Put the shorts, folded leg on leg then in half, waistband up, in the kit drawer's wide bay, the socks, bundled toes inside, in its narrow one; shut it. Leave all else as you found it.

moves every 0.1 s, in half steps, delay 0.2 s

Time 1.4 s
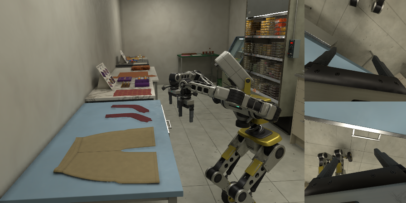C516 R538636693500600500458500591110e589590743 L546630599500600500542500409110e604587558

hold
R500498500 L500498500
R500490500e500490500 L500490500e500490500
R500482500e500480500 L500480500e500480500
R500474500e500472500 L500472500e500472500
R500466500e500466500 L500466500e500466500
R500456500e500460500 L500458500e500460500
R500450500e502454498 L500450500e500456502
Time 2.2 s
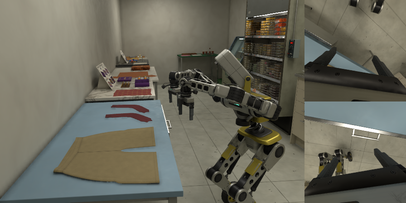C516 R538631693500600500458500591110e589584743 L546625599500600500542500409110e604581558

R500452500e502456498 L500452500e500456502
R500458500e500460500 L500458502e500458500
R500458500e500458500 L500458500e500458500
R500458500e500458500 L500458500e500458500
R500458500e500458500 L500458500e500458500
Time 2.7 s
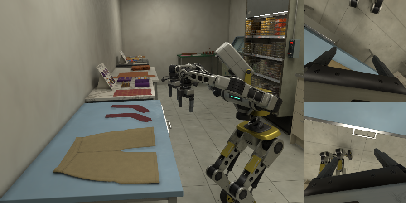C516 R538619693500600500458500591110e589572743 L546612599500600500542500409110e605570559

R500458500e500458500 L500458500e500458500
R500460500e500460500 L500460500e500460500
R500462500e500462500 L500464500e500462500
R500464500e500462500 L500464500e500462500
R500464500e500462500 L500462500e500462500
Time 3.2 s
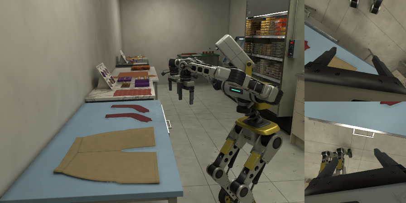C516 R538607693500600500458500591110e589560743 L546601599500600500542500409110e605558559

R500462500e500462500 L500462500e500462500
R500460500e500460500 L500460500e500462500
R500460500e500460500 L500462500e500460500
R500460500e500460500 L500460500e500460500
R500462500e498462500 L500462500e500462500
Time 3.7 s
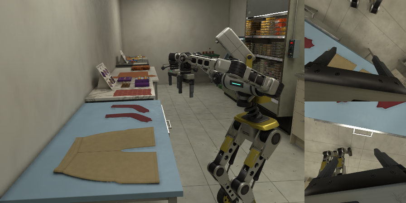C516 R538598693500600500458500591110e589552743 L546591599500600500542500409110e605550559

R500462500e498462500 L500462500e500462500
R500462500e500462500 L500462500e500462500
R500462500e500462500 L500462500e500462500
R500462500e500462500 L500462500e500462500
R500462500e500462500 L500462500e500462500
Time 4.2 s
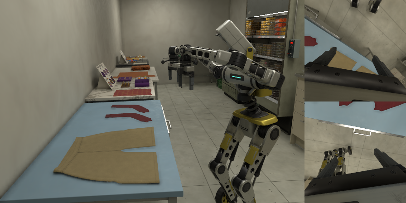C516 R538586693500600500458500591110e589539743 L546580599500600500542500409110e605537559

R500462500e500462500 L500462500e500462500
R500462500e500462500 L500462500e500462500
R500464500e500462500 L500464500e500462500
R500470500e498466502 L500470500e500464498
R500478500e498472502 L500478500e499470496
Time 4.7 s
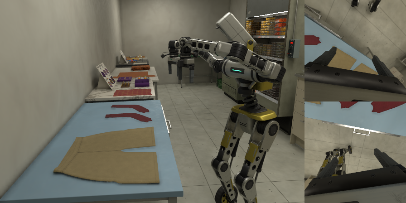C516 R538575693500600500458500591110e589528743 L546569599500600500542500409110e605526559

R500488500e498484502 L500488500e499482496
hold
R500500500
hold
hold
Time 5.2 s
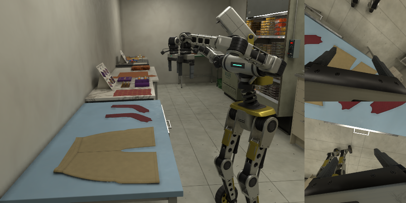C516 R538571693500600500458500591110e588525743 L546565599500600500542500409110e604522558

E501500
E514500
E538501
E562502
E570503
E556502
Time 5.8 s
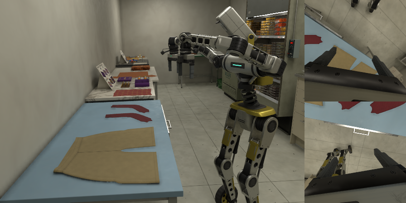C516 R538571693500600500458500591110e588525743 L546565599500600500542500409110e604522558

hold
hold
hold
hold
hold
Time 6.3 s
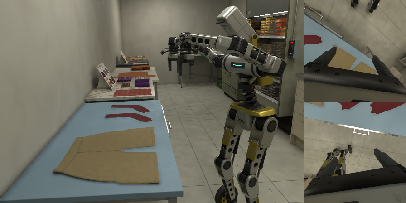C516 R538571693500600500458500591110e588525743 L546565599500600500542500409110e604522558

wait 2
E506511
E519536
E535566
E546588
E547590
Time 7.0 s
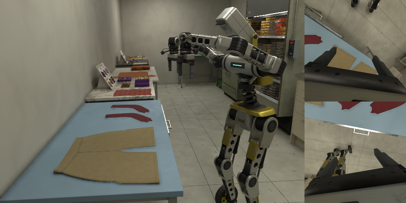C516 R538571693500600500458500591110e588525743 L546565599500600500542500409110e604522558

E536570
hold
hold
hold
hold
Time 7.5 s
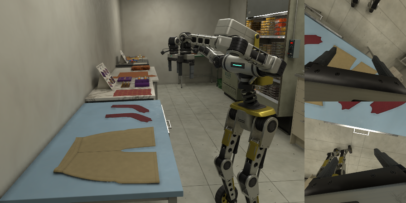C516 R538571693500600500458500591110e588525743 L546565599500600500542500409110e604522558

hold
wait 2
L506504487500514500497
L511508476500526500494
L511510470500530500500
L511512470500532500497
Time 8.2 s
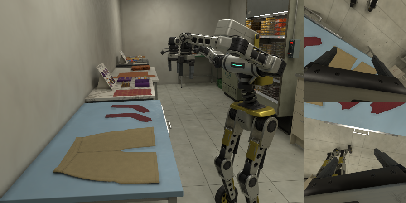C516 R538571693500600500458500591110e588525743 L547566596500600500533500405104e605523555

L513512471500532500500
L513510471500532500496
L511510472500532500500
L511510472500530500497
L513510471500530500500
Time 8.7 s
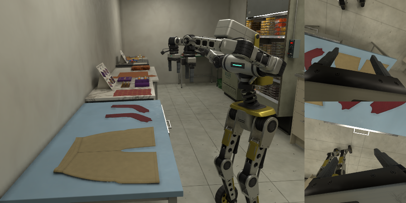C516 R538571693500600500458500591110e588525743 L550569589500600500506500400097e608525548

L513510471498532499497e515504476
L512510473498532499500e514504478
L512510473500530500497e516508474
L511510470501530498500e513510477
L511510470500532500497e513510477
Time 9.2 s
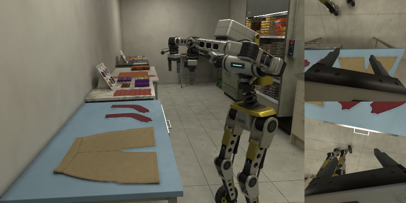C516 R538571693500600500458500591110e588525743 L554572580500600500473500404088e612528539

L512510473500532500500e515510476
L512510473500530500497
L511512470500530500500
L511512470500530500497
L512510473500532500500
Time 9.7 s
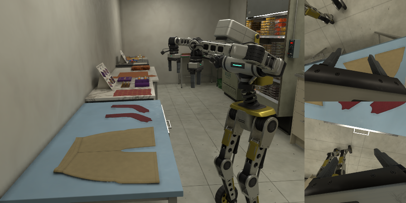C516 R538571693500600500458500591110e588525743 L557575572500600500446500416082e617531533

L512508473500532500497
L513510471498530499500
L511512470498530499496
L511510472500532500500
L512510473500532500500
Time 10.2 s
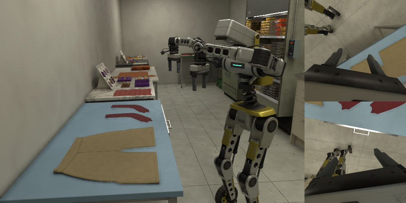C516 R538571693500600500458500591110e588525743 L560577565500600500426500433072e620534528

L513510471500530500500e521504483
L511510470500530500494
L511510472500532500500
L512512473500532500497
L513510471500530500500
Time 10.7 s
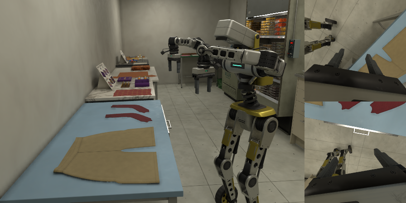C516 R538571693500600500458500591110e588525743 L564580557500600500408500461066e626537522

L513510471500530500497
L511510470500532500500
L510510474500530500500
L507506485500518500500
hold
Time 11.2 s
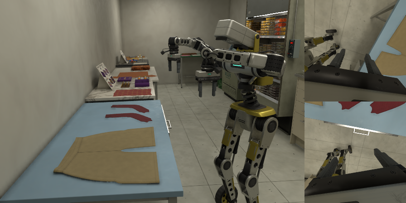C516 R538571693500600500458500591110e588525743 L567583549500600500401500490060e632540518

L500500500
hold
L499502497498502499497
L496508480496512500500
L491516463492522503496
L488522455491528505500
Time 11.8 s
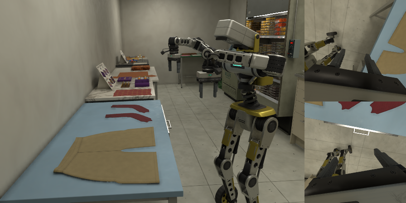C516 R538571693500600500458500591110e588525743 L567584547500600499400500494057e632541518

L488522453489530504497e512504492
L490520454489528504500e512504492
L489520456490528507497e512506492
L489522457491528505500
L488520455489530504500
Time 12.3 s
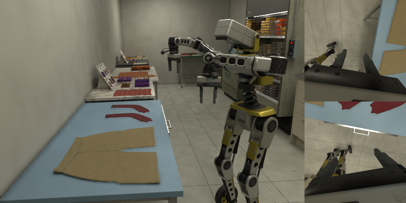C516 R538571693500600500458500591110e588525743 L564589535495599491402497521049e635543516

L488520455489530504500
L489522456489528504495
L489522456491528505500
L487520457491528505497
L487520457489528506500
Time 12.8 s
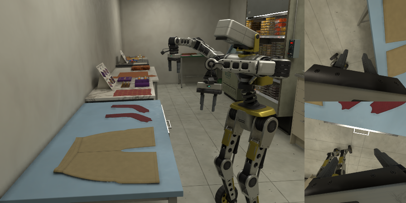C516 R538571693500600500458500591110e588525743 L561595523488598485412496547044e638546514

L487520457489530506497
L489520456491530505500
L489520456491528505497
L487520457489528504500
L487518461489526504500
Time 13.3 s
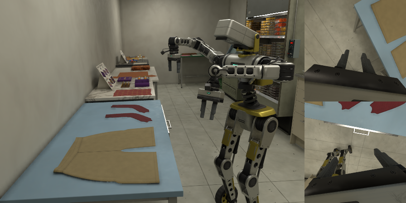C516 R538571693500600500458500591110e588525743 L558601511478596481428498570035e642550512

L493512477495516502500
L498504490499506502500
hold
hold
hold
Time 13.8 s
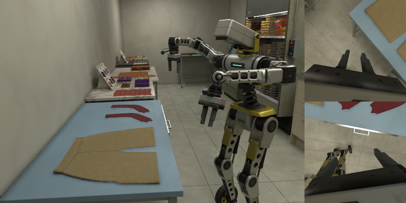C516 R538571693500600500458500591110e588525743 L555604504473594479440500580035e643551512

R500502500
R499506502498500499500
R500514504496500498500
R499520508495500498500
R499528506493500497500
R500536504491500496500
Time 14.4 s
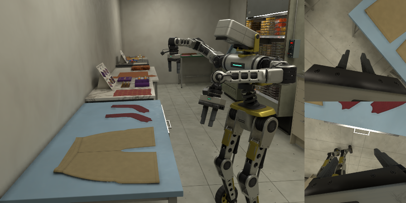C516 R538573693501600498458502591110e588528745 L556604504473594480440500580035e643551512

R501544503489498495500
R503550499487496494500
R503556493485494493500e495562511
R506562483484492493500e494568508
R506568472484490493500e486576502
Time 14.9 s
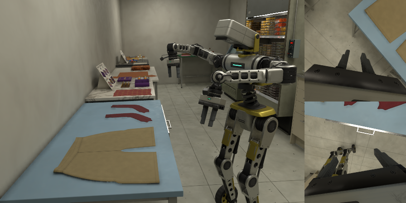C516 R538583694505599489457512590110e588540748 L556604504473594480440500580035e643551512

R510572458482486492500e482582492
R514574445482482492500e482588487
R517570429481480494500e476590476
R522566413481476494500e470590464
R528560401480470495500e468586455
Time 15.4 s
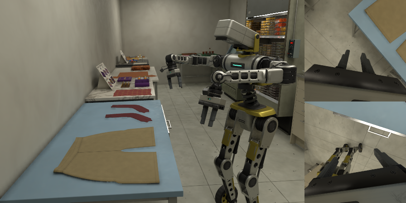C516 R541604683516595473447531579110e583566746 L556604504473594479440500580035e643551512

R534552388479468497500e467584443
R540542378478464499500e465580431
R547532372479460502500e463570422
R554522366480458506500e463560413
R563510366481456509500e464552406
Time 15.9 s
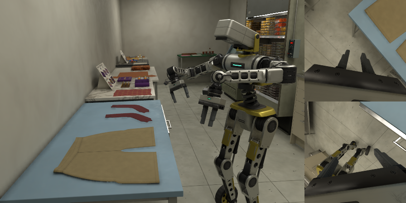C516 R549618656528589463430545556110e575585733 L555604504473594479440500580035e643551512

R570500369482456511500e466542401
R576492376481454513500e469530398
R582484383482454516500e473520395
R586480394484454517500e477510395
R587478406485456519500e482502400
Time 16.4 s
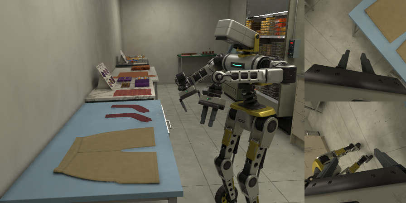C516 R569620617537585462410543508110e564599701 L555604504473594479440500580035e643551512

R586478418485458519500e487496404
R585478429485458519500e491490408
R582478441486462520500e495484414
R579480452488464521500e500482423
R572484462489468519500e503482431
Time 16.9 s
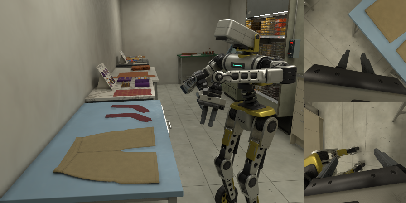C516 R590614595537586465409527469110e560598679 L556604504473594479440500580035e643551512

R562486469491472516500e505482441
R553490476492476514500e505482450
R545492483492478512500
R536494488495482511500
R526496492496488509500
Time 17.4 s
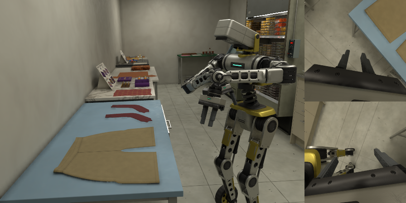C516 R609610585532589467419507442110e561593660 L555604504473594479440500580035e643551512

R515498496498494505500
R507498499
hold
hold
B500500501
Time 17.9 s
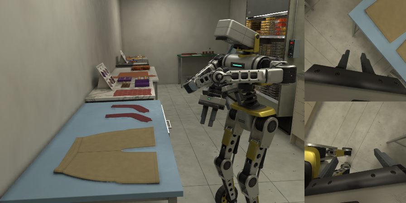C516 R616609583529590467425500434110e562591655 L556604504473594479440500580035e643551512

B503500506
B507500514
B512500524
R499502497 L501502498 B517501533
L503500499 B522501542
R501500498500498500500 B525501551
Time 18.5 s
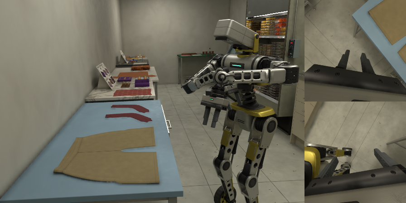C516 R615609580530590469429500430110e557591646 L560604497474594478436500577035e647551509

B528501558
L501500498 B532502564
B535502569
B537503574
B538503577
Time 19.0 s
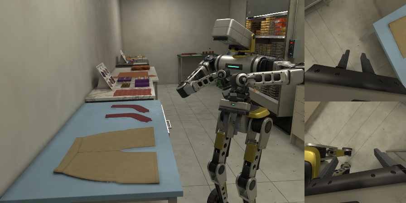C516 R615609566536590475444500417110e547591623 L576604475478594473423500563035e659551503

B539503579
B539503580
B539503580
B539503578
B538502576
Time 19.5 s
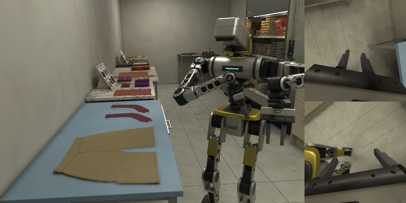C516 R621609544542590488473500404110e538591571 L614604445488594468406500535035e685551499

B536502572
B533502567
B530502561
B527502554
B523501547
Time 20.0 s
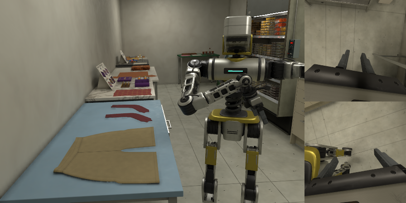C516 R630609529544590499498500400110e542591539 L648604431496594466401500511035e701551500

B519501539
B515500530
L498500500 B510500520
B505500510
R498500500 L496498501 B502500501
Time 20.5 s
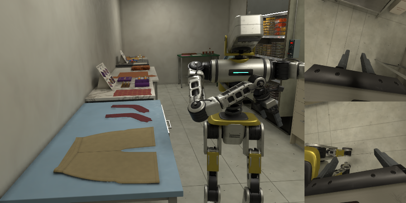C516 R639609520543590507516500401110e551591513 L674604427502594466400500493035e714551505

B502500494
B504500487
B506500481
B509500475
L498500500 B511500468
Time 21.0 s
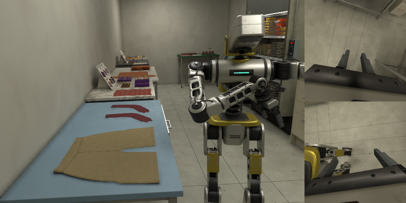C516 R638609518543590506515500401110e549591513 L671604425502594466400500494035e713551502

B513499462
R498500500500502500500 L498500498 B515499456
R498500500 B517499451
B519499446
B520499441
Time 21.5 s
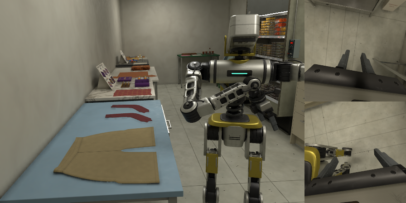C516 R628609510544590500502500400110e540591516 L649604413498594466400500507035e700551484

B522499436
L498500501 B523499432
B524498429
B525498425
L498500501 B527498422
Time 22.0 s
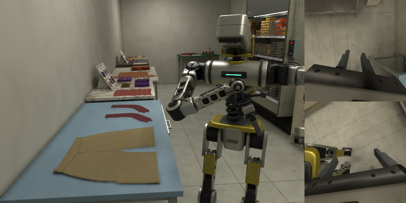C516 R606609496542590489475500403110e520591526 L601604397489594468405500532035e664551450

B527498420
B528498419
B528498417
B528498416
B528498416
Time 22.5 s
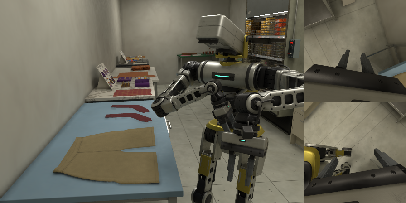C516 R576609488537590477448500415110e503591543 L541604396480594473419500559035e617551426

B529498417
B529498418
B528498419
B527498420
B526498423
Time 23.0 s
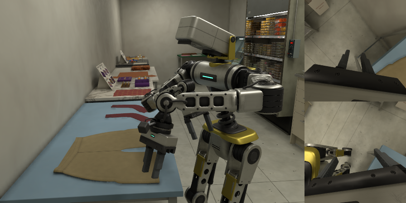C516 R547609489529590467425500433110e493591561 L487604410473594479440500580035e574551419

B525498426
B524498429
B523498432
B521499437
B520499442
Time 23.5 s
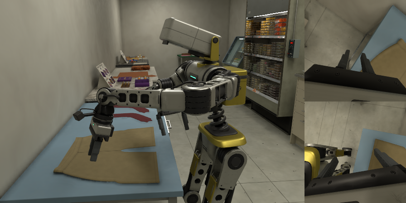C516 R517609501517590460408500460110e488591587 L435604444468594489468500595035e516551426

L502500498 B518499446
B517499451
B515500457
B512500463
L500500498 B510500469
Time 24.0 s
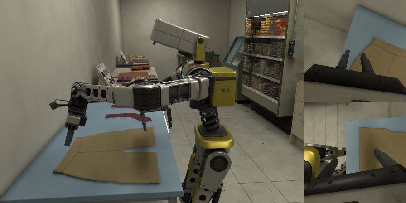C516 R499609513509590457402500480110e489591603 L408604475466594496488500599035e485551439

L502498498 B508500476
B507500482
R500500498 L501500496 B504500488
hold
hold
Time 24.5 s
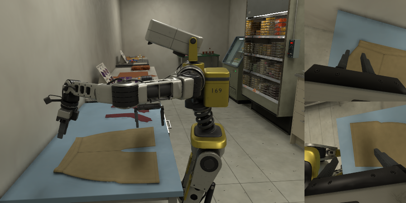C516 R492609520504590457401500490110e491591609 L397604490466594499498500600035e472551446

hold
hold
R500500500
hold
hold
hold
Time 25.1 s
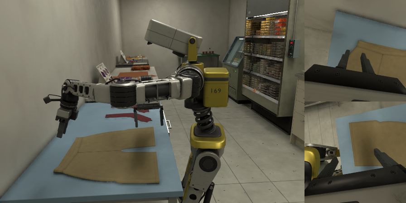C516 R492609520504590457400500490110e491591609 L397604491466594499498500600035e473551446

R500506500e500506500 L500506500e500506500
R500520500e500520500 L500520500e500520500
R500536500e500536500 L500536500e500534500
R500548500e502544502 L500548500e500544500
R500552500e505546503 L500550500e500546500
R500542500e502540502 L500542500e500540500
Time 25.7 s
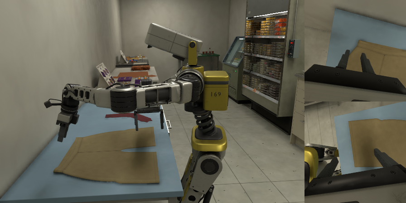C516 R492615520504590457400500490110e491595609 L397610491466594499498500600035e472556446

R500536500e498536500 L500536500e500536500
R500536500e498538500 L500538500e500538500
R500542500e500542500 L500542500e500542500
R500540500e500542500 L500540500e500542500
R500538500e500540498 L500536500e500540500
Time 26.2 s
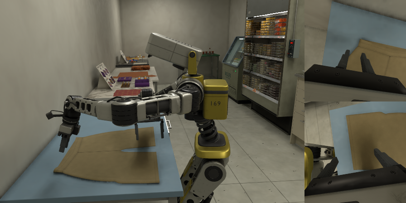C516 R492627520504590457400500490110e491606609 L397622491466594499498500600035e472567446

R500528500e495534497 L500528500e500534500
R500514500e495520497 L500514500e500520500
hold
hold
hold
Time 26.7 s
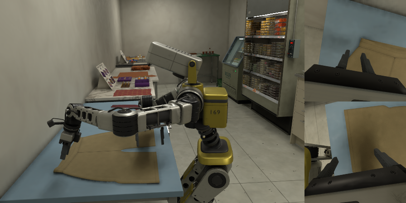C516 R492634520504590457400500490110e491616609 L397629491466594499498500600035e473576446

hold
R502506479498500498490 L495508503
R506512458494498499480 L489516508
R508514447492498500500 L485520509
R506514450492498500490 L485518509500500500503
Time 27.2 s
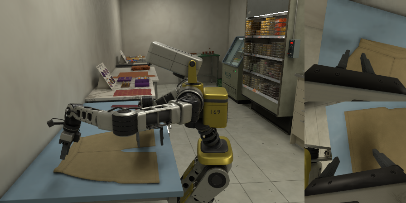C516 R493635515505589455401500490090e491617606 L396631492466594499498500600035e472577447

R506512450494498499500 L488518511
R506514450494498499490 L488518511
R508514449492498500500 L487518509
R506512450492498500490 L487518509
R506512450492498500500 L487518509
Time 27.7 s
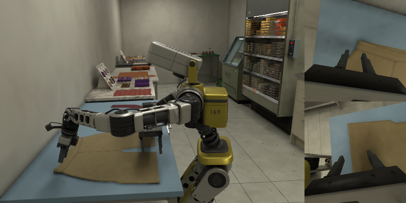C516 R495639501506586449401500488070e492619596 L393636494466594499498500600038e469579451

R507512452492498500490 L488518511
R509512451491498498500 L488518511
R506512450491498498490 L488518511500500500503
R506514450494498499500 L487518509
R507512454494498499500 L487518509
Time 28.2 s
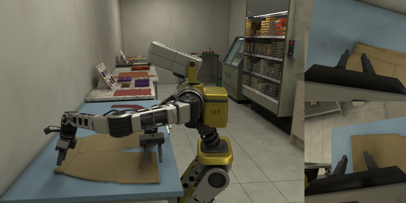C516 R496642489509582443401500486040e494621589 L390640497466594499498500600038e467581455

R505506473
R502502491498500500500
R500500500
L500500500
hold
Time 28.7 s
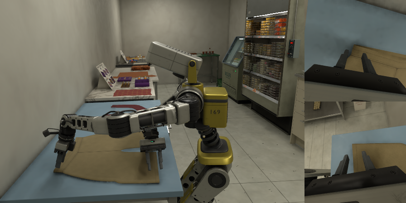C516 R497644481509580441401500485040e496622582 L388643498466594499498500600041e466583458

hold
R501508494 L496510501
R504514489 L494520501
R505516487 L492524502
R504516487 L494522501
R503516485 L492522502500500502500
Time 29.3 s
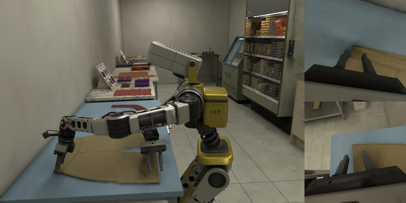C516 R498646479509580441401500485040e496623581 L387646498466594499498500600041e465585460

R504516487 L492520502
R503510493 L496512499
L500504500
L500500500
hold
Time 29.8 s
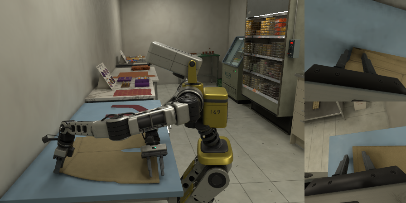C516 R499649477509580441401500485040e498623579 L385650498466594499498500600041e465587461

L500500500
L500502500
L500504500
L500506500
hold
L500504500
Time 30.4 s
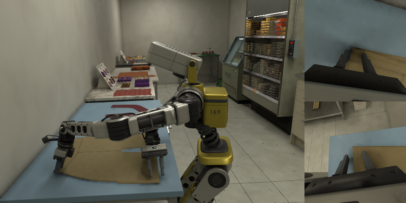C516 R499649477509580441401500485040e498623579 L385651498465594499498500600041e465587461

L500504500
L500504500
L500504500
L500506500
hold
L500506500
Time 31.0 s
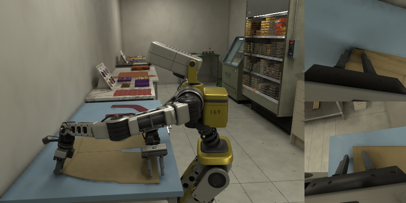C516 R499649477509580441401500485040e498623579 L385652498465594500498500600040e465587461

L500508500500500500460
hold
hold
L501508496498500498500
hold
L501510496
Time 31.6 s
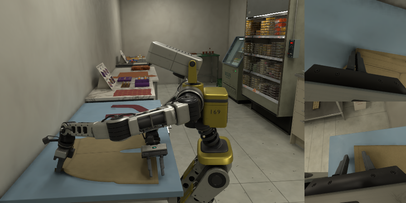C516 R499649477509580441401500485040e498623579 L385652499465594500498500600004e465588461

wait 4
L501508496
hold
L501510496
hold
hold
R500502498
R500504498
R500506500
R498506500
R498508500
R498508500
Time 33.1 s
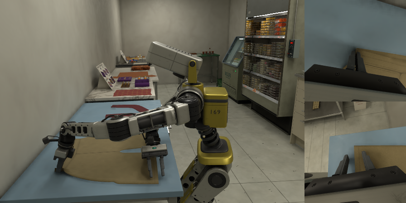C516 R499650477509580440401500485040e498624579 L385652499465594500498500600004e465588461

R500508500
R500508500
R500510500
hold
hold
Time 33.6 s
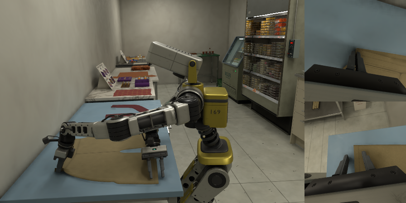C516 R499651477509580440401500485040e498624580 L385652499465594500498500600004e465588461

hold
R498508500502500500460
hold
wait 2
R502510502
hold
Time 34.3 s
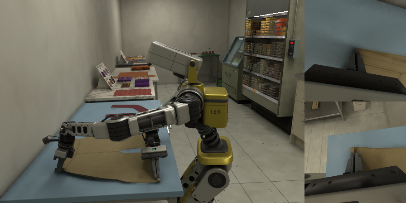C516 R498651477508579440401499485002e498624580 L385652499465594500498500600004e465588461

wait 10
E500491
E500468
E500441
E500424
E500429
E500453
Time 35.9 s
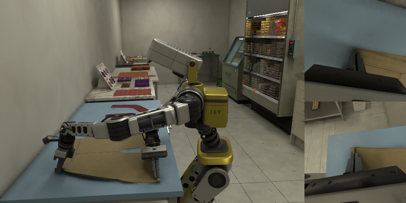C516 R498651477508579439401499485002e498624580 L385652499465594500498500600004e465588461

hold
hold
hold
hold
hold
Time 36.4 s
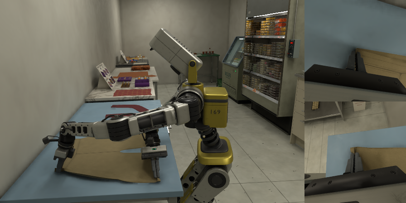C516 R498651477508579439401499485002e498624580 L385652499465594500498500600004e465588461

hold
R502486502504498497500 L500490500
R501462506 L500470502500502500500
R501446506504500497500 L497454507500502502500
R502446508 L498452509498502502500
R499448515 L498454513499502504500
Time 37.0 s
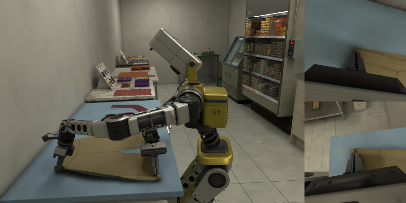C516 R498646478509580441401500485002e497623579 L385648499465594500499500600004e465586461

R496450521500502498500 L497452515501502504500
R495454527 L497454517501504504500
R494456532500502500500 L498456521501504504500
R492456532 L498462523501502506500
R494456532 L498466523501502506500
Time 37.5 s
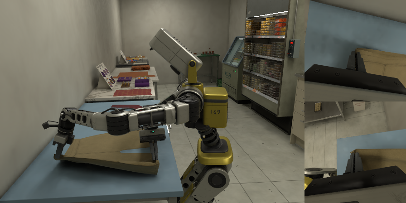C516 R497632483509581441401501486002e493618581 L385635503462593501502500600004e464581461

R494458534500502500500 L498470523501504504500
R493458536 L498472523501504504500e498480509
R493458536 L499472525
R495458536 L499472525499502504500
R493460538500502500500 L499474525499502504500
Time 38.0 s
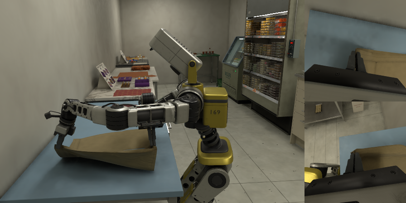C516 R495619494508580441401501488002e489613587 L385625510458591502504499600004e464576463

R493462538 L499476527501504504500
R494462540 L500478529501504504500
R496464542 L499480527501502504500
R496466542502502500500 L499482527501502504500
R496468542e490476533 L498482529501504504500
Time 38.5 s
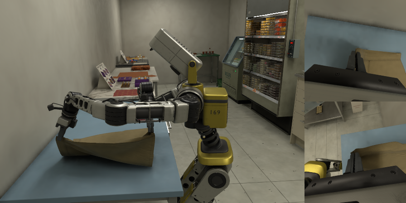C516 R494609503507580441401501488002e487610592 L384619516455589503507500600004e463574466

R496470544500502500500e489468545 L498484529501504504500
R496472544e493474544 L500486529501502506500
R497472545 L500488529501502506500
R497472545 L498486531501504504500
R495472548500502498500 L498486533501504504500
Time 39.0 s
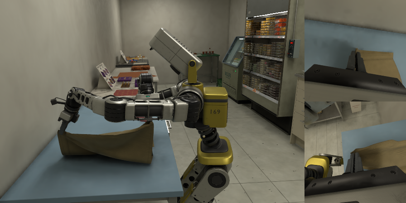C516 R493600517506581441400501490002e485603603 L384614525451587505509499600004e462571471

R496472550e499478545 L498488533501502504500
R498472551e500468553 L498488533501502506500
R498474551 L499488535501504506500
R498478551500502500500 L501490535501504504500
R496480552e510482549 L498492533501504504500
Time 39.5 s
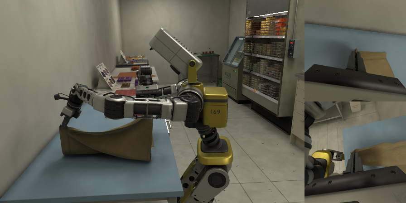C516 R492592530506580441400501491002e485598615 L384611534448585507512499599004e460570477

R496482552e513474556 L499494535503504505500
R498486553e516484552 L499494535
R498492553502502500500 L499496535501504504500
R498496549 L498498533501504504500
R500498529 L500500518501502504500
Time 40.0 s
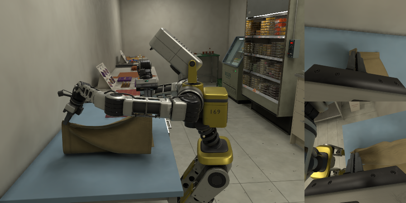C516 R491588544505580441400501492002e488594626 L384609543446583510514498599004e460570482

hold
L500500500
R500500500
R501500504
R503500524496502501500 L501496514500502502500
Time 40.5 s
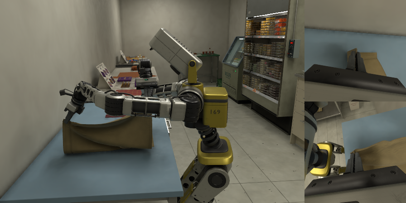C516 R491588549505581441400501493002e490595631 L383609546444582511516498599004e460570485

R504500548e533506555 L502494530503504504500
R504504562498502500500e544498569 L500496541503504505500
R504506560500502500500e545500562 L500502539501502506500
R501508555500502500500e540512545 L499508537501504506500
R501510555500502500500 L499508535501504506500
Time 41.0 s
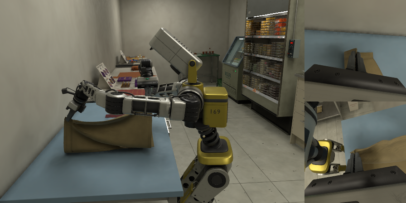C516 R492588559503580440400500495002e496595641 L384609553442580513518497598004e460570488

R501512557 L499510535501504506500
R501514557 L499510537503504505500
R502514553500502500500 L499512535503504504500
R502516551e555504540 L498514533501504504500
R502516551e562492545 L498512533501504506500
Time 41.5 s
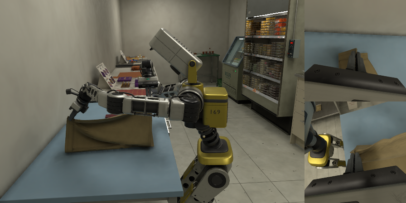C516 R492592576502579439400500496002e511601654 L383612564439577516521496598004e460573496

R502516551e560494537 L500512531503504505500
R503518546502502500500 L500514531503504505500
R503524546 L498518529501504506500
R503528546500502500500 L498522531503504505500
R503532546 L500522531503504505500
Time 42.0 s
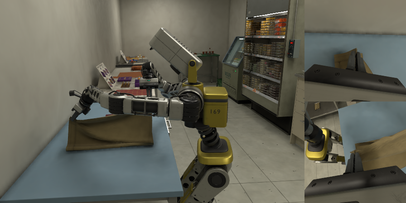C516 R492596588502580440400500497002e524600662 L383615571436574519524496597004e460575501

R503536544 L500522529503504505500
R503538544502502500500 L500524529503504505500
R502540542 L499528527501504506500
R504542540500502500500 L499530527501504506500
R503544536 L498528523503504505500
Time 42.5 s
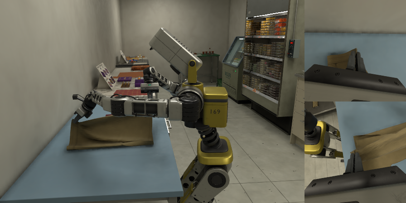C516 R493607601501580440400500499002e544601668 L383623580433570524528495596004e462580508

R503544534 L498528521503504505500
R502544532502502498500 L498528521503506505500
R504544530 L500528518503504505500
R503546526500502500500e535494501 L499530516504504507500
R503548524e528502498 L499532516504504507500
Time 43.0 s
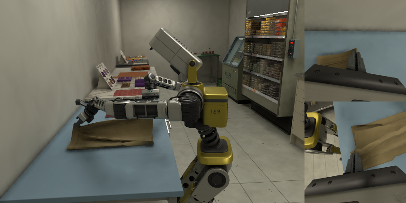C516 R494618610500580440400500500002e555599670 L383630586431567528532494595004e463585512

R503550524 L498532513503504505500
R502550522500502500500 L498532513503504505500
R502552518 L498534513503506505500
R501552516502502498500 L498532511503506505500
R500534510 L497522505
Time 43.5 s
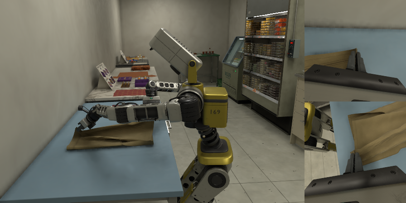C516 R494633617499579439400500501002e564599669 L383639590429562533536493593004e465592516

hold
R502502500
R502500500500500500500
hold
hold
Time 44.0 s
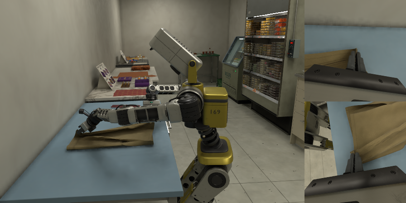C516 R494638618499580440400500502002e564600669 L383642591428561534538492592004e466594517

hold
R501480484 L500488488498498498500e492484489
R500462467 L502476477497496496500
R500454459500498500500 L500472471497496495500
R500456459 L500474471497496495500
R498458460500498498500 L500472471497496495500
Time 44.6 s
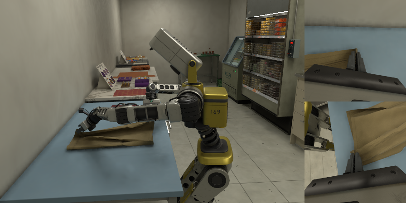C516 R494632614499580440400500502002e562600669 L383639588429562532536493593004e463590512

R500458459500498498500 L502474471497494495500
R500458457 L500474471497494495500
R498460458 L500474471497496495500
R498462460500498500500 L502476471497496495500
R498462458 L503476473497496495500
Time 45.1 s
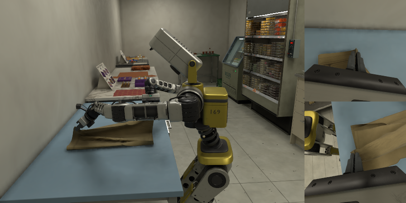C516 R494621602500580440400500500002e551605668 L383632580430567527531494595004e461585505

R500464457500498500500 L500478471497496495500
R500464457 L500478471497496495500
R497466456 L502480471497496495500
R497466456498498500500 L502478471497496495500
R497466456 L500478469497496495500
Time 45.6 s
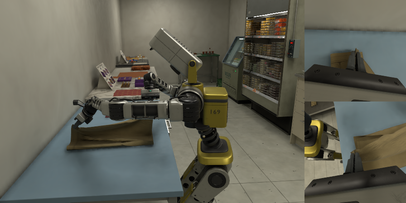C516 R493611591501580440400500499002e535607664 L384626572433571522527495596004e460580499

R497468454500498498500 L500480471497496495500
R497468454 L502480471497496495500
R497464454500498500500 L502478469499496494500
R496464452 L500478469499496494500
R496464450 L500480469496494493500
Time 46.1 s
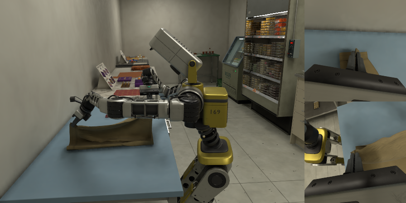C516 R493603579503580440400501497002e521606659 L384621565436575518523496597004e459577495

R496466450498498500500 L500478467496494493500
R496466450 L502478467499496494500e499478484
R498470449 L502482467499496494500
R498472449500498500500 L502482467497496495500
R498478449 L502486469497496495500
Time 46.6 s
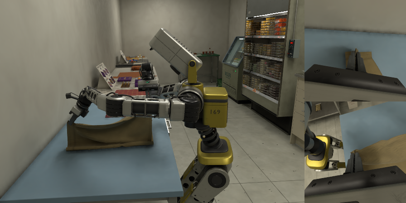C516 R492593566503580440400500495002e504599649 L385615556440579514519497598004e459573490

R498482449 L500490467499494494500
R498488449498498500500 L500494467499494494500
R500494449 L500498467497496495500
R502504451 L502502467496496493500
R502510451500498500500 L502506467498494492500
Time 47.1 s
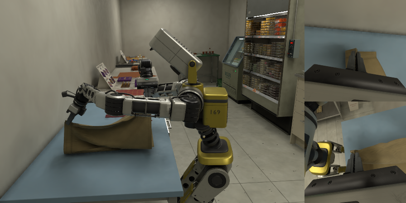C516 R491588550504580440400500493002e492592635 L385612547444582510514498599004e460571484

R502518449 L502510467499494494500
R502524449500498500500 L502516467499496494500
R504530450 L500520467499496494500
R505532452498498500500 L500520469499496494500
R502520471 L500512482
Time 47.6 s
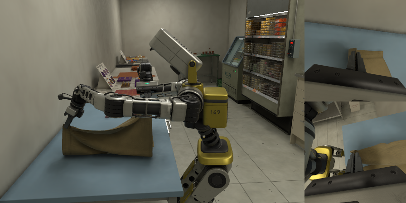C516 R492592536505580440400500492002e487593625 L385615537449586506510499599004e460572479

R500506492500500500500 L501504494
hold
hold
hold
hold
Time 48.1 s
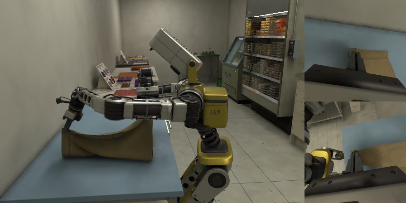C516 R492596531505580440400500491002e486594623 L385617534451587505509499600004e460573477

hold
hold
hold
hold
hold
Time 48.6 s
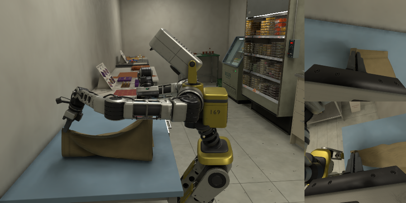C516 R492596531506580440400500491002e486594623 L385617534451587505509499600004e460573477

hold
R500494520 L498496513500500502500
R500490541 L499494525501502504500
R500490549 L498494533501504506500
R501492545500502500500 L498496529501504506500
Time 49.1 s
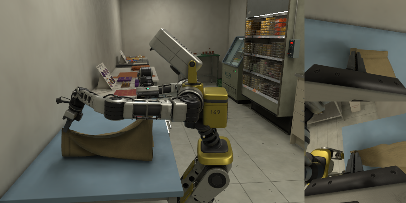C516 R492595534505580440400500491002e488594626 L385617536450587506509499600004e460572479

R500496543 L497498527501502506500
R500498543 L500498529501502506500
R500498543 L500498529501504506500
R500500541500502500500 L499500527501504504500
R500504539 L498502523501502504500
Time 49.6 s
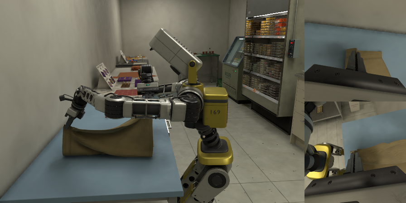C516 R492594546505580440400500492002e493596636 L385616544446584508513498599004e459573484

R501508536 L498504523501502504500e500498512
R501514536502502500500 L498508523501502506500e500496512
R501518535 L498512523503504505500e498506511
R501524535 L498516523503504504500e500512508
R502528532 L498518521501502504500
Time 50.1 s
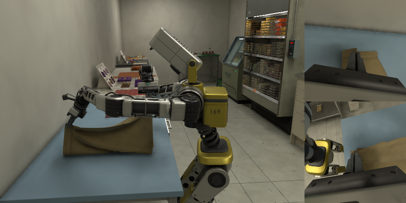C516 R492596557503580440400500494002e501599645 L384617551443581511515498599004e459573487

R502534532 L500520520501502504500
R502536532500502500500 L500522520501502504500
R502536532 L500524520501504506500
R502538532 L500524520
R500540531 L500524518503502504500
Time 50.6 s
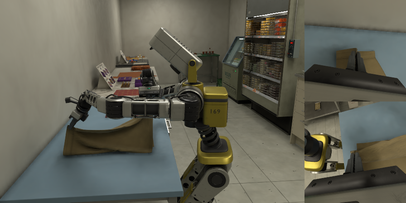C516 R493604565503580440400500495002e510604651 L384622556441579513518497598004e459576490

R500540531500502500500 L498524521503502504500
R502538532 L498524521501504506500
R502536532 L500522520501504506500
R500534533502502500500e544510518 L500520520
R500532533 L500518520503502504500
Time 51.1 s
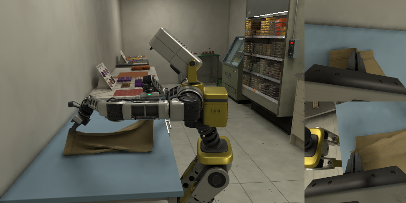C516 R493614574502580439400500496002e524609659 L384629562438577516521497598004e459580494

R500532533 L500518520501504506500
R502530532 L500516520501504506500
R502532532500502500500 L498518521503504504500
R500534533 L498518521503504504500
R500534531 L500518520503504504500
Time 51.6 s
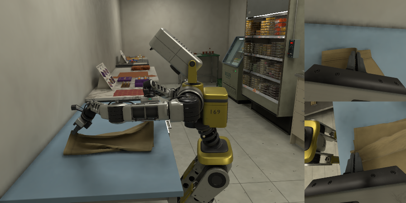C516 R493624583502580440400500497002e539610664 L384634568435573519524496597004e460585498

R502532530 L500516520501504506500
R502532532500502500500 L498516519501504506500
R500532533 L500518520503504504500
R500532533 L500516522503504504500
R500530533500502500500 L498516521503502505500
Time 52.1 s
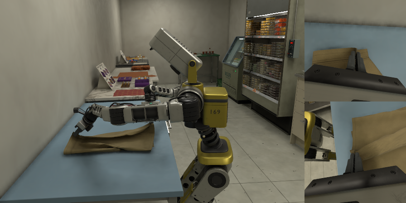C516 R494633592501580440400500498002e550606667 L384639573433570523528495596004e461588502

R501528535 L498514521503502505500
R499526535 L500514522501504504500
R499524537 L498512523501504506500
R499522537502502498500 L499512525503504505500
R499518537 L499510525503504505500
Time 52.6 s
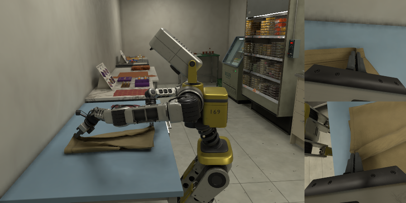C516 R493641601500580440400500499002e557601669 L384643579431567526531495595004e462592508

R500516539500502500500 L499508525503506505500
R500516541 L499508527503506505500
R498516543500502500500 L499508527503504505500
R499514545 L500508529503504505500
R500512543 L499506527503504505500
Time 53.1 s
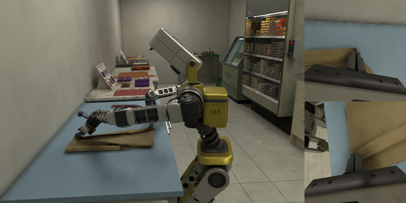C516 R493646612500580440400500500002e561596670 L383646586429563531535494594004e465595514

R501506526 L499504516
L499502504500502502500
R500500500502502500500
hold
hold
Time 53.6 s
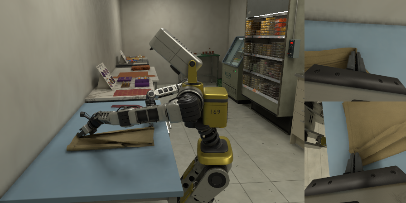C516 R493648619499580439400500501002e562593671 L383647591428560533537493593004e467596518

hold
R500500500500500500533 L498500500500500500531
hold
hold
hold
hold
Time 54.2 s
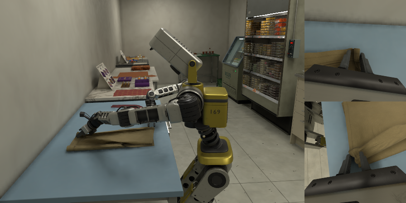C516 R493648619499580440400500502035e562593671 L383647591428560533537493593035e467596518

hold
R500498502
R500488510 L504488499
R500478522 L508472498
R499472527 L510464500e486472482
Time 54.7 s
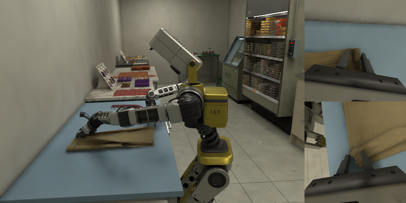C516 R493648619499580440400500502035e563592671 L383647591428560534537493593035e466596517

R499470525 L513464502
R498470521504506497500 L516466497497498496500
R498470519509514494500 L517466495496496491500
R493470518513520493500 L518464490495494487500
R491470516515522491503 L523466483493492487503
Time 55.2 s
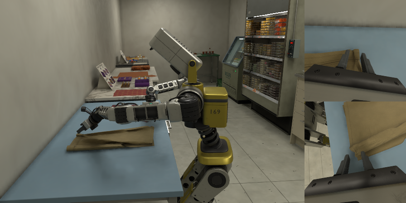C516 R493640626498581442400501505035e564584672 L387637590428562532536493593035e463588512

R487470517515524491500 L524466475493492487500
R485468517515524493500 L525464471493492485500
R483468516516524491500 L527464464493492485500
R480468514516524491500 L530464457493492485500
R476468513515524491500 L531464451493492485500
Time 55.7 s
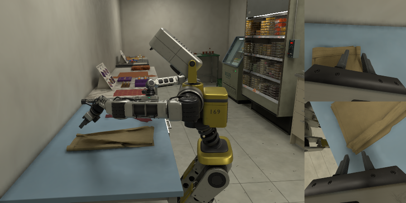C516 R490632630493588453403506525038e564582672 L392629585434571524529495595038e461582508

R476466511515524491500 L533462449493492485500
R473466509516524491500 L534462444493490485500
R471466510516526491503 L537462438493490485503e498466451
R471464508516526491500e437514492 L540462433493492485500e500464447
R471464506515522493500e439498492 L538462433493492485500
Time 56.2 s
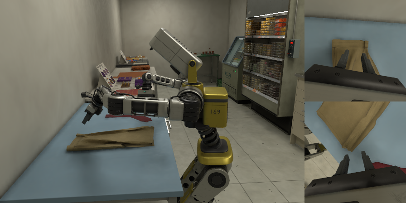C516 R483622634492595470414509550038e549597670 L402617570444582513520498598038e460572494

R480476504509514496500e462494495 L524476456496494489500
Re487498498 L509492484
hold
R500500500500500500500
R500500498
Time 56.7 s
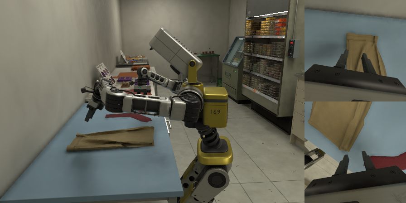C516 R478616635493598480422507562041e541596669 L409611559451587508515500599041e460568486

hold
hold
R493504473504488501509e479494496
R483508446506474501518e458488492
R481512436508470500500e451490489
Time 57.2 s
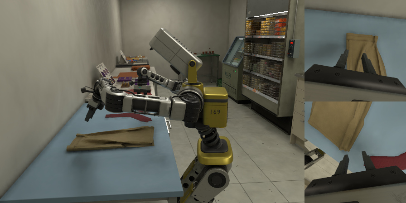C516 R478616635493598480422507562041e541596669 L409611559451587508515500599041e460568487

R484514440508470500509e453490487
R485516444506470501500e457484488
R485518446506472501510e459482488
R486520452506472501500e460488485
R487520456506470501509e460492482
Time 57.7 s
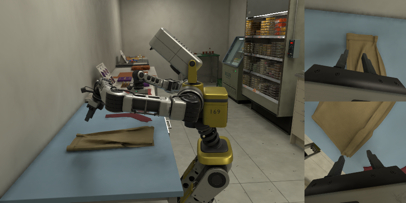C516 R473620618498599486407503537077e526592665 L409611559451587508515500599041e460568487

R488522460506470501500e461500479
R488524462509472502510e466498482
R491526467509472502500
R492526471506470501509
R495528476506470501500
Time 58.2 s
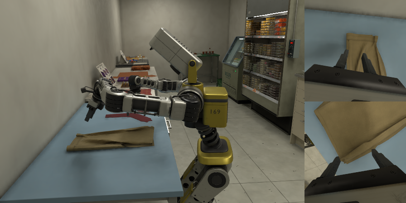C516 R470626606500600494401500511097e516591660 L409611559451587508515500599041e460568487

R496530480508472500504
R499530484506478501500
R500530488502486502500
R500534490
R500538490500498500500
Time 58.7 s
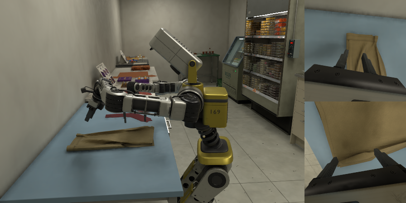C516 R469634601500600500401500486110e512595657 L409611559451587508515500599041e460568487

R500542492
R499544494
R499546496
R501544496
R502528500
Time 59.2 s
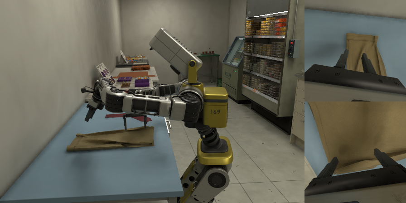C516 R469645599500600500401500484110e512600655 L409611559451587508515500599041e460568487

hold
R498500500
hold
R498500502
R498500513
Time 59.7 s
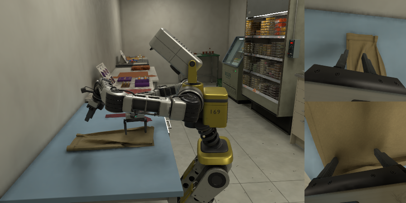C516 R469650598500600500401500484110e513602655 L409611559451587508515500599041e460568487

R496502523
R495502527
R496502529
R496500529502502500500
R496500531
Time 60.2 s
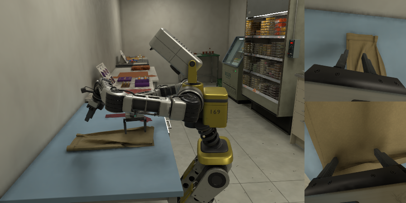C516 R468650603500600500401500484110e516601658 L409611559451587508515500599041e460568487

R494500532500500500500
R496500533
R496500533
R496502533
R496502531
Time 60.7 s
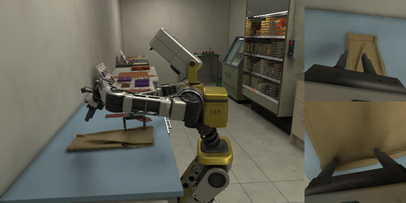C516 R467650612500600500401500485110e520599661 L409611559451587508515500599041e460568487

R496500531
R498500531
R498500531
R496500529
R495500527
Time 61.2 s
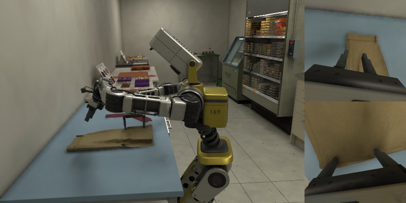C516 R466651620500600500401500485110e524598663 L409611559451587508515500599041e460568487

R497500525
R496500521
R496500519
R494498520
R493492518
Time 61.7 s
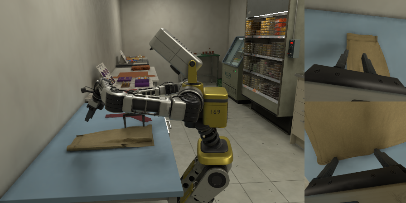C516 R465651627500600500401500485110e526597664 L409611559451587508515500599041e460568487

R493484514e498486502
R493478514
R493474514
R492470512
R492468510
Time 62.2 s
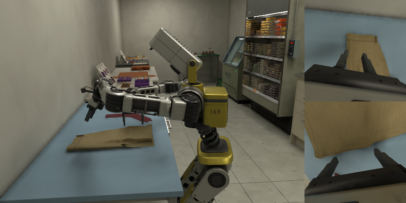C516 R463647632500600500401500485110e527594665 L409611559451587508515500599041e460567487

R491466508
R491466508
R495480505
hold
hold
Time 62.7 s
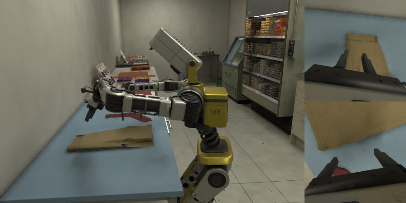C516 R461639634500600500401500485110e525592665 L409611559451587508515500599041e460567487

B499500499
B490500495
B475500486
B461501477
R504496501 L507496503 B453501472
B453501473
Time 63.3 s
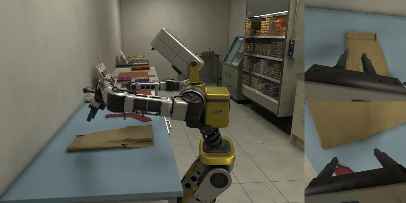C516 R466639635500600500401500486110e532592665 L413611561451587509517500599041e464568488

B462501479
L498500499 B478501487
R496502499
L494504500
hold
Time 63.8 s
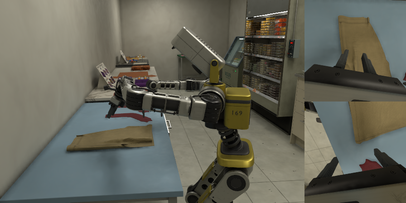C516 R497638638500600500400500495110e564592661 L438610568452587513526500597041e480567491

hold
hold
hold
E499500
E485499
E458498
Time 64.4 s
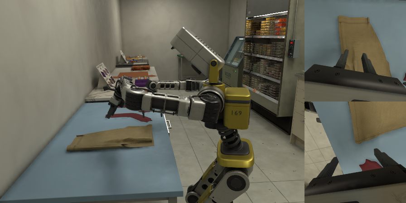C516 R495638638500600500400500495110e563592661 L436611568452587513526500597041e480567491

E425497
E394496
E374495
E369495
E379495
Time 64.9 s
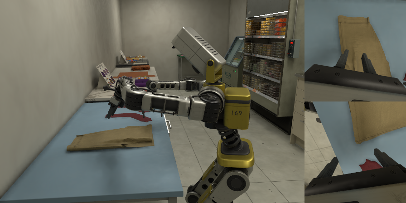C516 R496638638500600500400500495110e563592661 L436611568452587513526500597041e480567491

E403496
E438498
hold
hold
hold
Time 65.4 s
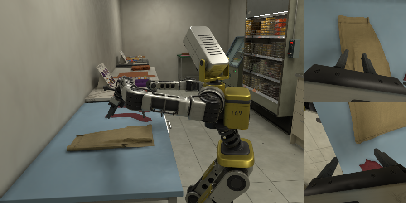C516 R496638638500600500400500495110e563592661 L436611568452587513526500597041e480567491

hold
hold
hold
R514494509499514502496
R527486519499528504491
R535484522499534504500
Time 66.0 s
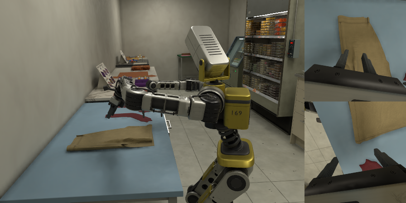C516 R496638638500600500400500496110e563592661 L436611568452587513526500597041e480567491

R533486521499534504496
R530488522499532504500
R530490522499532504495
R532492523499534504500
R530492522499534504496
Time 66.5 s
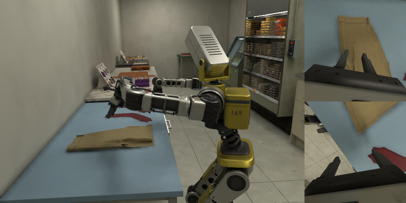C516 R505634645495600500405496530092e577589665 L436611568452587513526500597041e480568491

R529492520497532503500
R529494520497532503495
R528494521499534504500
R528494521499534504496
R526496521498532506500
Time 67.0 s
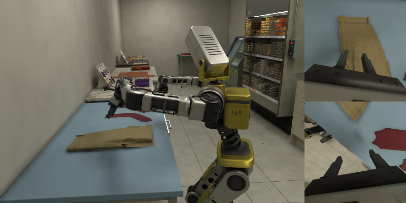C516 R514632650492600500420493559083e588585666 L436611568452587513526500597041e480568491

R525498520499532504495
R525498520499532504500
R524498522499532504496
R522498521499534504500
R521498519499534504496
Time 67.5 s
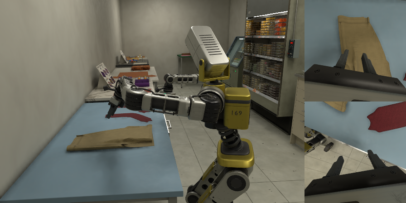C516 R520631656487599502442491581070e599581665 L436611568452587513526500597041e480568491

R521498519499532504500
R520500520499532504495
R518500520499532504500
R516500519498532506500
R514500518495532509500
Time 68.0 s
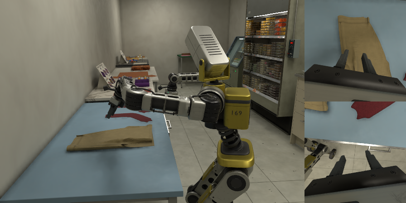C516 R526631661485599504468491594061e605578663 L436611568452587513526500597041e480568491

R513500518492530510496
R513502518491528514500
R511504517490528515500
R511504515490528515500
R511506517490528515496e532490484
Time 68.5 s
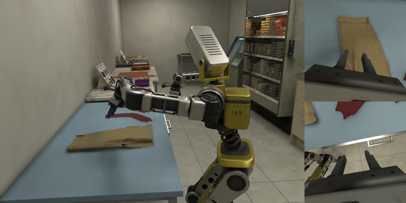C516 R530631666475597503499497600057e615573660 L436611568452587513526500597041e480568491

R513508518490528515500e527494485
R511508517490528515500
R511510517490528515500
R511514517491528514497
R511514517491528514500
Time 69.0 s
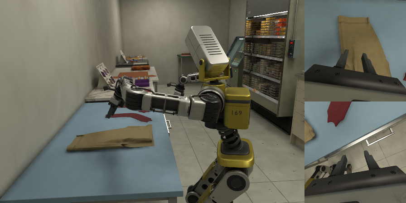C516 R532633670463593502523507597053e622571656 L436611568452587513526500597041e480567491

R511516517490528515500
R511516517490526515500
R510518519490526515496
R508518518490528515500
R509520516490528515500
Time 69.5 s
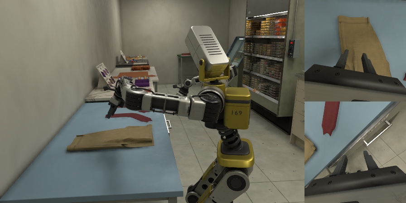C516 R535637675451587505546521586046e627568652 L436611568452587513526500597041e480567491

R511522517491528514500
R510522519491528514497
R508524518490528515500
R506526517490528515500
R506526517490528515500
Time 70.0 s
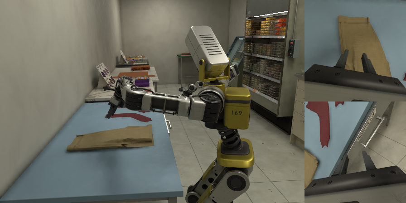C516 R538644681441580512564538567043e630567650 L436611568452587513526500597041e480567491

R506528517490528515496
R508530518491528514500e493504506
R508530518491528514500e496510505
R506528517490528515500e504526501
R506530517490528515497e520552493
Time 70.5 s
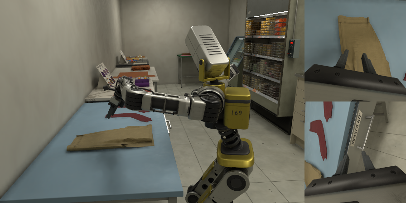C516 R540652686434572522573553544039e629568651 L436611568452587513526500597041e480567491

R506530519490530515500e528572487
R504532519490530515500e527578480 Le500502500
R504534517490528515500e524580475
R503536516490528515496
R503536516490528515500
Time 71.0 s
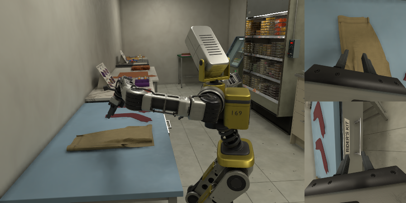C516 R541659690431565532572566521036e634582649 L436611568452587513526500597041e480568491

R501534513491526514500
R499520508493516508500
R499506502
hold
hold
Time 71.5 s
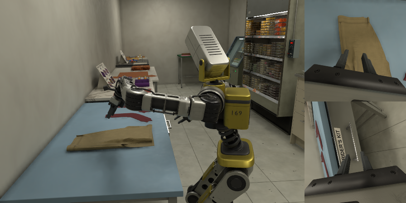C516 R541667693432561541567574501032e637602641 L436611568452587513526500597041e480568491

R488506510497496497500
R478514519492492493497
R473518522490490492500e436430572
R475520516490490492500e428430567
R476520512492490493500
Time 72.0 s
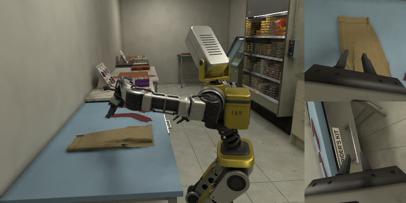C516 R538669696433565536569572501029e632598647 L436611568452587513526500597041e480568491

R481516512492492493500
R479518509494494493500
R476526506495496496497
R478524509496498499500
R479522509
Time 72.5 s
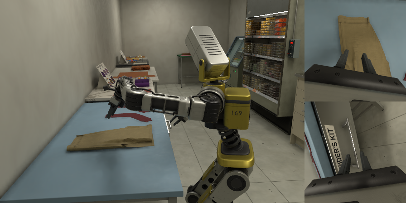C516 R531676699435571525574567501026e611584662 L436611568452587513526500597041e480568491

R482522508503500499500
R490514505
hold
hold
R500500500
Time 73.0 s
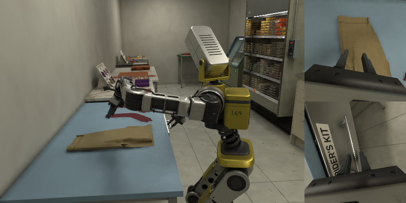C516 R527680701435572525574567502026e601583664 L436611568452587513526500597041e480568491

hold
hold
R500500500500500500474
hold
hold
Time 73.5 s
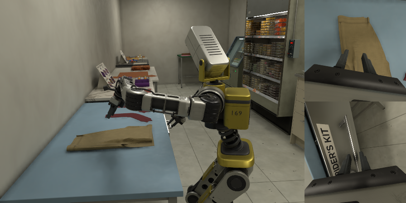C516 R528680701435572525574567502018e601584664 L436611568452587513526500597041e480568491

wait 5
R500498500
R504498500
R511498500
R517498500
R523498500
R530498501
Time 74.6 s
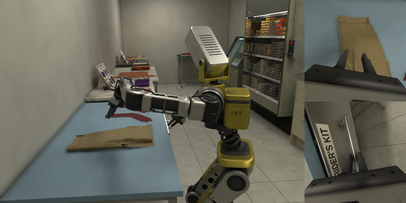C516 R528680701435572525574567502017e602584664 L436611568452587513525500597041e480568491

R532498499
R534498500
R539498500
R542498501
R545498500
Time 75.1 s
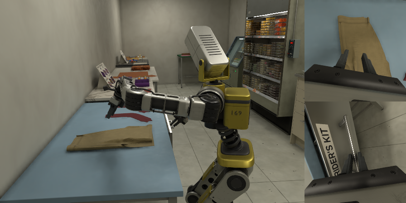C516 R534680701435572525574567502017e607584663 L436611568452587513526500597041e480568491

R547498501
R549500499
R551500500
R556500500
R560500499
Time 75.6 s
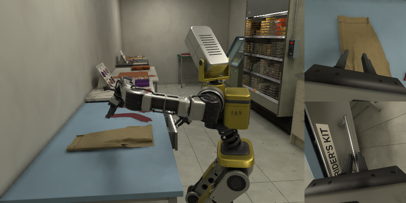C516 R543680701434571525574567502017e613583661 L436611568452587513526500597041e480568491

R562500500
R564500501
R566500500
R569500498
R571500499
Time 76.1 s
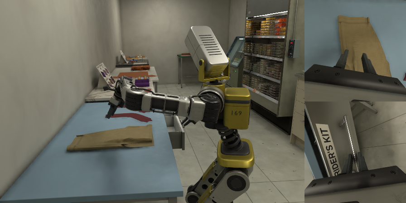C516 R556680702434571524574567502017e618580658 L436611568452587513526500597041e480568491

R575500499
R579500500
R582500499
R569500498
R544500497
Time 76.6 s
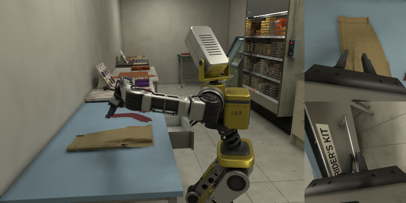C516 R572680702434571524573568502017e623578656 L436611568452587513526500597041e480568491

hold
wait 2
R519500496
R523500496
R529500496
R529500496
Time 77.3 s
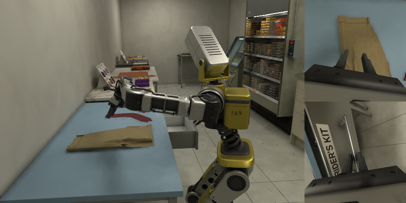C516 R576680702434571525573568502017e624578655 L436611568452587513525500597041e480568491

R529500496
R527500495
R529500496
R527500495
R527500495
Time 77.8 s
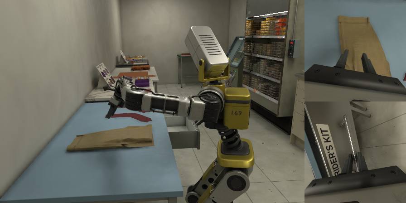C516 R579680702434571525573568502017e624578655 L436611568452587513526500597041e480568491

R527500495
R529500496
R529500496
R529500496
R527500495
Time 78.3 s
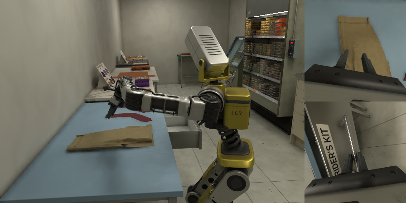C516 R582680702434571525573568502017e625577655 L436611568452587513526500597041e480568491

R527500495
R529500496
R530500494
R527500495
R527500495
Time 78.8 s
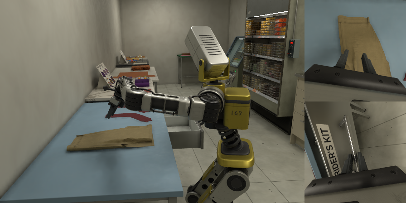C516 R585680702434571525573568502017e625577655 L436611568452587513526500597041e480568491

R530500494
R530500494
R530500494
R528500494
R528500494
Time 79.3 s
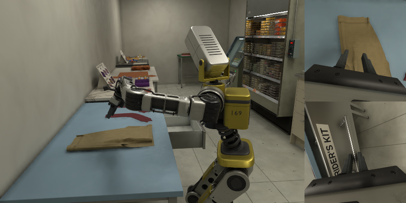C516 R589680703434571525573568502017e626577654 L436611568452587513526500597041e480568491

R528500494e495492502
R530500494e486490508
R530500494e486492508
R530500494e490492505
R528500494e495494502
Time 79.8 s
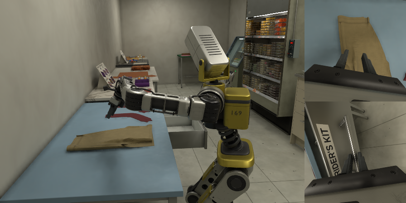C516 R591680703434570525573568502017e624577655 L436611568452587513525500597041e480568491

R528500494e496492500
R528500494e494498504
R528500494e492496503
R528500494e490496505
R530500494e492496503
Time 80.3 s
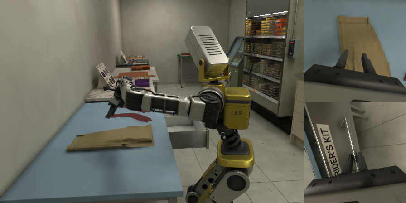C516 R595680703434570525573568502017e620577658 L436611568452587513526500597041e480568491

R530500494e494498504
R528500494e495498502
R528498494e495498502
R531498492e495498502
R531498492e495500502
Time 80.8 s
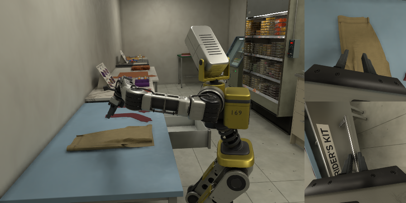C516 R597680703433570525573568502017e617578659 L436611568452587513526500597041e480567491

R529498492e495500502
R528498494
R528498494
R529498492
R529498492
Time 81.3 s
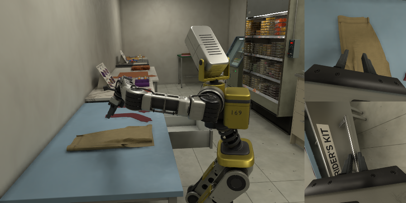C516 R601680703433570526573568502017e614579660 L436611568452587513526500597041e480567491

R531498492
R531498492
R529498492
R529498492
R529498492
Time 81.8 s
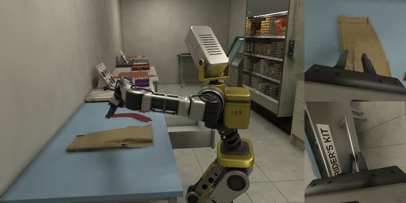C516 R604680703433570526573568502017e612581661 L436611568452587513526500597041e480568491

R529498492
R529498492
R529498492
R529498492
R529498492
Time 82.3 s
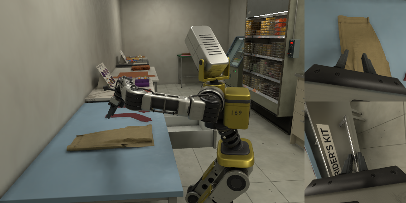C516 R607680703433570526573569502017e610583662 L436611568452587513526500597041e480568491

R529498492
R530498490
R530498490
R529498492
R527498491
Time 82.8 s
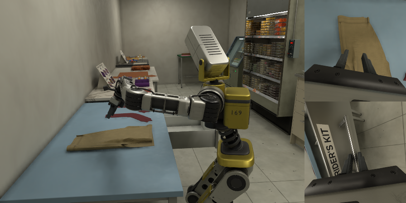C516 R610680703433570526573569502017e609586662 L436611568452587513526500597041e480568491

R527498491
R529498492
R529498492
R527498491
R527498491
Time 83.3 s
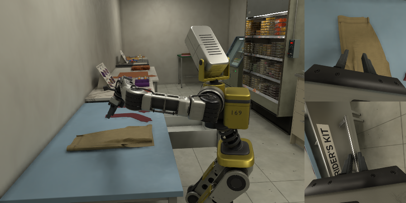C516 R613680703433570526573569502017e608589662 L436611568452587513526500597041e480568491

R527498491
R527498491
R527498491
R528498489
R525498490
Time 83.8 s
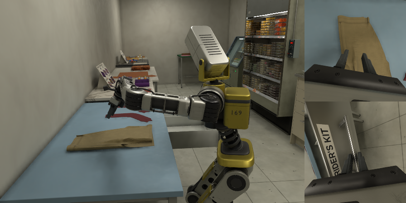C516 R616680703433570526573569502017e608592661 L436611568452587513526500597041e480568491

hold
hold
hold
R501498498500500500500
hold
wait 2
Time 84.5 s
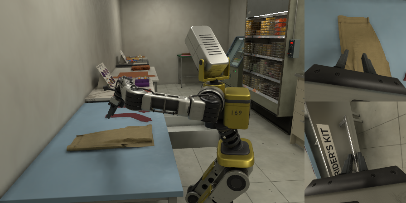C516 R618680703433570526573568502017e608593661 L436611568452587513526500597041e480567491

R500500500
hold
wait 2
R498500499500500500513
hold
hold
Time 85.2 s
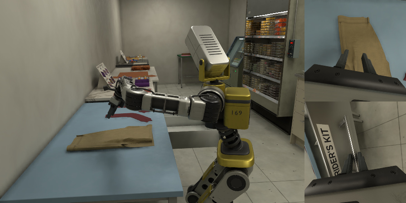C516 R618680703433570526573568502019e608593661 L436611568452587513526500597041e480568491

hold
R507496498
R532484489497500497500
R551472479498500495500
R548464480
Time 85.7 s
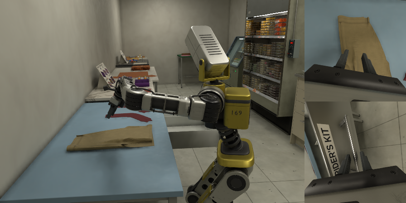C516 R620678702434571525573568502030e609593661 L436611568452587513526500597041e480568491

R531460486500500500504
R514458490
R505454493499498497504
R500450496500498496500e506430502 Le500502500
R497444497500498496505e497432501
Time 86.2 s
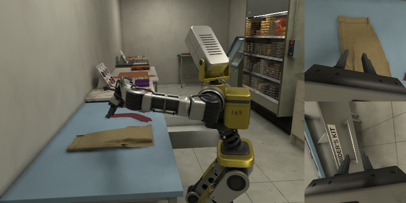C516 R628667699435572525575566502037e611584661 L436611568452587513526500597041e480568491

R495440496497496497500e487436499
R491436496497496497504e488436498
R491432496
R489428496499498497505
R484424496498498495500
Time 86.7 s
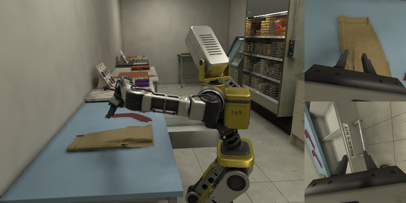C516 R626652698437575523577564503046e610569661 L436611568452587513526500597041e480568491

R479418499498498495504
R475414499499496497500
R469412497499496497505
R462408498499498497500
R462412498499498497500
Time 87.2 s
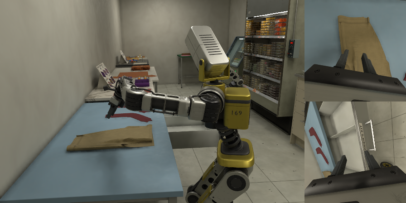C516 R620628697440577520580561504060e601545656 L436611568452587513525500597041e480568491

R477448500
hold
R500500500
hold
R500500500
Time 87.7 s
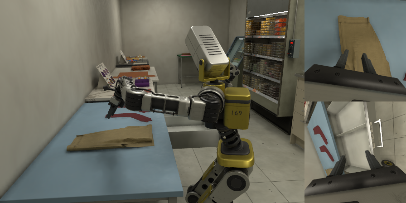C516 R614616697441578519580560504060e595536652 L436611568452587513526500597041e480568491

R499504502
R492508505504496501500
R480512507507492505500
R469516509512490509500
R456520513515486512500
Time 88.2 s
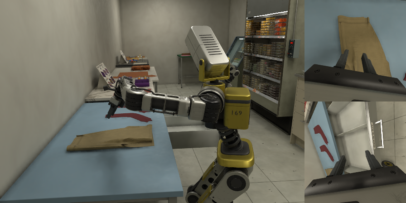C516 R612617698439577519579561508060e596537652 L436611568452587513526500597041e480568491

R444520519520484514500
R432520521524482516500
R417518522528480517500e525504497
R403512523533478519500e532504495
R390502525539478521500e531506497
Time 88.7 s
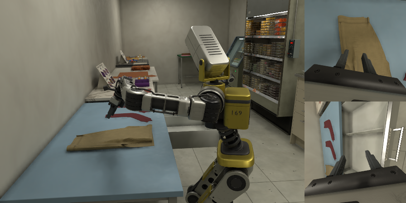C516 R598622702428565522569566529060e599538652 L436611568452587513526500597041e480568491

R377490524543478523500e533510498
R364474521546478526500e533512498
R354452518550480527500e533516498
R350428512554482527500e534516496
R349402505558484528500e534518496
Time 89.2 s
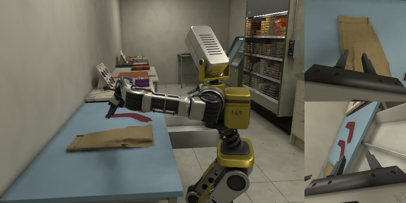C516 R564619708411537526544559567060e607541651 L436611568452587513526500597041e480568491

R352374495561486530500e535522498
R361346484565490531500e535524498
R378324473565496531500e533526498
R412346473551508524500e532524495
R456428487516522504500e529518492
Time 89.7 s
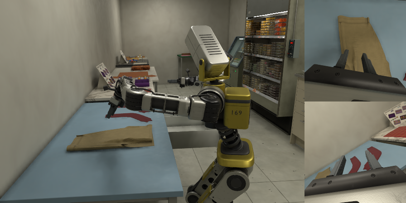C516 R521581706403492523522515596060e618547650 L436611568452587513525500597041e480568491

R478518496486522482500e519514494
R473562492475512469500e507518505
R465566485475504465500e497522514
R465560480478500462500e492524516
R471556476482498463500e490524515
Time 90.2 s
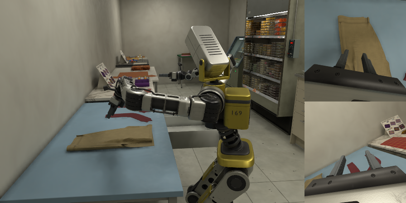C516 R512580703407505536536514592060e622551650 L436611568452587513526500597041e480568491

R478554473482498463500e490526515
R485548466483498461500e488524515
R493544463484496462500e488526515
R501538464486494463500e486522514
R506534462488494463500e484520513
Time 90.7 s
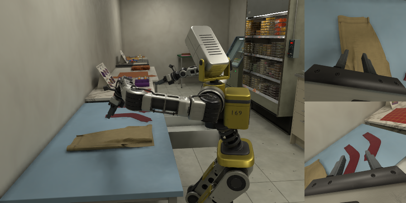C516 R506594696415543530540516590060e620558654 L436611568452587513526500597041e480568491

R512530462488494463500e484524513
R518524464490494464500e484524513
R524518464491494467500e485522511
R526514465491494467500e488520510
R530510466493494467500e483520511
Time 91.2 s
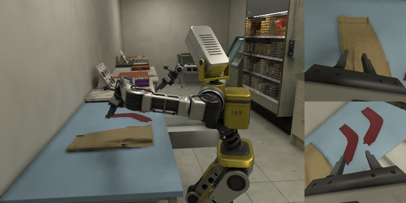C516 R509602685435574519539512591060e615565658 L436611568452587513526500597041e480568491

R533508470494494470500e484516509
R534504472494494472500e486516508
R534500477495496473500
R534498479497496475500
R533498480498496478500
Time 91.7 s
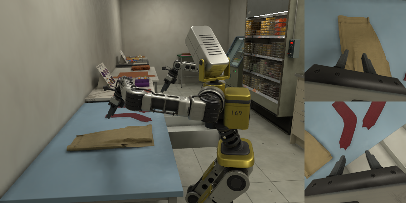C516 R517604677455589511537507593060e612569660 L436611568452587513526500597041e480568491

R530496483497494480500
R528496487496496481500
R526496488497496484500
R521494489499496487500
R518494492500498489500
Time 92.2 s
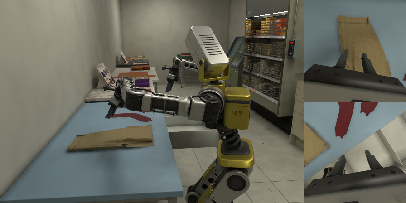C516 R526602672474596507534502594060e609572662 L436611568452587513526500597041e480568491

R515496495501500492500
R510498497500498494500
R505498498
hold
R500500500
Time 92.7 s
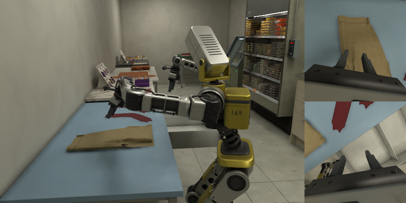C516 R530601671480598507532500595060e608573662 L436611568452587513526500597041e480568491

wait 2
E502499
E518498
E546496
E581494
E610491
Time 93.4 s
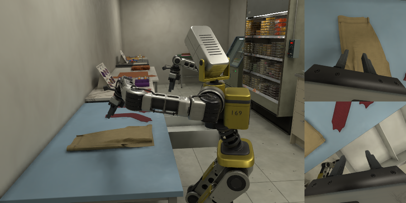C516 R530601671480598507532500595060e608573662 L436611568452587513526500597041e480568491

E627490
E628490
E614491
E585493
hold
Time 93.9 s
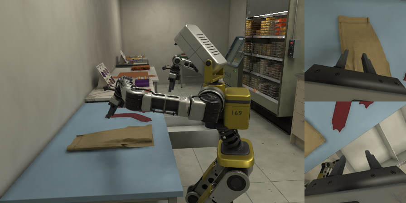C516 R530601671480598507532500595060e608573662 L436611568452587513526500597041e480568491

hold
hold
hold
hold
hold
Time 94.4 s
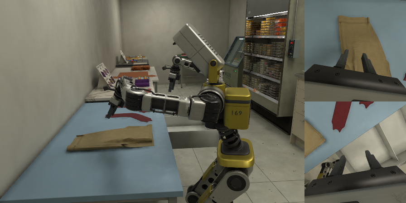C516 R530601671480598507532500595060e608573662 L436611568452587513526500597041e480568491

hold
R478506478500498500500 L500506494499498498500
R452512455500494500500e435562521 L500512487498494494500
R440516449500492500500e421564517 L497518486499492492500
R440516451501492502500e422552508 L500516487500494494500
R443518452501492502500e431538503 L502516487498494494500
R443520452501492502500e436520499 L500516487498492494500
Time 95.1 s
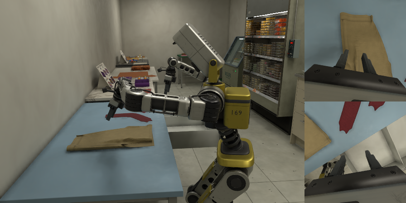C516 R518604661479598506527500596060e592585665 L436614565455589510521500598041e479569490

R442518455499492503500e444508498 L500518487498492494500
R442520455499492503500e446510496 L500518487499494492503
R442520457501492502500e442510493 L500516489499494492500
R441522459500492500500e442506491 L500516489498494494500
R442522461501492502500e443506488 L500518489498494494500
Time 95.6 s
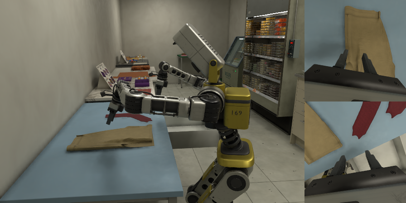C516 R502610648478597505520500598060e576590664 L436618562461592506515500599044e479571490

R442522461499492503500e446512485 L499520490498494494500
R441524464499492503500 L499520492500494494500
R439526466501492502500 L502520493500494494500
R439526466501494502500 L501520491500494494500
R440524468501496502500 L499520492500496494500
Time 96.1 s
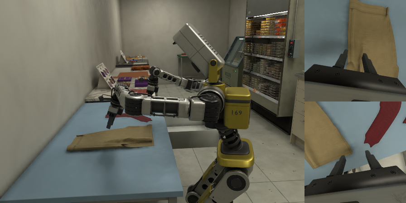C516 R488615639476597503513500599060e563592661 L436623560465594503510500600044e479573489

R440526468501496502500 L499520492500496494500
R440528468501494502500 L500520494500496494500
R439530471499494503500 L500522494500496494500
R439530471499494503500 L500522494500496494500
R439532473501494502500 L500524494500496494500
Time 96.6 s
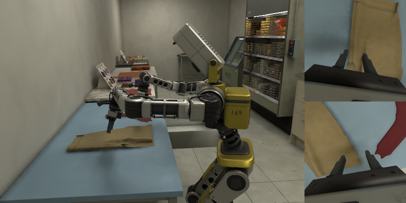C516 R469624629475597502508500600060e546596652 L436629557471596502505500600044e479577489

R439532473501496502500 L501524496500498494500
R438534473501496502500 L501524496500498494500
R436536476501494502500 L500524494500496494500
R437536478499494503500 L498524494500496494500
R437536478499496504500 L499524496500496494503
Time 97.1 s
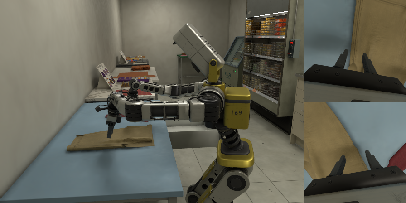C516 R452633622474597500503500600060e533598641 L436636556477597501502500600044e479580490

R437536478501496504500 L501526496500496494500
R440534481501496502500 L501524496500496494500
R463522490 L499514498
R489506498501498502500
hold
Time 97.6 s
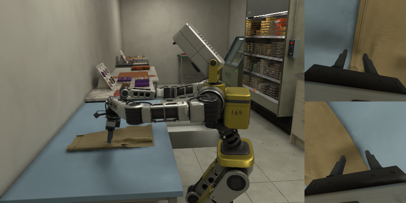C516 R437642617473596499499500600060e524597629 L436642555482598500498500600047e479583490

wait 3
R500500500
hold
R497506499498500501497 L500506500
R496516495 L499516503502500499500
R494524494497500499497 L499524503
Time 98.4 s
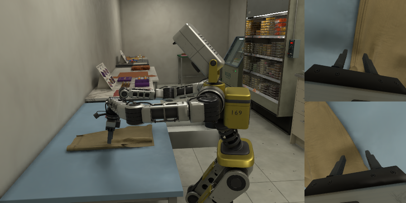C516 R437642617472596499498500600060e523597627 L436642555482598500498500600047e479584491

R494526496496500499500 L499526503502500499500
R494524494496500499500 L501526504e502506499
R494526494496500499500 L501526504502500499500
R496518495 L501518502
R499508498
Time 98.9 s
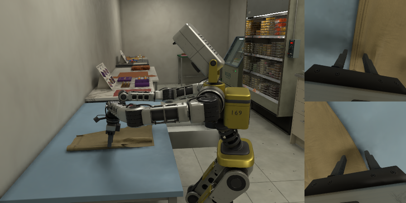C516 R435649615473596496498504600056e522600624 L436649555483599501498498600047e479586491

R500502500500500500497
R500500500500500500497 L500500500
hold
R500500500
hold
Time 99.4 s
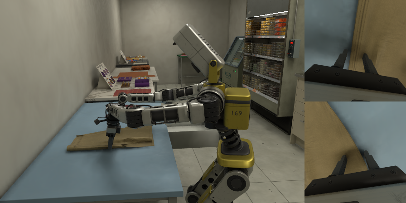C516 R435650615473596495498504600053e522600623 L436650556483599502498498600047e479587491

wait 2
R499502498 L498502501
R497506499 L498504501
R498510501 L500506500
R498510501 L500508500
R496508501 L498506501
R496508499 L498504501
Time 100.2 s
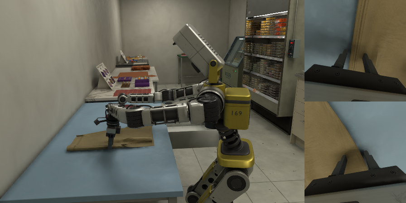C516 R435652615473596495498504600053e522601623 L436651556483599502498498600047e479588492

R498508501 L498504501
R500508500 L498506501
R500510500 L498506501
L500506500
L500508500500500500500
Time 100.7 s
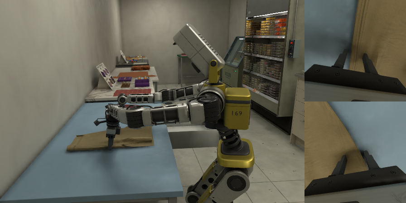C516 R434652615472596495498505600053e521600622 L436652556483599502498498600047e479588492

L497510499
R499510498502500499488 L498510501500500500488
R499512496
R499512496502502499485 L500508500497500499476
R501512496
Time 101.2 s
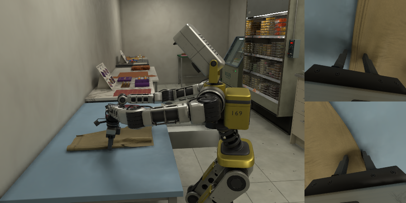C516 R434652614472596495498505600041e521601622 L436652556482598503499497600047e479588492

R501512497501500497490 L499508503498500501465
R501512496501500497490 L499508504500500500500
R502512493501500497491 L499510498497498499490
R501512491500500500491 L499510498497500499493
R501514496500500500495 L499510498497500499494
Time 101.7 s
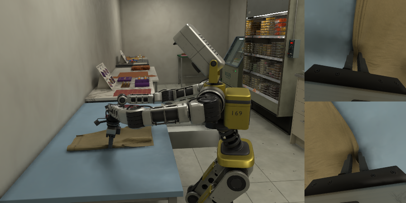C516 R434652612472596495498505600011e521601621 L436652557482598503498497600012e479588493

R501514497501500497495 L500512500499500498495
L500512500499500498495
hold
hold
hold
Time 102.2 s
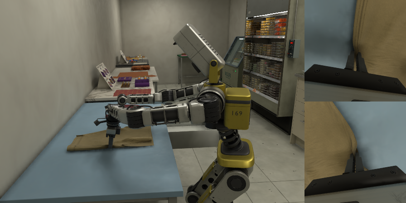C516 R434652612472596495498504600004e521601621 L436652557483598503498497600008e479588493

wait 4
R500502500 L500502500
R500492500 L500492500
R500482500 L498482501
R500474500 L500476500
R500474500 L499474498
R500476500 L499474498500500500490
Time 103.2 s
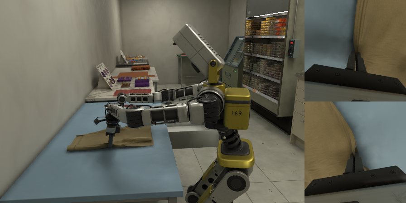C516 R434648612473596495498504600004e521599622 L436649557483599502499498600005e479587493

R500476500 L500474500
R500474500 L500476500
R501474502 L500476500
R501476502 L500476500
R500476500 L499476498
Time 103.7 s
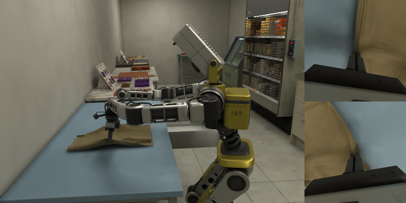C516 R434642611473596495498505600004e520597622 L436643557483599502499497600003e479584492

R498478501 L499476498
R500486500
L500496500
hold
hold
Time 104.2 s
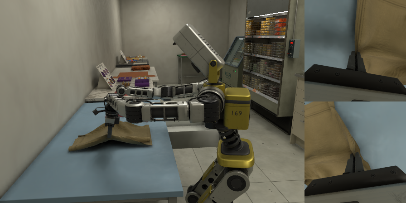C516 R434637611473596495498504600004e520595623 L436637557483599502499497600003e479582492

hold
hold
hold
R501500502
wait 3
R503488501 L502486499
R503474501 L504472499
R503466501 L504466499
R504468501e501492502 L504468499e501478496
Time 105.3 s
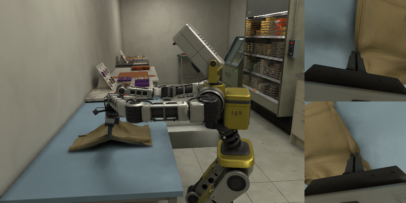C516 R434636612473596495498504600004e520594623 L436636557483599502499497600003e479580492

R504470501e503484508 L504470499
R504470501501500502500 L504470501
R503468501 L504468501
R503468501 L506468500
R504468501 L506468498501498502500
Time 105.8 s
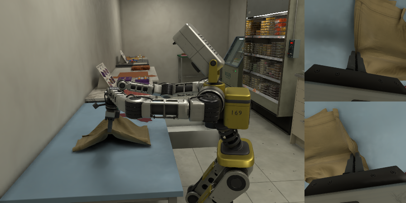C516 R435627612472596495498504600004e520590625 L437627557483599502499497600003e479576491

R504470501 L504468499
R504468501 L504470499
R504472501 L504472499
R503482501 L502480499
hold
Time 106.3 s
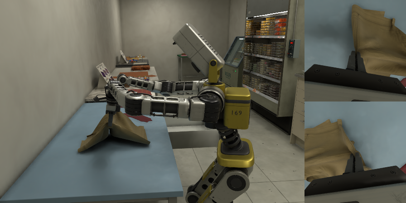C516 R436619612472596495498504600004e520587625 L438619557482598503498497600003e479573491

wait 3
R500500500
hold
R500492500 L502492499
R502474499 L502474499
R504458499 L504460501
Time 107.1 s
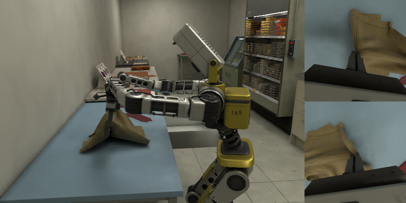C516 R437617612472596495498504600004e520586625 L438617557482598503498497600003e479571491

R506456500 L506456500
R509458501 L508458499498502501500
R511460500 L510458499
R511460500 L513460500e505472502
R513462500 L513462500499500498500
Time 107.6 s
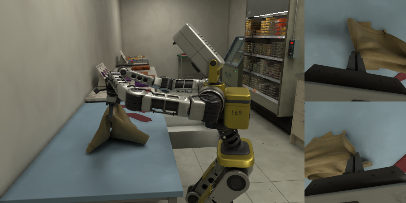C516 R438606612472596495498504600004e520580625 L440607557482598502499498600003e480566491

R513464502 L513464500
R513466502 L515466501
R517466500 L517468500
R519466500 L519466500
R522468501 L521466499
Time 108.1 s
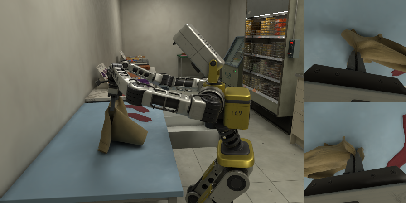C516 R441598612472596495498504600004e520577626 L443598557483598502499498600003e481561492

R523470500502500499500 L523470500
R526470501e513484519 L527470499
R530472500e517478526 L530470500
R534472501e517480526 L532472499
R534474501e520482527 L534474501e510472492
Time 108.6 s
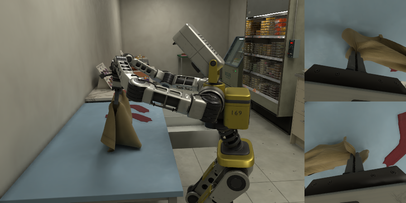C516 R448588612472596496498504600004e523572631 L450588557483598502499498600003e482556491

R536474500e523480528 L536474500e512466492
R539476501e525480529 L538474499e512470492
R532482501e521484522 L532482499e511476494
Re510492509 L517490500
hold
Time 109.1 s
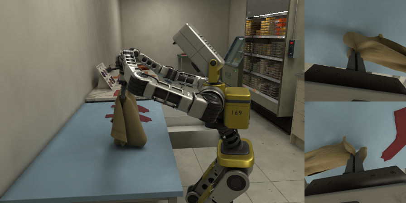C516 R458581612472596496498504600004e529568638 L459582557482598502499498600003e485549489

R498500501
hold
hold
hold
R500498500
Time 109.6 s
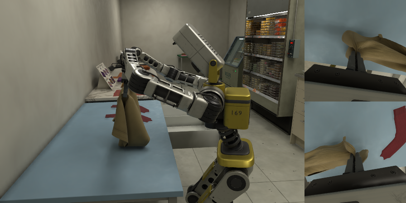C516 R459581612472596496498504600004e529567639 L461581557483598502499498600003e485549489

hold
hold
hold
R500496500 L500496500
R500486500e501484502 L500486500e500486500
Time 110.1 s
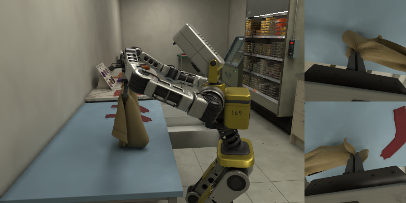C516 R459581612472596496498504600004e529567638 L461581557483598502499498600003e485549489

R500470500e501470502 L499470498e499470498
R502456499e501458502 L501456497e500458500
R502448499e499452498 L502448499e503454501
R500450500e499452498 L500448500e503454503
R500454500e499456498 L500454500e503456501
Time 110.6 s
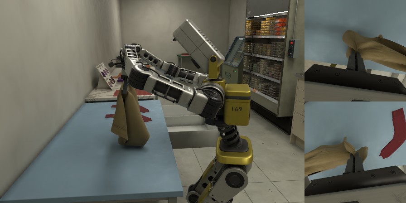C516 R459574612472596496498504600004e529561638 L461575557483598502499498600003e485543489

R500460500e500460500 L500460500e500460500
R500460500e500460500 L500460500e500460500
R501462502e501462502 L500460500e500460500
R501460502e501462502 L500460500e500460500
R500464500e501462502 L502464499e499460498
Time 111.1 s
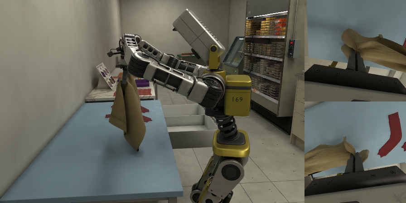C516 R459562612472596496498504600004e529549638 L461563557483598502499498600003e485531489

R500474500e501468504 L502474499e499466496
L499488498
R500498500
L500498500
hold
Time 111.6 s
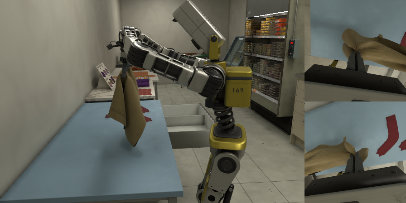C516 R459555612472596496498504600004e530541639 L461555557483598502499498600003e485523489

hold
hold
B500500508
B500500523
R499498498 L499498496 B500500541
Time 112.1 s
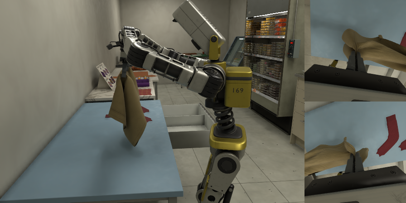C516 R459554612472596496498504600004e530541638 L461555557483598502499498600003e485523489

R499498496 L498498494 B500500554
R499498496 B500500562
B500500563
B500500559
B500500549
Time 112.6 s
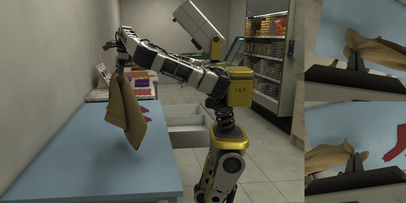C516 R447554587473596491480504598004e509541625 L458555534483598499481498598003e497523470

B500500535
B500500517
R500500504
R500500506 L500498504
hold
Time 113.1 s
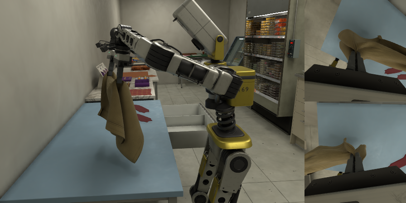C516 R441554568475596488467504594004e499541617 L460555517483598497467498595003e504523461

hold
hold
hold
L500500500
hold
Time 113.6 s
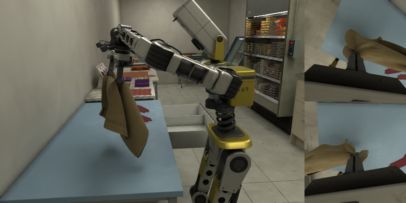C516 R441554569475596487467504594004e500541617 L459555518483598497468498595003e504523461

hold
hold
hold
hold
hold
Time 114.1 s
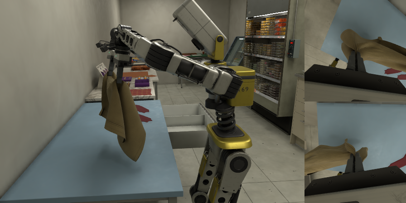C516 R441554570475596487467504594004e500541617 L459555518483598497468498595003e504523461

hold
hold
hold
hold
hold
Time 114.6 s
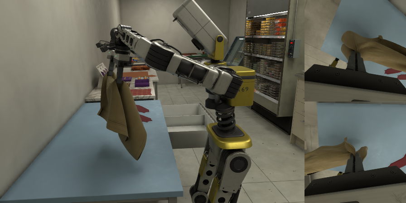C516 R441554570475596487467504594004e500541617 L459555518483598497468498595003e504523461

hold
hold
hold
hold
hold
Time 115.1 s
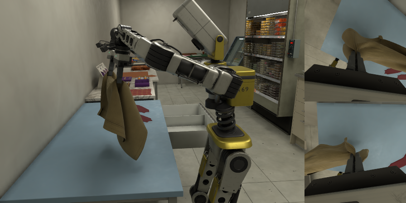C516 R441554570475596487467504594004e500541617 L459555518483598497468498595003e504523461

hold
hold
hold
hold
hold
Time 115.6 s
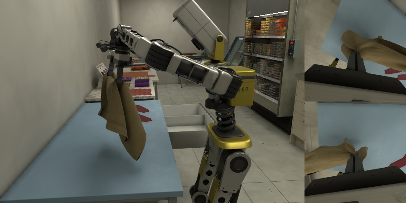C516 R441554570475596487467504594004e500541617 L459555518483598497468498595003e504523461

hold
hold
hold
R503500468500504502500e498486488 L493498466500504502500
R509500438500510504500e496480476 L487498434498510504500
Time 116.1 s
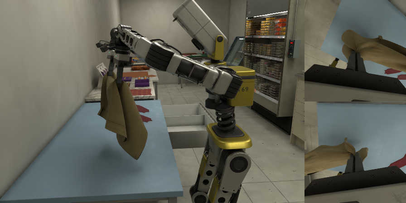C516 R441554570475596487467504594004e500541617 L459555518483598497468498595003e504523461

R511498428502512506500 L484498422498512504500
R509498436502512506500 L483500428498510506500
R507500444500512506500 L483500438498510506500
R507500448498512504500 L483500444498512504500
R507500454500512504500 L485498448498512504500
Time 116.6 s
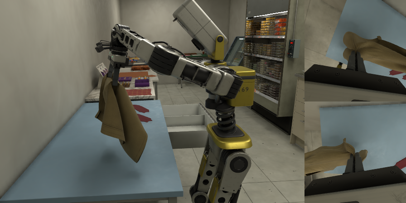C516 R443554554470595491476502597004e497537608 L456555502479598497476498597003e508526448

R505500460500512506500 L485498454498510506500
R505500466500510506500 L487498460498510506500
R503500470500510506500 L487498466498512504500e514500480
R504502476500512506500 L487500472496512504500
R502502482500512504500 L488498478496510506500
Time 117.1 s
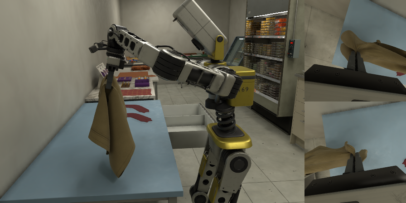C516 R444554543464593494486501599004e496536600 L452555489474597498487498599003e512528440

R502500488500512504500 L488500484498510506500
R500500494500512506500 L488500490500512506500
R500504498 L490502498
R500508504502504502500 L492504504498504502500
R498512514 L492510512
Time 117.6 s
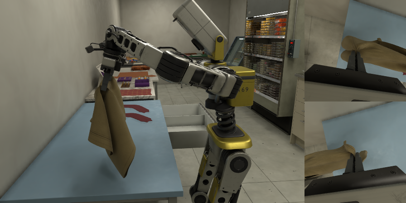C516 R444555539460592498497500600004e496536598 L448555485470595500497499600003e513529438

R498518522500500500500 L490518520
R497524530e503514536 L491524528
R497530534e503512536 L493528534
R497532538e505520540 L495530538
R497534542 L495534538
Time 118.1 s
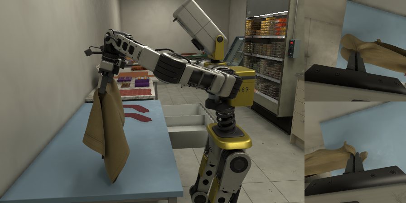C516 R444559543459591499498500600004e496539602 L446559489469595499498500600003e510530440

R495536544 L493536542
R495536544 L493536544
R495536546 L493536544
R495534546 L495534544
R495532542 L495532542
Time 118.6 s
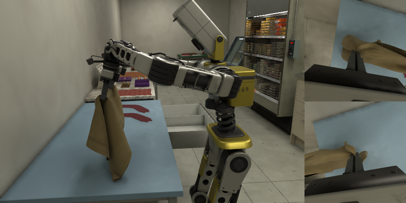C516 R443569554459591499498500600004e498545613 L444569500469595499498500600003e506533446

R495530540 L495528538
R495526540 L495526538e489506526
R495524540 L495524540e489502530
R495522542 L495522540
R495522542 L493522542
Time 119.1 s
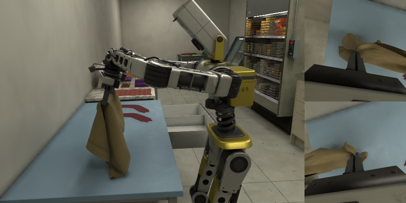C516 R441578566459591499498500600004e501551623 L442578511469595499498500600003e501537454

R495520542 L493522542
R495522542 L495520542
R495522542 L497520540
R495522540 L497520538
R497522534 L497522534
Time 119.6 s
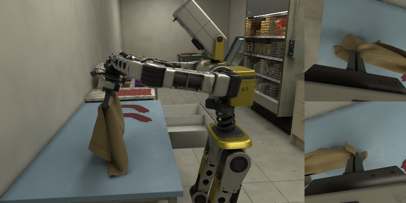C516 R440584577459591499498500600004e506555631 L440584523469595499498500600003e498539464

R499524532 L497522530
R501526528500500498500 L501524526500500498500
R504526524500500496500 L504526524
R508526522500500494500 L510528522500500498500
R514528522500500492500 L514528522500500496500
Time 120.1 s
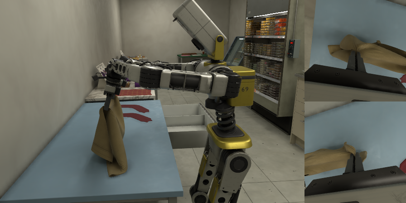C516 R439591587460592499498500600004e511559637 L440591533470595499498500600003e496543474

R520530520500500494500 L520528520500500494500e500504510
R524530520502502494500 L524528518e500506504
R528530519502502494500 L528528517500500496500e498512506
R532530517500500492500 L532532517
R534532517500500492500 L534532517500500496500
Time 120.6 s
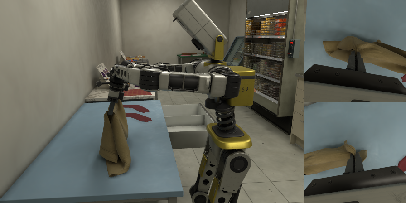C516 R443599592465594499498500600004e514561641 L444598538473596499498500600003e496545476

R536530517500500494500 L536532515500500494500
R538532515500500494500 L536532515
R538532515500500494500 L538532515500502496500
R538532515500500492500 L538530513500500494500
R538532515502500492500 L540532513500500494500
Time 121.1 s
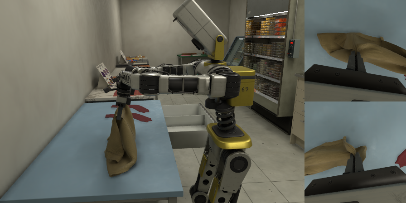C516 R454608597472596499498500600004e522565648 L455608543477597499498500600003e495550477

R536532513502500494500 L538532513500500496500
R536532513500500494500 L536532513500500496500
R534530513500500494500 L534532511
R534530513 L534530511500500496500e500506506
R532530513500500498500 L532528511e500508508
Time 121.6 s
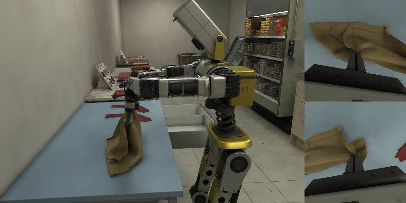C516 R464617601477597499498500600004e529566652 L465617547482598499498500600003e495555478

R530530511 L530528513
R530528511 L530530511
R530530511 L532530511
R532530513 L532530511
R532530511 L532530511
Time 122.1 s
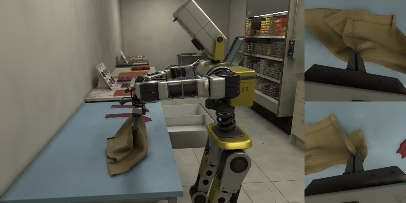C516 R473625604479598499498500600004e536567656 L474625550483599499498500600003e495559480

R532530511 L530530509
R532528511 L532530509
R532528511 L532530511
R532530511 L532528509
R532530509 L532530507
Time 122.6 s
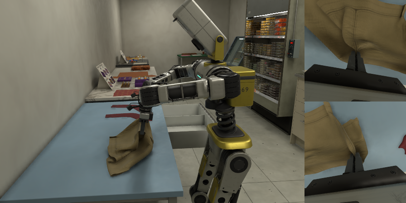C516 R481633607479598499498500600004e543567659 L482634553483599500498500600003e496564483

R532528509 L534530509
R534528509 L534528509
R534530509 L534528507
R534530507 L534528507
R532528507 L532528507
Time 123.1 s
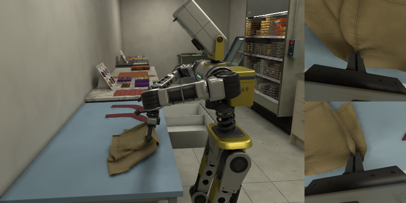C516 R490642610479598499498500600004e549566661 L491642555483598499498500600003e497569486

R520516504 L520516504
hold
hold
hold
L500500500
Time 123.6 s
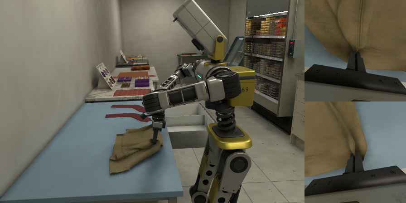C516 R496646611479598499498500600004e552566662 L497646557483599500498500600003e498571488

hold
hold
R498502500
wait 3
R502500502500502500531 L500500500500502500532
hold
hold
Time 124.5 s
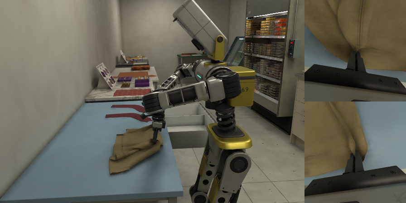C516 R496646611479598499498500600004e551566661 L497646557483599500498500600003e498571488

hold
hold
hold
R500490498 L500492500
R500476498 L500478500e496480500
R498466500 L500468500
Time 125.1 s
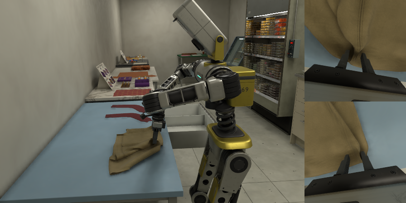C516 R496646611479598499499500600035e552566662 L497646557483599500499500600035e498571488

R498464502 L500464500
R500464500 L500464500
R500466500 L500466500
R500468500 L500468500
R500472500 L498470498
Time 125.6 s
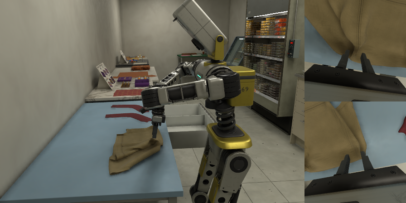C516 R496637611479598499499500600035e553563662 L497637556483599500499500600035e497566487

R496472500500500498500 L496470494
R492472500 L494470488
R488474500 L490470482
R484474498 L486470476
R482474498500500498503 L481472470
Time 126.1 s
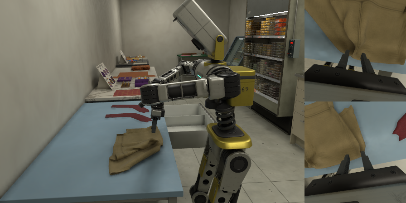C516 R495629611480598499499500600035e554560663 L496629555483599500499500600035e496561485

R478474500 L477472464
R474476501 L475472458
R472478499 L473474453
R470478499502500498500 L469474449500500500503
R466478499e468500491 L465474445
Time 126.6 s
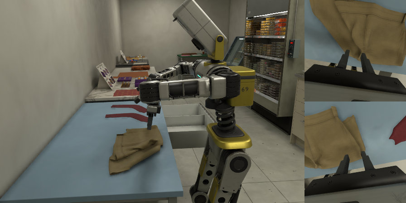C516 R489622611481598499499501600038e551561662 L490621545483599500499500600035e495557475

R462478499 L463474439
R460478499 L461474433
R458480497 L459476431
R454482499500500498500 L457476427e521482440
R452482499500500498503 L452476423e525480439
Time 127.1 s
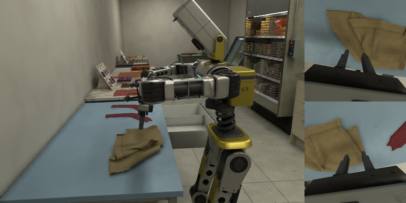C516 R479616610482598500498500600038e543562660 L480614528483599500499500600038e498552459

R450484499 L450478419
R448484499 L448478415
R446484499 L446478413
R458490499 L459484431
R480496500500500500500 L481492466
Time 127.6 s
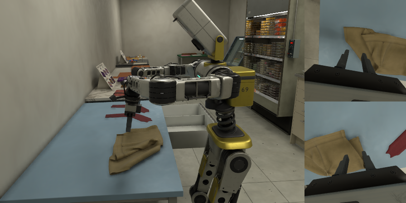C516 R463611610483599500498500600041e530564653 L465607504483599500499500600038e507549439

hold
hold
hold
hold
R490518492 L488522512
R482536484 L476542524
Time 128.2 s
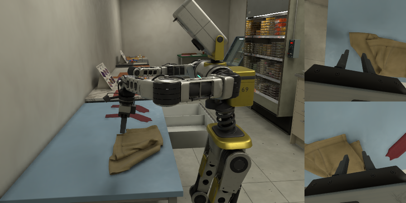C516 R461611610483599500498500600041e528564652 L463606500483599500499500600038e508548437

R478544482500500498500 L473550529
R478542482 L475548529
R478540482 L475548529500500498500
R478542482500500498500 L475548529e481516540
R476542482 L475548529e483518540
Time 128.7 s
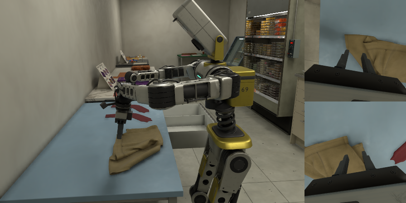C516 R456620606484599500498500600041e523569647 L457617506483599500499500600038e503555446

R478542482 L475546529
R480540482500500500500 L475548527
R478540482 L475548527500498500500
R478540480500500498500 L475546529500498498500
R478542482 L475546529
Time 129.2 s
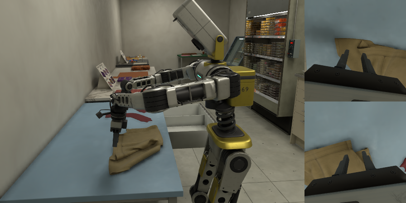C516 R450631601485599500499500600041e517574641 L449630514484599500499500600038e499562458

R478542482 L475548527
R480538482500500500500 L476544524
R488522490 L484526516500500500500
L494508506
R500500500
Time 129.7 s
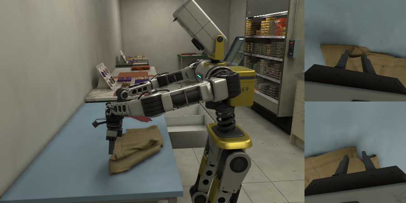C516 R444642597486599500499500600041e513578634 L443641520486599499498500600038e497568469

hold
L500502500
R500510500e498496500 L500510500
R502520498500500500497 L502522500
R502526496 L502528500500502500500
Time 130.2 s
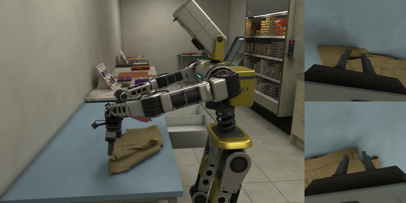C516 R444643596486599500499500600041e512578633 L443643521486599500498500600038e498569470

R504528496 L502528502
R504526496 L500526502
R504524496 L500524500
R502516498 L500516500
L500504500502500500500
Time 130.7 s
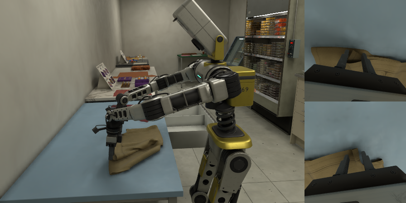C516 R444650595486599500499500600038e512581632 L443650521486599500499500600038e498574472

L500500500502500500497
L500500500
hold
hold
hold
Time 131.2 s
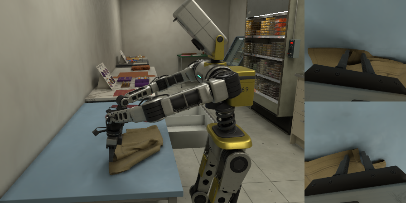C516 R445651595486599500499500600038e512581631 L443651521486599500499499600035e498574472

R500504500
R500506500500500500462 L500500500500500500490
R500506500 L500500500500500500490
L500500500500500500490
L500500500500500500490
L498502500500500498492
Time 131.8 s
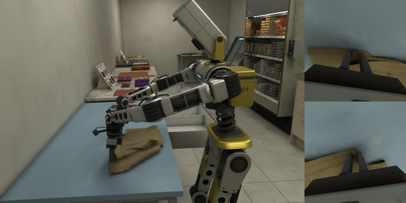C516 R444651595486599500499500600003e512581631 L443651521486599501499499600016e498574472

L498502500500500498492
L500500500500500500495
hold
hold
L500502500
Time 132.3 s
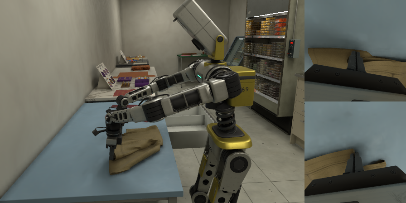C516 R444651595486599500499500600003e512581631 L443651521486599501499499600002e498574472

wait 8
L498502502
hold
hold
hold
R502492500 L498488496
R500478500 L498472492498500500500e496478488
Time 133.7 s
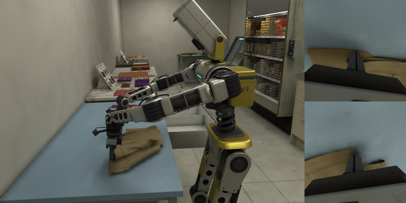C516 R444651595486599500499500600003e512581631 L443651521486599500499499600002e498574473

R498470502 L498466490e496474486
R500466500 L498468488e498478484
R500468500 L498468488
R498468500500498500500 L500468488
R498468500 L500468486
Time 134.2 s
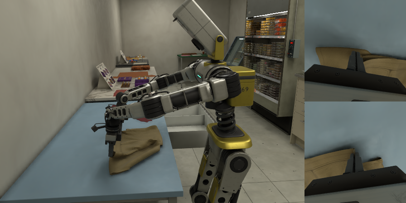C516 R444645595486599500499500600003e512578633 L442644519486599500499500600002e498569469

R500468500 L502468486
R500470500 L502470486
R498470500 L502470486
R498470500 L502470484
R498470500 L504470484
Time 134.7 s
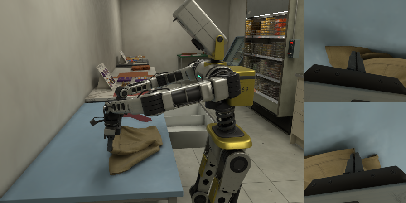C516 R444637595486599500498500600003e512575634 L443636516486599500499500600002e498565464

R500470502 L504470484
R500472502 L504472484
R500472504 L506472480
R498472504 L508472478
R498472506 L506472476
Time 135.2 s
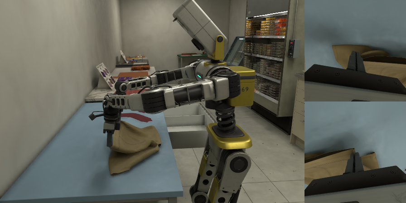C516 R444628595486599499497500600003e512572635 L444627512486599500499500600002e499560458

R498474508 L506474476
R498484510 L504484480
Le502490494
Re500494502
hold
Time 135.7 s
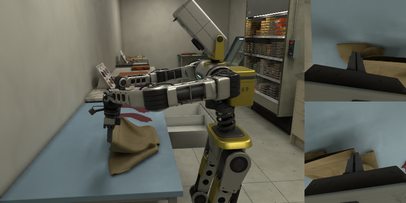C516 R444622594486599498497501600003e511570635 L445621508486599501499499600002e500557453

hold
R500502512
hold
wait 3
R506480510504504502500 L508482490496500502500
R516458508504504504500 L516460492496500504500
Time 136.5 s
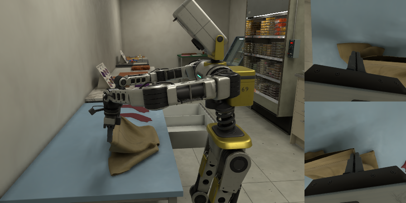C516 R444622594486599498497501600003e511569636 L445621508486599501499499600002e500556454

R520446508504504506500 L520448490496500504500
R520446506504504506500 L520448492496500504500
R518448504504502506500 L520450492496498504500
R518448506504502504500 L520450492496498504500
R518448504502504504500 L520450492496500504500
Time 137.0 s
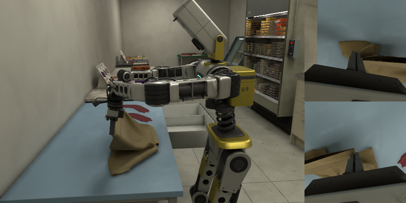C516 R448611594482598499498501600003e513566639 L449611508482598500499499600002e501551450

R518448502502504506500 L520450492496500506500
R520448502502502506500e508476512 L520448492498500506500
R520446502502502506500e506474510 L520448492498500504500
R518446502502504506500e506476510 L520448494498500504500
R520448502502504506500 L520450494496500506500e512468490
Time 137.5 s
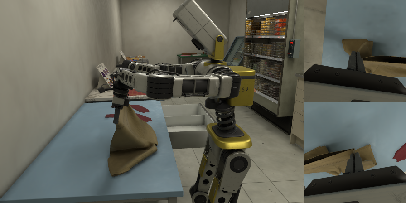C516 R454596592477597500498500600003e516560643 L455595507476597499498500600002e504543445

R520446500502502508500 L520448492496500508500
R520446498502502510500 L520446492498500508500
R518448498502502510500 L520448492498500508500
R518448498502502510500 L520448492498500510500
R520446498500502510500 L522448492498500510500
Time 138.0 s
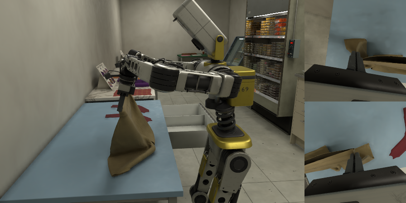C516 R459583591470595500499499600003e517555644 L460583506470595499498501600002e507537442

R520446496500502510500 L522446492498500510500
R520446496502502510500e504470502 L520446492498500510500
R520446496502502508500e508458504 L520446490498500508500
R520446494500500508500e510458504 L520446490500500508500
R520446494500500510500e512458504 L520446492500500510500
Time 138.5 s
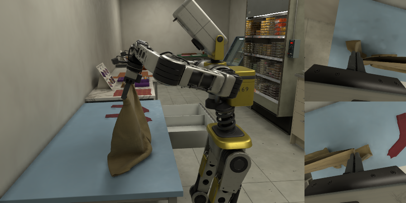C516 R464567589460592501499499600003e518547645 L466567505460592498499501600002e512530439

R518446496500502510500e510464502 L520446492498500510500
R518446498500502510500e510464500 L520446492498500510500
R518446496500500510500e512462500 L518446494498498510500
R518446496500502510500e516458500 L518444494498498510500
R518446498500502510500e516460500 L520444494498500510500
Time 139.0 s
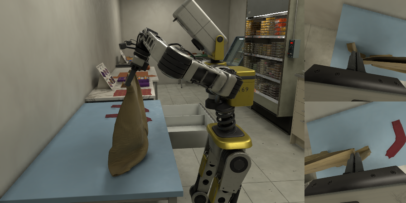C516 R470552587452588500499499600003e521537646 L471552503452588498499501600002e516523437

R518444498500500510500e514464498 L518444494500500510500
R518444496500500510500e514464496 L516444494500500510500
R516444496500502510500e516462496 L516444496498500510500e520472502
R516442498500502512500e520460496 L518444496498500510500e528464501
R516444498500502512500e522460496 L518444496498500510500e532462499
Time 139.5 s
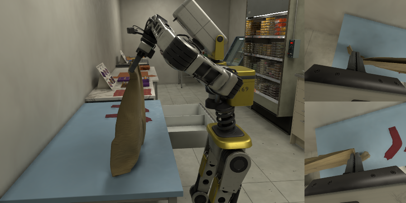C516 R474539586445584500499499600003e525529645 L475539502445583498498501600002e519518436

R516444496500500510500e518464494 L518442496500500510500e528468501
R516442496500500510500e518464492 L516442496500500510500e524472504
R514442496500502510500e522464492 L514444498498500510500e530468503
R514446498500502510500e518470492 L514448498498500510500e532468503
R510466500 L510466498
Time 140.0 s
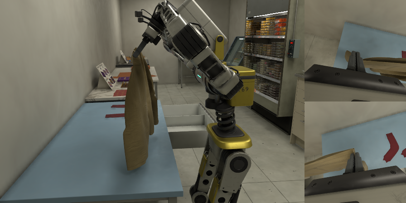C516 R479522585436577501499499600003e531517643 L480522501436577498498501600002e528507437

R502488500500500502500
hold
hold
hold
hold
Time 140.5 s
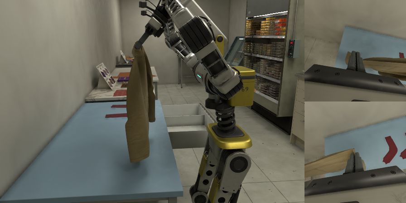C516 R480517584434575501500499600003e532515642 L482516501434575497498502600002e531505437

hold
hold
hold
hold
hold
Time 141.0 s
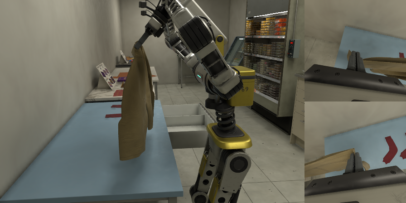C516 R480517584434575501500499600003e532515642 L482516501434575497498502600002e531505437

hold
hold
hold
hold
hold
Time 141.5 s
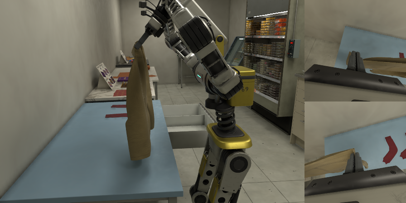C516 R480517584434575501500499600003e532515642 L482516501434575497498502600002e531505437

hold
hold
hold
hold
hold
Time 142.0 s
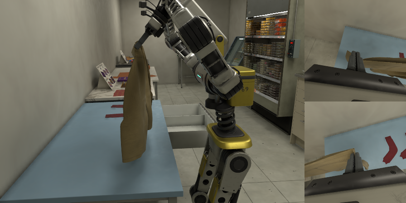C516 R480517584434575501500499600003e532515642 L482516501434575497498502600002e531505437

hold
hold
hold
hold
hold
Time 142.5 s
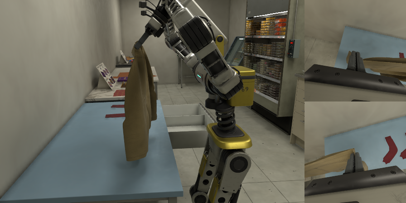C516 R480517584434575501500499600003e532515642 L482516501434575497498502600002e531505437

hold
hold
hold
B495500500
B483500500
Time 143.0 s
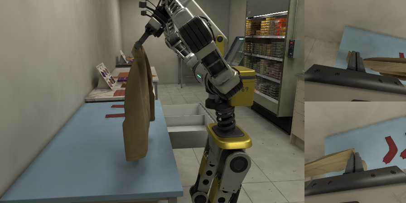C516 R480517584434575501500499600003e532515642 L482516501434575497498502600002e531505437

B467500500
B454500500
B447500500
B447500500
B452500500
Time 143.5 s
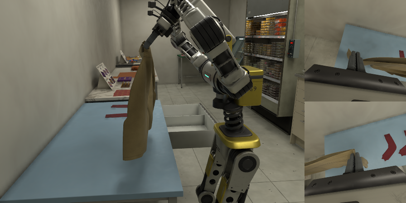C516 R496517584434575501500499600003e551515643 L498516501434575497498502600002e549505438

B463500500
B478500500
hold
hold
hold
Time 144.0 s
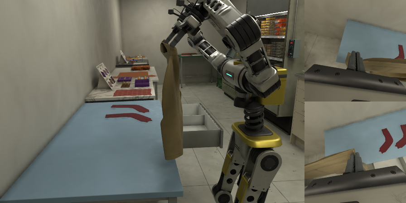C516 R517516585433574501500499600003e568515643 L519516501433574497498502600002e566505438

hold
hold
hold
hold
R500500500 L500500500 E501502
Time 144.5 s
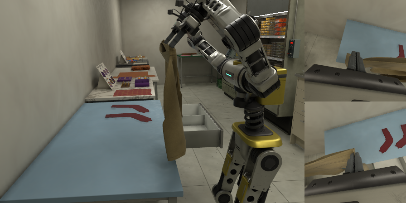C516 R516516585434575501500499600003e567515643 L517516501434575497498502600002e566505438

E501514
E500532
E500542
E500535
hold
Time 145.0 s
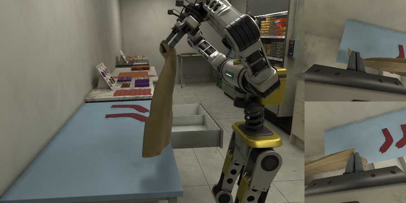C516 R516517585434575501500499600003e567515643 L517517501434575497498502600002e566505438

hold
hold
hold
hold
hold
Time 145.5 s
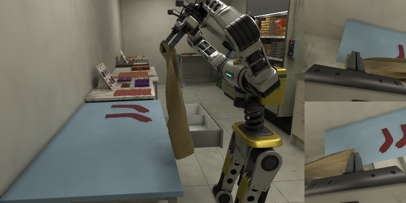C516 R516517585434575501500499600003e567515643 L517517501434575497498502600002e566505438

R508500500500500498500 L508500498500500498500
R542502497500500488500e524482502 L542502493500500488500e522490492
R578506495500500478500e544468503 L578506487502500478500e538484485
R596510492500500474500e538474503 L596510484502500474500e536490483
R590516492500498472500e522484500 L590516486502500472500e524496486
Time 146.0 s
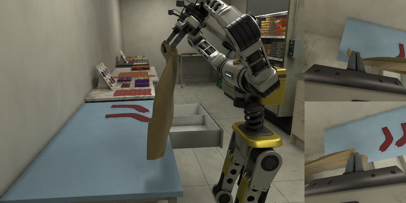C516 R519517584437577500499499600003e569513643 L520517501437577498498502600002e568504438

R574520495499500470500 L572520489501500470500
R560522495500500472500 L560524491499500470500
R542524497500500474500 L542526493500500474500
R524528500502500476500 L524528496502500478500
R508538500502500482500 L510536498502500482500
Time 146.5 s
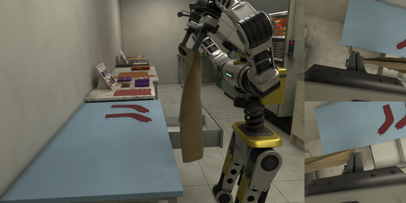C516 R542522582459591499498500600003e575509644 L543522498460592499499500600002e573504434

R502548500500500488500 L502546500500500486500
R502558500500500488500 L500558500500500490500e492518488
R500566502500500488500 L500566500500500490500e494522486
R500574500500500490500 L500572498500500490500e490526486
R498578500502500490500 L498578500500500490500e486528486
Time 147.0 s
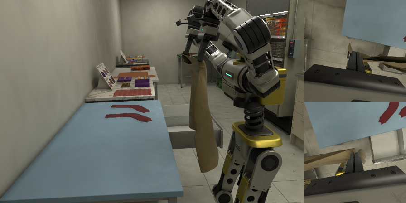C516 R544534582473596499498500600003e572514646 L546535497473596500498500600002e571509431

R498580500502500490500 L498580500500500490500e484528486
R500582500500500490500 L500582500500500490500e484530488
R500578502500500490500 L500578500500500490500e484530490
R498574502500500490500 L498574500500502490500e482530492
R496572500500500490500 L496570498500502492500e484528492
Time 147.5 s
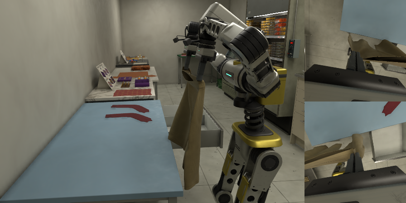C516 R544554582481598500498500600003e571521649 L546554497481598500498500600002e567515428

R494568500500500492500 L494570498500500492500
R492566500500500494500 L490568500500500494500
R490566500500500494500 L488566500500500494500
R486566500502500494500 L486564500500500494500
R484566500502500494500 L484566498500500494500
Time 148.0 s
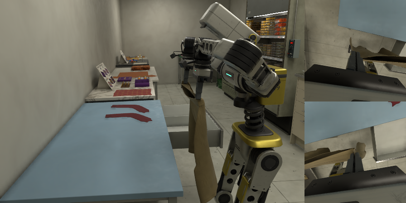C516 R543575582490599499498500600003e567530651 L544575497490599500498500600002e561525426

R482566500500500494500 L482566498500502494500
R480566500500500494500 L480566500500502494500
R480564500500500494500 L480566500500500496500
R480564500500500494500 L480564498500500496500
R482566500500500494500 L480564500500500494500
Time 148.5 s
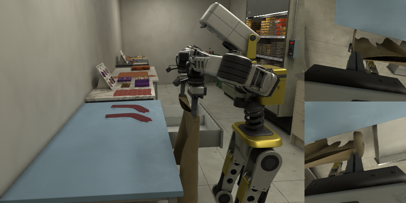C516 R538591582495600500499500600003e563536651 L540591497496600500498500600002e557532427

R482566500e482518488 L482566500500502494500
R482564500500500498500e484516490 L482566500
R482564498e482526490 L482564498
R482566500e482528488 L482564498500500500500
R482566500 L480566500
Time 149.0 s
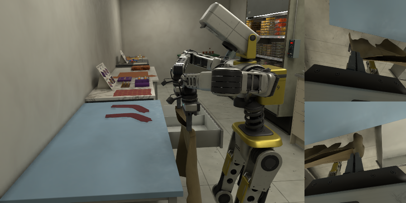C516 R533610582500600500499500600003e557544648 L535610497500600500498500600002e552542429

R482564500 L480566500
R480564500 L480566498e486524512
R480566500 L482566498e488526510
R482566500 L482564500
R482566500 L480566500
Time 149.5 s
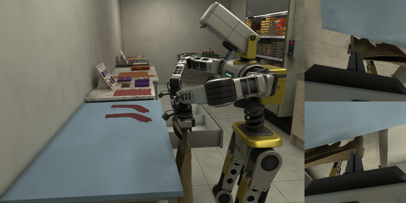C516 R528626582500600499499501600003e554549646 L530626497501600500498500600002e549549431

R482560500 L482560500
R490538498 L488538498
hold
L500502500
R500500502
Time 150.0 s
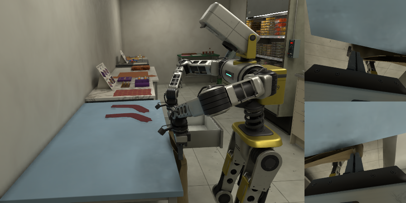C516 R524641581500600499499501600003e550557642 L525641497501600500498500600002e546557434

hold
hold
hold
hold
hold
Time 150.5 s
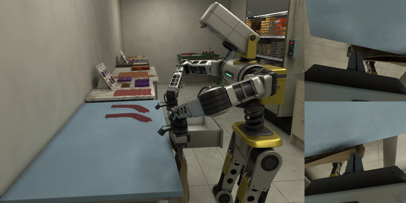C516 R524641582500600499499501600003e550557643 L525641497500600500498500600002e546557434

hold
hold
hold
hold
hold
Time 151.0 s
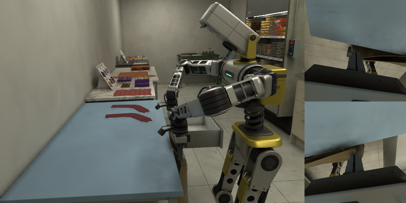C516 R524641582500600499499501600003e550557643 L525641497500600500498500600002e546557434

hold
hold
hold
hold
hold
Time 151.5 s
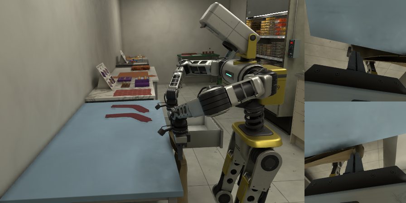C516 R524641582500600499499501600003e550557643 L525641497500600500498500600002e546557434

hold
hold
hold
hold
hold
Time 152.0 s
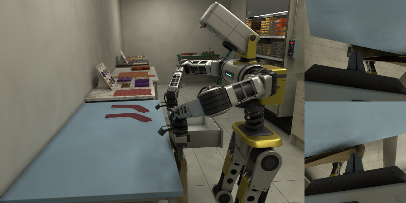C516 R524641582500600499499501600003e550557643 L525641497500600500498500600002e546557434

hold
hold
hold
hold
R488506500 L488506498
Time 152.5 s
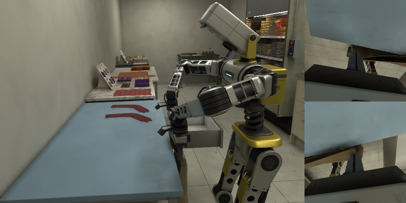C516 R524641582500600499499501600003e550557643 L525641497500600500498500600002e546557434

R476514500 L476514498
R470516503502498498500 L472516498
R470514503 L472514498
R470510501 L472510498
R470508501 L470508499
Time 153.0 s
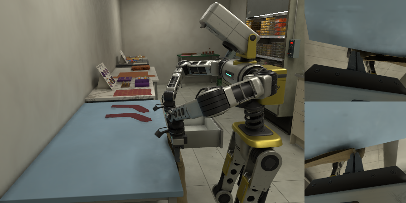C516 R519644582501600500498500600003e547558640 L521644497501600500498500600002e544559436

R470504501500500502500e490498488 L470504499500500502500
R470500501e490494488 L468500499500500504500
R468498501500500504500 L468498499
R468500501 L468500499500502504500
R468500501502500504500 L468500499500500504500
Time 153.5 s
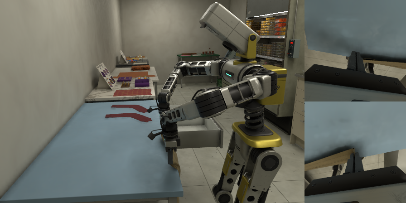C516 R511646582500600500498500600003e545558636 L513646497499600500498500600002e543560439

R468500501 L468500499500500504500
R468500501500500504500 L468498499500500504500e490494514
R468500501 L468500499498500504500
R466500501500500504500 L466498499498500504500
R466500501 L468500499500500504500
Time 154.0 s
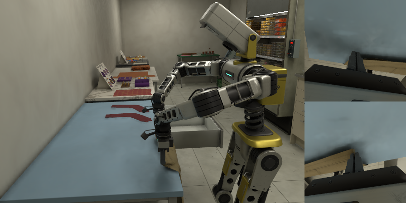C516 R503646581497600500498500600003e543559634 L505646497497600501498499600002e541560441

R466498501500500504500 L468500497500500504500
R468498501500502506500 L468500499500500504500
R466500501e490496484 L466498499500500504500
R466502501500500504500 L466500499500502504500
R464500501 L466500499500500504500
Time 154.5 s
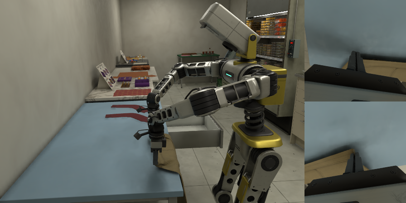C516 R493646581493600500498500600003e540560630 L495646496493600500498500600002e539561445

R466500501502500504500 L466500499498500504500
R466500501502500504500 L464500499
R466500501500500504500 L466500499500500504500
R466500501500500504500 L466498499
R466498499500500504500 L466500499500500504500
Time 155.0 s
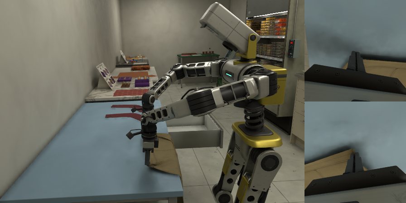C516 R485646581491600500498499600003e538561626 L487646496491600500499500600002e538562449

R466500501500500504500 L464500499
R464500501500500504500 L464500499498500504500
R464500501500500504500 L464498499498500506500
R468500501500500504500 L468500499
R480500500 L478500498
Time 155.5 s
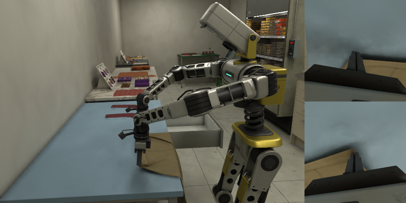C516 R476646581488599500497500600003e536563621 L477645496488599500498500600002e536564454

hold
hold
hold
hold
hold
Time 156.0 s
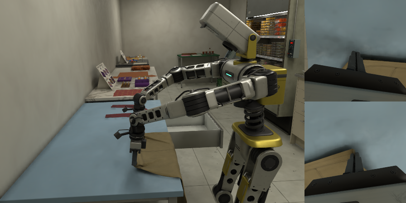C516 R472646581486599500497500600003e535564618 L473645496486599500498500600002e535565457

hold
hold
hold
hold
hold
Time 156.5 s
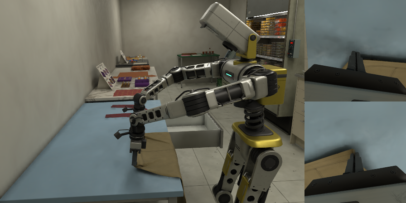C516 R472646581486599500497500600003e535564618 L473645496486599500498500600002e535565457

hold
hold
hold
R498500500
hold
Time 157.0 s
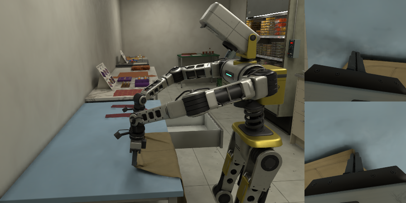C516 R472646581486599500497500600003e535564618 L473645496486599500498500600002e535565457

hold
hold
hold
hold
hold
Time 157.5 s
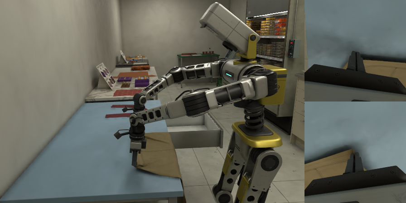C516 R471646581487599500497500600003e535564618 L473645496486599500498500600002e535565457

hold
hold
hold
hold
hold
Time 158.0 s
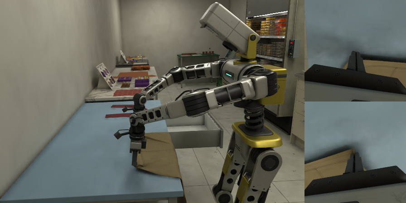C516 R471646581487599500497500600003e535564618 L473645496486599500498500600002e535565457

hold
hold
R488500502500502508500 L486500500500500508500
R476500500500502516500 L470502499500500516500
R470502501500500518500 L466502499500500518500e498496504
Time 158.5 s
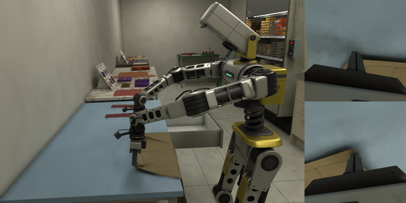C516 R471646581486599500498500600003e535564618 L473645496486599500498500600002e535565457

R470502501500500518500 L464502499500500518500
R470502501500500518500e496498496 L464500499498502518500
R472502500500500518500e496498496 L464500497498500518500
R470498501500500518500e500500498 L466500497500500518500
R472500500500502518500e500502498 L466500497500500518500
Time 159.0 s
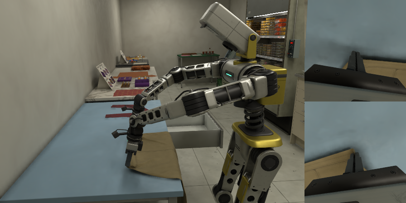C516 R463646581470595500498500600003e535564618 L463646496470595500499500600002e535565458

R472502500500502518500e498506496 L468502499498500516500
R470500501500500518500e498506496 L464502499498500518500
R472500502500500516500e500504496 L464500499500500518500
R470498501500500518500e500502494 L466500497500500518500
R472500500500502518500 L466500499500500518500
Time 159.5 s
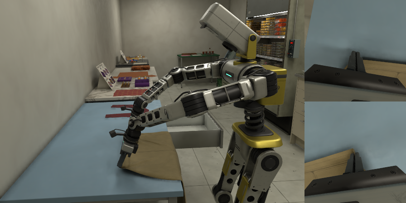C516 R456646581455589500498499600003e534565617 L454646496455589499499500600002e534567461

R474500500498502516500 L468502499498500516500
R484502502500500510500 L480500498498500510500
R494500502500500504500 L494500498500500504500
hold
hold
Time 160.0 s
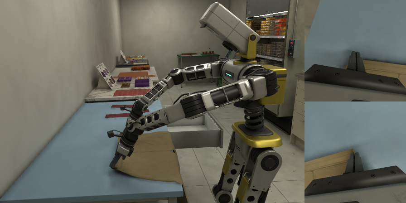C516 R450646581444583500499500600003e534567616 L447646495444583499499500600002e534569463

B501500500
B508500500
B519500500
B532500500
B544500500
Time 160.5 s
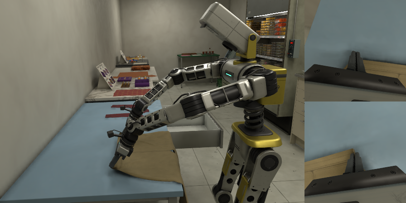C516 R448646581444583499499500600003e531567616 L445645495443582500499500600002e530569463

B554500500
B559500500
B562500500
B561500500
B557500500
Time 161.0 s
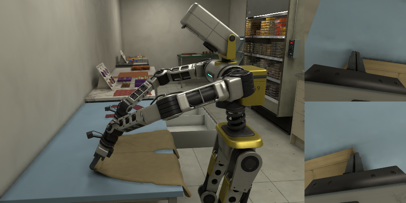C516 R424646580444583499499500600003e509567615 L421646495444583500499500600002e508569463

B550500500
B541500500
B529500501
B516500501
R502496500
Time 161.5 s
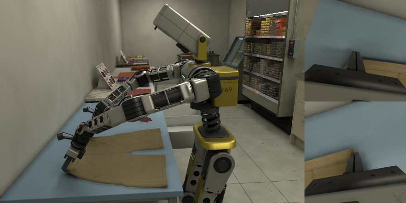C516 R392646580444583499499500600003e476567615 L390646494444583500499500600002e476569462

L502496500
hold
hold
hold
hold
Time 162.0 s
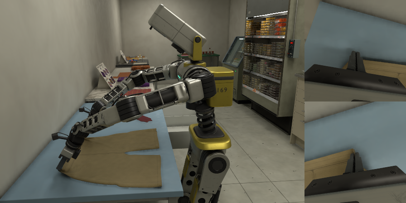C516 R390646579444583499499500600003e475567614 L388646494444583499498500600002e475569462

R500508502
R500514506500500500532
R500512504
hold
hold
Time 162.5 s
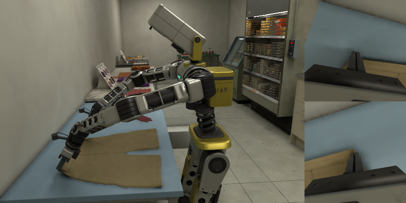C516 R390648580444583499499500600021e475568614 L388646494444583499498500600002e475569462

hold
hold
R502496500
R504480502
R506464504
R510458502
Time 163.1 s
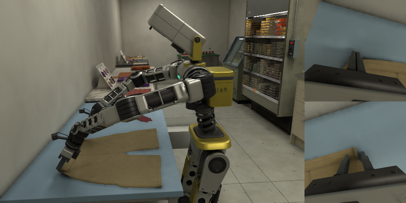C516 R391647580444583499499500600035e475567615 L388646494444583499498500600002e475569462

R514456502
R518458500500494498500
R522458498502488496500
R530458494504480494500e510464528
R540456487504472492500e514462532
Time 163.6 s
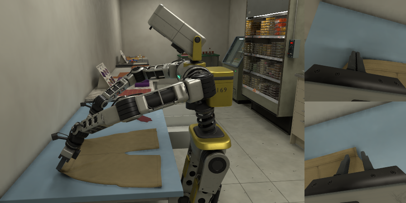C516 R394636581444583498496500600035e477560623 L388646494444583499498500600002e475569462

R548454483504470492500e519464536
R554452481502470492503e521464534 Le500496502
R562452477502470492500
R568452475504470492500
R570452473504470490500
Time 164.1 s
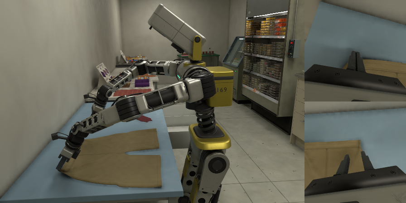C516 R407623577452587487470498595038e482550632 L388646494444583499498500600002e475569462

R572456469504468490500
R573460467504468492500e518472518
R573464467504470492500
R569470467504470490500
R567476465504470490503
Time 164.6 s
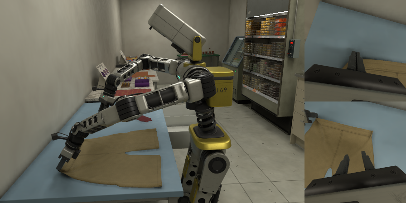C516 R427611568464591478443497582038e488542638 L388646494444583499498500600002e475569462

R563482465504470492500
R558488467504470492500
R551494465500470494500e496490492
R549498463498470498500
R547500463496468500500
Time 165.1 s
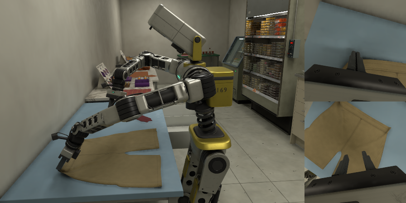C516 R444605559478594473422500563041e488540637 L388646494444583499498500600002e475569462

R545500461494468500500
R543500459494470500500
R545500457496470500500
R545500455496468500500
R543500453494468500500
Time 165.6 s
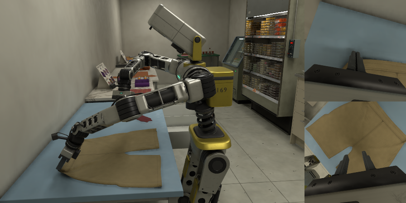C516 R457605549487592464407502538041e486541635 L388646494444583499498500600002e475569462

R541500451494468500500
R541500451494470500500
R541500449496470500500e477502466
R541500449496468500500e477498464
R539500447494468500500
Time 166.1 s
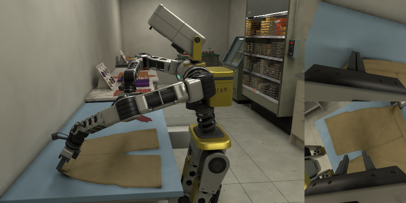C516 R469605536499591457400503508041e481542628 L388646494444583499498500600002e475569462

R537500445494470500500
R535500445494470500500
R535500443496468500500
R535500443496468500500
R533500441494470500500e481510442
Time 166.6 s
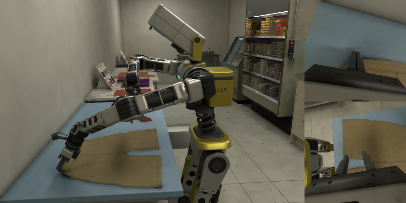C516 R479605521512588455402502478041e474545615 L388646494444583499498500600002e475569462

R531500442494470500500
R529500444494472500500
R517500466496482500500
R506500488
hold
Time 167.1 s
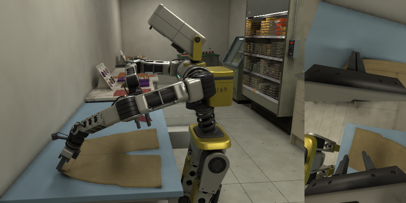C516 R488605505524586456412500452041e470548601 L388646494444583499498500600002e475569462

hold
hold
R500504502 L500498500
R500510502e500506500 Le500504494
R500518500e500514500 Le500508490
R500522498e500522498 Le500510488
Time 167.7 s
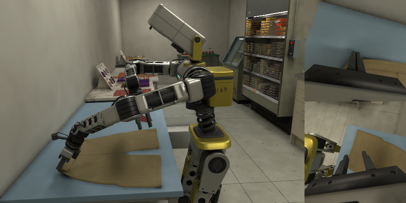C516 R488606505525586456413500451041e470549601 L388646494444583499498500600002e475569462

R498526500e500528500 Le500510488
R498532500e500534500 Le500512488
R500536500e500538500 Le500514488
R500538500e500538500 Le500516488
R500540500e500538500 Le500516488
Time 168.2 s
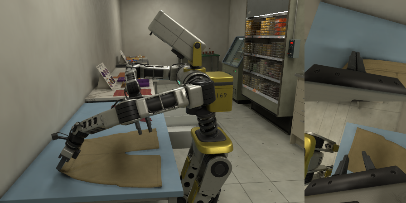C516 R488614505525586456413500452041e470557601 L388646494444583499498500600002e475572458

R500540500e500540500 Le500516490
R500538500e500540500 Le502518490
R500534500e500536500 Le502516490
R500532500e500532500 Le502516492
R500526500e500526500 Le500512496
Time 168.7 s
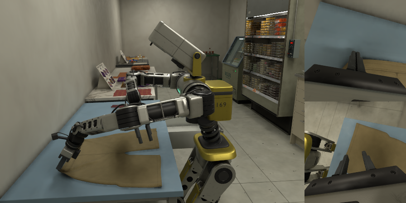C516 R488624505525586456413500451041e470568601 L388646494444583499498500600002e475577456

R500520500e500520500 Le500508498
R500514500e500514500 L500502500
R500508500
hold
hold
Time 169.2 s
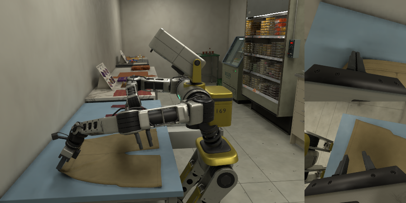C516 R488630505525586456413500452041e470573601 L388646494444583499498500600002e475579455

hold
hold
L500502494 B499500499
R500500502 L502502490500498500500 B499500495
R498500506500502500500 L504500490 B500500491
R496500508500504500500 L504500488500498500500 B500500487
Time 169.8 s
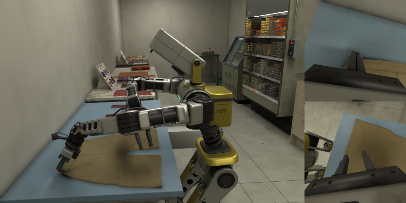C516 R488630505524586456412500452041e471573601 L388646494444583499498500600002e475579455

R496500508 L503500482500496500500 B500500484
R498500506500502500500 L505500474500496500500 B500500481
R498500506500504500500 L506500468500496500500 B500500480
R498500506 L510500465500494500500 B500500480
L509500459500492500500 B500500480
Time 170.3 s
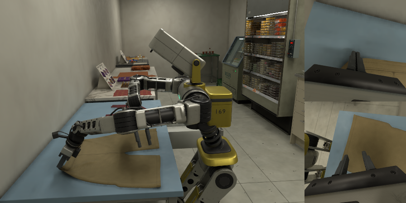C516 R486630511521586454409500459041e474573607 L387646498444583501501500600002e472579455

L508500459500494500500 B500500482
R500502498 L510500461500494500500 B500500485
R501502494500498500500 L509500463500494500500 B500500488
R501500492 L507500467500494500500 B500500491
R501500492500496500500 L504500473500494500500
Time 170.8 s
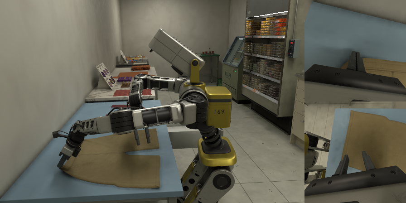C516 R484630516517586452406500466041e481573614 L387646499444583501502500600002e469578453

R503500491 L505500477
R503500491500496500500 L503500481500498500500
L502500488
R500500498 L501500494500498500500
hold
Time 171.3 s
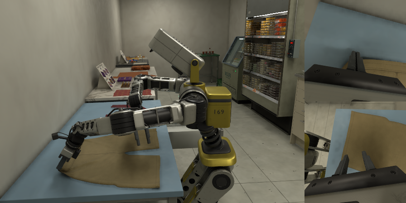C516 R485630515518586453407500464041e480573612 L388646494444583500499500600002e470578450

hold
R506508473 L500500500
R514516447498498498500
R518520436
R517520439496500501500
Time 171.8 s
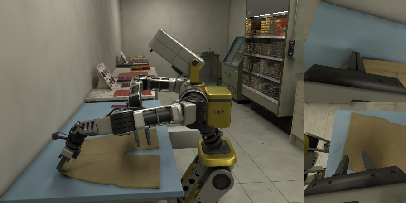C516 R486631511518586453407500464041e480574610 L388646494444583499498500600002e470578450

R517520439496500499500
R514518437e495512440
R514518437498498498500e498510438
R517518439496498501500e501514441
R517520439496500501500e504516445
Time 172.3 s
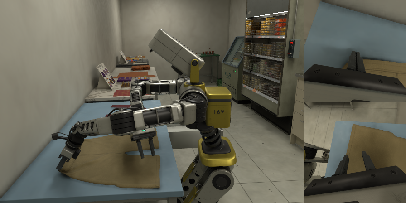C516 R490637492521584451407501462041e477579590 L388646494444583499498500600002e470577450

R515520439496500499500e506518444
R515518439
R517518439498498498500
R516518437496498499500
R515518443
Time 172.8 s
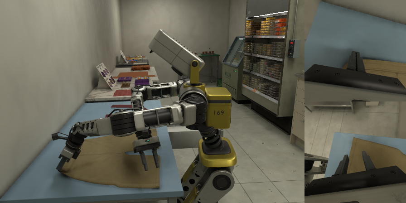C516 R494642477522583449408500462041e478583577 L388646494444583499498500600002e471578449

R509510466
R502502490
hold
hold
R503510493
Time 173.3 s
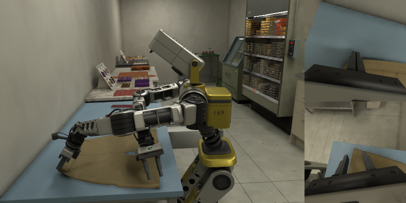C516 R497645467523582447408500461041e482587567 L388646494444583499498500600002e471578449

R508518487
R510520484498500500500e510532488
R508518487e513552494
R505512491e511540494
hold
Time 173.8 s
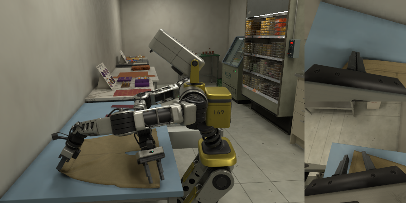C516 R499649464522582447408500461041e484594565 L388646494444583499498500600002e470578450

R500500500
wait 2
R500502500
R500506500
R500508500
R500508500
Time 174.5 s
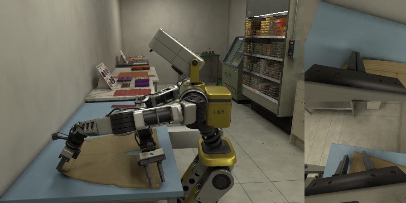C516 R499650464522582447408500461041e484596565 L388646494444583499498500600002e470578450

R500506500
R500504500
R500506500
R500508500
hold
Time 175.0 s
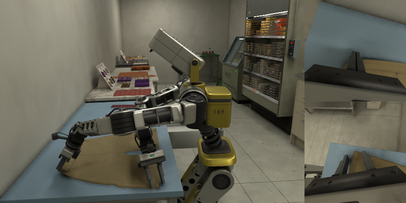C516 R499651464522582447408500461041e485597564 L388646494444583499498500600002e470578450

R500506500502500500460
hold
hold
hold
hold
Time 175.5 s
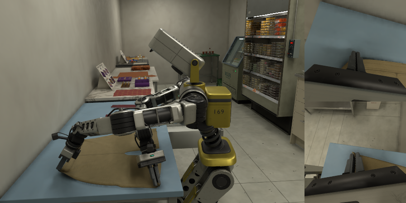C516 R499651463522581446408499461003e485597564 L388646494444583499498500600002e470578450

hold
R500508502
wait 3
R500506502
hold
hold
R502508502
hold
hold
R500490510 L501498504
R497474521504500499500 L503494508
R496464525502502500500 L502490514
R496464527 L502488516500502500500
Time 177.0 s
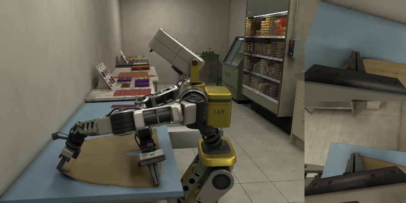C516 R499650465522582447408500461003e484596565 L388645494444583499498500600002e470578450

R498466529500502500500 L500488516
R499470533502504500500 L499486518
R497470535 L499484520500502502500
R497472535500502500500 L499484522
R497472535500502500500 L499484522
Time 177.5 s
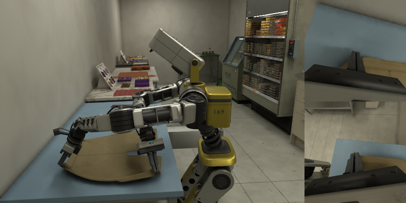C516 R498640474521583447407500464003e480590575 L388641500443582500500500600002e470576452

R497472535500504500500 L499484520500502500500
R497472535 L499484520500502502500
R497472533500502500500 L499484520
R497470533500504500500 L499484520500502502500
R497470533 L499484520
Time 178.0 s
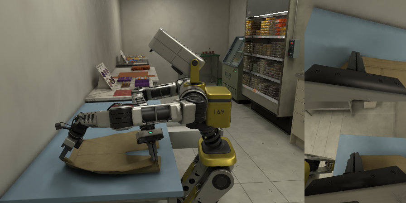C516 R497632484519582447406500466003e478586585 L388637505442582501501500600002e468574455

R497470533500502498500 L499484520500502502500
R497470533500502498500 L499486520502502502500
R497472533500504500500 L499486520502504502500
R497472533 L501484520
R497472535500504500500 L501484520500502502500
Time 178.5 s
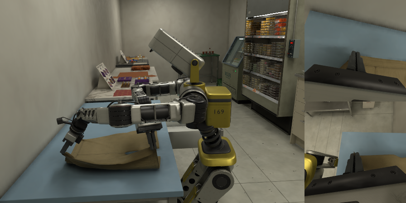C516 R496624493517582446405500469003e477582594 L388633511441581503503499600002e468573457

R497470535e501476534 L499486520500502502500
R497472533502502500500 L499486520
R497472533502502500500 L499484520500502502500
R497472535500504500500 L499484520
R498474537500504500500 L499486520500502502500
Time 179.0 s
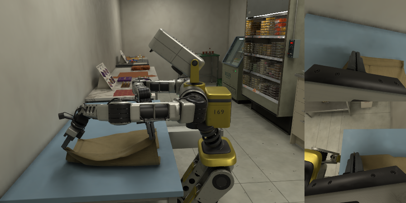C516 R495616502516583446404500472003e478576603 L388629516440580504505499600002e467571460

R498472537500504500500 L499486522500504502500
R497470535500504500500 L499484522500504502500
R499470535 L499482522e499484516
R498470537500502500500 L499482522500502502500e498488514
R498468537500504500500 L499482522500504502500e500492510
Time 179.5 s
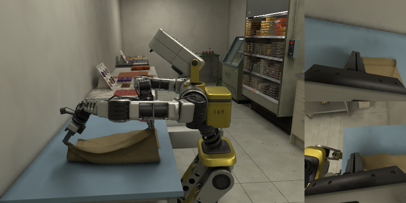C516 R495608512514582445403500475003e481573613 L388624522439579505507499600002e466569464

R498470537 L499484520502504502500
R498474537500504500500 L499486520
R498476539500504500500 L500486524500502502500
R498480539500504498500 L500488524501504504500
R498482539 L499490522
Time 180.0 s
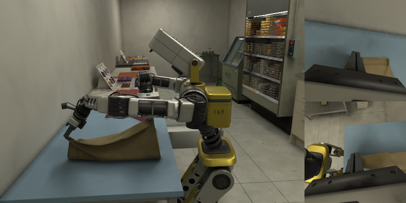C516 R494601521512582445402499478003e484571621 L388621528438578507509498600002e466568467

R498488539502504500500 L500494524500504502500
R498494541 L500496524500504502500
R499498543500504500500 L500500524
R499500545500504500500 L500502526502504502500
R499502547500504500500e533506543 L500502528503504504500
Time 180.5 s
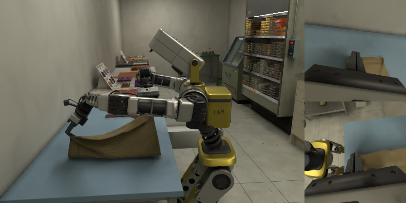C516 R493597532511582444402500481003e489571631 L388618534437577510513498599002e465567471

R501504546500504500500e537504545 L500502528501504504500
R501504544500504500500 L498504527501504504500
R501504542502504500500 L498504525
R500506538502504500500 L499506522500504502500
R502512536500504500500 L501508522500504502500
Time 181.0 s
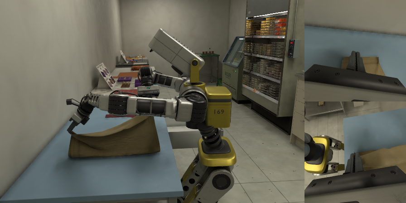C516 R493598546508582444401500486003e501574645 L387619542435575513516497599002e464569477

R502518536 L499512520502504502500
R502522536500502500500 L499514520
R503526534500504500500 L499516520500502502500
R503530532 L501518520501504504500
R503534532502504500500 L501520518
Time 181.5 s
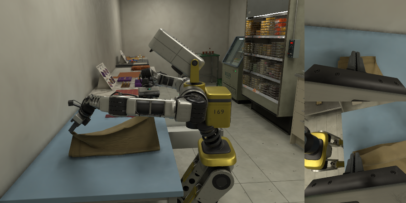C516 R494603556506582443401500489003e511578653 L387623548434574515519497598002e464571481

R503536532 L499520518502504502500
R505536532500502500500 L499520518
R505536532500504500500 L499520518500502502500
R505538534 L499520518501504504500
R503536534500504500500 L501520518
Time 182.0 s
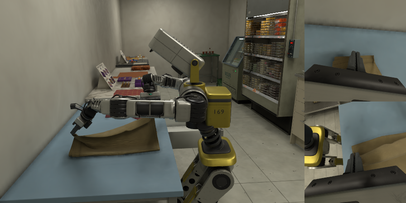C516 R495613565505582444400500491003e523582659 L387628553434573517521496598002e464575485

R503534532 L501518518500502502500
R503534532500504500500 L499518520502504502500
R503532534 L499516520502504502500e501504518
R503528534502502500500 L499516518e505508517
R501528534502504500500 L499514520500504502500e503512518
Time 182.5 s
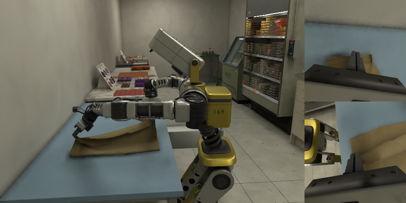C516 R496622573503582443400500494003e533584663 L387633558433571520524496597002e464578489

R501530534 L499516518501504504500e502512516
R501530534500504500500 L499516520503504504500
R501528534500504500500 L499516520
R503528534 L499516518500504502500
R503528534500504500500 L501514520500504502500
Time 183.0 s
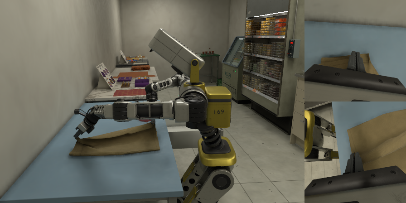C516 R496631583501582443400500497003e547582665 L387638564432570523527495596002e465582495

R501530534 L499514518503504504500
R502528536500504500500 L499514520
R503528534 L499514518500502502500
R503528534502504500500 L499512520500504502500
R501528534 L499514520
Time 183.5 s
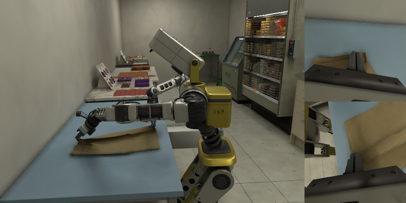C516 R497638592500582443400499500003e554580665 L387642569431568525530494595002e467585500

R501528534500502498500 L499514518502504502500
R501518522500502498500 L498508512
L499504504500500502500
hold
hold
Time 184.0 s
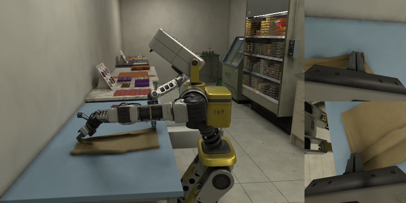C516 R497644599499582443400500502003e557579665 L387644573431567527532494595002e468588504

hold
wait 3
R502504510500502500500 L497502507500502502500
R501508520500504500500 L496504513503504504500
R502512526500504500500 L494506515503504504500
R502512526500504500500 L494506515503504504500
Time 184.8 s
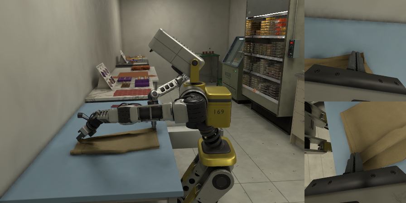C516 R497645601498582443400500503003e558578665 L387645574431566529533494594002e469589505

R502510526 L494506515501504504500
R502510528500504498500 L494506513501504504500
R502512528500504498500 L494506513503504504500
R504512524 L492506511503504504500
R504508516
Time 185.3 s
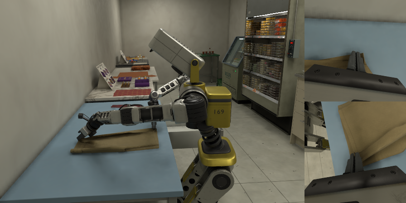C516 R497647607496582443400499506003e561577665 L386646578430564532536494593002e471591509

L496502501
hold
R502500502500502498500
hold
hold
R500500500500500500500 L500500500
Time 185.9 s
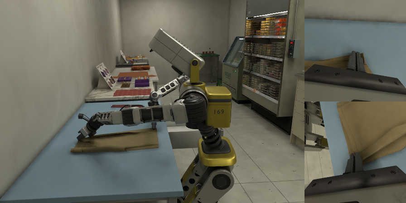C516 R497648609495582443400499507003e562576665 L386647580430563533538493592002e472593511

hold
hold
hold
R500500500 L500500500
hold
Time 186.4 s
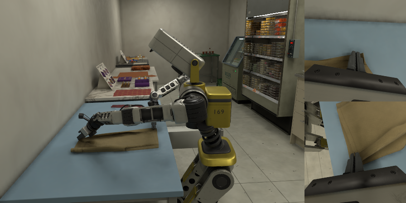C516 R497648609495582442400499507003e562576665 L386646580430563533538493592002e472592511

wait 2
R502500502500500500500
R502500502500500500532 L498502498500500500533
hold
R500500500
hold
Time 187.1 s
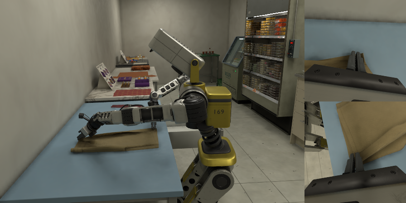C516 R496648609495582442400499507018e562576665 L386646580430563533537494592017e472592511

hold
hold
R501494506 L500494500
R503482518502500498500 L498480498
R504474526 L497470496
R504470524 L504466497
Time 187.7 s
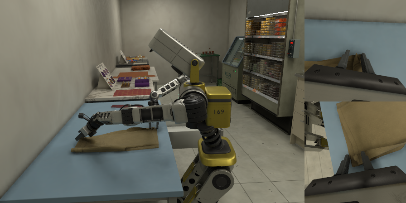C516 R497647611495582443400499507035e563575664 L385645580430563533538493592035e471591510

R500468516504498499510 L508462497499496496500
R495468509512496500500 L509462493496492490500
R488470504520492501519 L514464484494488485503
R482470503524490500500 L515466469491486483500
R474470502524490500511 L517466455491484483500
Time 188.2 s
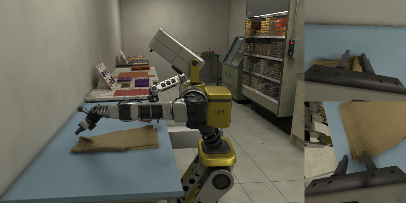C516 R496638615497587450400499504056e564574664 L388635578432568528532493595038e469584507

R465470499524490500500 L521464442493484481500
R457466499526492500512 L524462433493484481500
R451466496527492502500 L526462423491482481500e489454445
R444466491525490502511 L529462414491482481503
R439466487524490500500 L532462406491484481500
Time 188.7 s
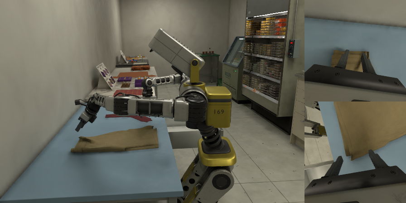C516 R488630615500595470400499496079e553579665 L393626564441579514518496598038e466576498

R449470486520492501500 L526470419494488485500
R474484492512496500500 L514486457496494490500
hold
hold
hold
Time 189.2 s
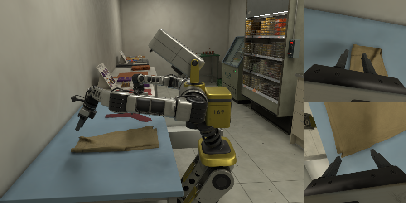C516 R476623612501599487401500489090e532584662 L399618546450587504507500600041e465567483

hold
hold
hold
R465502483496512503497 L500500500500502500500
R430502466493526505500 L502500502500504502500
R419502460491530505500e437506475 L500502502500506502500
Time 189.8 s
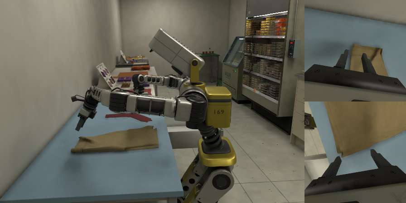C516 R474623611500599486400499493087e529585662 L399618546450587504508500600041e465567483

R421500464493530505496 L502502500500506500500
R424500465493530505500 L502504500500506500500
R426502465491530505500 L502506502500506500500
R428504469491530507500 L502506502500506500500
R431504470493530507495 L502506502500508500500
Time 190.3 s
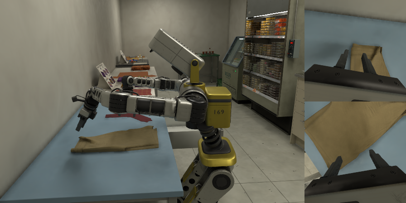C516 R452624601491597479402495521083e513587654 L400619546450586506513500599041e464568481

R433504470493528505500 L500508500500508500500
R435504472491528505500 L500510500500506500503
R437506473491530507500 L502510502500506500500
R439506475493530507496 L502510502500506500500
R440506477493530505500 L500512500500506500500
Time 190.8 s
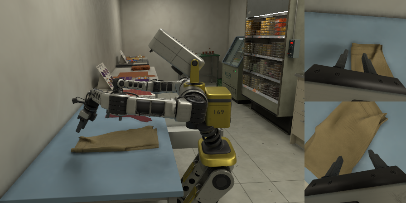C516 R434625593479595476413493548078e503590646 L400621547450586510520500598044e464569479

R442506479493530505497 L500512500500506500500
R445508482493528505500 L500512502500506500500
R447508484491528507500 L502512502500506502500
R449510484491530507500 L500514500500506502500
R451510485493530505496e480502473 L500516500500506500500
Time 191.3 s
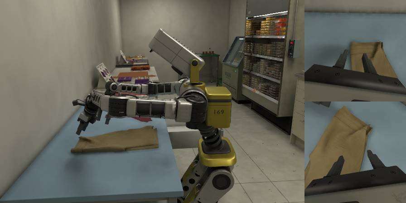C516 R418627588468592476430494571071e495592638 L400625547450586513525500597044e464571478

R454510489493530505500e482498476 L500516502502506500500
R454508491493530505500 L500516502500506500500
R456510493493528505500 L500516502500508500500
R459512494491528507495 L500516500500508500503
R461514496491530507500 L500516500500506500500
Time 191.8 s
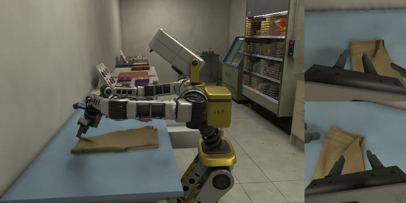C516 R405630584458588480453497588067e490592630 L400629547451586516532500595044e464574477

R463512498493528505500 L500518502500506500500
R464518500496518503500 L494522501e500508502
R465526499498508502500 L484528499e500510510
R470532501 L476534500
R474538500 L469538499
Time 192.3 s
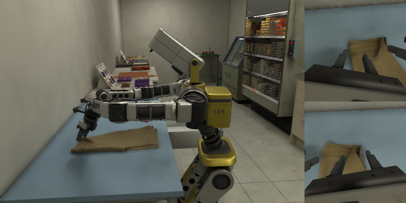C516 R395634584451586485471500596062e487594625 L399634547452586518535500594047e464576477

R480540499 L471538498
R484536499 L478536499
R490530500 L486530500
R494528499 L492526501
R496526501 L496526501
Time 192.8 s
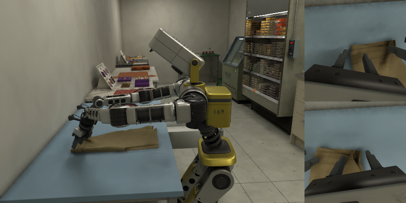C516 R389645584450586485471500596062e485598616 L392645547452586518535500594047e464583483

R496524501 L498524498
R498514500 L500514500
L500504500
hold
hold
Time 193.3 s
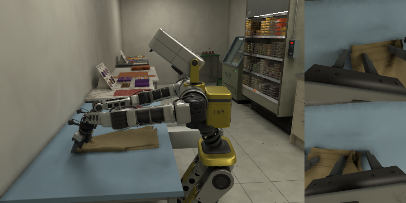C516 R389649584450585485471500596062e484599614 L392649547452586518535500594047e464586484

hold
hold
hold
L500498500
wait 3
R508508499 L502510500
R516514498502498498500 L502518500500502500500
R512514498 L502514500
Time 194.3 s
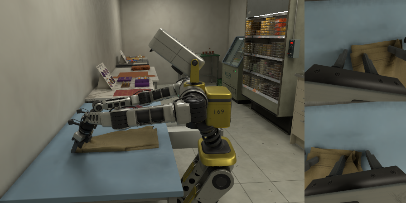C516 R389649584450585485471500596062e485600615 L392649547452586518535500594047e464586484

hold
hold
R502508502500500500460 L502508500500500500460
R502508502500500500460 L502508500500500500460
R501506504502500498460 L499508496498500498490
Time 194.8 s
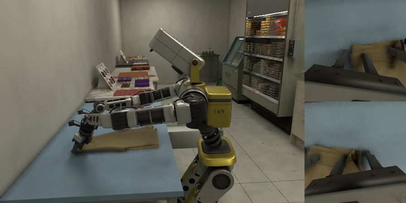C516 R390651583451586485471500596062e486601616 L392651547451585519536500593044e464587484

R499508506502502498490 L497508492498498498495
R499508506502502500494
R501508506502500500493
L497508492
hold
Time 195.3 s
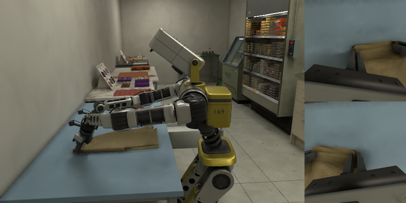C516 R391651582450585484471501596007e486601616 L392651548452585520536499593004e464587484

hold
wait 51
R502496512504502497500 L500496490
R506484515 L502484488496500499500
R509476517504502497500 L504476487494500499500
R511472517 L506472487
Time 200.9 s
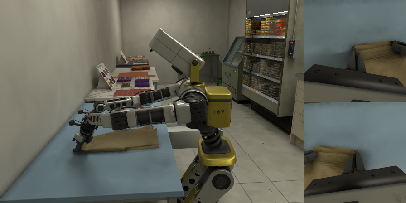C516 R391649583451586484471501596007e486600617 L393649548452586520537499593004e464586483

R511474517 L508474487
R513474516 L508476487e496474490
R515474516e506484523 L510476486e496474486
R515474516 L512476486
R517476516 L514478488
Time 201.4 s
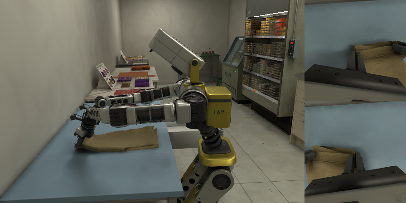C516 R394643583451586484471501596008e487599621 L396642548452586520537499593004e464582481

R519478515 L514478488
R521476515 L517478489
R521478515 L519480489
R512486514 L510488488
hold
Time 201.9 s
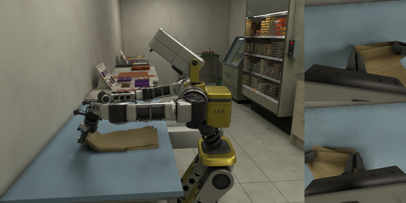C516 R400636583451586485471501596008e489596626 L401636548452586520537499593004e464577477

hold
hold
R514488514 L513492490
R528476514 L527482494494496501500
R535470515 L534474495
R534472513504500501500 L534476495
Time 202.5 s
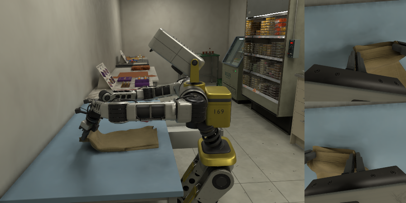C516 R403634584451586485471501596007e491595630 L404633549452586519537499593004e464574475

R534472513 L534476497
R536472513 L534476497496496501500
R536474511 L534476497
R536474511 L534478497
R536474511 L536476496e505476491
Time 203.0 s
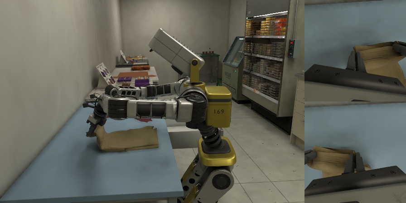C516 R413626585451586485471499596007e496594637 L414627550452586518535501594004e465570473

R538474510502502500500e516484524 L536476496e505474491
R538474510 L536478496
R538474510 L538478498
R538474508 L538478496
R536476509 L534478497
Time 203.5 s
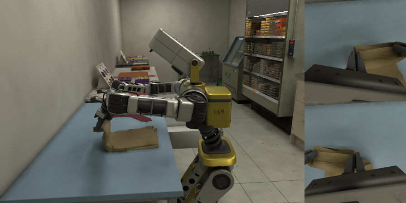C516 R422620585451586486471499596007e499591642 L423621551451586517535501594004e465565471

R522486509 L521486495
R507494507 L507496495
hold
hold
B499500500
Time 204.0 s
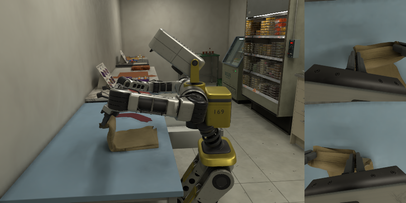C516 R429616586451586486471499596007e502590645 L430617551451586517535501594004e466562471

B490500500
B475500500
B461500500
B453500500
B454500500
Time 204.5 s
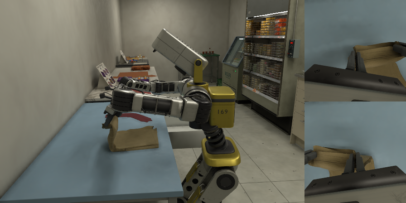C516 R438616585451586486471499596007e512590644 L439617550452586517535501594004e475562470

B464500500
B480500500
hold
hold
hold
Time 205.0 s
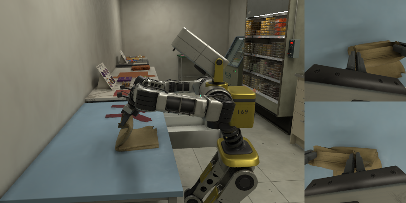C516 R455616583451586486471499596007e528590642 L456616548451586517535501594004e491562468

hold
hold
hold
R512510502500500500500 L512510502500500500500
R525522502 L525520504
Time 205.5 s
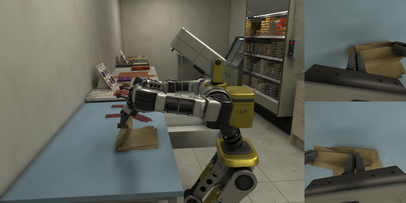C516 R454616583451586486471499596007e527590642 L455617549452586517535501594004e491562468

R527526506 L529526504
R527526506500500500500 L529526504
R529524506 L529526504500500500500
R529524506 L529524504
R529524504 L529524502
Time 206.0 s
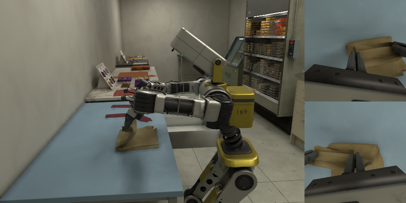C516 R461623584451586485471500596007e532593646 L462623550451586518535500594004e490565469

R529526504 L529524502
R529524504 L529524502500502500500
R529524502 L529526502
R529524502 L528526500
R529524502 L530524499
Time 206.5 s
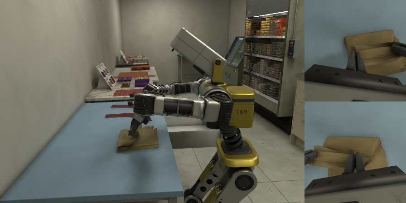C516 R469630584451586486471499596007e538595649 L470630551452585519536500593004e490568470

R529524502 L530524499
R529524502 L528524500
R531524501 L528522500
R531524501 L530522499
R531524501 L530524499
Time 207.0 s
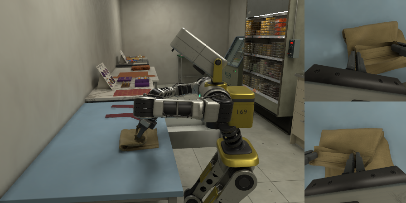C516 R477636584451586485471499596007e544597652 L478636551452585519536500593004e489571472

R531522501 L530526499
R531522501 L530524499
R527522502 L528522500
R516514501 L516514500
L506504499
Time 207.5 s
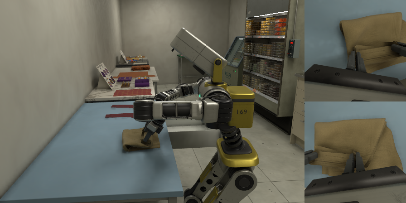C516 R485643585451586486471499596007e550599654 L486643551452585519536500593004e489576476

R502500500
hold
hold
R510498500 L510498498
R522496501498500498500 L522496499
R529496502 L526496500
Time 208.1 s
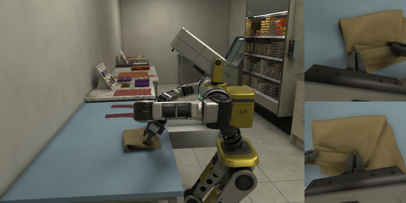C516 R486643585451586485471500596007e551599654 L488643551452586519536500593004e489576476

R527498502 L526498500498500498500
R527500502 L526500500
R527502502 L526502500
R527504502 L526504498500500498500
R525508502500498498500 L526508498
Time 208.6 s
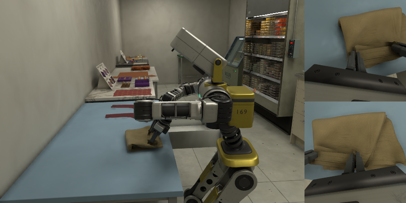C516 R494643585451586485471501596007e555597657 L495643551452586518536500593004e489576479

R525512502 L526512500498500498500e501504520
R523512503502500498500 L524512498498500498500e501502518
R512508502 L514506498
hold
hold
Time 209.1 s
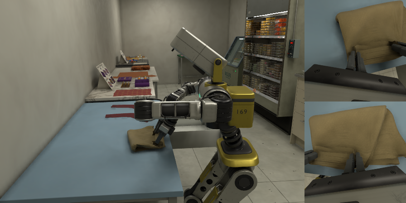C516 R499645585452586484471501596007e559597658 L501645551454587518536500593004e489578483

hold
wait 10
R486486500 L482488499
R470472501500500502500 L465474499498500502500
R462468500 L457468499
R462468500500500502500 L459468498501500504500
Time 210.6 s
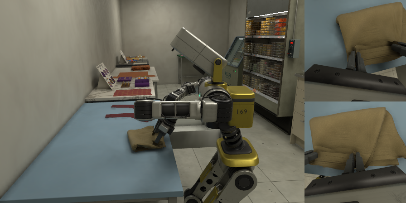C516 R496642585452586484471501596007e557596657 L498642551453587518536500593004e489576481

R460468500e471490494 L457468499
R460468500501500504500 L457468499501500504500
R458470501 L457468499
R460470500500500502500 L457470499501498504500
R458470501500500502500 L455470499
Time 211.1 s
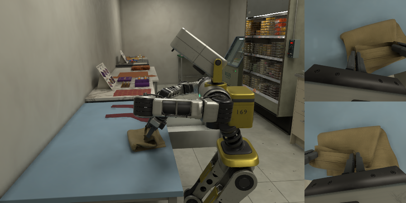C516 R487635585450585485471500596007e551595656 L488635551451585519536500593004e489571476

R460472500501500504500 L457472499501500504500
R460470500 L457470499
R458468501498500502500 L457468499
R458468501498500502500 L457468499500500502500
R459468498 L457468499
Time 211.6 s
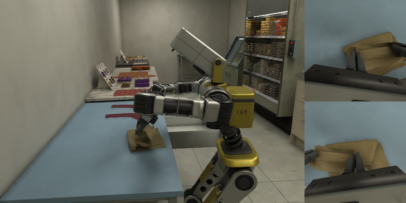C516 R474626585448584484471500596007e542594652 L475626551449584519536500593004e490566471

R459468498500500502500 L457466497501500504500
R458468501 L457468497
R458468501500500502500 L457470499
R458470501 L455470499500500502500
R458472501499500504500 L455470499
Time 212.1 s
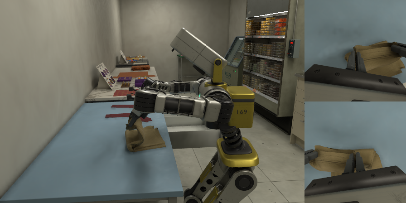C516 R463617584447583484471500596007e534592648 L464617551448583520536500593004e491563468

R458476501 L457474499500500502500
R456480501 L455480499501500504500
R455484499500500502500e475486482 L455484499
R455488499 L455490499
R454492501501500504500 L453494499500500502500e499496508
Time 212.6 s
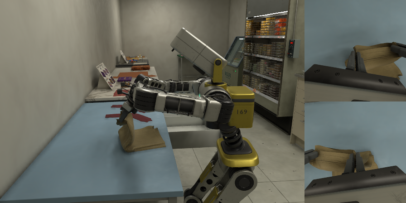C516 R451611584445582483471500596007e528589643 L451611550446582521536500593004e491562468

R452498501 L453498499501500504500
R452500501499502504500 L451498498
R451502499 L451502498501500504500
R451502499 L449502498
R449502500501500504500 L449504498501500504500
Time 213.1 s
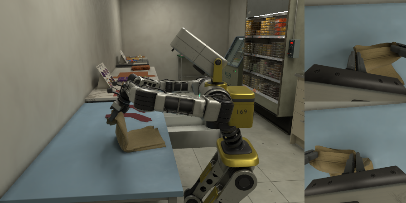C516 R437610584443580483471500596007e522589637 L438610550444580521536500593004e491563470

R456502501 L455504499
R486504502499500504500 L486504500501498504500
R518504501499500504500 L518504499501498506500
R535506503499500504500 L535506501501500506500
R536508500499500504500 L534508499
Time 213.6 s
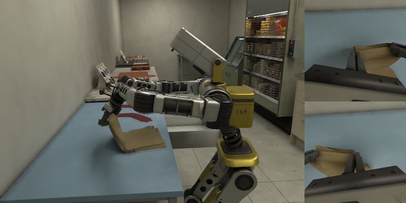C516 R431611584441579482471500596007e519589634 L432611550441578522535500593004e490565471

R533510501499500504500 L532510499500500502500
R533510501499500504500 L532510499501500504500
R531510501 L530510499501500504500
R529514504500500502500 L530514499500500502500
R529516502501500504500 L529516502500500502500
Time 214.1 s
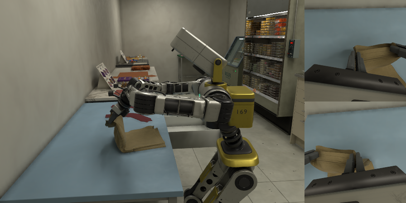C516 R439613584438576481471500596007e525592639 L440613550439576523536500593004e490565468

R529518502498500502500 L526518500501500504500
R527518502498500502500 L526520498
R526522500 L526522500500500502500e500502500
R527524502500500502500e523504517 L524524500500500502500
R525526502 L524524500501500504500
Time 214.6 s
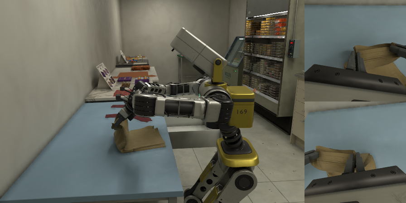C516 R448619584436574481471500596007e532596645 L449619550437574524536500593004e490567466

R524524500498500502500 L526526498
R524526500499500504500 L524528498500500502500
R525526502 L524526500500500502500
R527526502500500502500 L524526500501500504500
R526524500498500502500 L524524500
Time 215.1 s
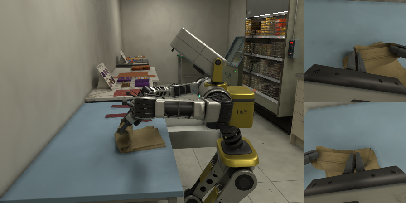C516 R454625584434572480471500596007e537597648 L455625550435572525536500593004e490569466

R526522500498498502500 L526522500500500502500
R525522502500498502500 L526522500500500502500
R525522502500500502500 L526522500501498504500
R527522502499500504500 L526524500
R527522502 L526524498500500502500
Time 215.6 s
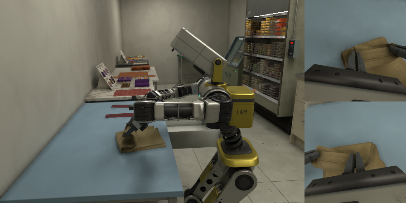C516 R461632584432570479471500596007e545600651 L462632551433570525536500593004e489574468

R527522502500500502500 L526522498501500504500
R526522500500500502500 L524522498501500504500
R527522502498502502500 L526522500
R527520502499500504500 L526520500500500502500
R529518502 L528520500500500502500
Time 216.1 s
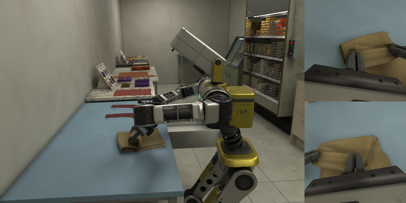C516 R469638584430568479471500596007e551602654 L469638551431568526536500593004e489579470

R531518501 L528518500
R531518501 L530518499
R529516502 L530516499
R518510501 L518510499
L506504499
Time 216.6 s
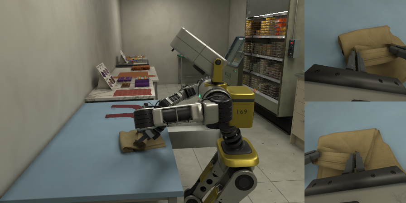C516 R477643584429567478471500596007e557603655 L477643551431567527536500593004e489584473

hold
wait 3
R507500503502500498500 L508500501
R515500504 L518500501
R517500503 L525500502498500498500
R517500503500500498500 L523500503
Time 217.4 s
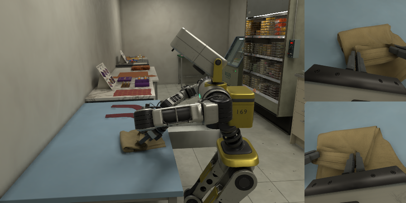C516 R478644585429567478471500596007e558602656 L479644551431567527536500593004e489584474

R517500505501500496500 L523500503500500498500
R517500505 L523498505500500498500
R517498503502500498500 L523498503498500498500
R517500503 L521500503498500498500
R510500502500502498500 L512500502
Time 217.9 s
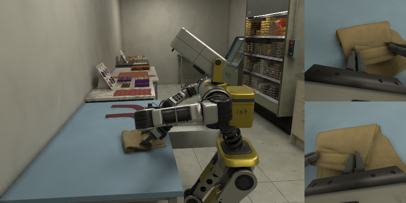C516 R483644586431569479471500596007e561600657 L486644552432569526536500593004e489585478

hold
hold
R500500500500498500533 L502500500500500498536
hold
R500500500500500500500 L500500500
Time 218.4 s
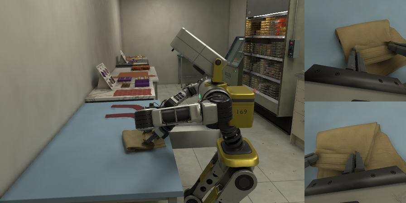C516 R485644586431570480472500596007e562600657 L488644552432569526536500593004e489586479

hold
hold
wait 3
R500498500
R500484502 L500484498
R501466504 L499466496
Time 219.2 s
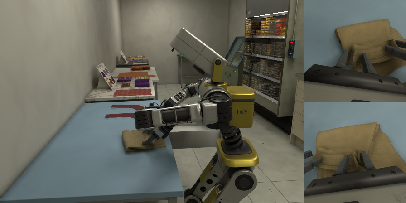C516 R485644586431570479471500596040e562600658 L488644552433570526536500593040e489586479

R501458506 L501458494
R499458508 L501458492
R500460510 L500460488
R498462514 L498462486
R499466516503498495500 L498464486497502496500
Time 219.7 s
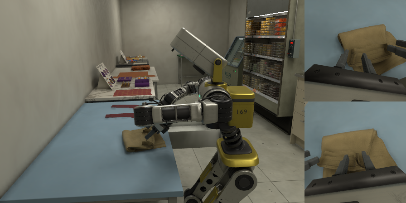C516 R485633588431570479471500596040e563595659 L488633550433570526536500593040e489580476

R499468516506494489503 L500468486495504491503
R493470521512490484500 L493470481492506487500
R488470526513486480500 L486472478489508483500
R483472531513486478500e473482496 L480472475489510481500
R478474538515486477504e469486495 L475474471489510481503
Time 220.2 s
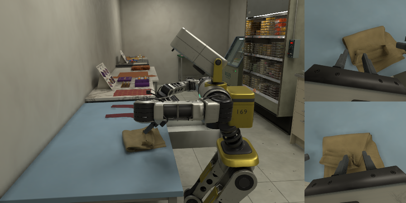C516 R483624594441578480464497593043e561589660 L487624545441577524540502591043e490572467

R470474541515486479500e462490492 L468474466491510481500
R465476546513486480500 L462474463491510481500
R459476551515486477500 L456476462489510481500
R456476553515486477503 L453476461489510481504
R452478558515486479500 L449480455489510481500
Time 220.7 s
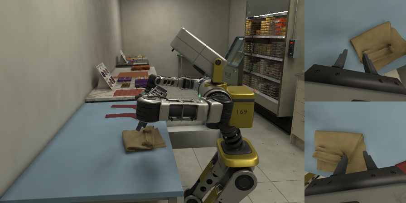C516 R475617606461591485451494587047e551587657 L477617536458588521549503587046e494567453

R453480560513486480500 L448480453489510481500
R468488541510492486500 L465488469492506489500
R488496516505498495500 L486496488497502496500
hold
hold
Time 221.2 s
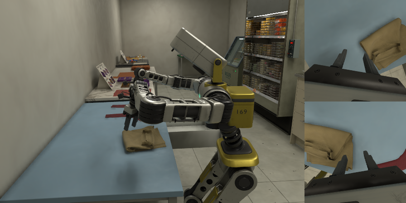C516 R466613617477597491442494581050e539584652 L467613527471594517555502583050e496566447

R498500500
hold
hold
hold
L498500502
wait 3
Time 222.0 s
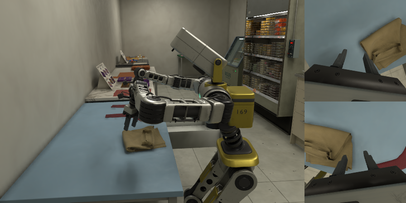C516 R465613617476597491442493581050e539584652 L467613527471594517555502583050e496566447

R495500493502492498500 L497502505500486498500
R488502486503482495500 L492502511501470494500
R485504484503480495500 L490502514501464492500
R487504484503480495500 L492504513503464491500e490492530
R487504484503480495500 L492504511503464493500e492492528
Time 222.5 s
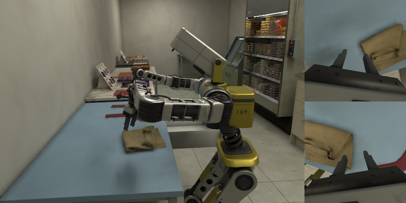C516 R463613615479597490434493575050e536584650 L466614529472595512540500592050e494566452

R487504484503480495500 L492504511503464493500e492496528
R488506486503480495500 L492506513501466494500e492498528
R488506486501482496500 L494508513501466494500
R490508485501482494500 L494508511503466491500
R490508485503480493500 L496508511503464491500
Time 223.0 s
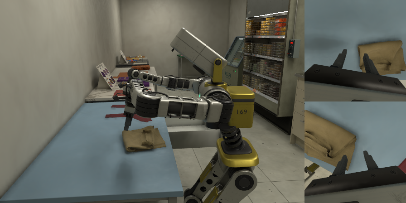C516 R460615610486598489421495561050e530584645 L464615533475597505507497600050e492564460

R490510485503480495500 L496508511503464493500
R490510487504480497500 L496510511501466494500
R492510487503480495500 L496512513501466494500
R492510487503482495503 L496512511503464493500
R492512489503482495500 L496512511503464491500
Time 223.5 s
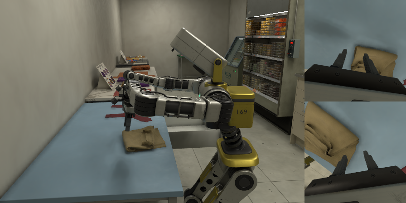C516 R457617607493599490410498544050e524584641 L462618536481598500473495596050e490566466

R492514489503480495500 L498512510503466491500
R492514489503480495500 L498514512503466493500e497502521
R494514487503480495500 L498514510501466494503
R494514489503480495500 L498514510501466494500
R495516491503482495500 L498516510503464493500
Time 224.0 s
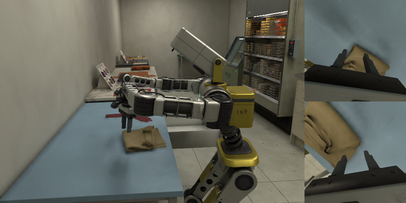C516 R455621603499600493404501527053e520584636 L461621539489599497442496582053e489568472

R494516489503482495500 L500518510503464491500
R496518488503480495500 L500516510503466491500
R496518490503480495500 L500516510503466493500
R497518492503480495500 L500518510501464494500
R498520490503482493500 L500520510501464494500
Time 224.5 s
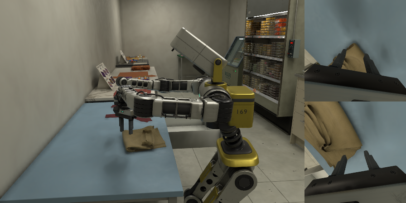C516 R454625601504600496401505509053e516585631 L461626542497600497418500558053e489571476

R498520490503482493500 L500520512503466493500e500506512
R499520492501480496500e490500487 L502520510503466491500
R499520492501480496500 L502518510503466491500
R501520492503480495500 L502522510503466493500
R500524490503482495500 L500524510501466494500
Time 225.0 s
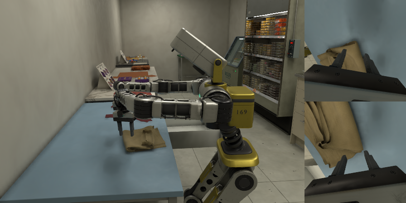C516 R454630598510600499401510492053e514586628 L461631544505600499405505531053e489573479

R501528492502490498500 L502528510499468494500
R501534494 L501532508499472496500
R501542492 L501542508500474498500
R499548492 L503550508497474496500
R499554492 L503554508497476496500
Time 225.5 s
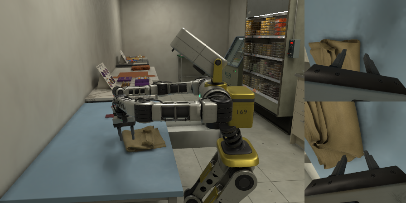C516 R454640596512599502402512482053e513589625 L462640547510599502401510499053e489580482

R499552494 L501550506498476498500
R501532496 L503532504
L500510502500496500500
R500500500
hold
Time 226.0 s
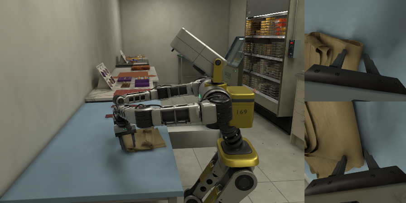C516 R454650594512599502402512482053e513594623 L462650549512599502402512483053e489585485

hold
R500502500 L500502500
R500504500 L500504500
R500504500 L500506500
R500504500
R500504500 L500504500
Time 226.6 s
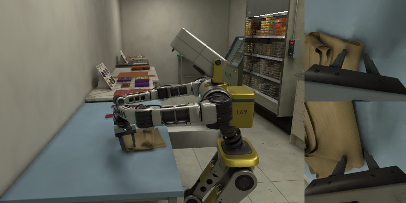C516 R454650595512599502402512483053e513594623 L462650549512599502402512483053e489586485

R502504500
R502504500 L500504500
R500504502 L500504500
R500504502 L500504500
R500506502500500500488 L500504500500500500487
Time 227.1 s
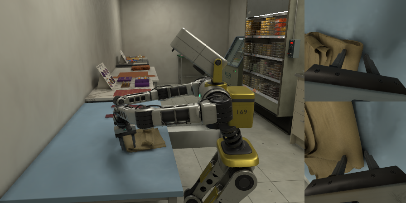C516 R454651595512599502402512482053e513595623 L462651549512599502402512483053e489586485

R504504501 L504504499
R508502501500500500490 L508502501500500500486
R510504502500500500490 L510504500
R512506502500500500490 L512504502500500500490
R512506502500500500490 L514504502500500500490
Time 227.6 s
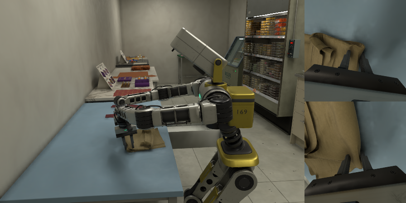C516 R455652595512599502402512482031e514595625 L464651549512599502402512483028e489586484

R515508504500500498490 L512506502500500500491
R515508504500500498490 L512506502500500500491
R513510504502500498493 L512508502500500500494
R509508503502500498493 L508506501500500498494
R507510503500500498495 L504506499500500498495
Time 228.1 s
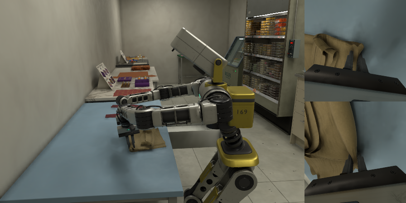C516 R458651595511599502402512482010e516596627 L467651549511599502402511483010e489586483

R504508501500500500495 L502508500500500500495
R502508502502500500495
hold
hold
hold
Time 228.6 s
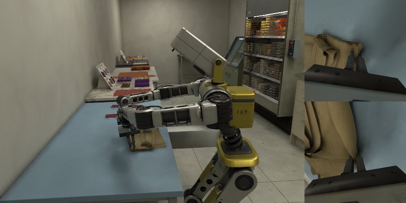C516 R459651595511599502402511483010e516596628 L467651549511599502402511483009e489586483

L502506498
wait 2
R505488503500500500500 L502488500498500500500
R505470503498500502500 L502468500496500503500
R502458502499500506500 L502458500497500507500
R502454500499498506500 L502456500499498506500
R502454502499498506500 L502454500499498506500
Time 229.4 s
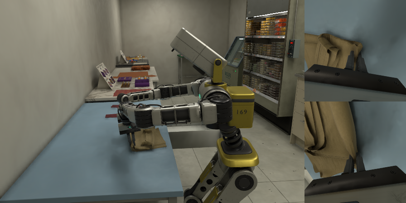C516 R459646596509600501402509483008e517594630 L468645550509600501402509483008e489583482

R500454500499500506500 L502454502499500504500
R500454500 L502454502499500504500
R502454502499500504500 L502454500499500506500
R502456502499500506500 L500456500499500506500e501468496
R502458500499500506500 L500460502499500504500e502470500
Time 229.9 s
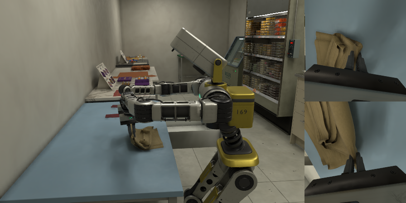C516 R460633596504600500402504482008e518589633 L468633550503600500402503482008e489576481

R500474500 L502474502
R500492500
L500500500
hold
hold
hold
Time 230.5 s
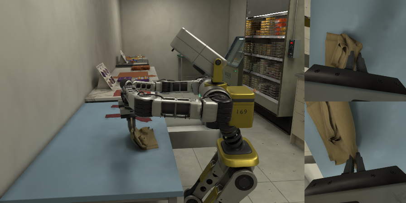C516 R460627596501600500402501482008e519587634 L468627550501600499402501482008e489572481

hold
R502472500 L504472499
R506442499e499460504 L508442499500500502500
R508430501500500502500e501442508 L512430500
R510434500e505440507 L512436500e504476499
R510440500e507440507 L512440500e506470501
R512444500e507450505 L512444500e508466501
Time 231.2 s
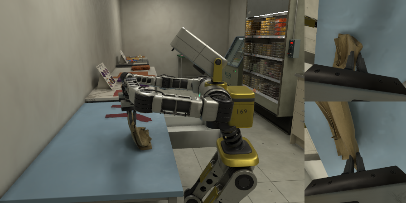C516 R462614596500600500402500482008e519577635 L470614550500600500402500482008e490566481

R514446500e509460505 L512446500
R514454502e511460504 L514456500
R514462502500500500500e513462506 L514464500500502500500
R516468500500502502500e513468506 L514468500
R519474495500504500500e513474506 L516474498500504500500
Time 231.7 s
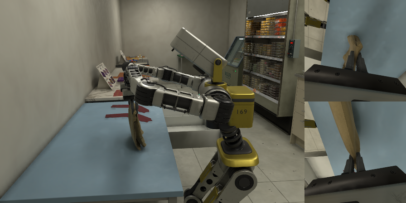C516 R465601596500600500402500482008e522565637 L474601550500600500402500483008e491559481

R521478491500508500500 L517480491500508500500
R522480486500510500500 L516480485500510500500
R526480482500510500500e510476502 L515480481500510500500
R529482475500510500500e510472500 L516482475500510500500
R530482471500510500500 L517482469500510500500e507482467
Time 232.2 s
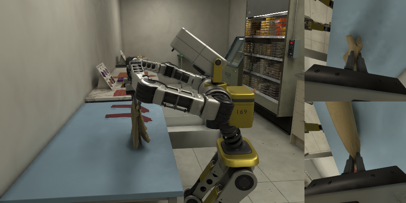C516 R471595593500600500401500490008e525559638 L478595547500600500401500489008e492556478

R531484465500508498500 L519482465500510500500e510474462
R534484460500508498500 L520484462500510500500e510480460
R538486458500510500500 L522486456500510498500e507492456
R539488453500510500500 L521488452500510498500e509498452
R541490449500510500500 L520488448500510500500
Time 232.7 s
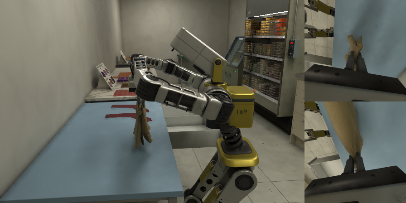C516 R480590583500600500400500499008e525554636 L484590537500600500400500499008e494551468

R542490447500510500500 L520490446500510500500
R544490445500508500500 L522492444500510500500e520488446
R546494442500508500500 L523494442500510500500e527484439
R547496440498510498500 L525494437500510498500e527494439
R546498442498510498500 L523498440500510498500
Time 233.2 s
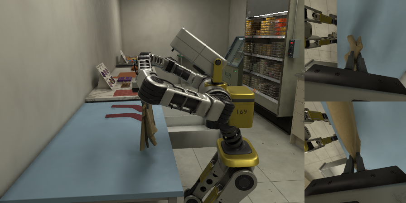C516 R492588568499600501400499507008e523550631 L489588522499600500400499508008e499550452

R529498463 L513498464
hold
R498500502500500500500 L500500502
hold
hold
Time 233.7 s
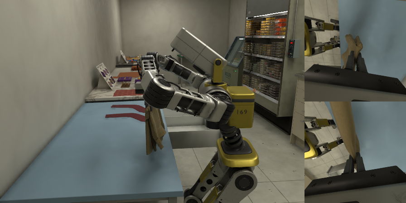C516 R498588560500600500401500512008e521548627 L492588514500600500401500512008e502551445

hold
hold
hold
hold
hold
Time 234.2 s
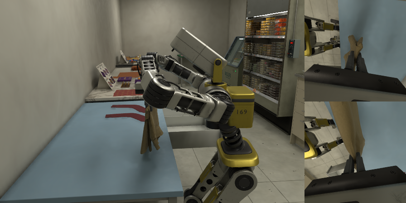C516 R498588560500600500401500512008e521548627 L492588514500600500401500512008e502551445

hold
hold
hold
hold
hold
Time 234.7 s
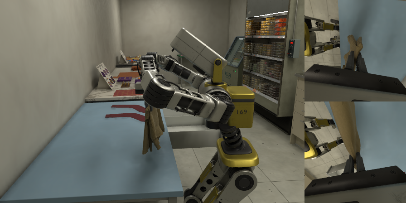C516 R498588560500600500401500512008e521548627 L492588514500600500401500512008e502551445

L500498500500502500500
hold
hold
hold
hold
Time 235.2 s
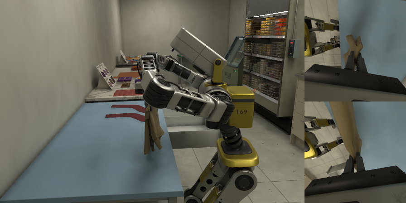C516 R498588560500600500401500512008e521548627 L492588514500600500401500512008e502551445

hold
hold
hold
hold
hold
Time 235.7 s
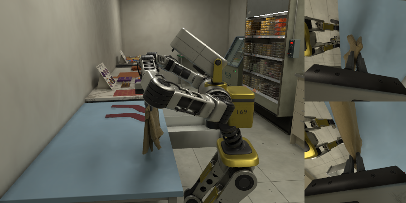C516 R498588560500600500401500512008e521548627 L492588514500600500401500512008e502551445

hold
hold
hold
hold
B499500502
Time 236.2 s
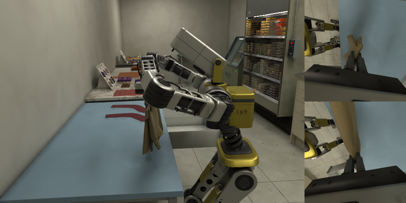C516 R498588560500600500401500512008e521548627 L492588514500600500401500512008e502551445

B495500508
R502498500 B490500515
B485500522
L504498497 B481499529
L502500498 B476499536
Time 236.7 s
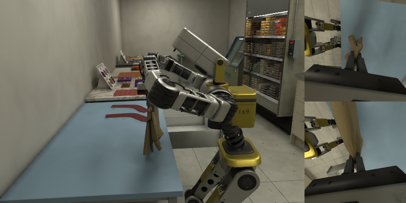C516 R501588556500600500400500508008e521548624 L497588510500600500400500508008e509551441

B472499542
R502498498 B467499548
B464498554
B461498559
R500500500 L502498500 B457498563
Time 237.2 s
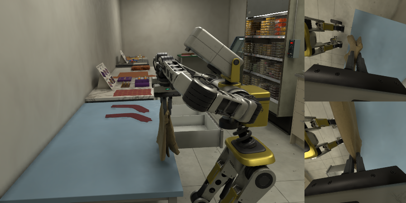C516 R514588542500600500400500491008e522548612 L518588495500600500400500492008e542551429

L502498498498498500500 B454497568
B452496572
B450496575
B448497578
B446496581
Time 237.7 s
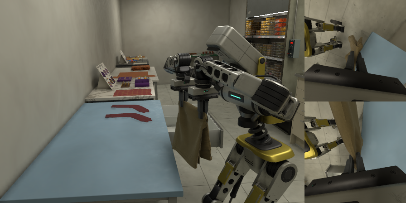C516 R536588525500600500405500468008e527548597 L551588481500600500405500468008e584551423

B445496582
B444496583
B444496583
B445495583
B446495582
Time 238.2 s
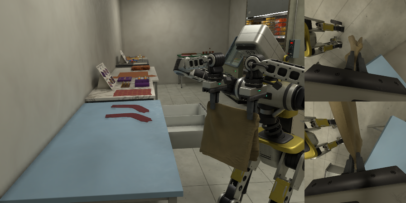C516 R574588512500600500422500438008e542548575 L603588475500600500422500438008e659551433

B446496581
B447496579
B449497576
B451497573
B454497569
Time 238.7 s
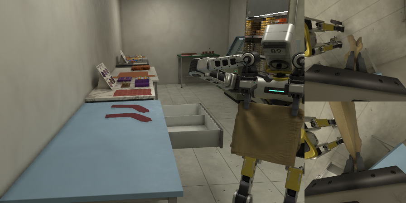C516 R610588511500600500444500417008e560548562 L649588485500600500444500417008e714551462

B457497565
B460498560
B463498555
B467498550
B471499544
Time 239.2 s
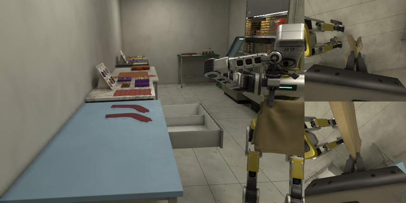C516 R637588518500600500466500406008e577548555 L681588503500600500466500406008e750551496

L497500499 B475499537
B479500530
B484500524
R498500501 B489500517
L498500499 B494500510
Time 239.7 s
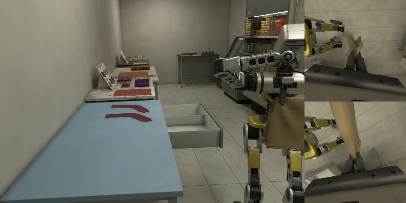C516 R651588525500600500479500402008e586548554 L697588516500600500479500402008e766551518

B497500503
B494500500
B486500500
B477500500
B468500500
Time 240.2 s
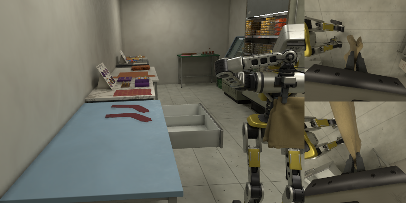C516 R653588528500600500480500402008e588548556 L699588519501600500480500402008e768551524

R499498502 B460500499
B453500499
B447500500
B441500500
B437500499
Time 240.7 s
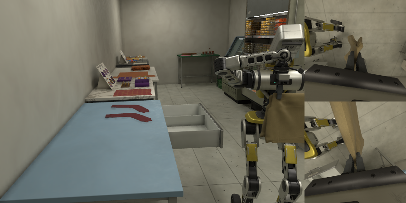C516 R656588548500600500480500402008e591548573 L702588539501600500480500402008e771551540

B434500499
B432500499
B431500499
B431500499
B432500500
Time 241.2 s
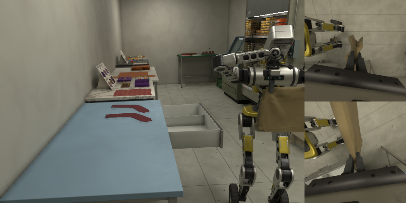C516 R663588583500600500480500402008e598548608 L709588574500600500480500402008e778551574

B435500500
B438500499
B443500499
B448500499
B455500500
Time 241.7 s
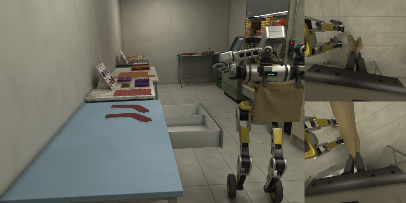C516 R670588619500600500480500402008e605548644 L716588609500600500480500402008e785551610

B462500500
B470500500
B478500500
B487500500
hold
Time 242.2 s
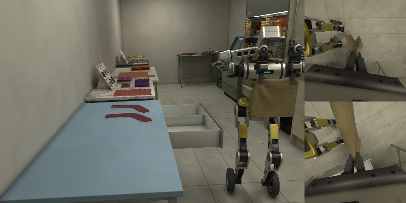C516 R675588641500600500480500402008e610548669 L721588632500600500480500402008e790551635

hold
hold
hold
hold
hold
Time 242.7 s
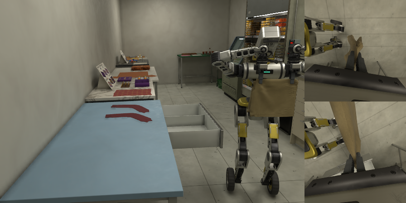C516 R675588642500600500480500402008e610548670 L721588632500600500480500402008e790551636

hold
hold
hold
hold
hold
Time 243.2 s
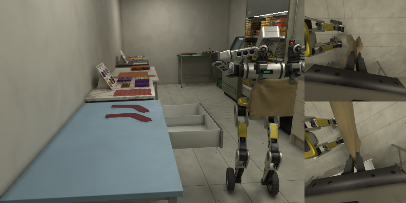C516 R675588642500600500480500402008e610548670 L721588632500600500479500402008e790551636

hold
hold
hold
hold
hold
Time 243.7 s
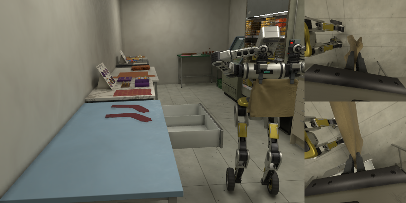C516 R675588642500600500480500402008e610548670 L721588632500600500479500402008e790551636

hold
hold
hold
hold
hold
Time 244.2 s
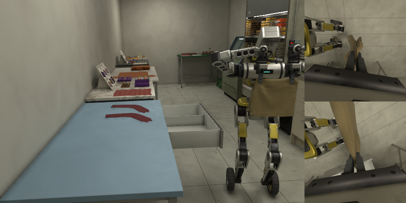C516 R675588642500600500480500402008e610548670 L721588632500600500479500402008e790551636

hold
hold
hold
hold
hold
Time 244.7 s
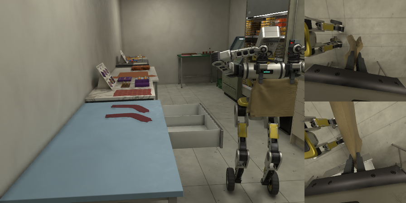C516 R675588642500600500480500402008e610548670 L721588632500600500479500402008e790551636

hold
hold
hold
hold
hold
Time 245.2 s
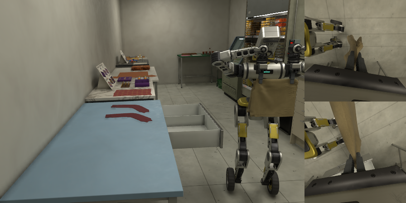C516 R675588642500600500480500402008e610548670 L721588632500600500479500402008e790551636

B501500498
B503500493
B506500486
B509500478
B511500470
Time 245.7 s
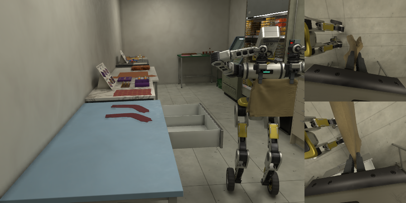C516 R673588642500600500478500403008e609548671 L719588631500600500477500403008e788551633

B514499462
R498500501 L498500501 B517499456
B519499450
B521499444
L500498500 B523499438
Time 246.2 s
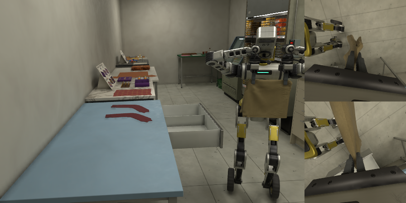C516 R659588640500600500463500407008e600548679 L702588623500600500463500407008e771551615

B525499433
L498500501500502500500 B527498429
L498500501 B529498425
B530498422
R498498501 B530498420
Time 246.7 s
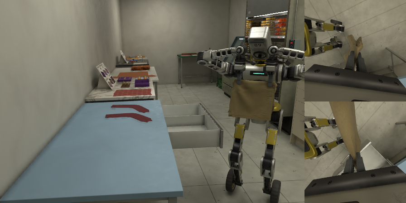C516 R635588643500600500441500420008e588548696 L672588615500600500440500420008e736551589

B530497419
R500498503500502500500 B531497418
B531498418
R500500500 B531498418
B530498420
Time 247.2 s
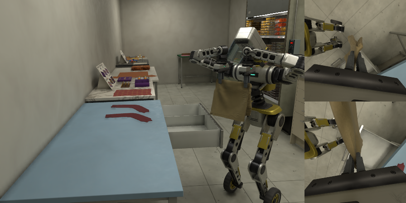C516 R608588655500600500418500442008e579548720 L635588617500600500418500442008e688551572

B529498422
B528498424
B528498428
B526498432
B524498437
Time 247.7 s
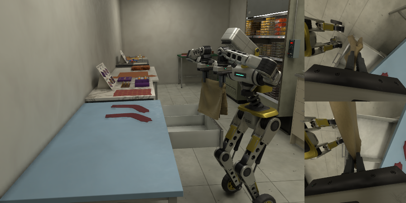C516 R587588673500600500405500469008e579548744 L602588629500600499405500469008e639551571

B522499442
B519499448
R500500498 L500498498 B517499455
L502498498 B515500461
B512500468
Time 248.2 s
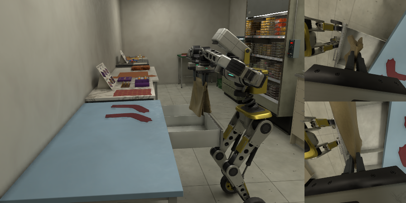C516 R576588690500600500401500490008e582548760 L580588644500600499401500489008e605551578

B509500475
B506500483
R500498498500498500500 B503500491
R500498498
hold
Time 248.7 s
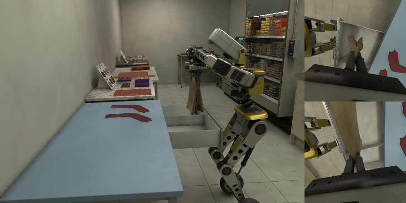C516 R572588697500600500400500498008e585548766 L573588650500600499400500498008e592551583

hold
hold
hold
hold
hold
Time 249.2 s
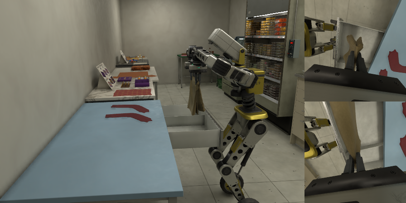C516 R572588697500600500400500497008e585548766 L573588650500600499400500498008e593551583

hold
hold
hold
hold
hold
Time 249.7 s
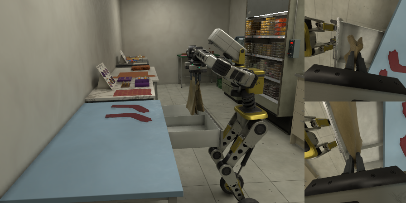C516 R572588697500600500400500497008e585548766 L573588650500600499400500498008e592551583

hold
hold
hold
hold
hold
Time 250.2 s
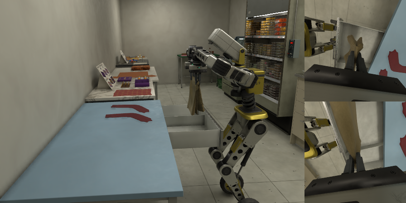C516 R572588697500600500400500497008e585548766 L573588650500600499400500498008e592551583

hold
hold
hold
hold
hold
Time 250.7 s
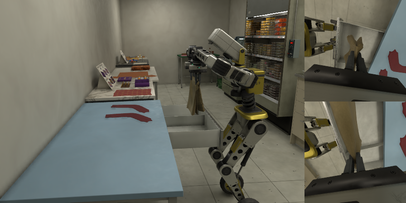C516 R572588697500600500400500497008e585548766 L573588650500600499400500498008e592551583

hold
hold
hold
hold
R520522500 L518522500
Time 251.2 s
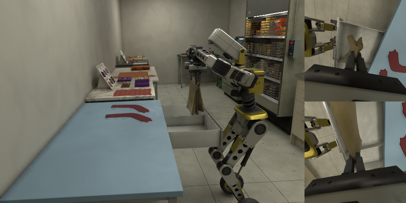C516 R572588697500600500400500497008e585548766 L573588650500600499400500498008e592551583

R538544500 L536544500
R542552498 L544552498
R540550498 L540550498
R536550500500502500500 L536550500
R534550500 L534550500
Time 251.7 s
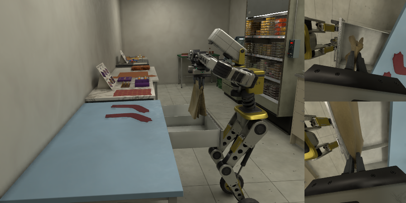C516 R581598696500600500400500497008e584552768 L582598650500600499400500498008e593555580

R530550500 L530548500
R526548500e496512500 L526548500502502500500e500516492
R522548502 L522548500e500516494
R518548500 L518548500e498516498
R516548500 L516548500e494524502
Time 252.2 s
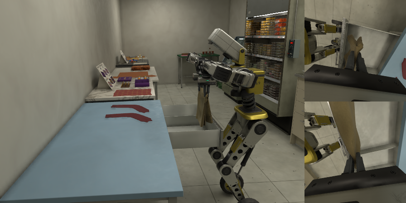C516 R589612696500600500400500498008e583556768 L589612650500600500400500498008e593560578

R516548500 L516548500e494524500
R516548500 L514548500
R514548500 L512546500
R510544502 L510544500
R506542500 L508542500
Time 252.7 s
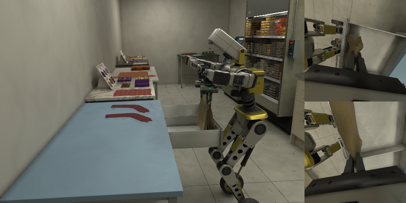C516 R593626696500600500400500498008e580562767 L593626650500600500400500498008e591566578

R500538500 L502538500
R494534500 L494534500
R486532500 L484532500
R476530500 L476530500
R470528500 L470528500
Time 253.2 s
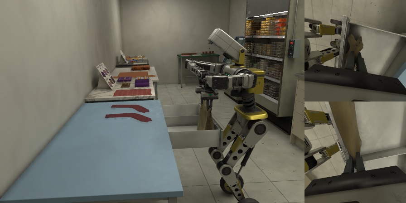C516 R592636696500600500400500498008e579569766 L593636650500600500400500498008e590573578

R468526500 L468526498
R468526500 L468526498
R468526500 L470526498
R470526498e498510498 L472526500
R472526498e498508496 L472526500e492504508
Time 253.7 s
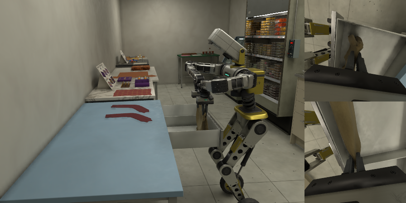C516 R583644696500600500400500498008e578573767 L584644650500600500400500498008e590577579

R472526500e498510496 L470524500e494504508
R470526500 L470524500
R470524500 L470526498
R472522500 L472522498
R482514500 L482512500
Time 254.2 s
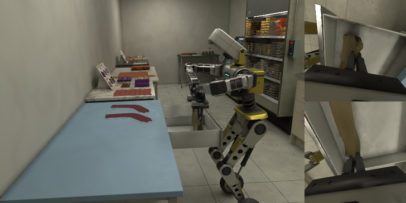C516 R575651696500600500400500498008e578577766 L576651650500600500400500498008e588580580

hold
hold
hold
hold
hold
hold
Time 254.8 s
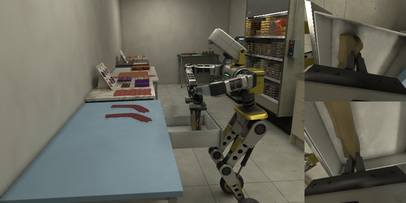C516 R573653696500600500400500498008e578578765 L574653650500600500400500498008e588581581

L502498500
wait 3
R486512500 L486514498
R474526498 L474528498
R468534498 L468534500
R470532500 L468532500
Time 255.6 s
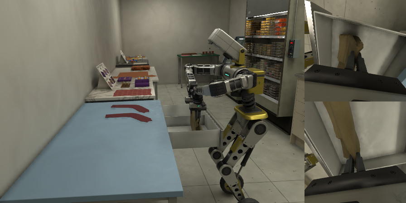C516 R571655696500600500400500498008e577579765 L572655649500600500400500498008e588582581

R470530500500502500500 L470532498
R470530500 L470530498
R470532500 L470532500
R470530498 L470530500
R472530498 L472530500
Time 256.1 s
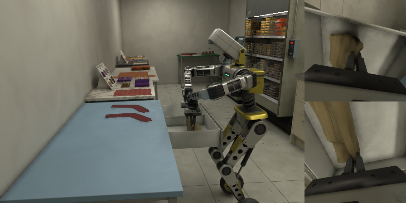C516 R563664696500600500400500499008e576585762 L564664649500600500400500498008e586587585

R472530500 L472530498
R472530500 L472530498
R472530500e496510484 L472530500
R472530500 L472530500
R472528498 L474530500e492510520
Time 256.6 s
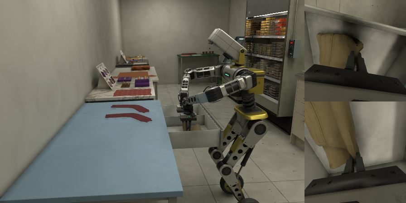C516 R555672696500600500400500499008e576589758 L556672649500600500400500498008e584592589

R474528500 L474528498500500500500
R474528500 L474528498
R474528500 L474530498
R474528500 L474528500
R474528500 L474528500
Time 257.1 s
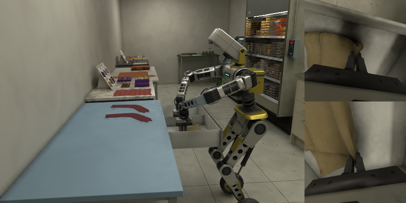C516 R548680696500600500400500499008e575594753 L548681649500600500400500498008e583596594

R476526500 L476526500
R486516498 L486514498
L496504500
R500500500
hold
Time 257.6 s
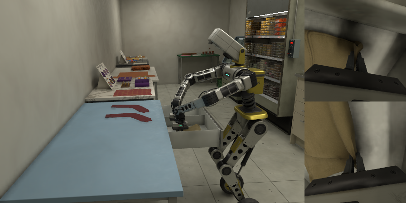C516 R542686696500600500400500499008e575598750 L543686649500600500400500498008e582599598

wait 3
R498500500500500500507 L498502500500502500510
R496500500500500500520 L496502500500500500520
R494502500 L496502500
R496500500500498500510 L496500500500500500530
R498496498 L496498500
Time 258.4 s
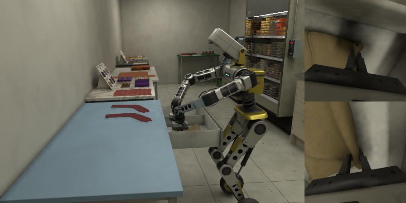C516 R542686696500600500400500499028e575598750 L543687649500600500400500498008e582599598

R498492500500500500506 L498494500500502500514
R498490500 L498488500
R498484500 L498482500
R500472500 L500472500
R500458500 L500460500
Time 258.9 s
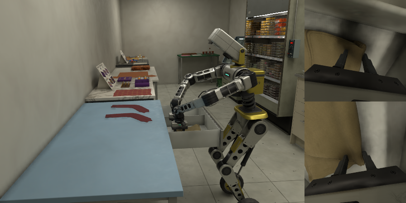C516 R541685696500600500400500498044e575597750 L542685649500600500400500499043e582598598

R500446500 L500448500
R502442500 L502442500e496464488
R506442502500504500500e498462518 L504438500500502500500
R510444506500508500500e498460518 L506438500500506500500
R516446510500510500500 L508438500500508500500
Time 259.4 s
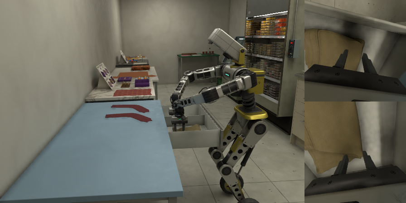C516 R541672696500600500400500499044e574588754 L542672649500600500400500499043e581590594

R522444514500512500500 L512434498498510498500
R530442518500512500500 L516430498498510498500
R536440522500512498500 L520428498500510500500
R542440526500512498500 L522426496500510500500e510458478
R542444526500510500500e512478524 L522428496500508500500e510458482
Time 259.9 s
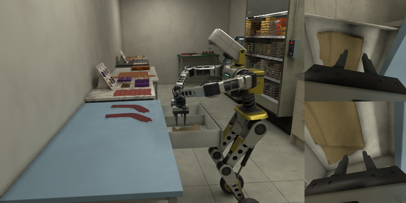C516 R547656699499600500400500509044e577579763 L545653649500600499400500507043e583581589

R526464516500506500500e512482524 L514454498
Re504486506 L504486500500502498500
R500500500
hold
hold
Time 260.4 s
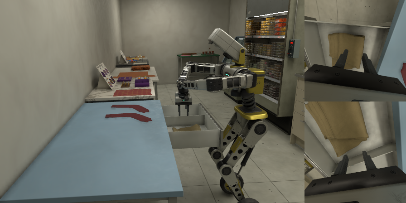C516 R554646704500600500401500515044e579574769 L549641648500600500401501513043e584576586

hold
R514502528500498500504
R529502558500496500509
R535504570500496500500
R535506566502496500504
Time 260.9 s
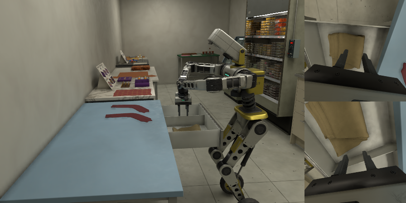C516 R556646707500600500401500514053e583574775 L549641648501600500401501513043e584576586

R537508562502496500500 L500500498
R539508562500496498504
R541508562500494498500
R541510560500494500503
R543512558500494500500
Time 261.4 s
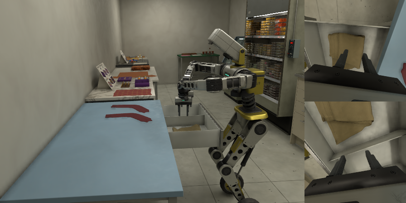C516 R567648725500600500401500510061e596575791 L549641648501600500401501513043e584576586

R545514558502492500503
R547516556502492500500
R546516554500492500503
R546518554500492498500
R544520550500492498500
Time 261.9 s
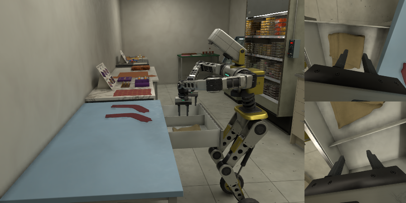C516 R579652741499600500400499503070e615578803 L549641648501600500401501513043e584576586

R530512530
hold
hold
hold
R496502468502500500497e458494488
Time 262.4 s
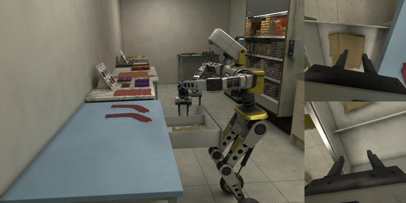C516 R586655749500600500400500499070e625579807 L549641648501600500401501512043e584576586

R493504436502500500494e420492471
R493506422500498500500e412494463
R495506424500500500497
R495508428500500500500
R493510430
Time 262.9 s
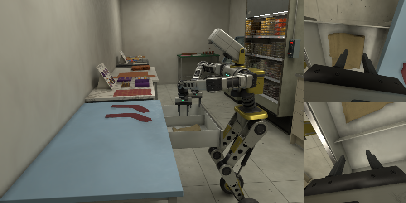C516 R585656736500600501400500498061e607578799 L549641648501600500401501513043e584576586

R493512430
R493514432498500502497
R493520434
R493526434e449518436
R493534436
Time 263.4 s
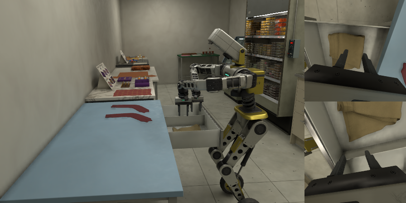C516 R584659717500600501400500498058e589582783 L549641648501600499401501513043e584575586

R493540438
R493542440
R493546440500500500496
R493552442
R493550446
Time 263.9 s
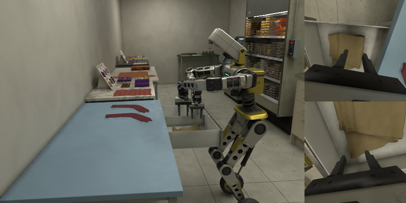C516 R582669700500600501400500498058e579591765 L549641648501600499401501513043e584575586

R496532468
hold
R500500500
hold
hold
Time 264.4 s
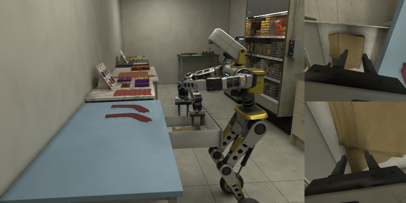C516 R581678690500600501400500498054e577596757 L549641648501600500401501513043e584575586

hold
R478498502
R456498502
R448500502498500500500e496488500
R454500502
R472498502
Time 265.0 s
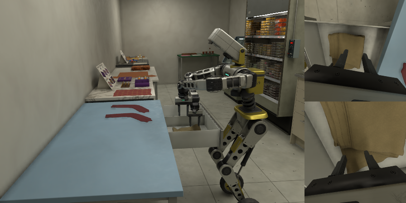C516 R573678691500600500400500498054e577595757 L549641648501600500401501513043e584575586

R490498500
R498500500500500500500
hold
R502494504500500498492
R510460518500498496500 L502490502500506500500
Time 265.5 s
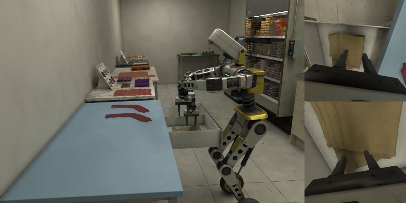C516 R569678691500600500400500498054e576594757 L549641648501600500401501513043e584576586

R516424532500494492484 L502480506500512500500
R524412540500494490500 L504476508500514502500
R530418544500494488492 L504476508500516500500
R532432546500494488500e520454548 L504476508500516500500
R534446548500494490493e524462546 L504474510500514500500
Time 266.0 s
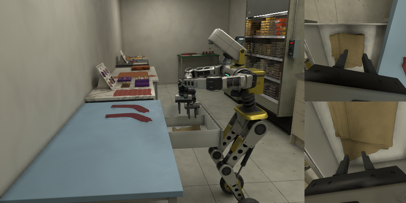C516 R574662698506600499400506495030e578587765 L549637649500600500402500521043e584574587

R538466550502492488500e528480550 L504472510500516500500
R542482554500492488495 L504472512502518500500
R551494560500492486500 L504474512500520500500
R557498567498490486494 L504472512500520500500
R565500573498490486500 L504468514500520500500
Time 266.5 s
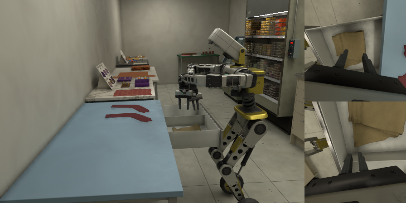C516 R584651712516599500402516488018e586579780 L551630652500600500407500536043e584571588

R571500573498490486496 L506468516500522500500
R571500571498490484500 L506470516500522500500
R569500567500490484494 L504470516500522500500
R563500555500490486500 L504470516500522500500e496480516
R556502543498492486500 L504472516500522500500
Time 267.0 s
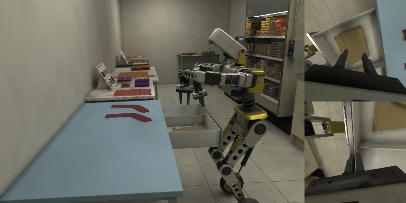C516 R604651733531595500407530477000e609580800 L552621656500600500417500556043e583567591

R546508530498494490500 L504472516500522500500
R536518520500496494500 L504474516500522500500
R528536514 L504474516500520500500
R526554510 L502476516500520500500
R522568508e492514496 L502476516500520500500
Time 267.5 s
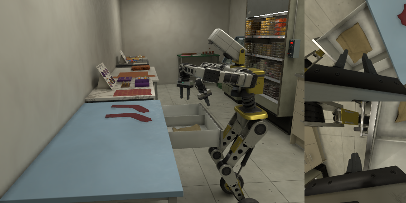C516 R616654741538593501411537472000e619581805 L553614660500600500430500571043e582563594

R516570504 L504480516500520500500
R508544502 L502488510500512500500
hold
R500500500
hold
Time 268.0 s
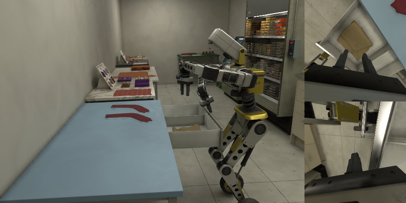C516 R620669742538592501411537472000e618586804 L554609664500600500441500581043e581561597

R498500500
R490500500
R478500498
R472500498500500502500
R470500498
R462500500
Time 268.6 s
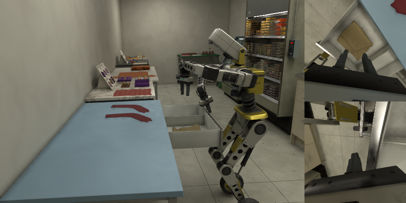C516 R617669742538593501411536472000e616586803 L554609664500600500441500581043e581561597

R444500499
R436500499
R432500501
R428500501
R424500501
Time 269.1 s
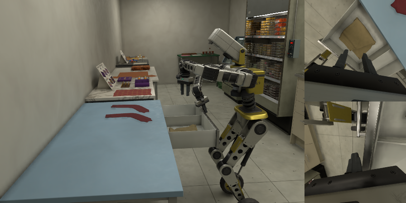C516 R608669742538592501411537473000e612586801 L554609664500600500441500581043e581561597

R422500501e462494476
R420500501
R420500501
R424500501
R428500503
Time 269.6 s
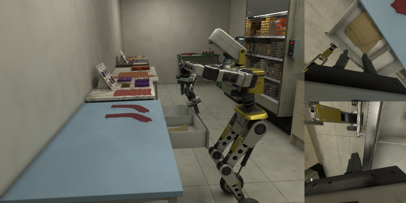C516 R591668741538592501411537472000e603585796 L554609664500600500441500581043e581561597

R432500503
R436500503
R444500503
R450500502
R454500502
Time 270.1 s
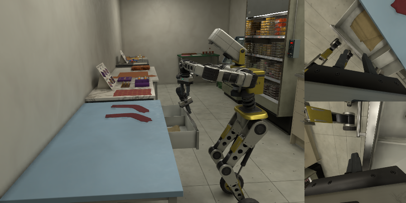C516 R573668741538593501411537472000e595586789 L554609664500600500441500581043e581561597

R460500504e482496482
R466500504
R474500504
hold
hold
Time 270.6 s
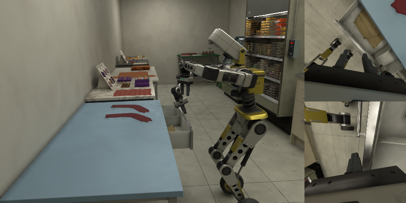C516 R565668741538593501411536472000e591586785 L554609664500600500441500581043e581561597

hold
R500478504500498506510
R506454506498496510500
R506442504498496510500
R508446504498494508504
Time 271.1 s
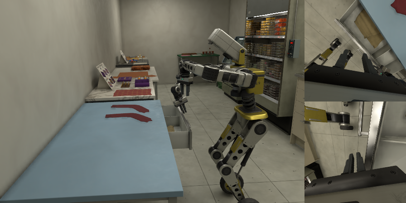C516 R564664741534594501410532471010e593584788 L554609664500600500441500581043e581561597

R500446504496484512500
R492446504496474514505
R482444504496468516500e514472512
R474442504494468516504e512472510
R470442504494468516500e510472506
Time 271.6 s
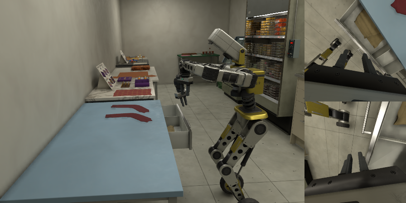C516 R563648743522598503414520454019e599577793 L554609664500600500441500581043e581561597

R466446504496468518504e510478506
R462446504496468518500
R462446504496468516504
R462450504496470518500
R462454504500470518500
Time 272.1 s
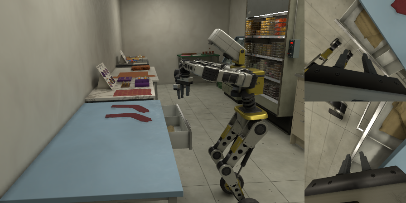C516 R555634744506600502428506431031e601572794 L554609664500600500441500581043e581561597

R462456506504472520500
R460456506508472522503
R458458506510472522500
R456460506510474522500
R454460506508474522500
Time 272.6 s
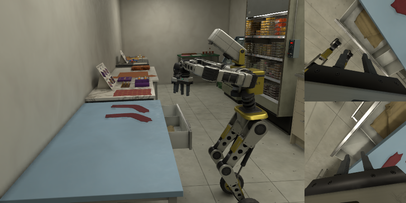C516 R543621745485599505452497412034e602568794 L554609664500600500441500581043e581561597

R452462504508472522504
R450464504510472522500e500486498
R450464504510474524500e500488498
R450466504510474524500e502492500
R452472506508474520500
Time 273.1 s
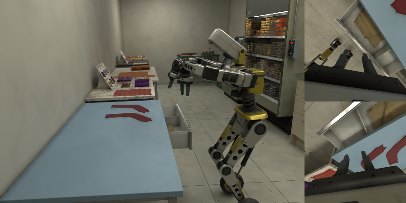C516 R531611747465593507474498403038e601565794 L554609664500600500441500581043e581561597

R468482504506484512500
R490494500502494506503
R500500500500500502500
hold
R500500500
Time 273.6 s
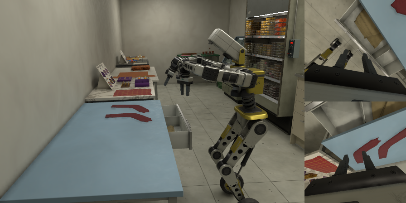C516 R523606748452588506489501401041e602564794 L554609664500600500441500581043e581561597

hold
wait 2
B503500496
B512500483
B525499465
R496504504 B536498450
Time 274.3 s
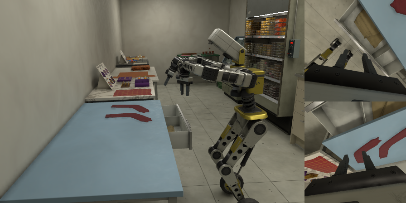C516 R523606749453588506488501401041e602564794 L553609665499600500442500581043e580561598

R498504504 B543498441
L500500502 B545498438
L500500502 B542498441
B534498451
B523499466
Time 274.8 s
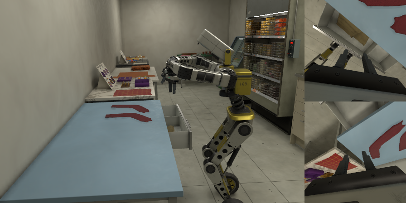C516 R519606780455588517466501406041e606564806 L529609691500600500461500592043e540561620

L503498497 B511499484
R501498496 L503498495 B507500504
R499498498 B515500524
R495500497 L497502497 B529501542
B541502554
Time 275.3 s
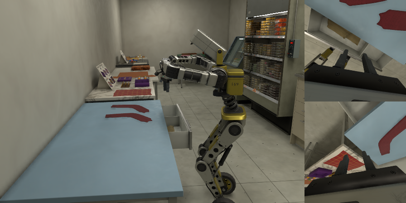C516 R516606787456588519461500408041e606564810 L523609698499600500466500594043e530561628

R495502497 L496502499 B546503560
B546503560
B540502554
B530501541
B517500523
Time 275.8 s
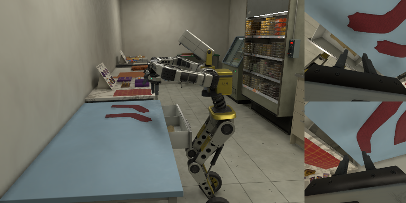C516 R474606764453588509482501402041e561564806 L499609679500600500447500585043e522561612

R504498504
R504498506 L504498504
hold
hold
hold
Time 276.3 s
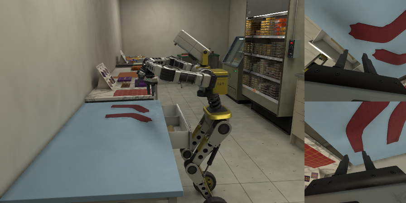C516 R464606757453588507487501401041e543564802 L494609673500600500442500582043e520561606

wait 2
R500508500e500508500 L500508500e500508500
R500522500e500522500 L500522500e500522500
R500538500e500536500 L500538500e500536500
R500550500e500544500 L500548500e500546500
R500554500e500548500 L500554500e500550498
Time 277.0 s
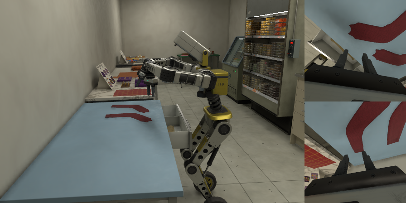C516 R464609757453588507487501401041e543569802 L494612673500600500442500582043e520566606

R500550500e500548500 L500550500e500548500
R500546500e500546500 L500546500e500546500
R500544500e500544500 L500544500e500544500
R500540500e500542500 L500540500e500542500
R500530500e500538500 L500530500e500536500
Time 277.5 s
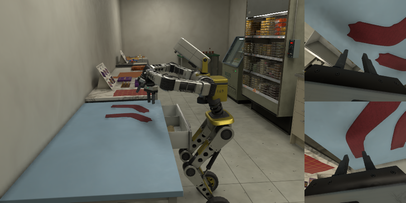C516 R464623757453588507487501401041e543582802 L494626673500600500442500582043e520579606

R500514500e500524500 L500514500e502522502
hold
hold
R500500500
hold
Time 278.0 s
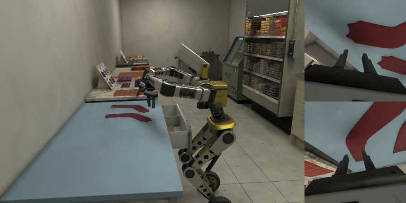C516 R464628757453588506487500401041e543587802 L494631673500600500442500582043e520584606

R498502500 L498502502
R464506499500500506500 L489504532500502500500
R422512496500500512500 L478504569500504500500
R404518494502498512500 L472508587500506500500
R406518492502498514500 L474510585500506500500
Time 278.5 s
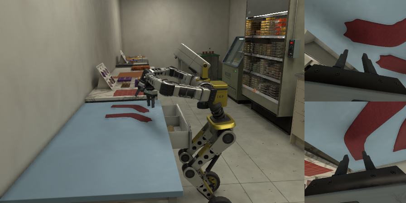C516 R456630757449586507487500401041e539588799 L491632680500600500443500582043e518584614

R414516494502498516500e461508463 L476514577500506500500e490502582
R418518496500498516500e467506465 L476516571500506500500
R426520496500500516500e469514467 L479516562500506502500
R434522496502500516500 L483518556500506502500
R442520497502498516500 L485520548502506500500
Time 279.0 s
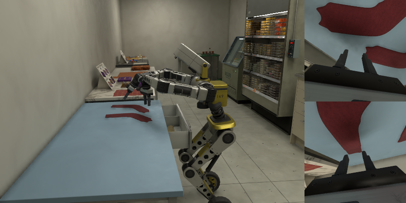C516 R434634756440579507489500401041e530590790 L485635699500600499448501585043e515585632

R448522499502498516500 L489522540502506500500
R458524499500498512500 L493522530
R466526499500500508500 L495524524500502500500
R470526501500500506500 L496530520500502500500
R474528501500500506500 L496534518
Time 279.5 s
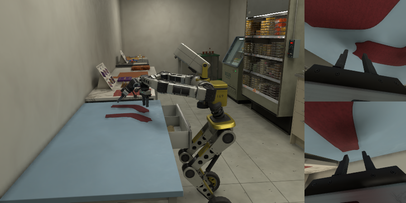C516 R420640755430571507490500401041e524595783 L482640711500600500452500588043e516589646

R480530502 L496538512
R486530502500500504500 L498540508
R492522504 L500528504
R496508502
hold
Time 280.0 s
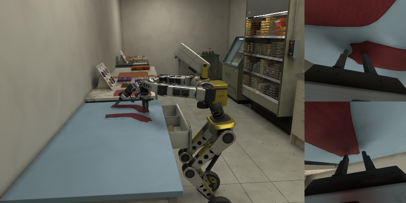C516 R415649756427568507490500401041e521601778 L481651714500600500452500588043e516595651

L500500500
hold
hold
R502500500
hold
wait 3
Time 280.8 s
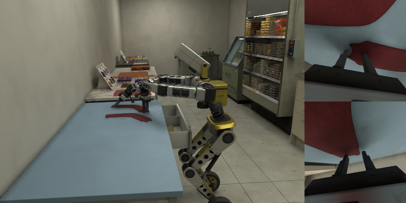C516 R415649756427568508490500401041e521601778 L481651714500600500452500588043e516595651

R498504500 L500502500
R498506500 L502506500
R498508500 L502506502
R498506500 L502506502
hold
R498502500 L502504500
R498502500
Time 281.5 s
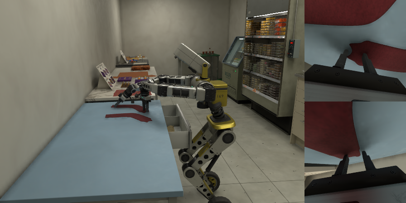C516 R414650756427568508490500401041e521602778 L482652715500600500452500588043e516596651

R498504502500500500490 L500504502500500500489
R500502506 L498502506
R502500510500500500490 L496500510500500500478
R500502512 L494500510
R498504510500500500490 L494500510500500500467
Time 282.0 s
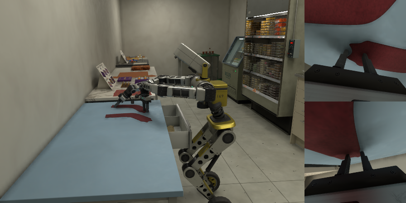C516 R414651757427568508489500401021e521602778 L482652715500600500452500588043e516596653

R500504512 L494502510
R500506512500500500494 L496504512500500500495
R500506512500500500494 L496504512500500500495
R500508510 L496506508
R500508508 L498506506
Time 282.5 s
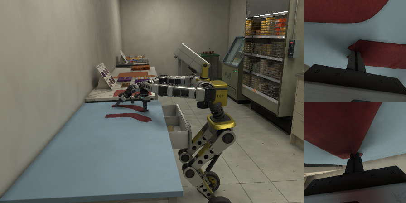C516 R414651759427568507490500401003e521603779 L480653718500600500452500588004e518597657

R498510504
hold
L500508500
hold
R500512502
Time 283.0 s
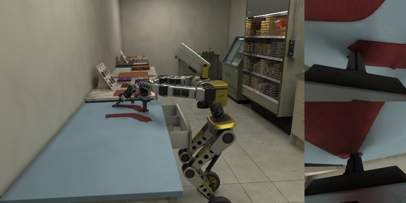C516 R414651761427567507490500401003e521603779 L480653719500600500452500588004e518597658

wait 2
R500496496 L502492498
R500480492502500496500 L502476494
R502466484 L504466488
R504462480500498500500 L506462482500498500500
R503466476 L508466480
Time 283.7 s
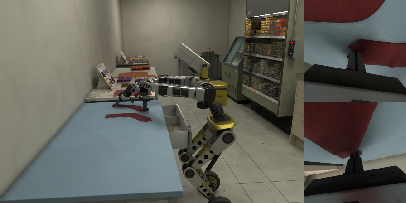C516 R414647759428569508490501401003e521601779 L481648718500600500452500588004e517595656

R505468474500498500500 L509468478500498500500
R507468464 L513470472500496500500
R511472460500496500500 L515472466
R513474452 L517474462500496498500
R513476454500498500500 L517476462
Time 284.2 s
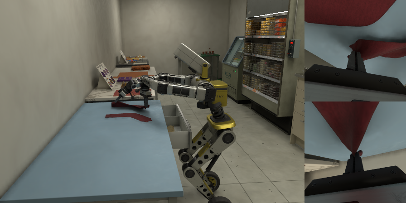C516 R415639751427568507492501400003e521598778 L483640712500600500450500587004e516591649

R507486468500498500500 L511486474e499482470
Le502490488
L502500500498500500500
R500500502
L500500500
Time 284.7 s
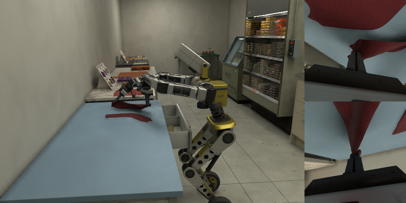C516 R418635744427568505494501400003e520595777 L486636705500600500449500586004e515587640

hold
hold
hold
hold
hold
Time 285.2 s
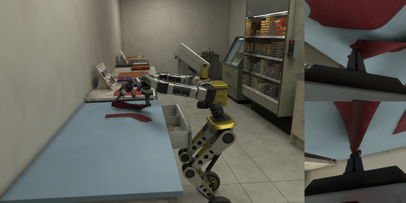C516 R418635744427568505494501400003e520595777 L486636705500600499449501586004e515587640

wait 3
R505494468500498502500 L507494476500498500500
R511488438500496502500e492488480 L515490450500496500500
R512486424500494502500e489486474 L517490438502494500500
R510492430500494502500e489490472 L515492444500494500500
R507496436498494502500 L511496448500494500500
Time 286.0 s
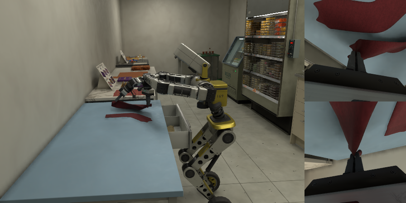C516 R419633733426568503496500400003e519593773 L489635697500600500446500584004e515586630

R503496436498494502500 L509498446500494500500
R501500438 L505502448500496500500
R497506440500496500500 L499506450500496500500
R493510442500496502500 L495510452500496500500
R489514442500496502500 L495514452498496500500
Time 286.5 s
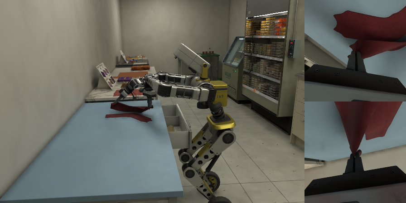C516 R420633716426567499501500400003e515593764 L490635682499600500443499582004e516587615

R487518444500496502500 L493518456498496498500e511504462
R485520448500496500500 L491520458500496498500
R485518454500496500500 L491518462500496500500
R487518460500496502500 L491518466
R489518466500496502500 L491518472500498500500
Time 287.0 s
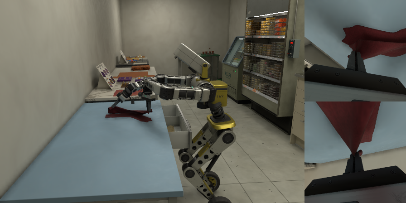C516 R417637702425566497504500400003e513596753 L489639671500600500440500580004e518589607

R489518468 L491518474500496500500
R489518470500498500500 L491518476
R489516476 L492516480
R494510486 L496510488
L500504496500498500500
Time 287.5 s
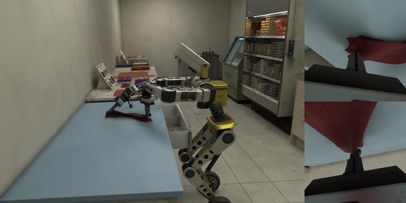C516 R413643693425566495507500400003e512601739 L486644664500600500438500578004e521593600

hold
hold
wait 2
R500510504500498500500 L502510502
R500520508 L504520502
R500522508 L506522500
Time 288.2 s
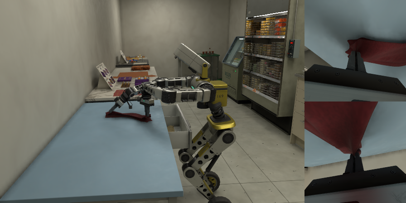C516 R413643692425566495507500400003e512601738 L486645663500600500437500578004e521593600

R502514504500500500509 L504514500500502500508
R502508502 L502506500
R500504502500500500512 L500500500500500500513
R498500500 L500498500
R500496500500500500506 L500496500500500500511
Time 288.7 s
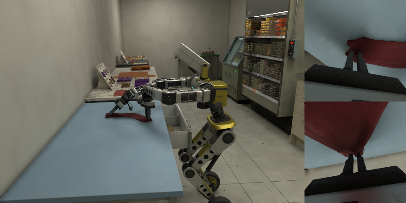C516 R413647694425566494507500400012e512603740 L487649663500600500438500579012e521595600

R504490500 L500492500
R506482502500500500505 L500488500500500500512
R512476504 L500484500
R516470506498500498504 L500482498500500500503
R524468509496506492500 L500486498
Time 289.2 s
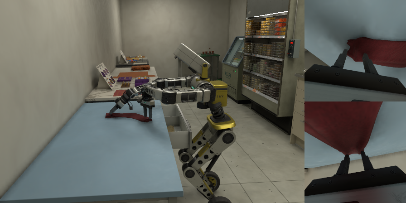C516 R414645694425566494507500400035e512602741 L487647663500600500438500578048e521594600

R532470513496510482505e502470518 L500490498
R543470521493512476500e503466524 L500494498
R553470529493514474504e507466536 L500494498
R563470537493514472500
R565470538493514474500 L498498498
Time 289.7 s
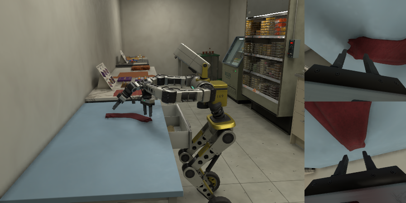C516 R423636698434575497500495400048e513593750 L487644663500600500438500578051e521593599

R543482525496510484500
hold
R502500500 L500500500
R500500500
hold
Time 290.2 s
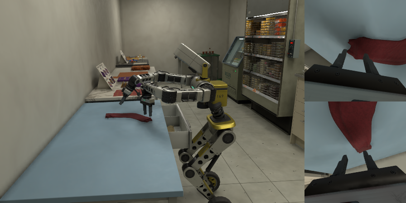C516 R434631704445584499490492401048e514590757 L487643663500600500438500578051e521593599

hold
hold
R498502500
hold
hold
hold
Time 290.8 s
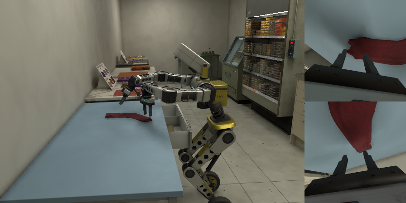C516 R434631704445584499490492401048e514590757 L487643663500600500438500578051e521593599

R528504499496504488500 L500500498
R554508499493510476500 L498500498502500502500
R560510497493514474500 L500502498
R556512495491514474500 L500504496502500502497
R552518497491514472500 L500504496504500502497
R548520497491512472500 L498504498
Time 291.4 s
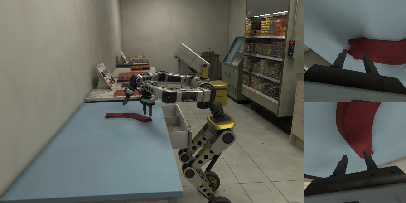C516 R444633704459591498481490402048e514590759 L487643662499600501438498578051e522593598

R542522497491512472500e498504498 L498506498502500502500
R534522499491514472500 L500506500502500502500
R526522497493512476500 L500506500
R520524498497510478500 L498508498
R516528498500508484500 L498512498e504498494
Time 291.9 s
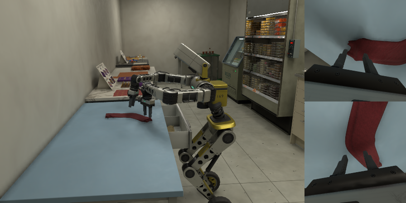C516 R456639703483598494466488407048e514593759 L487645662497600504438495578048e523594596

R512532498502504488500 L500512500
R508536502502504490500 L500514500
R506536502502504490500 L500516500
R504524500 L500510500502500500500
R502508500500500498500
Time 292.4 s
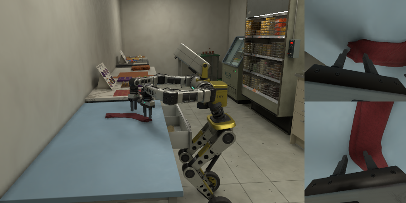C516 R459646703495600495460493409048e513596756 L486648662497600504438495578048e523594596

hold
hold
hold
R500502498 L500504500
R500504498 L500506500
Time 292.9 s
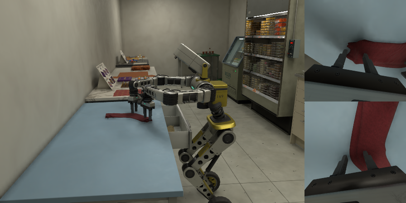C516 R460649703498600495459495409048e513598755 L486649662497600504438495578048e523595596

R500508500 L500508500
R500508500 L500508500
R500508500
R500506500 L500502500
R500506500 L500502500
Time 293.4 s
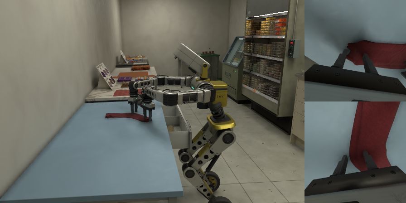C516 R460651703498600495459494409048e513599755 L486651662497600504438495578048e523596596

R500508500 L500504500
R500508500 L500506500
R500504500500500500488 L500506500500500500488
hold
hold
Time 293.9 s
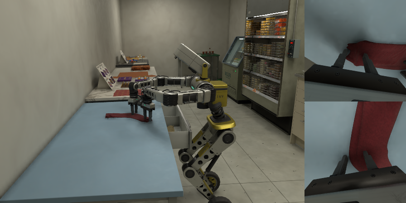C516 R460652703498600495459494409042e513600755 L486652662497600504438495578042e523597596

L500502500
R500504500 L500504500
R500506500
L500504500
R500506500 L498504500
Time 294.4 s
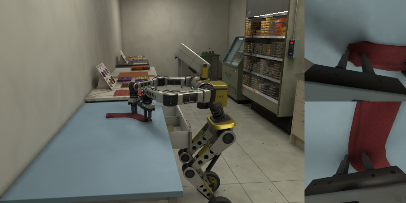C516 R460653703498600495459494409036e513600755 L486652662497600504438495578036e523597596

L498504500
L500506500
hold
hold
R500508500
L500506500
R500506502
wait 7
L500508500
hold
L500506500
hold
R500508500
hold
R500506500
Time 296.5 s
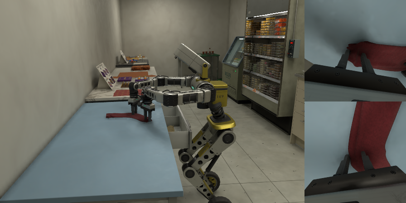C516 R460653702498600494459494409036e513600755 L486653662497600505438494578036e523597596

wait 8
L500508500
hold
R500508500 L500506500
hold
hold
R500506502
hold
hold
hold
hold
L500508500
R500508500
L500506500
R500506500502500498488 L500506500498500500490
R498506498 L496506504500500500490
R498508496502500500486 L494506506500500500490
R496508494 L494506506500500498490
R496508494502500498488 L494508506498500498490
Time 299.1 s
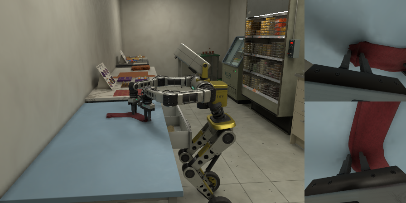C516 R459652702498600495459494409012e513600754 L486653662496600505438494578020e522597597

R496508494 L494508508500500500492
R498508494500500500500 L494508508500500500495
R498508494 L494508508
R496510492 L494508508
hold
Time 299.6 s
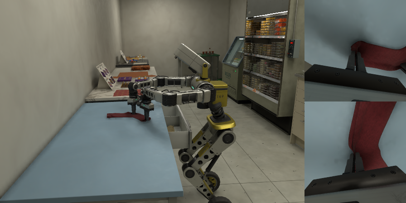C516 R459652701497600495459494409004e513600753 L484652664496600504438494578005e521597598

hold
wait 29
R502498498500502498500 L500496498
R506488496500504498500 L502488496500502498500
R512486494500508498500 L506486494500506498500
R518486494502510500500 L510486490500510500500
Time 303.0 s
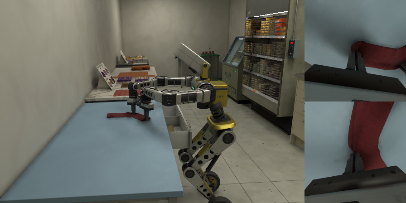C516 R459652700498600495458495409004e512599752 L484652665497600504438495578004e521597599

R524490491502512500500 L514490484500512500500
R534494487500514500500 L517494478500512500500
R544496483500514500500 L523496471500512500500
R546498483500512500500 L525496469500512500500
R530498489 L518498480
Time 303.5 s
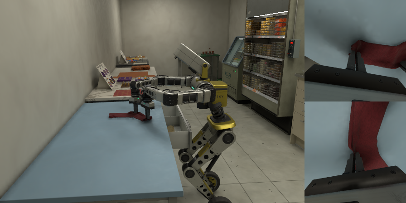C516 R465649697497600496449495414004e513598755 L487649660498600504446495584004e524596593

R510500496500502498500
L500502500498502498500
hold
L500500500500500500500
hold
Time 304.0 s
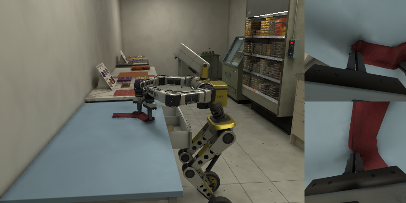C516 R471649695498600496445495416004e513598756 L490648657498600504450495587004e526596591

R504500498500502500500 L502500498
R526498491500508500500 L514500484500508500500
R548496483500514500500e502494512 L525498469500514500500
R556496479500518500500e502492510 L529498463500516500500
R554498481500518500500e502494508 L529498465500518500500
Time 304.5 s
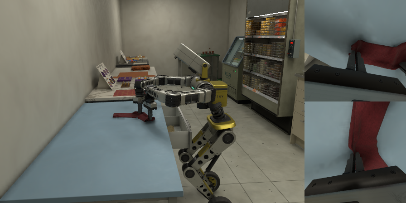C516 R474648694497600496442495419004e513598758 L492648654498600504454495588004e528596587

R550500481500518500500e502496506 L527500467500518500500
R548498481500518500500 L523498471502518502500
R546498483500518500500 L521498475502518500500
R542500483498516500500 L521500475500516500500
R538502485498516498500 L520502480498514500500
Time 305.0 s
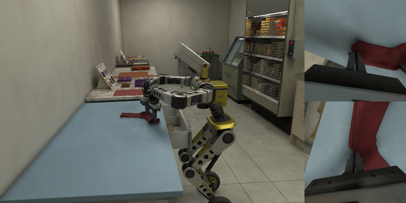C516 R488648688496600497429495429004e514597758 L500648646498600506469494595004e536597579

R536504487500514498500 L518504482500514500500
R532506487500512500500 L514508484500512500500
R528508487500510500500 L514508486500510500500
R518506494500508500500 L508506492500506500500
hold
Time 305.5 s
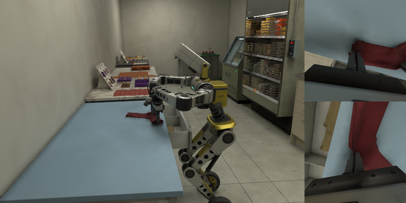C516 R498649684496600496421494439004e513597757 L505649640499600505481494598004e541598574

hold
hold
R502500502500500498510
R504500502500500498522
R504500504
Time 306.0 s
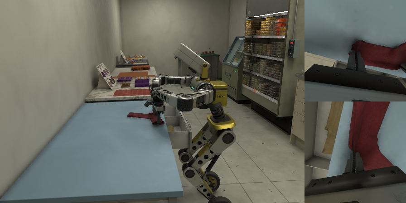C516 R500649684496600497420495441007e513598757 L505649640499600506483494598004e541598574

R504498504500500500510
R504496504
R504490504502498500506
R504478504
R504464506500500500500
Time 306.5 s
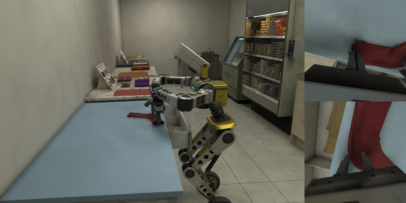C516 R501649685496600497420495441042e514597758 L505649640499600506483494598004e541598574

R500460512500508500500
R498464518500514498500
R497466528502516498500
R493468538502518498503e511478532
R489468550502520496500
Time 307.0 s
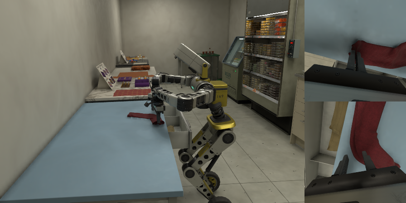C516 R501639688497600497416496446042e515592761 L505649640499600506483494598004e541598574

R485468562502520496500
R482470574502520498500
R480472582502520498500
R478472593502520498500
R478474591502518498500
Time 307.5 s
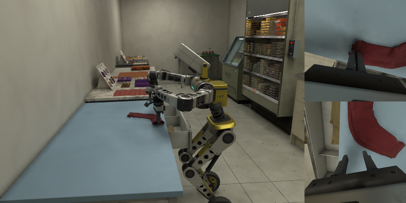C516 R498631703499600499408499461045e519589771 L505649640499600506483494598004e541598574

R487484558500510498500e523492535
R494494520
hold
hold
R482500512502510502500 L498482510494500498500
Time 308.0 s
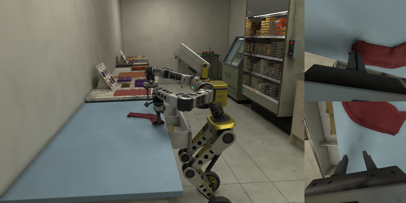C516 R494626720500600499404500472045e525588783 L505649640499600506483494598004e541598574

R465496525502518506500 L496466520488498498500e469470529
R459496533502522508500 L493462526486498498500
R461496531502522508500 L493466528488498496500
R457494529502520506500 L493470532484498496500
R457494529502520506500 L493474534480498496500
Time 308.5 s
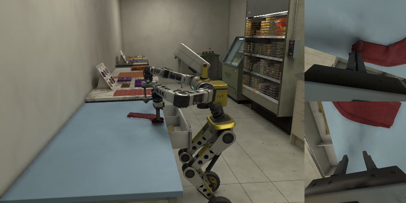C516 R487626726496600501401497485045e526588784 L504643644500600497482503598004e534592581

R457494527500522508500 L491478538480498496500
R459494525500520508500 L491482540480498494500e462466571
R460496519500518506500 L491490542478498495500e466458579
R464498513500518506500 L491498540478500497500e474458577
R470500507500516506500 L491506538480500496500e480464576
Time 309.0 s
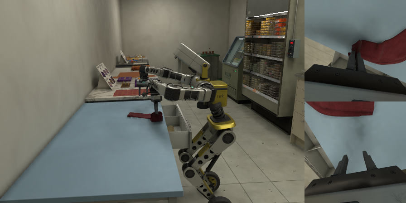C516 R476624732492600503400491503045e526587784 L502637653504598481480519596004e524586596

R474500505500514506500 L491510538482500496500e484470576
R478500503500512504500 L491512536482500496500e488474576
R484500500500510504500 L493514534484500496500e492480572
R490500500500508502500 L493514530486500498500e494486566
R494500500500508500500 L493516528488500498500e493498558
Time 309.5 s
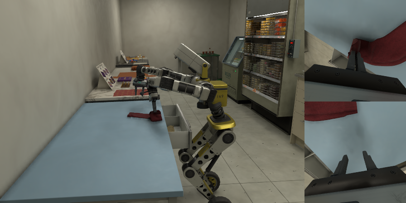C516 R468624735487599505403487518045e524587781 L499639665508592461481540590004e518576621

R496500500500506500500 L495518526490500498500
R498500500498504500500 L497520522490500498500
L496512514
R500500500500502500500
L500500500500502500500
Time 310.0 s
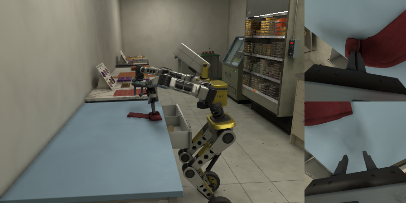C516 R466624735487599505404486524045e524587781 L498643672510587451482550585004e517577633

hold
hold
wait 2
R502498500
hold
hold
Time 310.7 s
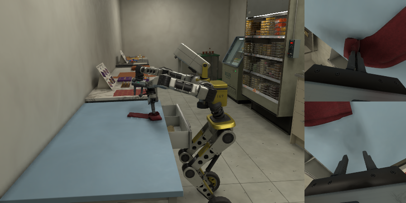C516 R466624735487599505404486524045e524586781 L498644672510587451483550585004e517577633

hold
L498508504500498500500
L496514508500498500506
L496510508
L498502504500500500509
hold
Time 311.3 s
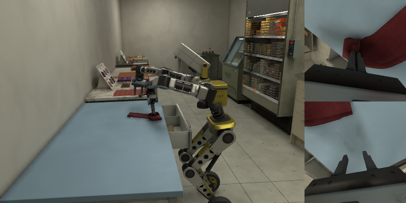C516 R467624735487599505404486524045e524586781 L497645673510587451482550585009e517579634

L500498504500500500507
L498496506
L498492508502500500503
L498480510504500500500
L496470512506500502504e510474502
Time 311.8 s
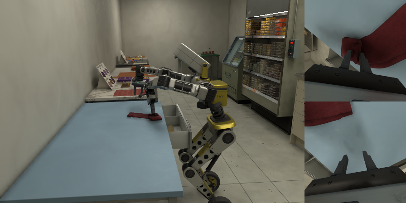C516 R467624735487599505404486524045e524586781 L497645674510587451482550585025e516579636

L496466512510500502500e512468494
L498466506514500504506
L502472496522500505500
L506476486528500505506
L507476474530498505500
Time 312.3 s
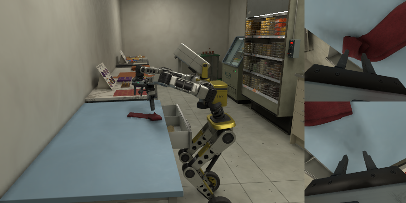C516 R467623735487599505404486524045e524587781 L496637676508591460481541589038e519572631

L511478462532498505506
L517482452532500507500e531494391
R500500500 L517484448528500507500e538498397
L511490468516500504500
L504496490
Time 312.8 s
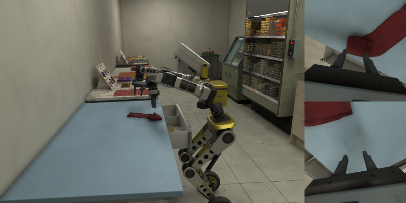C516 R467624735487599505404486524045e524587781 L499631668503599486479515597050e523571609

L500500500
hold
hold
hold
L502524494510500502497
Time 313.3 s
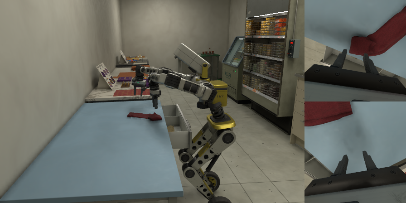C516 R467624735487599505404486524045e524586781 L501630664501600493479507597050e527571601

L502548490518500504495
L502554490520500504500
L502548494518502504500
L500544496514502502500
L500540498508500502500e504518486
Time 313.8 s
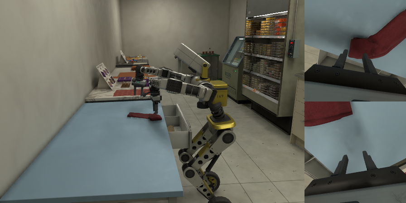C516 R467624735487599505404486524045e524586781 L501640662499600507479493598045e529579592

L500534500
L500528500
L500516500
hold
L500500500
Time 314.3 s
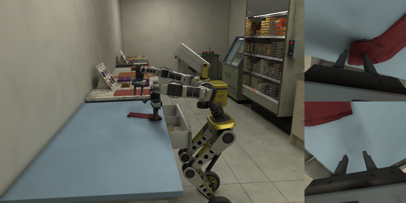C516 R467624735487599505404486524045e524587781 L501649662498599510479490597045e529582590

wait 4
L500502500
L500504500
L500506500
L500506500
L500504500
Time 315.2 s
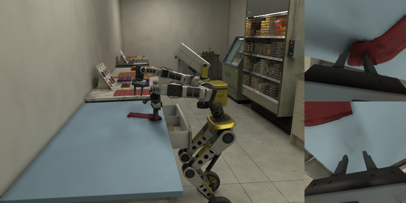C516 R467624735487599505404486524045e524587781 L501649662498599510479490597045e528583590

L500504502
L500504502
L500504500
L500504500
L500504500500500500487
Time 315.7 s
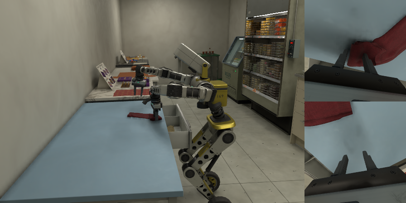C516 R467624735487599505404486524045e524587781 L501651662498599510479490597045e528584590

hold
hold
L500502502
L500504502500500500490
L498504502500500500490
L498504504500500500490
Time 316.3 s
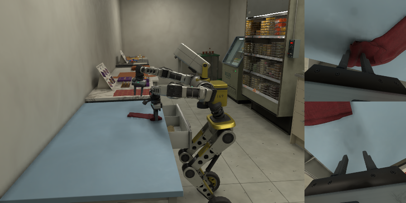C516 R467624735487599505404486524045e524587781 L501651662498599510479490597023e528584591

L498504508500500500490
L498504510500500498493
L498504510500500498493
L498506510
L498504510
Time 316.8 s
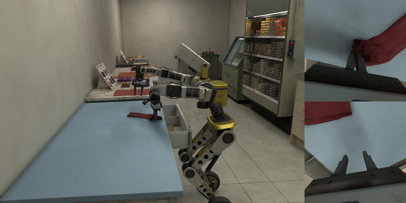C516 R467624735487599505404486524045e524587781 L500651664498599510479489597007e527584592

L498504510
L500506506
hold
hold
hold
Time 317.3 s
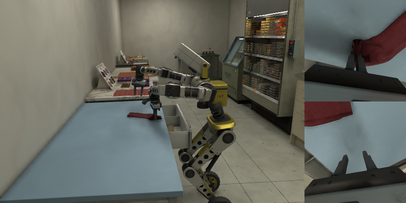C516 R467624735487599505404486524045e524587781 L500651666498599510479489597007e526584594

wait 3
L496486506496494500500
L494472510492486498500
L492468514492482498500
L490470514492482498500
L490472512490480496500
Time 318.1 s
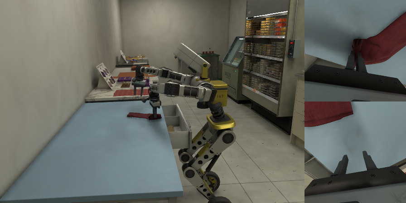C516 R467624735487599505404486524045e524587781 L499648667499600507472493596007e525582596

L488476514490478496500
L488478516490478496500
L488478516490476494500
L488482514492476494500
L488488514492476496500e493486536
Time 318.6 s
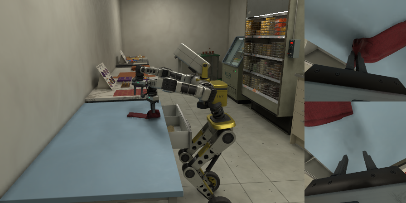C516 R467624735487599505404486524045e524586781 L496640672502600497452504587007e521577607

L488492514490476496500e493488538
L486496516492478494500e491496538
L488498516492478492500
L488500514492476492500
L488500516494476494500
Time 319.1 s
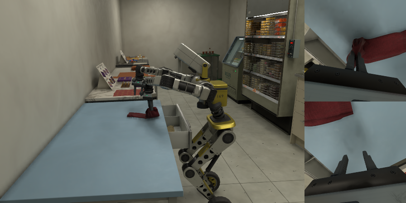C516 R467624735487599505404486524045e524586781 L492638676509599490434514574007e519575617

L488500516494476494500
L488500514494476492500
L488500514494476492500
L488502514494478492500
L488504514494478490500
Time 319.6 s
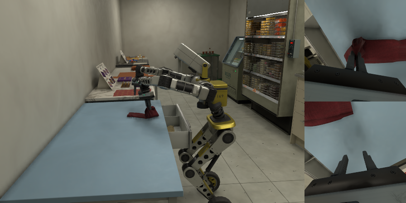C516 R467624735487599505404486524045e524586781 L489638680519597487421523556007e517577626

L488508516494476490500
L488510516494476490500
L488512514496478490500
L490514514496478492500e499516532
L494510508498486496500
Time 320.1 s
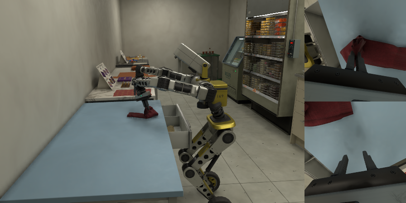C516 R467624735487599505404486524045e524586781 L486640684531594487413534537007e515583636

hold
hold
hold
hold
hold
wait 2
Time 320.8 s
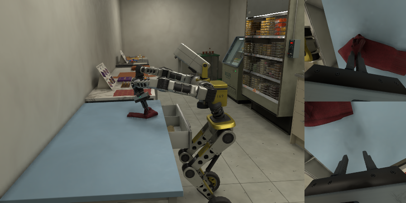C516 R467624735487599505404486524045e524587781 L485641685533594488412535531007e515584639

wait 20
L498506506
L496512512498498498500
L496510512498498500500
L494504508500500502510
L490500504502500504500
L488498504502500504512
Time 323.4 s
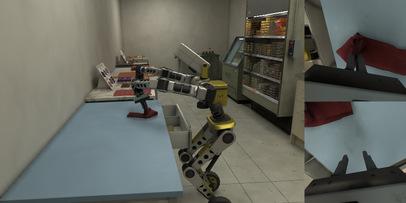C516 R467624735487599505404486524045e524587781 L485643687533593488412536530007e515585642

L488498504502500506500
L488496504502500506500
L486490504502500508500
L484484504504500510504
L486478504504500510500
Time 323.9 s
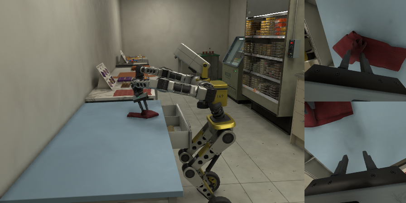C516 R467624735487599505404486524045e524587781 L481642689529595490410531531028e516585643

L488472504504500510500
L494466502502500510500
L498462500502500512500e508466484
L502460500504500512500e509464478
L504462498504500510500e509468476
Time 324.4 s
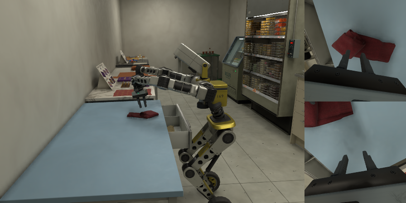C516 R467624735487599505404486524045e524587781 L478635690519598493408521532032e516581641

L506468492504502508500
L508474488502504506500
L511478478502504506500
L515478468502504506500
L519480458502502504500
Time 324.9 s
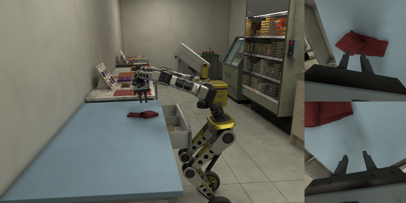C516 R467624735487599505404486524045e524586781 L480625687510599496407511535032e519572632

L521482449502502504500
L525484439502504506500e522478427
L528484431502504506500e530478421
L530486423502504504500e534486415
L532490417502504504500e538494413
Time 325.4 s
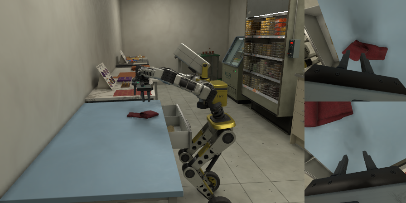C516 R467624735487599505404486524045e524587781 L487620672504600498407505538032e524566613

L536492409502504504500e546502407
L536496411502504504500e550508413
L523498445
L508500482
L500500500498500500500
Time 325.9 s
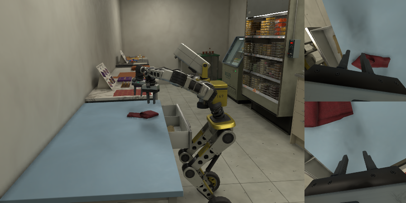C516 R467624734487599505404486524045e524587781 L495619650500600501409500541032e536566591

hold
hold
R485508464494500498500 L509494472500502502500
R472518427490500498500 L521490444500504504500
R468522413488500496500 L526490431500504504500
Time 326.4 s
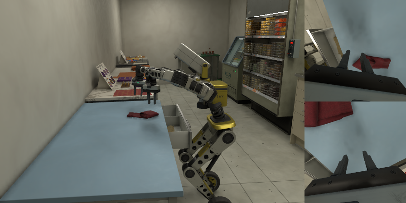C516 R466624734487599504404486524045e524587781 L495618650500600500409500541032e536566591

R470522421486502496497 L525490437500504504500
R472522431486502496500 L523490445500504504500e543512457
R476524435488500498500 L523492447498504504500e543508463
R479524440488500498500 L523492449498504504500
R481526446486500496500 L523492453500506502500
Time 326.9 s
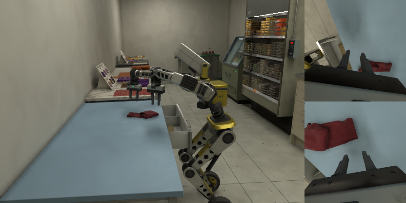C516 R458630711491599492404494526042e515591762 L503615632495600500411496545032e550570575

R483526454486502496500 L521492457500506502500
R487528462488502498497 L519494462498504504500
R491530470492500500500 L519494466498504504500
R493532476496500500500 L517494468
R494532480498500500500 L517496472500502502500
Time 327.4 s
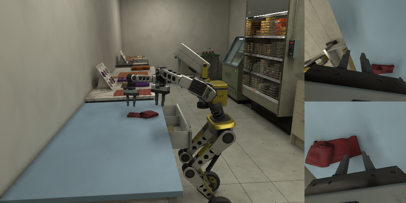C516 R454638699494598481404499527039e513596754 L508614620491600500413493549032e559576568

R494534484e500508488 L517496476500504502500
R496536490 L515496478
R498534492 L514496482500502500500
R498522496 L508498490500502500500
L504500498
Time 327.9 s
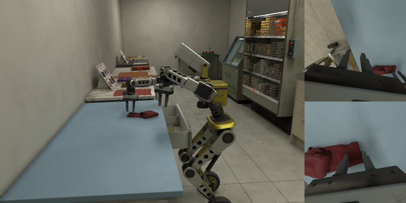C516 R452646695494598480404499527039e512599751 L512612614490600500414492551032e565579564

R500500502
hold
hold
R500502500
R500504500
R500504500
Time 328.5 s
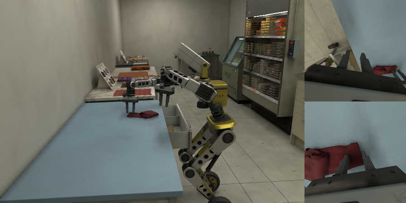C516 R452648695494598480404499527039e512600750 L513612613490600500415491552032e566580563

R500504500
R500504500
R500504500
R500504500
R500504500
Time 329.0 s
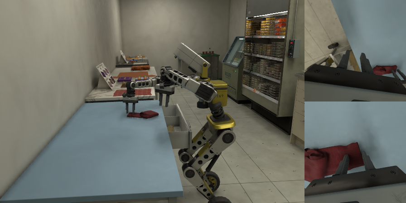C516 R452649695494598480404499527039e512601750 L513612613490600500415492552032e566580563

R500504500
hold
R500504500
R500504500500500500490
R500504500
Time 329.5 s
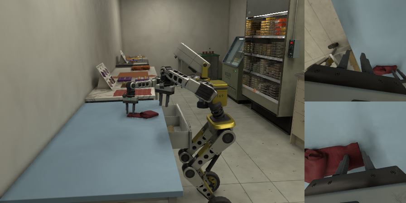C516 R452650695494598480404499527039e512601750 L513612613490600500415492552032e566580563

R502504500
R502504500500500500497
R500504500
R500504500
R500506500500500500490
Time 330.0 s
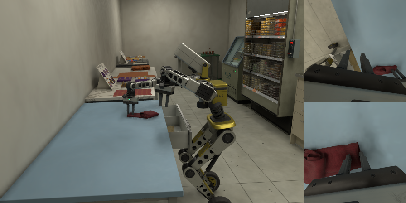C516 R452651695494598480404499527026e512602751 L513612613490600500415492552032e566580563

R502506500500500500490
R504506498500500500492
R508506498
R508506498500500500495
R508508498
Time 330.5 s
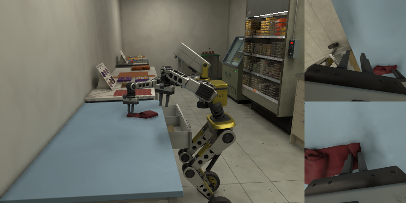C516 R453652695493598480404499527007e513602752 L513612613490600500415491552032e566580563

R510508498500500498500
R510508498
R508508498
hold
hold
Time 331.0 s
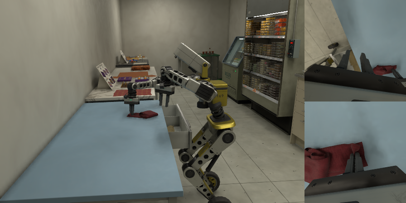C516 R455652694494598480404499527003e513603753 L513612613490600500415491552032e566580563

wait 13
R500496500500500498510
R500490500500500498516
R498488500502500498500
R498486502502500496514
R496486504502500494500
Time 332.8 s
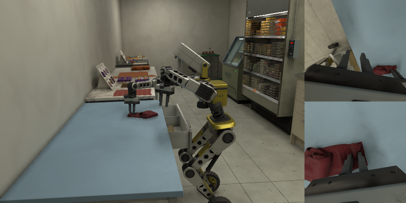C516 R455651694494598480404500527019e513602753 L513612613490600500415492552032e566580563

R494488504504500492510
R494490504506500492500
R492494506504498492500
R490502508504498490500
R492508506504500490500
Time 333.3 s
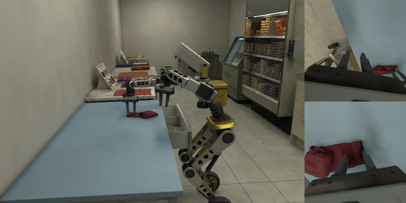C516 R454648695500599483404505527043e512600747 L513612613490600500415492552032e566580563

R498516502504500494500
R500520502
R500514502500500500500
hold
hold
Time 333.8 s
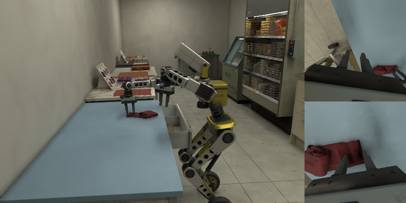C516 R453651697507599486404511527043e512600739 L513612613490600500415492552032e566580563

hold
hold
hold
R498500500
hold
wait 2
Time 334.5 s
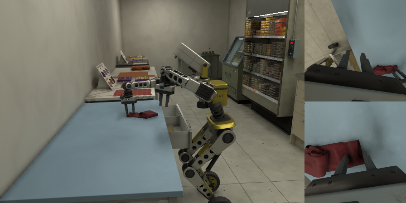C516 R452651697507599486404511527043e512600739 L513612613490600500415492552032e566580563

hold
R496500500
R492502502
R492504502
R496506500
R500508500
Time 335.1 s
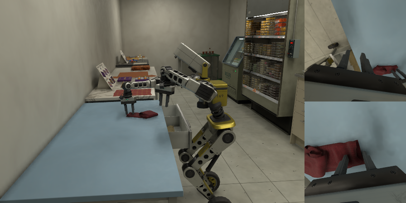C516 R451651697507599486404511527043e512600737 L513612613490600500415492552032e566580563

R500510500
R500510500
R500512500
hold
hold
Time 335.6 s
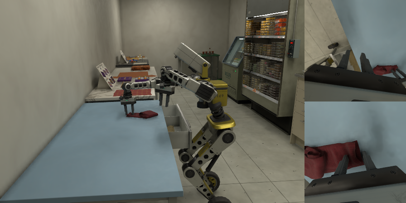C516 R451652697506599486404510527043e512601736 L514612613490599500415491552032e566580563

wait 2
R500512500500500498488
R502510500
L498500500
hold
R506510498498500498488
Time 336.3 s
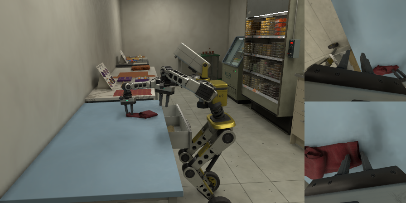C516 R451652697506599486404509527031e512601736 L513612613490600500415492552032e566580563

R510510496
R508510498500500498490
R510510498
R510512498500500498495
R512512498500500498495
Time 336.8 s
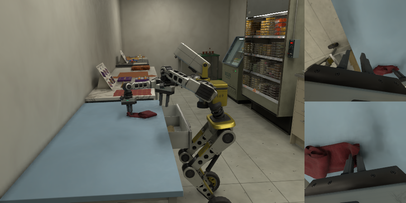C516 R452652696506599486404510527009e512601739 L513612613490600500415491552032e566580563

R512514496
R512514496
hold
R506512500
R504512500
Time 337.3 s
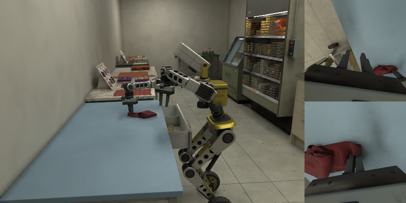C516 R454652696506599486404510527005e512602742 L513612613490599500415491552032e566580563

hold
hold
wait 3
R504490500502500502500
R510480498504500504500
R514472496506500506490
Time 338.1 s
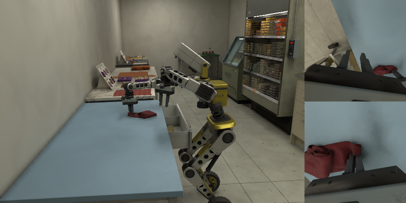C516 R455652696506599486404510527005e512601743 L513612613490600500415492552032e566580563

R514468496506500506500
R516466496506500508500
R518466496506502510500
R522466493504504512500
R524468493504504514500
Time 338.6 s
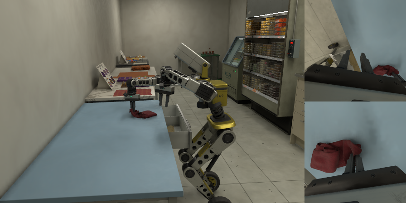C516 R459643695499600492404501528005e512597748 L513612613490600500415492552032e566580563

R528472493504504516500
R532476491506506516500
R532484491508508516500e504480516
R534490491508508514500
R536492491510508514500
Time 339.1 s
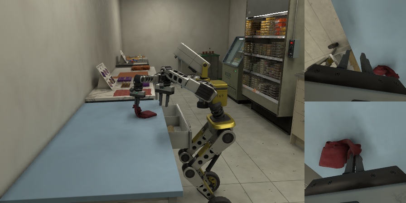C516 R467636692484599498407485533004e513593755 L513612613490600500415492552032e566580563

R538494489512508514500
R536496487512508516500
R534498489510508514500
R532502489508506512500
R530506487508506512500
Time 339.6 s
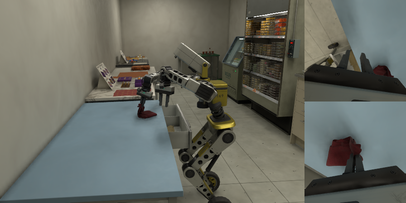C516 R476634690472596508412471537004e513590754 L513612613490600500415492552032e566580563

R530510487510506512500
R528512489510506512500
R526516489508506512500
R524518489506506512500
R516512494
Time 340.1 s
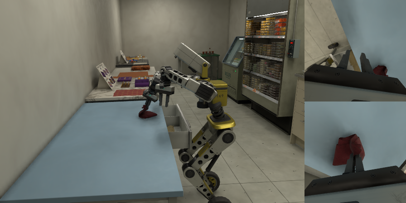C516 R485637686461590519419457539004e513588748 L513612613490600500415492552032e566580563

hold
hold
hold
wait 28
R510506496502502504500e502490490
R518512494504502506510e502486484
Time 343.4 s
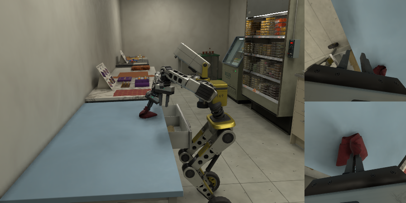C516 R487639686459589521421454540004e513589746 L513612613490600500415492552032e566580563

R520510492504500504505e502488486
R516504494500500502508
R514500494
R512498494498500496508
R516496494498500494500
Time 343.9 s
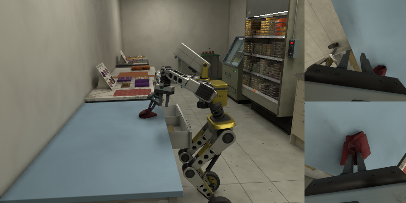C516 R491641684456587522422451540022e513587743 L513612613490600500415492552032e566580563

R518492492498500492500e502488498
R520482490496500490500e504480498
R520474492496498488511
R512470496496486486500
R502468500498474482509
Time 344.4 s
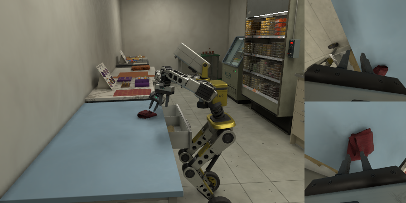C516 R495638682461590520420456541030e514584743 L513612613490600500415491552032e566580563

R496466502500468480500
R492466504500468482509
R492472506500468482500
R492478506500468482508
R492486506502466484500
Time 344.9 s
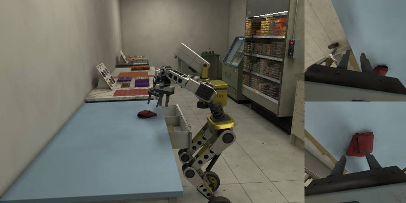C516 R495629682474596510406473519059e514582749 L513612613490600500415492552032e566580563

R492492504502464488507
R492494504500464492500
R492496504500464492507
R492496504502464492500
R492496504502464492508
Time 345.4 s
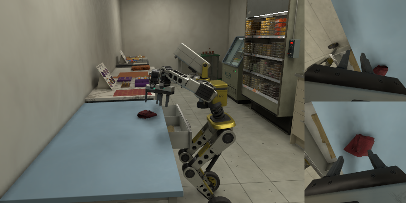C516 R493625683484599504402485486081e514584751 L513612613490600500415492552032e566580563

R492496504502464492500
R492496506502464492507e500498502
R490496504502464492500
R490498504500464492507
R492500504500464492500
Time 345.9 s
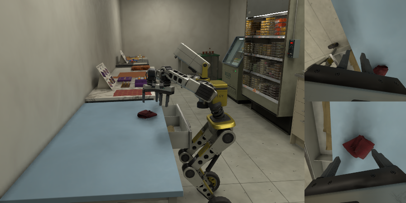C516 R491624685491600501412493454096e514585752 L513612613490600500415491552032e566580563

R492498506502464492507
R492498506502464492500e500494494
R492500504502466492500e504482498
R494500502500480496500e504484502
hold
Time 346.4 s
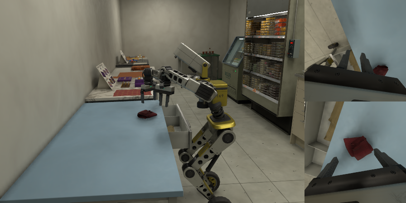C516 R489624686498600500430499429110e514586752 L513612613490600500415492552032e566580563

R500500500500498500500
hold
hold
R492518500500490500500
R482536502500476500500
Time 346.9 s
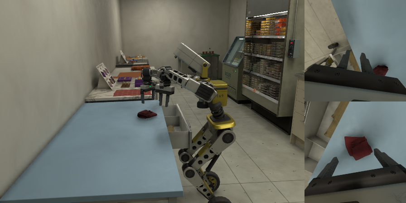C516 R488624686500600500437500422110e514584752 L513612613490600500415492552032e566580563

R480544502500472500500
R484544502500472500500
R490542500500478502500
R496540500500488502500
R500540500500494500500
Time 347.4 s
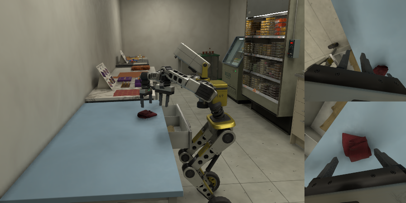C516 R484634687500600500455500411110e513590752 L513612613490600500415492552032e566580563

R500540500
R498540500
R500538500
R500538500e500514504
R500534500e500508502
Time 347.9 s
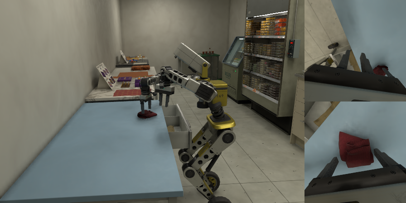C516 R484645686500600500459500409110e513596752 L513612613490600500415492552032e566580563

R500520500
hold
hold
hold
hold
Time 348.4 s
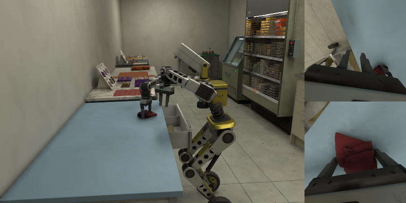C516 R484650687500600500459500409110e513597753 L513612613490600500415492552032e566580563

hold
R500502500
R500504500
R500506500
R500506500
R500506500
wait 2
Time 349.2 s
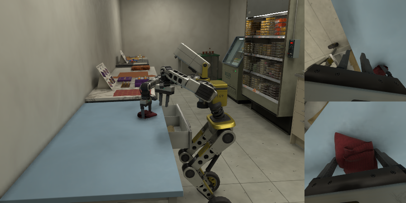C516 R484652687500600500459500409110e513598753 L513612613490600500415492552032e566580563

R500500500500500500497
hold
R500502500500500500497
R500500500500500500497
R500500500500500500497
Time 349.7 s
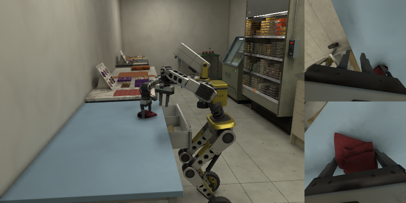C516 R484652687500600500459500409105e513598753 L513612613490600500415492552032e566580563

R500500500500500500497
R500500500500500500497
R500500500500500500497
R500500500500500500497
R500500500500500500497
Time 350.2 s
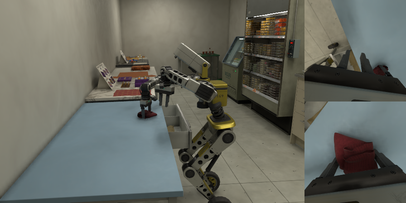C516 R484652687500600500459500409098e513598753 L513612613490600500415492552032e566580563

R500500500500500500497
R500500500500500500497
R500502500500500500497
R500502500500500500497
R500502502500500500497
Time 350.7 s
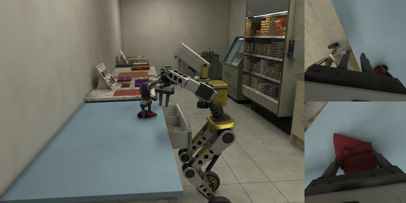C516 R484652687500600500459500409090e513598753 L513612613490600500415492552032e566580563

R500502502500500500497
R500502500500500500497
R500502500500500500497
R500502500500500500497
R500504500500500500497
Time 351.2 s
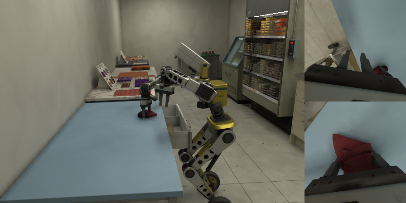C516 R484653687500600500459500409083e513598753 L513612613490600500415492552032e566580563

R500504500500500500497
R500504500500500500497
R500504500500500500497
R500502500500500500497
R500504500500500500497
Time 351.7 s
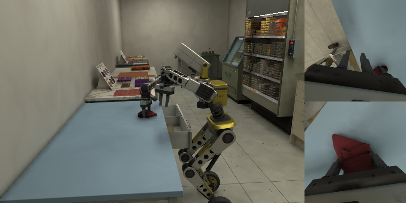C516 R484653687500600500459500409076e513599753 L513612613490600500415491552032e566580563

R500504500500500500497
R500502500500500500497
R500504500500500500497
R500504500500500500497
R500502500500500500497
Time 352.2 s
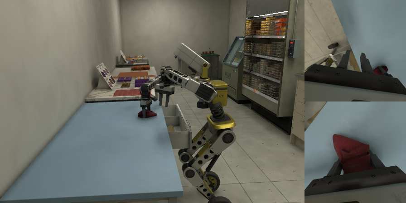C516 R484653687500600500459500409069e513599753 L513612613490600500415492552032e566580563

R500502500500500500497
R500504500500500500497
R500504500500500500497
R500504500500500500497
R500504500500500500497
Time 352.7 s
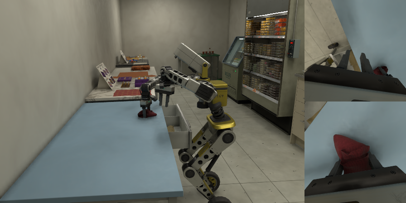C516 R484653687500600500459500409062e513599753 L513612613490600500415491552032e566580563

R500502500500500500497
R500504500500500500497
R500504500500500500497
R500504500500500500497
R500504500500500500497
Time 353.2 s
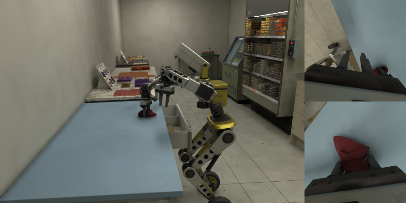C516 R484653687500600500459500409055e513599753 L513612613490600500415491552032e566580563

R500502500500500500497
R500504500500500500497
R500504500500500500497
R500502500500500500497
R498504500500500500497
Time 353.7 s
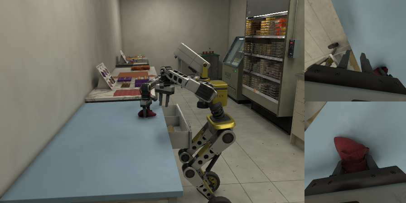C516 R484653687500600500459500409049e513599753 L513612613490600500415491552032e566580563

R498504500500500500497
R500504500500500500497
R500504500500500500497
R500504500500500500497
R500504500500500500497
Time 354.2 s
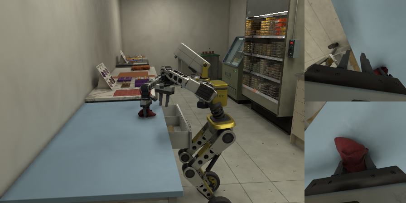C516 R484653687500600500459500409042e513599753 L513612613490600500415491552032e566580563

R500504500500500500497
R500504500500500500497
R500504500500500500497
R500504500500500500497
R500506500500500500497
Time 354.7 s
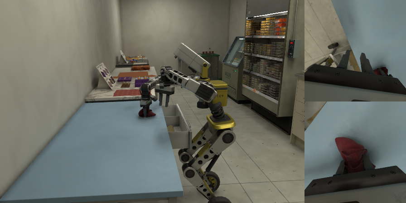C516 R484653687500600501459500409036e513599753 L513612613490600500415491552032e566580563

R500504500500500500497
R500504500500500500497
R500506500500500500497
R500504500500500500497
R500504500500500500497
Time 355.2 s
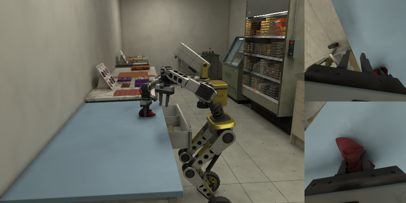C516 R484653687500600501459500409030e513599753 L513612613490600500415491552032e566580563

hold
R500504500500500500497
hold
R500496500500500500497e500494500 L500492500e500492500
R500484500e500480500 L500478500e500478500
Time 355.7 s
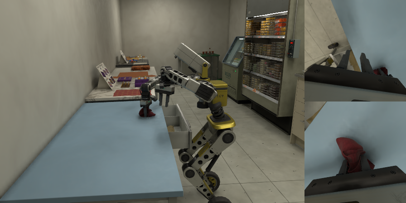C516 R484653687500600501459500409026e513599753 L513612613490600500415492552032e566580563

R500466500500500500497e500466500 L500464500e500464500
R500452500e500456500 L500452500e500456500
R500446500498500500497e500452500 L500448500e498454502
R500452500e500456500 L500454500e498458502
R500464500500500500497e500462500 L500464500e500462500
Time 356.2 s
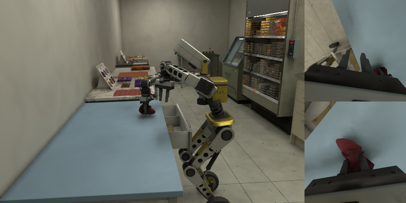C516 R484643687500600500459500409021e513589753 L513602613490600500415491552032e566571564

R500464500e500462498 L500464500e500462500
R500462500500500500497e500462498 L500462500e500462500
R500462500e500464500 L500462500e500462500
R500462500500500500497e500462500 L500462500e500462500
R500462500e500462500 L500464500e500462500
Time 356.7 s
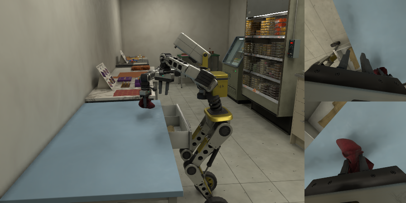C516 R484632687500600500459500409020e513579753 L513591613490600500415492552032e566560564

R500470500500502500497e500466500 L500470500e502464498
R500484500e500476500 L500484500e502474498
R500496500500500500500
hold
hold
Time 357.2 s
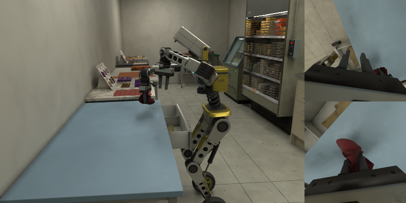C516 R484626687500600500459500409019e513571753 L513585613490600500415491552032e566552563

L500498500
hold
R502500506500502500500
R515500528500512500500
R525500551500520500500
R531500563500524500500
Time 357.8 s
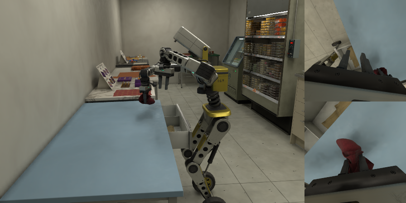C516 R485626688500600500457500410019e513571753 L513585613490600500415492552032e566552563

R533500561500524500500
R533502559500524500497
R533502559500524498500
R533502559500524498497
R533502559500524500500e529498559
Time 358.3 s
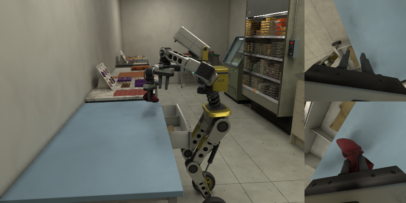C516 R494626706500600500436500423019e519572774 L513585613490600500415491552032e566553563

R535502557500524500500e535494557
R537502555500524500497
R537504555500524498500
R537504555500524498500
R539506555500526500497
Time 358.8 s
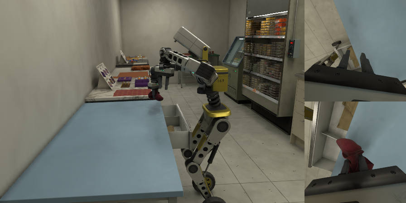C516 R503627720499600500422499437018e526572787 L513585613490600500415492552032e566553563

R541508557500528500500
R543510557500528498500
R543510557502528498497
R545512555502528500500
R545516553500528500500
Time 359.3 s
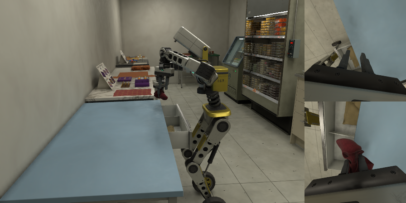C516 R516629737500600500408500461018e544574804 L513585613490600500415492552032e566553563

R543520549500528500497
R539522545500526498500
R535526541500524498500
R533532537500520500500
R531544533500516500497
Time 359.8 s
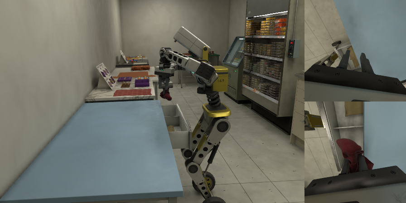C516 R526634749500600499401500483017e559575812 L513585613490600500415492552032e566553563

R527556531502514500500
R519562524502512500500
R512566514500508500500
R506566506
R502566500500502500500
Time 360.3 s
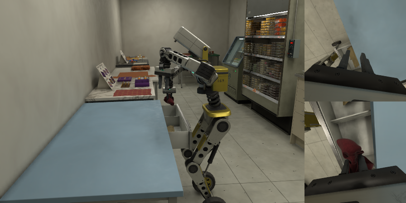C516 R533650757500600500400500497017e571577816 L513585613490600500415492552032e566553563

R500566500
R498562500e476514493
R500536500
R498510500
hold
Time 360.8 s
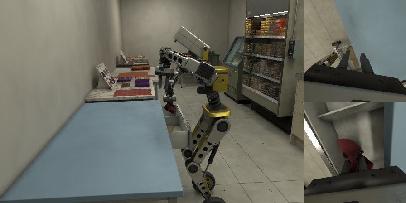C516 R533666758500600500400500498017e566581814 L513585613490600500415492552032e566552563

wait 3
R502500500
R502504500
R502510500
R502512500
R502512500
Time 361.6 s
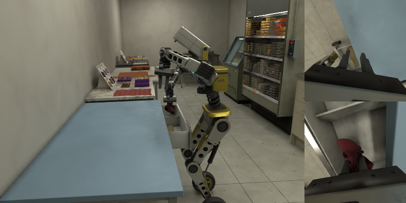C516 R534667758500600500400500498017e566582814 L513585613490600500415492552032e566552563

R502510500
R502510500500502500500
R502510498
R502510498
R502512500
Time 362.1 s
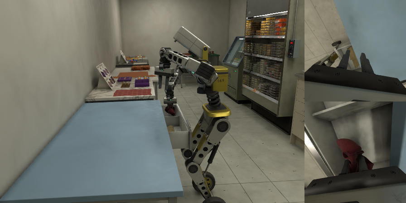C516 R534670757500600500400500499017e566583814 L513585613490600500415492552032e566552563

R500512500
R500510500
R502510500
R502512500
R500512500
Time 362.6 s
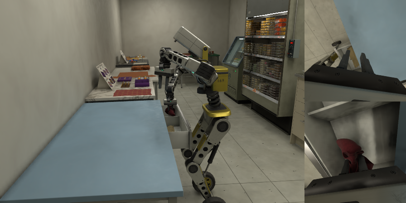C516 R535674757500600500400500499017e564584813 L513585613490600500415492552032e566552563

R500510500
R500510500
R500512500
R500512500
R500510500
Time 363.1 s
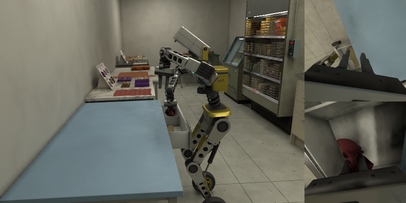C516 R535677757500600500400500499017e563585813 L513585613490600500415492552032e566552563

R500510500
R500510500
R500510500
R500512500
R500512500
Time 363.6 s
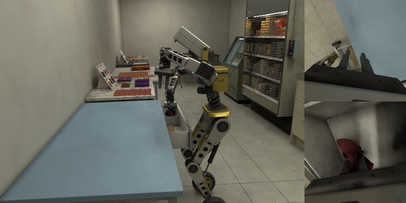C516 R535679757500600500400500499017e562587812 L513585613490600500415492552032e566552563

R500510500
R500510500
R500512500
R500512500
R500510500
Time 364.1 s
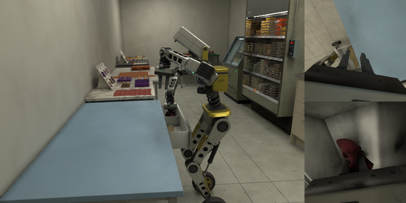C516 R535683757500600500400500499017e561588811 L513585613490600500415492552032e566552563

R500510500
R500512500
R500512500
R500510500
R500510500
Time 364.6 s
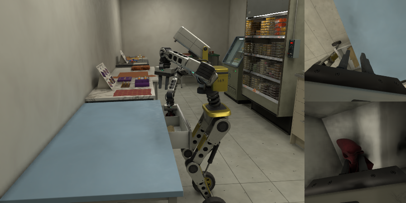C516 R535686757500600500400500499017e560590811 L513585613490600500415492552032e566552563

R500512500
R500512500
R500510500
R500510500
R500512500
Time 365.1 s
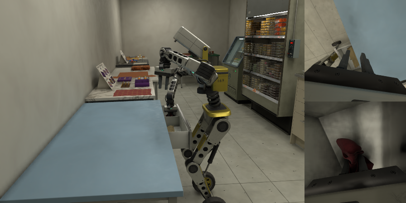C516 R535689757500600500400500498017e559591810 L513585613490600500415492552032e566552563

R500510500
hold
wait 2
R500504502500500500508
R498504502500500500518
hold
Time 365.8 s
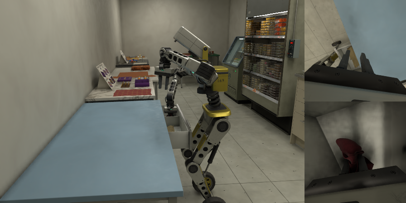C516 R535691757500600500400500499017e559592809 L513585613490600500415491552032e566552563

R500502500500500500510
hold
R500500500500500500510
hold
R500500500500500500510
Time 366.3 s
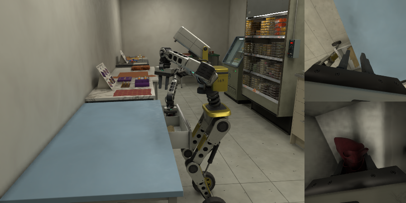C516 R534691757500600500400500498045e559592809 L513585613490600500415492552032e566552563

hold
R500502500500500500510
hold
R500500500500500500509
hold
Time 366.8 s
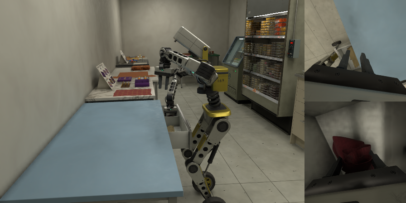C516 R534691757500600500400500498075e559592809 L513585613490600500415492552032e566552563

R500500500500500500506
hold
hold
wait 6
R500494500
R500486500
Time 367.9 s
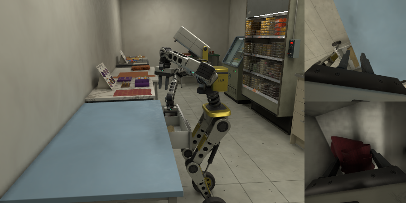C516 R534691757500600500400500498090e559592809 L513585613490600500415492552032e566552563

R500478500
R500476500
R500472500
R500470500
R500468500
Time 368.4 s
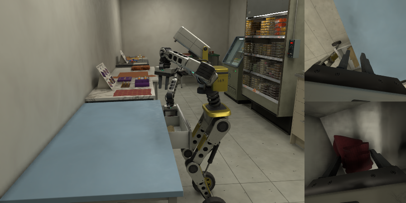C516 R535686757500600500400500498090e561590811 L513585613490600500415492552032e566552563

R500466500500500500497
R500462500
R500456500
R500450500
R500446500500500500497
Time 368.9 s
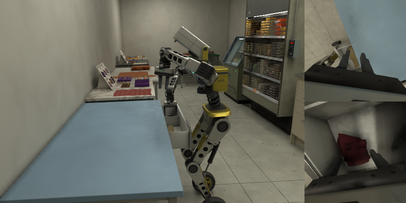C516 R535675757500600500400500498087e564585813 L513585613490600500415492552032e566552563

R502442498
R502436496500500500497
R502430494
R504432494500500500497
R502458496
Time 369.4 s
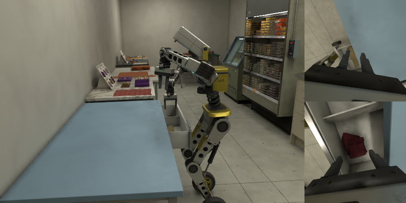C516 R535660757500600500400500498081e569581815 L513585613490600500415492552032e566552563

R500486498500500500497
hold
R500502500500500500497
hold
R500500500500500500497
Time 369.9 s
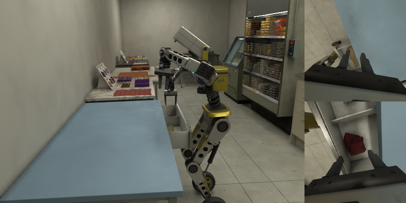C516 R535653756499600500400499498072e571578816 L513585613490600500415492552032e566552563

R500500500
R500500500500500500497
hold
R500500500500500500497
hold
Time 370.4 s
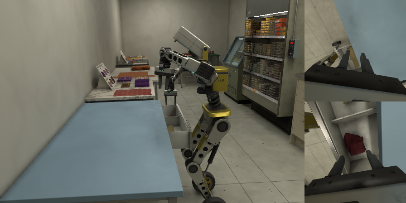C516 R535653756500600500400500498066e571578816 L513585613490600500415492552032e566552563

R500500500500500500497
B494500500
B481500500
B465500500
B454500500
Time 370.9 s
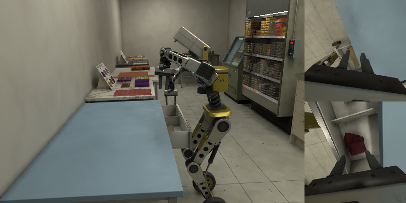C516 R538653756500600500400500498060e574578816 L516585613491600500415492552032e569552564

B449500500
B452500500
B461500500
B476500500
B491500500
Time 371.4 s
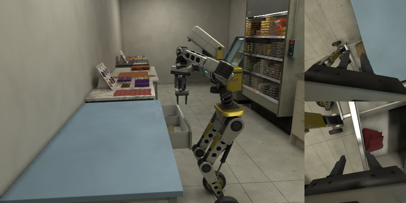C516 R562652756499600500400499498060e595578816 L540585613490599500415491552032e590552564

hold
hold
hold
hold
hold
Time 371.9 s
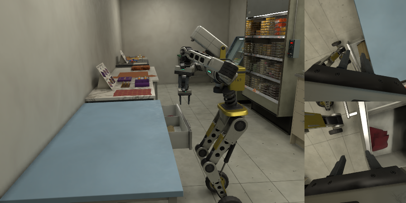C516 R566653756500600500400500498060e602578816 L544585613490600500415491552032e597552564

R504506486500500502460
R507512472500500502460
R507516468500500502460
R505518468500500504473
R503520468500500504500
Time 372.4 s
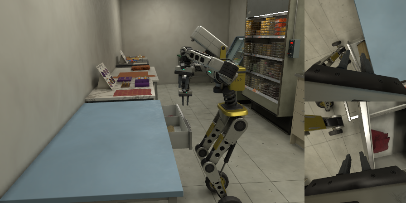C516 R567655752498600500400498498018e597580815 L544585613490600500415492552032e596552564

R501522468500500504500
R497528468500500506500
R497532468498500508500
R495530472498500508500
R493528478500500506500
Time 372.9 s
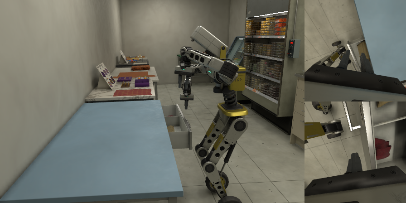C516 R567661744494600500400494498000e589586811 L544585614490600500415492552032e596552564

R490522484500500506500
R486516488500500506500
R480512492500500506500
R476508495
R484504498500500502500
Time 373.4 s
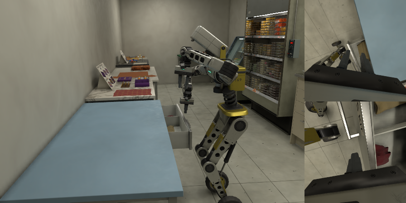C516 R563667739487599500401487498000e583592807 L544585614490600500415492552032e596552564

hold
hold
R494500500
R486500500
R482500500498500502500
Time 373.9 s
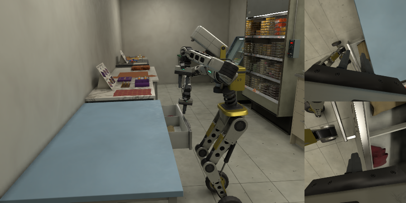C516 R561668738486599500401486498000e582593806 L544585614490600500415492552032e596552564

R482500498
R480500498500500500500
R470498499
R460500499
R458500499
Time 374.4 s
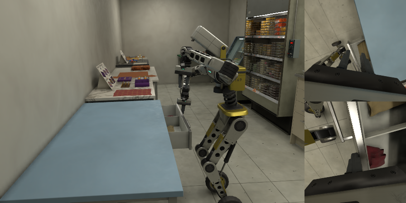C516 R557668738487599500401487498000e581592805 L544585614490599500415491552032e597552564

R458500499e484494492
R456500499e482492490
R454500499
R454500499
R454500499
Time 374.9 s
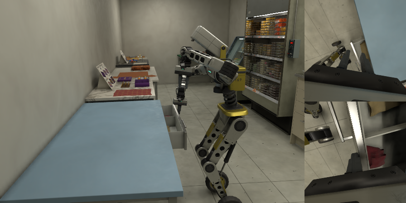C516 R548668738487599500401487498000e577591803 L544585614490599500415491552032e597552564

R454500499
R454500499
R456500501
R456500501
R458500501
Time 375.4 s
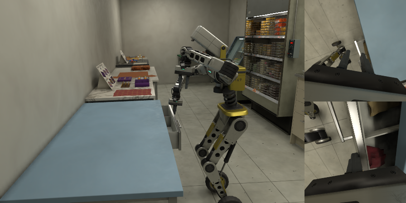C516 R539668738487599499401487498000e573591801 L544585613490599500415491552032e597552564

R462498501
R466498501
R468498501
R470498501
R476500503
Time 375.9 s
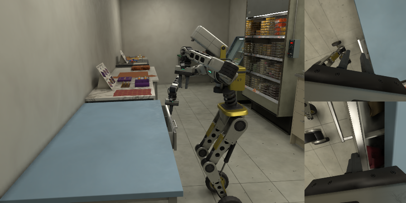C516 R532668738488599499401488498000e571591799 L544585613490599500415491552032e597552564

R480500502
R484500502
hold
hold
hold
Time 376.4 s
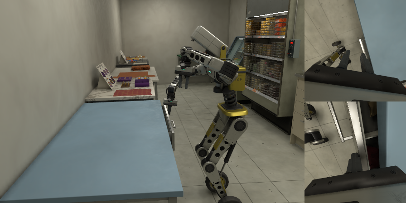C516 R529668738487599499401487498000e570591798 L544585613490599500415491552032e597552564

R488500502
R484498502
R480498502
R478498503
R478498503
R478498503
R478498503
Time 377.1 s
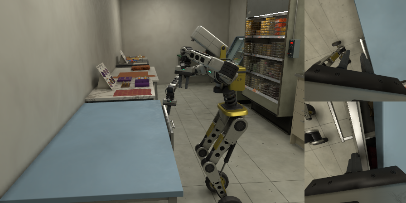C516 R528668738487599499401487498000e569591797 L544585613490600500415491552032e597552564

R478498503
R480498502
R482498502
R484498502
R486498502
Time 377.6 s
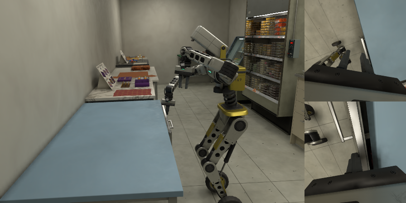C516 R525668737487599499401487498000e568592796 L544585613490600500415491552032e597552564

R486498502
R484498502
R484498502
R484498502
hold
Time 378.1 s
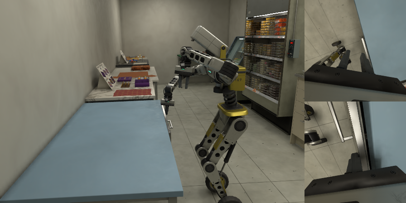C516 R523668737487599499401487498000e567592796 L544585613490600500415491552032e597552564

R486498502
R484498502
R484498502
R484498502
R484498502
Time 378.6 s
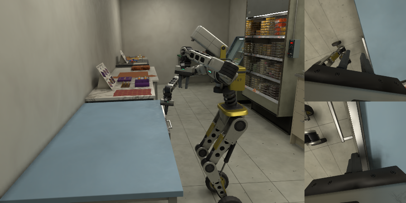C516 R522668737487599499401487498000e567592795 L544585613490599500415491552032e597552564

R484498502
R484498502
hold
R482498502
hold
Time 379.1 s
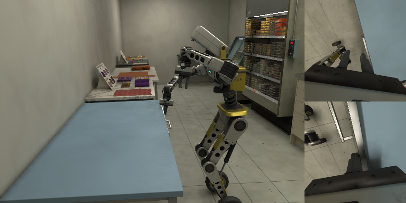C516 R521668737488599499401488498000e567592795 L544585614490599500415491552032e597552564

R478500503
hold
R498502500500500502500
R498500502500502504500
hold
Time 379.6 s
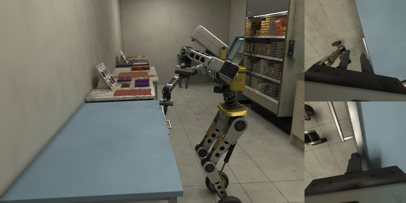C516 R521668737489599499401489497000e566592795 L544585613490599500415491552032e597552564

hold
hold
hold
R524498503500500504500
R550496507502502504510 L500500500500500500503
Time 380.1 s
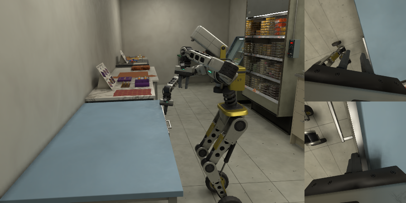C516 R521668737488599499401488498000e567592795 L544585613490600500415492552032e597552564

R564494507502502500508
R564492507500500496532 L500500500500500500515
R562488513500500494500
R562484517500500492540 L500500500500500500513
R560480521500500490540
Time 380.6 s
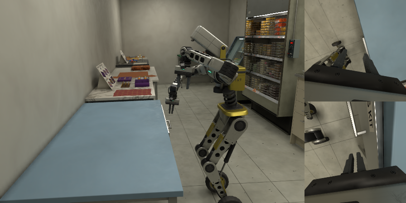C516 R535666739487599500401487499010e573591800 L544585613490600500415492552050e597552564

R557478523502500490540 L500500500500500500508
R553474523502500492540
R551470523500500492530 L500500500500500500509
R549466525500500494500
R545466525500500494500
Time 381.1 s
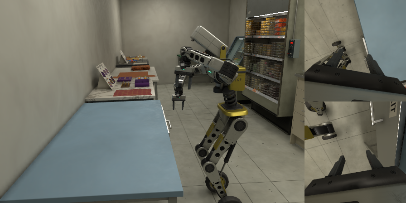C516 R552659746496600500400496499080e584586809 L544585613490600500415492552080e597552564

R526478515
hold
hold
hold
hold
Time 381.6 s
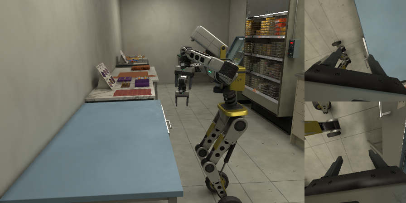C516 R558654749498600500400498499080e590583812 L544585613490600500415492552080e597552564

hold
hold
hold
hold
hold
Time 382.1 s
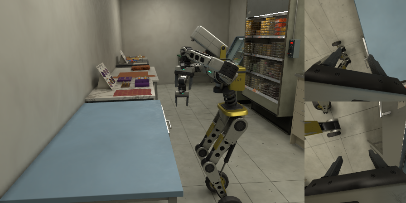C516 R558654749498600500400498499080e590583812 L544585613490600500415492552080e597552564

hold
hold
hold
hold
hold
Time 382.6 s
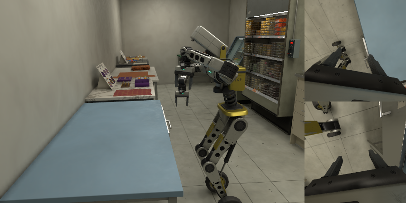C516 R558654749498600500400498499080e590583812 L544585613490600500415492552080e597552564

done
